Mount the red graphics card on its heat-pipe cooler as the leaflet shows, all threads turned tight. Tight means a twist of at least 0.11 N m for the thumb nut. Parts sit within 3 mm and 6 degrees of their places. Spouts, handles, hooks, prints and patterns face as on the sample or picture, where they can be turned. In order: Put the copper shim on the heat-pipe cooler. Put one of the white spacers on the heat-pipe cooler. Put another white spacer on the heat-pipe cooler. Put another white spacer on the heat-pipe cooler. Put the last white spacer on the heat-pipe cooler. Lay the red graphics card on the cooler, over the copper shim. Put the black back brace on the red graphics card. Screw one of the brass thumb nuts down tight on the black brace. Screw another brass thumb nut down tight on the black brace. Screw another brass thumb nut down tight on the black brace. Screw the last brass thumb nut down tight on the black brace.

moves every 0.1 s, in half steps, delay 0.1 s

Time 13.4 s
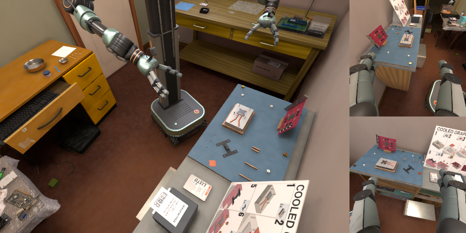C551 R489617388578549460463484409126t500425646i512574647m488574647e390571468 L604629480464544418409504542126t500575645i512426647m488426647e579583590

R498498502 L498498502
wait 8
Lt500499500i500501500m500501500
L498500504508498494500t500491500i500509500m500509500
L496502506520494485500t500488500i500512500m500512500
L490504508529492477500t500489500i500511500m500511500
L488504508537490471500t500492500i500511500m500511500
L488504508539488469500t500493500i500504500m500504500
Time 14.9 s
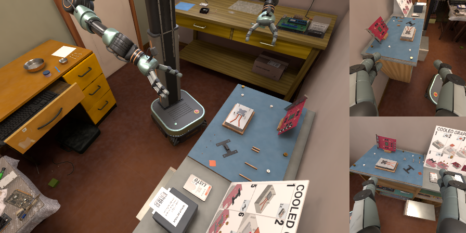C551 R489617388578549460463484409126t500425646i512574647m488574647e390571468 L603630481474562426408509539107t500563646i512439647m488439647e578582592

L490504506541486469500t500494500i500504500m500504500
L492506508543486467500t500502500i500501500m500501500
L494508508543486467500t500494502i500510501m500510501
L492508508541486469500t500499500i500503500m500503500
L492506508537488471500t500494500i500504500m500504500
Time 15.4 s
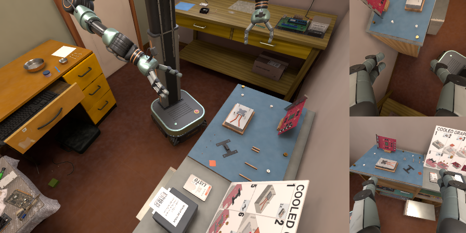C551 R489617388578549460463484409126t500425646i512574647m488574647e390571468 L602633483505589454408523533093t500556647i512447647m488447647e560594578

L494504506529492477500t500481499i500513500m500513500
L496502506520496485500t500497500i500503500m500503500
L498502504512498494500t500505499i500495499m500495499
hold
hold
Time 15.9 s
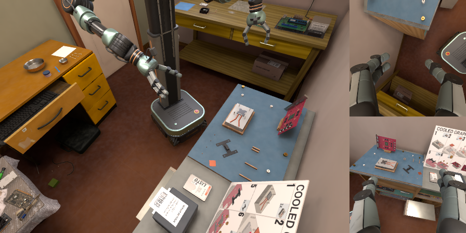C551 R488617387578549460463484409126t500425646i512574647m488574647e390571468 L601634484521594473410529533085t500552646i512450647m488450647e547598566

hold
Li500499500m500499500
hold
R500498502 L500498504
hold
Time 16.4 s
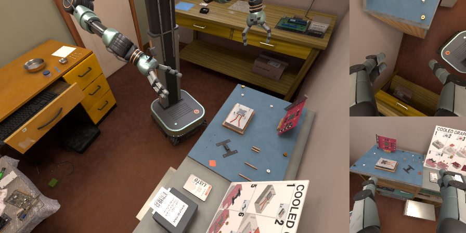C551 R488617387578549460463484409126t500425646i512574647m488574647e390571468 L601634485521594473410529533093t500555646i512446646m488446646e547598566

L500498504
hold
hold
B501500499
B505499493
B512497483
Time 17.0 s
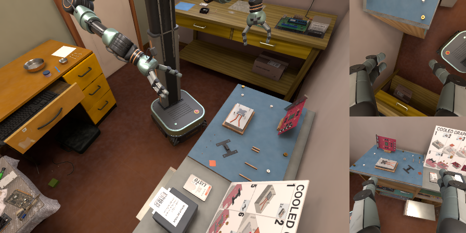C551 R487617387577549459462484409126t500425646i512574647m488574647e390571468 L601634484521594473411529534093t500555646i512446646m488445646e548598565

B521496472
B530494461
L502502494 B537492451
B543489443
B548488436
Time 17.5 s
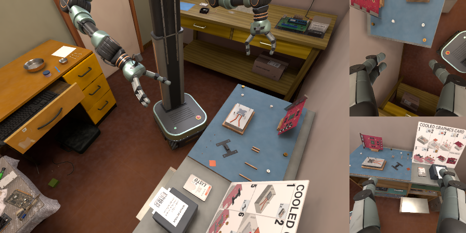C551 R470617372570549448448484416126t500425646i512574647m488574647e386571467 L597634450516594470417529547093t500555646i512445646m488445646e557598538

B552487429
B553486427
B556485423
B556485424
B556486424
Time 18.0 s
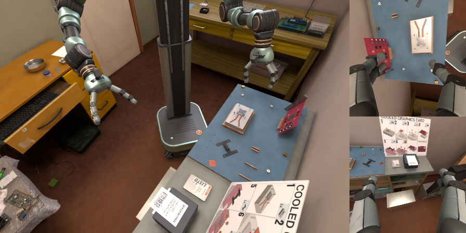C551 R431617353552549430426484434126t500425646i512574647m488574647e378571468 L575634391507594467434529569093t500555646i512445646m488445646e562598488

B554486427
B550487431
B545489438
B541490444
B534492454
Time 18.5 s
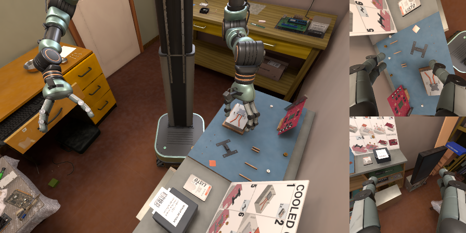C551 R394618346533549419412484455126t500425646i512574647m488574647e371570471 L543634347498594466453529583093t500555646i512445646m488445646e555598444

B528494462
B519496473
B510498486
hold
hold
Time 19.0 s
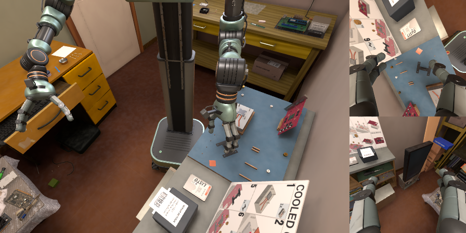C551 R381618346526549417409484462126t500425646i512574647m488574647e369570473 L529634334496594467461529587093t500555646i512445646m488445646e550598430

hold
hold
hold
hold
hold
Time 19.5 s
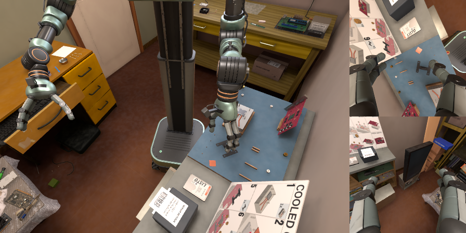C551 R381617346526549417409484462126t500425646i512574647m488574647e370571472 L529634334495594466461529587093t500555646i512445646m488445646e550598429

hold
hold
hold
L500514502502494502500t500493500i500507500m500507500
L498532500506486504500t500488497i500513498m500513498
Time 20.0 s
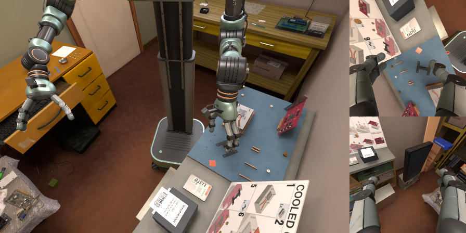C551 R381617346526549417409484462126t500425646i512574647m488574647e370571472 L529635335495594467459528587091t500554646i512447646m488447646e550598429

L496550500510472508500i500512496m500512496
L496562500514460510500t500493496i500513489m500513489
L496572502518448511500t500496496i500513486m500513486
L498572502518440511500t500494493i500512489m500512489
L500574500520436511500t500488488i500504494m500504494
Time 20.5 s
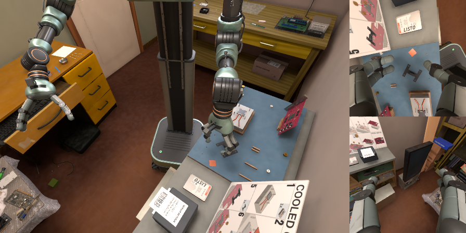C551 R381617346526549417409484462126t500425646i512574647m488574647e370571472 L528653335498598480425512565055t500540640i512469633m488469633e545598425

L500574500520436509500t500489490i500503498m500503498
L502576500520436505500
L502572500518442503500t500496503i500505499m500505499
L500560500514456502500t500508507i500501500m500501500
L500550502510468500500t500503500
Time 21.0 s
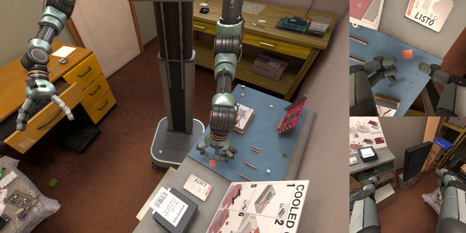C551 R381617346526549417409484462126t500425646i512574647m488574647e369571472 L528673335499600497402500518040t500530634i512473630m488473630e542597413

L502534502506480500500t500500495
L502522502502488500500t500496495
Lt500497498
L500500502500500500500t500497499i500501500m500501500
Lt500499500i500500501m500500501
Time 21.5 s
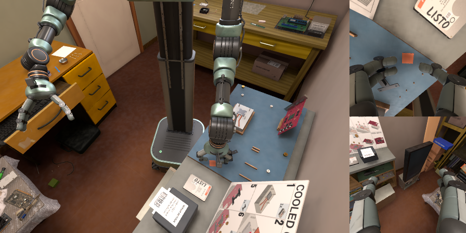C551 R381617346526549417409484462126t500425646i512574647m488574647e369571472 L528679335500600500400500507040t500529629i512473631m488473631e541596410

Li500499500m500499500
L502500500i500499500m500499500
L504504498
L504506498
L504508498i500501500m500501500
L502510498
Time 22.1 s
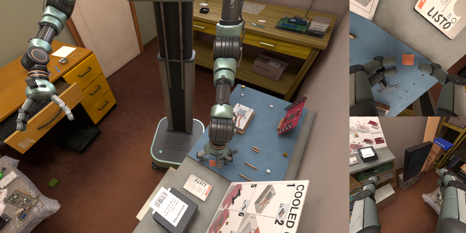C551 R381617346526549417409484462126t500425646i512574647m488574647e369571472 L528680334500600500400500507040t500529630i512472631m488472631e541596408

L502510500
L502508502
L502510502
L502510502
L502510502
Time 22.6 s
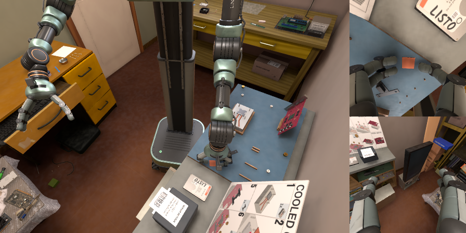C551 R381617346526549417409484462126t500425646i512574647m488574647e369571472 L528683334500600500400500507040t500529630i512473631m488473631e541596407

L500508502
L500508502
L502498502
Li500499500m500499500
hold
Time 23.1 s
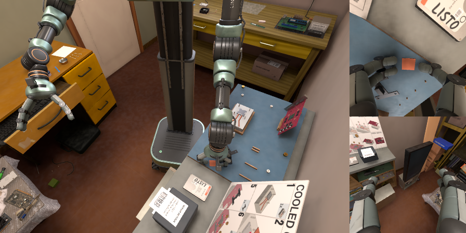C551 R381617346526549417409484462126t500425646i512574647m488574647e370571472 L528684334500600500400500507040t500529630i512473631m488473631e541596407

hold
hold
L500498502
Lt500497500i500502500m500502500
Lt500495500i500505500m500505500
Lt500495500
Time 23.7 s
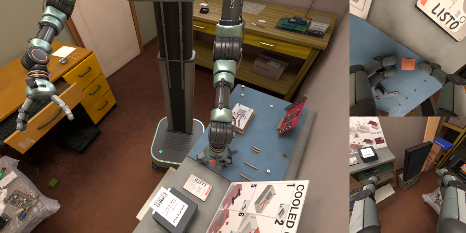C551 R381617346526549417409484462126t500425646i512574647m488574647e369571472 L528684334500600500400500507037t500527630i512474630m488474630e541596407

Li500505500m500505500
Lt500498500i500505500m500505500
Lt500498500i500505500m500505500
Lt500497499i500505500m500505500
Lt500497499i500505500m500505500
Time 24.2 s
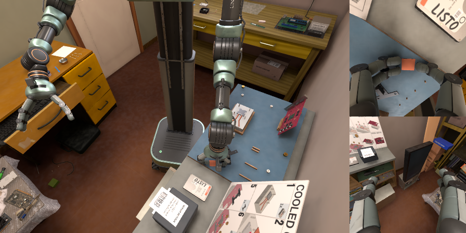C551 R381617346526549417409484462126t500425646i512574647m488574647e369571472 L528684334500600500400500507025t500523630i512481630m488481630e541596407

Lt500496500i500505500m500505500
Li500505500m500505500
Lt500500499i500501500m500501500
L502500502t500498498i500501499m500501499
Lt500497497i500502498m500502498
L502500502t500495498i500503498m500503498
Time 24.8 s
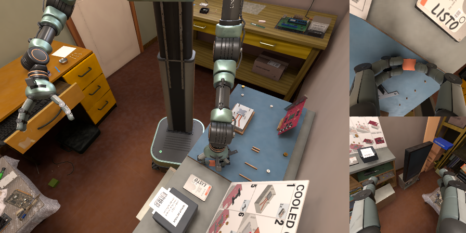C551 R381617346526549417409484462126t500425646i512574647m488574647e369571472 L528684334500600500400500507021t500522629i512484631m488484631e541596407

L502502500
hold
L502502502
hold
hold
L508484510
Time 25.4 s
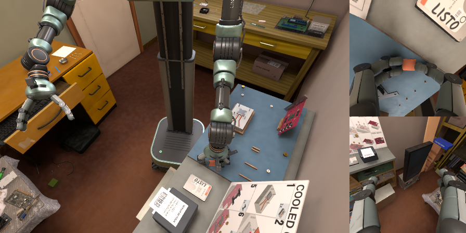C551 R381617346526549417409484462126t500425646i512574647m488574647e370571472 L528685334500600500400500507021t500521629i512484630m488484630e541596406

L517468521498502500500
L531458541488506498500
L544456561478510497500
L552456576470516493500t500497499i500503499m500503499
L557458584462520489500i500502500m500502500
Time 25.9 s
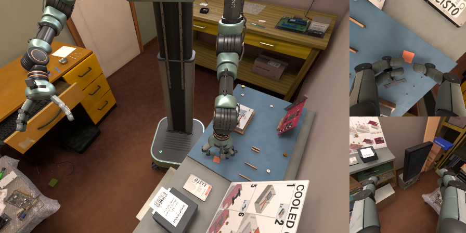C551 R381617346526549417409484462126t500425646i512574647m488574647e369571473 L535675344501599489401503513014t500517628i512486629m488486629e550598430

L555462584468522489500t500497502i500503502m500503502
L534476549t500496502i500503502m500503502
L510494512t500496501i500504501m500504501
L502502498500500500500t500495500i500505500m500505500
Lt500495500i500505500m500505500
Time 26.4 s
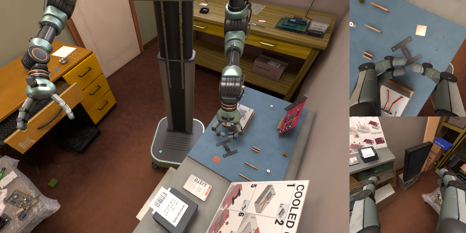C551 R381617347526549417409484463126t500425646i512574647m488574647e370571472 L544669357505596471403512523006t500513630i512490631m488490631e558593448

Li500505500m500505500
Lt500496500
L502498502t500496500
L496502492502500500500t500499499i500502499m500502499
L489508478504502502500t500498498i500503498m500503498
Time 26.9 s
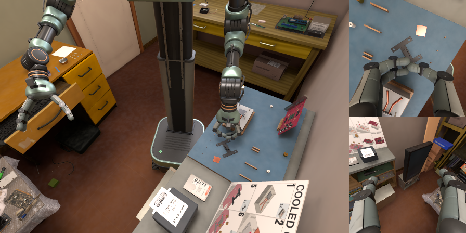C551 R381617346526549417409484462126t500425646i512574647m488574647e370571472 L544669356505596471403512523000t500507630i512496631m488496631e557594447

L481514465504506504500t500498498
L475520453504510506500
L470522449514512504500t500503500i500496500m500496500
L470522449528510499500t500513501i500485501m500485501
L473518455532508499500t500520502i500478501m500478501
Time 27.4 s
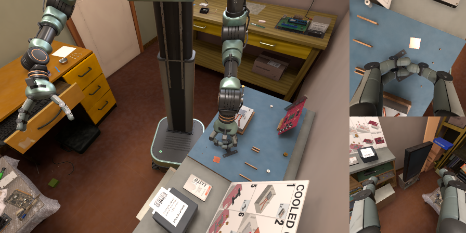C551 R381617346526549417409484462126t500425646i512574647m488574647e370571472 L538674345500598480405507531000t500508629i512495630m488495630e550598429

L479514465530506501500t500519502i500480501m500480501
L487512480520504501500i500487500m500487500
L496510490510502502500
L500504500504502500500
L502500502
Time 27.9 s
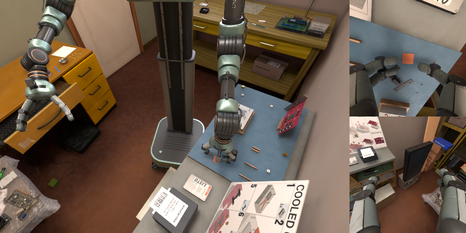C551 R381617346526549417409484462126t500425646i512574647m488574647e369571473 L533679338500600500407500536039t500529631i512473631m488473631e546597414

Lt500500499
hold
hold
hold
hold
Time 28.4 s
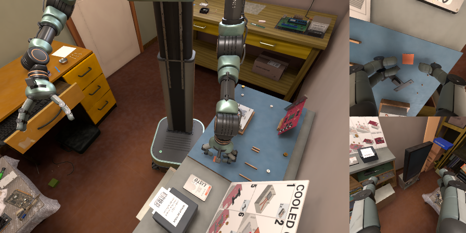C551 R381617346526549417409484462126t500425646i512574647m488574647e370571472 L533679338500600500407500536040t500529630i512473631m488473631e546597413

hold
hold
L502502500
L502506500
L502508500500498502500
L502510502
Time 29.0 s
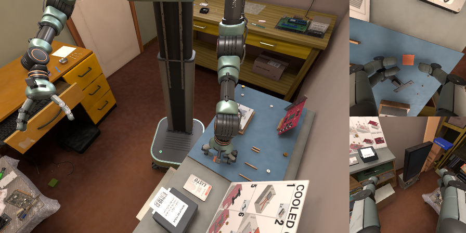C551 R381617346526549417409484462126t500425646i512574647m488574647e369571472 L533680338500600500407500535040t500529630i512473631m488473631e546597413

L504510502
L502510502
L502510502
L500510502
L500510502
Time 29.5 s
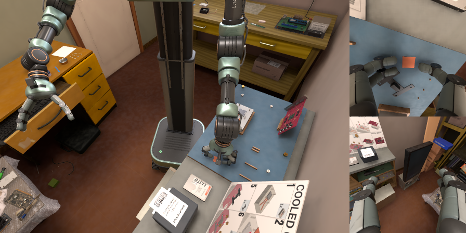C551 R381617346526549417409484462126t500425646i512574647m488574647e369571472 L533683338499600500406499535040t500529630i512473631m488473631e545597412

L502508502
L502508502
L502498502
hold
hold
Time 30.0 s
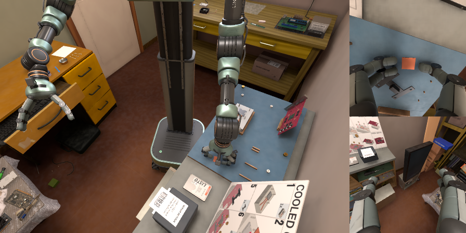C551 R381617346526549417409484462126t500425646i512574647m488574647e370571472 L533684338499600500406499535040t500529630i512473630m488473630e545597411

hold
L500498500
hold
Lt500498500i500501500m500501500
L502498500t500494500i500505500m500505500
hold
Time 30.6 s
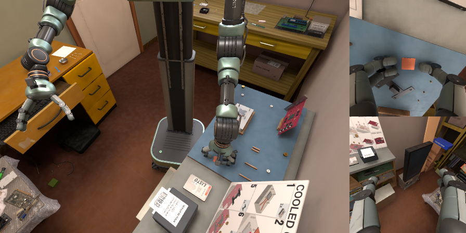C551 R381617346526549417409484462126t500425646i512574647m488574647e369571472 L533684338499600500406499535036t500527630i512474630m488474630e545597411

Li500505500m500505500
Lt500498500i500505500m500505500
Lt500498500i500505500m500505500
Lt500498500i500505500m500505500
Lt500497500i500505500m500505500
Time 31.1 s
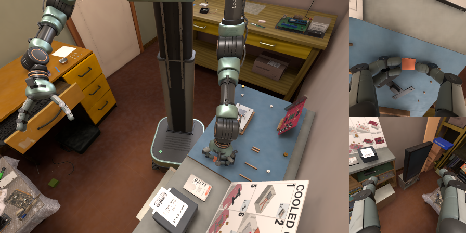C551 R381617346526549417409484462126t500425646i512574647m488574647e369571472 L533684338499600500406499535024t500522630i512482630m488482630e545597411

Lt500496500i500505500m500505500
Lt500496500i500505500m500505500
Lt500499498i500501499m500501499
L502502502t500497497i500502498m500502498
hold
Lt500495498i500503499m500503499
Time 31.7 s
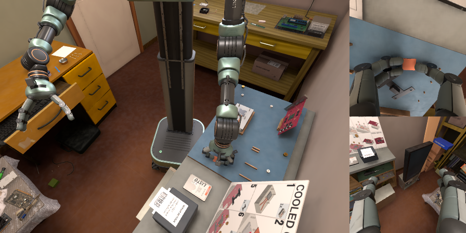C551 R381617346526549417409484462126t500425646i512574647m488574647e370571472 L533684338499600500406499535021t500521630i512484631m488484631e545597411

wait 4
L502502502
hold
hold
hold
L508486508
L517472519496502498500
L531466543486504494500
L544466569474506491500
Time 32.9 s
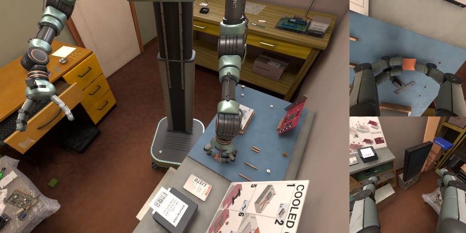C551 R381618346526549417409484462126t500425646i512574647m488574647e369571472 L537680342501600496407503537021t500521630i512484631m488484631e549598420

L553466588466508487500
L557464598464510485500
L561466596476512489500
L561468592490514494500
L561472590500514496500
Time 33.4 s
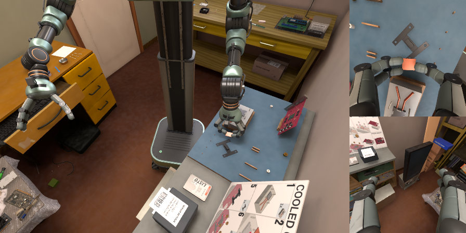C551 R381617347526549416409484462126t500425646i512574647m488574647e370571472 L552670366509595472412521543021t500521630i512484631m488484631e565589456

L563476594506514498500
L563480592522512503500
L559486586538510511500
L550498572538508511500
L540510557528506507500
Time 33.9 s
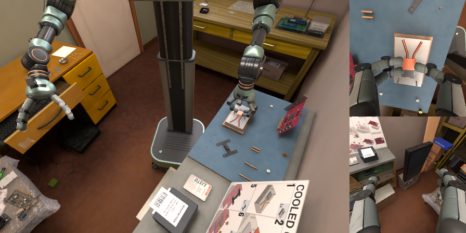C551 R382617346526549417409484462126t500425646i512574647m488574647e370571472 L567666390502600492417506555021t500521630i512484631m488484631e593570459

L523518533516504506500
L508518516
L502512506502500500500
hold
hold
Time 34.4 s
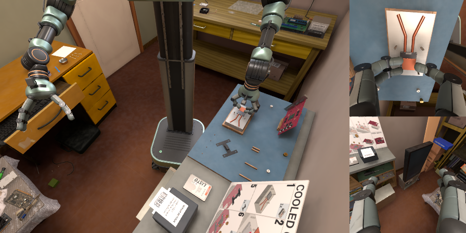C551 R381617346526549417409484462126t500425646i512574647m488574647e370571472 L571670395500600500418500557021t500521630i512484631m488484631e595569458

Lt500496499i500504498m500504498
hold
L502502498500502500500
L502508498
L502510498
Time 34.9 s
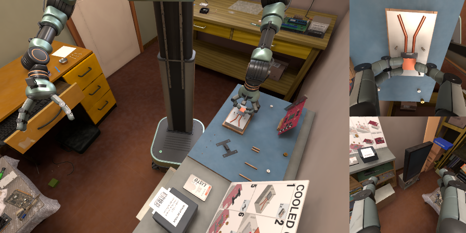C551 R382617346526549417409484462126t500425646i512574647m488574647e370571472 L571671395500600500418500558021t500521631i512484631m488484631e594570458

L502510500
L502510502
L500510500
L500510500
L500510502
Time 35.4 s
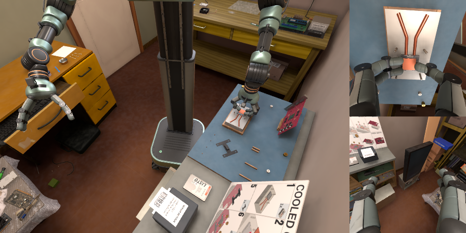C551 R382617346526549417409484462126t500425646i512574647m488574647e370571472 L571674395500600500418500558021t500521630i512484631m488484631e592572458

L500498500
L502498502
hold
hold
hold
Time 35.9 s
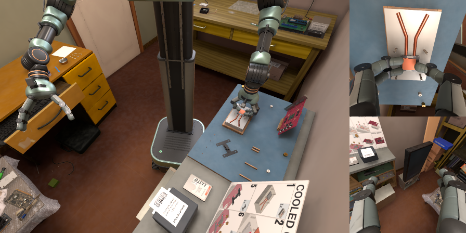C551 R381617346526549417409484462126t500425646i512574647m488574647e370571472 L571674395500600500418500558021t500521630i512484631m488484631e592572458

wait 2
Lt500498499i500502499m500502499
L502498500t500501500i500499500m500499500
Lt500502500i500498500m500498500
Lt500504500i500496500m500496500
Li500494500m500494500
Lt500502499
Lt500500499
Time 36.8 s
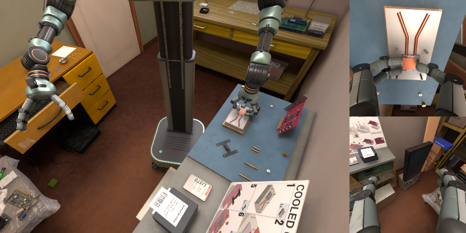C551 R382617346526549417409484462126t500425646i512574647m488574647e370571472 L571674395500600500418500558028t500525630i512480631m488480631e592572458

Li500498500m500498500
Lt500499500
hold
L500498502
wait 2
L500478496t500498500i500502500m500502500
L502460486498498498500t500495500i500505500m500505500
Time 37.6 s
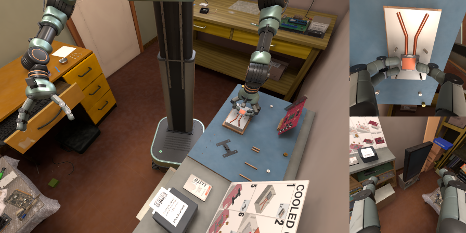C551 R381617346526549417409484462126t500425646i512574647m488574647e370571472 L571672394500600500418500558030t500524630i512477631m488477631e593571458

L507462458488490494500t500497500i500502500m500502500
L510476426476482489500t500498499i500501499m500501499
L511494402464474485500t500499500i500502500m500502500
L513508392460468487500t500501499
L515514387470464495500t500499499i500503499m500503499
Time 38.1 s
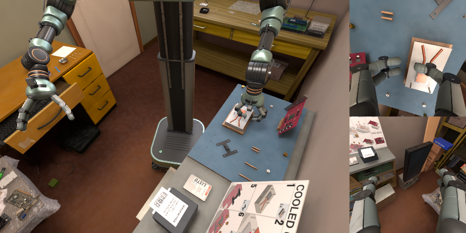C551 R382617346526549417409484462126t500425646i512574647m488574647e370571472 L574668373512597477410520538022t500520629i512481631m488481631e590576454

L517516387484462504500t500500499i500501500m500501500
L518516383492460508500t500497499i500502499m500502499
L520516385496462510500t500500501i500500501m500500501
L519516395510468516500t500498500i500502500m500502500
L517514409527474521500t500500501i500500501m500500501
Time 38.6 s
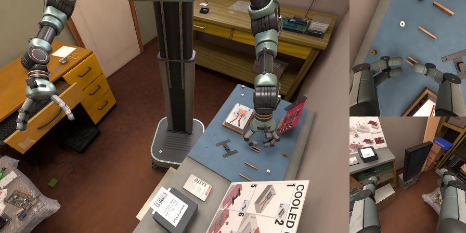C551 R382617346526549417409484462126t500425646i512574647m488574647e370571472 L579672342512597478401513504020t500519629i512483630m488483630e581588429

L517510417529478521500
L514514432524482515500i500499500m500499500
L510518442520486511500
L507520464512490506500
L503520482504494502500
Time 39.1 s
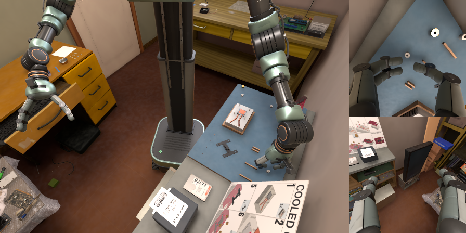C551 R381617346526549417409484462126t500425646i512574647m488574647e369571472 L582677324500600500401500489020t500519629i512483631m488483631e572586397

L504514496500496500500
hold
hold
hold
hold
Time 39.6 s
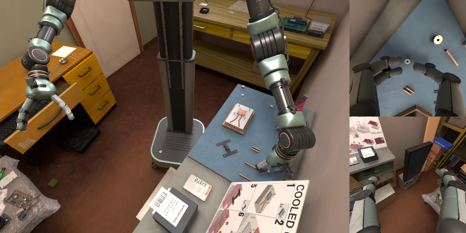C551 R382617346526549417409484462126t500425646i512574647m488574647e369571473 L582679323500600500401500488020t500519629i512482630m488482631e571585394

L498502502
L498508502
L500510502
L500508502
L500508502
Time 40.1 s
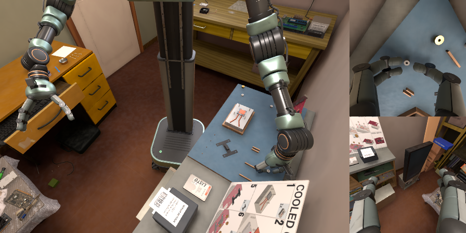C551 R381617346526549417409484462126t500425646i512574647m488574647e369571472 L582682323500600500401500488020t500519629i512482630m488482631e569585393

L500510502
L502510502
L502510502
L500504500500502500500
hold
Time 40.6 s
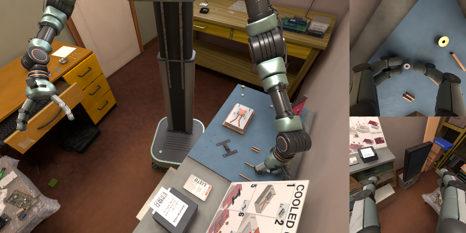C551 R381617346526549417409484462126t500425646i512574647m488574647e369571472 L582684323500600500401500488020t500519629i512482630m488482631e568585390

hold
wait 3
L500498504
hold
hold
hold
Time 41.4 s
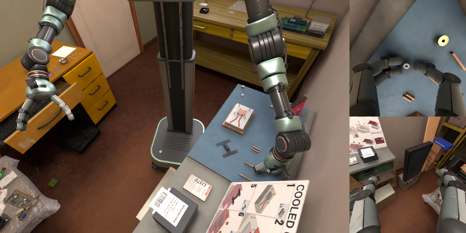C551 R381617346526549417409484462126t500425646i512574647m488574647e369571472 L582684324500600500401500488020t500519629i512482630m488482631e568585391

Lt500495500i500505500m500505500
hold
Lt500495500i500505500m500505500
Lt500497500i500505500m500505500
Lt500497500i500505500m500505500
Lt500497500i500505500m500505500
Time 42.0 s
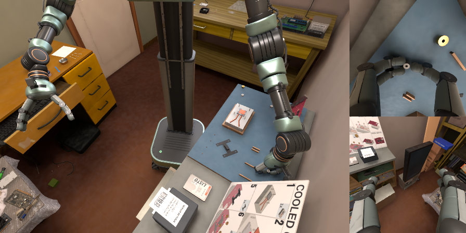C551 R381617346526549417409484462126t500425646i512574647m488574647e369571472 L582684324500600500401500488007t500513629i512489631m488489631e568585391

Lt500496500i500505500m500505500
Lt500501500i500505500m500505500
Lt500500499i500500499m500501499
hold
Lm500499499
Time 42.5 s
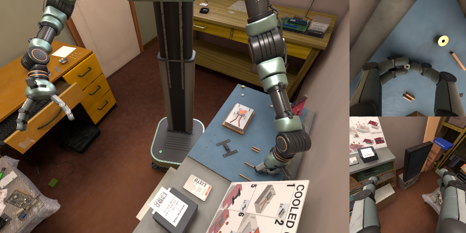C551 R381617346526549417409484462126t500425646i512574647m488574647e369571472 L582684324500600500401500488003t500512629i512493630m488492631e568585391

Lt500498499i500500501m500501499
Li500501501
Li500501500
Lt500499500
L500490502
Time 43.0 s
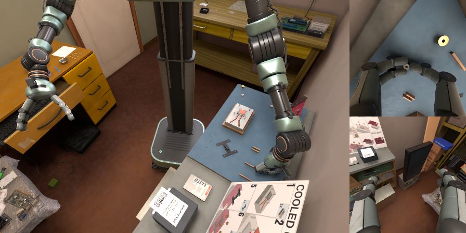C551 R381617346526549417409484462126t500425646i512574647m488574647e369571472 L582684324500600500401500488002t500511629i512493631m488492630e568585391

L498470506
L498456514496502498500
L497458526488504494500
L493464536482506491500
L491464540480506489500
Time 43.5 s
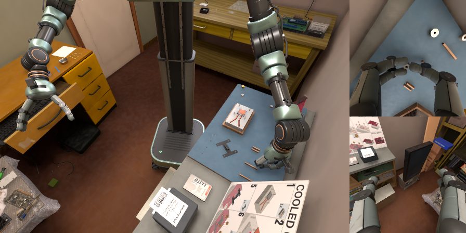C551 R382617346526549417409484462126t500425646i512574647m488574647e369571473 L581675328505600492400504491002t500511629i512493630m488492630e575588407

L489466546478508489500
L486478572476514487500
L483486603478518485500
L480490619486522488500
L480492625498524494500
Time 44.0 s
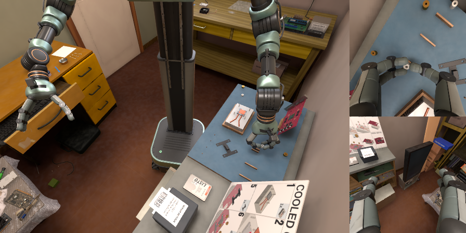C551 R382617346526549417409484462126t500425646i512574647m488574647e370571472 L577669350514595472401516504002t500511629i512493630m488492630e584585439

L482494621516522502500
L482496617530522509500
L485498603538518515500
L489500586539514517500
L494504560526508511500
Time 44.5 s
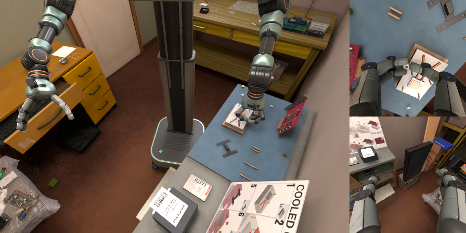C551 R381617346526549417409484462126t500425646i512574647m488574647e370571472 L572668380502600495403504524002t500511629i512493630m488492630e593574451

L495508538512504506500
L497506518
hold
hold
L502498500
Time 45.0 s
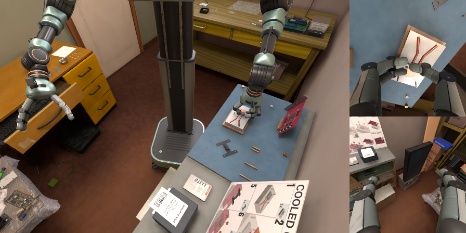C551 R381617346526549417409484462126t500425646i512574647m488574647e370571472 L571670386500600500403500526002t500511629i512493630m488492630e594574452

hold
hold
L500502500
L500504500
L502506500
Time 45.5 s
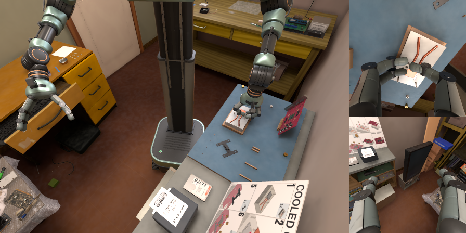C551 R382617346526549417409484462126t500425646i512574647m488574647e370571472 L571670385500600500403500526002t500511629i512493630m488492630e593574452

L502510500
L500510500
L500510502
L500510502
L500510502
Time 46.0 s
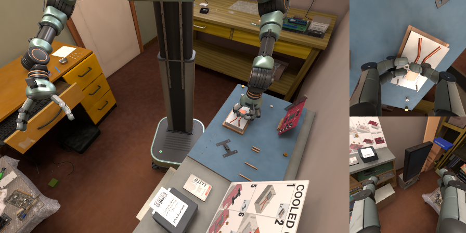C551 R381617346526549417409484462126t500425646i512574647m488574647e370571472 L571673385500600500403500526002t500511629i512493630m488492630e591576452

L500510502
L502510500
L502510500
L500508500
hold
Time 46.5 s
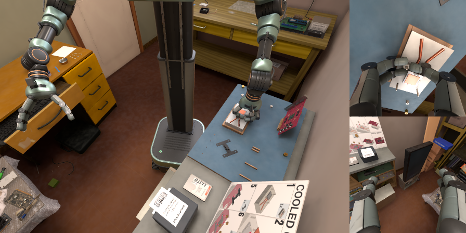C551 R381617346526549417409484462126t500425646i512574647m488574647e370571472 L571676385500600500403500526002t500511629i512493630m488492630e589578452

L500498502
L502498502
hold
hold
hold
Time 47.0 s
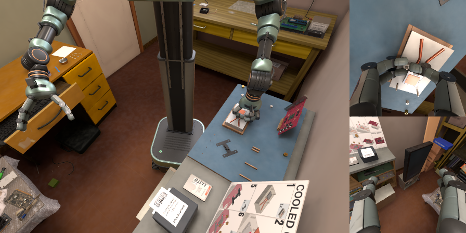C551 R381617346526549417409484462126t500425646i512574647m488574647e370571472 L571675385500600500403500526002t500511629i512493630m488492630e589577452

hold
Lm500501500
Lm500501500
L500498502t500501500i500499500m500499500
Lt500503500i500497500m500497500
Lt500504500i500496500m500496500
Lt500507500i500491500m500492500
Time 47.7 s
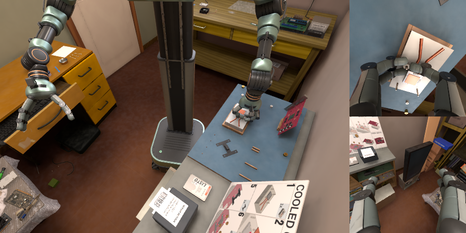C551 R381617346526549417409484462126t500425646i512574647m488574647e370571472 L571675385500600500403500526005t500513629i512491630m488490631e589577452

Lt500507501i500493500m500494500
Lt500507501
hold
hold
Lt500502501
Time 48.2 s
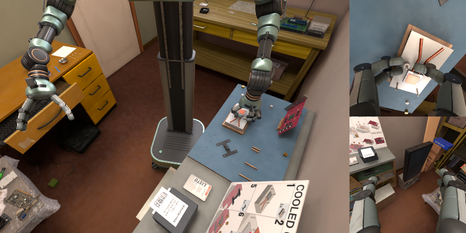C551 R381617346526549417409484462126t500425646i512574647m488574647e370571472 L571675386500600500403500526020t500521629i512484631m488484631e589577452

hold
L500498500
Lt500500502
hold
Lt500499501
hold
L502494498500502500500t500499500
L500476494500506500500
L495464480496518500500t500498500
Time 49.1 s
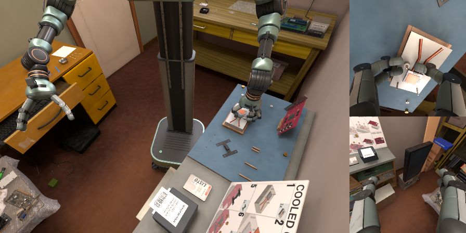C551 R381617346526549417409484462126t500425646i512574647m488574647e370571472 L571673385500600500404500528019t500520630i512484631m488484631e591576452

L489468460488542500500
L484478444480562497500t500505499i500493500m500493500
L482488441474572487500t500515499i500484500m500484500
L482494443471578479500t500517505i500480508m500479508
L484496450475576475500t500514507
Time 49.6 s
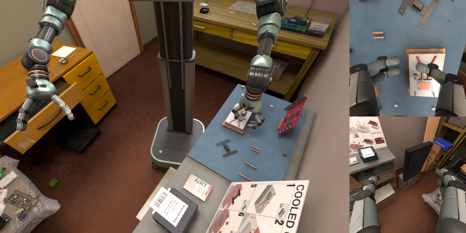C551 R382617346526549417409484462126t500425646i512574647m488574647e370571472 L567668370503598480435517574043t500530631i512471633m488471633e587579451

L485498452481576473500i500491506
L484500450491580472500
L486500448501582472500
L488502450505582472500
L489502452507582474500
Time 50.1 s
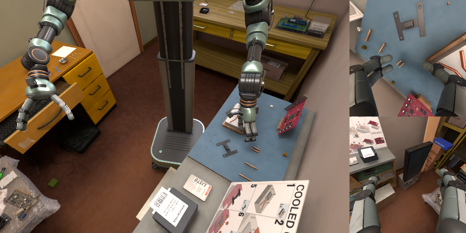C551 R381617346526549417409484462126t500425646i512574647m488574647e370571472 L563668356508595469509530595059t500538637i512462639m488462639e577587447

L487502452507582474500t500501501
L487502452505582474500
L487504454505582474500
L489504454507582474500
L487506454507584474500
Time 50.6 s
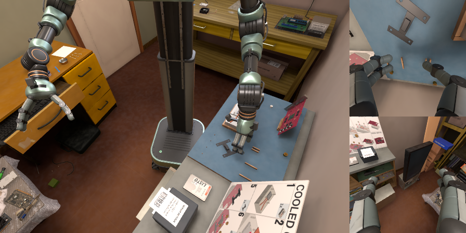C551 R381617346526549417409484462126t500425646i512574647m488574647e370571472 L559669342508595469578513561060t500539638i512462639m488462639e570592436

L487508454507582476500
L486508450507584478500
L488508448506584484500
L490510448506584500500
L492510450506580514500
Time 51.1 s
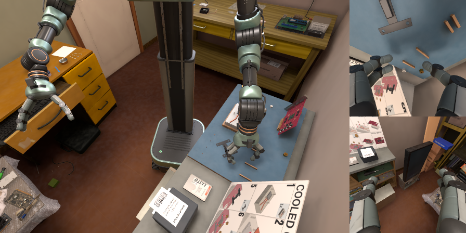C551 R381617346526549417409484462126t500425646i512574647m488574647e370571472 L555672329498596472599498487060t500539638i512462639m488462639e566594421

L493510452503574522500
L493512454499568524500
L493512454493560520500
L489514454486552516500
L491516466486540510500
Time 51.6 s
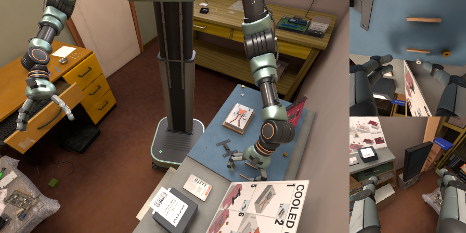C551 R382617346526549417409484462126t500425646i512574647m488574647e370571472 L552676315465592480573513433060t500539638i512462639m488462639e567589399

L493516482490526502500
L498510496494514500500
hold
L502498502
hold
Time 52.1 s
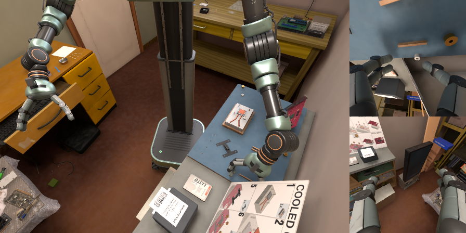C551 R381617346526549417409484462126t500425646i512574647m488574647e369571473 L551678312461590480563510423060t500539638i512462639m488462639e565587393

L500500502
L498506502
L498510502
L496510506
L496508512
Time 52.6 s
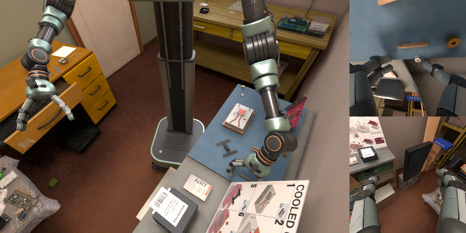C551 R381617346526549417409484462126t500425646i512574647m488574647e369571472 L550680313461590480563510423060t500539638i512462639m488462639e564587393

L494504516
L492500516
L493500520t500499499
L493500520t500498499
L492500516
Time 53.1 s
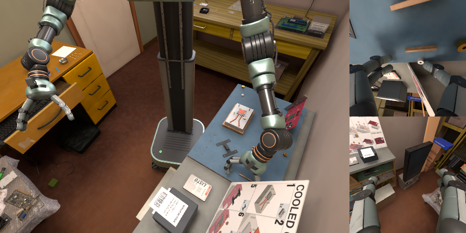C551 R381617346526549417409484462126t500425646i512574647m488574647e369571473 L548681317461590480563510423061t500539637i512462639m488462639e565589398

L492500512
L496498508
hold
hold
hold
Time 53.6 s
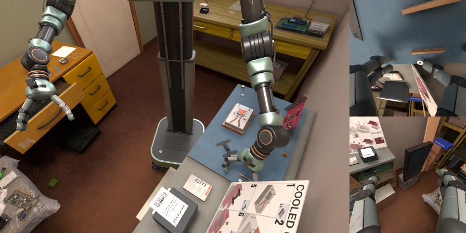C551 R381617346526549417409484462126t500425646i512574647m488574647e369571472 L547681318461590480563510423060t500539637i512462639m488462639e565590400

L498498508
L494498514
L492500516
L490498514t500501500
L490498514
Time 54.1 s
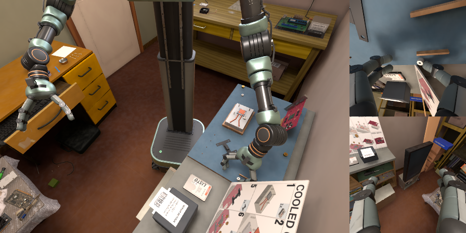C551 R381617346526549417409484462126t500425646i512574647m488574647e369571472 L546681321461590480563510423060t500539637i512462639m488462639e565591403

L490498514
L492500514
L494498512t500498498i500504494m500504494
L498490506t500487492i500512492m500512492
L504482498502500498500t500488493i500512493m500512493
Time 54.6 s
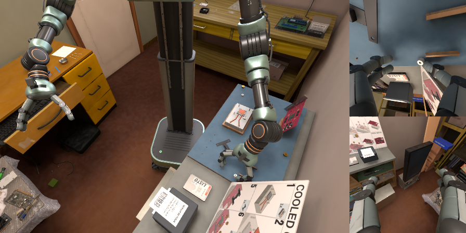C551 R381617346526549417409484462126t500425646i512574647m488574647e369571472 L544680324461590480563510423052t500536635i512467634m488467634e565592407

L508480494508496492500t500491495i500511497m500510497
L508484492514490484500i500506499m500506499
L508490492517486475500t500498500i500505500m500506500
L510496490519484471500t500498500i500505500m500506500
L508502490519484471500t500495500i500505500m500505500
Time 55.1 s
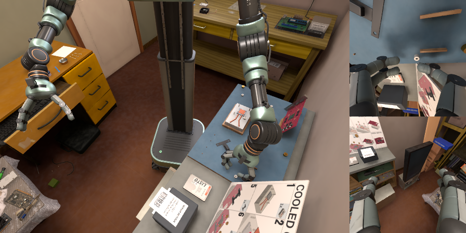C551 R381617346526549417409484462126t500425646i512574647m488574647e370571472 L546677321479597489572508431031t500526630i512479631m488479631e561592402

L506504490517486473500t500496499i500500499m500500499
L504504492513490478500i500499499m500499499
L502506496509492482500t500496500i500502500m500501500
L502506498506494488500t500499500i500500501m500500501
L500504500504496492500i500501500m500502500
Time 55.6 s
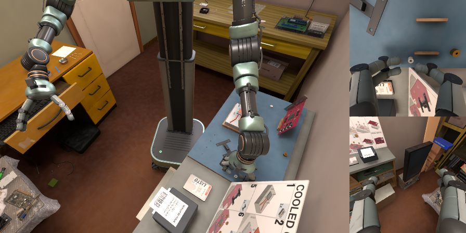C551 R381617346526549417409484462126t500425646i512574647m488574647e369571473 L547679319498600500579501439023t500521629i512481631m488481631e552590393

Lt500498500i500501500
Lt500499500
hold
Lt500499500i500501500
L502500502m500501500
L506500500498508500500
L510500498498514500500t500501500m500500501
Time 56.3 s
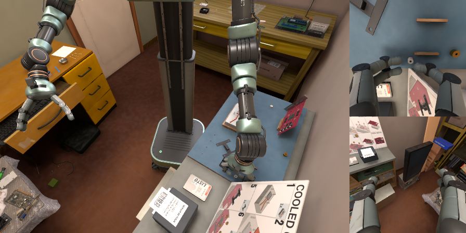C551 R381617346526549417409484462126t500425646i512574647m488574647e369571473 L548680319500600500579500439020t500519629i512482630m488482630e551590393

L512502498500516502500t500499500m500500501
L508504498500512502500m500501500
L504508500t500499500m500500499
L502510502
L500508500
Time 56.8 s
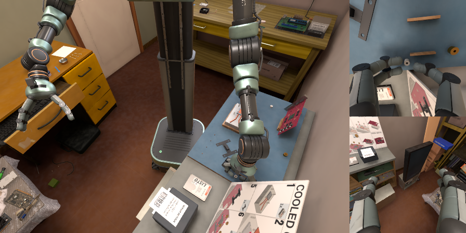C551 R381617346526549417409484462126t500425646i512574647m488574647e369571473 L549682319500600500573500432019t500519629i512482630m488483631e552589391

L500508502
L500508502
L502510502
L502506502
hold
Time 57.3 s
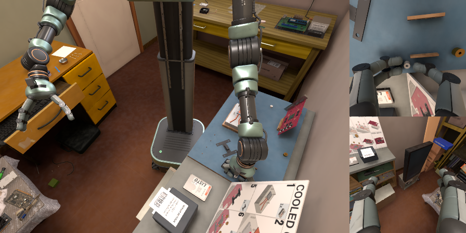C551 R381617346526549417409484462126t500425646i512574647m488574647e369571473 L549684319500600500573500432020t500519629i512482630m488482630e551588389

hold
Lt500497500i500503500m500503500
Lt500495500i500505500m500505500
hold
Lt500496500i500505500m500505500
Lt500497500i500505500m500505500
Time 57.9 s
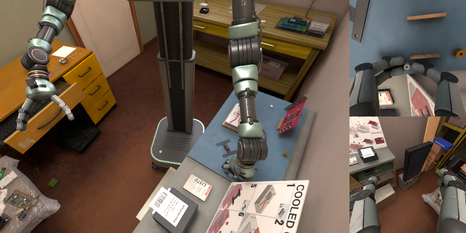C551 R381617346526549417409484462126t500425646i512574647m488574647e369571473 L549684319500600500573500432011t500514629i512487630m488486630e551588389

Lt500497500i500505500m500505500
Lt500497500i500505500m500505500
Lt500496500i500505500m500505500
Lt500501500i500501500m500500499
Lt500500499i500500499m500500499
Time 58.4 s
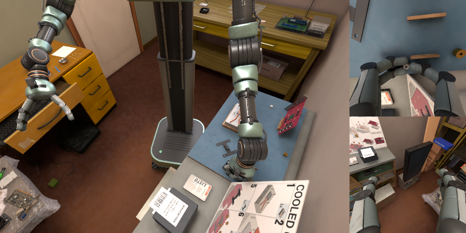C551 R381617346526549417409484462126t500425646i512574647m488574647e369571473 L549684319500600500573500432002t500511630i512493631m488492631e551588389

hold
Lt500498499i500501499m500502500
hold
hold
L504482514498494500500
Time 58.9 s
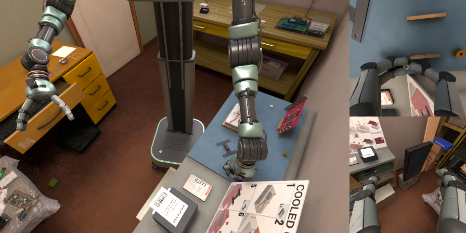C551 R381617346526549417409484462126t500425646i512574647m488574647e369571473 L549684319500600500573500432002t500511629i512493630m488492631e551588389

L507466528496486500500
L509464546490476498500
L508470556482468499500
L508474560478462499500
L510474570470450501500
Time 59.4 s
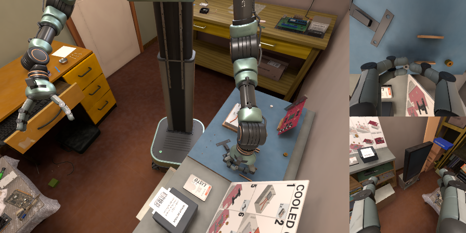C551 R382617346526549417409484462126t500425646i512574647m488574647e369571473 L551677328502599490585493449002t500511629i512493630m488492631e558595413

L513472582462436507500
L513470592470424513500
L513472592485416520500
L515478592491412526500
L515484590493412528500
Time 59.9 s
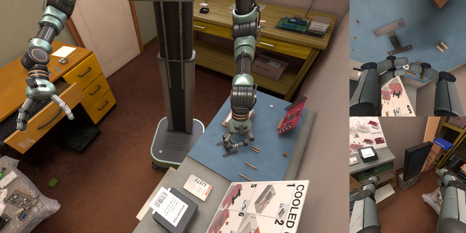C551 R381617346526549417409484462126t500425646i512574647m488574647e370571472 L554669351506595470599498515002t500511629i512493630m488492631e568591445

L515490592495412528500
L515494596497412528500
L515498592511418526500
L515500588531424525500
L517504584539432521500
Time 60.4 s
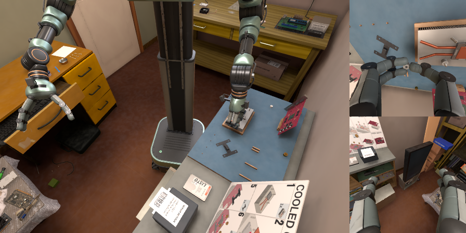C551 R381617346526549416409484462126t500425646i512574647m488574647e370571472 L558667376505597478555516582002t500511629i512493630m488492631e579581459

L514508576532444513500
L512508564522458507500
L507508544512476504500
L503506524504488500500
hold
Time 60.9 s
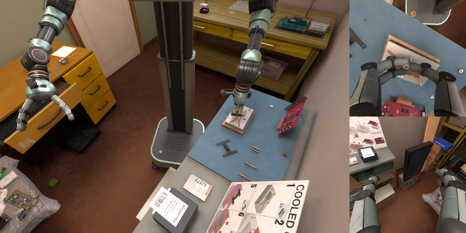C551 R382617346526549417409484462126t500425646i512574647m488574647e370571472 L561669393500600500518500598002t500511629i512493630m488492631e584577461

L500500502
hold
hold
hold
hold
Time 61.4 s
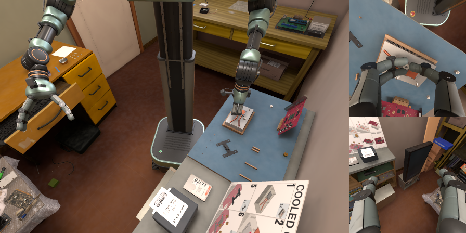C551 R381617346526549417409484462126t500425646i512574647m488574647e370571472 L561670394501600500518500598002t500511629i512493630m488492631e584577461

L500500500
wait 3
L502500500
L500504502
L500506502
L500508502
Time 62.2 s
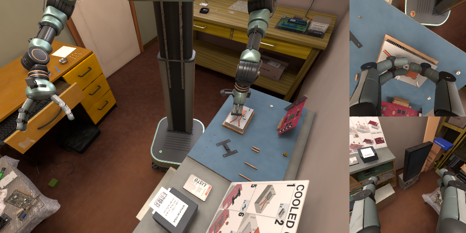C551 R381617346526549417409484462126t500425646i512574647m488574647e370571472 L560670394500600500518500598002t500511629i512493630m488492631e583577461

L502510502
L502512502
L500510500
L500510500
L500510500
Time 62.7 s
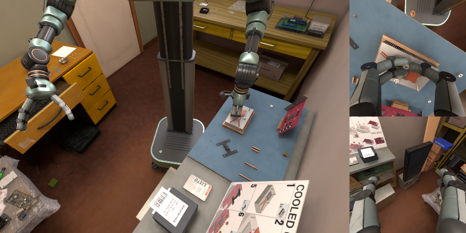C551 R381617346526549417409484462126t500425646i512574647m488574647e370571472 L560673394501600500518500598002t500511629i512493630m488492631e581579461

L500510500
L500510502
L502508502
L502498500
L502498502
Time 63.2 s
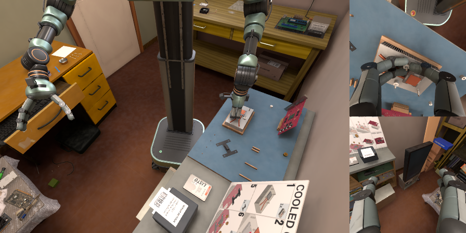C551 R381617346526549417409484462126t500425646i512574647m488574647e370571472 L560675393501600500518500598002t500511629i512493630m488493630e580580461

hold
hold
hold
hold
hold
Lt500500499i500499501m500499500
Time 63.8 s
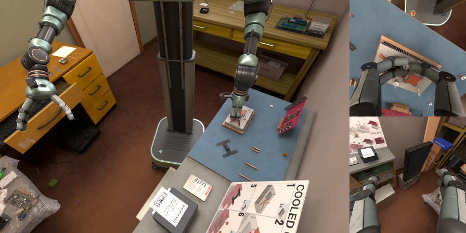C551 R381617346526549417409484462126t500425646i512574647m488574647e370571472 L560675394501600500518500598002t500511629i512493630m488492630e580579461

L502498500t500504500i500494501m500495500
Lt500506500i500491500m500492500
Li500492500m500492500
hold
hold
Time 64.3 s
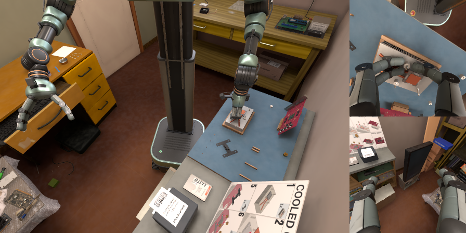C551 R381617346526549417409484462126t500425646i512574647m488574647e370571472 L560675394501600500518500598016t500517629i512484631m488484630e580579461

Lt500501500
hold
hold
L500498502
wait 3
L500488500
L500476500
L502464500
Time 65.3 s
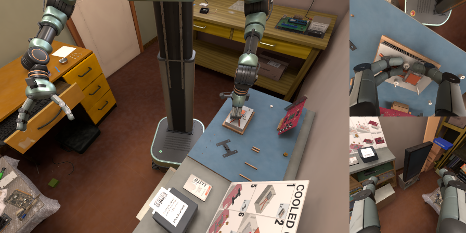C551 R381617346526549417409484462126t500425646i512574647m488574647e370571472 L560673394501600500518500598017t500518629i512484631m488483630e581578461

L502458500
L502466502
L500478500
L500488502
hold
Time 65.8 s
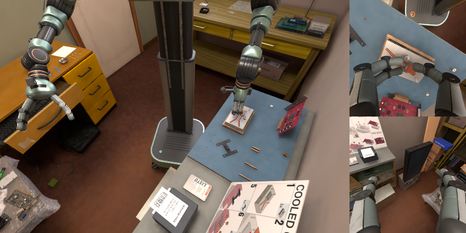C551 R382617346526549417409484462126t500425646i512574647m488574647e370571472 L560665393500600500518500598017t500518629i512484631m488483630e587574461

hold
hold
B500499504
B502496515
B504493531
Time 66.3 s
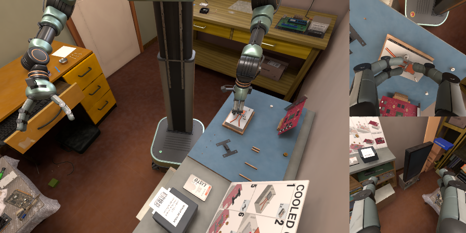C551 R383617344527549417409484461126t500425646i512574647m488574647e369571470 L561665395500600500516500599017t500518629i512484631m488483630e586574463

B505489546
B506486557
B507484565
B508484568
B508485566
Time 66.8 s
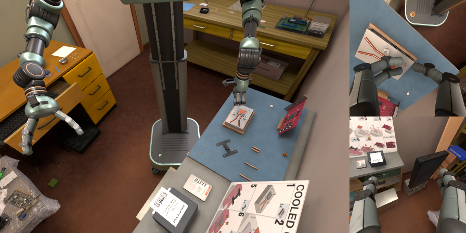C551 R401617322545549425420484442126t500425646i512574647m488574647e360571441 L564665410501600500494500600017t500518629i512484631m488483630e574574482

B507486561
B505489550
B504492536
B503495521
hold
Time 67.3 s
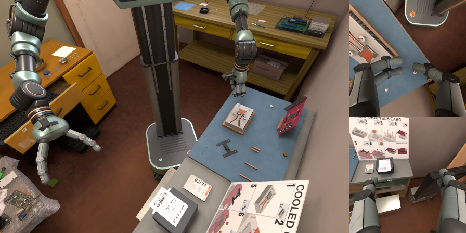C551 R419617307557549434431484429126t500425646i512574647m488574647e358571418 L565665422500600500477500597017t500518629i512484631m488483630e562574494

hold
hold
hold
hold
hold
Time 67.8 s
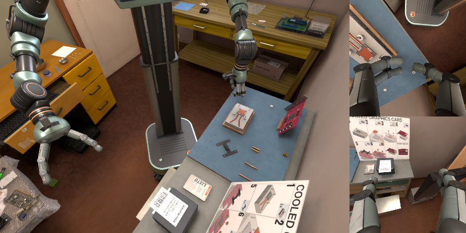C551 R419617308557549433431484429126t500425646i512574647m488574647e358571419 L565665422500600500477500597017t500518629i512484631m488483630e563574494

L510506506498488498500
L522512513498474496500
L529518519494462490500
L529520521488450484500t500501500i500499500m500499500
L529522525486440484500
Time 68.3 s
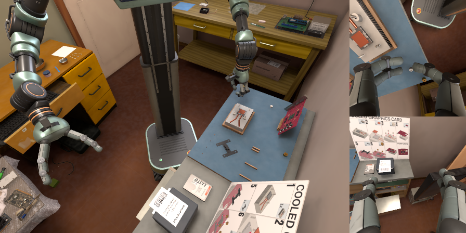C551 R419617307557549434431484429126t500425646i512574647m488574647e358571419 L571669425508600496451507587018t500518629i512483631m488483630e563572497

L531522525486434490500
L533524525494430504500
L533524521501434518500
L531526517505444522500
L526524515505456518500
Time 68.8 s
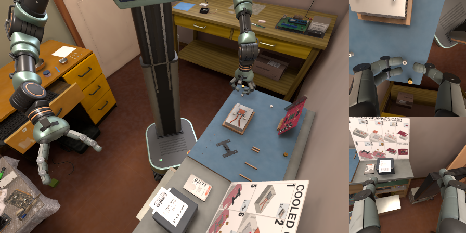C551 R419617307557549434431484429126t500425646i512574647m488574647e358571419 L579676431504600498410505544019t500518629i512483631m488482631e571569495

L516520512502470510500
L508516508502482504500
L500508506502490500500
hold
hold
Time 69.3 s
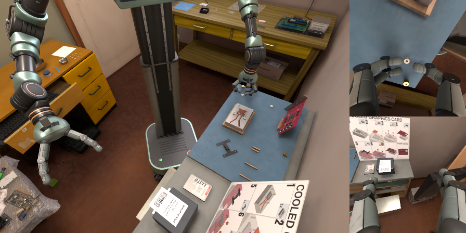C551 R419617307557549434431484429126t500425646i512574647m488574647e358571419 L581679433500600500404500528019t500518629i512483631m488482631e572570493

hold
L500500500
L502504500498502500500
L502508500
L500510498
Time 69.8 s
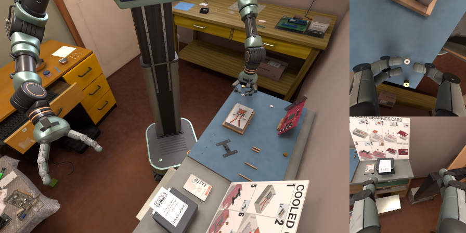C551 R419617307557549434431484429126t500425646i512574647m488574647e358571419 L581680433500600500404500529019t500518629i512483631m488482631e571570493

L500510498
L500510502
L500512502
L500510500
L500510500
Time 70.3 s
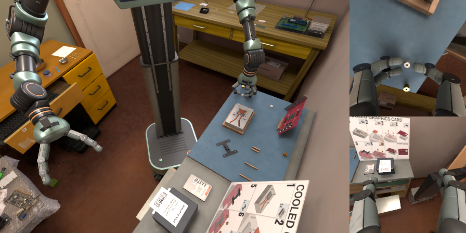C551 R419617307557549434431484429126t500425646i512574647m488574647e358571419 L581683432500600500404500529019t500518629i512483631m488482631e569573492

hold
L500502502
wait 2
Lt500498500i500502500m500502500
Lt500495500i500505500m500505500
Li500505500
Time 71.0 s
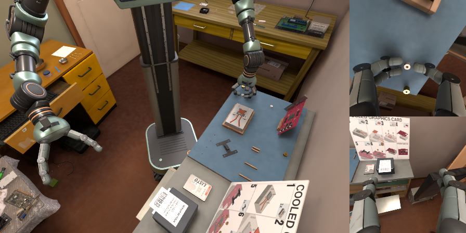C551 R419617307557549434431484429126t500425646i512574647m488574647e358571419 L581684432500600499404500529016t500517629i512484631m488484631e568574491

Lt500496500i500505500m500505500
Lt500497500i500505500m500505500
Lt500497500i500505500m500505500
Lt500497500i500505500m500505500
Lt500497500i500505500m500505500
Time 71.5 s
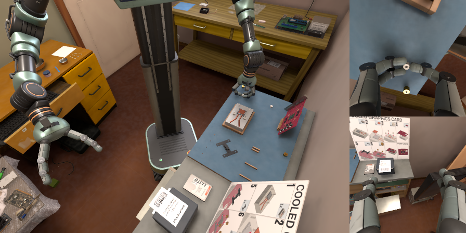C551 R419617307557549434431484429126t500425646i512574647m488574647e358571419 L581684432500600500404500529004t500512629i512492631m488491631e568574491

Lt500500499i500501499m500501499
hold
hold
Lt500498500i500501500m500502500
Li500501500m500502500
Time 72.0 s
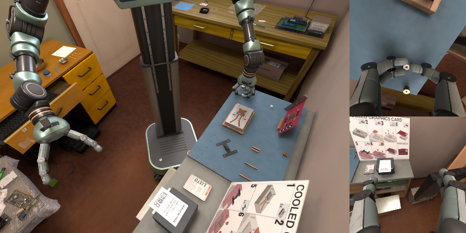C551 R419617307557549434431484429126t500425646i512574647m488574647e358571419 L581684432500600500404500529003t500512629i512493630m488491630e568574491

hold
hold
L498480498t500499499
L494460492498496498500m500502499
L487450480490482486500
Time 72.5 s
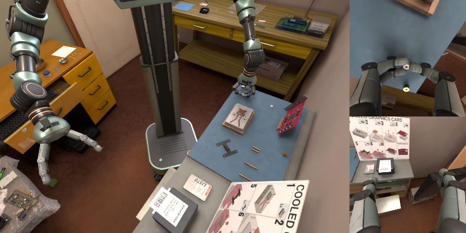C551 R419617307557549434431484429126t500425646i512574647m488574647e358571419 L581680432501600499404501528002t500511629i512493630m488492631e570571493

L479450467479464475500
L470458451471446473500
L468470439473438481500
L470480433488436504500
L474484431505440526500
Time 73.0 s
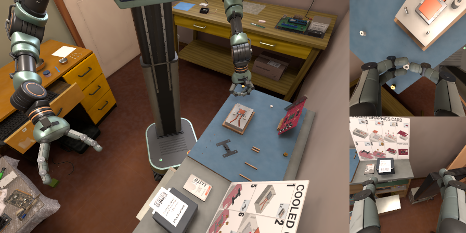C551 R419617308557549433431484430126t500425646i512574647m488574647e358571419 L574670418520597487404516478002t500511629i512493630m488492631e557576495

L480490439513452534500
L484494450515464532500
L487498464511478520500
L489502478504488508500
L492502492
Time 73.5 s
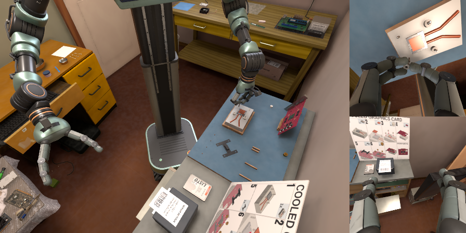C551 R419617307557549434431484429126t500425646i512574647m488574647e358571419 L569669405500600500413500450002t500511629i512493630m488492631e559585480

hold
L500500502500500500500
L502500500
hold
L502502500
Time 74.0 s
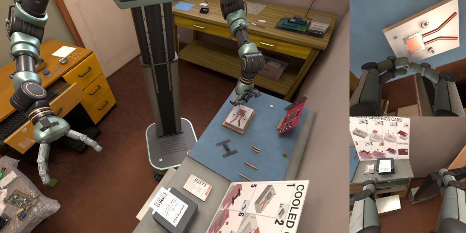C551 R419617307557549434431484429126t500425646i512574647m488574647e358571419 L568670405500600500414500450002t500511629i512493630m488492631e558586480

L502504502
L500506502
L500508502
L500510502
L500512502
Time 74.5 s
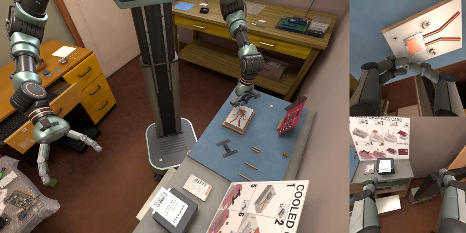C551 R419617307557549434431484429126t500425646i512574647m488574647e358571419 L569672405500600500413500450002t500511629i512493630m488492631e558587479

L500510500
L500510502
L500510502
L502510502
L502510500
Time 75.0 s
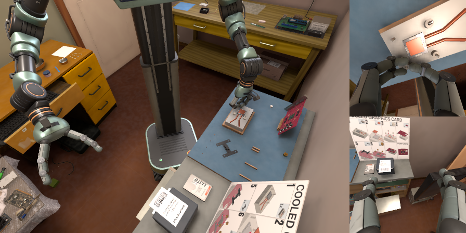C551 R419617307557549434431484429126t500425646i512574647m488574647e358571419 L569675405500600500414500450002t500511629i512493630m488492631e556587478

L500508500
hold
L500500502
hold
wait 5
Lm500501500
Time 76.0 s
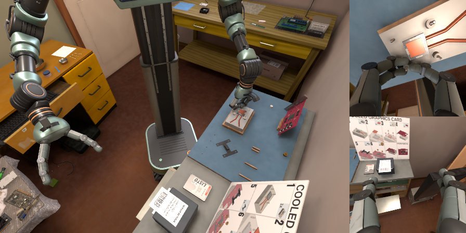C551 R419617307557549434431484429126t500425646i512574647m488574647e358571419 L569676405500600500413500450002t500511629i512493630m488492630e556588477

L500498502t500499500m500501500
Lt500502500i500498500m500498500
Lt500503500i500497500m500497500
Lt500505500i500495500m500496500
Lt500506500i500491500m500492500
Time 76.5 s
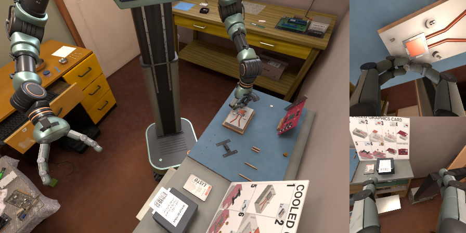C551 R419617307557549434431484429126t500425646i512574647m488574647e358571419 L569676405500600500414500450007t500514629i512491630m488490631e556588478

Lt500504500i500493500m500494500
hold
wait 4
L502498502
hold
L500498502
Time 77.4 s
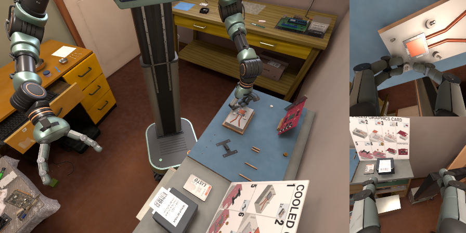C551 R419617307557549434431484429126t500425646i512574647m488574647e358571419 L569675405500600500413500450018t500518629i512484630m488484631e556588478

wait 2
L500480502
L506462502498502498500
L530454505492508484500
L554460510483514471500t500501500i500499500m500499500
L576478514481522465500
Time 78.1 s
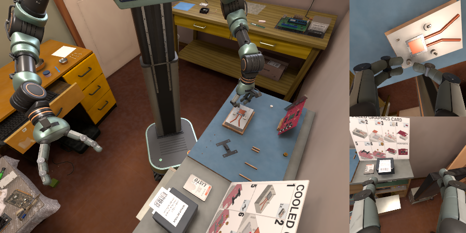C551 R419617307557549434431484429126t500425646i512574647m488574647e358571419 L573668405508600495412505453018t500518629i512484630m488484631e561582484

L593498515485526466500
L603508515493530478500
L609512515504532492500
L604518513516530510500
L594524509523524523500
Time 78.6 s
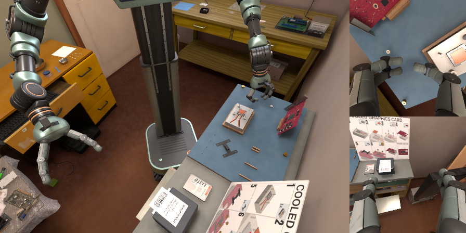C551 R419617308557549433431484429126t500425646i512574647m488574647e358571419 L600668409523596485404519478019t500519629i512483630m488483631e581571484

L572532504523518529500
L542542503521514529500
L514536502513510520500
L502526500504506508500
L498512502
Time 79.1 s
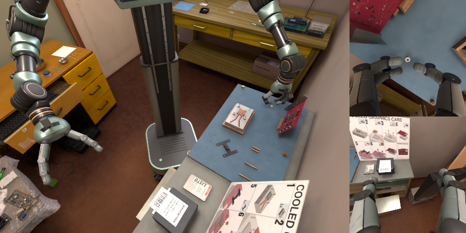C551 R419617307557549434431484429126t500425646i512574647m488574647e358571419 L613678410500600500400500493019t500519629i512483630m488483631e584576469

L498504504
hold
hold
hold
L498502500
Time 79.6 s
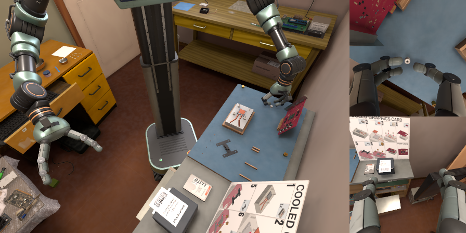C551 R419617307557549434431484429126t500425646i512574647m488574647e358571419 L613679410500600500400500494019t500519629i512483630m488483631e583577469

L498508500502502500500
L498510500
L498508500
L498510502
L500510502
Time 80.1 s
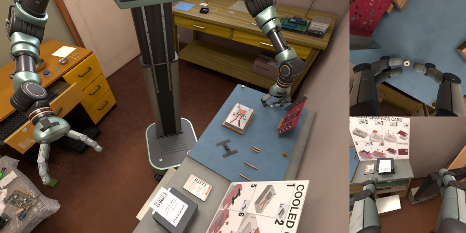C551 R419617307557549434431484429126t500425646i512574647m488574647e358571419 L613682410500600501400500495019t500519629i512483630m488483631e582579467

L500510502
L500510502
hold
hold
hold
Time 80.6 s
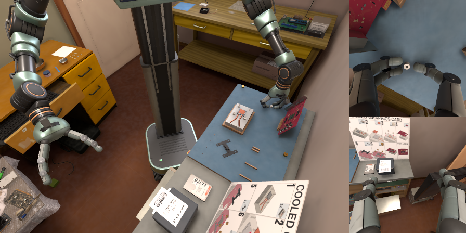C551 R419617307557549434431484429126t500425646i512574647m488574647e358571419 L613684410500600501400500495019t500519629i512483630m488483631e581580466

Lt500494500i500505500m500505500
hold
Li500505500m500505500
Lt500497500i500505500m500505500
Lt500497500i500505500m500505500
Lt500497500i500505500m500505500
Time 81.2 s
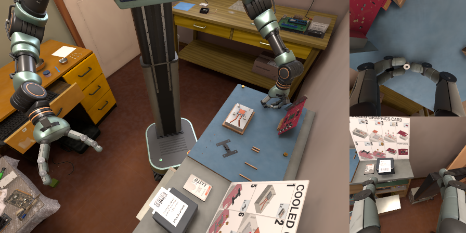C551 R419617307557549434431484429126t500425646i512574647m488574647e358571419 L613684410500600501400500495006t500512629i512490631m488490631e581580466

Lt500496500i500505500m500505500
Lt500501500i500501500m500501500
Lt500500499i500500499m500500499
hold
Lt500498499i500502499m500502499
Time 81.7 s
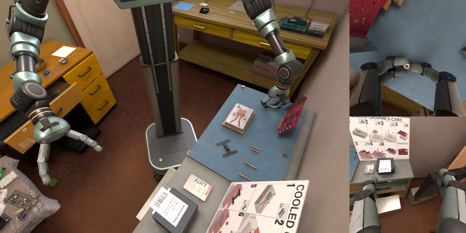C551 R419617307557549434431484429126t500425646i512574647m488574647e358571419 L613684410500600501400500495003t500512629i512492631m488492631e581580466

hold
hold
L496478498498502500500
L488458496498508496500
L468454495489524478500
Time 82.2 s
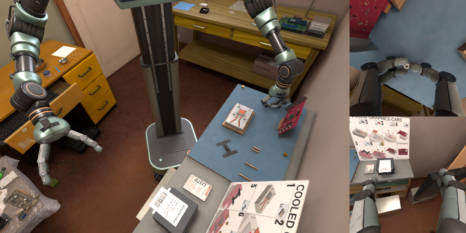C551 R419617307557549434431484429126t500425646i512574647m488574647e358571419 L612680409501600500400501498002t500511629i512492631m488493631e582578469

L446458490481542465500
L429464484485558462500
L423470478495570468500
L425476472512572488500
L427480472524572507500
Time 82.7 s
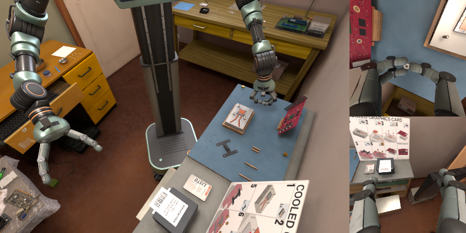C551 R419617308557549433431484430126t500425646i512574647m488574647e358571419 L594671404522596485418527550002t500511629i512492631m488493631e571579482

L439486472529560523500
L449492476529546531500
L461498483519530525500
L472504491508520514500
L482504499
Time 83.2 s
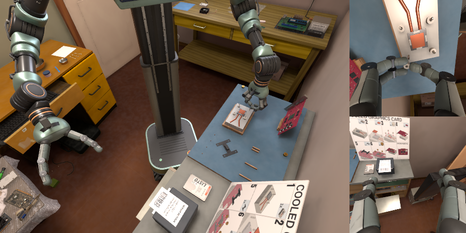C551 R419617307557549434431484429126t500425646i512574647m488574647e358571419 L581669398500600500441500581002t500511629i512492631m488493631e568585473

hold
L500498502500500500500
hold
hold
L502502502
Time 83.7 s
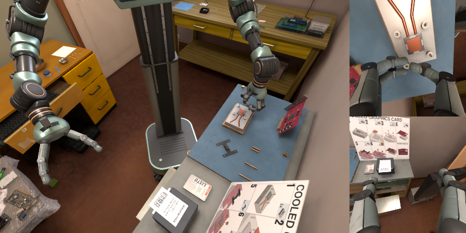C551 R419617307557549434431484429126t500425646i512574647m488574647e358571419 L580670398499600500442500582002t500511629i512492631m488493631e567586472

L504504502
L502506502
L500508502
L500510500
L500510500
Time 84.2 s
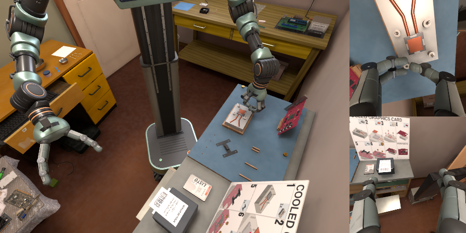C551 R419617307557549434431484429126t500425646i512574647m488574647e358571419 L580672398499600500442500582002t500511629i512492631m488493631e566586471

L500510502
L500510502
L500510502
L500510502
L500510502
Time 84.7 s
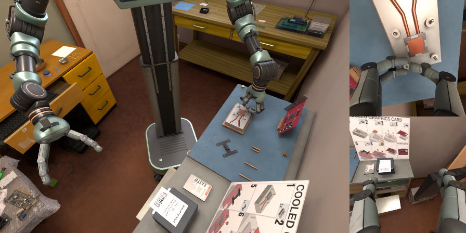C551 R419617307557549434431484429126t500425646i512574647m488574647e358571419 L580675398500600500442500582002t500511629i512492631m488493631e565588470

L500506502
L500502502
hold
hold
Lm500500501
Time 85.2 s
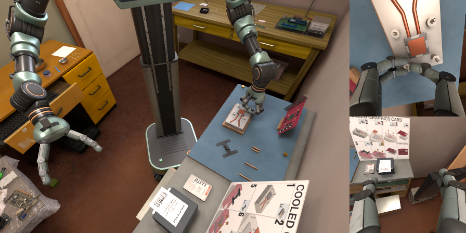C551 R419617307557549434431484429126t500425646i512574647m488574647e358571419 L580676398500600500442500582002t500511629i512492631m488493631e564588470

Lt500499500i500501500m500500501
Lt500501500i500499500m500499500
Lt500503500i500497500m500497500
Lt500504500i500496500m500495500
Lt500506500i500493500m500492500
Lt500507501i500491500m500490500
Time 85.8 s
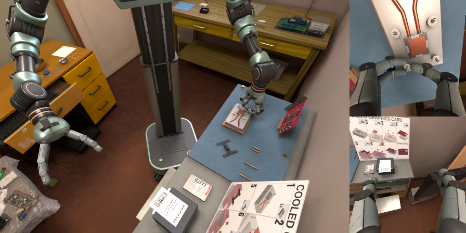C551 R419617307557549434431484429126t500425646i512574647m488574647e358571419 L580676398500600500442500582009t500515629i512489630m488489630e564588470

Lt500506500i500492500m500491500
Lt500505500i500496500
Li500500501m500499500
Lt500501500m500502500
Lt500497500i500499500m500499500
L500498502t500495500i500500499m500499500
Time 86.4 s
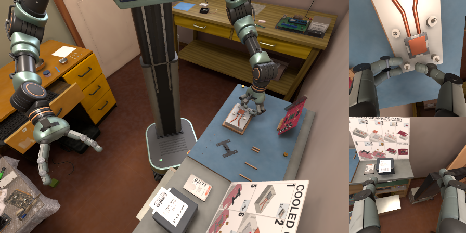C551 R419617307557549434431484429126t500425646i512574647m488574647e358571419 L580676398500600500442500582022t500521629i512483631m488482630e564588470

Lm500499500
L500496502
L500490502
L500480502t500501500i500499501
L500470500t500501500i500500501m500501500
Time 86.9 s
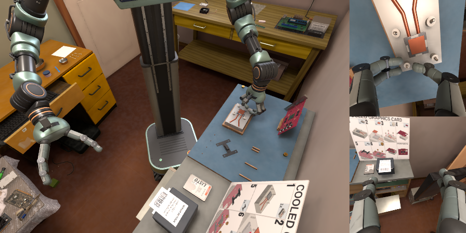C551 R419617307557549434431484429126t500425646i512574647m488574647e358571419 L580674398500600500442500581018t500517629i512483630m488481630e565587471

L500462500t500500499
L500462502t500499500
L502468502
L500482502t500500501i500501500
Lt500501501m500501501
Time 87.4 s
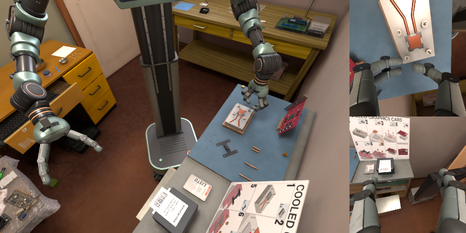C551 R419617307557549434431484429126t500425646i512574647m488574647e358571419 L580665398500600500442500582018t500517629i512483631m488482630e570584473

hold
Lm500501500
Lt500501501i500499501m500500501
Lt500509508i500491508m500493506
Lt500528517i500472517m500472517
Lt500544516i500456516m500456516
Lt500546507i500453507m500453508
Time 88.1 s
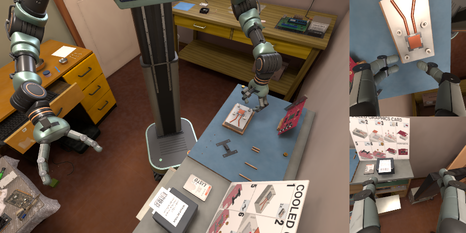C551 R419617307557549434431484429126t500425646i512574647m488574647e358571419 L580665398500600500442500582067t500543646i512458647m488458647e570584473

Lt500529501
Lt500513498
Lm500494498
Lt500501499m500497499
Lt500504499i500499500
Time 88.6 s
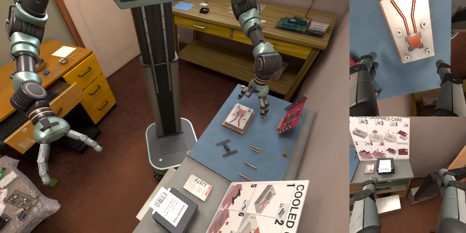C551 R419617307557549434431484429126t500425646i512574647m488574647e358571419 L580665398500600500442500582126t500572646i512427647m488426646e570584473

L502498500t500495499i500506500m500506500
L508492500t500489499i500512500m500512500
L514488498500500498500i500511500m500512500
L520484495498498496500t500491500i500511500m500511500
L528480493494496492500t500494500i500511500m500511500
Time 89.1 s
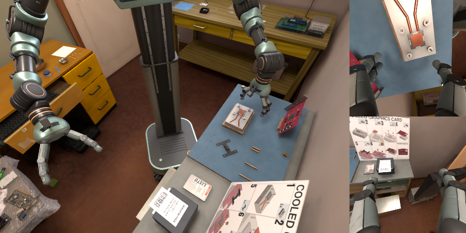C551 R419617307557549434431484429126t500425646i512574647m488574647e358571419 L583663397501600499442501581105t500561645i512440647m488440647e572583473

L532476493488494486500t500494500i500511500m500512500
L534474493481494479500t500494500i500511500m500511500
L534472493477492473500t500494500i500511500m500511500
L536470491477490473500t500493500i500511500m500512500
L542466489483490481500t500492500i500511500m500512500
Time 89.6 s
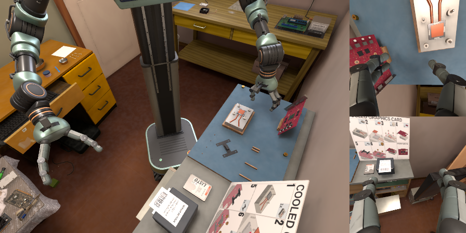C551 R419617307557549434431484429126t500425646i512574647m488574647e358571419 L593656394521596484439526575079t500552646i512456647m488457647e577576479

L548464487490488490500t500491500i500511500m500512500
L554466484494488498500t500491500i500511500m500505500
L556468484496488502500t500491500i500505500m500505500
L558472486496488502500t500490500i500504500m500504500
L558476490496486502500t500499500m500502500
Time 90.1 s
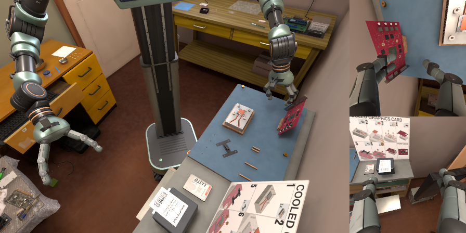C551 R419617307557549434431484429126t500425646i512574647m488574647e358571419 L608647389526594480432533565054t500538646i512468647m488468647e592565476

L558480492498488506500t500499499i500504499m500503499
L558486492502490512500t500495500i500501500m500502500
L554496494511490524500t500495500m500501500
L552502496515492532500t500495500
L546504497515494534500t500499500i500501500m500502500
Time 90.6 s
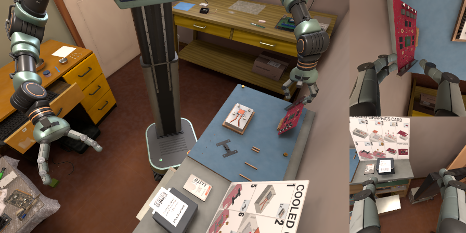C551 R419617307557549434431484429126t500425646i512574647m488574647e358571419 L623645387512599489421516559047t500533646i512470647m488470647e600559467

L540504499513496532500t500498500i500500499m500500499
L534506499511496524500m500499500
L528506501508496516500m500499500
L522506501504498510500
L518506501502498504500
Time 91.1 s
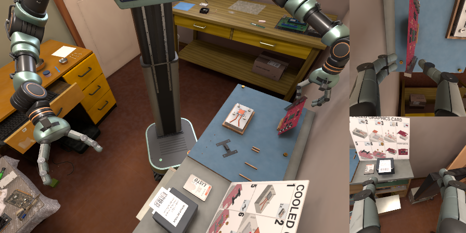C551 R419617307557549434431484429126t500425646i512574647m488574647e358571419 L632647387491600498418494557045t500531646i512470646m488470646e599566454

L512506502i500500501
L506504502500500500500
L500502502
hold
hold
hold
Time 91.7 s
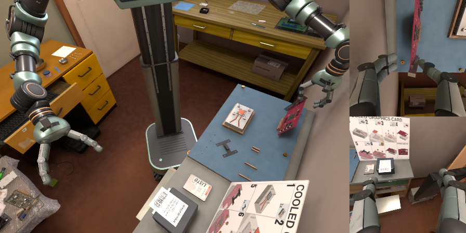C551 R419617307557549434431484429126t500425646i512574647m488574647e358571419 L633649387490599498418493556045t500531646i512470647m488470646e598567452

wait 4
L496502506500498500500t500494500i500507500m500506500
L492508508i500504500m500504500
L492514508t500497499i500503499m500502500
L492518506t500497500i500504500m500502500
L494516506t500495500i500505500m500505500
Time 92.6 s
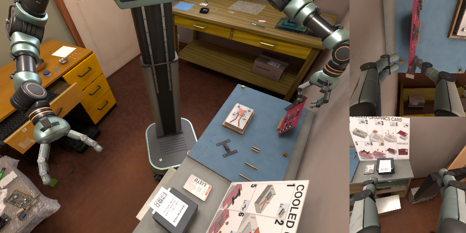C551 R419617307557549434431484429126t500425646i512574647m488574647e358571419 L632651388490599498417493556036t500527645i512474647m488473646e597568453

L496510504t500496500i500505500
L496506502t500495500i500504500m500505500
L496502502t500499500i500501500m500501500
L498500502t500498500i500502500m500501500
Lm500502500
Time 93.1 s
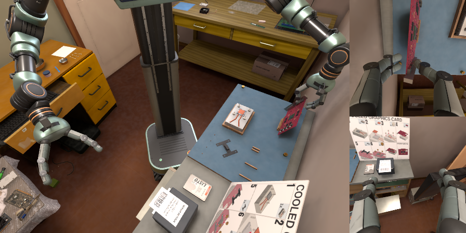C551 R419617307557549434431484429126t500425646i512574647m488574647e358571419 L631654389490599498417493556025t500521645i512480647m488479646e596569452

Lt500498500m500501500
Li500502500m500501500
Lt500497499i500503499m500502499
Lt500497500i500503500m500503500
Lt500496500i500505500m500504500
hold
Lt500496500i500505500m500504500
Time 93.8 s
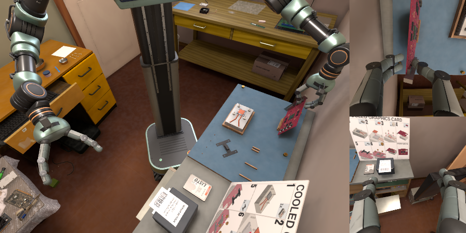C551 R419617307557549434431484429126t500425646i512574647m488574647e358571419 L631654388490599498417493556015t500516645i512486647m488483646e596569452

Lt500496500i500505500m500504500
Lt500496500i500505500m500504500
Lt500496500i500505500m500504500
Lt500496500i500505500m500504500
Lt500496500i500505500m500504500
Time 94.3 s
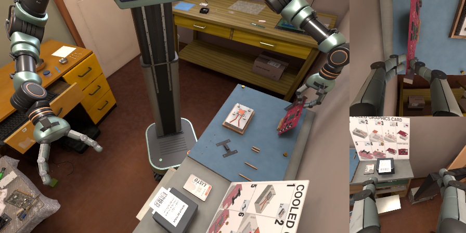C551 R419617307557549434431484429126t500425646i512574647m488574647e358571419 L631654389490599498417493556003t500510645i512492647m488489646e596569452

Lt500496501i500501500m500504501
Lt500501500m500504500
Lm500505500
Lt500489495i500510496m500507497
Lt500476488i500519491m500515492
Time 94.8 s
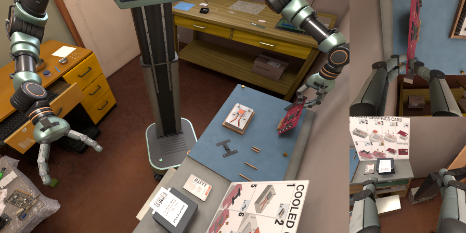C551 R419617307557549434431484429126t500425646i512574647m488574647e358571419 L631654389490599498417493556000t500509645i512493647m488493647e596569452

Lt500468479i500526485m500522486
Li500526485
Lt500471480m500523487
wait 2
L502488500
L506478498
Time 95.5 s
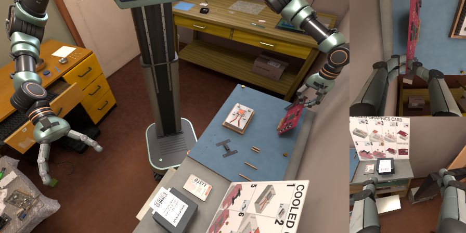C551 R419617307557549434431484429126t500425646i512574647m488574647e358571419 L632653388490599498417493556000t500506644i512494647m488494646e596569453

L508472496
L506472496
L506476498
L504482498
L502486498
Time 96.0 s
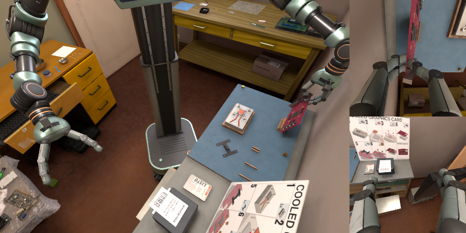C551 R419617307557549434431484429126t500425646i512574647m488574647e358571419 L633648387490599498417493556000t500506644i512494647m488494646e598566453

hold
hold
hold
L492486504498498498500t500472481i500527484
L482478509496498496500
L467486519492500488500
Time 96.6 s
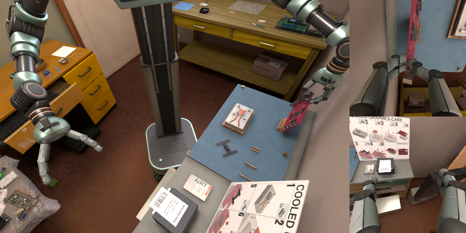C551 R419617307557549434431484429126t500425646i512574647m488574647e358571419 L633645387491600498417494555000t500506644i512494647m488494646e600563456

L451498526485500480500
L441504530481500477500
L441508530477500473500
L443512526477502473500
L443512522477502475500
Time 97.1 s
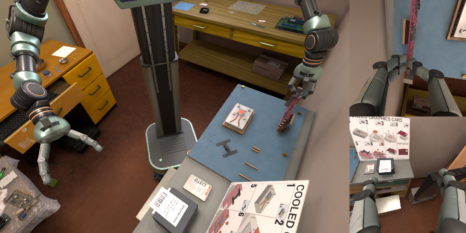C551 R419617308557549434431484429126t500425646i512574647m488574647e358571419 L620646394513598482419520555000t500506644i512494647m488494646e605546472

L447512522475500473500
L453510521475500473500
L457510521475500471500
L457510523475500467500
L455512523475500465500
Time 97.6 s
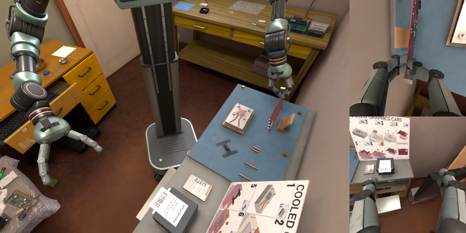C551 R419617307557549434431484429126t500425646i512574647m488574647e358571419 L607650399537585461429552547000t500506644i512494647m488494646e588558489

L457510519475500467500
L461508517477502469500
L463510517479502471500
L466510515481500473500
L470508513483500477500
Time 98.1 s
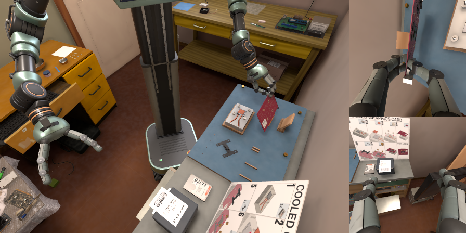C551 R419617307557549434431484429126t500425646i512574647m488574647e358571419 L596653404558561446448579533000t500506644i512494646m488493646e554572500

L470510515483500477500
L470510515483500477500
L468510513483500477500
L468508513483500477500
L464510515481500473500
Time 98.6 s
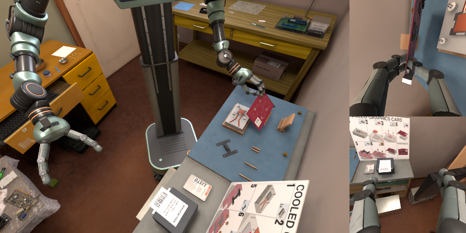C551 R419617307557549434431484429126t500425646i512574647m488574647e358571419 L588655407570538439467592519000t500506644i512495646m488493646e534578498

L459512517477500471500
L453516517477502469500
L449520520477502469500t500472482m500524486
L449522520477500473500
L457522517481500477500
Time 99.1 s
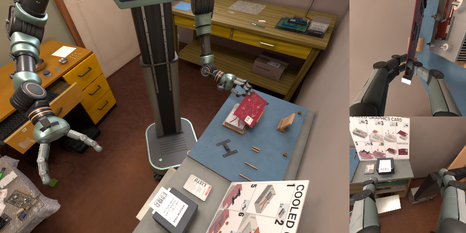C551 R419617307557549434431484429126t500425646i512574647m488574647e358571419 L575660412575504434494600500000t500506644i512495646m488493646e524587483

L470522513487500482500
L484522508492500488500
L496514504
L500504502
hold
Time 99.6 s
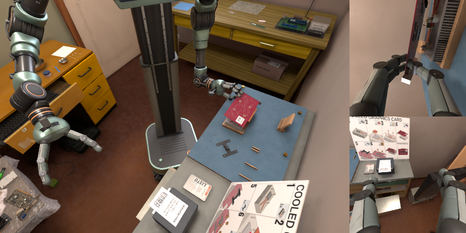C551 R419617307557549434431484429126t500425646i512574647m488574647e358571419 L569664414575490435506599491000t500506644i512495646m488493646e525593471

hold
hold
hold
hold
L504500500
hold
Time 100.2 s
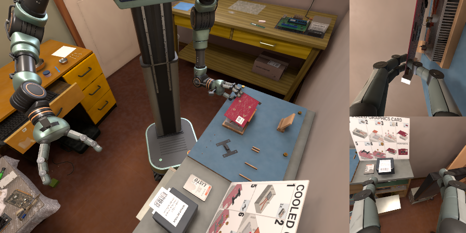C551 R419617307557549434431484429126t500425646i512574647m488574647e358571419 L569664414575490435505599491000t500506644i512495646m488493646e525593471

hold
L502500502498498500500
L500502502492498502500
L500504500490498504500
L500502500494498502500t500473483i500527483
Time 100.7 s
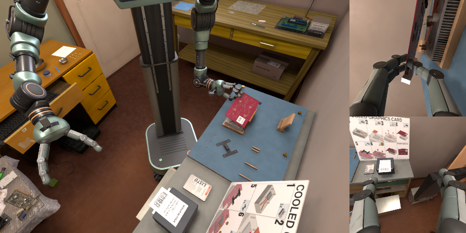C551 R419617307557549434431484429126t500425646i512574647m488574647e358571419 L569665415576489436504599488000t500506644i512495646m488493646e525594468

hold
L500500502498498500500
hold
L502498500
L502498500
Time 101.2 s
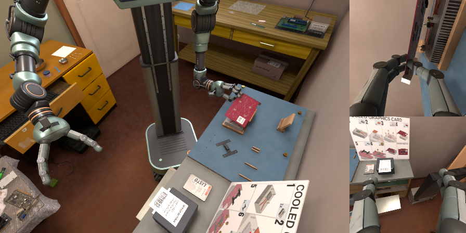C551 R419617307557549434431484429126t500425646i512574647m488574647e358571419 L569665414577488437504599486000t500506644i512495646m488493646e525594466

L502498502500500502500
L504498502500500506500
L504496502502498510500
L504494500502498512500
L504494500502498510500
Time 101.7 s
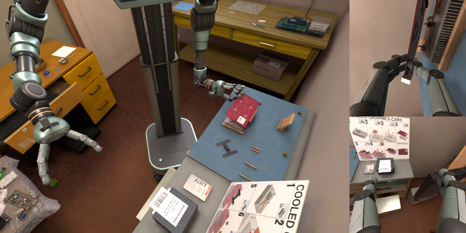C551 R419617307557549434431484429126t500425646i512574647m488574647e358571419 L570665414578493438499599488000t500506644i512495646m488493646e523592473

hold
hold
hold
L500502502
L500504502498502500500m500525485
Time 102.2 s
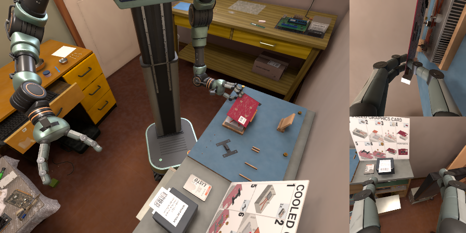C551 R419617307557549434431484429126t500425646i512574647m488574647e358571419 L570665414578496438496599489000t500506644i512495646m488493646e523591474

L500504502
L502504502
L502506502
L502506500500500502500
L500506500502500502500
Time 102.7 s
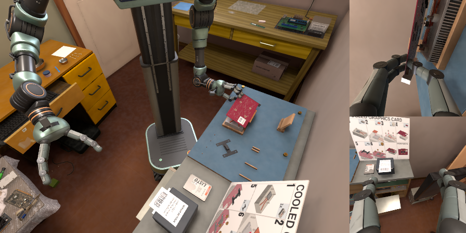C551 R419617307557549434431484429126t500425646i512574647m488574647e358571419 L570666414578496437495599488000t500506644i512495646m488493646e524592472

L500506502
hold
hold
hold
L502502502504500504500
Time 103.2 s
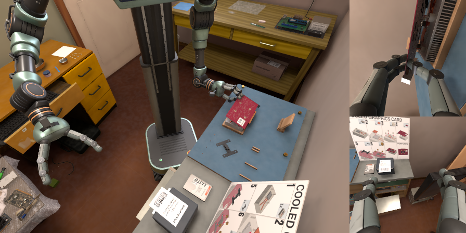C551 R419617307557549434431484429126t500425646i512574647m488574647e358571419 L570668414578497437495599490000t500506644i512495646m488493646e524592472

L500506502508498508500
L498508504508498510500
L498508502508500508500
L500508502510500508500
L502510502510500508500
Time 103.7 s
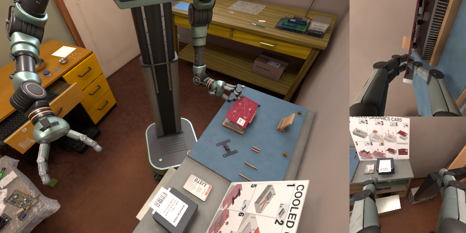C551 R419617307557549434431484429126t500425646i512574647m488574647e358571419 L569670414578507438489599497000t500506645i512495646m488493646e522590477

L502510502510500510500
L502510502510500508500
L500508500510500508500
L500506500508500508500
L502504500
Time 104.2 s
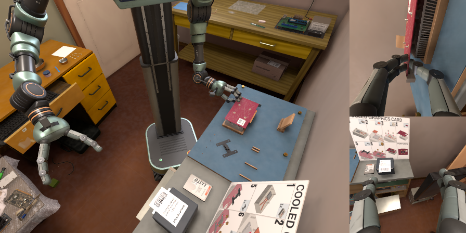C551 R419617307557549434431484429126t500425646i512574647m488574647e358571419 L569672415577519439481598506000t500507645i512496646m488494645e521588481

hold
hold
hold
Lt500485492i500514493m500512494
Lt500501500i500501500m500501500
Lt500501500i500499500m500499500
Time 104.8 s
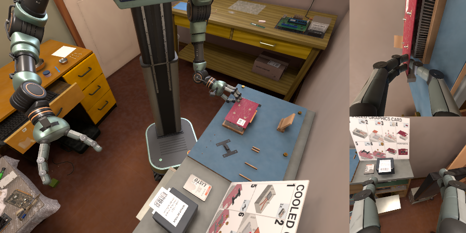C551 R419617307557549434431484429126t500425646i512574647m488574647e358571419 L569673415577520440481598507000t500508645i512495646m488494646e521588481

Lt500502500i500497500m500497500
Lt500503500i500497500m500496500
Lt500506500i500493500m500494500
Li500492500m500493500
Li500494500m500496500
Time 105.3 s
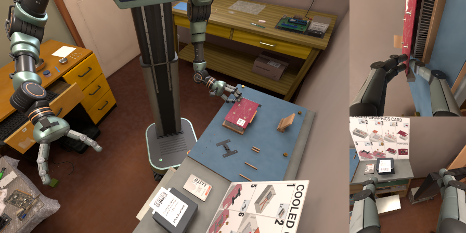C551 R419617307557549434431484429126t500425646i512574647m488574647e358571419 L569673415577520440480598507008t500514646i512489646m488488646e521588481

Li500498501m500498501
L500500502
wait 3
L498500504t500502500
L492500508
L486498510
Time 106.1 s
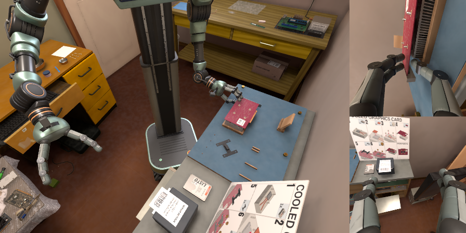C551 R419617307557549434431484429126t500425646i512574647m488574647e358571419 L569673415577520440480598507013t500515646i512486647m488485647e520588481

L482498515t500502500
L481498517
L482496515
L486496510t500499500
L492498506
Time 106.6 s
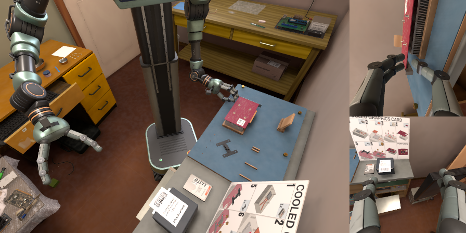C551 R419617307557549434431484429126t500425646i512574647m488574647e358571419 L564672419577520440480598507015t500517646i512486647m488485647e517586483

hold
hold
hold
L502478502
L506458500502498502500
L514454490506498514500
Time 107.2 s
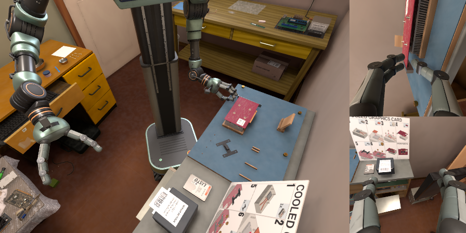C551 R419617307557549434431484429126t500425646i512574647m488574647e358571419 L563669419577520440480598508013t500516646i512486647m488485647e516583487

L521456475511498526500
L523458467513498532500t500504500i500496500m500497500
L517472471511498530500i500495500m500496500
L513486480511498528500t500504500
L514492486513498526500
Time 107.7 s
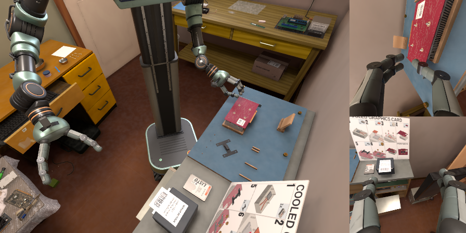C551 R419617307557549433431484429126t500425646i512574647m488574647e358571419 L568660413571544445457589516020t500519646i512483647m488483647e515575497

L514494486513498524500
L512496486513498524500
L512496486513498524500
L510496484513498528500
L510498484515498530500
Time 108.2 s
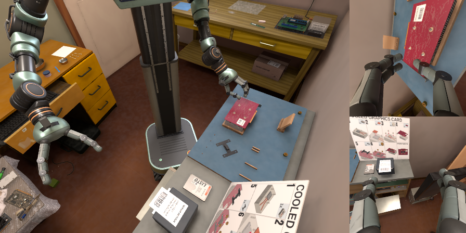C551 R419617307557549434431484429126t500425646i512574647m488574647e358571419 L570659408559565453438574525022t500520646i512481647m488481647e523575500

L509498482517496529500
L508500484515496530500
L508500484515496532500
L507500464517490537500
L504502434519480547500
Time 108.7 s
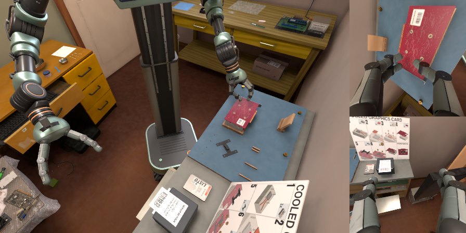C551 R419617307557549434431484429126t500425646i512574647m488574647e358571419 L572659403538586466419549532022t500520646i512481647m488481647e543580495

L489506406513470546500
L467512391501460532500
L445518392493452518500
L431518396490450512500
L427520400496452514500
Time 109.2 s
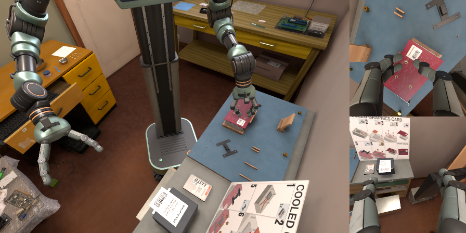C551 R419617307557549434431484429126t500425646i512574647m488574647e358571419 L564663377520595477402520501022t500520646i512481647m488481647e534595464

L431520404507456518500
L439526414517464523500
L452536427525472529500
L473538453523482525500
L489532478512488516500
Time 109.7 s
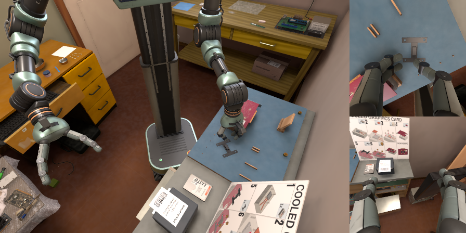C551 R419617307557549434431484429126t500425646i512574647m488574647e358571419 L547671354505600496405504469022t500520646i512481647m488481647e529597431

L496520498506494510500
L498508504
hold
hold
hold
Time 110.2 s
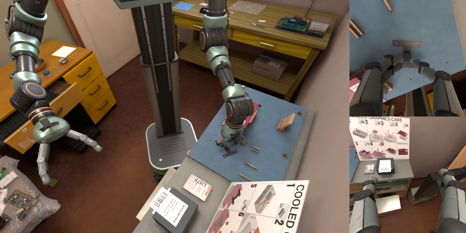C551 R419617308557549434431484429126t500425646i512574647m488574647e358571419 L545675352499600500406500465022t500520646i512481647m488481647e532596428

L506500500
L508502500498500498500
L508504500
L504506502
L502508502
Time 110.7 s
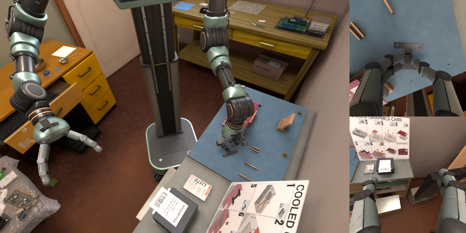C551 R419617307557549434431484429126t500425646i512574647m488574647e358571419 L546676352500600500406500465022t500520646i512481647m488481647e532596427

L502510502
L502510502
L502510502
L502510502
L502510502
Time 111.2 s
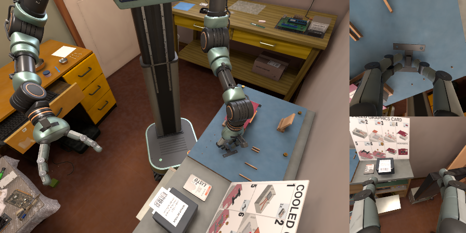C551 R419617307557549434431484429126t500425646i512574647m488574647e358571419 L547679352500600500406500465022t500520646i512481647m488481647e533596426

L500508502
L500504502
L500498502
hold
hold
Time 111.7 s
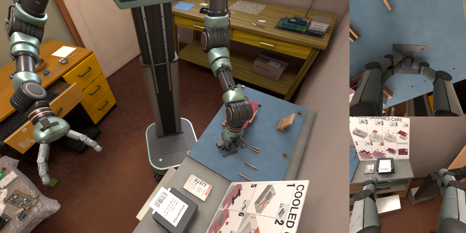C551 R419617307557549434431484429126t500425646i512574647m488574647e358571419 L547680352501600500406500465022t500520646i512481647m488481647e533596426

hold
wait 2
Lt500496500i500504500m500504500
Lt500495500i500506500m500506500
Lt500495500i500506500
Lt500495500i500506500m500506500
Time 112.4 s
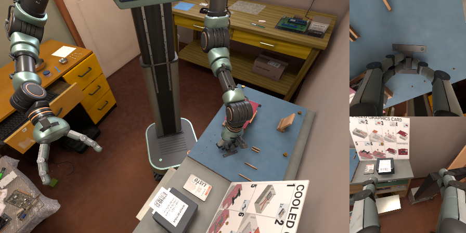C551 R419617307557549434431484429126t500425646i512574647m488574647e358571419 L546680352500600500406500465014t500516646i512485647m488486647e533596426

Lt500495500i500506500m500506500
Lt500499500i500506500m500506500
Lt500497499i500503499m500502499
Lt500494497i500505497m500504497
Lt500491496i500505497m500504497
hold
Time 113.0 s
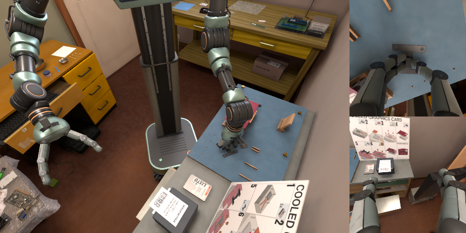C551 R419617307557549434431484429126t500425646i512574647m488574647e358571419 L546680352500600500406500465009t500514646i512489647m488488647e533596426

Li500506498m500506498
hold
hold
L502478504
L506456508498502500500
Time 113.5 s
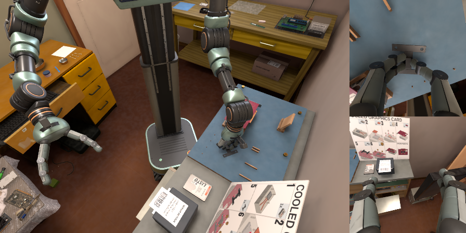C551 R419617307557549434431484429126t500425646i512574647m488574647e358571419 L547678352500600500406500465008t500514645i512489647m488488647e533596427

L513442520486512494500
L517436533472524487500
L526436555467536483500
L538442579469548477500
L549456593479558477500
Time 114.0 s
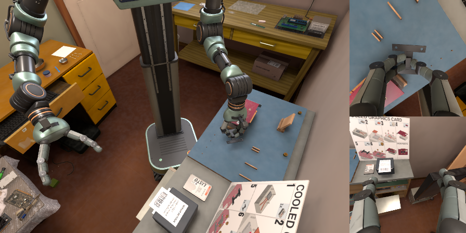C551 R419617307557549434431484429126t500425646i512574647m488574647e358571419 L553662363510597476401508491008t500514645i512489647m488488647e530597454

L555470602495566478500
L557486600516566488500
L555504590534558499500
L548516579540548505500
L542520567538536509500
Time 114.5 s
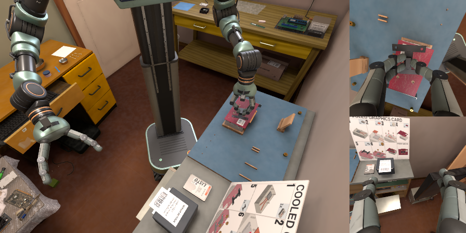C551 R419617307557549434431484429126t500425646i512574647m488574647e358571419 L567660388505599487412510547008t500514645i512489647m488488647e554590474

L530520551528522509500
L517516531512510504500
L509510518
L502504510500500500500
L500500504
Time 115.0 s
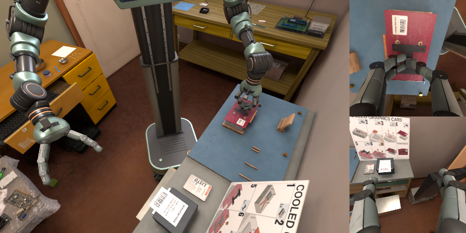C551 R419617307557549434431484429126t500425646i512574647m488574647e358571419 L571664397500600500418500557008t500514645i512489647m488488647e562587474

hold
hold
hold
hold
L498498502
hold
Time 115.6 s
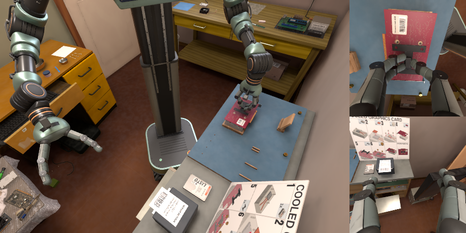C551 R419617307557549434431484429126t500425646i512574647m488574647e358571419 L571664397500600500418500557008t500514645i512489647m488488647e561588474

hold
hold
L498502500
L498504496
L496506494
L496506496
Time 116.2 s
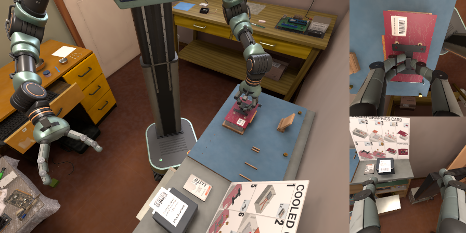C551 R419617307557549434431484429126t500425646i512574647m488574647e358571419 L570665396500600500418500557008t500514645i512489647m488488647e560589473

L496508496
L498508498
L500510500
L500510502
L500510502
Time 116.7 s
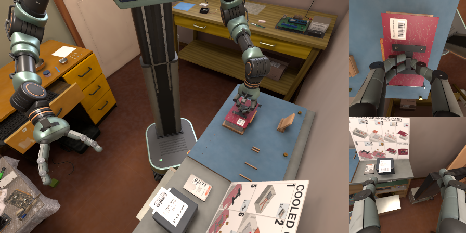C551 R419617307557549434431484429126t500425646i512574647m488574647e358571419 L570668395500600500418500557008t500514645i512489647m488488647e558590471

L500508502
hold
L500498502
hold
hold
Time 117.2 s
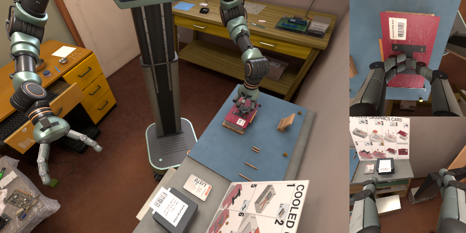C551 R419617307557549434431484429126t500425646i512574647m488574647e358571419 L570669395500600500418500557008t500514645i512489647m488489647e557590471

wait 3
Lt500496499i500504499m500503499
Lt500499500i500501500m500501500
Lt500501500i500499500m500499500
L500498502t500502500i500497500m500497500
Lt500503500i500496500m500496500
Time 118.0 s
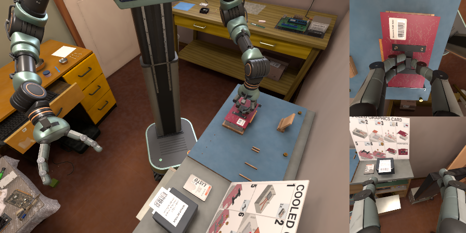C551 R419617307557549434431484429126t500425646i512574647m488574647e358571419 L570668395500600500418500557012t500516646i512487647m488487647e557590471

Lt500506500i500492500m500493500
Lt500505500
hold
hold
Li500500499
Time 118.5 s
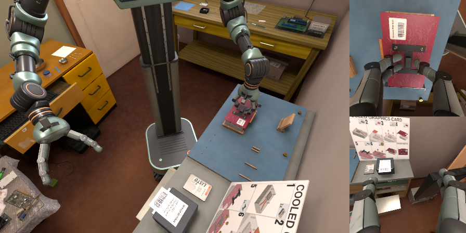C551 R419617307557549434431484429126t500425646i512574647m488574647e358571419 L570668395500600500418500557024t500521646i512480646m488480647e558590471

hold
hold
L500498502
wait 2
L502480510
L507464522498496498500
L514464552492484486500
L521474581483470475500
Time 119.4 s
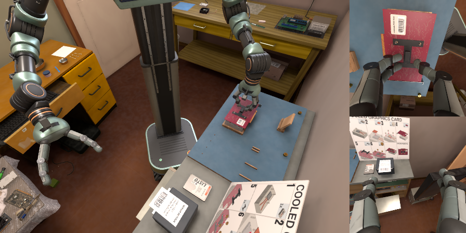C551 R419617307557549434431484429126t500425646i512574647m488574647e358571419 L572663400505600497415505552024t500521646i512480646m488480647e561585479

L525484599475456471500
L525496605471444477500
L527510609476436491500
L531522607482434505500
L533534603495434520500
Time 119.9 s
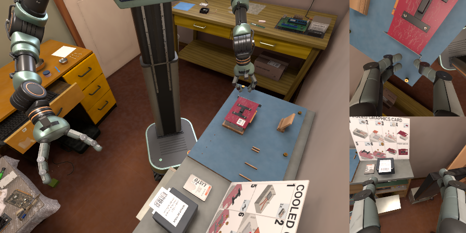C551 R419617308557549433431484429126t500425646i512574647m488574647e358571419 L579663428524596485403524500024t500521646i512480646m488480647e569562502

L533540595505440532500
L530538579513452536500
L524532559515466532500
L513526538511480520500
L505520520504490508500
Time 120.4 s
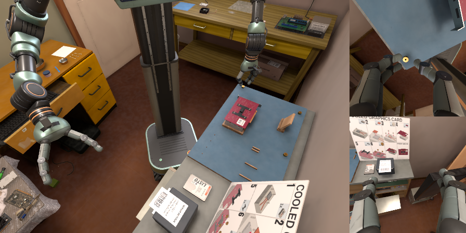C551 R419617307557549434431484429126t500425646i512574647m488574647e358571419 L586673448501600500407500463024t500521646i512480646m488480647e584552498

L498512508
L498504504500498500500
hold
hold
L500504498
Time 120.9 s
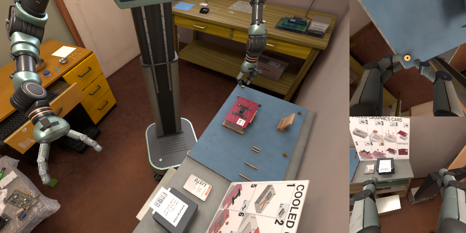C551 R419617307557549434431484429126t500425646i512574647m488574647e358571419 L586675449500600500408500460024t500521646i512480646m488480647e583554498

L500510496
L500518498
L498522500
L498518500
L500510500
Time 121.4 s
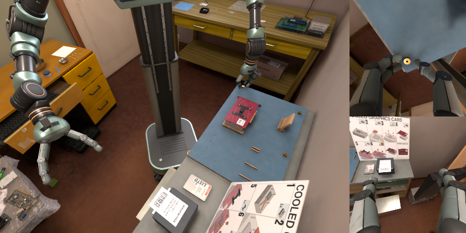C551 R419617307557549434431484429126t500425646i512574647m488574647e358571419 L586679448500600500408500461024t500521646i512480646m488480647e578559498

L500504500
hold
L500500500
hold
Lt500495499i500504500m500505499
Lt500494499m500506499
Lt500494500i500504501m500506500
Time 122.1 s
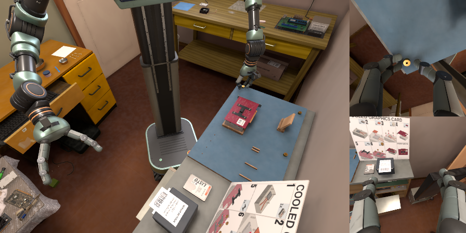C551 R419617307557549434431484429126t500425646i512574647m488574647e358571419 L586680448500600500408500461018t500518645i512483646m488483646e577560498

Lt500495500i500504500m500505500
Lt500496500i500505500m500505500
Lt500495500i500506500m500505500
Lt500495500i500505500m500505500
Lt500501500i500505500m500502500
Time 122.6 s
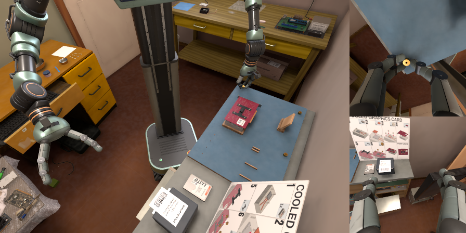C551 R419617307557549434431484429126t500425646i512574647m488574647e358571419 L586680448500600500408500461007t500512646i512488647m488489647e577560498

Lt500498499i500502499m500502499
Lt500494497i500504498m500504498
Lt500492497m500504498
Lt500492497i500504498m500505498
Li500505498
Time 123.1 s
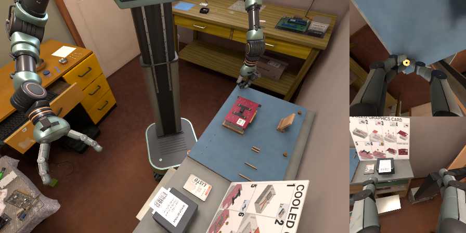C551 R419617307557549434431484429126t500425646i512574647m488574647e358571419 L586680448500600500408500461005t500511645i512489647m488490647e577560498

hold
hold
L498480494
L494462486500498498500
L485452470496486488500
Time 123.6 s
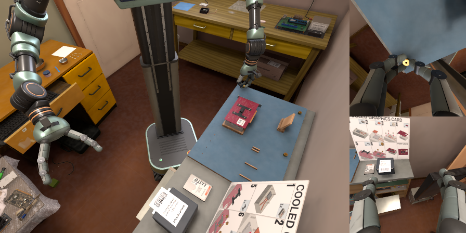C551 R419617307557549433431484429126t500425646i512574647m488574647e358571419 L585676447500600500408500460004t500511645i512489647m488490647e580557498

L476448451487472476500
L470452435479456471500
L466460427473444471500
L465466417475432483500
L465474409480426501500
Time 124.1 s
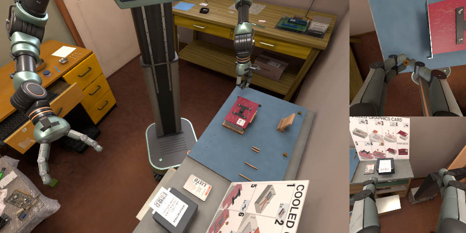C551 R419617308557549433431484430126t500425646i512574647m488574647e358571419 L577664428525596488437507423004t500511645i512489647m488490647e564565502

L471488411493432520500
L473498415501440532500
L480504427507454536500
L484508442511468534500
L489508462509480522500
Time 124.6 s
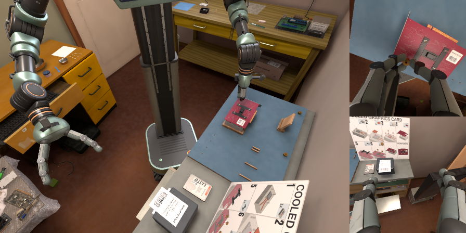C551 R419617307557549434431484429126t500425646i512574647m488574647e358571419 L570664407503600499482500402004t500511645i512489647m488490647e562582484

L491508482502490508500
L494504494500496502500
hold
L500500502
hold
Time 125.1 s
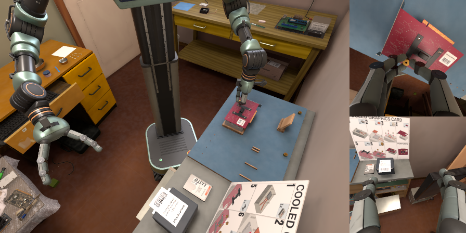C551 R419617307557549434431484429126t500425646i512574647m488574647e358571419 L569665404500600501487501401004t500511645i512489647m488490647e561585480

hold
L500500500
L500504502
L500506502
L500508502
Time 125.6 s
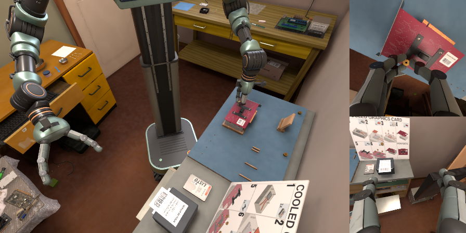C551 R419617307557549434431484429126t500425646i512574647m488574647e358571419 L569666404500600500487500401004t500511645i512489647m488490647e560585480

L500510502
L500508502
hold
L500500500
hold
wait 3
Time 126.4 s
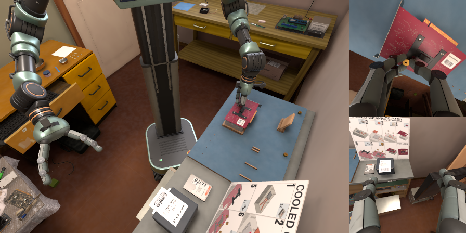C551 R419617307557549434431484429126t500425646i512574647m488574647e358571419 L569668404500600501487501401004t500511645i512489647m488490646e560586479

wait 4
L500498502500546500500
L498498502500594500500
L498500502498610500500
L498500502498614500500
L498500504500614500500
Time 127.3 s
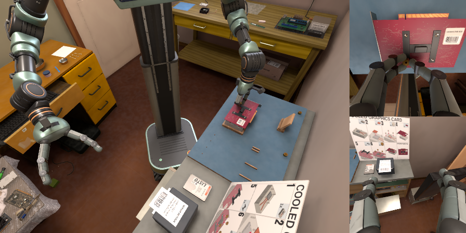C551 R419617307557549434431484429126t500425646i512574647m488574647e358571419 L568668405500600500421500438004t500511645i512489647m488490646e559585480

L498500504500614500500
L500500502500614500500
L500498502500614500500
L500498504500614500500
L502500502500614500500
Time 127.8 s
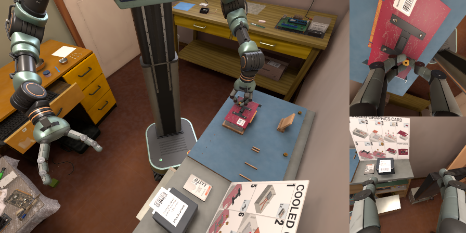C551 R419617307557549434431484429126t500425646i512574647m488574647e358571419 L568668406501600500408501540004t500511645i512489647m488490647e559585481

L502500502500612500500
L502498502500614500500
L502498502500614502500
L502500500500612502500
L502500500500612500500
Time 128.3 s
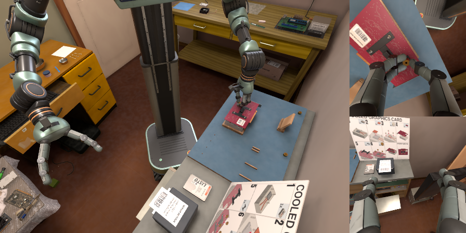C551 R419617307557549434431484429126t500425646i512574647m488574647e358571419 L569668406500600500489500599004t500511645i512489647m488490646e560584481

L502498500498616500500
L502498500498612500500
L502500500500614500500
L500500498500612500500
L500498498500612500500
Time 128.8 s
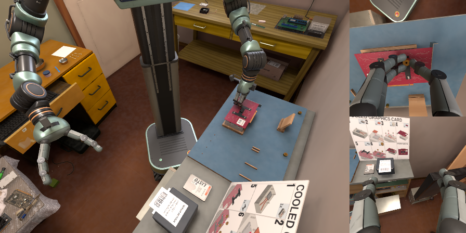C551 R419617307557549434431484429126t500425646i512574647m488574647e358571419 L570668405499600499583501556004t500511645i512489647m488491646e562584481

L500498498500612498500
L500498498500614498500
L500498498500612500500
L500500498500612500500
L498498500500614500500t500495498m500503499
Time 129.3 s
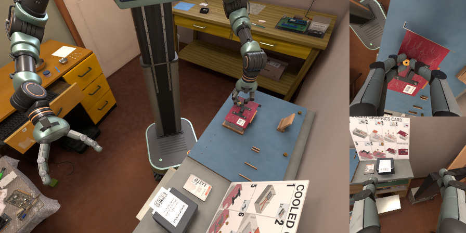C551 R419617307557549434431484429126t500425646i512574647m488574647e358571419 L570668405499600500589501454004t500511645i512489647m488491646e561585480

L498498500500612500500t500498499i500502499m500501499
L498500500500610500500t500501500i500499500m500499500
L498498500498580500500t500502500i500498500m500498500
L500498500498534500500t500503500i500497500m500497500
Lt500503500
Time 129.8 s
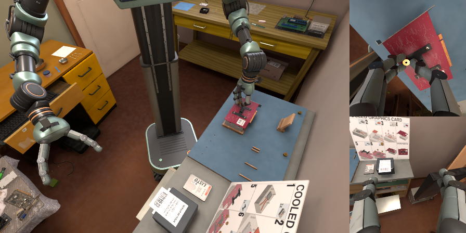C551 R419617307557549434431484429126t500425646i512574647m488574647e358571419 L569668404500600500530500405009t500513646i512487647m488489646e560585480

Lt500502500
L500500502500498500500
L500500502500466500500
L502500504500420500500
L504498504500392500500m500499500
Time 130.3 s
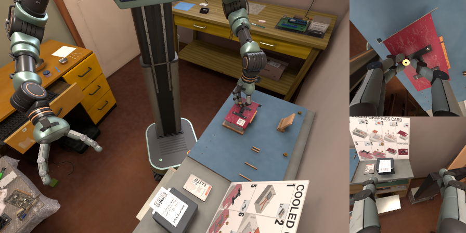C551 R419617307557549434431484429126t500425646i512574647m488574647e358571419 L569668404500600500556500417012t500515646i512486647m488487646e561585480

L504498504500388500500
L502498504500388500500m500499500
L500500504500388502500
L500500504500388502500
L500500506500388500500
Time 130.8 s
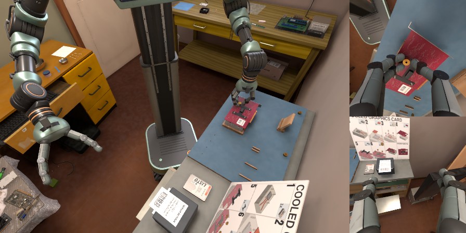C551 R419617307557549434431484429126t500425646i512574647m488574647e358571419 L570668405499600499600501509013t500515646i512486647m488486646e562584480

L500498506500386500500
L498498504500386500500
L498498504500386500500
L498500504500388502500
L498500502500388502500
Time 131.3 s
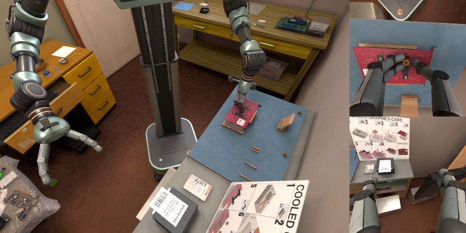C551 R419617307557549434431484429126t500425646i512574647m488574647e358571419 L569668406500600499540501592013t500515646i512486647m488486646e561584481

L498500502500386500500
L496498500500386500500
L496498500500384500500
L498498500500388500500
L498500500500390500500
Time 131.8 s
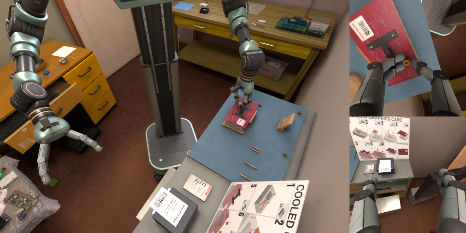C551 R419617307557549434431484429126t500425646i512574647m488574647e358571419 L569668406500600499439501579013t500515646i512486647m488486646e560584481

L498500500500386502500
L500500500500386502500
L500498498500388500500
L500498498500388500500
L500498498500386500500
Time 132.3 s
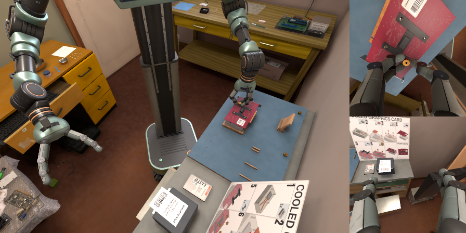C551 R419617307557549434431484429126t500425646i512574647m488574647e358571419 L568668405500600500401500483013t500515646i512486647m488486646e559585481

L502500500500388500500
L502500500500388500500
L504498500500388500500t500495500i500506500m500505500
L504498500500388500500
L502500500500410500500t500495500i500506500m500505500
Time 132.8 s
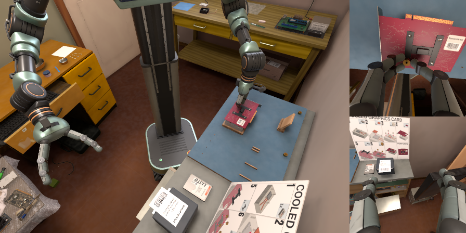C551 R419617307557549434431484429126t500425646i512574647m488574647e358571419 L569668405500600500466500406007t500513646i512489647m488489647e560585480

L502500500500452500500t500499500i500501500m500501500
L500500500500486500500t500496498i500503498m500503498
Lt500493496i500505497m500506497
Lt500491496i500507497m500507497
L500498502498522500500
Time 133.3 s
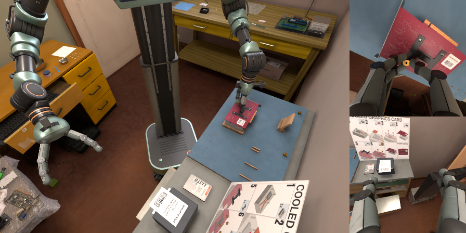C551 R419617307557549434431484429126t500425646i512574647m488574647e358571419 L569668404500600500487500401004t500511645i512490646m488489646e560585480

L498498502498566500500
L498498502500600500500
L498498502500612500500
L498498504500614500500
L498498504500614500500
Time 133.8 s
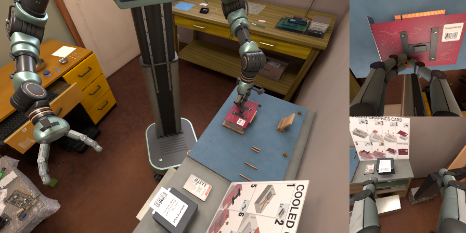C551 R419617307557549434431484429126t500425646i512574647m488574647e358571419 L568668405500600500417500445004t500511645i512490647m488490646e559585480

L500498504500614500500
L500498504500614500500
L500498504498616500500
L502498504498612500500
L502498504500614500500
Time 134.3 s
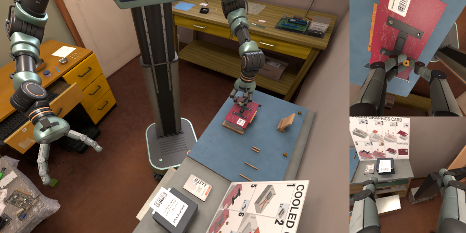C551 R419617307557549434431484429126t500425646i512574647m488574647e358571419 L568668406500600499412500547004t500511645i512490646m488490646e560585481

L502498504500614500500
L502498504500612500500
L502498502500614500500
L504498502500614500500
L504498502500612500500
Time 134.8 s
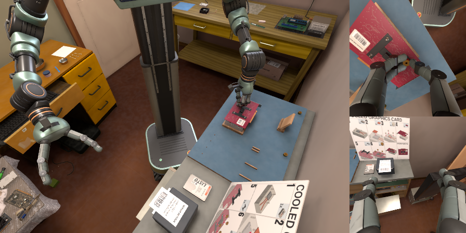C551 R419617307557549434431484429126t500425646i512574647m488574647e358571419 L569668406500600500500500600004t500511645i512490646m488490646e561584481

L504498502500612500500
L504498500500614500500
L502498500498612500500
L502498500498612500500
L502498498500612498500
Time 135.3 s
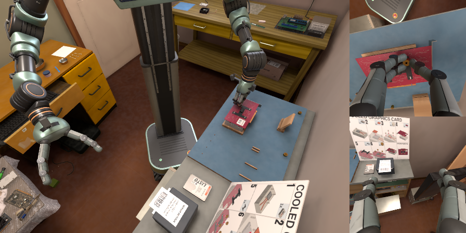C551 R419617307557549434431484429126t500425646i512574647m488574647e358571419 L570668406499600499587501549004t500511645i512490647m488490646e561584481

L502498498500614498500
L500498498500614500500
L500498498500614500500
L500498498500614500500
L498498498500612500500t500495498i500504499m500504499
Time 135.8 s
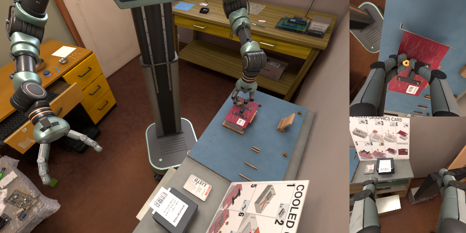C551 R419617307557549434431484429126t500425646i512574647m488574647e358571419 L570668405500600500584500446004t500511645i512490647m488490646e561585480

L498498500498612500500t500499500i500501500m500501500
L498498500498604500500t500501500i500499500m500499500
L498498500500560500500t500502500i500498500m500498500
L500498500500520500500t500503499i500497499m500497499
hold
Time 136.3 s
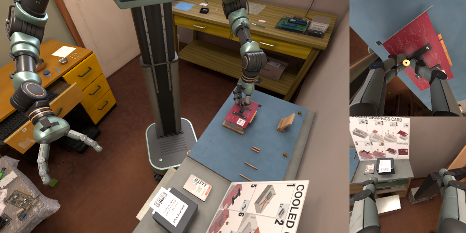C551 R419617307557549434431484429126t500425646i512574647m488574647e358571419 L569668404500600500530500405009t500513645i512487647m488488647e560585480

L500500502m500498500
Lt500501500
hold
Li500499500
L500500504
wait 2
L500498502500492500500
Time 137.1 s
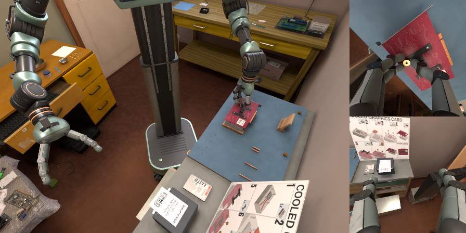C551 R419617307557549434431484429126t500425646i512574647m488574647e358571419 L569668405500600499530500405012t500515645i512485646m488486646e560585480

L502498502500452500500
L502498502500410500500
L502500504500392500500
L502500504500390500500
L502500504500386500500
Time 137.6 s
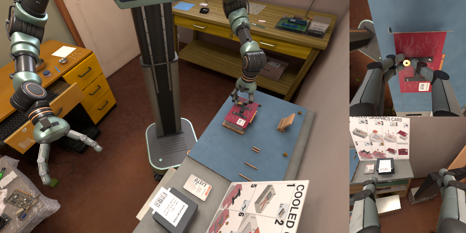C551 R419617307557549434431484429126t500425646i512574647m488574647e358571419 L570668405500600499588500452013t500515645i512485646m488486646e561585480

L502498504500384500500
L500498504500386502500
L500498504500388502500
L500500504500388500500
L498500504500388500500
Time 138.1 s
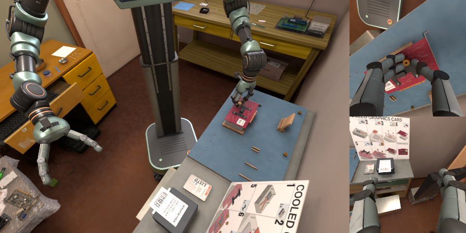C551 R419617307557549434431484429126t500425646i512574647m488574647e358571419 L570668406500600500583500555013t500515645i512485646m488486646e561584481

L498498504500386500500
L498498502500386500500
L498500502500384500500
L496500502500386500500
L498498502500386500500
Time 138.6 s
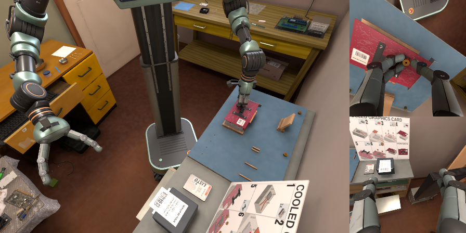C551 R419617307557549434431484429126t500425646i512574647m488574647e358571419 L569668406500600500492500600013t500515645i512485646m488486646e560584481

L498498500500384500500
L498498500500386500500
L498500500500388500500
L498500498498386500500
L500500498498388500500
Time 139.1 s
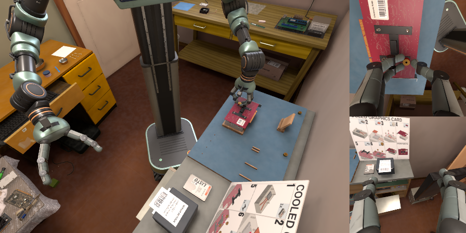C551 R419617307557549434431484429126t500425646i512574647m488574647e358571419 L568668406500600500409500541013t500515645i512485646m488486646e560585481

L500498500500386500500
L500498500500388502500
L500498498500386500500
L502500498500386500500
L502500498500384500500t500499500i500502500m500502500
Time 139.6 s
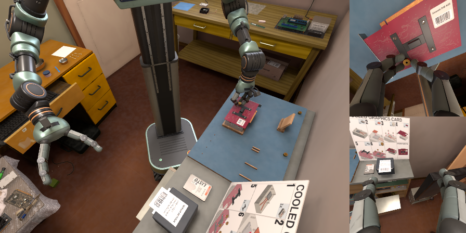C551 R419617307557549434431484429126t500425646i512574647m488574647e358571419 L568668405500600500421500439013t500515645i512485646m488486646e560585480

L502498500500388500500t500496500i500504500m500505500
L502498500500390500500
L502498502500422500500t500496500i500504500m500505500
L502500502500466500500t500501500i500499500m500501500
Lt500497498i500502499m500503498
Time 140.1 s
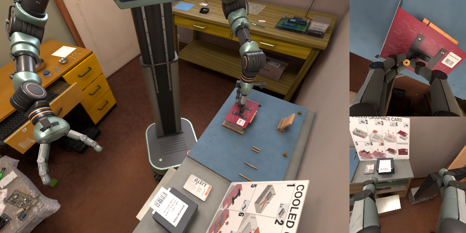C551 R419617307557549434431484429126t500425646i512574647m488574647e358571419 L569668405500600500487500401007t500513646i512489647m488489647e560585480

Lt500494497i500504498m500505497
Lm500504498
Lt500495498i500503499
L502498500
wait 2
L502498502500548500500
L500498502500594500500
L498498502498610500500t500494498
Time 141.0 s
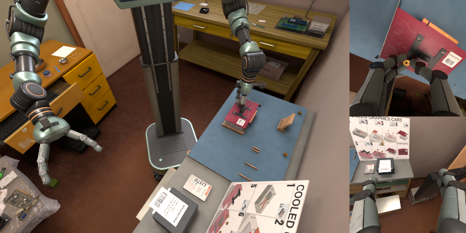C551 R419617307557549434431484429126t500425646i512574647m488574647e358571419 L569668405500600500463500407005t500512645i512490646m488490646e560585480

L498498502498614500500t500493497i500504498m500505498
L500498504500616500500
L500498504500614500500
L500498504500614500500i500504499
L500498504500612500500
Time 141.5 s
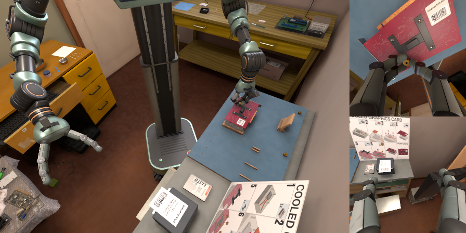C551 R419617307557549434431484429126t500425646i512574647m488574647e358571419 L568668405500600500401500487005t500511644i512490646m488490646e560585480

L502498504500614500500
L502498504498616500500
L502498504498612500500
L502498504500612500500
L502498504500614500500
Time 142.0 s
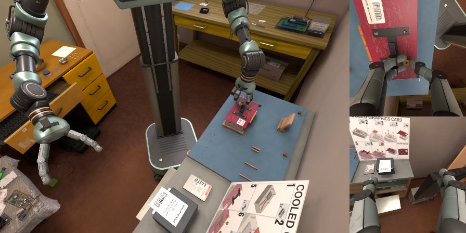C551 R419617307557549434431484429126t500425646i512574647m488574647e358571419 L569668406500600499441500581005t500511644i512490646m488490646e560584481

L504498502500612500500
L504498502500612500500
L504498502500614500500
L504498500500614500500
L502498500500612500500
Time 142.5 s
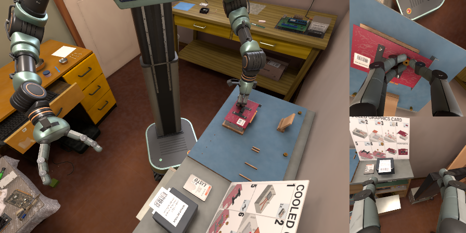C551 R419617307557549434431484429126t500425646i512574647m488574647e358571419 L570668406500600500543500590004t500511644i512490646m488490646e561584481

L502498500500612500500
L502498500500616500500
L502498500498614500500
L500498498498612500500
L500498498500612498500
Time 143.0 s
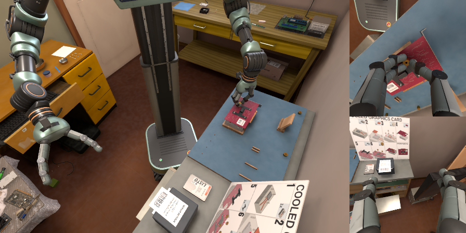C551 R419617307557549434431484429126t500425646i512574647m488574647e358571419 L570668405499600500600501505004t500511644i512490646m488490646e561584480

L500498500500612498500
L500498500500612500500t500495498
L498498500500616500500t500498499i500502499m500502499
L498498500500614500500t500501500i500499500m500499500
L500498500498580500500t500502500i500498500m500498500
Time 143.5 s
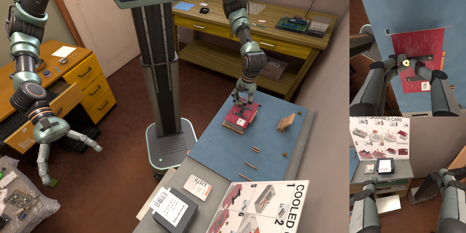C551 R419617307557549434431484429126t500425646i512574647m488574647e358571419 L570668405500600500553500415005t500512645i512489646m488490646e560585480

L500498500498534500500i500498500m500498500
hold
hold
L502498502500452500500t500499500
L504498502500404500500
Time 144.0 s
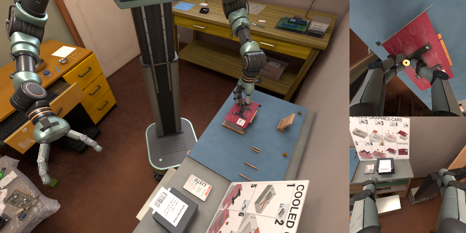C551 R419617307557549434431484429126t500425646i512574647m488574647e358571419 L569668404500600499535499406009t500513645i512487646m488488646e561585480

L502500504500388500500
L502500504500388502500
L502500504500386502500
L502498504500388500500
L500498504500388500500
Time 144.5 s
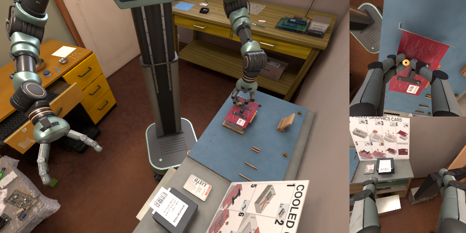C551 R419617307557549434431484429126t500425646i512574647m488574647e358571419 L570668405500600500599500483009t500513645i512487646m488487646e561584480

L500498504500386500500
L500500504500388500500
L498500504500388500500
L498500504500386502500
L498498504500386502500
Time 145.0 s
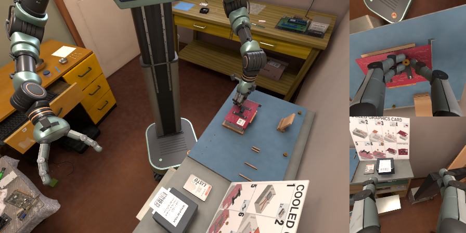C551 R419617307557549434431484429126t500425646i512574647m488574647e358571419 L570668406500600500562500579009t500513645i512487646m488487646e561584481

L498498502500386500500
L498500502500388500500
L498500502500390500500
L498498500500386500500
L498498500500388500500
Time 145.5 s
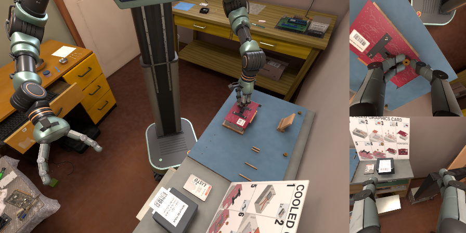C551 R419617307557549434431484429126t500425646i512574647m488574647e358571419 L569668406500600500461500592009t500513645i512487646m488487646e560584481

L498500500500386500500
L498500498500388500500
L500498498500384500500
L500498498500386500500
L502500498500388500500t500500499
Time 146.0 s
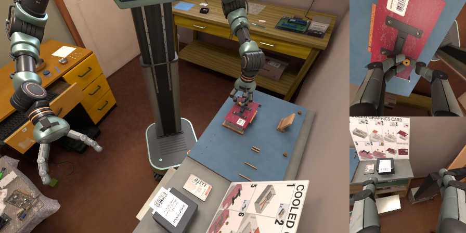C551 R419617307557549434431484429126t500425646i512574647m488574647e358571419 L569668405500600500400500509009t500513645i512487646m488487646e560585481

L502500498500388500500
L502498498500386500500
L502498500500386500500t500503501i500502500m500502500
L504500500500388500500i500504500m500504500
L504500500500390500500
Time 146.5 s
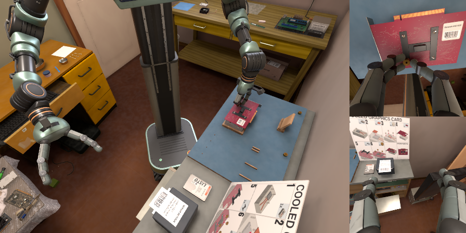C551 R419617307557549434431484429126t500425646i512574647m488574647e358571419 L569668405500600500444500417010t500515645i512488646m488488646e560585480

L502498500498422500500i500504500m500499500
L500498500498466500500i500504500m500499500
Li500505500
Lt500498499i500501499m500503499
Lt500495498i500503498m500506498
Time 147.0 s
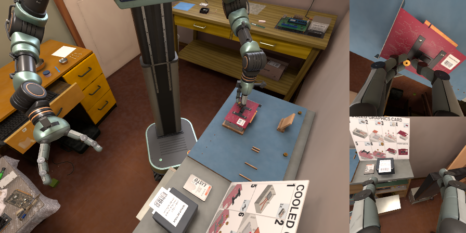C551 R419617307557549434431484429126t500425646i512574647m488574647e358571419 L569668405500600499487499401010t500516645i512492647m488487647e561585480

L498500500500534500500t500492497i500505497m500508497
L498500502500580500500
L498498502500606500500i500506498
L498498502500612500500
L496498502500614500500
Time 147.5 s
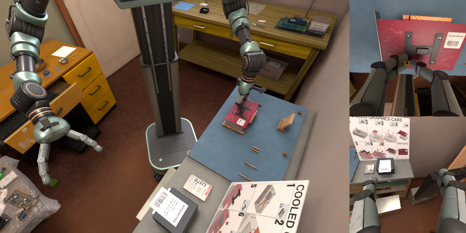C551 R419617307557549434431484429126t500425646i512574647m488574647e358571419 L569668405500600500425500434005t500513644i512492646m488490646e560585480

L498498504500612500500
L498498506498614500500
L498498506498612500500
L500498506500612500500
L500498506500614500500
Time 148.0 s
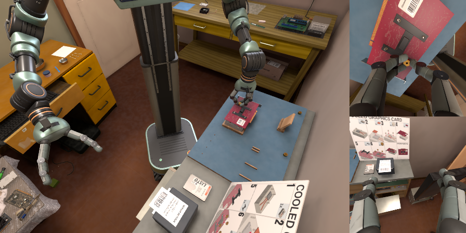C551 R419617307557549434431484429126t500425646i512574647m488574647e358571419 L569668405500600500406500533004t500513644i512492646m488490646e560585481

L502498506500614500500
L502498506500614498500
L502498506500612498500
L504498506500614500500
L506498504500612500500t500495498i500506497
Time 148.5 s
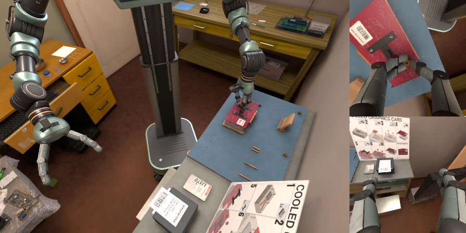C551 R419617307557549434431484429126t500425646i512574647m488574647e358571419 L569668406500600500485500599004t500512644i512492646m488490646e561584481

L506498504500612500500
L504498502500612500500
L506498502500614500500
L506498500500614498500
L504498500498614498500
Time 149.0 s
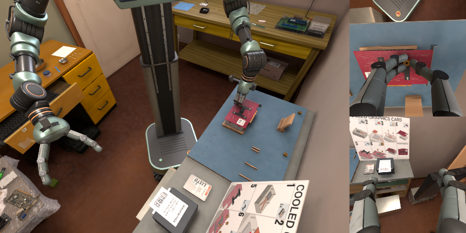C551 R419617307557549434431484429126t500425646i512574647m488574647e358571419 L570668406500600500579500561004t500512644i512492646m488490646e561584481

L504498498498612500500i500507497
L504498498500612500500
L502498498500614500500
L502498496500616500500
L500498496498612500500
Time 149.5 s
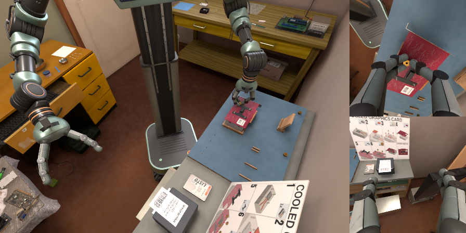C551 R419617307557549434431484429126t500425646i512574647m488574647e358571419 L570668405499600500592501461004t500512644i512493646m488490646e561585480

L500498496498614500500t500498499i500503499m500503499
L498498498498614498500t500501500i500499500m500499500
L498498498500590498500t500502500i500498500m500498500
L500498500500548500500
hold
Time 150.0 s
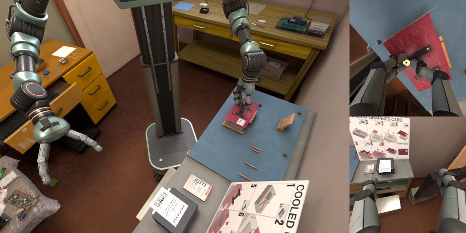C551 R419617307557549434431484429126t500425646i512574647m488574647e358571419 L570668405500600500531500405008t500514644i512490646m488489646e561585480

hold
L502500502500452500500t500498500
L502500502500404500500
L502500502500390500500
L500498502500388500500
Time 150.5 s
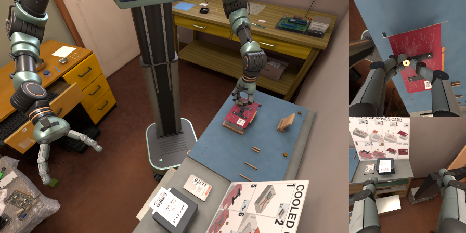C551 R419617307557549434431484429126t500425646i512574647m488574647e358571419 L570668405500600500577500436007t500512644i512490646m488487646e561585480

L500498502500386500500
L500498504500386500500t500499500i500501500
L500500504500386502500m500502500
L500498502500386500500m500502499
L500498502500386500500m500503499
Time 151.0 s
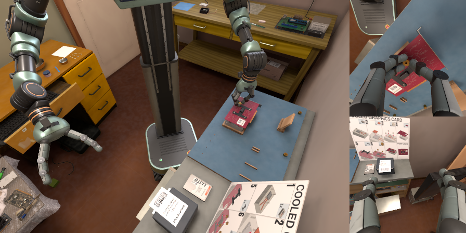C551 R419617307557549434431484429126t500425646i512574647m488574647e358571419 L570668406500600500593500537007t500512644i512491646m488487647e561584481

L498500502500388500500
L500500500500386500500
L500498500500386500500m500503499
L500498500500386500500i500498500
L500500500500388500500t500499499
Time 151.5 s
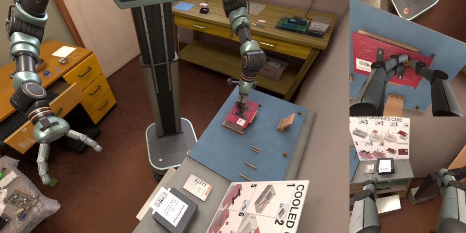C551 R419617307557549434431484429126t500425646i512574647m488574647e358571419 L569668406500600500514500599005t500512644i512492646m488488646e561584481

L500500500500384500500
L500500500500388500500i500497501
L500500500500388500500t500498499
L500500502500386500500
L500498500500386500500
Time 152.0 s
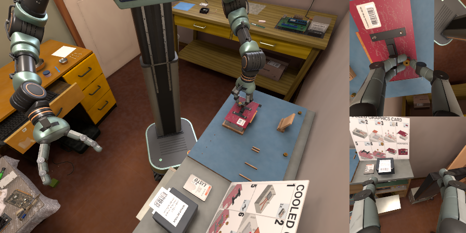C551 R419617307557549434431484429126t500425646i512574647m488574647e358571419 L569668406500600500419500559007t500512644i512490646m488488646e560585481

L500498500500386500500
L500500498500388500500m500502499
L500500498500386500500i500501500
L500498498500388500500
L502498498500386500500
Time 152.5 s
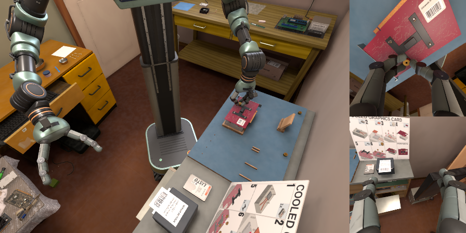C551 R419617307557549434431484429126t500425646i512574647m488574647e358571419 L569668405500600500409500458007t500512644i512489646m488489646e560585480

L502500498500386500500t500502502i500500499m500501500
L504500500500388500500t500500501i500503499m500502500
L504498500500386500500t500497499i500505498m500504499
L502498500500422500500t500493497m500506498
L500500500500466500500i500503499
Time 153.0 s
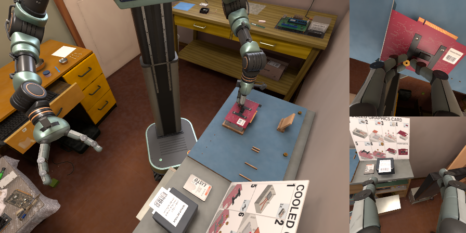C551 R419617307557549434431484429126t500425646i512574647m488574647e358571419 L570668405500600500484500401005t500512644i512492645m488489646e560585480

Lm500507498
Li500503499
hold
L498498502500534500500t500495498m500507497
L498498502500580500500
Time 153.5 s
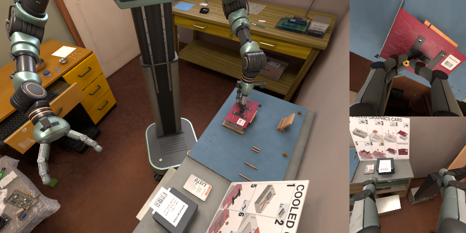C551 R419617307557549434431484429126t500425646i512574647m488574647e358571419 L569668405500600500477500403004t500511644i512492645m488489646e560585480

L496498502500606500500
L496498504498612500500
L498498504498598500500
L500498504500564500500
L500498504500544500500
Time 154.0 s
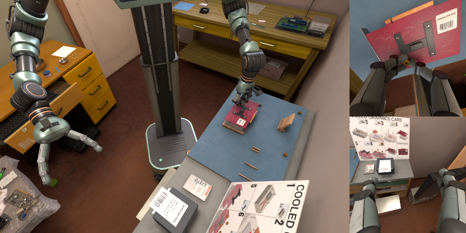C551 R419617307557549434431484429126t500425646i512574647m488574647e358571419 L569668405500600499411500455004t500512644i512492646m488490646e560585480

L500500504500538500500t500497499i500501501m500504499
L500500504500538500500
L500498504500538500500i500501500
L500498504500546500500t500496498m500505498
L500500504500574500500
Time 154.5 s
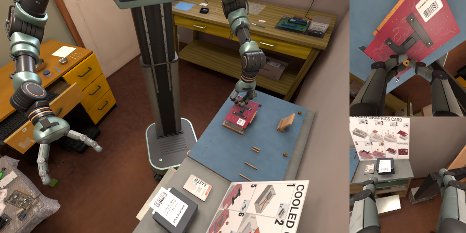C551 R419617307557549434431484429126t500425646i512574647m488574647e358571419 L569668405500600499400500492005t500512644i512492646m488489646e560585481

L500500506500600500500
L500500506500612500500t500494498i500502499m500505498
L502498506500612500500t500493498i500503499m500506498
L504498506500614500500i500504499m500507497
L504500504500614500500
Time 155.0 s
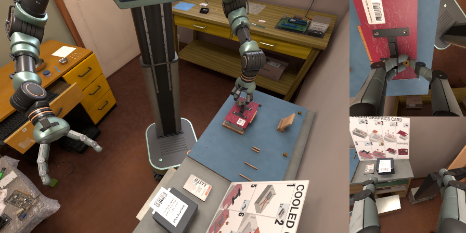C551 R419617307557549434431484429126t500425646i512574647m488574647e358571419 L569668406500600500441500581004t500511644i512492646m488490646e560584481

L504500504500612500500
L506500502500612500500
L506500502498612500500
L506498500498614500500
L504498500500612498500i500506498m500506498
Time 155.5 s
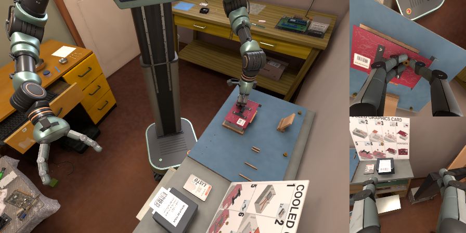C551 R419617307557549434431484429126t500425646i512574647m488574647e358571419 L570668406499600500543501590004t500511644i512492647m488490646e562584481

L504500498500612498500
L504500498500612500500
L502498498500614500500t500497499i500504498m500504499
L502500498500612500500
L500500500500614500500i500506497
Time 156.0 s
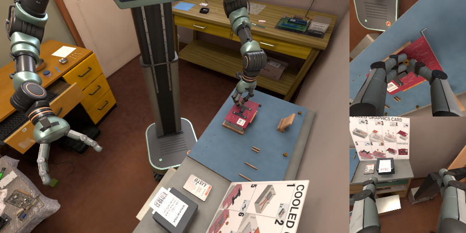C551 R419617307557549434431484429126t500425646i512574647m488574647e358571419 L570668405500600500600500506004t500511645i512489647m488492646e561584480

L500498502500486500500i500508497m500501500
hold
hold
hold
hold
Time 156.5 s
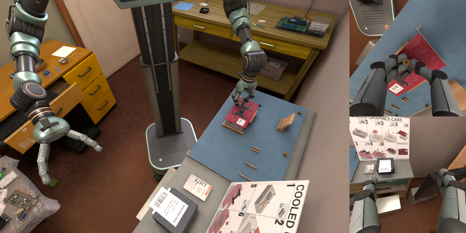C551 R419617307557549434431484429126t500425646i512574647m488574647e358571419 L570668405500600500599500512006t500512645i512489647m488490646e561585480

Li500505499m500502499
Lt500499499i500502499m500501499
Lt500501500i500499500m500499500
Lt500502500i500498499m500498500
Lt500503500i500497500m500497500
Lt500504500i500496500m500495500
Lt500506500i500491500m500490500
Lm500492500
Li500495499m500495500
Lt500502501i500499500
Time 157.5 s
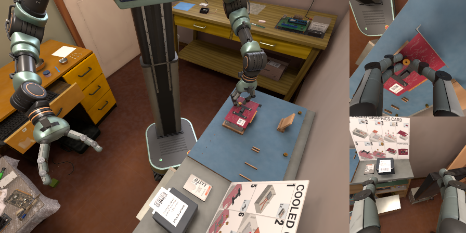C551 R419617307557549434431484429126t500425646i512574647m488574647e358571419 L570668405500600500599500512023t500520645i512480647m488480646e561585480

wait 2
L502500502500454502500
L502498504500410504500
L502494504500396504500
L502490506500394504500
L502492506498394502500
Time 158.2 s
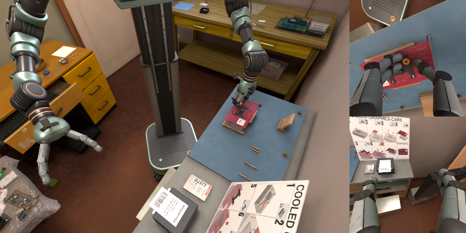C551 R419617307557549434431484429126t500425646i512574647m488574647e358571419 L570667405498600499573502568024t500521646i512480647m488480646e564583481

L500496506496392502500
L498498506496392504500
L498500506496392504500
L496500506496392502500
L494498504496394500500
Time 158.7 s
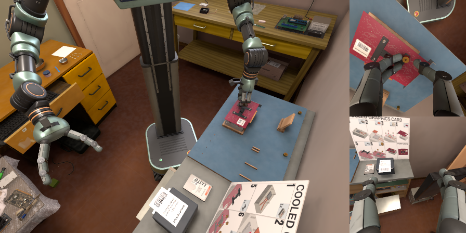C551 R419617307557549434431484429126t500425646i512574647m488574647e358571419 L570667407498600494480506598024t500521646i512480647m488480646e565580485

L494498504498394500500
L494498504496394500500
L492500502496396498500
L492500500498394498500
L492498498498392498500
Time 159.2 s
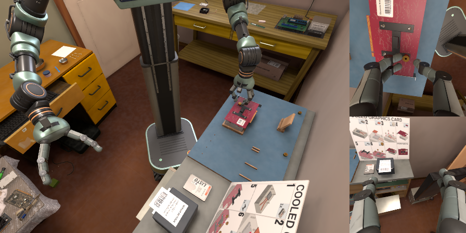C551 R419617307557549434431484429126t500425646i512574647m488574647e358571419 L569666407506600493407508536024t500521646i512480647m488480646e557583486

L494498496498394496500
L496504494498394496500
L496508494500398496500
L496506496500438498500
hold
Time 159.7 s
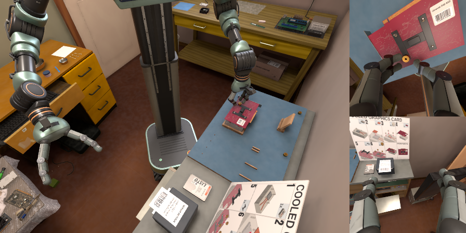C551 R419617307557549434431484429126t500425646i512574647m488574647e358571419 L567667406513599501417511445024t500521646i512480647m488480646e549588481

hold
L502498502500500500500
hold
Lt500495500i500505500m500504500
L500502500t500494500i500506500m500505500
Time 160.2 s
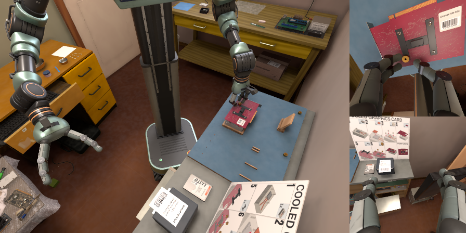C551 R419617307557549434431484429126t500425646i512574647m488574647e358571419 L567667406513599501419511442023t500521646i512480647m488480646e549588481

L502502500t500494500i500506500
L502502500t500494500i500500499m500505500
Lt500494500i500500499m500505500
Lt500494500m500505500
L498500502t500494500m500505500
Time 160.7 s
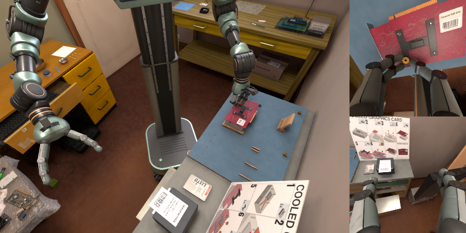C551 R419617307557549434431484429126t500425646i512574647m488574647e358571419 L567668406513599501419511442009t500511646i512482647m488488647e549588480

Lt500495500m500505500
L500502502t500500499m500505500
Lm500505500
Lt500487493i500511496m500508496
Lt500475486i500520492m500515491
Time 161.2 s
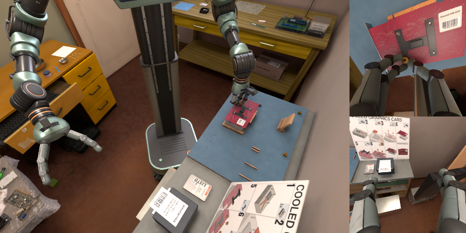C551 R419617307557549434431484429126t500425646i512574647m488574647e358571419 L567668406513599501419511442004t500509645i512481647m488494647e549588480

L500500500t500472483i500523490m500517489
Lt500473483i500524489m500516491
Lt500472481i500527487m500516490
Lt500473482i500528487
Lm500515491
L502498502500502500500
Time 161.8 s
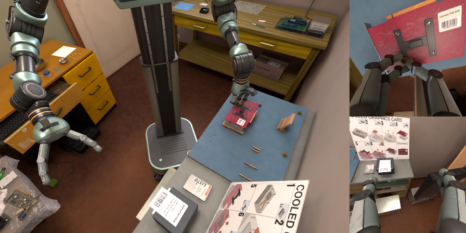C551 R419617307557549434431484429126t500425646i512574647m488574647e358571419 L567669405513599501419511442000t500504644i512482647m488500643e548588480

L500498504500516500500
L500500504500532500500
L500500506500538500500
L502498506500540500500
L502498506500540500500
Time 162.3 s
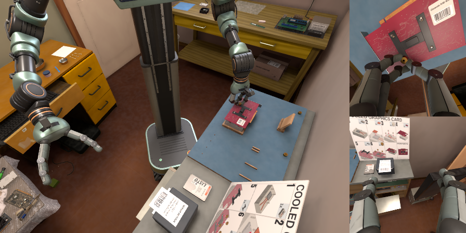C551 R419617307557549434431484429126t500425646i512574647m488574647e358571419 L567669406513599498407511465000t500504644i512481647m488500643e549587482

L502498508500540500500
L502500508500540500500
L502500506500536500500
L502500504500522500500
L502500504500508500500t500474483i500530486
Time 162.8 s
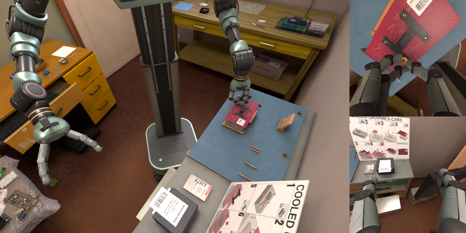C551 R419617307557549434431484429126t500425646i512574647m488574647e358571419 L567669407511599494401511496000t500504644i512481647m488500643e551585485

hold
hold
Lt500480488i500523490m500511494
L502498502t500493497i500508498m500504498
Lt500501500i500499500m500499500
Lt500502500i500498500m500498500
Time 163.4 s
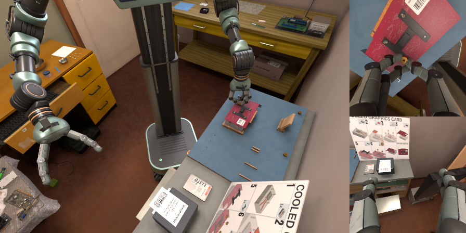C551 R419617307557549434431484429126t500425646i512574647m488574647e358571419 L567668407512599494401511497000t500505644i512481647m488499643e551585485

Lt500503500i500497500m500497500
Lt500503500i500496500m500497500
Lt500510500i500494499m500489501
Lt500510500i500497499m500488502
Lt500509501i500501500m500489503
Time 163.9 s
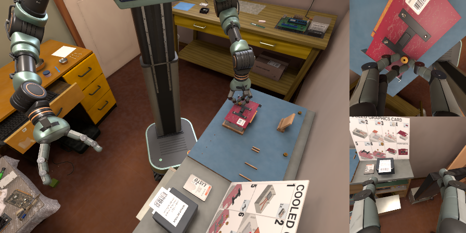C551 R419617307557549434431484429126t500425646i512574647m488574647e358571419 L567668407512599494401511497015t500514644i512475647m488490644e551585485

Li500505500m500493502
Lt500504501i500507500m500496501
L502496502t500504501
L504492502t500504501
L504488502t500501501
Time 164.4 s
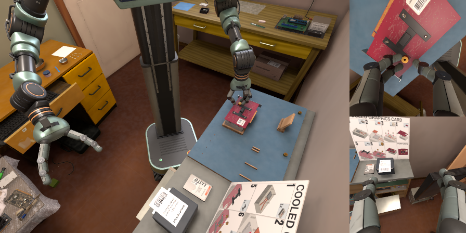C551 R419617307557549434431484429126t500425646i512574647m488574647e358571419 L568668407511599494401511497021t500520646i512481647m488483646e552585485

L504484500t500499500m500499500
L504488500
hold
hold
hold
L498500500500486500500t500501500i500499500m500498500
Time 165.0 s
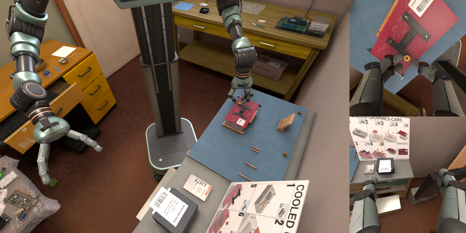C551 R419617307557549434431484429126t500425646i512574647m488574647e358571419 L568666407511599494401511497021t500519646i512482647m488482646e554584486

L496500500500472500500
L496500500500468500500
L496500500500468500500
L496500498500468500500
L498500498500470500500
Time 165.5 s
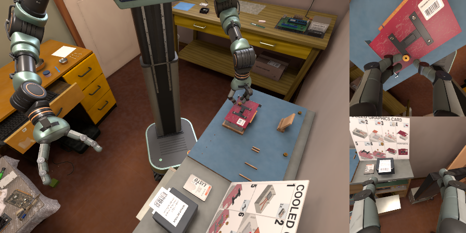C551 R419617307557549434431484429126t500425646i512574647m488574647e358571419 L567666407513599497405511472023t500520646i512481647m488480646e551586484

L500506498498480500500
L502512500
L502508502500500500500
hold
hold
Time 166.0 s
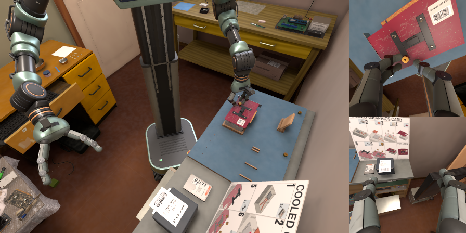C551 R419617307557549434431484429126t500425646i512574647m488574647e358571419 L567668406513599499409511461023t500520646i512481647m488480646e550587482

L500500502t500494500i500505500m500504500
L500502502
Lt500494500i500501500m500504500
L500502502t500494499i500499499m500504500
Lt500494499m500504500
L498502502t500495500m500504501
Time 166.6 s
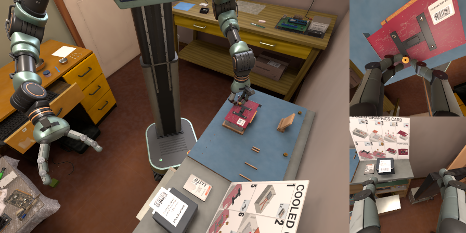C551 R419617307557549434431484429126t500425646i512574647m488574647e358571419 L567668406513599499409511461013t500512645i512481647m488485646e550587482

Lt500496500m500504500
Lt500496500m500505500
Lt500496500i500500501m500506500
L500500502t500501500m500505500
Lt500501500m500505500
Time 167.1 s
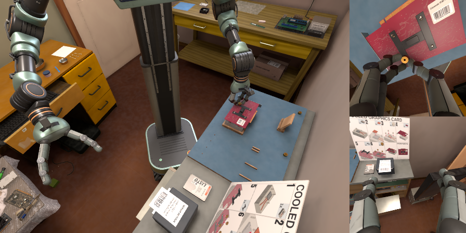C551 R419617307557549434431484429126t500425646i512574647m488574647e358571419 L567668406513599498409511461005t500507646i512479647m488492647e549587482

Lt500489494i500511496m500508496
L500500500t500477487i500519492m500515491
L500500500t500480489i500517493m500512493
Lt500484492i500515495m500508496
Lt500488494i500514495m500506497
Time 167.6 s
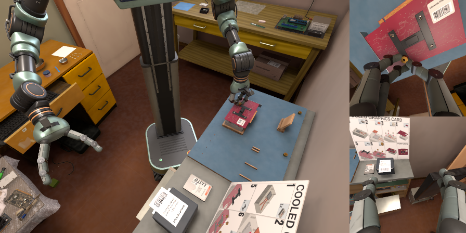C551 R419617307557549434431484429126t500425646i512574647m488574647e358571419 L567669406513599499409511461000t500504644i512480647m488498644e549587482

L502498502500502500500m500505497
L502498502500516500500
L500498504500532500500
L500498504500538500500
L502500506500538500500
L502500506500540500500
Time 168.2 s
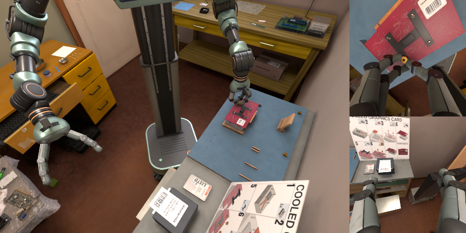C551 R419617307557549434431484429126t500425646i512574647m488574647e358571419 L567669407512599496402511483000t500504644i512480647m488497644e550586484

L502500506500540500500
L502498506500538500500
L504498504500536500500t500485492i500516494m500509496
L502500502498524500500t500482489i500519493m500511494
Lt500479487i500521492m500513493
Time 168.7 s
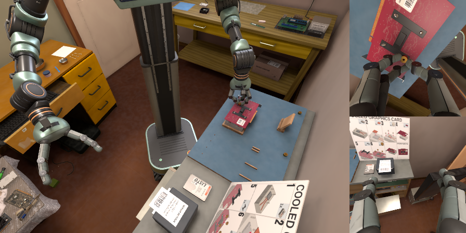C551 R419617307557549434431484429126t500425646i512574647m488574647e358571419 L568669408510599492402511517000t500504644i512480647m488498644e553583487

Lt500477485i500523491m500515492
L500498498t500475482i500526489m500517490
L500498498500502500500t500474482i500527489m500518490
L500498498500514500500t500476483
L500498498500528500500
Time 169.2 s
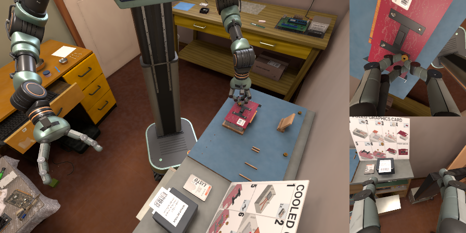C551 R419617308557549433431484429126t500425646i512574647m488574647e358571419 L568669408510599492403512521000t500500642i512481646m488499644e554583487

L502496498500534502500
L502496498500536502500i500526488
L502498498498536500500
L500498496498536500500
L496498496500536502500t500483487i500524489
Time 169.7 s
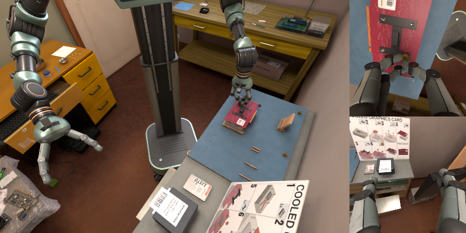C551 R420617308557549433431484429126t500425646i512574647m488574647e358571419 L570669409507599489415512551000t500494639i512483646m488500643e558581488

L494498496500536502500t500485489m500516491
L492498498500526502500
L490498502500516500500t500486490i500520491
L490498504500512500500
L490498504500512502500
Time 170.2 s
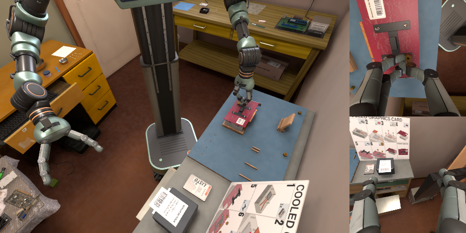C551 R420617307557549434431484429126t500425646i512574647m488574647e358571419 L570669408505599488430512571000t500490637i512487645m488502642e561580488

L492500504500512502500t500486490m500516492
L492500504500514502500i500522490
L494500506502522500500t500486489m500517491
L496500508502528500500t500485489i500521490m500518490
L496500508500520502500
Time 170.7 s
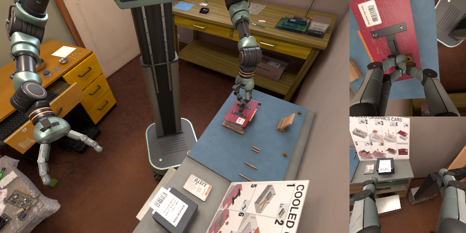C551 R419617307557549434431484429126t500425646i512574647m488574647e358571419 L570668407502599487443512581000t500489638i512489645m488503643e563579488

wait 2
Li500521490
Lt500488491i500520491m500515491
Lt500493495i500516493m500511494
L496500508t500498499i500511496m500507497
L496496508t500502502i500507498m500503500
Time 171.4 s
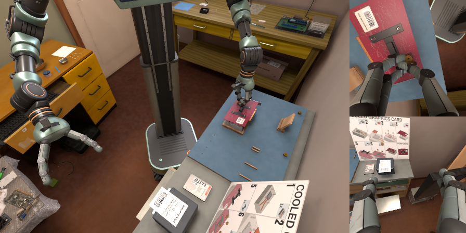C551 R419617307557549434431484429126t500425646i512574647m488574647e358571419 L570668407501599486448512584000t500488638i512489645m488503643e564578488

L496490508t500504503i500505499m500502500
L496484508t500504503i500504499m500501500
L496482508t500505503
L496488506t500505503i500503499m500501500
Lt500513505i500499500m500496501
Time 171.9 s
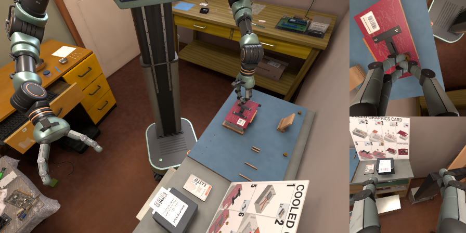C551 R419617307557549434431484429126t500425646i512574647m488574647e358571419 L570665408500599487448512585000t500491640i512489646m488502645e566576489

Lm500495501
hold
hold
hold
Lm500494503
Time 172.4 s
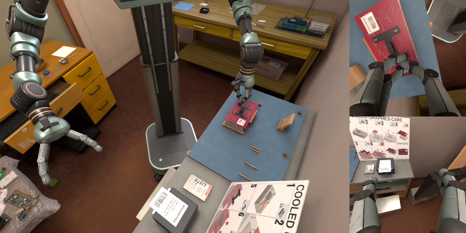C551 R419617307557549434431484429126t500425646i512574647m488574647e358571419 L569665408500599487448511584000t500494640i512489646m488503643e566576489

Lt500510504i500499500m500494503
Lt500509504
hold
Lt500509504
Lm500492504
Lt500514504i500498500m500487505
Lt500521505i500495501m500479506
Lt500525505i500494501m500478506
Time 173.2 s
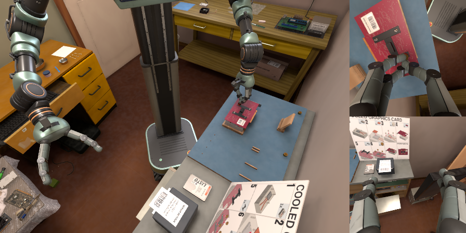C551 R419617307557549434431484429126t500425646i512574647m488574647e358571419 L569665408500599487448511584000t500498639i512487646m488506641e566576489

Lt500524505
Li500497500m500475508
Lm500481504
Lt500503501m500492501
Lm500496500
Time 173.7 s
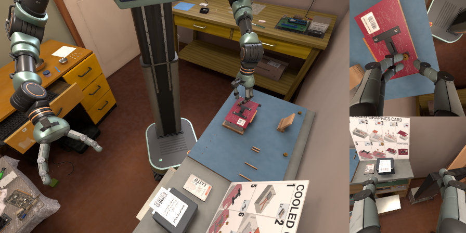C551 R419617307557549434431484429126t500425646i512574647m488574647e358571419 L569665408500599487448511584022t500521644i512482646m488481648e566576489

Lt500499501m500499499
Lm500500499
Lt500499501m500501499
hold
L500498500500490500500t500501501i500498500m500499500
L496500500502454500500
L490498500500420500500
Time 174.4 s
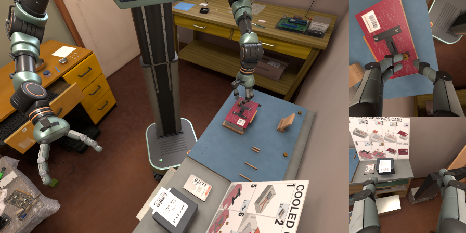C551 R419617307557549434431484429126t500425646i512574647m488574647e358571419 L569665408502599488436511576023t500521645i512481646m488481647e564578489

L488494498500404500500
L490490496500402500500
L492494494500402500500
L494498494500402500500
L496500492500402500500
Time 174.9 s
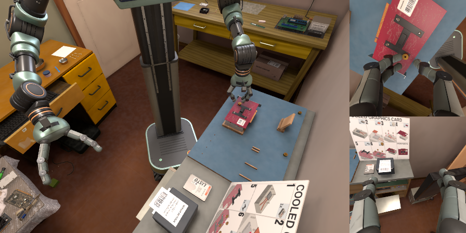C551 R419617307557549434431484429126t500425646i512574647m488574647e358571419 L567664407511599494401511495024t500521646i512480646m488480647e553584486

L498502492500402500500
L498506492500402500500
L500510494500412500500
L502516498500448500500
L502518502
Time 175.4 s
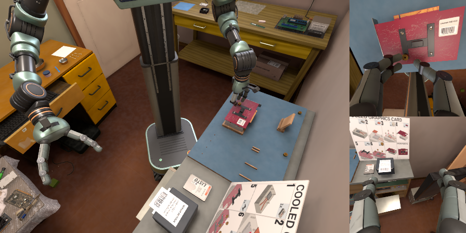C551 R419617307557549434431484429126t500425646i512574647m488574647e358571419 L566666405512599504433511426024t500521646i512480646m488480647e549589479

L502510502500498500500
hold
hold
L500500502t500499500m500502500
L502502502t500495500i500505500m500506500
hold
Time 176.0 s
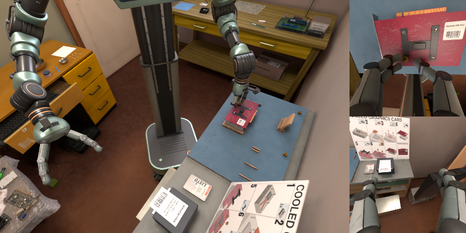C551 R419617307557549434431484429126t500425646i512574647m488574647e358571419 L567668405512599504434511426021t500520646i512481647m488482647e549589479

L502502502t500495500i500500501m500506500
Lt500495500i500499500m500506500
L500502500t500495500m500506500
Lt500495500m500506499
Lt500495500m500506500
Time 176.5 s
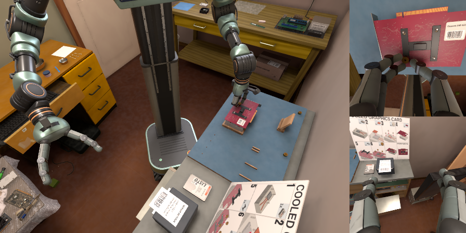C551 R419617307557549434431484429126t500425646i512574647m488574647e358571419 L567668405512599504434511426009t500512646i512481647m488491647e548589478

Lt500495500m500505500
L500500502t500495500
L500502500t500492496i500509497m500507496
Lt500481488i500519493m500515491
Lt500472480i500527488m500522486
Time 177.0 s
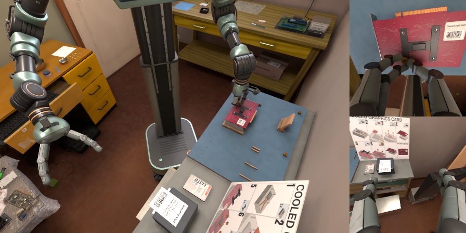C551 R419617307557549434431484429126t500425646i512574647m488574647e358571419 L567669405512599504434511426000t500506644i512482647m488498645e548589478

Li500527488
hold
Lt500475483m500517490
hold
L500498502500502500500i500528487
L500498504500516500500
L498498504500532500500
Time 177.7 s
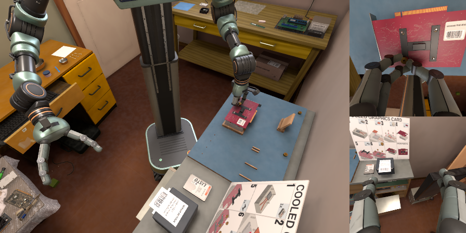C551 R419617307557549434431484429126t500425646i512574647m488574647e358571419 L567669405512599504431511429000t500504643i512482646m488502643e548589478

L498498504500538500500
L500498506500540500500
L500498506500540500500
L500498506500540500500
L500498506500538502500
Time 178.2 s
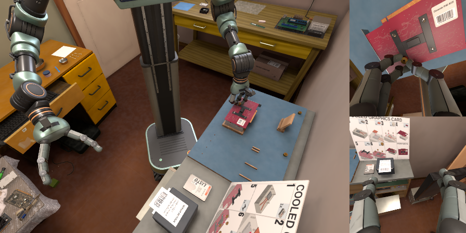C551 R419617307557549434431484429126t500425646i512574647m488574647e358571419 L567669406513599499409512459000t500504643i512481647m488502643e548588482

L502498506500536502500
L500498506500522500500
L500498508500508500500
hold
hold
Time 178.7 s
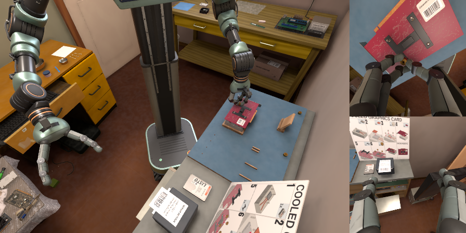C551 R419617307557549434431484429126t500425646i512574647m488574647e358571419 L567669406512599496404511476000t500504643i512484646m488502643e550587483

L500498508500514500500
L502498510500528500500
L502498510500534500500
L502498512500534500500
L504498512502534498500
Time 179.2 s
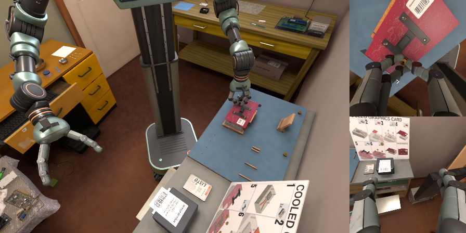C551 R419617307557549434431484429126t500425646i512574647m488574647e358571419 L567669406511599493401511499000t500504643i512484646m488502643e551585485

L504498510502534498500t500476484
L506498510500534500500t500474482
L506498510500534500500
L506498510500536500500
L508498510502536500500
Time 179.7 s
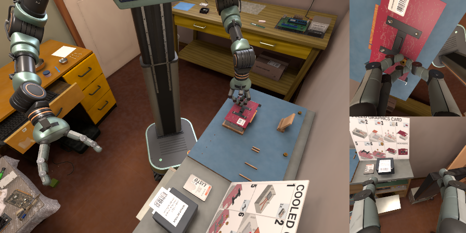C551 R419617307557549434431484429126t500425646i512574647m488574647e358571419 L567669407508599490406511532000t500504643i512484646m488503643e554583487

L508498510502534500500
L510500510500532498500i500522489
L508500508500520498500
hold
hold
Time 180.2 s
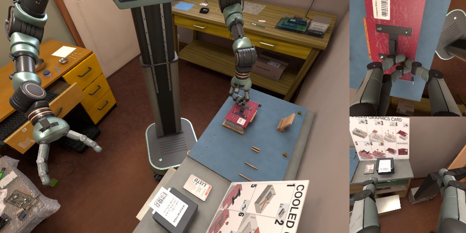C551 R419617307557549434431484429126t500425646i512574647m488574647e358571419 L567668407506599488415511552000t500504643i512487645m488504642e556582488

Lt500476485i500520491m500513492
L508498506t500481489i500516493m500509495
L508492506t500487493i500511496m500505498
L508488508t500492496i500507497m500501499
L508482506t500494497i500505498m500499500
L506480506t500495498i500502499m500499500
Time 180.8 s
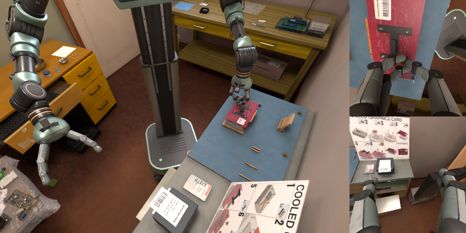C551 R419617307557549434431484429126t500425646i512574647m488574647e358571419 L568666407507599488415512552000t500503643i512488645m488500644e558581488

Lt500498500i500501500m500501500
L502496504t500499500i500498501m500501500
Lt500499500i500498501m500501500
Lm500501500
Lt500499500
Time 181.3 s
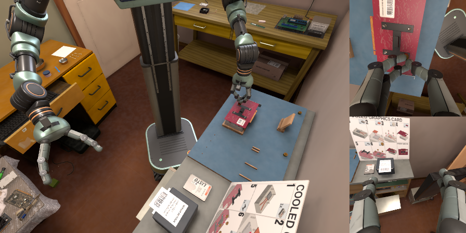C551 R419617307557549434431484429126t500425646i512574647m488574647e358571419 L568665408507599489415512551000t500504644i512489645m488498645e559580489

Lt500499500i500499501
Lt500499500m500500501
hold
Lt500500499m500499500
L500498500i500501500
Lm500499500
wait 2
Lt500502500i500499500m500496501
Lt500509501i500496500m500489502
Lt500515502i500494501m500483502
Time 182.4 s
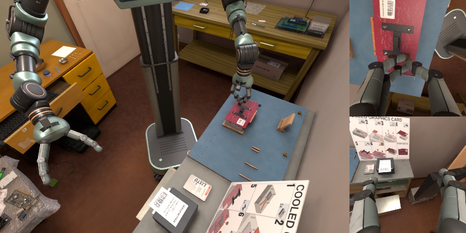C551 R419617307557549434431484429126t500425646i512574647m488574647e358571419 L568665408507599489415512551000t500505644i512488646m488498645e559580489

Lt500514501m500485501
Lm500491500
Lt500503500
Li500499500m500499500
hold
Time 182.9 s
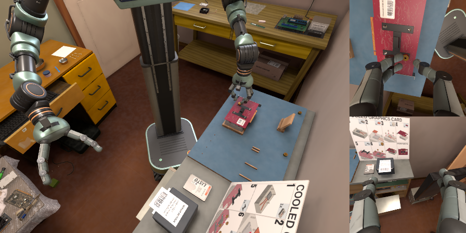C551 R419617307557549434431484429126t500425646i512574647m488574647e358571419 L568665408507599489415512551022t500520645i512482647m488481647e559580489

hold
L496500500500456500500i500498500m500499500
L494500498500412500500
L492494494500398500500
L492492494500398500500
L494498492500394500500
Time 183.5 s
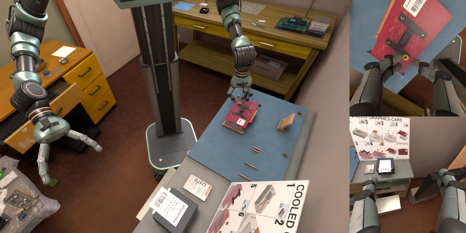C551 R419617307557549434431484429126t500425646i512574647m488574647e358571419 L567664407512599496402511484023t500520645i512481647m488480647e552585485

L498508492500402500500
L502516496500438500500
L502518502
L502512502
hold
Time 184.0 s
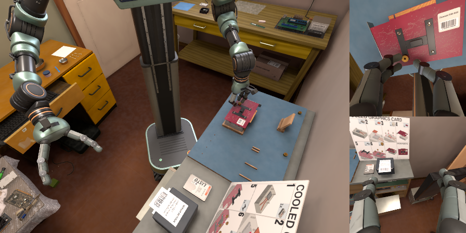C551 R419617307557549434431484429126t500425646i512574647m488574647e358571419 L567667406513599502420511441023t500520645i512480647m488480647e548588481

hold
hold
L502500500t500495500m500505500
L502502500
Lt500495500m500505500
L500502502t500495500m500505500
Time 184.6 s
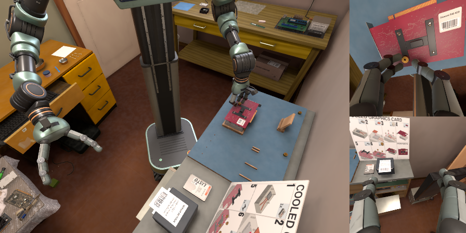C551 R419617307557549434431484429126t500425646i512574647m488574647e358571419 L567668406513599502420511441017t500516645i512480647m488485647e549588480

Lt500495500m500505500
Lt500495500m500505500
Lt500495500m500506500
L500502500t500495500m500506500
Lt500495500m500506500
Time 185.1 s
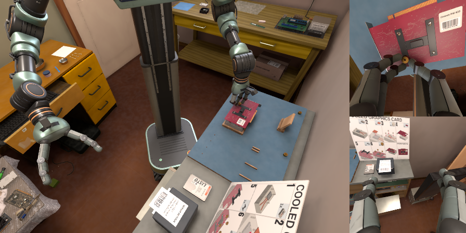C551 R419617307557549434431484429126t500425646i512574647m488574647e358571419 L567668406513599502420511441006t500508646i512480647m488492647e548588480

Lt500495497i500506498m500504498
Lt500484491i500517494m500512493
Lt500474482i500526489m500519488
Lt500473481i500527488m500519488
Li500527488m500517490
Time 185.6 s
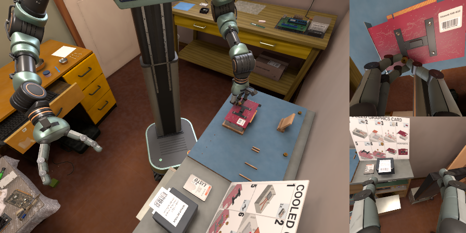C551 R419617307557549434431484429126t500425646i512574647m488574647e358571419 L567669405513599502420511441000t500504643i512481646m488501643e548588480

Lt500474483
Lt500475483
L500498502500502500500
L500498504500516500500i500528487
L500498504500530500500
L500498506498536500500t500474482i500527488
L500498506498538500500
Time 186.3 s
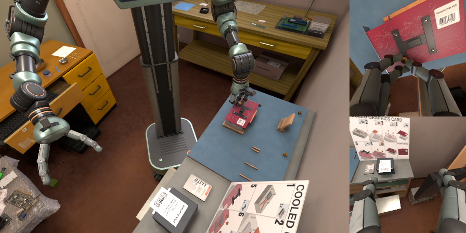C551 R419617307557549434431484429126t500425646i512574647m488574647e358571419 L567669406513599500412512454000t500504643i512481646m488501643e548587482

L502498504500540500500
L502498504500540500500
L502500504500540500500
L502500504500536500500
L502498504500522500500
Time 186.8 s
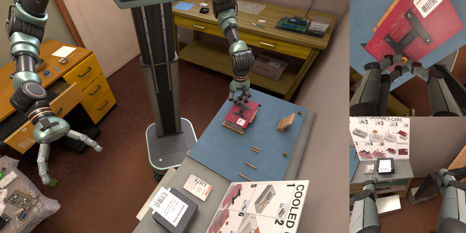C551 R419617307557549434431484429126t500425646i512574647m488574647e358571419 L567669407512599495401512489000t500503643i512481647m488501643e550585485

hold
hold
Lt500481488i500521491m500512493
Lt500493497i500508498m500504498
L502498502t500501500i500499500m500499500
Lt500502500i500498500m500498500
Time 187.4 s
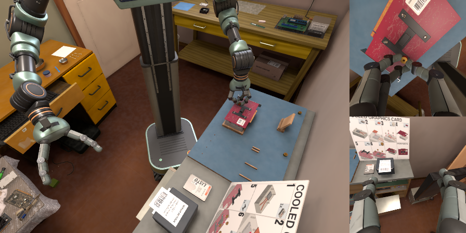C551 R419617307557549434431484429126t500425646i512574647m488574647e358571419 L567668407512599494401512495000t500505644i512480647m488499643e551585485

Lt500502500i500497500m500498500
Lt500503500i500496500m500497500
Lt500509501i500495500m500488502
Lt500510501i500499499m500486502
Lt500509501i500502499m500488502
Lt500505501i500505500m500493502
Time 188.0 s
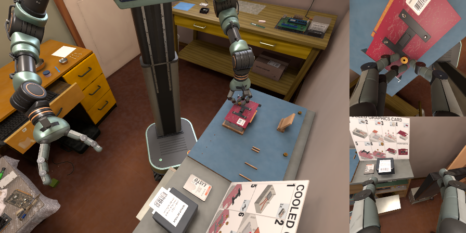C551 R419617307557549434431484429126t500425646i512574647m488574647e358571419 L567668407512599494401512495016t500515644i512475647m488488645e551585485

Lt500504501i500506500
L502496502t500503501m500498501
L504492502t500503501
L504488500i500503500m500499500
L504484500t500500501i500502500
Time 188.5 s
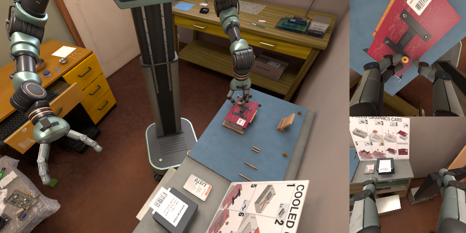C551 R419617307557549434431484429126t500425646i512574647m488574647e358571419 L568667407512599495401512495021t500520645i512481647m488483646e552585485

Lt500499500i500501500
L500496502t500499500
hold
hold
L502498500
R500504502
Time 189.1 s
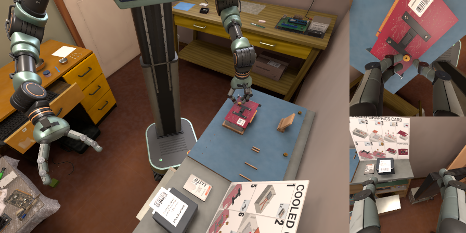C551 R419617307557549434431484429126t500425646i512574647m488574647e358571419 L568666407512599494401512495020t500519646i512482647m488482646e553584486

R500514502e500516500 Le510510504
R502522502e498526498 L500498502e518518507
R502526502e498530498 Le520522507
R500528502e498530500 Le520520507
R500526500e500526500 L500500502e518516505
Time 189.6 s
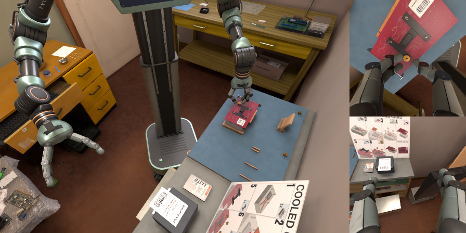C551 R419623307557549434431484429126t500425646i512574647m488574647e358577419 L568665407512599494401512495020t500519646i512482647m488482646e557588487

R500516500e500518500 Le514512504
R500506502
hold
hold
hold
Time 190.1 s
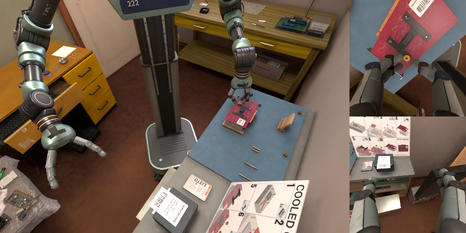C551 R419626307557549434431484429126t500425646i512574647m488574647e358580419 L568665407512599494401512495020t500519646i512482647m488482646e558590488

hold
L514488500
L532476497
L560476494494502494500
L588484491490504486500t500502500i500498500m500498500
L606494491487506480500
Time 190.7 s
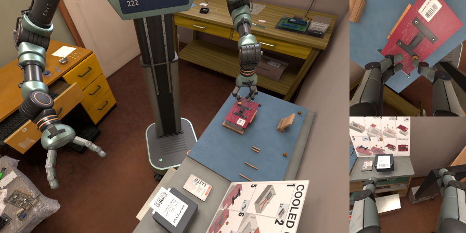C551 R419626307557549434431484429126t500425646i512574647m488574647e358580419 L577661406515598491401515496020t500519646i512482647m488482646e576581487

L616500488485506478500
L614508486490506486500
L616516486498506494500
L616522484500506498500
L612526487502506500500
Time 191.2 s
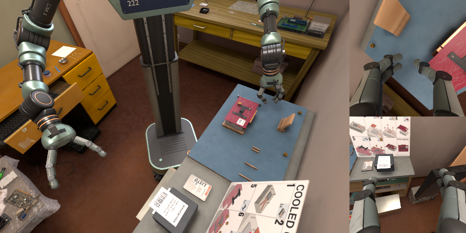C551 R419626307557549434431484429126t500425646i512574647m488574647e358580419 L609664402526595483403526500024t500521646i512480647m488480647e594568479

L602526489510506510500
L586522489517504523500
L578520490519504527500
L568520492517504525500
L560522492515504522500
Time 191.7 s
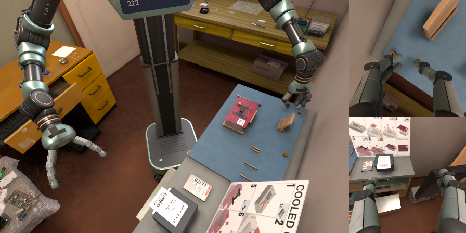C551 R419626307557549434431484429126t500425646i512574647m488574647e358580419 L635671398509599494401509506024t500521646i512480647m488480647e595578461

L544520495508502514500
L526518499504502506500
L514510504
hold
hold
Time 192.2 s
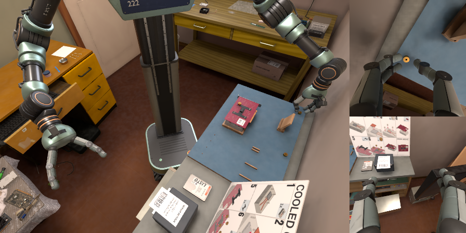C551 R419626307557549434431484429126t500425646i512574647m488574647e358580419 L643675397499600500400499509024t500521646i512480647m488480647e593582448

hold
L500502502500500498500
L500508502
L500514502500498498500
L500518500
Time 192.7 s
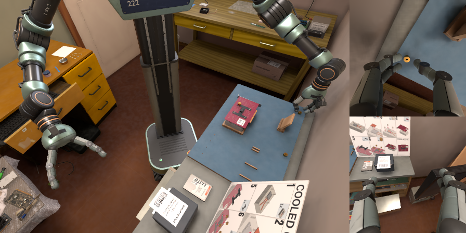C551 R419626307557549434431484429126t500425646i512574647m488574647e358580419 L643677397500600500400500508024t500521646i512480647m488480647e593582447

L498516502
L498510502
L500504502
hold
hold
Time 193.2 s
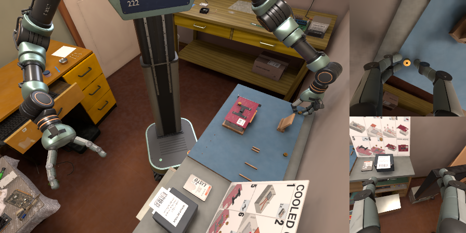C551 R419626307557549434431484429126t500425646i512574647m488574647e358580419 L643680397500600500400500508024t500521646i512480647m488480647e592584445

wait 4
Lt500500499
hold
hold
L498498502
Lt500496501i500505500m500505500
Lt500497501
Lt500496500i500505500m500505500
Lt500495500i500505500m500505500
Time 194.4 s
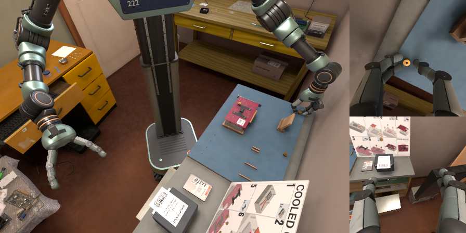C551 R419626307557549434431484429126t500425646i512574647m488574647e358580419 L643680397500600500400500508018t500519646i512484647m488484647e592584445

Lt500495500i500505500m500505500
Lt500495500i500505500m500505500
Lt500495500i500505500m500505500
Lt500494500i500505500m500505500
Lt500498499i500501499m500501499
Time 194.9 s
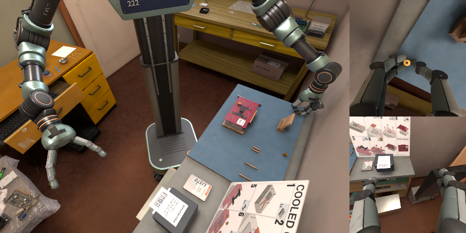C551 R419626307557549434431484429126t500425646i512574647m488574647e358580419 L643680397500600500400500508007t500513646i512490647m488490647e592584445

Lt500495497i500503498m500503498
Lt500493496i500505497m500505497
hold
hold
hold
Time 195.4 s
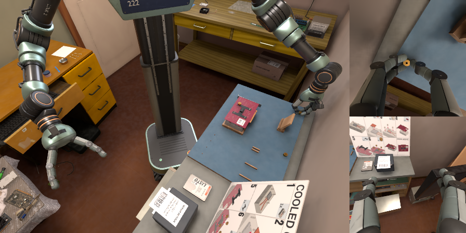C551 R419626307557549434431484429126t500425646i512574647m488574647e358580419 L643680397500600500400500508005t500512645i512491646m488490646e592584445

hold
L488484500500498498500
L476468501498492496500
L464466503492484490500
L450472504486476484500
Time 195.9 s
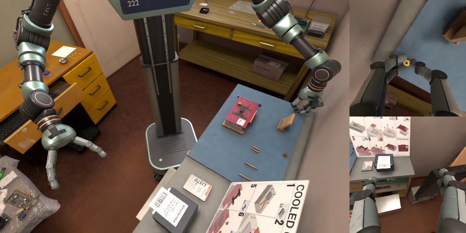C551 R419626307557549434431484429126t500425646i512574647m488574647e358580419 L639675397505600498400505501005t500512645i512491646m488490646e593581455

L444476502481470483500
L440476502477464483500
L436476500475458483500
L428476500474452487500
L418472501476440499500
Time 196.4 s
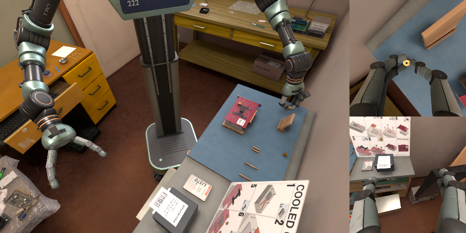C551 R419626307557549434431484429126t500425646i512574647m488574647e358580419 L622669397525595483408517464005t500512645i512491646m488490646e592574475

L408470501478428511500
L402474501478424515500
L398480501483422519500
L408488501497430530500
L416494499511440542500
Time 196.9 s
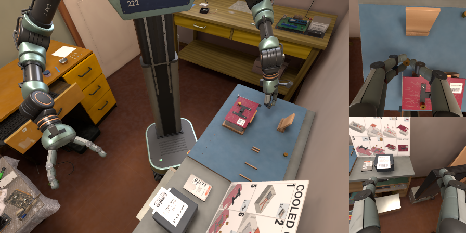C551 R419626307557549433431484430126t500425646i512574647m488574647e358580419 L596663397521597486451497413005t500512645i512491646m488490646e584579480

L426502496517452539500
L436506498517464531500
L452508501511476520500
L472508503504486508500
L486506502
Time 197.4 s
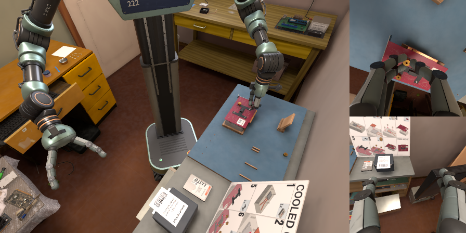C551 R419626307557549434431484429126t500425646i512574647m488574647e358580419 L580665397500600500481500402005t500512645i512491646m488490646e576589475

hold
hold
hold
hold
hold
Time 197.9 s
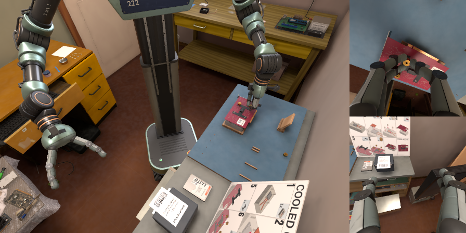C551 R419626307557549434431484429126t500425646i512574647m488574647e358580419 L580665397499600500481500402005t500512645i512491646m488490646e575589475

hold
L502498502
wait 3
L500500502
L500502502
L498506502
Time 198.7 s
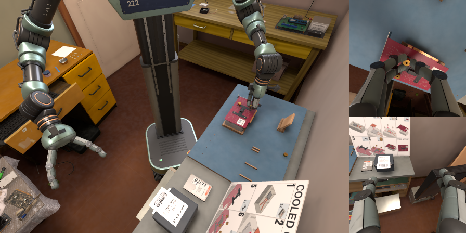C551 R419626307557549434431484429126t500425646i512574647m488574647e358580419 L580666397499600500481500402005t500512645i512491646m488490646e575589474

L500508502
L500510502
L500508502
hold
hold
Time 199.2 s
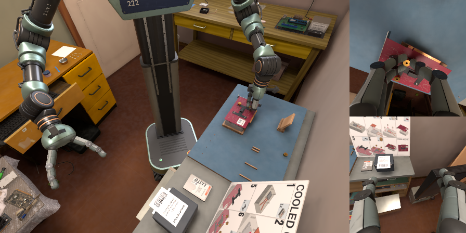C551 R419626307557549434431484429126t500425646i512574647m488574647e358580419 L580668397499600500481500402004t500512645i512491646m488490646e574590474

L500500502498546500500
L498500502498594500500
L498498502500612500500
L498500504500612500500
L500500504498612500500
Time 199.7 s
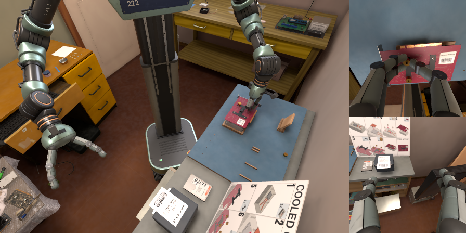C551 R419626307557549434431484429126t500425646i512574647m488574647e358580419 L580668397499600500418499442004t500512645i512491646m488491646e574590474

L500498504498614500500
L500500504500612498500
L500500504500614498500
L500498504500614500500
L502500504498616502500
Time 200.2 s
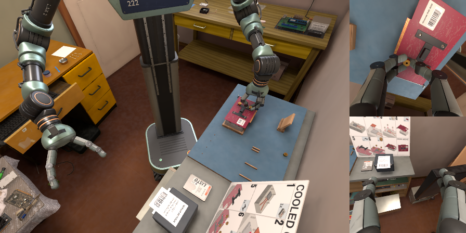C551 R419626307557549434431484429126t500425646i512574647m488574647e358580419 L580668398500600500410500544004t500512645i512491646m488491646e574590475

L502500504498614502500
L502498504500614500500
L502498504500614498500
L504500502498612500500
L504500502498614500500
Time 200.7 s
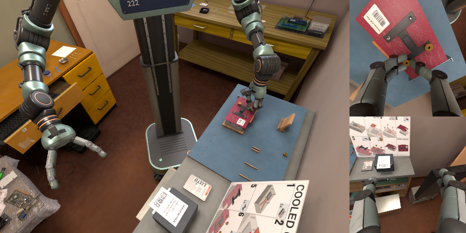C551 R419626307557549434431484429126t500425646i512574647m488574647e358580419 L580668398499600500496500600004t500512645i512491646m488491646e575589475

L504498502500612498500
L504498502500616498500
L504500500500612500500
L502500500500612500500
L502498500498612500500
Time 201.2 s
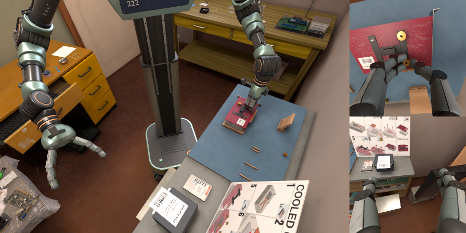C551 R419626307557549434431484429126t500425646i512574647m488574647e358580419 L581668398500600500586500551004t500512645i512490646m488491646e575589475

L502498500498612500500
L502500500500612500500
L502500498500614500500
L500498498498614500500
L500498500498614498500t500496499
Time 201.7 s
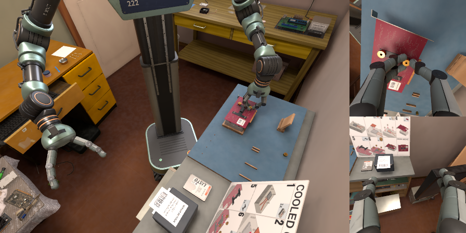C551 R419626307557549434431484429126t500425646i512574647m488574647e358580419 L581668397499600500586501450004t500511645i512490646m488490646e575590474

L500500500498614498500t500498499i500502499m500502499
L498500500500610500500t500501500i500499500m500499500
L500498500500578500500t500502500i500498500m500498500
L500498500500536500500t500502500i500498500m500498500
hold
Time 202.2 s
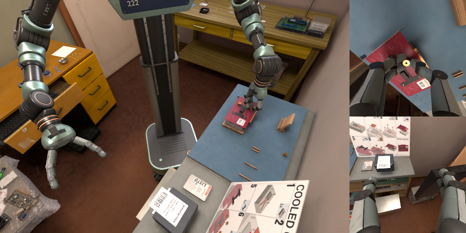C551 R419626307557549434431484429126t500425646i512574647m488574647e358580419 L580668397499600500525500403009t500513645i512488646m488488646e574590474

L500500502i500499500m500499500
L500500502500498500500
L500500502500464500500
L502498502500420500500
L502498504500394500500
L502498504500386500500
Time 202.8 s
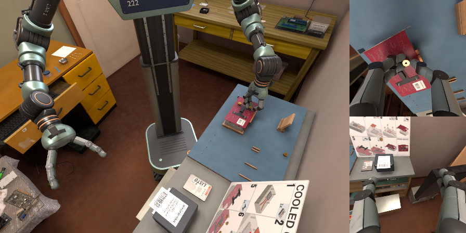C551 R419626307557549434431484429126t500425646i512574647m488574647e358580419 L581668397499600500560500420011t500514645i512487647m488487647e574590474

L502500504500388500500
L502500504500388500500
L500498506500388500500
L500498506500386500500
L500498504500386502500
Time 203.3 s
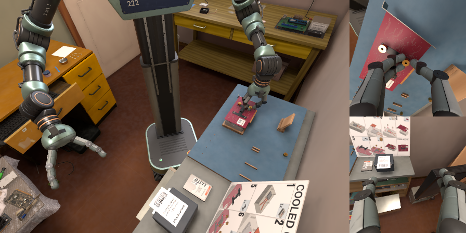C551 R419626307557549434431484429126t500425646i512574647m488574647e358580419 L581668398500600500599500514011t500514645i512487647m488486647e575589475

L498498502500386502500
L498498504502388500500
L498500504502386500500
L498500502500384500500
L498498502500388500500
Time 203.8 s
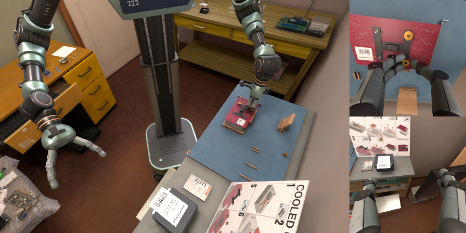C551 R419626307557549434431484429126t500425646i512574647m488574647e358580419 L581668399499600500534500594011t500514645i512487647m488487647e575589475

L496498502500388500500
L498498500500388500500
L498500500500386500500
L498500500500388500500
L496498500500386502500i500499500m500499500
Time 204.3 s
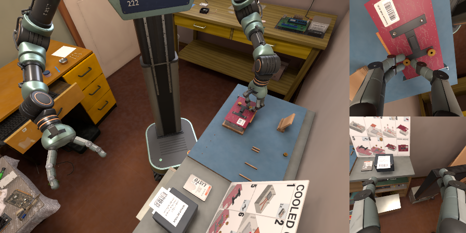C551 R419626307557549434431484429126t500425646i512574647m488574647e358580419 L580668398500600500435500576011t500514645i512487647m488487647e574590475

L498498500500386502500
L500498498500388500500
L500498498502388500500t500501500
L500498498502388500500
L500500500500388500500
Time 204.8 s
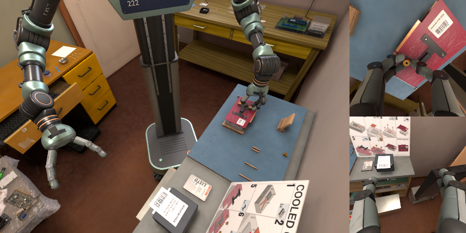C551 R419626307557549434431484429126t500425646i512574647m488574647e358580419 L580668398499600500402499478012t500515645i512486647m488486647e574590474

L502500500500388500500
L502498500500388500500t500496500i500505500m500505500
L502498500500388500500
L502500502500408500500t500496500i500505500m500505500
L502500502500452500500t500501500m500501500
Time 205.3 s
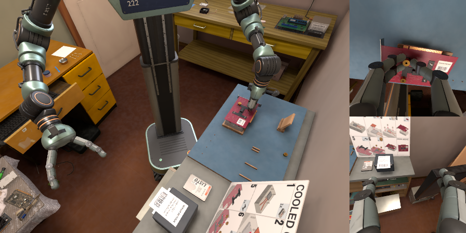C551 R419626307557549434431484429126t500425646i512574647m488574647e358580419 L580668397499600499470499405007t500512645i512489647m488488647e574590474

L500498502500486500500t500497499i500502499m500503499
Lt500494497i500504498m500506497
Lt500492497
L500500500500522500500t500494498m500505498
L498498502500568500500
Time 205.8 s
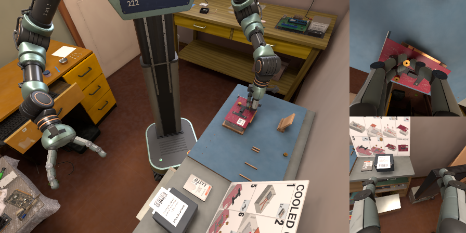C551 R419626307557549434431484429126t500425646i512574647m488574647e358580419 L580668397499600500480499402005t500512645i512491646m488490646e574590474

L498498502500602500500
L498498504498610500500t500494497i500504498m500505498
L498498504498612500500t500493497i500505498m500506498
L498498504500612500500t500492497i500506498
L500498504500614500500
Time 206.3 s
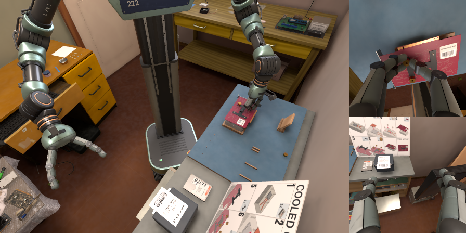C551 R419626307557549434431484429126t500425646i512574647m488574647e358580419 L580668397499600500409499459004t500511645i512490646m488490646e573590475

L500498506498614500500
L500498506498614500500
L502498506498614500500
L502498506500614500500
L502498504500612498500
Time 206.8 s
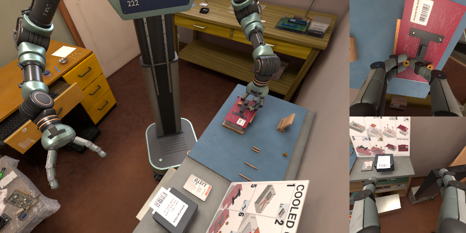C551 R419626307557549434431484429126t500425646i512574647m488574647e358580419 L580668398499600500421500561004t500511645i512491647m488490647e574590475

L504500504498612498500
L504498504498614500500
L504498502500614500500
L504500502500614500500
L504498502500614500500
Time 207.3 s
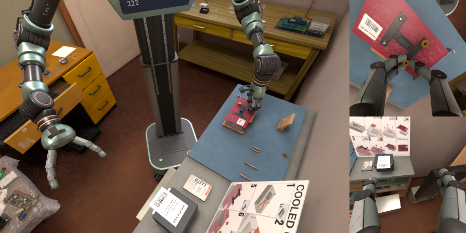C551 R419626307557549434431484429126t500425646i512574647m488574647e358580419 L580668399499600500514500599004t500511645i512490647m488490647e575589475

L504498500500616500500
L504498500498612500500
L504498500498610500500
L502498498498612498500
L502498498500614498500
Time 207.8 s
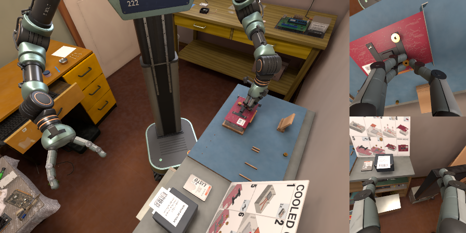C551 R419626307557549434431484429126t500425646i512574647m488574647e358580419 L581668398499600500594501535004t500510645i512490647m488489647e575589475

L500498498500614500500
L500500498500612500500
L500500498498614500500
L498498500498614500500t500496498i500504498m500505498
L498498500500614500500t500499500i500501500m500501500
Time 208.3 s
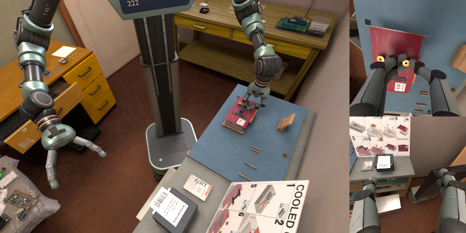C551 R419626307557549434431484429126t500425646i512574647m488574647e358580419 L581668397499600500575500434004t500511645i512490647m488489647e575590474

L498498500500604500500t500501500i500499500m500499500
L498498500498560500500t500502500i500497500m500497500
L500500502498520500500t500503500i500497500m500496500
L500500502500504500500
Li500498500
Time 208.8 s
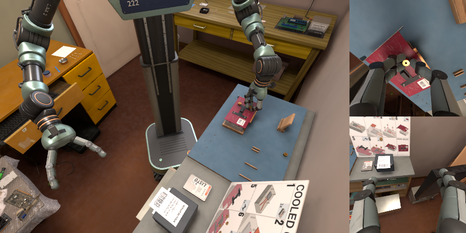C551 R419626307557549434431484429126t500425646i512574647m488574647e358580419 L581668397499600499525500403010t500514645i512487647m488486647e574590474

L500498502
L500498502500488500500
L500498502500446500500t500501500m500501500
L502500504500408500500
L502500504500392500500
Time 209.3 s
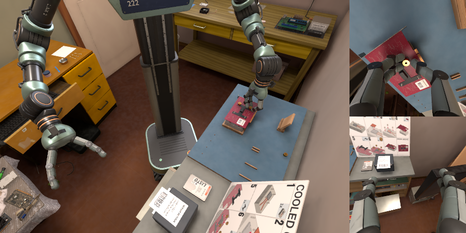C551 R419626307557549434431484429126t500425646i512574647m488574647e358580419 L581668397499600500550500413013t500515646i512486647m488485647e574590474

L502498504502386500500
L502498504502388500500
L502498504500386500500
L500498506500388500500
L498498506500386500500
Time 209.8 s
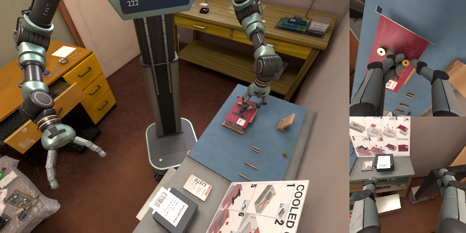C551 R419626307557549434431484429126t500425646i512574647m488574647e358580419 L581668398500600500600500502013t500515646i512486647m488486647e575589475

L498500504500386500500
L498500502500388500500
L498498502500390500500
L498498502500386500500
L498498504500386502500
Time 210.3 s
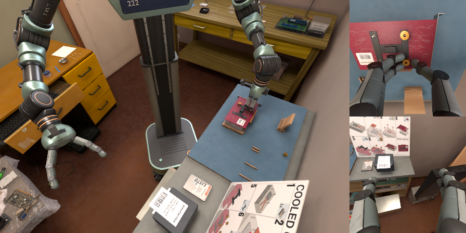C551 R419626307557549434431484429126t500425646i512574647m488574647e358580419 L581668398500600500546500589013t500515646i512486647m488486647e575589475

L496498502500388502500
L496498500500386500500
L498498500500388500500
L498500500500386500500
L498500500500388500500
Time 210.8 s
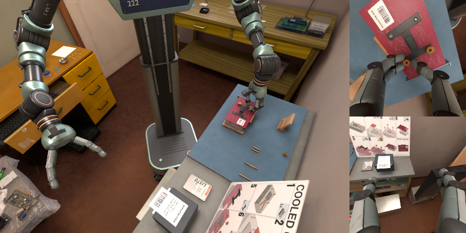C551 R419626307557549434431484429126t500425646i512574647m488574647e358580419 L580668398499600499445500584013t500515646i512485647m488486647e574590475

L498498500500386500500
L498498500500386500500
L500498498500386502500
L500498498500388502500
L502500500502388500500
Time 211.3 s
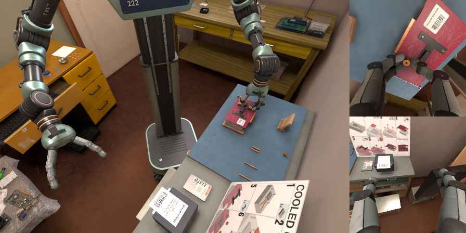C551 R419626307557549434431484429126t500425646i512574647m488574647e358580419 L580668398499600499400499491013t500515646i512485647m488486647e574590475

L502500500502386500500
L500498500500388500500t500496500i500504500m500505500
L502498500500386500500t500495500i500506500m500506500
L502498500500390500500t500495500m500507500
L502498500500424500500t500499500i500506499m500502499
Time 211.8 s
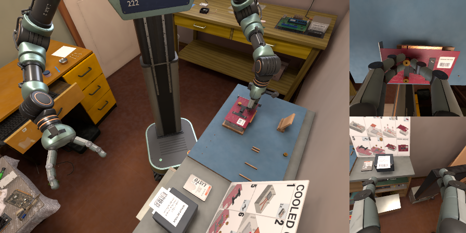C551 R419626307557549434431484429126t500425646i512574647m488574647e358580419 L580668397499600500460500409007t500513646i512489647m488489648e574590474

L502500502500470500500t500498499i500502499m500504498
Lt500494498i500504498m500506497
Lt500491496i500506497m500509497
L500498500500504500500t500490495
L498498502500540500500t500491496m500509497
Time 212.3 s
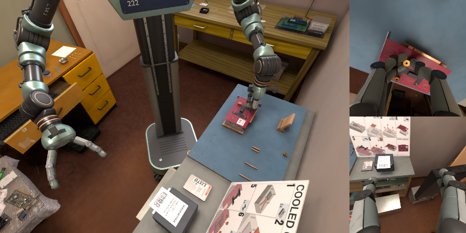C551 R419626307557549434431484429126t500425646i512574647m488574647e358580419 L580668397499600500482500402004t500512646i512491647m488490647e574590474

L498498502500584500500
L498498504498606500500i500506498
L498498504498612500500
L498498504500614500500
L498498504500614500500
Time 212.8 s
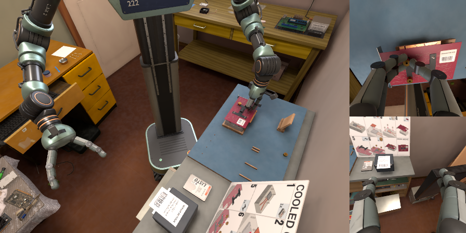C551 R419626307557549434431484429126t500425646i512574647m488574647e358580419 L580668397499600500414499449004t500511645i512491647m488491647e573590474

L500498506498612500500
L500498506498614500500
L500498506500610500500
L502498506500612500500
L502498506498614500500
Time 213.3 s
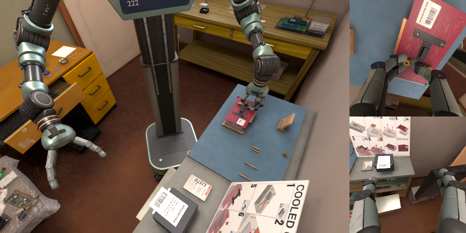C551 R419626307557549434431484429126t500425646i512574647m488574647e358580419 L580668398499600500413500549004t500511645i512491647m488491647e574590475

L502498504498616500500
L504498504500616500500
L504498504500614500500
L504498504498612498500
L504498502498612498500
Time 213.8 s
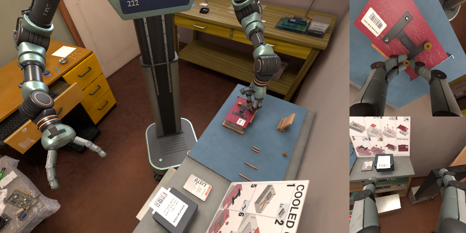C551 R419626307557549434431484429126t500425646i512574647m488574647e358580419 L580668398499600500502500600004t500511645i512491647m488491647e575589476

L504498502500614500500
L504498500500616500500
L504498500500612500500
L504498500498614500500
L502498498498612500500
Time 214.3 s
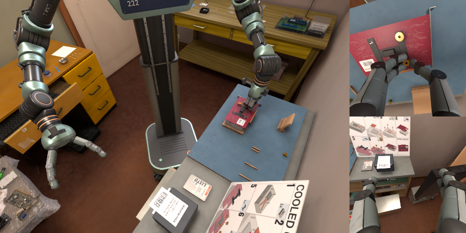C551 R419626307557549434431484429126t500425646i512574647m488574647e358580419 L581668398499600500588501547004t500511645i512491647m488490647e575589475

L502498498498616498500
L502498498498616498500
L500498498500612500500
L500498498500614500500
L500498498498614500500t500496499i500503499m500504499
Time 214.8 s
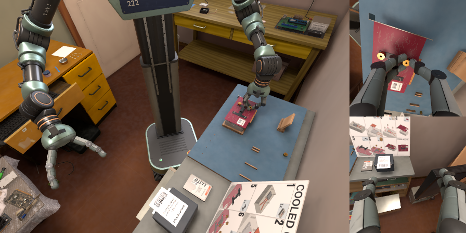C551 R419626307557549434431484429126t500425646i512574647m488574647e358580419 L581668397499600500583501445004t500511645i512491647m488490647e575590474

L498498500498614500500t500501500i500499500m500499500
L498498500498588498500t500502500i500498500m500498500
L500500500500544498500t500503500i500497500m500497500
L500500502500512500500t500504500i500497500m500496500
Lt500503500
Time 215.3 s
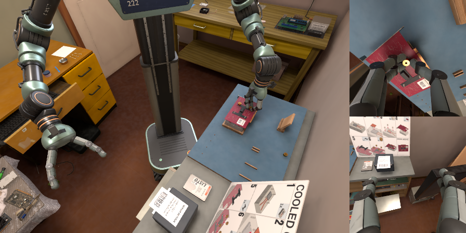C551 R419626307557549434431484429126t500425646i512574647m488574647e358580419 L580668397500600500525500403009t500514646i512488647m488488648e574590474

Lt500501500i500498500m500497500
L500498502500474500500
L502498504500428500500m500498500
L502500504500398500500
L502500504500388500500i500500499m500500499
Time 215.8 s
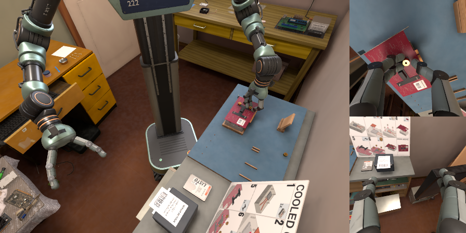C551 R419626307557549434431484429126t500425646i512574647m488574647e358580419 L581668397500600499566500425014t500515646i512485647m488484648e574590474

L502498504500388500500
L500498504500386502500
L500498504500386502500
L500498504502388500500m500501500
L500498504502386500500
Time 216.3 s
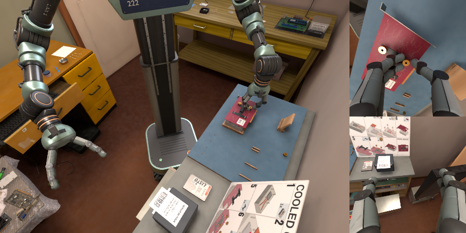C551 R419626307557549434431484429126t500425646i512574647m488574647e358580419 L581668398499600500600501510013t500515646i512486646m488485647e575589475

L498498504500386500500
L498500504500386500500
L498500504500386500500
L498498502500386500500
L496498502500386500500
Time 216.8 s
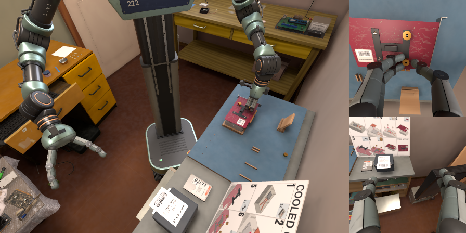C551 R419626307557549434431484429126t500425646i512574647m488574647e358580419 L581668399500600500538500592013t500515646i512485646m488486647e575589475

L496498502500388500500
L496498502500388502500
L498500500500388502500
L498500500500386500500
L498498500500386500500
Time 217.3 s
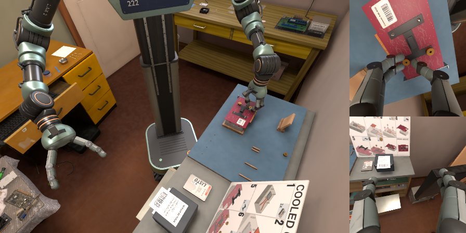C551 R419626307557549434431484429126t500425646i512574647m488574647e358580419 L580668398499600500437500578013t500515646i512485646m488486647e574590475

L498498500500388500500
L500500498502388500500
L500500498500386500500
L500498498500386500500
L500498500500388502500
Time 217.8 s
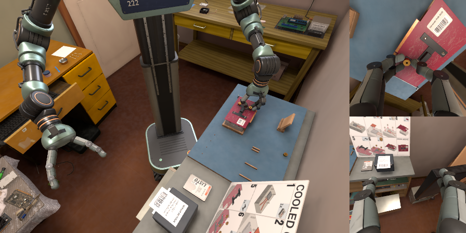C551 R419626307557549434431484429126t500425646i512574647m488574647e358580419 L580668398500600500401500483013t500515646i512485646m488486647e573590475

L502498500500386500500
L502498500500388500500t500494500i500504500m500505500
L502498500500388500500
L502498500500400500500t500494500i500505500m500505500
L502500502500444500500t500500499i500505500m500501499
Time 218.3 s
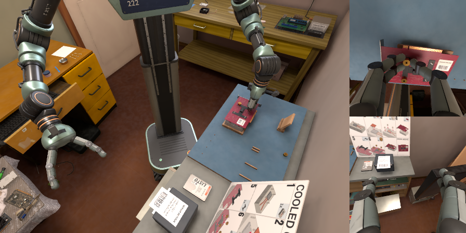C551 R419626307557549434431484429126t500425646i512574647m488574647e358580419 L580668397500600499467499406007t500512646i512488646m488488647e574590474

Lt500497499i500501500m500502499
Lt500494498i500502499m500505498
Lt500490497i500503498m500507498
L500498502500514500500t500490496i500504498
L500498502500556500500i500505498
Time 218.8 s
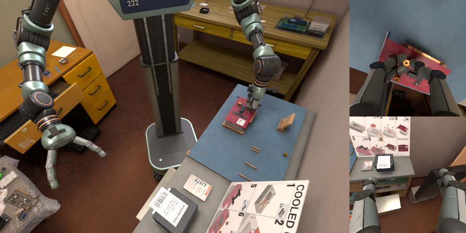C551 R419626307557549434431484429126t500425646i512574647m488574647e358580419 L580668397500600499480499402005t500511646i512490646m488489647e574590474

L498498504500596500500m500507497
L498498504500610500500t500490496i500506498
L498500506500610500500
L500498506498614500500
L500498506498614500500
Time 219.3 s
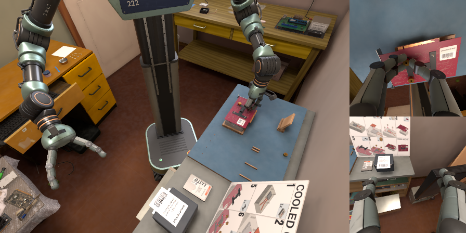C551 R419626307557549434431484429126t500425646i512574647m488574647e358580419 L579668397499600500410499456004t500511646i512490646m488490647e574590475

L500500506500612500500
L502498506500612500500
L502498506498614500500
L502498506498612498500
L504498504500612498500
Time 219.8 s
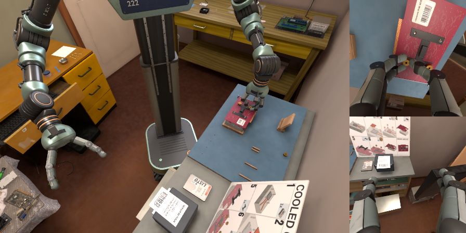C551 R419626307557549434431484429126t500425646i512574647m488574647e358580419 L579668398499600500418500557004t500510646i512490646m488490647e574590476

L504500504500612500500
L504498504500616500500
L506498502498614500500
L506500502498612500500
L504498500500612500500
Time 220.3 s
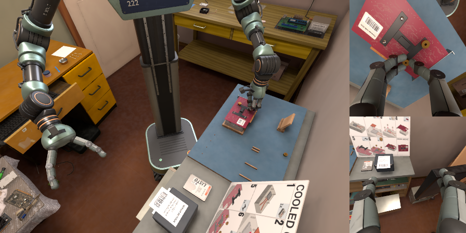C551 R419626307557549434431484429126t500425646i512574647m488574647e358580419 L580668399499600500511500599004t500510646i512490647m488490647e575589476

L504498500500612500500
L504498498498610500500
L502498498498616500500
L502498498498616498500
L500498498498614498500
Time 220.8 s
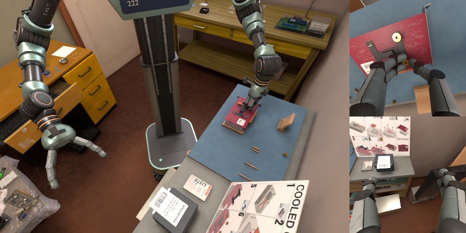C551 R419626307557549434431484429126t500425646i512574647m488574647e358580419 L581668398499600500592501539004t500510646i512490647m488489647e575589475

L500498498500614500500
L500498498500614500500
L498498500498614500500
L498498500498612500500t500494497i500505498m500506498
L498498500500612500500t500498499i500502499m500502499
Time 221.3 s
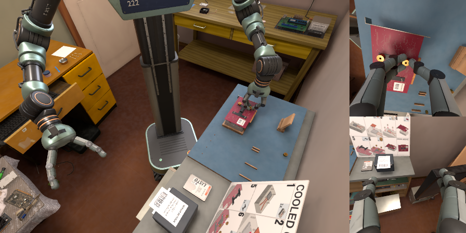C551 R419626307557549434431484429126t500425646i512574647m488574647e358580419 L581668397499600499578500437004t500510646i512490647m488489647e575590474

L496498502500608498500t500501500i500499500m500499500
L498498502500572498500t500502500i500498500m500498500
L500498502500526500500t500503500i500497500m500496500
L500500502t500503500i500496500m500496500
Lm500496500
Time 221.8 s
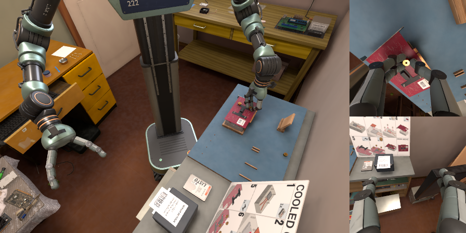C551 R419626307557549434431484429126t500425646i512574647m488574647e358580419 L581668397500600500525500403010t500513646i512487647m488486647e574590474

Li500499500m500498500
Lt500501499m500501500
L500498502500480500500
L502498502500434500500
L502498504500400500500
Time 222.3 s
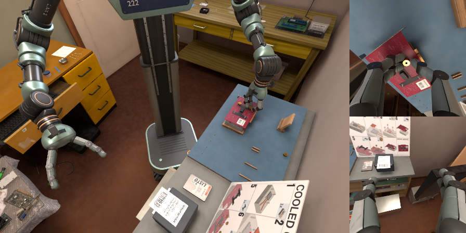C551 R419626307557549434431484429126t500425646i512574647m488574647e358580419 L581668397500600500547500412014t500516645i512485647m488485647e574590474

L502498504500390500500
L502498504500388500500
L500500504500384500500
L500500504500388502500
L500498504500388502500
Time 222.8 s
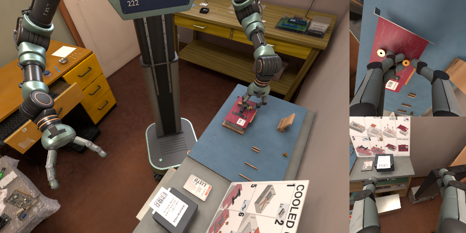C551 R419626307557549434431484429126t500425646i512574647m488574647e358580419 L581668398499600500600501497014t500516645i512485647m488485647e575589475

L500498504500386500500
L498498504500388500500
L498498504500388500500
L498498504502386500500
L498500502502388502500
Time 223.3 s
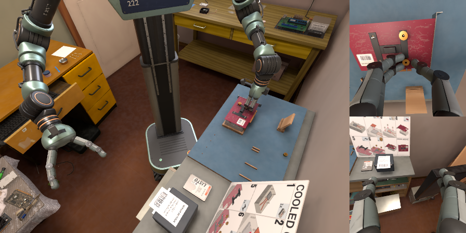C551 R419626307557549434431484429126t500425646i512574647m488574647e358580419 L581668399500600500550500586014t500516645i512485647m488485647e575589475

L498500502500386500500
L496498502500386500500
L496498502500386500500
L498498500500386500500
L498498500500386500500
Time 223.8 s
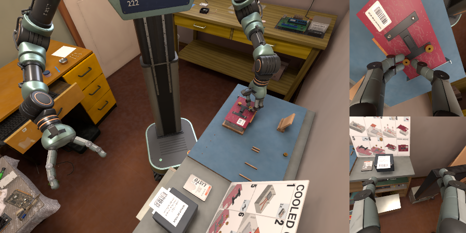C551 R419626307557549434431484429126t500425646i512574647m488574647e358580419 L580668399500600500449500586014t500516645i512485647m488485647e574589475

L498498500500386500500
L498500498500384500500
L498500498500386500500
L500498500500388502500
L500498500500388502500
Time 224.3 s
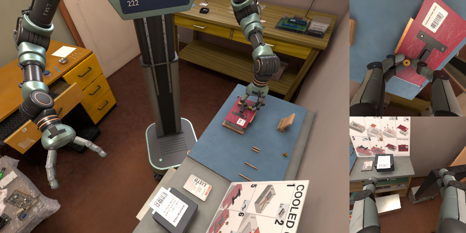C551 R419626307557549434431484429126t500425646i512574647m488574647e358580419 L580668398499600499400499495014t500516645i512485647m488485647e574590475

L500500500500388500500
L502498498502386500500
L502498498502386500500t500495500i500505500m500506500
L502498500500386500500
L502500502500396500500t500495500i500505500m500506500
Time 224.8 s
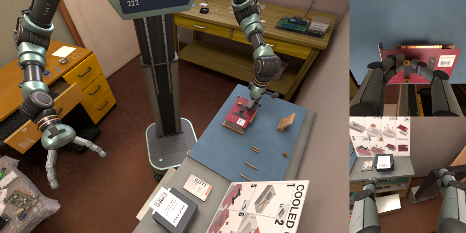C551 R419626307557549434431484429126t500425646i512574647m488574647e358580419 L580668397499600500455500410008t500513646i512488647m488488647e574590474

L502498502500438500500t500499499i500501499m500502499
L500498502500480500500t500496498i500502499m500504498
Lt500493497i500504498m500506497
Lt500494498i500503499
L500498502500512500500t500494498i500503499
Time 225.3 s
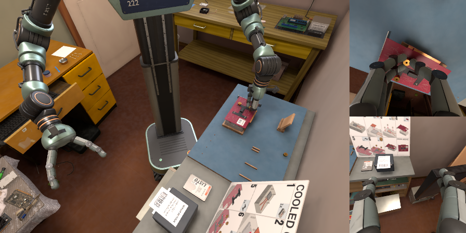C551 R419626307557549434431484429126t500425646i512574647m488574647e358580419 L580668397499600500482500402005t500512645i512490646m488490647e574590474

L500498502500554500500
L498498502498594500500
L498498504498612500500
L498498504500618500500
L498498504500614498500
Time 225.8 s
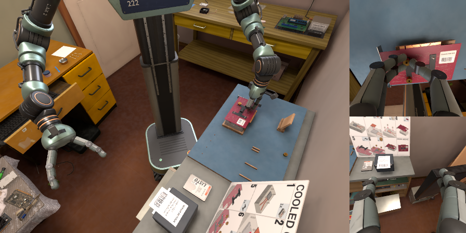C551 R419626307557549434431484429126t500425646i512574647m488574647e358580419 L580668397499600500416499445005t500512645i512490646m488491646e574590474

L498498506498618500500
L500498506498616500500
L502498504498614500500
L502498502500614500500i500506498m500501500
L502498502500616500500
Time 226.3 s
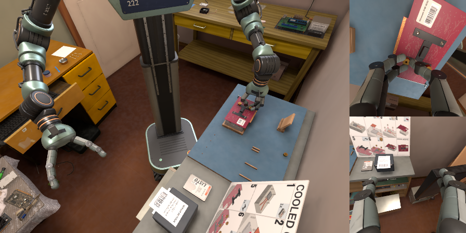C551 R419626307557549434431484429126t500425646i512574647m488574647e358580419 L580668399499600500413500550004t500511645i512488647m488494645e574590475

L502498502498616500500
L502500502498616500500i500509497m500498501
L502500502500618500500
L502498502500616500500
L502498502498616500500
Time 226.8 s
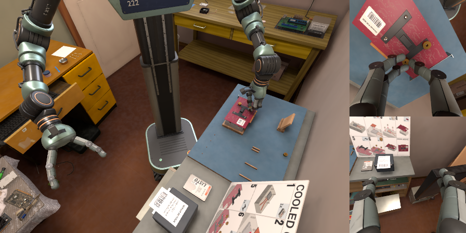C551 R419626307557549434431484429126t500425646i512574647m488574647e358580419 L581668399499600500505500600002t500510645i512487648m488496645e575589475

L500500502498614500500i500510496
L500500500500614498500t500495498i500512495
L500498500500612498500t500496498i500507497m500499500
L498498502500610500500t500499500i500502500
L498500502500606500500t500501500i500501500
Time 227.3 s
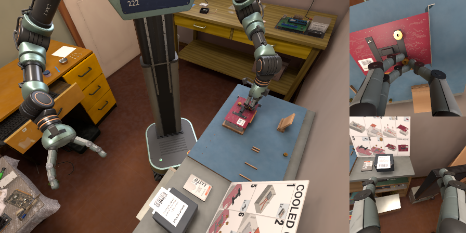C551 R419626307557549434431484429126t500425646i512574647m488574647e358580419 L581668398500600499590501545000t500510645i512485648m488501643e575589475

L498500502500568500500t500502500i500499500m500494502
Lt500504500i500498500m500492503
L496500504500504500500t500505500i500496500m500490503
Lt500508500i500493498m500479504
Li500495499m500475505
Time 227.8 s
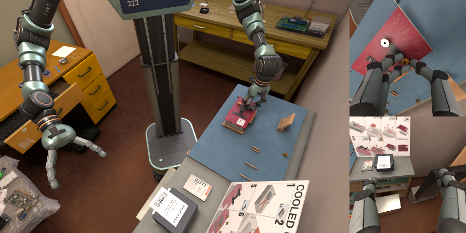C551 R419626307557549434431484429126t500425646i512574647m488574647e358580419 L581668397500600499599500515010t500516645i512481648m488497642e575589475

Li500499499m500473505
Lt500502501m500484503
L502498502502488504500m500499501
L504498500502470508500m500506500
L506498498502460510500i500501500m500507499
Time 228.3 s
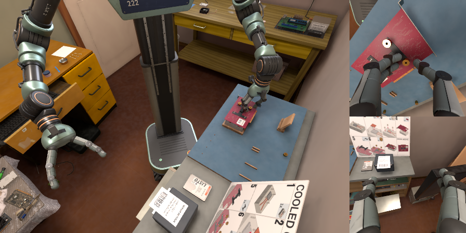C551 R419626307557549434431484429126t500425646i512574647m488574647e358580419 L581668398497600500596503526026t500520646i512480647m488476648e576589474

L506498500502460512500
L506498500500460512500
L506498502500460510500m500501500
L504498504500472508500
L502498502498490504500
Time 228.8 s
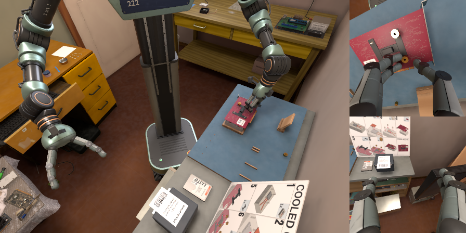C551 R419626307557549434431484429126t500425646i512574647m488574647e358580419 L582668397487599499581511557023t500520646i512480647m488480647e582585473

hold
L500500502500500500500
Lt500497500m500502500
Lt500494500m500506500
L498502502
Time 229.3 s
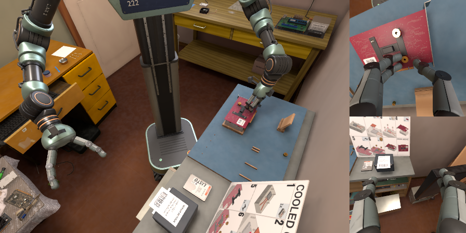C551 R419626307557549434431484429126t500425646i512574647m488574647e358580419 L583668397487599498580512558020t500518646i512480647m488482647e582585474

Lt500494500m500506500
L500502500t500494500m500506500
Lt500494500m500506500
Lt500494500m500506500
L498500502t500495500m500506500
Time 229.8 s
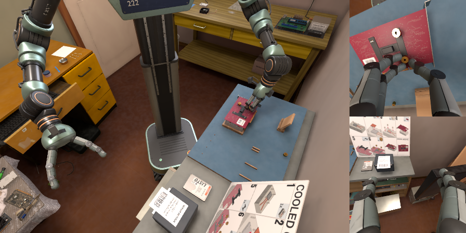C551 R419626307557549434431484429126t500425646i512574647m488574647e358580419 L582668397487599498581512558006t500509646i512480647m488491647e581585473

Lt500498499i500503499m500502499
L500502502t500487493i500513496m500510495
Lt500476484i500522491m500518489
L500500502t500475483i500523490m500518489
Li500524490m500516491
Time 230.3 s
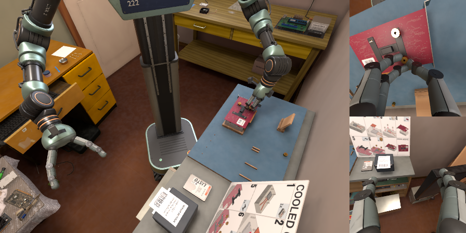C551 R419626307557549434431484429126t500425646i512574647m488574647e358580419 L583669397487599498580512558000t500504643i512481646m488499643e581586473

Lt500477485i500525489
Lt500477485
Lt500476485i500526489m500515492
Lt500476484i500526488
Lt500475484i500527488m500516491
L500498500500512500500t500475483
L500498500500528500500
L500498498500536498500
L500498498500540498500
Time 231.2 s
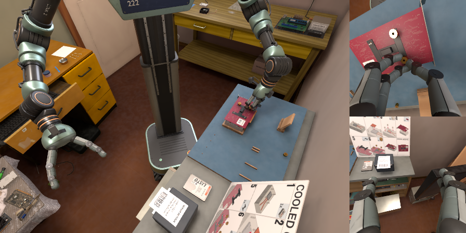C551 R419626307557549434431484429126t500425646i512574647m488574647e358580419 L583669397486599500588512547000t500504643i512481646m488501643e580587472

L500498498500540500500
L500498498500540500500
L498498498498538500500t500475484i500528487
L498498500498538500500
L498498500500528500500
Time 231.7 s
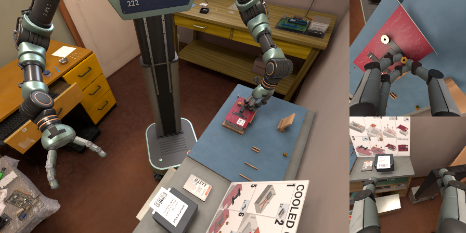C551 R419626307557549434431484429126t500425646i512574647m488574647e358580419 L582669396487599504599512512000t500504643i512481646m488501643e578589469

hold
L500498502
hold
Lt500477486i500526488m500514492
Lt500489495i500512496m500506497
Lt500501500i500500501m500499500
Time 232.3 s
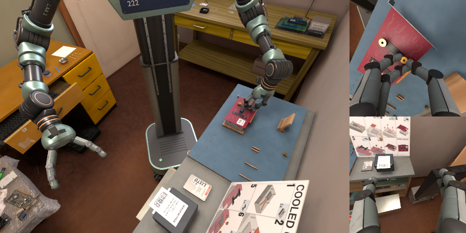C551 R419626307557549434431484429126t500425646i512574647m488574647e358580419 L582669396488599505599512504000t500504644i512481647m488501643e578590469

L500498502t500502500i500498500m500499500
Lt500502499i500497499m500498499
Lt500503499i500497499m500497499
Lt500509500i500494499m500488501
Lt500511502i500496500m500486503
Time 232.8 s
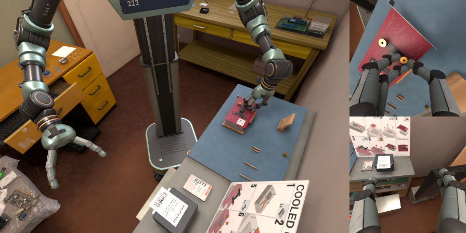C551 R419626307557549434431484429126t500425646i512574647m488574647e358580419 L582669396488599506599512503007t500509643i512476646m488495643e578590469

Li500499500m500488503
Lt500506501i500503500m500493502
Lt500506501i500506500m500496501
L500498502t500506502i500507501
L498494502
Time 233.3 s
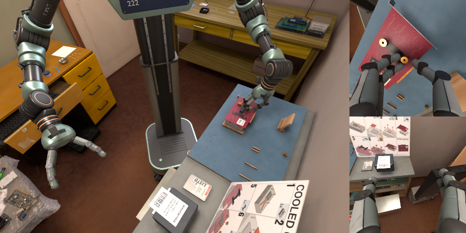C551 R419626307557549434431484429126t500425646i512574647m488574647e358580419 L582668396488599505599512503021t500518645i512479647m488483646e578590469

L496488502i500503500
L496484502t500501500
L496486502t500499499
hold
Lt500498500
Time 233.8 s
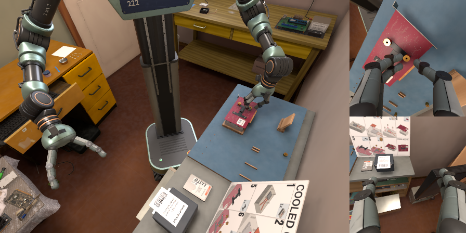C551 R419626307557549434431484429126t500425646i512574647m488574647e358580419 L581666396488599506599512503021t500520645i512482647m488483646e579589470

Lt500499500
hold
R500500502
R500506502e500508500 L500498502e506502502
R500514502e500516500 Le512506504
R500520502e498522500 L500496502e518508503
R500526502e498528500 Le524510503
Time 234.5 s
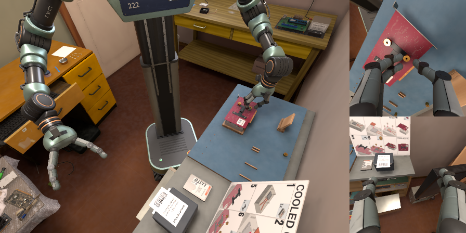C551 R419630307557549434431484429126t500425646i512574647m488574647e359583419 L581666396488599505599512503020t500519645i512482647m488483646e581590470

R500530502e498532500 Le526510503
R500534502e498536500 Le530510503
R500536502e500538500 Le534508503
R500536502e500538500 Le534506501
R500536502e500538500 Le534502499
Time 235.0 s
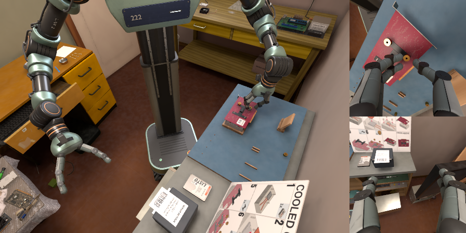C551 R419640307557549434431484429126t500425646i512574647m488574647e359593419 L581665396488599505599512503020t500519645i512482647m488483646e590592471

R498536502e498538500 Le536500497
R498532502e498534498 L500500500e534498497
R500526502e498528500 Le528494495
R500522502e500524500 Le522494495
R500514502e500516500
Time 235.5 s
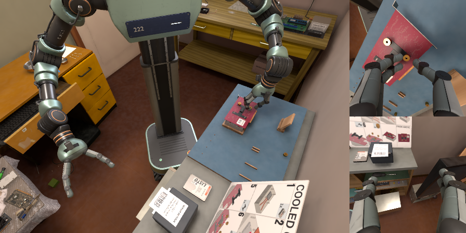C551 R419648307557549434431484429126t500425646i512574647m488574647e358602419 L581666396488599505599512503020t500519645i512482647m488483646e598591470

R498508502
hold
L500500502
hold
hold
L504488490500496498500
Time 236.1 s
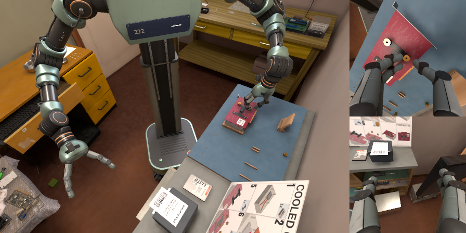C551 R419650307557549434431484429126t500425646i512574647m488574647e358603419 L581666396488599506599512503020t500519645i512482647m488483646e599591470

L509478478498490496500
L517484461486476484500
L522496447473462471500t500502500i500498500m500498500
R500498502 L520504447461452467500
L520506445455444467500t500501500
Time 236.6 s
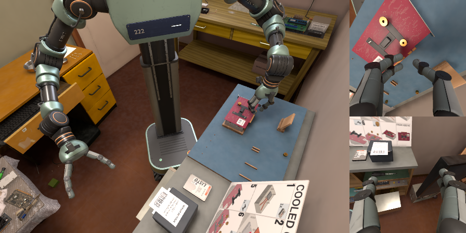C551 R419650307557549434431484429126t500425646i512574647m488574647e358603419 L586663385503600491597499525022t500520645i512481647m488482646e595596470

L524508439463434483500
L528508431474426505500
L532512429481424517500
L532514427483422519500
L530512427485422520500
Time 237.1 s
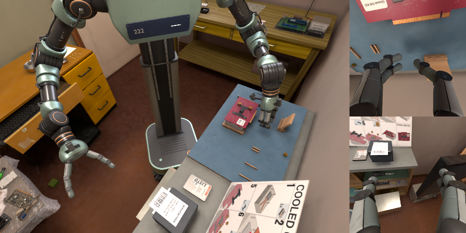C551 R419650307557549434431484429126t500425646i512574647m488574647e359603419 L594666367520595474561509579024t500521646i512480647m488481646e580615460

L532510429489424522500
L530510435505434528500
L528512439521442533500
L526514443525452531500
L522518449523460523500
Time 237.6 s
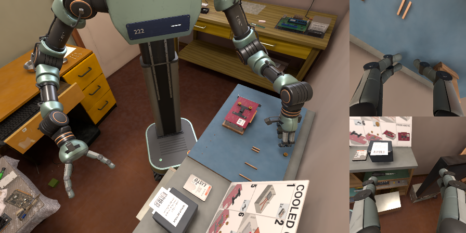C551 R419650307557549434431484430126t500425646i512574647m488574647e358603419 L602670348508599490498511599024t500521646i512480647m488481646e575617428

L515520466514470514500
L506520486506482504500
L502512500
L500502502498498500500
hold
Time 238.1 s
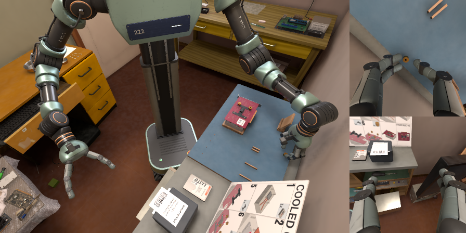C551 R419650307557549434431484429126t500425646i512574647m488574647e358603419 L604674342500600500478500598024t500521646i512480647m488481646e574614416

hold
L506504500
L510508498
L506516500
L502524502502500500500
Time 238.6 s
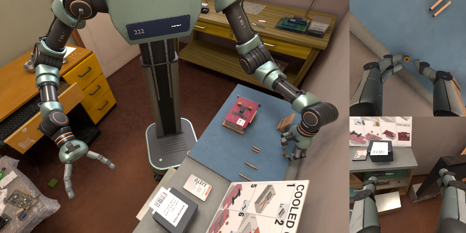C551 R419650307557549434431484429126t500425646i512574647m488574647e358603419 L606676341500600500478500597024t500521646i512480647m488481646e574613415

L500522502
L500510500
L500504502
hold
hold
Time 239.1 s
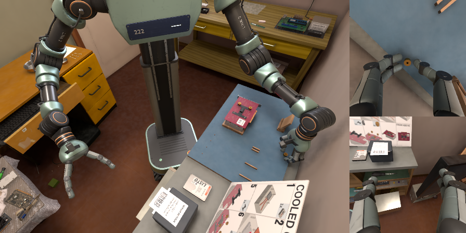C551 R419650307557549434431484429126t500425646i512574647m488574647e358603419 L606680341500600501478499597023t500521645i512480646m488481646e573613413

Lt500495500i500505500m500504500
hold
Lt500495500m500504500
Lt500495500i500505500m500504500
Lt500495500i500505500m500504500
Lt500495500i500505500m500504500
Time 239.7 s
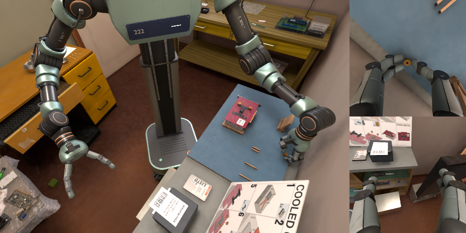C551 R419650307557549434431484429126t500425646i512574647m488574647e358603419 L606680341500600500478500597013t500514646i512483647m488486646e573613413

Lt500495500i500506500m500504500
Lt500495500i500506499m500504500
Lt500500499i500502499m500505500
Lt500497498i500504498m500502499
Lt500493497i500507498m500503498
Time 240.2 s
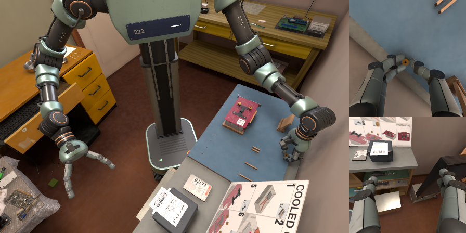C551 R419650307557549434431484429126t500425646i512574647m488574647e358603419 L606680341500600500478500597007t500511646i512485647m488490647e573613413

Lt500492497i500507498
Lm500503498
hold
Lt500495498m500504499
Lm500504499
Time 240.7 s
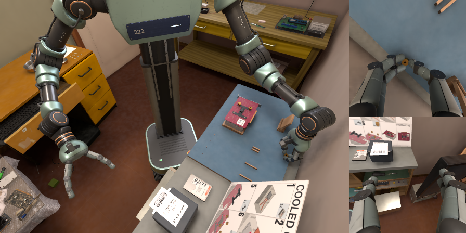C551 R419650307557549434431484429126t500425646i512574647m488574647e358603419 L606680341500600500478500597005t500509645i512486647m488489646e573613413

hold
L498490506500498500500
L492472510500494498500
L487460518494480496500
L477460535484458492500
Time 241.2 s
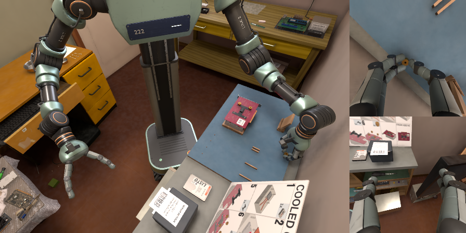C551 R419650307557549434431484429126t500425646i512574647m488574647e358603419 L605676342501600500474500596005t500509645i512486647m488489646e574615418

L469466545472442489500
L465472547462436487500
L463478545462430493500
L465480543468424503500t500495498i500505498
L467482541474422513500t500496498
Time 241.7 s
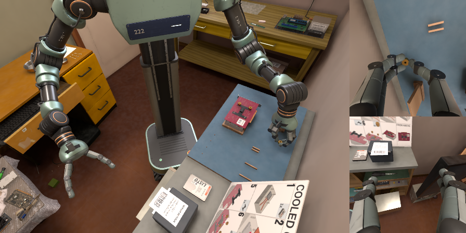C551 R419649308557549434431484429126t500425646i512574647m488574647e358603419 L596669354516596476427528562005t500509645i512486647m488489646e574620448

L469486539481422519500t500495498
L469486541483418523500t500496498
L469486543485420524500t500495498
L469488543485422524500t500494497
L469488541485420524500
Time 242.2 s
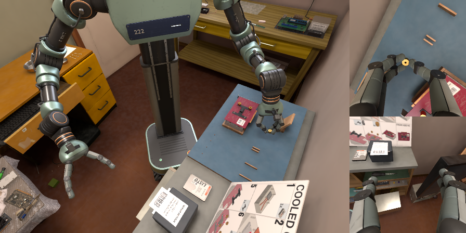C551 R419650307557549434431484429126t500425646i512574647m488574647e358603419 L588665365518594473402516491005t500510645i512487647m488490646e575617461

L469490541489420524500
L467492543495420526500t500494498i500506498m500504498
L467494541505422530500
L467496541519426533500
L471500539525434529500
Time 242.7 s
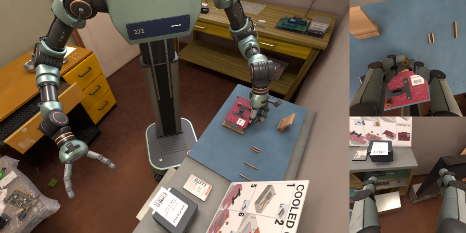C551 R419650307557549434431484429126t500425646i512574647m488574647e359603419 L578663376512598482434494425005t500510645i512487647m488490646e576616464

L471504535523444521500
L473506533516456515500
L479506527508470510500
L489506518504482504500
hold
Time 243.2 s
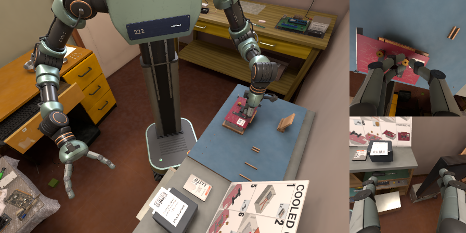C551 R419650307557549434431484429126t500425646i512574647m488574647e358603419 L571665385500600500471500404005t500510645i512487647m488490646e574617464

L500500502500498500500
hold
hold
L500500502
L498502500
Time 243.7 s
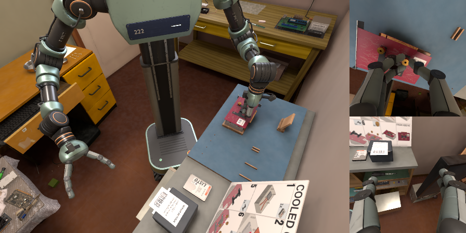C551 R419650307557549434431484429126t500425646i512574647m488574647e359603419 L571665385500600500473500404005t500510645i512487647m488490646e573618464

L498506498
L498508500
L500510500
L500508502
L500504502
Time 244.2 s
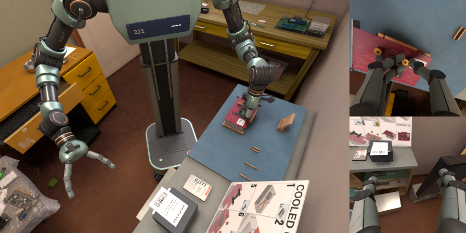C551 R419650307557549434431484429126t500425646i512574647m488574647e359603419 L571668384500600500473500404005t500509645i512487647m488489646e571619463

hold
hold
L498500502500548500500
L498500504500596500500
L498498504500610500500
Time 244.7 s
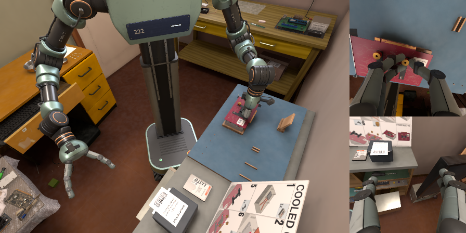C551 R419650307557549434431484429126t500425646i512574647m488574647e359603419 L571668385500600500442500419005t500509645i512487647m488490646e570619463

L498498506500614500500
L498500506500612500500
L500500506500614500500
L500498506500612500500
L502498504500614500500
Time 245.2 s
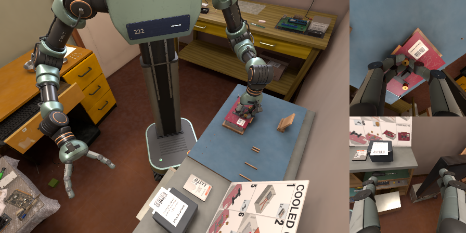C551 R419650307557549434431484429126t500425646i512574647m488574647e359603419 L570668386501600500401501512005t500510645i512486647m488490646e570619465

L502500504500614500500
L502498504500614500500
L504498502500612502500
L504498502500614502500
L502498500500612500500
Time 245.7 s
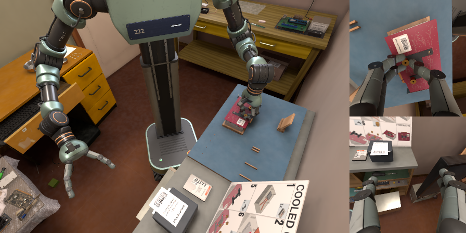C551 R419650307557549434431484429126t500425646i512574647m488574647e359603419 L571668387500600500463500593005t500510646i512487647m488490646e573617466

L502498500500614500500
L502498500500614500500
L502498498500612500500
L502498498500614500500
L500498498500612500500
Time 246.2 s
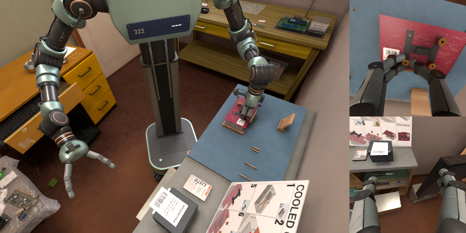C551 R419650307557549434431484429126t500425646i512574647m488574647e359603419 L572668386500600500565500576005t500510646i512487647m488490646e573617465

L500498498500612500500
L498498498500614500500
L498498498500614502500t500493497i500504499
L498498500500614502500
L496498500500614500500m500502500
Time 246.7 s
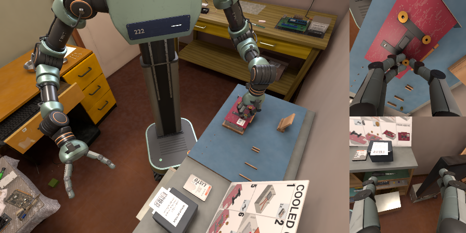C551 R419650307557549434431484429126t500425646i512574647m488574647e359603419 L572668385500600500598500481005t500510646i512487647m488490646e573617464

L496498500500614500500
L496498500500612500500t500494497
L496498502500614500500t500497499i500502499m500501499
L496498502500610500500t500501500i500499500m500500499
L496498504500578500500t500502500i500498500m500498500
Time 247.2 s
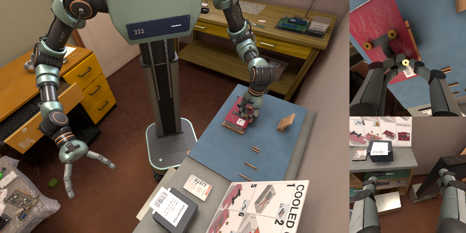C551 R419650307557549434431484429126t500425646i512574647m488574647e358603419 L572668384500600500530500405006t500511646i512486647m488490646e572618464

L498498504500532500500t500503500i500497500m500496500
hold
Li500499500
Li500501500m500501500
L502498502500466500500t500502500m500501500
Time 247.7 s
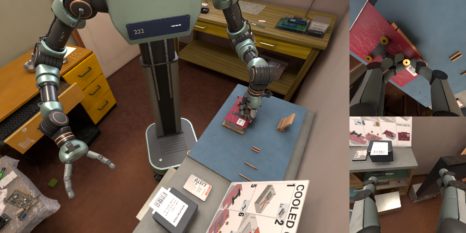C551 R419650307557549434431484429126t500425646i512574647m488574647e359603419 L571668385500600500516500401012t500514646i512484647m488487646e572619464

L504498502500420500500m500500501
L504500502500394500500
L502500504500388500500m500499501
L502498504500386500500m500499500
L502498504498388500500
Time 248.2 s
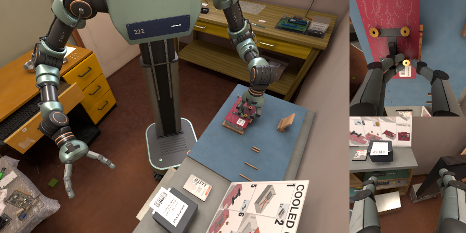C551 R419650307557549434431484429126t500425646i512574647m488574647e359603419 L572668385500600500588500453013t500516646i512485647m488486647e573618464

L500498504500386500500
L500498506500388500500
L500498504500388500500
L500500504500388500500
L498500504500386500500
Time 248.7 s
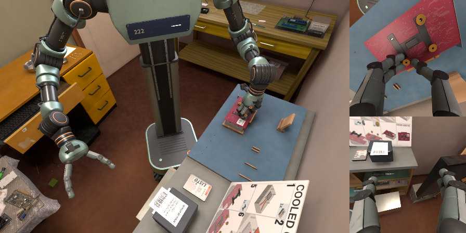C551 R419650307557549434431484429126t500425646i512574647m488574647e359603419 L572668386500600500583500556014t500516646i512485647m488486647e574617465

L498498506500388500500
L498498504500386500500
L498498502500386500500
L496498502500388500500
L496498502498388500500
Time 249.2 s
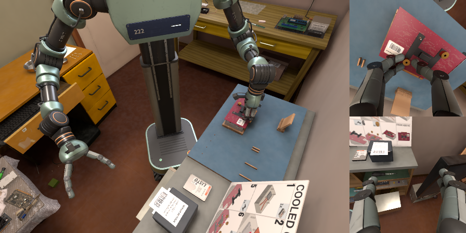C551 R419650307557549434431484429126t500425646i512574647m488574647e359603419 L571668386500600500492500600014t500516646i512485647m488486647e573617465

L498500502498386500500
L498500500500388500500
L498498500500386500500
L498498500500384500500
L498498500500388500500
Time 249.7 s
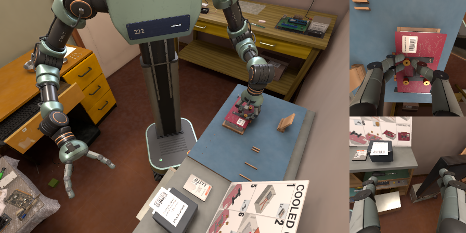C551 R419650307557549434431484429126t500425646i512574647m488574647e359603419 L571668386500600500408500540014t500516646i512485647m488486647e572618465

L500498498500388500500
L500500500500388500500
L500500500500386500500
L502498500500388500500
L502498500500386500500t500494500i500506500m500505500
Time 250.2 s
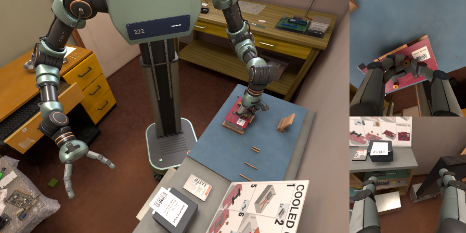C551 R419650307557549434431484429126t500425646i512574647m488574647e359603419 L571668385500600500421500439014t500516646i512485647m488486647e571619464

L502498500500388500500
L502498500500406500500t500494499i500506499m500505500
L502498502500454500500t500498499i500502499m500501499
Lt500495497i500504498m500504498
Lt500492496i500506497m500506497
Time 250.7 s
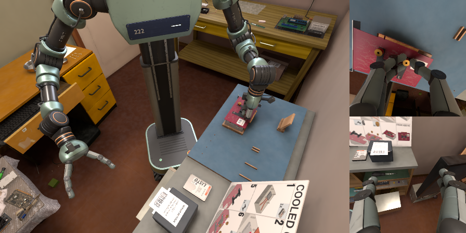C551 R419650307557549434431484429126t500425646i512574647m488574647e359603419 L571668385500600500473500404005t500511645i512490647m488489647e572618464

Lt500491496m500507497
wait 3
L498496502
hold
hold
L498496504498546500500
L496496504498594500500
L496496504500614500500
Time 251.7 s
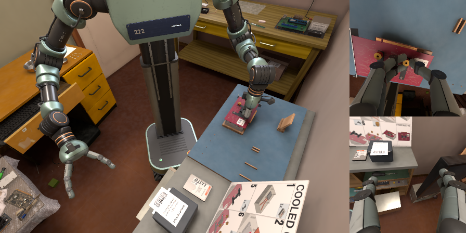C551 R419650307557549434431484429126t500425646i512574647m488574647e358603419 L571668385500600500442500419004t500511645i512490646m488490646e572618464

L498496504500614500500
L498498506500612500500
L498498506500614498500
L500496506500612500500
L500496506500614500500
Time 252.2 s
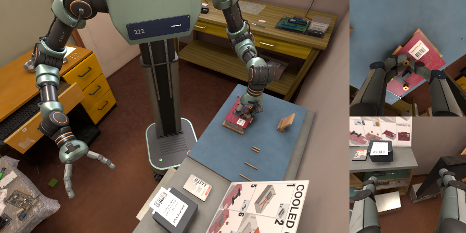C551 R419650307557549434431484429126t500425646i512574647m488574647e358603419 L571668385500600500401500513004t500511645i512490646m488490646e571618465

L500498506500614500500
L500496504500614500500
L502496504500610500500
L502496504500612500500
L502496502500614500500
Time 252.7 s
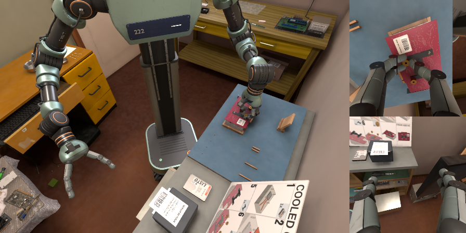C551 R419650307557549434431484429126t500425646i512574647m488574647e358603419 L571668386500600500463500593004t500510645i512490646m488489646e572618465

L502496502500614500500
L502496500500612500500
L502496500500612500500
L502496500500614500500
L502496498500614500500
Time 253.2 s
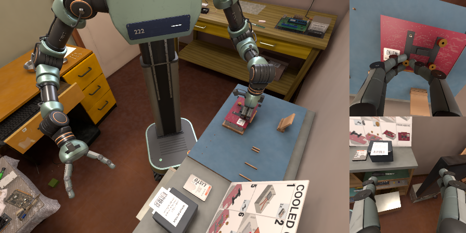C551 R419650307557549434431484429126t500425646i512574647m488574647e359603419 L572668386500600500564500577004t500510645i512490646m488489646e573617465

L502496498500614500500
L500496498500614500500
L500496498500614500500
L498496498500612500500
L498496500500614500500
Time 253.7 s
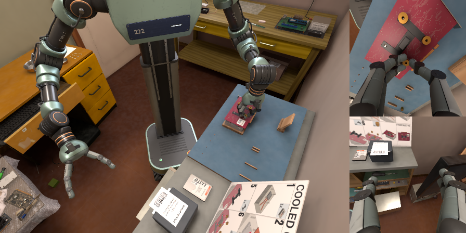C551 R419650307557549434431484429126t500425646i512574647m488574647e359603419 L572668385500600500598500481004t500510645i512490646m488489646e573618464

L498496500500614500500
L496496500500614500500t500493497i500504499
L496496500500612500500t500497499i500502499m500503499
L496496502500612500500t500501500i500499500m500499500
L496498502500578500500t500502500i500498500m500498500
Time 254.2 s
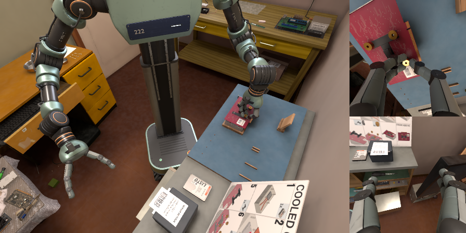C551 R419650307557549434431484429126t500425646i512574647m488574647e358603419 L572668385500600500531500405006t500512646i512490646m488489646e572618464

L498498502500536500500t500503500i500497500m500497500
Lm500497500
hold
Lm500499500
Lm500501500
Lm500501500
hold
L500500502
hold
Lt500501500i500499500m500499500
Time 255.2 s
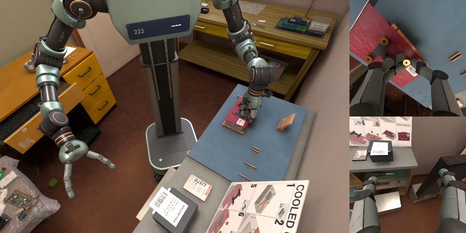C551 R419650307557549434431484429126t500425646i512574647m488574647e359603419 L571668385500600500516500401011t500514646i512487647m488487646e572619464

hold
L500498502500486500500
L502498504500444500500
L502498504500404500500
L502498504500388500500
L502500504498388500500
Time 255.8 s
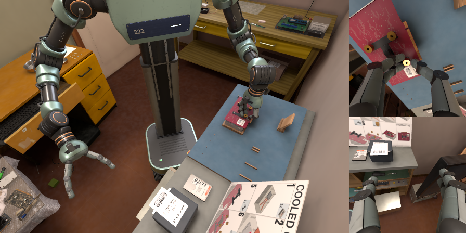C551 R419650307557549434431484429126t500425646i512574647m488574647e359603419 L572668385500600500561500421013t500515646i512486647m488486646e572618464

L502500504498386500500
L502498504500386500500
L500498504500386500500
L500498504500386500500
L500498506500386500500
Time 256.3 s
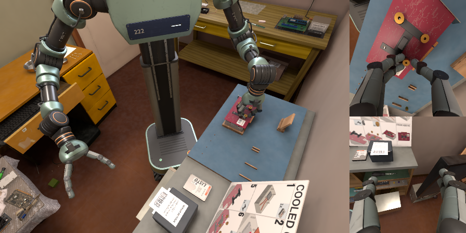C551 R419650307557549434431484429126t500425646i512574647m488574647e359603419 L572668385500600500599500516013t500515646i512486647m488486646e573617465

L498498506500388500500
L498498504498388500500
L498498502498386500500
L498500502500386500500
L498500502500388500500
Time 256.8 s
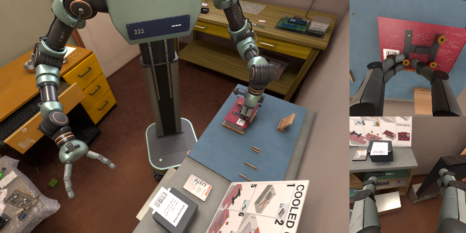C551 R419650307557549434431484429126t500425646i512574647m488574647e359603419 L572668386500600500534500594013t500515646i512486647m488486646e573617465

L498498502500388500500
L496498502498388500500
L496498500498388500500
L498498500500388500500
L498500500500386500500
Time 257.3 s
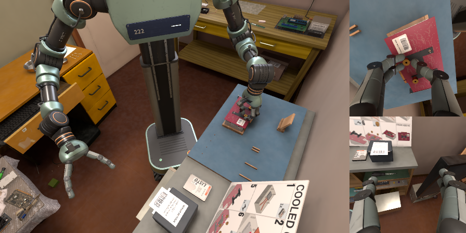C551 R419650307557549434431484429126t500425646i512574647m488574647e359603419 L571668386500600500434500575013t500515646i512486647m488486646e572618465

L498500500500386500500
L500498500500386500500
L500498500498388500500
L500498500498386500500
L502498500500388500500
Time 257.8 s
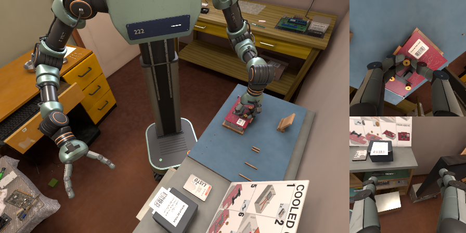C551 R419650307557549434431484429126t500425646i512574647m488574647e359603419 L571668385500600500403500478013t500515646i512486647m488486646e571619464

L502498500500386500500t500495500i500504500m500504500
L502500500500386500500t500494500i500505500
L502500500500392500500t500494500i500505500m500505500
L502498502500430500500t500500499i500500499m500505500
L500498502500474500500t500496498i500502499m500502499
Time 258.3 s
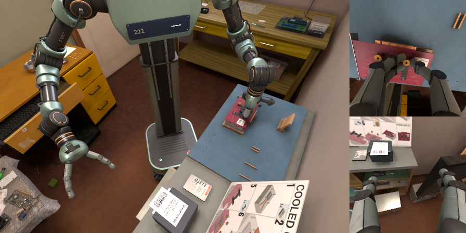C551 R419650307557549434431484429126t500425646i512574647m488574647e359603419 L571668385500600500468500405006t500512646i512489647m488489647e571619464

Lt500493497i500504498m500503498
L500498502t500492497m500503498
L500498502500504500500m500504498
L500498504500542500500
L498498504498588500500
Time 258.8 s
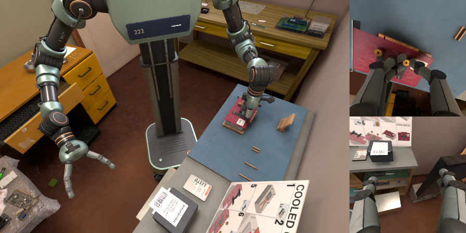C551 R419650307557549434431484429126t500425646i512574647m488574647e359603419 L571668385500600500468500405005t500511646i512489646m488489646e571619464

L498498504500610500500
L498498504500612500500t500492497i500505498
L500498506500614500500i500506498m500505498
L500498506500614500500t500491496
L500498506500614500500
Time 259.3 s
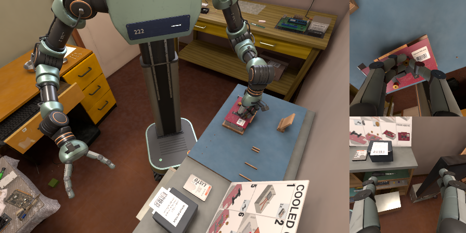C551 R419650307557549434431484429126t500425646i512574647m488574647e358603419 L571668385500600500402500479005t500511646i512490646m488490646e571619464

L500498506500612500500
L502498506500614500500
L502498504500614500500
L502498504500612500500
L504498504500614500500
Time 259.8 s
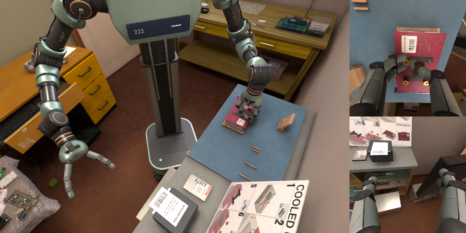C551 R419650307557549434431484429126t500425646i512574647m488574647e358603419 L571668386500600500435500576004t500510645i512489646m488490646e572618465

L504498502500612500500
L504498502500614500500
L504498502500614500500
L502498502500614500500
L502498500500616500500
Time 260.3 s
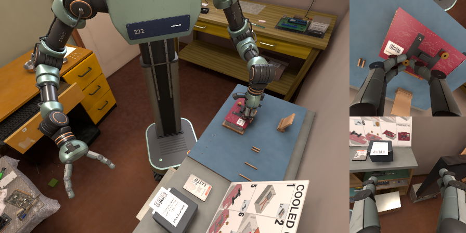C551 R419650307557549434431484429126t500425646i512574647m488574647e359603419 L572668386500600500534500594004t500510645i512489646m488490646e573617465

L502498500500614500500
L502498500500612500500
L500498500500612500500
L500498500500616500500
L500498500500614500500
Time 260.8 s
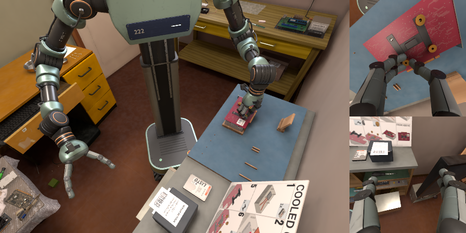C551 R419650307557549434431484429126t500425646i512574647m488574647e359603419 L572668386500600500599500515004t500510645i512489646m488490646e573617465

L498498500500614500500t500492497
L498498500500612500500i500507498m500506498
L498498500500612500500t500493497i500506498m500505498
L498498500500612500500t500497498i500502499m500502499
L498498502498612500500t500500499i500499500m500499500
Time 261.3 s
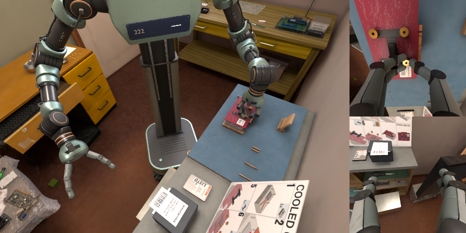C551 R419650307557549434431484429126t500425646i512574647m488574647e358603419 L572668385500600500561500420004t500511646i512490646m488490646e572618464

L498498502498584500500t500501500i500498500m500498500
L498498502500540500500t500502500i500497500m500497500
Lt500502500i500497500m500497500
L500498502
Li500499500m500499500
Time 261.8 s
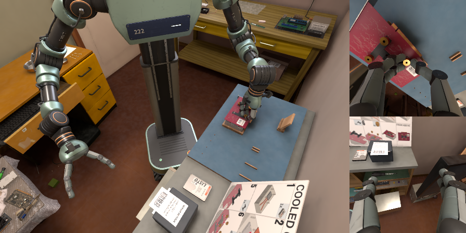C551 R419650307557549434431484429126t500425646i512574647m488574647e359603419 L571668385500600500516500401011t500514646i512486647m488486646e572618464

L502498502500470500500t500501500
L502498502500424500500
L502498502500396500500
L502498504500388500500
L502500504500388500500
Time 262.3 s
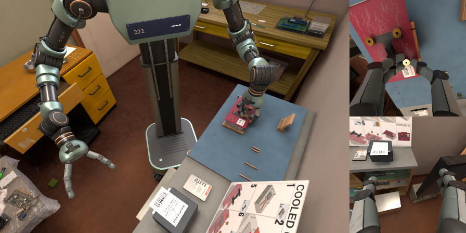C551 R419650307557549434431484429126t500425646i512574647m488574647e359603419 L572668385500600500575500434012t500515646i512486647m488486646e573618464

L502500504500386500500
L502498504500386500500
L500498506500386500500
L500498506500386500500
L500498504500388500500
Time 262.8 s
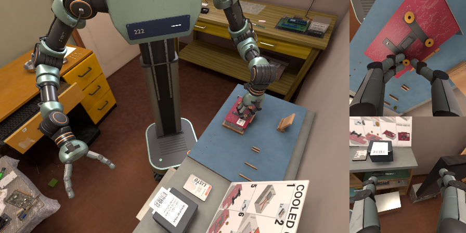C551 R419650307557549434431484429126t500425646i512574647m488574647e359603419 L572668386500600500594500535012t500515646i512486647m488486646e574617465

L498498504500388500500
L498500504500386500500
L498500504500386500500
L498498502500386500500
L498498502500386500500
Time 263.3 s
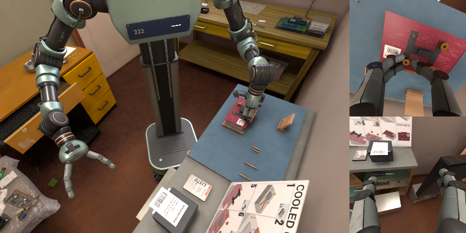C551 R419650307557549434431484429126t500425646i512574647m488574647e359603419 L572668386500600500514500599012t500515646i512486647m488486646e573617465

L498498502500390500500
L496498502500388500500
L496498500500388500500
L498498500500388500500
L498500500500386500500
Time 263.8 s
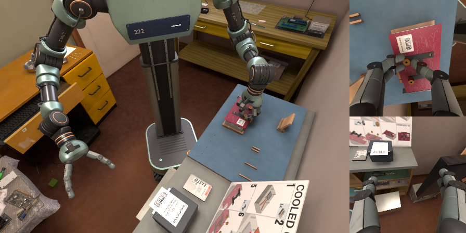C551 R419650307557549434431484429126t500425646i512574647m488574647e359603419 L571668386500600500420500560012t500515646i512486647m488486646e572618465

L498500500500388500500
L500498500500390498500
L502498498500386498500
L500498498498388500500
L500498500498386500500
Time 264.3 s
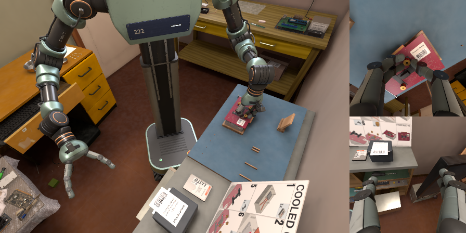C551 R419650307557549434431484429126t500425646i512574647m488574647e359603419 L571668385500600500409500460012t500515646i512486647m488486646e571619464

L502498502500386500500t500495500i500505500m500504501
L504500500500386500500
L502500500500402500500t500495500i500505500m500504500
L500498502500448500500t500500499i500505500m500501500
Lt500497499i500501500m500503499
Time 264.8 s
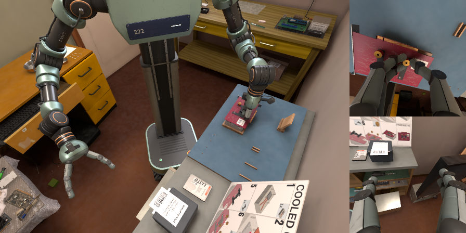C551 R419650307557549434431484429126t500425646i512574647m488574647e359603419 L571668385500600500472500404006t500512646i512490647m488488647e571619464

Lt500494497i500503498m500506498
Lt500492497i500504498m500507497
L500498502500518500500i500504498
L500498502500562500500
L498498504500598500500m500505498
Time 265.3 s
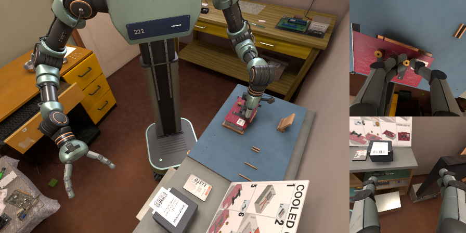C551 R419650307557549434431484429126t500425646i512574647m488574647e359603419 L571668385500600500453500412004t500511645i512491646m488490647e571619464

L498498504500610500500t500493497
L498498504500612500500t500492497i500505498m500506498
L500498506500612500500t500491497i500506498
L500498506500612500500t500491496
L500498506500614500500
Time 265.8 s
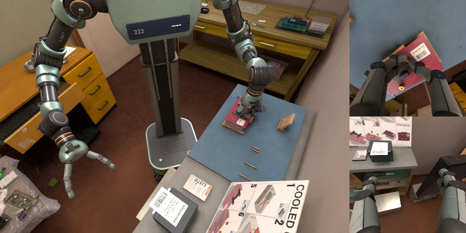C551 R419650307557549434431484429126t500425646i512574647m488574647e358603419 L571668385501600500400501497004t500511646i512491646m488490647e571619464

L502498506500614500500
L502498506500614500500
L502498506500612500500
L504498504500612500500
L504498504500612500500
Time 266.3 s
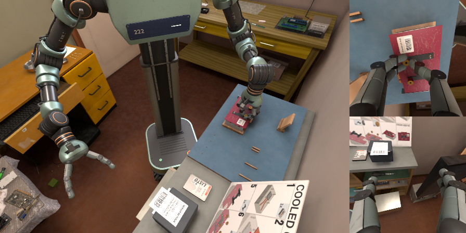C551 R419650307557549434431484429126t500425646i512574647m488574647e358603419 L571668386500600500450501587004t500511645i512491647m488490647e572618465

L504498504500614500500
L504498502500614500500
L504498502500612500500
L504498500500612500500
L504498500500612500500
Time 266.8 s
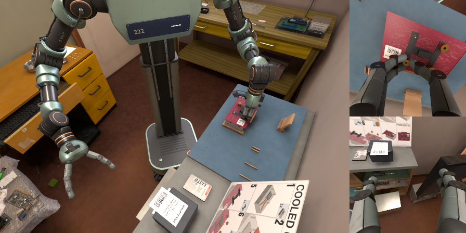C551 R419650307557549434431484429126t500425646i512574647m488574647e359603419 L572668386500600500553500585004t500511645i512491647m488490647e574617465

L504498500500612500500
L502498498500612498500
L502498498500614498500
L500498498500612500500
L500498498500614500500t500492497i500507497m500507497
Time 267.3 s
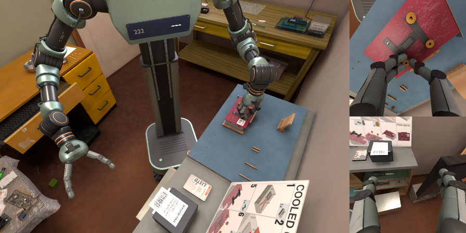C551 R419650307557549434431484429126t500425646i512574647m488574647e359603419 L572668385500600500600500495004t500511645i512491647m488490647e573617465

L500498498500614500500
L498498498500612500500
L498498500500612500500t500494498i500505498m500505498
L498498500500616500500t500498499i500501499m500501499
L496498500500606500500t500501500i500499500m500499500
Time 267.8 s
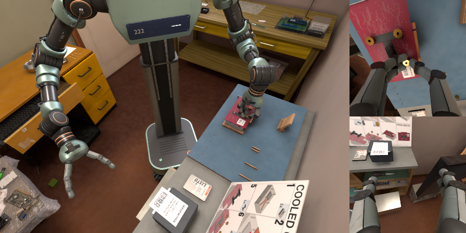C551 R419650307557549434431484429126t500425646i512574647m488574647e359603419 L572668385500600500544500410004t500511646i512491647m488490647e572618464

L498498502500566500500t500502500i500497500m500497500
Lt500503500i500497500m500496501
L500498502500504500500m500496500
hold
hold
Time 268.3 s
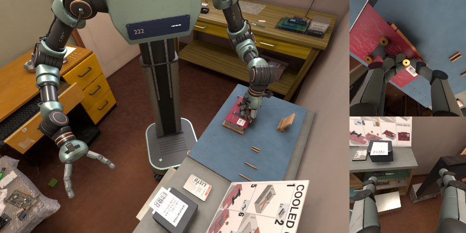C551 R419650307557549434431484429126t500425646i512574647m488574647e359603419 L572668385500600500516500401012t500515646i512486647m488486647e572619463

L502500504500452500500
L502498504498404500500i500499500
L502498504498388500500
L502498504500386500500t500501500
L502500504500386500500
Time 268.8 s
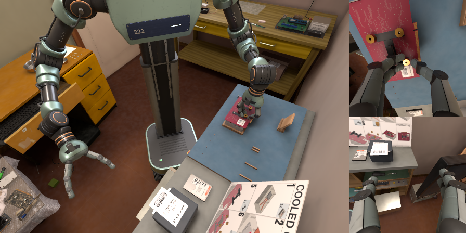C551 R419650307557549434431484429126t500425646i512574647m488574647e359603419 L572668385500600500580500441013t500515646i512486647m488485647e573618464

L502500504500386500500
L500498506500386500500
L500498506500386500500m500501500
L500498504500384500500
L498498504498388500500
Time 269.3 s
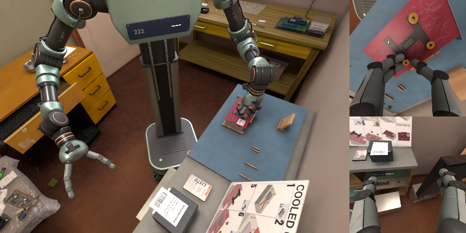C551 R419650307557549434431484429126t500425646i512574647m488574647e359603419 L572668386500600500591499542013t500516646i512485647m488485647e573617465

L498498504498386500500
L498498504500386500500
L498498504500386500500
L496500502500386500500
L496500502500388500500
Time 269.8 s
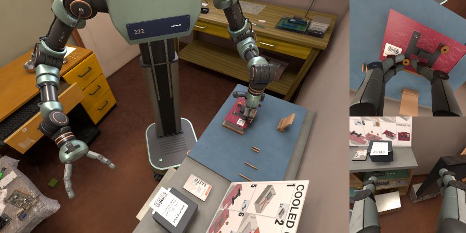C551 R419650307557549434431484429126t500425646i512574647m488574647e359603419 L572668386500600500507500600013t500516646i512485647m488486647e573617465

L498498500498386500500
L498498500498388500500
L498498502500388500500
L498498500500388500500
L498500498498388500500
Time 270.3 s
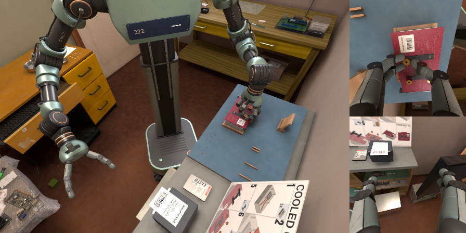C551 R419650307557549434431484429126t500425646i512574647m488574647e359603419 L571668386500600500415500553013t500515646i512485647m488486647e572618465

L498500500500388500500
L500498500500388500500
L502498498500386500500
L502498500500386500500
L500498500500388500500t500497500i500503500m500503500
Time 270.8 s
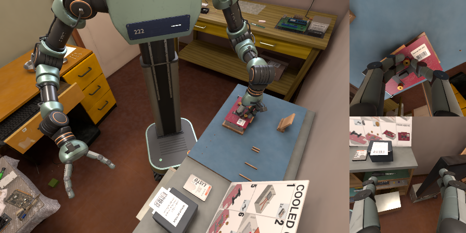C551 R419650307557549434431484429126t500425646i512574647m488574647e359603419 L571668385500600500413500451013t500515646i512485647m488486647e571619464

L502498500498388500500t500494500i500506500m500505500
L502500500498388500500m500505500
L502500502500420500500i500506500m500501500
L500498502500466500500t500500499i500506499
L500498502t500495498i500503498m500504498
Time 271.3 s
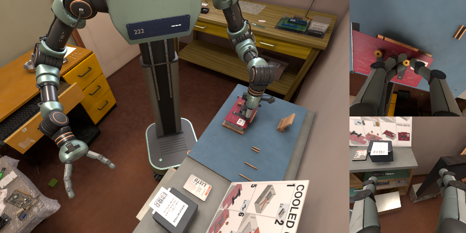C551 R419650307557549434431484429126t500425646i512574647m488574647e359603419 L572668385500600500472500404006t500512646i512491648m488488647e572618464

Lt500492496i500504497m500508497
L498500502500502500500
L498498502500532500500m500506498
L498498504500576500500i500504499m500506498
L498498504500602500500
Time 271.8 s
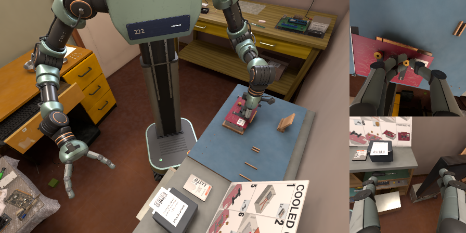C551 R419650307557549434431484429126t500425646i512574647m488574647e359603419 L571668385500600500447500415004t500511645i512491646m488489647e572619464

L498498506500606500500
L498498506500606500500i500504498
L500498506500608500500t500492497i500505498
L500498504500608500500t500493498m500503499
L502498504500608500500
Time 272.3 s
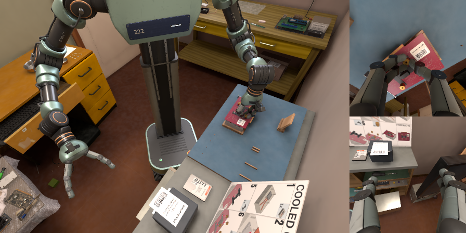C551 R419650307557549434431484429126t500425646i512574647m488574647e359603419 L571668386500600500400500499003t500511645i512489647m488493646e571618465

L502498502500608500500i500508497m500501499
L502498502500608500500t500493497
L502500504500610500500
L502498502498608500500t500492496m500502499
L502498502500608500500t500493497i500507497m500500501
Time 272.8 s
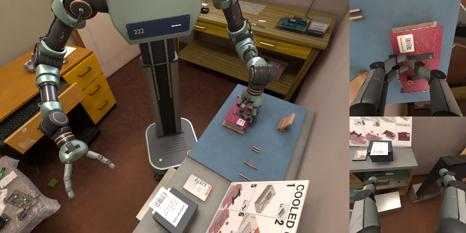C551 R419650307557549434431484429126t500425646i512574647m488574647e359603419 L571668386500600500446500584002t500510645i512488647m488495644e572618465

L502498502500610500500i500509497
L502498500500608500500m500497501
L502498500500608500500t500493497i500512495
L502498500500606500500t500492497i500510497m500499500
L500498500500608500500
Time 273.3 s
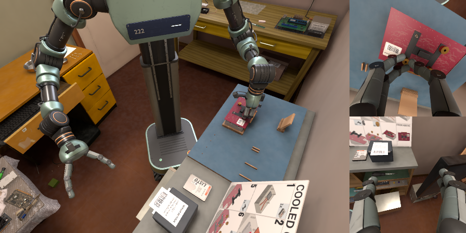C551 R419650307557549434431484429126t500425646i512574647m488574647e359603419 L572668386500600500544500590000t500510645i512487648m488499643e574617465

L500498500500608500500t500497499i500505499m500499501
L498498500502606500500t500501500i500501499m500498501
L498500502502578500500t500502500i500501498m500496501
Lt500503500i500502498m500496501
L500500508500508500500t500503499i500502498m500495500
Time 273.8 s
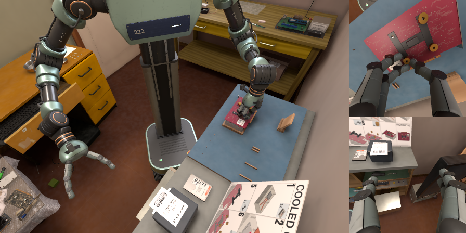C551 R419650307557549434431484430126t500425646i512574647m488574647e358603419 L572668385500600499593500536008t500513646i512479649m488497644e574617465

Lt500508499i500499497m500488501
L502500508502500500500m500486502
L500500506t500505500i500501497m500484503
Li500501499m500487502
L500498500500494502500i500501500m500496501
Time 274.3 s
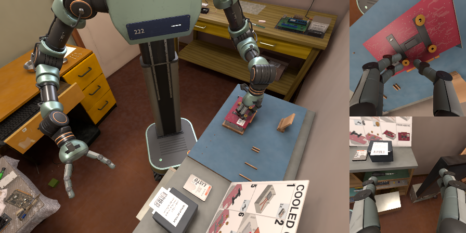C551 R419650307557549434431484429126t500425646i512574647m488574647e358603419 L572668386500600500594500535024t500520645i512479646m488480646e573617465

L504498498500484508500m500501500
L506498498500478510500m500503500
L506498500500476510500
L504498500500474512500
L504498500498474512500i500501500
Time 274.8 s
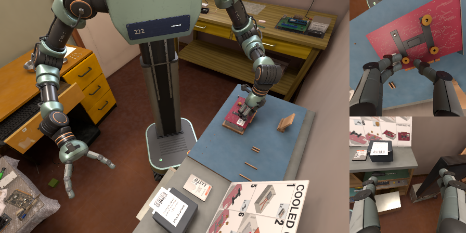C551 R419650307557549434431484429126t500425646i512574647m488574647e359603419 L573668385491600500584507553024t500521645i512480646m488480646e580613465

L504498500498482508500
L502498502500492504500
hold
hold
Lt500496500i500504500m500505500
L500500504
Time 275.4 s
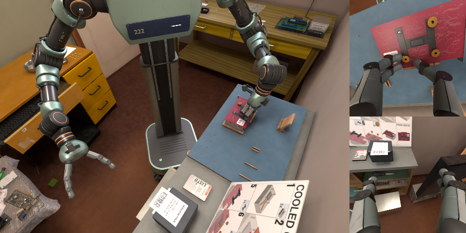C551 R419650307557549434431484429126t500425646i512574647m488574647e359603419 L574668385488599499579511560023t500521645i512481646m488481646e583611465

Lt500496500i500504500
L500502504t500496500i500499500m500505500
Lt500496500m500505500
Lt500496500m500505500
Lt500496500m500505500
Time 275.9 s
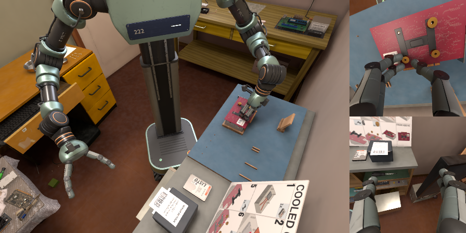C551 R419650307557549434431484429126t500425646i512574647m488574647e359603419 L574668385488599498579511560013t500514645i512481647m488488647e583611465

L500500502t500496500m500505500
Lt500496500m500505500
L502500502t500496500m500505500
Lt500496500m500503500
Lt500496498i500505499m500504498
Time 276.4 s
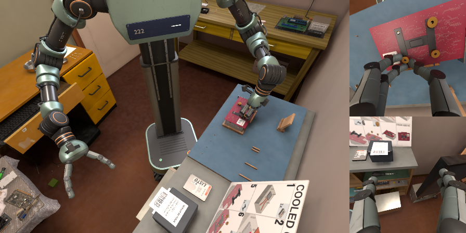C551 R419650307557549434431484429126t500425646i512574647m488574647e359603419 L574668385488599498579511560004t500508645i512481647m488495647e583610465

Lt500485492i500515495m500512494
Lt500475483i500524490m500520488
Lt500473481i500526488m500521487
Lt500473482i500527488
Li500526488
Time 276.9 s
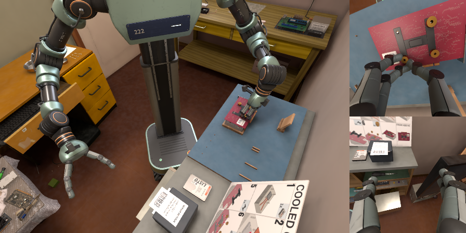C551 R419650307557549434431484429126t500425646i512574647m488574647e359603419 L574669385488599498579511560000t500504643i512482646m488502643e583611465

Lm500517490
L498496502
L496494502
hold
L498496502
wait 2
L498496500498518500500
L498496498498534500500
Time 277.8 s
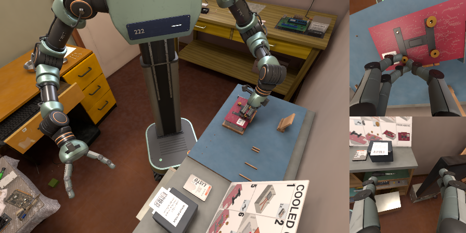C551 R419650307557549434431484429126t500425646i512574647m488574647e358603419 L574668385488599499582511556000t500504643i512482646m488502643e583611465

L498496498500538500500
L498498500502538500500
L498500504502540500500i500526488
L498500504500540500500
L498498504500540500500
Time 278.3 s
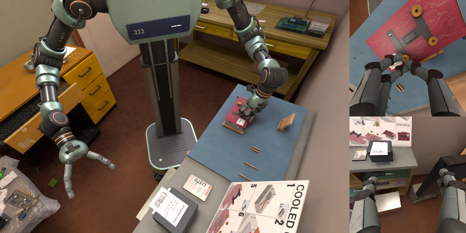C551 R419650307557549434431484429126t500425646i512574647m488574647e358603419 L573668383488599502597512522000t500500641i512484646m488502643e580614461

L498500506502536498500
L504502508502522498500t500485489m500515491
Lt500487491i500519491
Li500519491m500515492
L510502508502502498500
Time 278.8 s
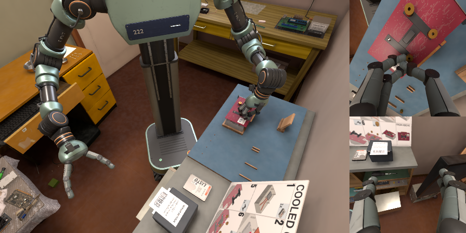C551 R419650307557549434431484429126t500425646i512574647m488574647e358603419 L572668383488599505599512506000t500492637i512489644m488505642e577616460

Lt500487490i500520491
Lt500486490m500516491
L502500502500500500500i500521490
Lm500516490
Lt500485489i500520490m500517490
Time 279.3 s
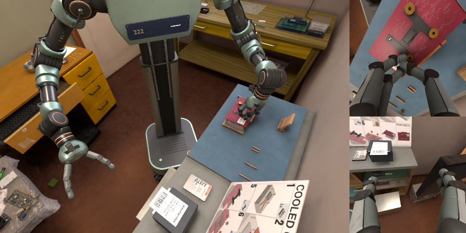C551 R419650307557549434431484429126t500425646i512574647m488574647e358603419 L571668383488599505599512505000t500492638i512491644m488506642e576617459

hold
Li500520490
Lt500487491i500518491m500515491
L506498506t500492495i500514494m500511494
L506496506t500497498i500509497m500506498
L506492506t500502501i500505499m500502501
L506488506t500507503i500501500m500498502
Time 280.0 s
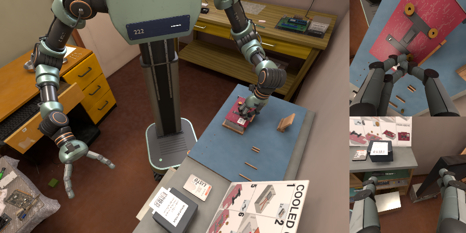C551 R419650307557549434431484429126t500425646i512574647m488574647e358603419 L571667383488599505599512505000t500493639i512490646m488505644e577617459

L506484504t500507504i500500501m500497502
L502482502t500510504i500498501m500491503
Lt500509503
hold
Lt500507503i500500499m500491504
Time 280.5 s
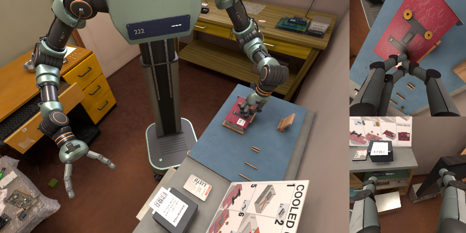C551 R419650307557549434431484429126t500425646i512574647m488574647e359603419 L572664383488599505599512505000t500497640i512489647m488506643e579615459

Lt500507502
Lm500490505
Li500501500
L502500502
Lt500507503m500488506
Lt500507502
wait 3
Lt500508503i500499500m500484507
Lt500515504i500496501m500477508
Lt500521504i500492500m500478506
Lt500522505m500471508
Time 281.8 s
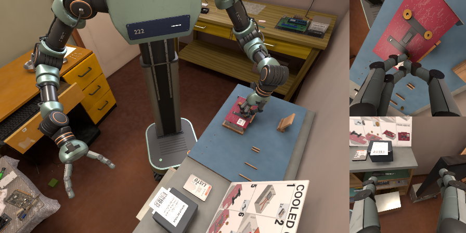C551 R419650307557549434431484429126t500425646i512574647m488574647e358603419 L572664383488599505599511505000t500501638i512489646m488509641e579615459

Lt500521505i500495500m500470509
Lm500473508
Lt500505501
Lt500500501m500497499
Lt500499501m500500499
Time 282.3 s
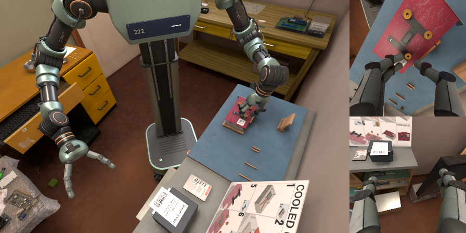C551 R419650307557549434431484429126t500425646i512574647m488574647e359603419 L572664383488599505599511505024t500522643i512483646m488480649e579615459

Lt500499501
Lt500499501
Lt500499501m500501499
Lt500499501
Lt500499501
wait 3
L502500504500486500500t500501500i500498500m500499499
L506500506500472500500
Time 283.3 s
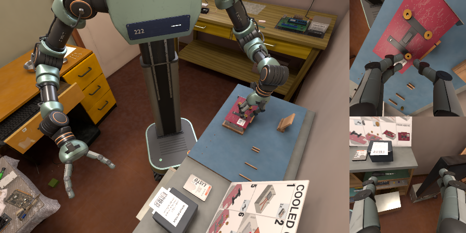C551 R419650307557549434431484429126t500425646i512574647m488574647e359603419 L572665383488599505599511509021t500520645i512482646m488481647e579615459

L508498506500468500500m500499500
L506498506500466500500
L504500508500468500500
L504502508500470500500
L502510506500482500500
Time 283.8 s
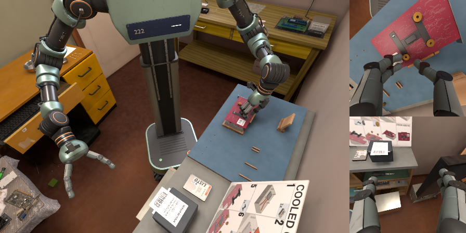C551 R419650307557549434431484429126t500425646i512574647m488574647e359603419 L574665384487599501592511538023t500521645i512481646m488480647e584610463

L498518504
hold
L498502502
L500500502
hold
Lt500497500i500504500m500505500
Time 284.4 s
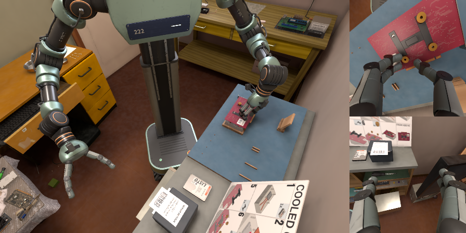C551 R419650307557549434431484429126t500425646i512574647m488574647e359603419 L574668385487599501591511541024t500521645i512481646m488480647e582612464

L500500500t500496500i500500501
L500502500i500499500m500506500
Lt500496501i500499500m500506500
Lt500496501m500506500
L500500502t500496500m500506500
Lt500494500m500506500
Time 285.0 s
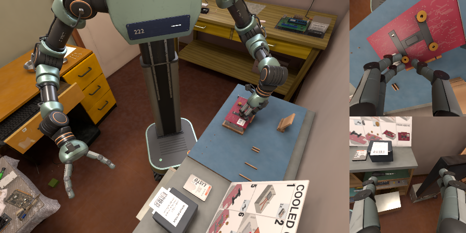C551 R419650307557549434431484429126t500425646i512574647m488574647e359603419 L574668384487599501591511541014t500515646i512480647m488489647e582612463

L500500502t500494500m500506500
Lt500495500
L502500502t500495500
Lt500492496i500508498m500507497
Lt500482489i500518494m500515492
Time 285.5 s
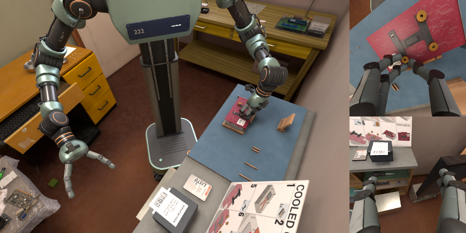C551 R419650307557549434431484429126t500425646i512574647m488574647e359603419 L574668384487599501591511541003t500508646i512479647m488495647e582612463

L500500502t500473481i500527488m500522486
Lt500476484i500525489m500519488
L500498504t500481488i500521492m500514492
Lt500485492i500518493m500511494
Lt500482490i500520492m500513493
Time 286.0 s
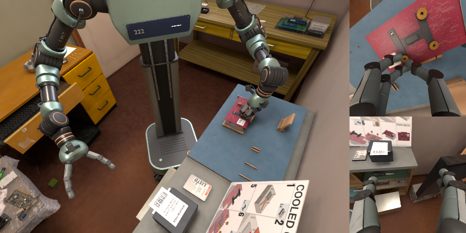C551 R419650307557549434431484429126t500425646i512574647m488574647e358603419 L574669384487599501591511541000t500503642i512482646m488501644e582612463

L500498504t500479487i500523490m500516491
L500498502500500500500
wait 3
L500498506t500486492i500515494m500511494
Lt500497498i500504499m500503499
L498498508t500502500i500499500m500498500
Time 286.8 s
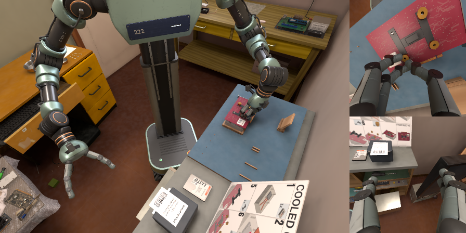C551 R419650307557549434431484429126t500425646i512574647m488574647e358603419 L574668384487599501591511541000t500503643i512482646m488500644e582612463

Lt500503500i500498500m500497500
Lt500504500i500497500m500496500
Lt500507500i500495500m500492501
Lt500511501i500493500m500486502
Lt500510502i500496500m500487502
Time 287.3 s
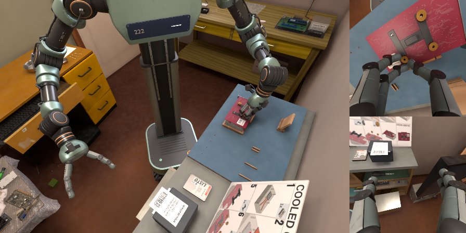C551 R419650307557549434431484429126t500425646i512574647m488574647e358603419 L574668385487599501591511541008t500510643i512477647m488494645e582612464

Lt500507502i500501500
Lt500504501i500505500m500495500
L500498502i500507500
L500496502t500503501i500506500m500499500
L498492500
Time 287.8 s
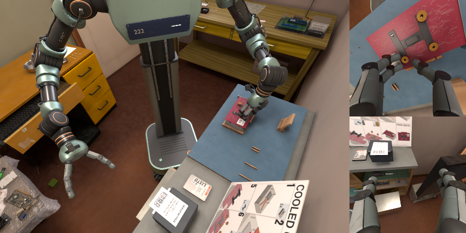C551 R419650307557549434431484429126t500425646i512574647m488574647e359603419 L574668385487599501591511541021t500518645i512479647m488482646e582612464

L496486500
L496484500
L498488502
hold
hold
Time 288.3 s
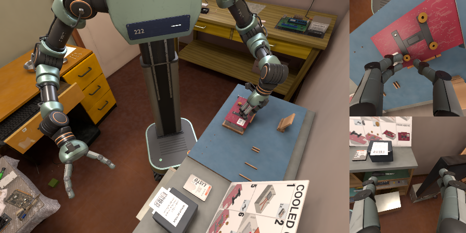C551 R419650307557549434431484429126t500425646i512574647m488574647e359603419 L573665384487599501591511541021t500520646i512481647m488482647e583611463

L502500504500484500500t500501500i500499500m500499500
L502500506500468500500
L502500506500462500500
L502500508500462500500
L502500508500462500500
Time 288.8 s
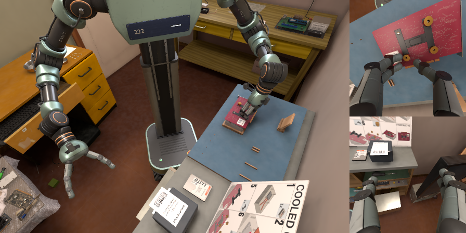C551 R419650307557549434431484429126t500425646i512574647m488574647e359603419 L574666385487599498579511560023t500521646i512481647m488481647e586608466

L502500506500466500500
L500506504498478500500
L498510502
L498506502500500500500
hold
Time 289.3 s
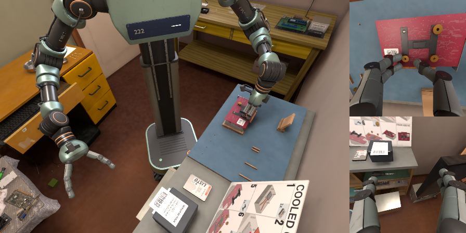C551 R419650307557549434431484429126t500425646i512574647m488574647e359603419 L574668386488599495565511575023t500521646i512481647m488481647e586607468

L500500502
hold
Lt500495500i500505500m500504500
Li500506500m500505500
L500500502t500495500i500503500m500505500
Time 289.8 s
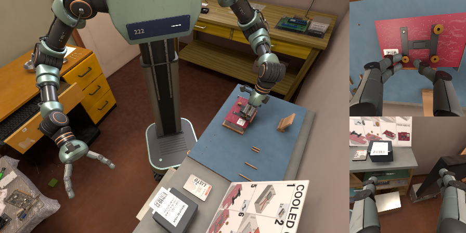C551 R419650307557549434431484429126t500425646i512574647m488574647e359603419 L574668386488599495566511575020t500518646i512482647m488482647e586607468

L500502504t500495500i500500499m500505500
L502502504t500495500m500505500
Lt500495500m500505500
L500500502t500495500m500506500
L500500502t500495500m500506500
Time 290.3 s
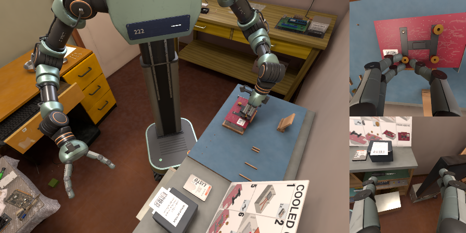C551 R419650307557549434431484429126t500425646i512574647m488574647e359603419 L574668386488599495566511575009t500511646i512481647m488490647e585608468

Lt500495500m500506500
Lt500493496i500507498m500505497
L500500502t500485491i500514495m500510494
L500500502t500479487i500520492m500515491
L500500502i500520492
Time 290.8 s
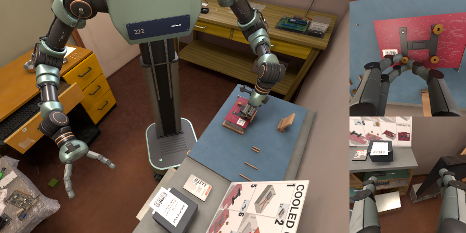C551 R419650307557549434431484429126t500425646i512574647m488574647e359603419 L574669386488599496566511575000t500505644i512482646m488498644e585608468

Lt500480488i500522491m500513493
L500498502
Lt500480488i500523491m500513493
Lt500479487i500524490
L500498502500502500500t500478486m500513492
L500498500500516500500i500525489m500514492
L502498498500532500500t500477486
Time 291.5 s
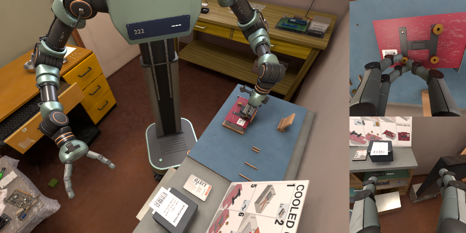C551 R419650307557549434431484429126t500425646i512574647m488574647e359603419 L574669386488599496567511573000t500505644i512482646m488500643e585608468

L502498498500538500500t500477485i500526489
L500498498500540500500t500475483i500528487m500516490
L500498498500540500500
L500498498500538500500
L498498500498530500500
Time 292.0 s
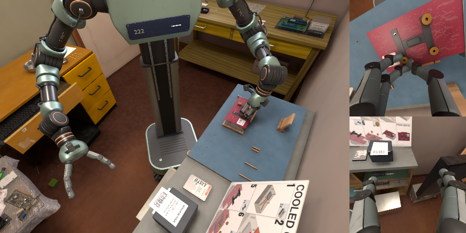C551 R419650307557549434431484429126t500425646i512574647m488574647e359603419 L574669385487599500588511545000t500504643i512481647m488501643e582612464

L498498500498518500500
L500498500500514500500
L500498500500514500500
L498498502500514500500
L498498502500512500500
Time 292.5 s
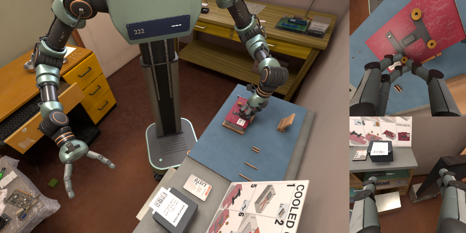C551 R419650307557549434431484429126t500425646i512574647m488574647e359603419 L574669384487599502595512530000t500504643i512481647m488501643e581613463

L500498504500508500500t500474482i500529486
hold
hold
L500500506500516498500
L498500504500534498500
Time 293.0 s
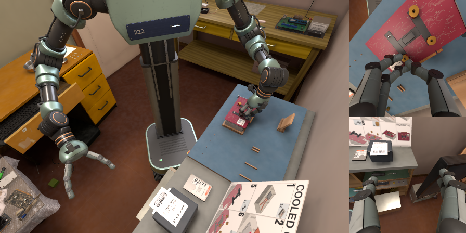C551 R419650307557549434431484429126t500425646i512574647m488574647e358603419 L574668384487599502596512524000t500502642i512482647m488501643e580614462

L498500504502540500500
L500500504502540500500
L500500506502540500500
L500500506500540500500i500528487
L500500508500540498500
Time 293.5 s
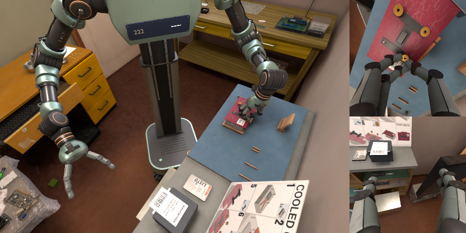C551 R419650307557549434431484429126t500425646i512574647m488574647e358603419 L573668382489599507598512487000t500500641i512483646m488501643e576617458

L504502510502538498500t500482487i500524489
L508504508502528498500t500486490
L512502506500518498500
L512502504500514498500
L512504506500514498500i500521490m500513493
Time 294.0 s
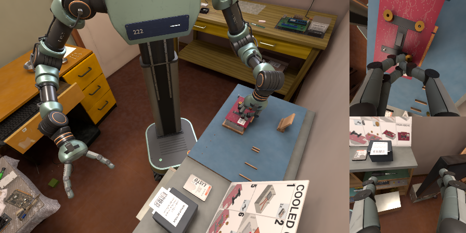C551 R419650307557549434431484429126t500425646i512574647m488574647e358603419 L571668383491599509592512462000t500491637i512488644m488504641e572620456

L512504506500514498500m500514493
L510502506502516498500
L510504506502524500500
L508504502500532500500t500488491
L508504502500522498500m500515492
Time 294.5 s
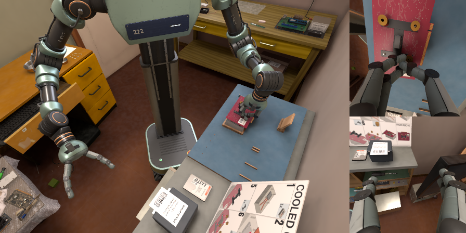C551 R419650307557549434431484429126t500425646i512574647m488574647e359603419 L571668383493599511584512447000t500491636i512490644m488504641e570621455

L508502502500508498500t500487491i500520490
L510502502
Li500521491
Lt500488492i500520491m500515492
Lt500492496i500516494m500511495
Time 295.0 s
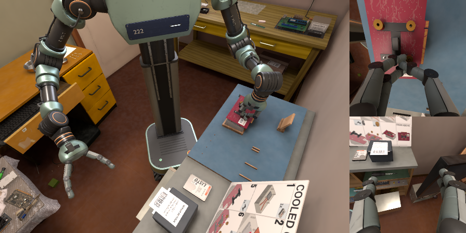C551 R419650307557549434431484429126t500425646i512574647m488574647e359603419 L571668383494599512580512441000t500490637i512490644m488504642e570621455

L510502502t500496499i500513496m500508498
L510498502t500501502i500509497m500505499
L510494504t500503503i500508498m500504499
L508488502t500504503i500507498m500504499
L508482502t500504503i500506498m500503499
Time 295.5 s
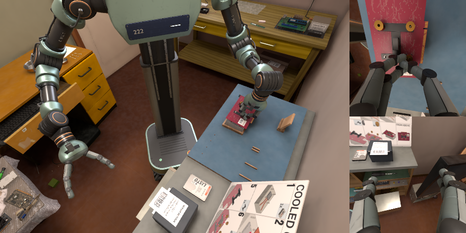C551 R419650307557549434431484429126t500425646i512574647m488574647e359603419 L571667383494599512580512441000t500492640i512490647m488502645e570621455

L506484502i500505498
Lt500504503i500506498m500502500
Lt500512505i500499500m500493502
Lt500512504i500499500m500493502
Li500500499
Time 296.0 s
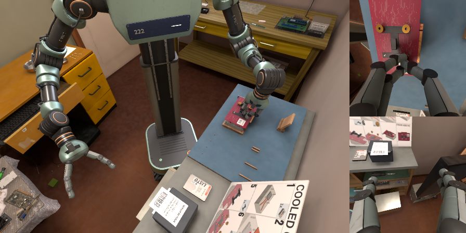C551 R419650307557549434431484429126t500425646i512574647m488574647e359603419 L572665383495599512580511441000t500494641i512490647m488503644e572620455

Lt500510504
Lt500508504i500501499m500493502
Li500501500m500493503
Lt500508503
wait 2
Lm500492504
Lt500508503
Lt500510504i500499500m500489505
Lt500516504i500495500m500483505
Lt500523505i500490501m500477506
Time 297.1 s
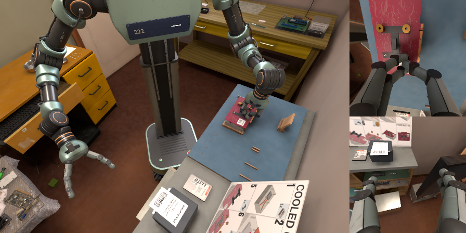C551 R419650307557549434431484429126t500425646i512574647m488574647e358603419 L572665383495599512580511441000t500498639i512492646m488506642e572620455

Lt500524505i500490501m500473507
Lt500522505m500475508
Lm500485503
Lt500503501m500495500
hold
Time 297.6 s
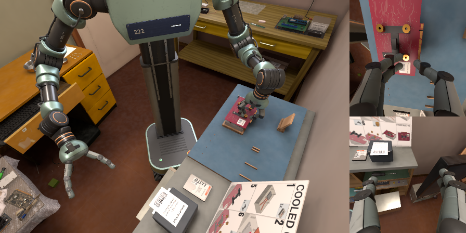C551 R419650307557549434431484429126t500425646i512574647m488574647e358603419 L572665383495599512580511441023t500521644i512482647m488481648e572620455

Lt500499501m500500499
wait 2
L506498502500458500500t500501501i500499500m500499500
L508498504500416500500
L510496508500402500500
L510492510500398500500t500499500
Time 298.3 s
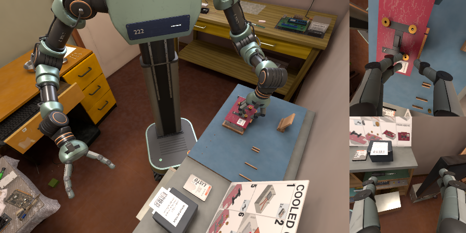C551 R419650307557549434431484429126t500425646i512574647m488574647e358603419 L573665383491599509597511478024t500522646i512481647m488480647e578616458

L506496510500398500500m500500499
L504504510500394500500
L502510508500416500500
L498514506500462500500
L498514504
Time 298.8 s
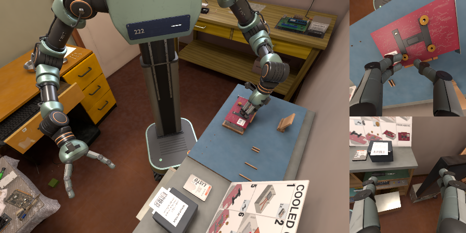C551 R419650307557549434431484429126t500425646i512574647m488574647e359603419 L574666385487599499581511557023t500521646i512481647m488480646e585609465

hold
Li500500499
L500500502
hold
L500500500t500495500m500504500
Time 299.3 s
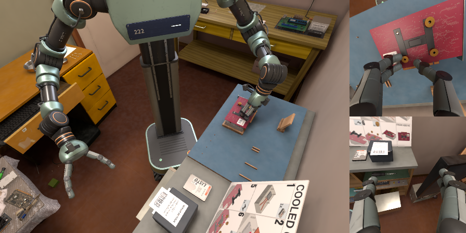C551 R419650307557549434431484429126t500425646i512574647m488574647e359603419 L574668385487599499581511558024t500521646i512480646m488480646e584610465

L500500500
L500502500t500495500m500504500
Lt500495500m500504500
L500500502t500495500m500504500
Lt500495500m500504500
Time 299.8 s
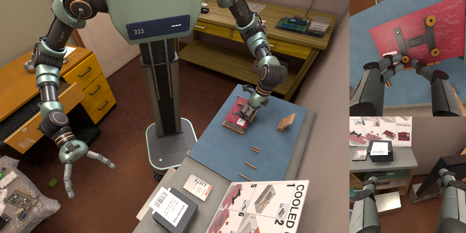C551 R419650307557549434431484429126t500425646i512574647m488574647e359603419 L574668385487599499581511558013t500513646i512480646m488486646e583610465

L500500502t500495500m500505500
Lt500495500i500499500m500505500
L500500504t500495500m500505500
L500500504m500505500
Lt500500499m500505500
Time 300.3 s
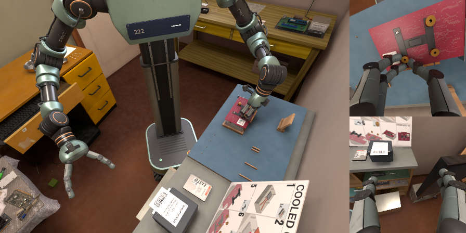C551 R419650307557549434431484429126t500425646i512574647m488574647e359603419 L574668385488599499581511558004t500507646i512479646m488492647e583610465

L500500502t500489494i500509497m500507496
Lt500478486i500519493m500515491
Lt500470480i500526489m500521487
Lt500472481m500518489
Lt500474482
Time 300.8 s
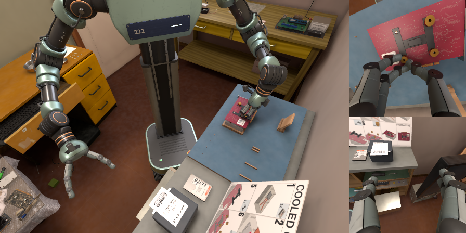C551 R419650307557549434431484429126t500425646i512574647m488574647e359603419 L575669385487599499581511558000t500503643i512481646m488500643e583610465

hold
L498498500498508500500
L500498500498524500500
L500496498500536500500
L500498498500540500500
L498498498500540500500
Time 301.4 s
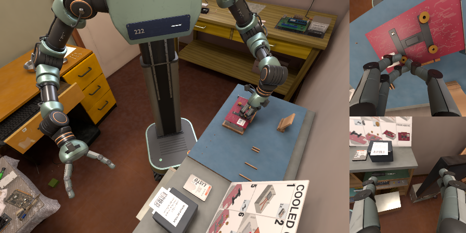C551 R419650307557549434431484429126t500425646i512574647m488574647e359603419 L575669385487599501590511542000t500503643i512480646m488500643e582612463

L498498498500540500500t500474482
L498498502500534500500
L500498506500522500500t500478485i500526489
L500500508502516500500
L500500508502514500500t500478484m500516491
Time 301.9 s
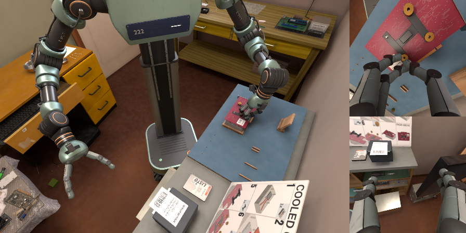C551 R419650307557549434431484429126t500425646i512574647m488574647e358603419 L574668383488599504598512514000t500499641i512480646m488500643e579615460

L500500508500512498500
L500500508500512498500
L502500508502510500500
Li500525489
hold
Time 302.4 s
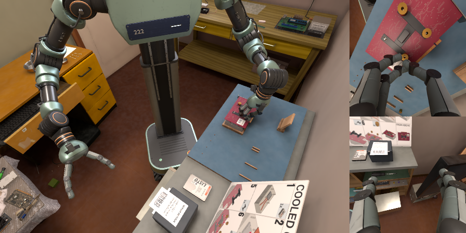C551 R419650307557549434431484429126t500425646i512574647m488574647e358603419 L574668383489599505599511504000t500497641i512481646m488500643e578616459

hold
Lt500484489i500521491m500512493
L502498510t500489494i500517494m500508497
L502494510t500494497i500512496m500504499
L504490510t500497499i500509497m500501500
L504486510t500499500i500506498m500501500
L504484508t500500501i500503499m500499500
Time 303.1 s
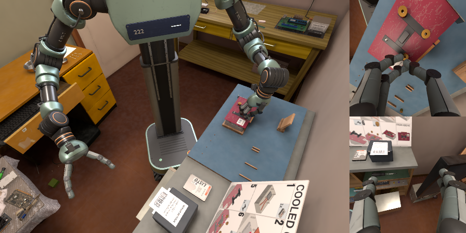C551 R419650307557549434431484429126t500425646i512574647m488574647e358603419 L574666383489599505599511504000t500499642i512484645m488498644e580615460

L502488506i500502500
L500494502t500500501
Lt500501501i500499501m500500501
hold
Lt500502500
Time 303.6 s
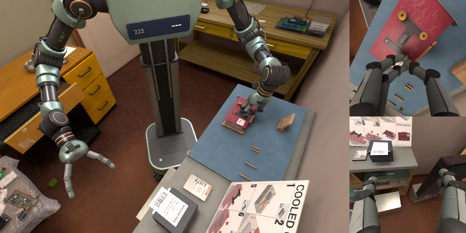C551 R419650307557549434431484429126t500425646i512574647m488574647e359603419 L574665384489599506599511504000t500500644i512485646m488497645e581614460

Lt500502500m500501500
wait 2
Lt500502500m500498500
Lm500498501
hold
Lt500502501m500497501
Lt500502501m500497501
Lt500503501m500496501
Lt500508501i500499500m500492502
Lt500516502i500497501m500485503
Lt500520502m500481503
Lt500513501m500487501
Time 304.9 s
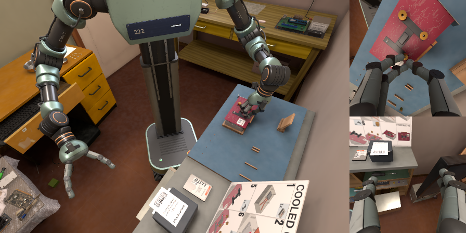C551 R419650307557549434431484429126t500425646i512574647m488574647e358603419 L574665384489599506599511504009t500512644i512484646m488489647e581614460

Lm500494500
Lt500501500i500499500
hold
Lm500501499
Lt500499500
hold
L500498502500496500500t500500501i500498500m500499500
L500500504500484500500m500499500
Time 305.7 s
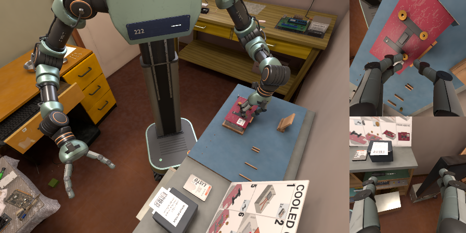C551 R419650307557549434431484429126t500425646i512574647m488574647e359603419 L574665384489599506599511505022t500520645i512482647m488481646e581614460

L500500506500472500500i500499500
L500500506500466500500
L500500506500466500500
L500498506500466500500
L500502504498470500500
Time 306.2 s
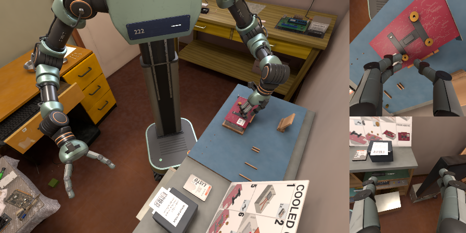C551 R419650307557549434431484429126t500425646i512574647m488574647e359603419 L574665385487599502593511534024t500521646i512481647m488480646e584611463

L498510504
L498514502500496500500
L498510502
hold
hold
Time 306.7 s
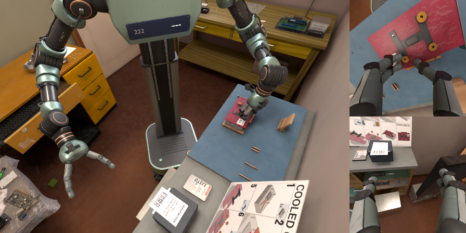C551 R419650307557549434431484429126t500425646i512574647m488574647e359603419 L574668385487599501591511541024t500521646i512481647m488480646e582612464

R500498502 Lt500497499i500502500m500501500
L500500502t500494499i500505500m500505500
L500502502t500494500
Li500499500m500505500
Lt500496500i500499499m500505500
L500500502t500495500m500505500
L500500502t500495500m500505500
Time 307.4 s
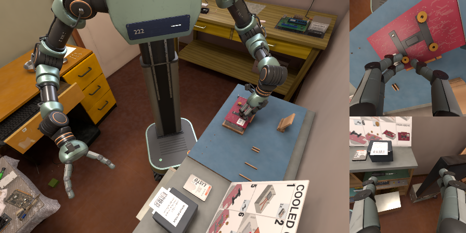C551 R419650307557549434431484429126t500425646i512574647m488574647e359603419 L574668385487599501591511541013t500514645i512481647m488487647e582612464

L500500502t500495500m500505500
L502500502t500495500m500505500
Lt500496500i500499500m500505500
Lt500495497i500503499m500504498
L500500502t500484491i500514495m500512494
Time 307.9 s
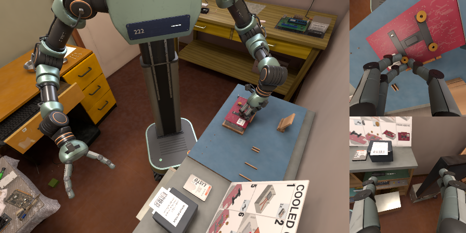C551 R419650307557549434431484429126t500425646i512574647m488574647e359603419 L574668385487599501591511541004t500507646i512480646m488494647e582612464

Lt500475484i500523491m500518489
Lt500482489i500519493m500513493
Lt500488494i500514496m500506497
Lt500487493i500516495m500506497
L498498502500502500500t500482490i500519493m500510495
L500498500500516500500t500487493i500515495m500507497
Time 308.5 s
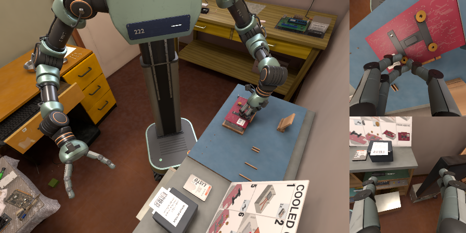C551 R419650307557549434431484429126t500425646i512574647m488574647e359603419 L574669385487599501591511541000t500505644i512481646m488499644e582612464

L500498500500532500500t500488494i500514495m500506497
L500498498500540500500t500485492i500517494m500508496
L498500498500540500500t500482489i500520492m500511494
L498500500500538500500t500478486i500522491m500513493
L498498502500538500500t500476484i500524490m500515491
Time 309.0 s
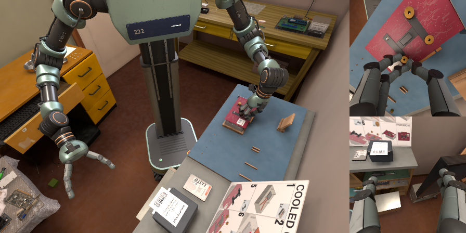C551 R419650307557549434431484429126t500425646i512574647m488574647e359603419 L574669384488599505599511512000t500504643i512481646m488499644e578615460

L500498504500540500500t500475483i500526489m500517490
L500500504500538500500i500527488
L500500506500524498500
Lt500475483
hold
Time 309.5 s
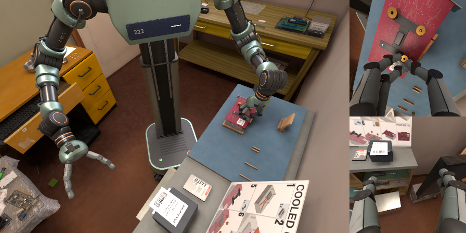C551 R419650307557549434431484429126t500425646i512574647m488574647e358603419 L573668383490599507598511483000t500502643i512480646m488500643e576618458

hold
L500500506502516500500
L498500504502530500500
L498500504500534500500
L498500504500536500500
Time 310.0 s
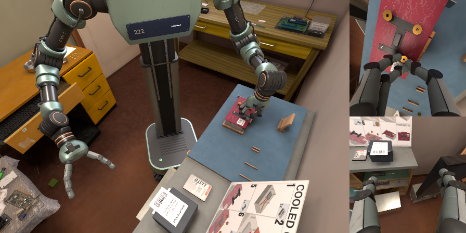C551 R419650307557549434431484429126t500425646i512574647m488574647e358603419 L573669383491599509595511469000t500502643i512480647m488500643e573619457

L498500504500536500500
L498500506500532500500
L502500508500520498500m500517490
hold
hold
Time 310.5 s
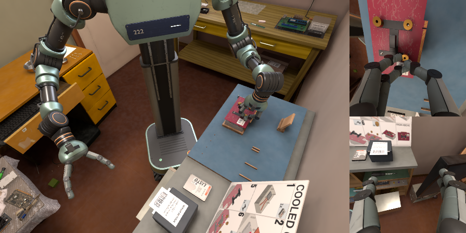C551 R419650307557549434431484429126t500425646i512574647m488574647e358603419 L572668382494599510583511446000t500500642i512481646m488500643e570621455

L506500508502500500500
hold
hold
Lt500479485i500525489m500515491
L506498508t500484490i500520492m500511494
L506494508t500489494i500516494m500507497
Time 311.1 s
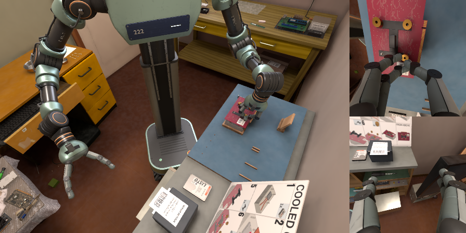C551 R419650307557549434431484429126t500425646i512574647m488574647e358603419 L572668382494599511583511446000t500501642i512481646m488500643e570621455

L506490508t500494497i500512496m500503499
L506484508t500496498i500509497m500502500
L506480506t500497499i500508498m500501500
L504486504t500498499i500507498m500501500
Li500500501m500501500
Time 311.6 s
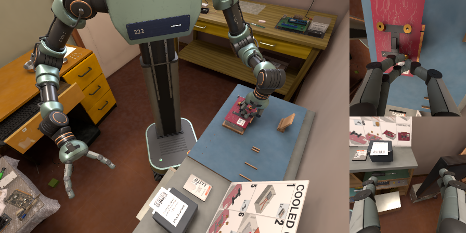C551 R419650307557549434431484429126t500425646i512574647m488574647e359603419 L573665383494599511583511446000t500502644i512488645m488497645e573620455

Lt500498500m500501500
Lt500499500i500498501m500501500
L500498502i500499500
Lm500501500
hold
Lt500499500
hold
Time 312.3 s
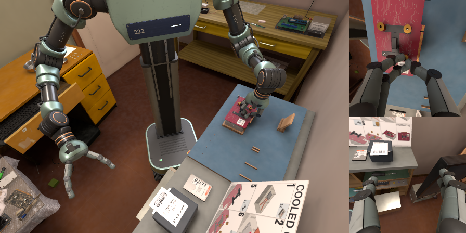C551 R419650307557549434431484429126t500425646i512574647m488574647e359603419 L572665383494599511583511446000t500503644i512486646m488497645e573620455

Lt500500499m500499500
Lt500500499
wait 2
Lt500501500
Lt500506501i500499501m500494502
Lt500513501i500497501m500487502
Lt500516501i500496501m500484501
hold
Lm500494500
Lt500502500
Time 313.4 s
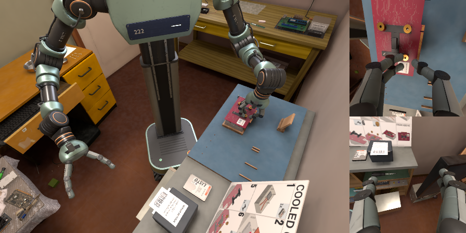C551 R419650307557549434431484429126t500425646i512574647m488574647e359603419 L572665383494599511583511446020t500519645i512483647m488482646e573620455

hold
hold
Lt500499500m500501500
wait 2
L502498502500478500500t500501500i500498500m500499500
L504500504500456500500
L504500506500448500500
L504500506500446500500
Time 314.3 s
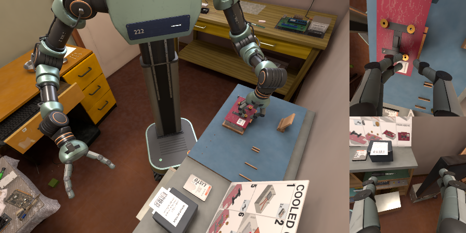C551 R419650307557549434431484429126t500425646i512574647m488574647e359603419 L573665383492599510593511465022t500520645i512481647m488481647e576618457

L504498504498446500500
L504500504498450500500
L500508506500470500500
L498514504
L498510502
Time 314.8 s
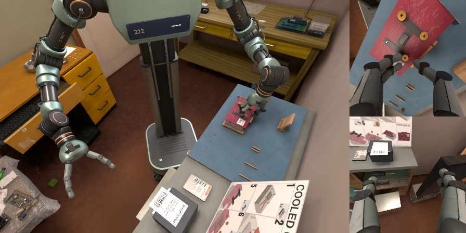C551 R419650307557549434431484429126t500425646i512574647m488574647e359603419 L573666384489599506599511503023t500520645i512481647m488481647e579615460

L500502502
hold
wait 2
L500500502t500497500i500504500m500504500
L498502502t500496500i500505500m500505500
L498502502t500496500i500501500m500505500
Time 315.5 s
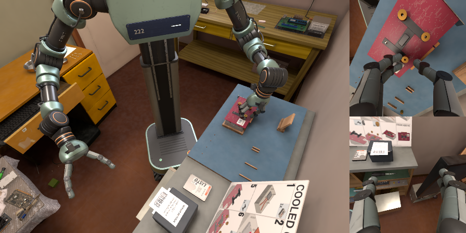C551 R419650307557549434431484429126t500425646i512574647m488574647e359603419 L573668384489599506599511503021t500519645i512481647m488482647e578616460

L500502502t500496501i500499500m500505500
Lt500496501m500505500
Lt500495500m500505500
L500500502t500494500m500505500
Lt500494500m500506500
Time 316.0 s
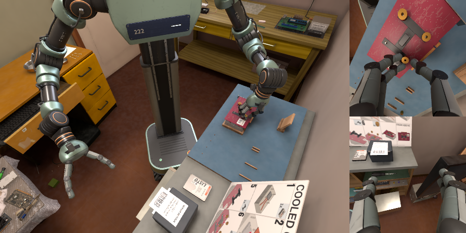C551 R419650307557549434431484429126t500425646i512574647m488574647e359603419 L573668384489599506599511503011t500513646i512480647m488490647e578616460

L502500502t500495500m500506500
Lt500499499i500502499m500501499
Lt500489494i500512496m500508495
L500500502t500478486i500522491m500516490
Lt500477486i500522491m500516491
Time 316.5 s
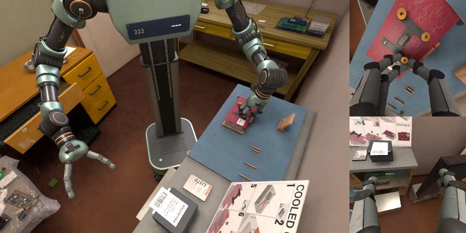C551 R419650307557549434431484429126t500425646i512574647m488574647e359603419 L573668384489599506599511503000t500507644i512481647m488497645e578616460

Lt500485492i500517494m500509496
Lt500490496i500513496m500504499
Lt500490495i500514495m500504498
Lt500488494i500515495m500505497
L500500502
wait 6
Lt500493497i500508498m500503499
Lt500499500i500501500m500501500
Lt500501500i500499500m500499500
Lt500503500i500498500m500497500
Lt500504500i500497500m500496500
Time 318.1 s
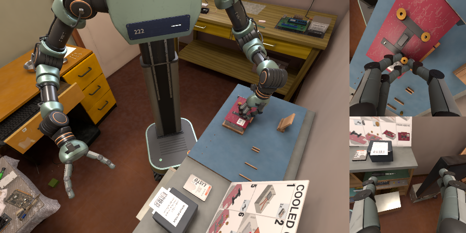C551 R419650307557549434431484429126t500425646i512574647m488574647e359603419 L574669384489599506599511503002t500508645i512480647m488498644e578616460

Lt500510500i500493499m500488501
Lt500512501i500493500m500487502
Lt500512501i500497500m500488502
Lt500511501i500502500m500492501
L502500502t500509501i500505500m500495501
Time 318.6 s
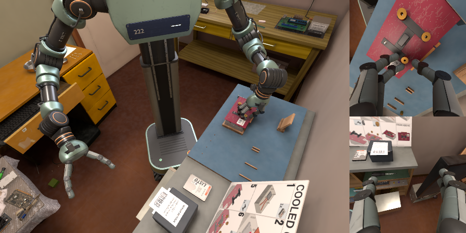C551 R419650307557549434431484429126t500425646i512574647m488574647e359603419 L573668384489599506599511503023t500519644i512474647m488484646e578616460

L502500502t500507502i500506500
L500498502
L500496502i500503500
L500496502
L500496502t500501501
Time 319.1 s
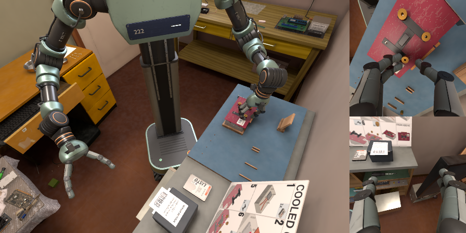C551 R419650307557549434431484429126t500425646i512574647m488574647e359603419 L573668384489599506599511503028t500525646i512480647m488481646e578616460

hold
Lt500496500
Lt500495499
hold
Lt500493499i500506500m500504500
L500500502
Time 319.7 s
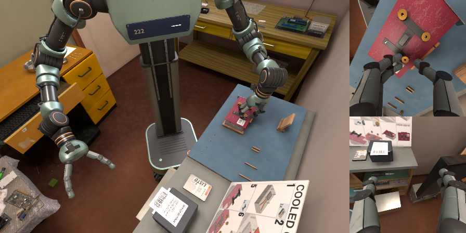C551 R419650307557549434431484429126t500425646i512574647m488574647e359603419 L573668384489599506599511503022t500520646i512481647m488482646e578615460

Lt500495500i500501500m500504500
L500502500t500495500m500504500
Lt500495500m500504500
Lt500495500m500504500
L502500502t500495500m500505500
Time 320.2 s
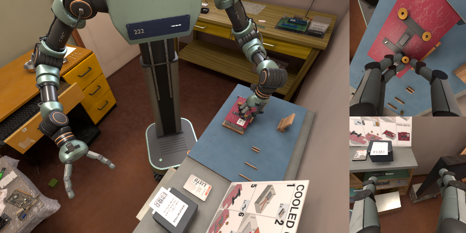C551 R419650307557549434431484429126t500425646i512574647m488574647e359603419 L573668384489599506599511503011t500512645i512481647m488488646e578616460

Lt500495500m500505500
L500500504t500495500m500505500
L500502502m500505500
Lt500495498i500506498m500503499
Lt500484491i500516494m500511494
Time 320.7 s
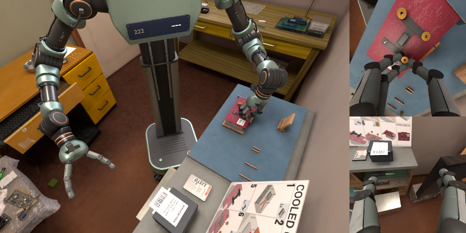C551 R419650307557549434431484429126t500425646i512574647m488574647e359603419 L574668384489599506599511503003t500507646i512480647m488494646e578616460

L500502502t500474483i500525489m500518489
Lt500471480i500528487m500520488
Lt500473482i500529487
hold
Lm500515491
L498498502500508500500
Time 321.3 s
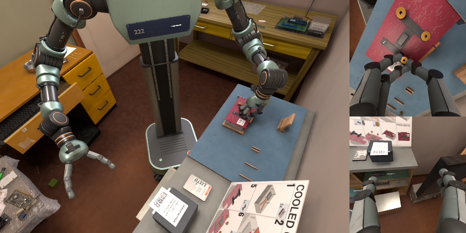C551 R419650307557549434431484429126t500425646i512574647m488574647e359603419 L574669384489599506599511503000t500504644i512481647m488501643e578616460

L498498502500522500500
L498498500500534500500
L498498500500538500500
L498498500500532500500
L498498502500516500500
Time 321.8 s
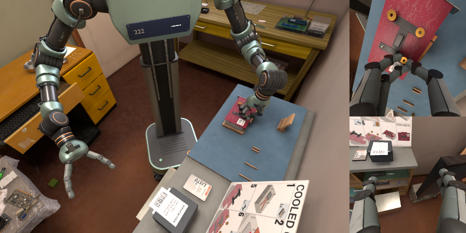C551 R419650307557549434431484429126t500425646i512574647m488574647e359603419 L573669384490599509597511478000t500504644i512481647m488501643e575618457

hold
L500498502
hold
L498498502498508500500
L498496502498524500500
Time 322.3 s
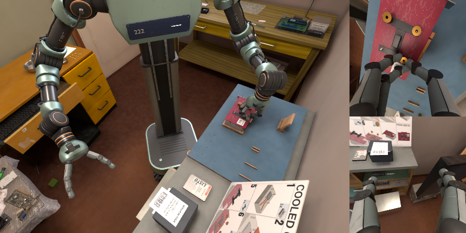C551 R419650307557549434431484429126t500425646i512574647m488574647e359603419 L573669383491599509595511472000t500504644i512481647m488501643e575618457

L496496500500536500500
L496498500500538500500
L496498500500532500500t500475483i500530486
hold
hold
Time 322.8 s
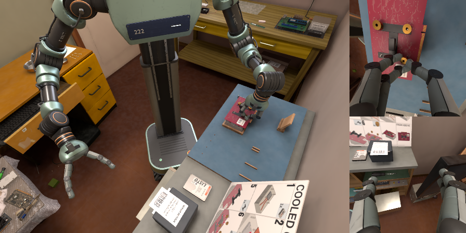C551 R419650307557549434431484429126t500425646i512574647m488574647e359603419 L573669383494599511584511447000t500504644i512481647m488501643e571620456

hold
hold
L494496498498516500500
L492498496498530500500
L492498496500536500500
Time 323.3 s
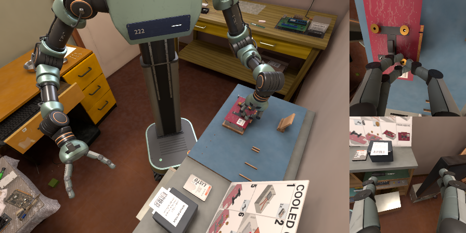C551 R419650307557549434431484429126t500425646i512574647m488574647e359603419 L573669383495599512578511438000t500504643i512483646m488501643e570621455

L492496498500534500500
L492498498500520502500
hold
Lt500473481
L492496500498500500500
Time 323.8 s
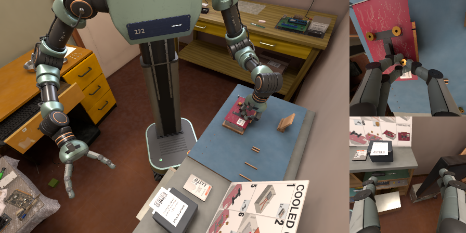C551 R419650307557549434431484429126t500425646i512574647m488574647e359603419 L573669383497599513566512426000t500504643i512483647m488501642e568622454

hold
hold
L498498502500500500500
hold
Li500527487
hold
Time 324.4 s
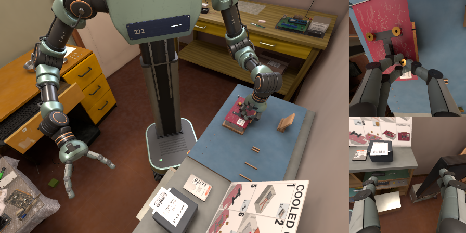C551 R419650307557549434431484429126t500425646i512574647m488574647e359603419 L573669383498599513566511426000t500503643i512483647m488501642e568622454

L500498502
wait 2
Lt500474482
Lt500476483i500526488m500513492
L496498502t500489493i500513495m500505497
L494496500t500502500i500500501m500498500
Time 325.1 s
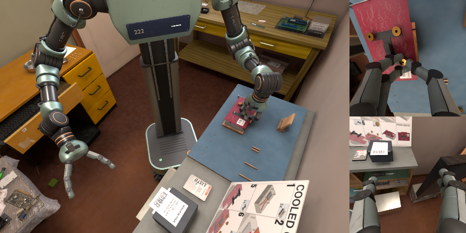C551 R419650307557549434431484429126t500425646i512574647m488574647e359603419 L573669383498599513566511426000t500504643i512483647m488501642e568622454

L492496500t500504500i500498500m500496501
L494498500498500502500t500504499i500497499m500495500
L496498500t500504499i500496499m500495500
Lt500510501i500493500m500487502
Lt500510502i500494500m500487503
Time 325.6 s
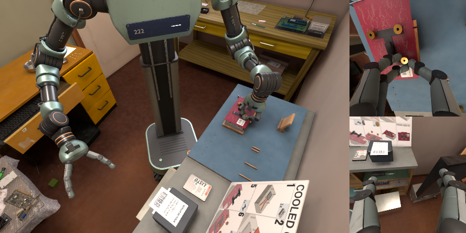C551 R419650307557549434431484429126t500425646i512574647m488574647e359603419 L572668383497599512566511426009t500511643i512478647m488494643e568622454

Lt500508502i500498500m500489503
L500496502i500502500m500493502
L500494504t500503501i500505500
L498490506i500507500
L498484506
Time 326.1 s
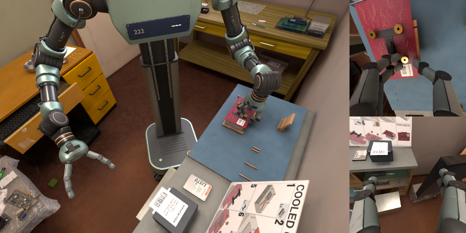C551 R419650307557549434431484429126t500425646i512574647m488574647e359603419 L571667383497599512566511426022t500520645i512479647m488482646e568622455

L498486504
Lt500499500
L500498502
hold
hold
L508492496
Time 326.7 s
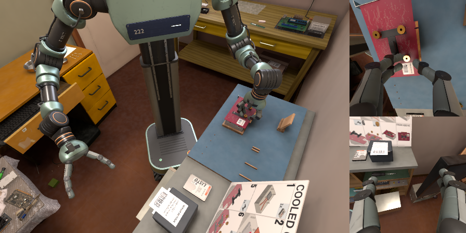C551 R419650307557549434431484429126t500425646i512574647m488574647e359603419 L571666384497599512566511426020t500519645i512482647m488482646e569622455

L517480483498498498500
L529482461484496492500
L542494437465492483500t500501500i500499500m500499500
L544504419451488475500t500502500i500498500
L535510407443486474500m500499500
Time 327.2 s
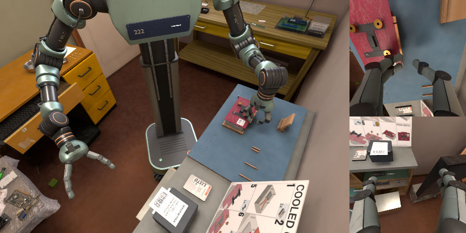C551 R419650307557549434431484429126t500425646i512574647m488574647e359603419 L580664369508599490570488430021t500520645i512481647m488481646e572621453

L519514397455482481500
L502516386476480495500
L486516376490480502500
L474516375494478504500
L469514391504480510500
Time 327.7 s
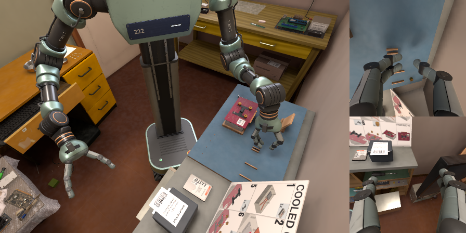C551 R419650307557549434431484429126t500425646i512574647m488574647e359603419 L580668338517594472580470449023t500521645i512480647m488481646e554627431

L471510415516486515500
L478506429525490519500
L480506435527490517500
L482508443520492513500
L482510451516494512500
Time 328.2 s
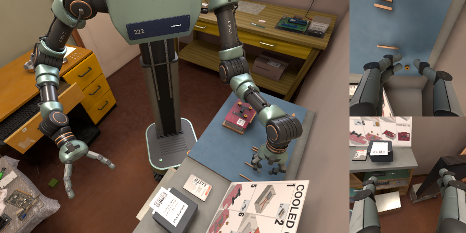C551 R419650307557549434431484430126t500425646i512574647m488574647e358603419 L574671317505600493589492454023t500521645i512480647m488481646e551614399

L485510456514494510500
L487512468508496508500
L492514484
L498510496500498500500
hold
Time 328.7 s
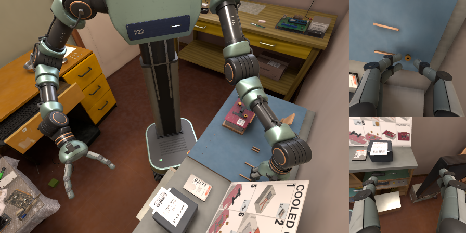C551 R419650307557549434431484429126t500425646i512574647m488574647e358603419 L570675309500600500590500457023t500521645i512480647m488481646e551602386

hold
L500498502
hold
hold
L502504504
L504510506
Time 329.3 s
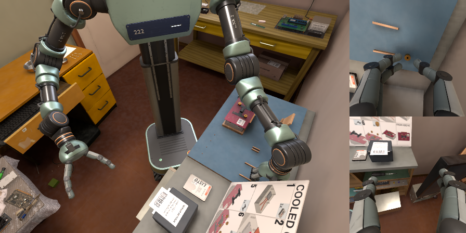C551 R419650307557549434431484429126t500425646i512574647m488574647e358603419 L570675309500600500590500457023t500521645i512480647m488481646e551602385

L504516504
L502520502
L502516502
L502508502
L500504504
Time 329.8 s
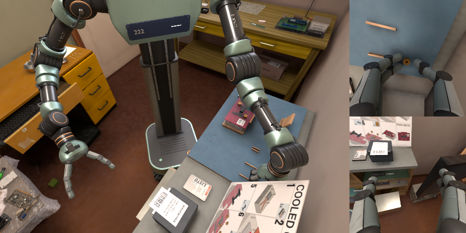C551 R419650307557549434431484429126t500425646i512574647m488574647e358603419 L571680309500600500590500457023t500521645i512480647m488481646e552600384

hold
L500498504
hold
Lt500496500i500504500m500504500
Lt500495500i500505500
Lt500495500i500505500m500504500
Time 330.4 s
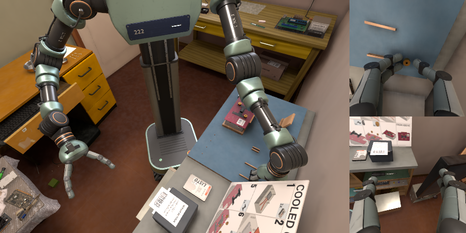C551 R419650307557549434431484429126t500425646i512574647m488574647e358603419 L571680309500600500590500457018t500518645i512483647m488483646e552600384

Lt500495500i500505500m500505500
Lt500495500i500505500
Lt500495500i500505500m500505500
Lt500495500i500505500m500505500
Lt500500499i500505500m500501500
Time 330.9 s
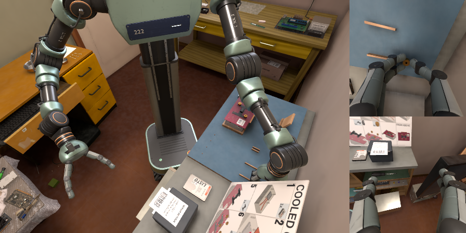C551 R419650307557549434431484429126t500425646i512574647m488574647e358603419 L571680309500600500590500457007t500512646i512489647m488488647e552600384

Lt500497499i500502499m500502499
Lt500493497i500504498m500504498
hold
Lt500493497i500505498m500505498
hold
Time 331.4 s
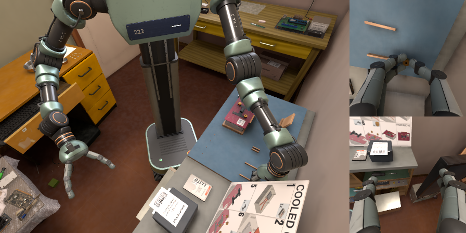C551 R419650307557549434431484429126t500425646i512574647m488574647e358603419 L571680309500600500590500457005t500511645i512490647m488489646e552600384

hold
L500482512498492502500
L499468524498482500500
L497470538496466498500
L493474546492452498500
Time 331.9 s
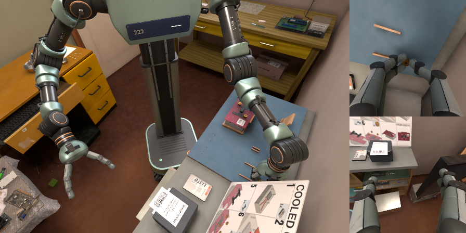C551 R419650307557549434431484429126t500425646i512574647m488574647e358603419 L571675314501600498596499471005t500511645i512490647m488489646e551609392

L493478548486444500500
L493480548480436501500
L494482550474428501500
L492482552470422505500
L492482550470422509500
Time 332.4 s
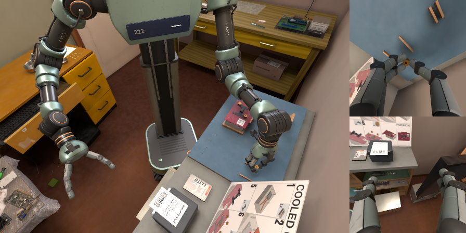C551 R419650307557549434431484429126t500425646i512574647m488574647e358603419 L568670327506598479594501533005t500511645i512490647m488489646e547624416

L494484550472416515500
L493486546477416519500
L493486544485418524500
L495488544489418526500
L495488544491416528500
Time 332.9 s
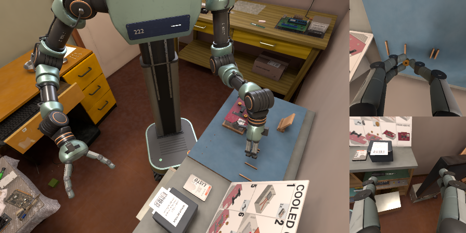C551 R419650307557549434431484429126t500425646i512574647m488574647e358603419 L567666339510594468541525587005t500511645i512490647m488489646e545629434

L493490544491416528500
L495490544493416528500
L495490544493418528500
L495492542491418528500
L495494542491418528500
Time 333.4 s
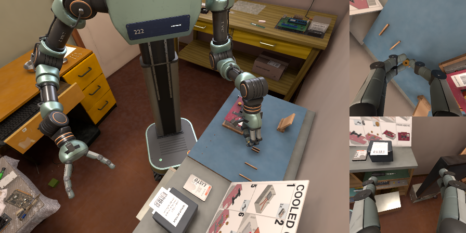C551 R419650307557549434431484429126t500425646i512574647m488574647e359603419 L565664351510594468461533586005t500511645i512490647m488489646e546629445

L495492544491416528500
L495494544491416528500
L495496544491418528500
L497496546491418528500
L497496546493416528500
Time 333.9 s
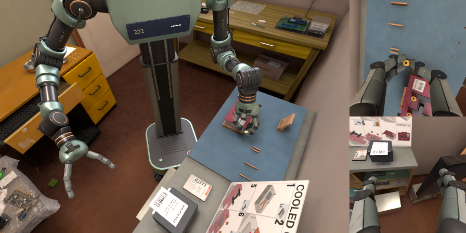C551 R419650307557549434431484429126t500425646i512574647m488574647e359603419 L563663362510594468406520528005t500511645i512490647m488489646e549628458

L495496548495416528500
L495498548501416528500
L495498548507416530500
L497498546515418528500
L497500548521420525500
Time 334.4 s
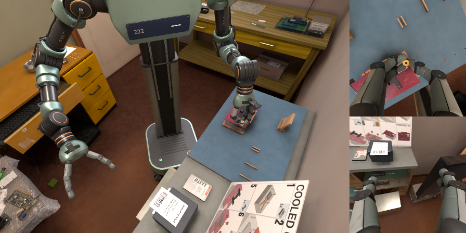C551 R419650307557549434431484429126t500425646i512574647m488574647e359603419 L562662375507598479412496452005t500511645i512490647m488489646e555625465

L496500552523418521500
L496502554522422515500
L496504556518428511500
L498506550512442508500
L499508536506458504500
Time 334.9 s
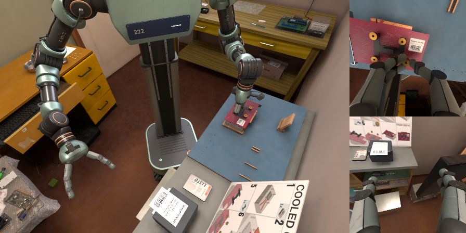C551 R419650307557549434431484429126t500425646i512574647m488574647e359603419 L561664390500600499463499407005t500511645i512490647m488489646e562622468

L499508522502476500500
L498506510500488500500
hold
hold
hold
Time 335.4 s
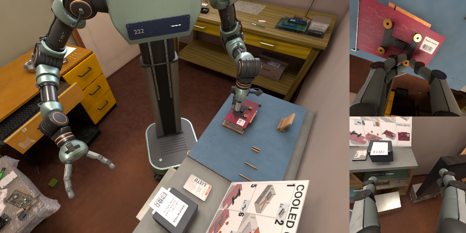C551 R419650307557549434431484429126t500425646i512574647m488574647e359603419 L561665392500600500474500403005t500511645i512490647m488489646e562620471

hold
L500500502
L500504500t500495498i500506497
L500508500
L500510502
L500510502
hold
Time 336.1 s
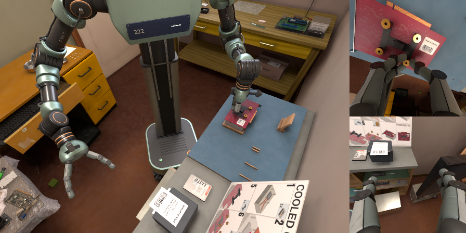C551 R419650307557549434431484429126t500425646i512574647m488574647e359603419 L560667392500600500474500403005t500511645i512490646m488489646e561621471

L500500502
hold
hold
L500498502500548500500
L498498502500594500500
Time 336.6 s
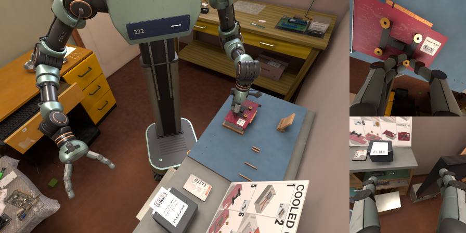C551 R419650307557549434431484429126t500425646i512574647m488574647e359603419 L560668392500600500460500408005t500511645i512490646m488489646e560621471

L498498502500610500500
L498498504500614500500
L498498504498614500500
L498500506498614500500
L500498506500612500500
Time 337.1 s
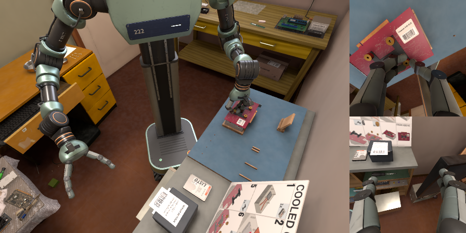C551 R419650307557549434431484429126t500425646i512574647m488574647e359603419 L560668393500600499401500489004t500511645i512490646m488489646e560621472

L500498506500614500500
L502500506500612500500
L502498506500614500500
L502498506500612500500
L504498504500616500500
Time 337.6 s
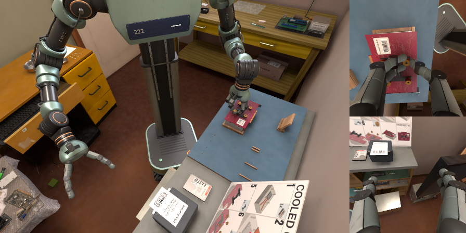C551 R419650307557549434431484429126t500425646i512574647m488574647e359603419 L560668394500600500443500582005t500511645i512490646m488490646e561620473

L504498504500614500500
L504498504500612500500
L504498502500612500500
L504498502500614500500
L504498502500614500500
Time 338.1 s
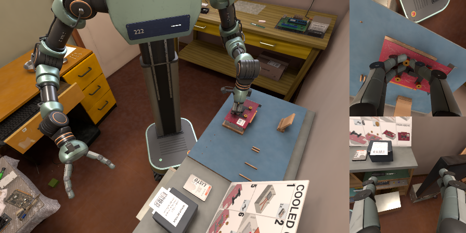C551 R419650307557549434431484429126t500425646i512574647m488574647e359603419 L561668394500600500544500590005t500511645i512490646m488490646e562620473

L504498500500614500500
L504498500498612500500
L502498500498614500500
L502498498500614500500
L502498498500612500500
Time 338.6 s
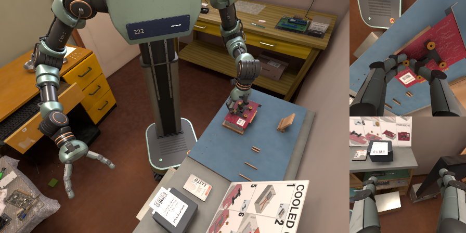C551 R419650307557549434431484429126t500425646i512574647m488574647e359603419 L561668393500600500600500504005t500511645i512490646m488489646e563620472

L500498498500614500500
L500498498500612500500
L498498500498612500500i500504499
L498498500498616500500t500498499i500502499m500502499
L498498500500612500500t500501500i500499500m500499500
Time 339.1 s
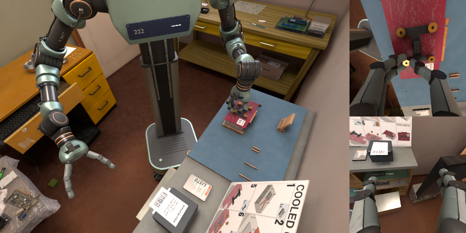C551 R419650307557549434431484429126t500425646i512574647m488574647e359603419 L561668393500600500551500414005t500511645i512490646m488489646e562620471

L498498500500578500500t500502500i500498500m500498500
L500498502500534500500t500503500i500497500m500497500
hold
hold
L500500502500452500500
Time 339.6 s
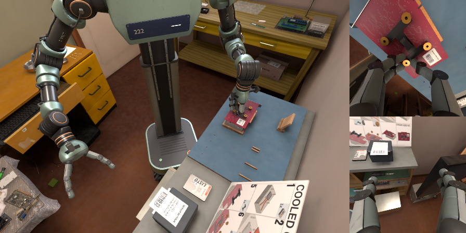C551 R419650307557549434431484429126t500425646i512574647m488574647e359603419 L561668392500600500518500402011t500515645i512487646m488486646e561621471

L502500502500404500500
L502498504500390500500
L502498506500388500500t500501500i500499500
L502498504500384500500
L502500504500388500500
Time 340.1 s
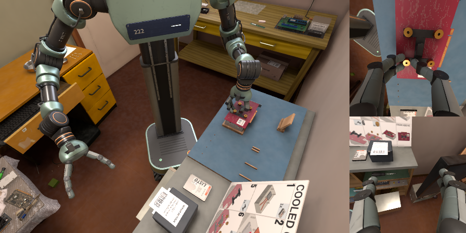C551 R419650307557549434431484429126t500425646i512574647m488574647e359603419 L561668393500600500592500462013t500515645i512486646m488486646e563620472

L502500504500388500500
L500498504500388500500
L500498506500384500500
L500500506500384500500
L498500504500386500500
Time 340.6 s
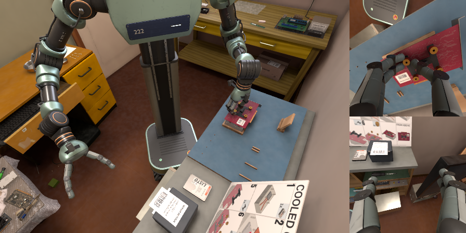C551 R419650307557549434431484429126t500425646i512574647m488574647e359603419 L561668394500600500578500562013t500515645i512486646m488486646e563619473

L496498504500388500500
L498498504500388500500
L498500502500388500500
L498500500500386500500
L498498500500386500500
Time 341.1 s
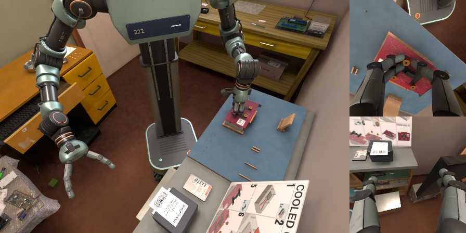C551 R419650307557549434431484429126t500425646i512574647m488574647e359603419 L561668394500600500483500599013t500515645i512486646m488486646e561620473

L498498500500386500500
L498500500500386500500
L498500500500386500500
L498498500500386500500
L500498500500386500500
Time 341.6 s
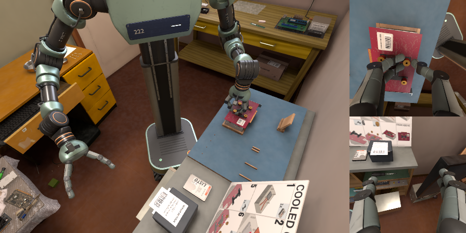C551 R419650307557549434431484429126t500425646i512574647m488574647e359603419 L560668393500600500405500532013t500515645i512486646m488486646e560621472

L500498500500388500500
L502500500500386500500
L502500498500386500500
L502498498500386500500t500498500i500502500m500502500
L502498500500386500500t500495500i500505500m500504500
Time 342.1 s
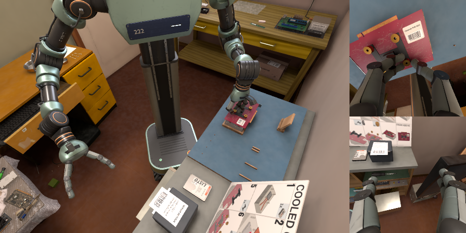C551 R419650307557549434431484429126t500425646i512574647m488574647e359603419 L560668393500600500426500432013t500515645i512486646m488486646e560621471

L502498500500390500500m500504500
L502498500500420500500t500495500i500505500m500505500
L502498502500464498500t500499500i500501500m500501500
Lt500496498i500503498m500504498
L500500502t500493496i500505497m500506497
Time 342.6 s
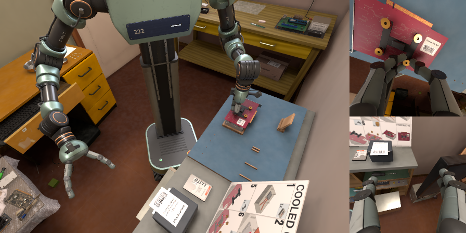C551 R419650307557549434431484429126t500425646i512574647m488574647e359603419 L560668393500600500475500403006t500512646i512489647m488489647e560621471

L500500502500502500500t500492496m500507497
L500498502500534500500t500492496i500506498
L498498502500580500500t500492497
L498498502498606500500
L498498504498612502500
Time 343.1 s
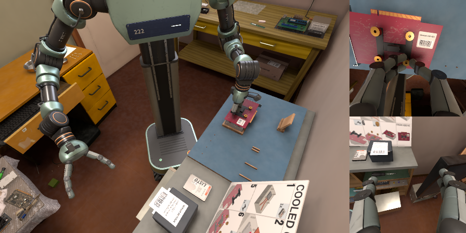C551 R419650307557549434431484429126t500425646i512574647m488574647e359603419 L560668393500600500432500427004t500511645i512490646m488490646e560621471

L500498504500616500500
L500498504500614500500
L500498504500612500500
L500498506500614500500
L502498506500614500500
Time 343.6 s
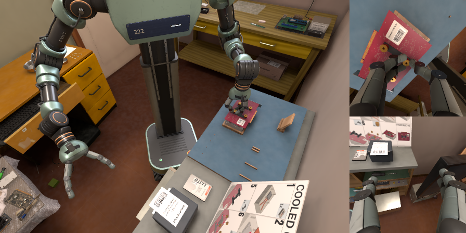C551 R419650307557549434431484429126t500425646i512574647m488574647e359603419 L560668393500600500403500525004t500511645i512490646m488490646e560621472

L502498504500614500500
L502498504500614500500
L504498504500614500500
L504498504500614500500
L504500502500612500500
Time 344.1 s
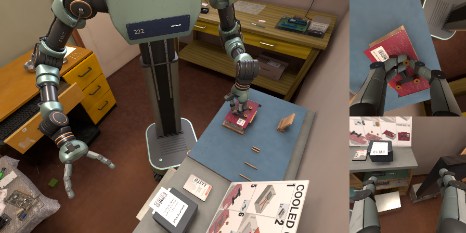C551 R419650307557549434431484429126t500425646i512574647m488574647e359603419 L560668394500600500476500597004t500511645i512490646m488490646e561620473

L504500502500614500500
L504498500500614500500
L504498500500612500500
L504498500500614500500
L502498500500614500500
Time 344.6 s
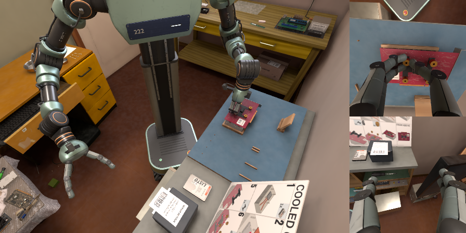C551 R419650307557549434431484429126t500425646i512574647m488574647e359603419 L561668394500600500574500567004t500511645i512490646m488490646e562620473

L502498498500612500500
L502498498500616500500
L500498498500614500500
L500498498500614500500
L500498498500612500500
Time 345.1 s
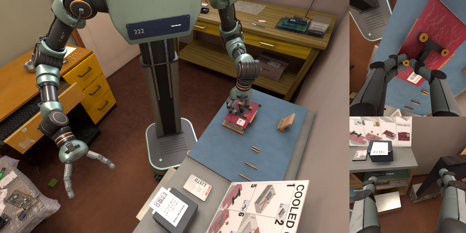C551 R419650307557549434431484429126t500425646i512574647m488574647e359603419 L561668393500600500595500468004t500511645i512490646m488490646e562620472

L498498498500614500500
L498498500500614502500t500496498i500503499m500503499
L498498500500612502500t500501500i500501500m500501500
L498498500498592500500t500501500i500498500m500498500
L498498502498546500500t500503500i500497500m500497500
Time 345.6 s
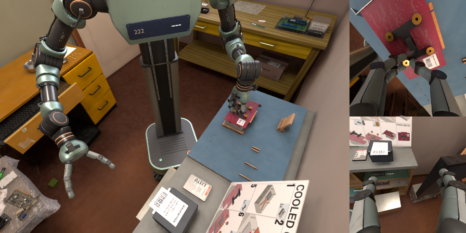C551 R419650307557549434431484429126t500425646i512574647m488574647e359603419 L561668392500600500524500403007t500512645i512489647m488489647e561621471

L500500502500514500500
hold
hold
L502498502500452500500
L502498502500404500500
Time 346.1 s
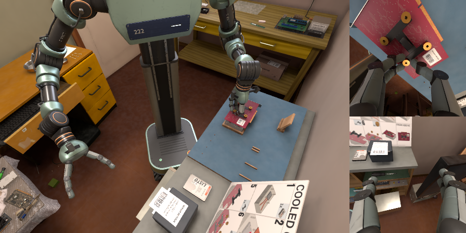C551 R419650307557549434431484429126t500425646i512574647m488574647e359603419 L561668392500600500531500405011t500514645i512487647m488486647e561621471

L502498504500388500500i500499500
L502498504500388500500t500501500
L502498504500388500500
L502500504500386500500
L502500504500388500500m500499500
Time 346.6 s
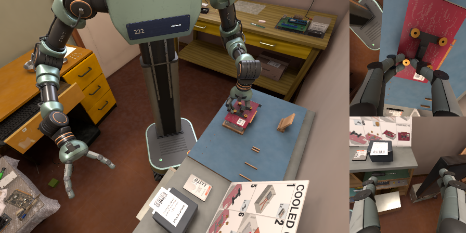C551 R419650307557549434431484429126t500425646i512574647m488574647e359603419 L561668393500600500598500481012t500515645i512486647m488486647e563620472

L500500506500386500500
L500498506500386500500
L500498506500386500500
L498500504500384500500
L498500504500388500500
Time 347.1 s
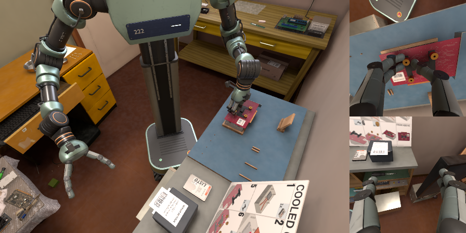C551 R419650307557549434431484429126t500425646i512574647m488574647e359603419 L561668394500600500563500578013t500515645i512486647m488485647e563620473

L498498502500388500500
L498498502500388500500
L498498502500384500500
L498500502500386500500
L496500500500388500500
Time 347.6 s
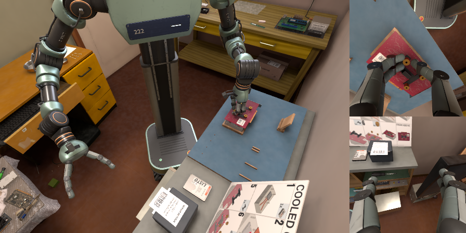C551 R419650307557549434431484429126t500425646i512574647m488574647e359603419 L561668394500600500462500593013t500515645i512486647m488485647e561620473

L496498500500388500500
L498498500500388500500
L500498500500386500500
L500500500500388500500
L500500498500388500500
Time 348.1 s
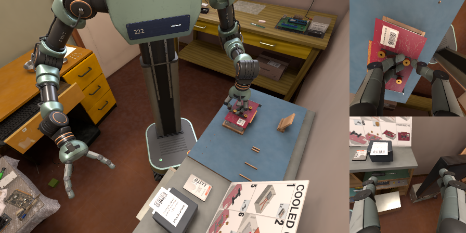C551 R419650307557549434431484429126t500425646i512574647m488574647e359603419 L560668393500600500401500512013t500515645i512486647m488485647e560621472

L502498498500386500500
L502498498500386500500
L502498500500386500500t500498500i500503500m500503500
L502498500500386500500t500496500i500505500m500505500
L502500500500388498500t500495500i500505500m500505500
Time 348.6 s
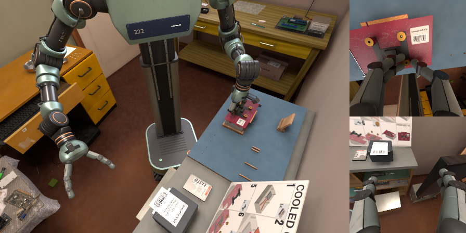C551 R419650307557549434431484429126t500425646i512574647m488574647e359603419 L560668393500600500443500418009t500514645i512488647m488487647e561621471

L502500500500422498500t500496500i500505500m500505500
L500498502500468500500t500499500i500501500m500502500
Lt500497498i500503498m500504498
Lt500493497i500505497m500506497
L500500502498502500500t500494497i500504498m500505497
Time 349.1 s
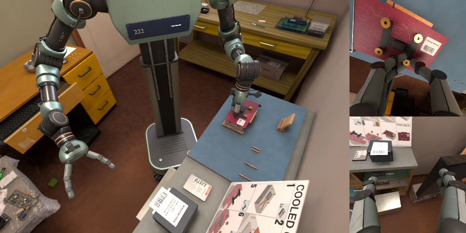C551 R419650307557549434431484429126t500425646i512574647m488574647e359603419 L560668393500600500475500403005t500512645i512490646m488489647e560621471

L500498502498534500500
L498498502500580500500
L498498502500608500500
L498498504500614500500i500505498
L498498504500612500500t500493497i500506498m500506498
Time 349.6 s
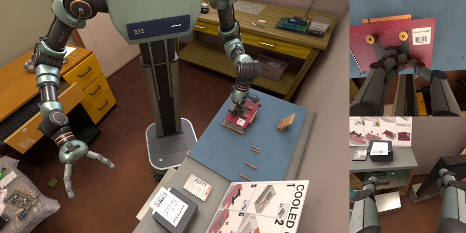C551 R419650307557549434431484429126t500425646i512574647m488574647e359603419 L560668393500600500417500444005t500511645i512490646m488490646e560621471

L500498504500612500500
L500498504500616500500
L500498506500614500500
L502498506500614500500
L502498504500614500500
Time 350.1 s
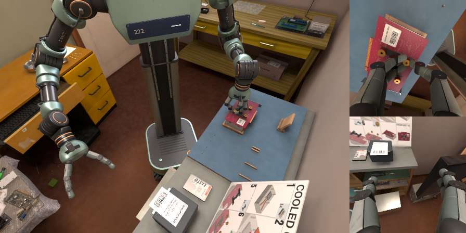C551 R419650307557549434431484429126t500425646i512574647m488574647e359603419 L560668393500600500411500545004t500511645i512490646m488490646e560621472

L502498504500614500500
L504498504500616500500
L504498504500614500500
L504498502500610500500
L504498502500612502500
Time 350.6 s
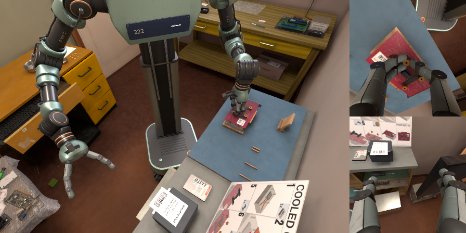C551 R419650307557549434431484429126t500425646i512574647m488574647e359603419 L561668394500600500498500600004t500511645i512490646m488490646e561620473

L504498502500612502500
L504498500500614500500
L504498500498612500500
L502498500498612500500
L502498500500612500500
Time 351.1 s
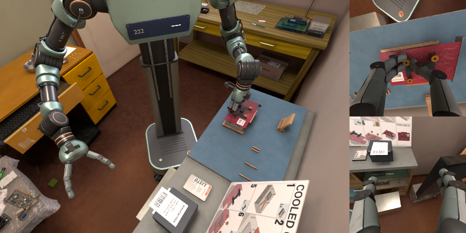C551 R419650307557549434431484429126t500425646i512574647m488574647e359603419 L561668394500600500587500550004t500511645i512490647m488490646e563619473

L502498498500612500500
L502498498500614500500
L500498498498612500500
L500498498498612500500
L500498498500614500500
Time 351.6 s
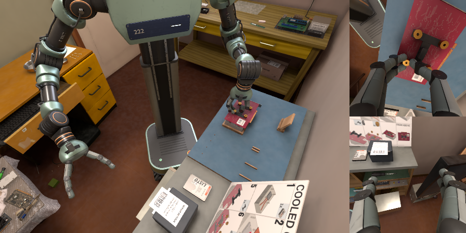C551 R419650307557549434431484429126t500425646i512574647m488574647e359603419 L561668393499600500586500449004t500511645i512490647m488490646e563620472

L498498498500616498500t500496499i500503499m500503499
L498498500498612500500t500501500i500501500m500501500
L498498500498592500500t500502500i500499500m500499500
L500498500500546500500t500503500i500497500m500497500
L500498502500512500500
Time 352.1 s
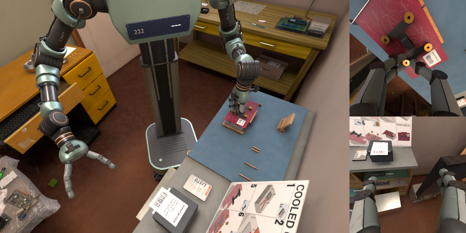C551 R419650307557549434431484429126t500425646i512574647m488574647e359603419 L561668392500600500518500402008t500513645i512488647m488488647e561621471

Lt500501500
hold
L500500502500478500500i500499500m500499500
L502500502500432500500t500501500
L504498502500400500500
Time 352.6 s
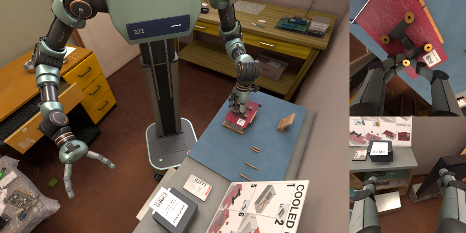C551 R419650307557549434431484429126t500425646i512574647m488574647e359603419 L561668392500600500540500408011t500514645i512486647m488486647e561621471

L504498504500388500500
L502500504500386500500
L502500504500388500500
L500498506500388500500
L500498506500388500500
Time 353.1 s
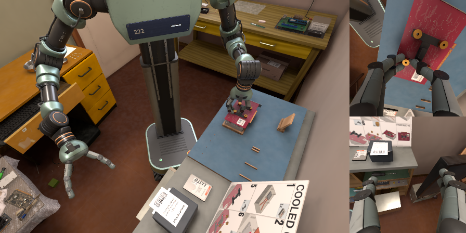C551 R419650307557549434431484429126t500425646i512574647m488574647e359603419 L561668393500600500600500490012t500515645i512486647m488486647e563620472

L500500506500388500500
L500500506500388500500
L500498504500386500500
L498498504500386500500
L498498502500386500500
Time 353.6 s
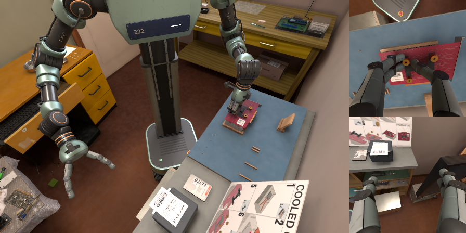C551 R419650307557549434431484429126t500425646i512574647m488574647e359603419 L561668394500600500557500582012t500515645i512486647m488486647e562620473

L498500502500386502500
L498500502500388500500
L498500502500386500500
L496498502498388500500
L496498502500388500500
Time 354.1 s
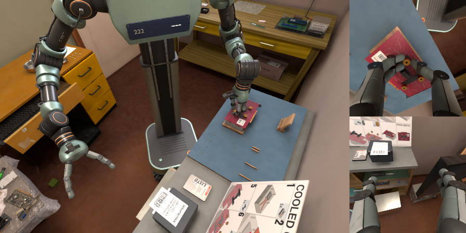C551 R419650307557549434431484429126t500425646i512574647m488574647e359603419 L560668394500600500454500589012t500515645i512486647m488486647e561620473

L498498500500388500500
L500498498500386500500
L500500498500388500500
L500500500500388500500
L500498500500388500500
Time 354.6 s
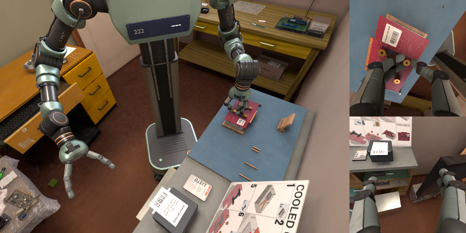C551 R419650307557549434431484429126t500425646i512574647m488574647e359603419 L560668393500600500400500502012t500515645i512486647m488486647e560621472

L500498500500388500500
L502500500500388500500
L502500498500386500500t500496501i500506500m500506500
L502498498500386500500
L504498500500396500500t500495500i500506500m500506500
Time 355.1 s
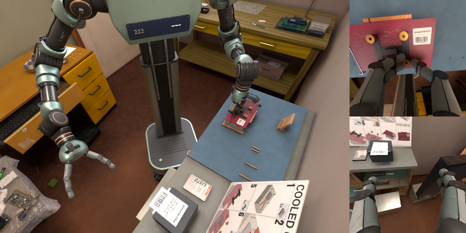C551 R419650307557549434431484429126t500425646i512574647m488574647e359603419 L560668393500600500450500413007t500513646i512489647m488489647e560621471

L502498502500440500500i500500499m500501499
Lt500496498i500503498m500504498
Lt500493497i500506498m500507497
Lt500490496i500508497m500509497
L500498502500510500500t500491496
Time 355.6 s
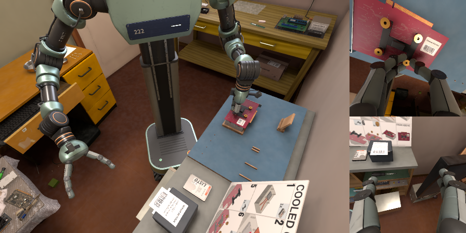C551 R419650307557549434431484429126t500425646i512574647m488574647e359603419 L561668393500600500474500403004t500511646i512491647m488490647e561621471

L500498502498552500500
L498498502498594500500m500507497
L498498504500610500500
L498498504500612500500
L498498504500612500500
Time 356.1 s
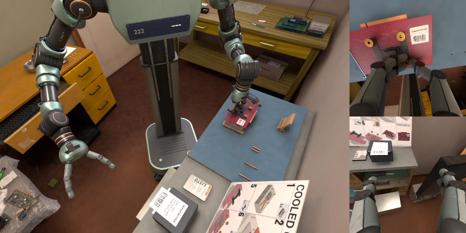C551 R419650307557549434431484429126t500425646i512574647m488574647e359603419 L560668393500600500413500451004t500511646i512491647m488490647e560621472

L500498504500612500500
L500498506498614500500
L500498506498614500500
L502498506500614500500
L502498504500612500500
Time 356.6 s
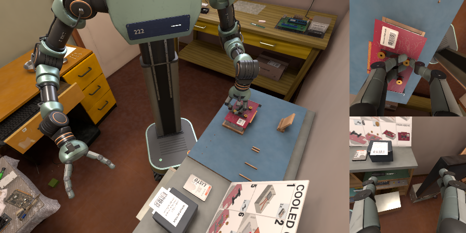C551 R419650307557549434431484429126t500425646i512574647m488574647e359603419 L560668394500600500415500553004t500511646i512491647m488490647e561620473

L502498504500614500500
L504498504500612500500
L504498504500612500500
L504498502500614500500
L504498502500616500500
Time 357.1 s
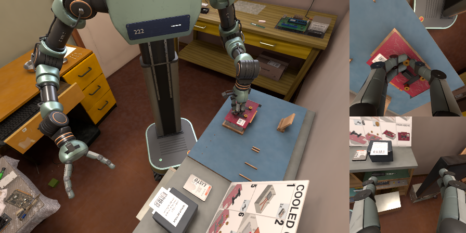C551 R419650307557549434431484429126t500425646i512574647m488574647e359603419 L561668394500600500506500600004t500511646i512491647m488490647e562620473

L504498502500614500500
L504498500498612500500
L504498500498614500500
L504498500500614500500
L504498498500614500500
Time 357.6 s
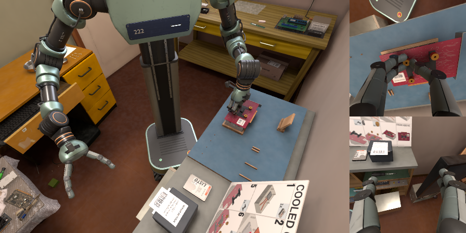C551 R419650307557549434431484429126t500425646i512574647m488574647e359603419 L561668394500600500591500542004t500511645i512491647m488490647e563619473

L502498498500612500500
L500498498500614500500
L500498498498616500500
L500498498498614500500
L498498500500614500500t500493497i500505498m500506498
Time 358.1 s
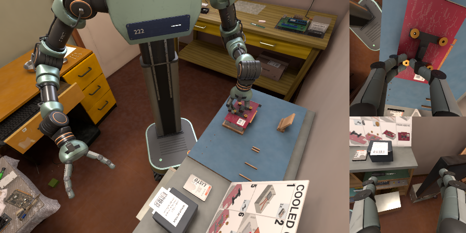C551 R419650307557549434431484429126t500425646i512574647m488574647e359603419 L561668393500600500581500441004t500511645i512491647m488490647e563620472

L498498500500612500500t500497499i500502499m500502499
L498498500498612500500t500501500i500499500m500499500
L498498500498574500500t500502500i500498500m500498500
L500498502500530500500t500503500i500497500m500497500
Lt500503500i500497500m500497500
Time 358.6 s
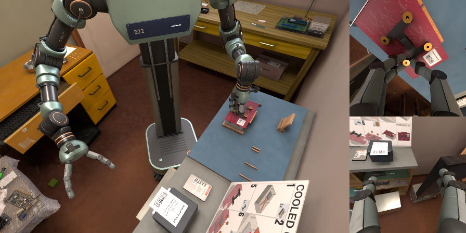C551 R419650307557549434431484429126t500425646i512574647m488574647e359603419 L561668393500600500518500402009t500513646i512488647m488488647e562621471

Lm500497500
L500498502500496500500
L500498502500462500500
L502500502500416500500
L504500504500394500500
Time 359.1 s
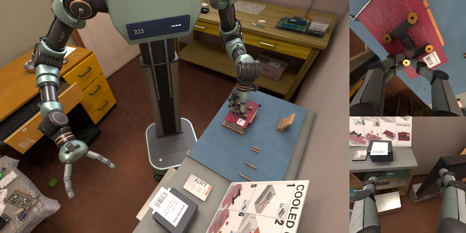C551 R419650307557549434431484429126t500425646i512574647m488574647e359603419 L561668392500600500548500412013t500515646i512486647m488485647e562620471

L502498504500390500500
L502498504500388500500m500501500
L502500504500388500500
L500500504500388500500
L500498506500386500500
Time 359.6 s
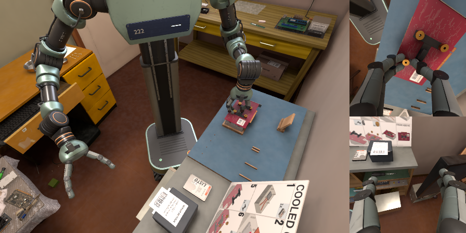C551 R419650307557549434431484429126t500425646i512574647m488574647e359603419 L561668393500600500600500498012t500515646i512486647m488486647e563620472

L500498508500386500500
L500500506500388500500
L500500504500386500500
L498498502500388500500
L496498502500388500500
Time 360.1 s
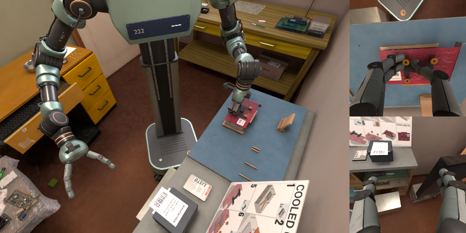C551 R419650307557549434431484429126t500425646i512574647m488574647e359603419 L561668394500600500549500587013t500515646i512486647m488486647e562620473

L498500502500388500500
L498500502500388502500
L498498502500386502500
L498498502500386500500
L498498500500386500500
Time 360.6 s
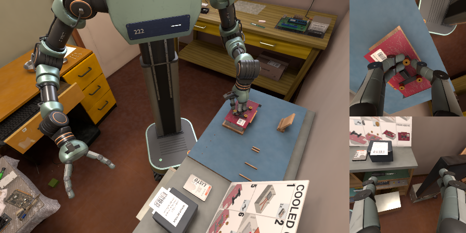C551 R419650307557549434431484429126t500425646i512574647m488574647e359603419 L561668394500600500448500585013t500515646i512486647m488486647e562620473

L498500500500384500500
L498500498500388500500
L500500498500388500500
L500498500500386500500
L500498500500388500500
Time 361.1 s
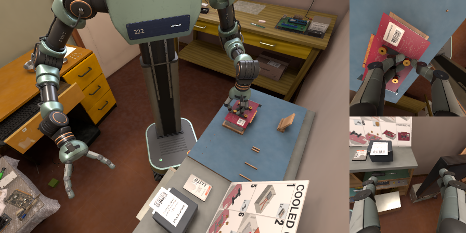C551 R419650307557549434431484429126t500425646i512574647m488574647e359603419 L560668393500600500400500495013t500515646i512486647m488486647e561621472

L500498500500386500500
L502498500500388500500t500499500i500502500m500502500
L504498500500388500500t500495500i500506500m500506500
L504500500500386500500
L502500500500412500500t500495500i500507500m500506500
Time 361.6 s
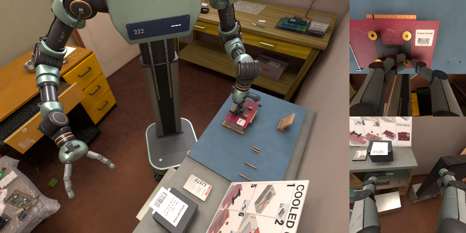C551 R419650307557549434431484429126t500425646i512574647m488574647e359603419 L561668393500600500457500410007t500513646i512489647m488489647e561621472

L500498500500458500500t500498499i500502499m500502499
Lt500495498i500504498m500505498
Lt500492496i500506497m500508496
Lt500493497m500507497
L500498502500526500500i500505498
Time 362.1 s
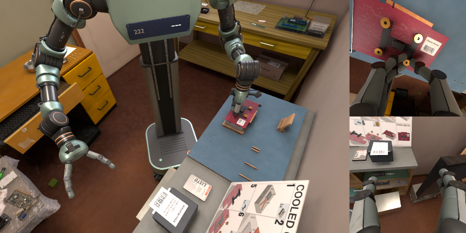C551 R419650307557549434431484429126t500425646i512574647m488574647e359603419 L561668393500600500475500403004t500511646i512490647m488490647e561621471

L500498502500570500500
L498498502500600500500
L498498504500610500500
L498498504498616500500
L500498504498614500500
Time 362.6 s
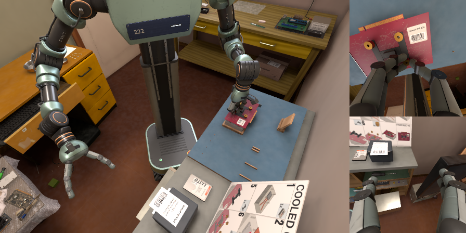C551 R419650307557549434431484429126t500425646i512574647m488574647e359603419 L560668393500600500409500458004t500511646i512490647m488491647e560621472

L500498506500616500500
L500500506500616500500
L502500504500616500500t500493497i500506498
L502498504500616500500t500493497i500508497
L502498502500614500500t500492496i500510496
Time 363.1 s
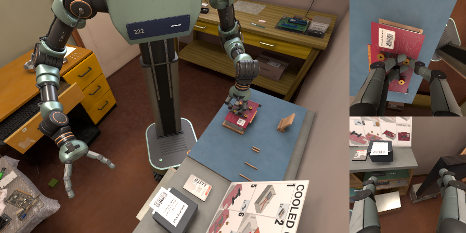C551 R419650307557549434431484429126t500425646i512574647m488574647e359603419 L560668394500600500421500561003t500511645i512488648m488496645e561620473

L502498502500618500500t500491496i500510496
L502500500500602500500i500512495m500499500
L500498500500572500500i500510496m500501499
L500498500500546502500m500498501
L500500502500486500500
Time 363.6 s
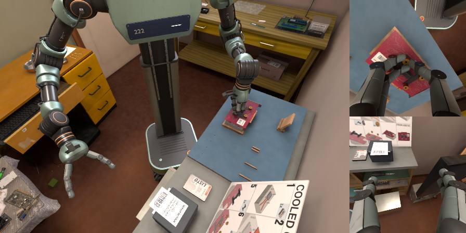C551 R419650307557549434431484429126t500425646i512574647m488574647e359603419 L561668394500600500489500599000t500510645i512488648m488498644e562620473

hold
hold
hold
hold
L500500500t500496498i500507497m500499500
Lt500499500i500501500m500499500
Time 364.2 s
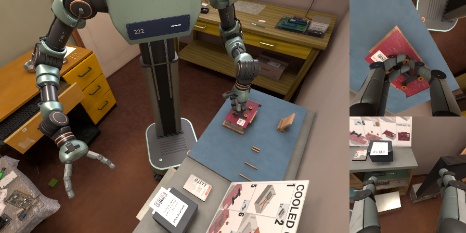C551 R419650307557549434431484429126t500425646i512574647m488574647e359603419 L561668394501600500475500597000t500510645i512488648m488498644e562620473

Lt500501500i500499500
Lt500502500i500497500m500497501
Lt500503500i500496500m500495501
Lt500506500i500494500m500489502
Lt500508500i500493499m500482502
Lt500506500i500496499m500481503
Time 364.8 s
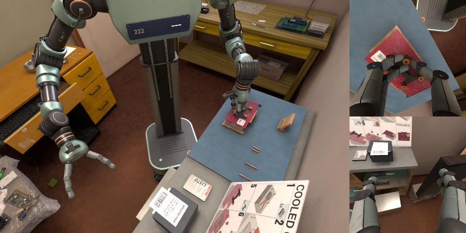C551 R419650307557549434431484429126t500425646i512574647m488574647e359603419 L561668394500600500475500597015t500517645i512482648m488489645e562620473

Lm500486502
Lm500496501
Li500501500m500502500
hold
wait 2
L500498504496456500500
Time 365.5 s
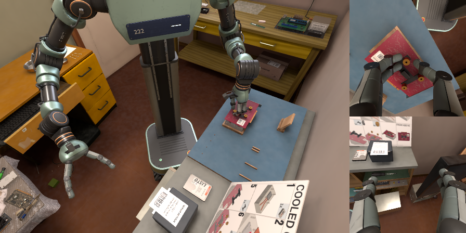C551 R419650307557549434431484429126t500425646i512574647m488574647e359603419 L561668394500600500475500597023t500520645i512481647m488480646e561620473

L498496506494414500500
L498492506494398500500
L496490504494398498500
L496492504494398496500
L496498506496398496500
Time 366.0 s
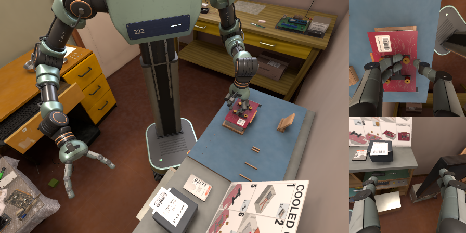C551 R419650307557549434431484430126t500425646i512574647m488574647e359603419 L560666394503600495413505550024t500520645i512481647m488478647e559620475

L496500508498396496500
L494498502496396494500
L494502496498398492500
L494508494500404492500
L496506496500440496500
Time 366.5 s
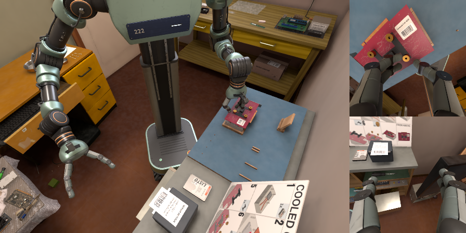C551 R419650307557549434431484429126t500425646i512574647m488574647e359603419 L559667394511599500410510457023t500520645i512481647m488480646e543625471

hold
L502500504500498500500
hold
Lt500496500i500505499m500504500
Li500506499m500505500
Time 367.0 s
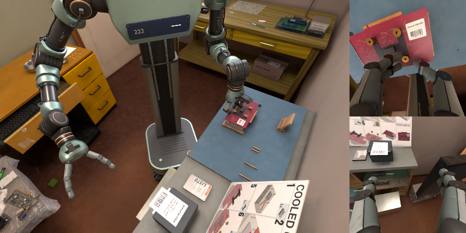C551 R419650307557549434431484429126t500425646i512574647m488574647e359603419 L558668394512599502419511442023t500520645i512480647m488480646e541626470

L502500500t500496500i500503500
L502502500t500496500i500501500m500505500
Lt500496500m500505500
Lt500496500i500500499m500505500
L500500502t500496500m500505500
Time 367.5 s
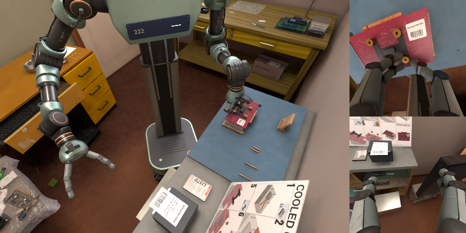C551 R419650307557549434431484429126t500425646i512574647m488574647e359603419 L559668394512599502419511442012t500514645i512482647m488488647e542626470

Lt500496500m500505500
L500502502t500496500m500505500
Lt500496500m500505500
L500500500t500496500i500500501
Lt500490495i500509497m500508496
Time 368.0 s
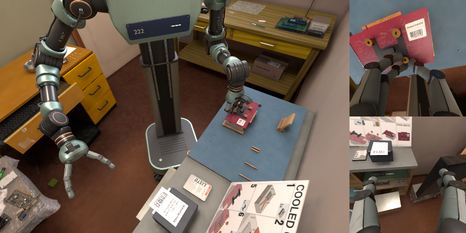C551 R419650307557549434431484429126t500425646i512574647m488574647e359603419 L558668394512599502419511442004t500508645i512481647m488494647e541626470

Lt500480488i500519493m500516491
Lt500478486i500522491m500516490
L502500502t500486492i500516494m500509495
Lt500489494i500514495m500506497
Lt500488494i500515495m500507497
Lt500489494i500514495m500506497
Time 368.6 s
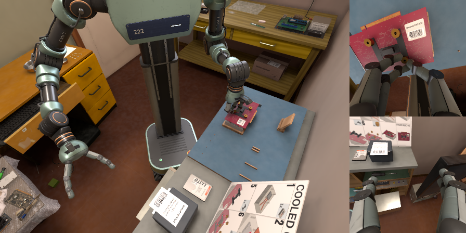C551 R419650307557549434431484429126t500425646i512574647m488574647e359603419 L558669393512599502419511442000t500506644i512482646m488500644e541626470

Lm500506497
hold
L502500502
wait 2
Lt500494498i500507498m500503499
Lt500500501i500501500m500501500
L502498502t500501500i500498500m500499500
Lt500502500i500497500m500497500
Lt500503499i500496500m500496500
L502500502t500511500i500492500m500487501
Lt500513500i500495500m500486501
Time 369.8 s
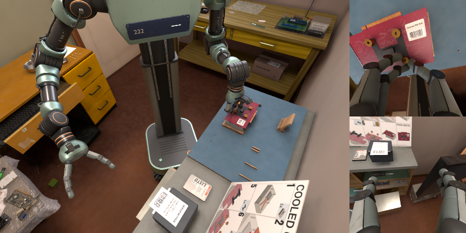C551 R419650307557549434431484429126t500425646i512574647m488574647e359603419 L559669393512599502419511442005t500509645i512478647m488496645e542626470

Li500499500m500487502
Lt500508501i500502500m500492501
Lt500506502
Li500503500
L502498502i500504500
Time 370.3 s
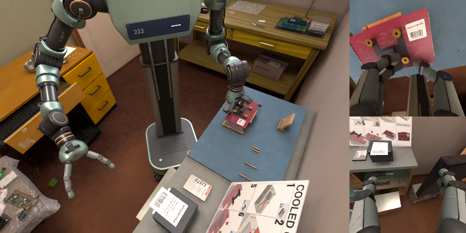C551 R419650307557549434431484429126t500425646i512574647m488574647e359603419 L559668394512599502419511442024t500520645i512477647m488481646e542626470

L502496502t500504502
L500496502
L500496502
Lt500499500
Lt500497499
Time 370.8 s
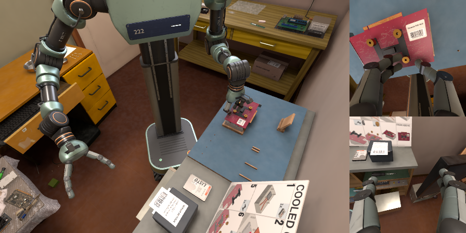C551 R419650307557549434431484429126t500425646i512574647m488574647e359603419 L559668394512599502419511442026t500523646i512480647m488481646e542625470

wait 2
L500500500t500494500i500505500m500504500
L500502500
Lt500495500i500505500m500504500
Lt500494500i500500499m500504501
L500502502t500494499i500500499m500504500
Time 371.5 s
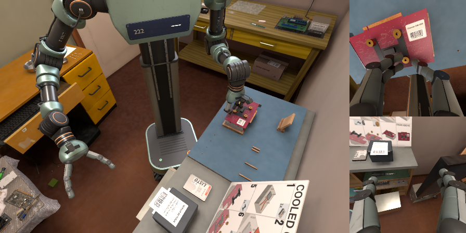C551 R419650307557549434431484429126t500425646i512574647m488574647e359603419 L559668393512599502419511442015t500516646i512483647m488485646e542626470

Lt500494500m500505500
Lt500495500m500506500
L500500502t500495500i500500501m500505500
Lt500495500m500505500
L500502502t500495498i500504499m500504498
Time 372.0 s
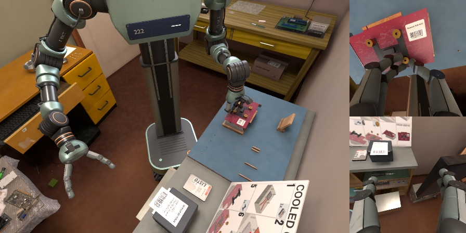C551 R419650307557549434431484429126t500425646i512574647m488574647e359603419 L559668393512599502419511442005t500508646i512481647m488492647e542626470

Lt500484491i500515494m500512494
L502502502t500474483i500525489m500520489
Lt500472480i500527487m500520488
Lt500473482i500528487m500518490
hold
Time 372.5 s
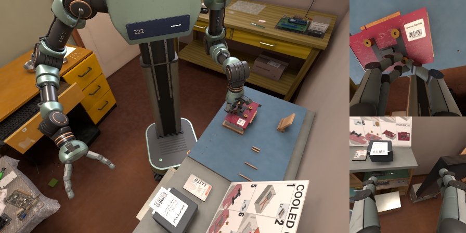C551 R419650307557549434431484429126t500425646i512574647m488574647e359603419 L558669393512599502419511442000t500504644i512482646m488501643e541626470

L502498502m500515491
hold
L502498502500502500500
L500498504500516500500
L500498504498532500500
L500498506498538500500
L502498506500540500500
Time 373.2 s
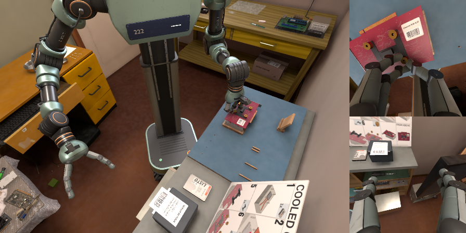C551 R419650307557549434431484429126t500425646i512574647m488574647e359603419 L558669394512599499411511455000t500504644i512482647m488501643e541625472

L502498506500540500500
L502498506500536500500
L502500506500522500500t500474483i500529486
hold
hold
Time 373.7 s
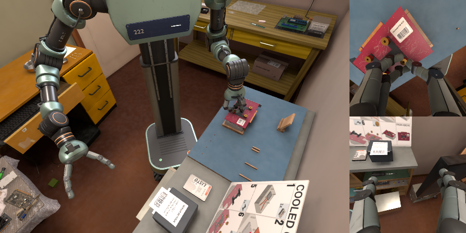C551 R419650307557549434431484429126t500425646i512574647m488574647e359603419 L558669394512599496402511483000t500504644i512484646m488501643e544624475

hold
L502498510500516500500
L502498512500532500500
L504500514502538500500
L504500514502536500500
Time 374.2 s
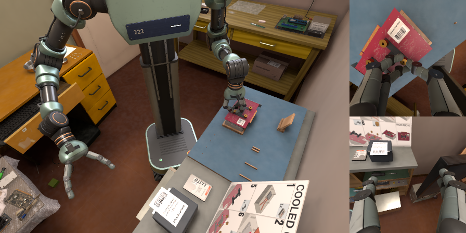C551 R419650307557549434431484429126t500425646i512574647m488574647e358603419 L558669394511599493401511498000t500504644i512484646m488502643e546622477

L504500512502522500500
hold
hold
L504500510500516500500
L506500512500532500500
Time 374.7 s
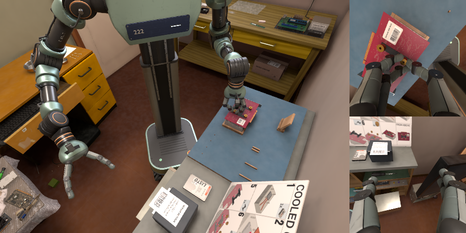C551 R419650307557549434431484429126t500425646i512574647m488574647e358603419 L558669394510599492402511514000t500504644i512484646m488502643e549621478

L508500514502538500500
L508502512502534500500
L506502510502522500500
Lt500475484i500528485m500515491
hold
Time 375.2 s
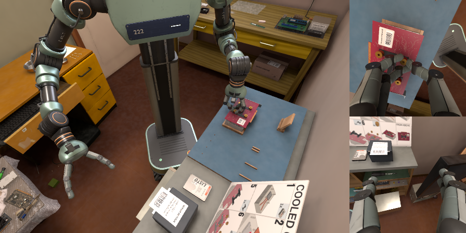C551 R419650307557549434431484429126t500425646i512574647m488574647e359603419 L559668395507599490409511540000t500504644i512483646m488502643e554619480

hold
L506502510500512500500
L508502510500526500500
L510502510502532500500
L510502510502532500500
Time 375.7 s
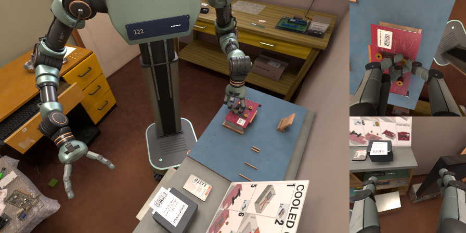C551 R419650307557549434431484429126t500425646i512574647m488574647e359603419 L559669395506599489415511552000t500504644i512482646m488502643e559617482

L508500508500530500500
L506500506500528500500
L506500506500518500500
hold
Lt500475485i500531484
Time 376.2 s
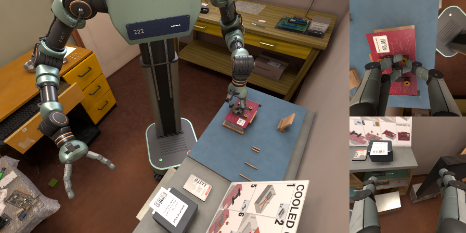C551 R419650307557549434431484429126t500425646i512574647m488574647e359603419 L560669396503599487429511570000t500504644i512482646m488502642e564614482

hold
L504500506500502500500
L504500506500510500500
L506500506502520498500
L508500506502524498500
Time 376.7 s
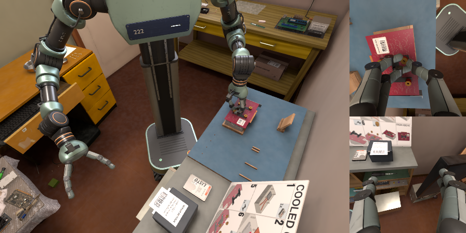C551 R419650307557549434431484429126t500425646i512574647m488574647e359603419 L560669396502599487435511575000t500505644i512482646m488502642e565614482

L508500506500524500500
L508502506500514500500
hold
hold
hold
L510502506500514498500
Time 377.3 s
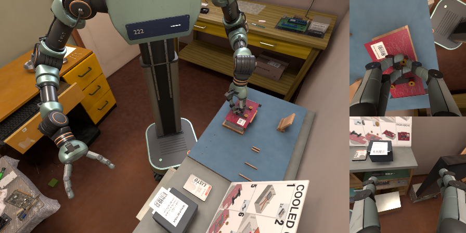C551 R419650307557549434431484429126t500425646i512574647m488574647e359603419 L560669396500599487444511582000t500504644i512484646m488502642e568612482

L512500506500528500500
L512500504500532500500
L512502504500528498500
L512502504500518498500
hold
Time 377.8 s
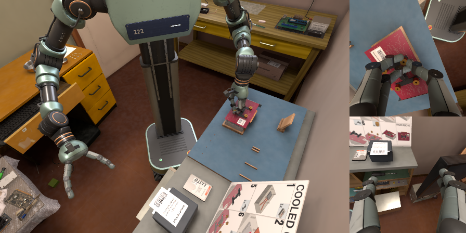C551 R419650307557549434431484429126t500425646i512574647m488574647e359603419 L561668396498599487465512593000t500505644i512484646m488502642e573609482

hold
L504500502500500500500
hold
hold
hold
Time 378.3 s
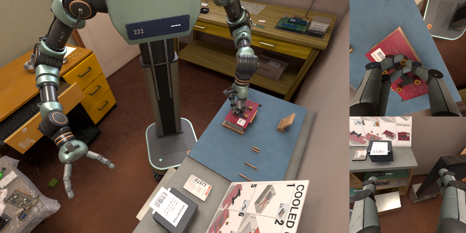C551 R419650307557549434431484429126t500425646i512574647m488574647e359603419 L560668396497599487467511594000t500505644i512484646m488502642e573610482

Lt500479487i500525487m500513492
L508500504t500491496i500511496m500505497
L510500504t500501500i500499500m500499500
L510500504t500502500i500499500m500498500
L510500504502498498500t500503500i500498500m500497500
Lt500504500i500498500m500496500
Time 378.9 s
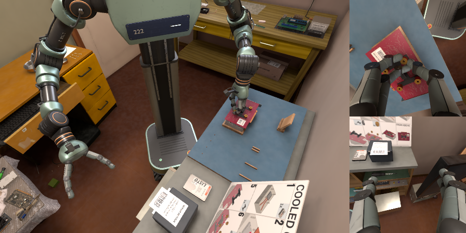C551 R419650307557549434431484429126t500425646i512574647m488574647e359603419 L561668396497599487467511594000t500507645i512480647m488500643e574609482

L502500502t500511500i500494499m500487501
Lt500511501i500494500m500486503
Lt500511501i500495500m500487503
Lt500508501i500500501m500490503
Lt500506501i500504500m500491503
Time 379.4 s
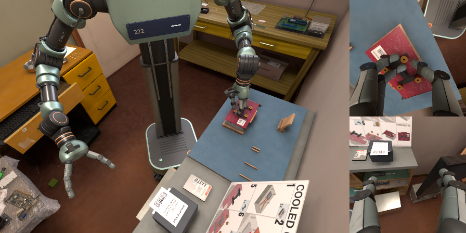C551 R419650307557549434431484429126t500425646i512574647m488574647e359603419 L562668396498599488466511594020t500518645i512474647m488488644e574609482

L504498500i500506500m500492503
L504496500i500507500m500494502
L502490498m500499500
L500484498t500500501m500502499
L500486500t500498500m500503499
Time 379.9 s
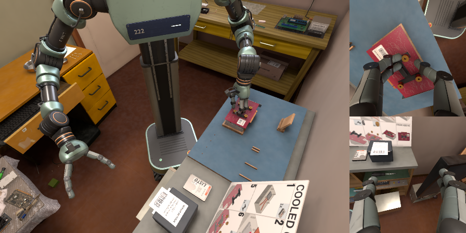C551 R419650307557549434431484429126t500425646i512574647m488574647e359603419 L562667395498599488466511593025t500522646i512481647m488479647e576608481

Lt500497500
hold
hold
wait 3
L498498500
hold
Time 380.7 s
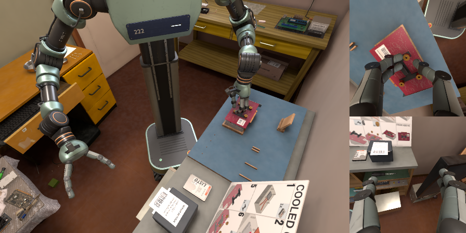C551 R419650307557549434431484429126t500425646i512574647m488574647e359603419 L562666395498599488466511593021t500519646i512482647m488482647e576608481

hold
hold
L500478500
L504454496500502500500t500504500i500496500m500497500
L511430482500508496500t500512500i500488500m500488500
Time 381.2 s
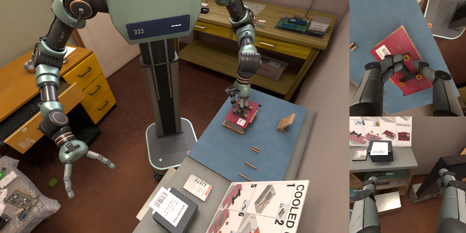C551 R419650307557549434431484429126t500425646i512574647m488574647e359603419 L562662395498599488466511593021t500519646i512482647m488482647e581605479

L519416469500514490500t500514500i500486500m500486500
L521420463502516488500
L521432461502514490500
L515452470500510492500
L510470484500508494500
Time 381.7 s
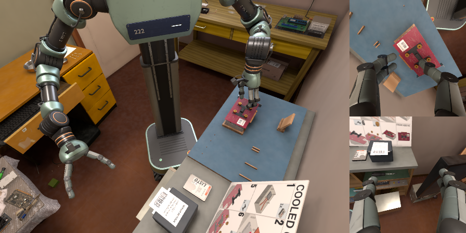C551 R419650307557549434431484429126t500425646i512574647m488574647e359603419 L567643385505599488479513597049t500534646i512468647m488468647e589605465

L506486494
L502494500
hold
hold
L500500502
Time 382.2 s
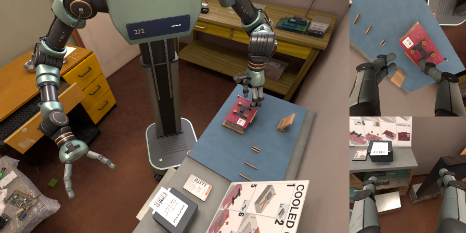C551 R419650307557549434431484429126t500425646i512574647m488574647e359603419 L568640384506599488482513597050t500534646i512467647m488467647e589606463

hold
hold
hold
hold
hold
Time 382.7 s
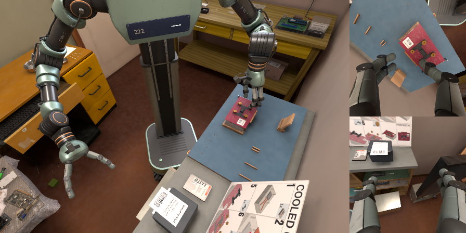C551 R419650307557549434431484429126t500425646i512574647m488574647e359603419 L568640384506599488481513597050t500534646i512467647m488467647e589606463

hold
hold
hold
hold
hold
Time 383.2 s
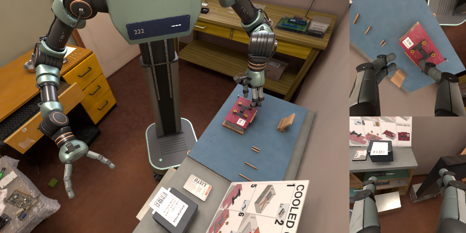C551 R419650307557549434431484429126t500425646i512574647m488574647e359603419 L568640384506599488481513597050t500534646i512467647m488467647e589606463

done
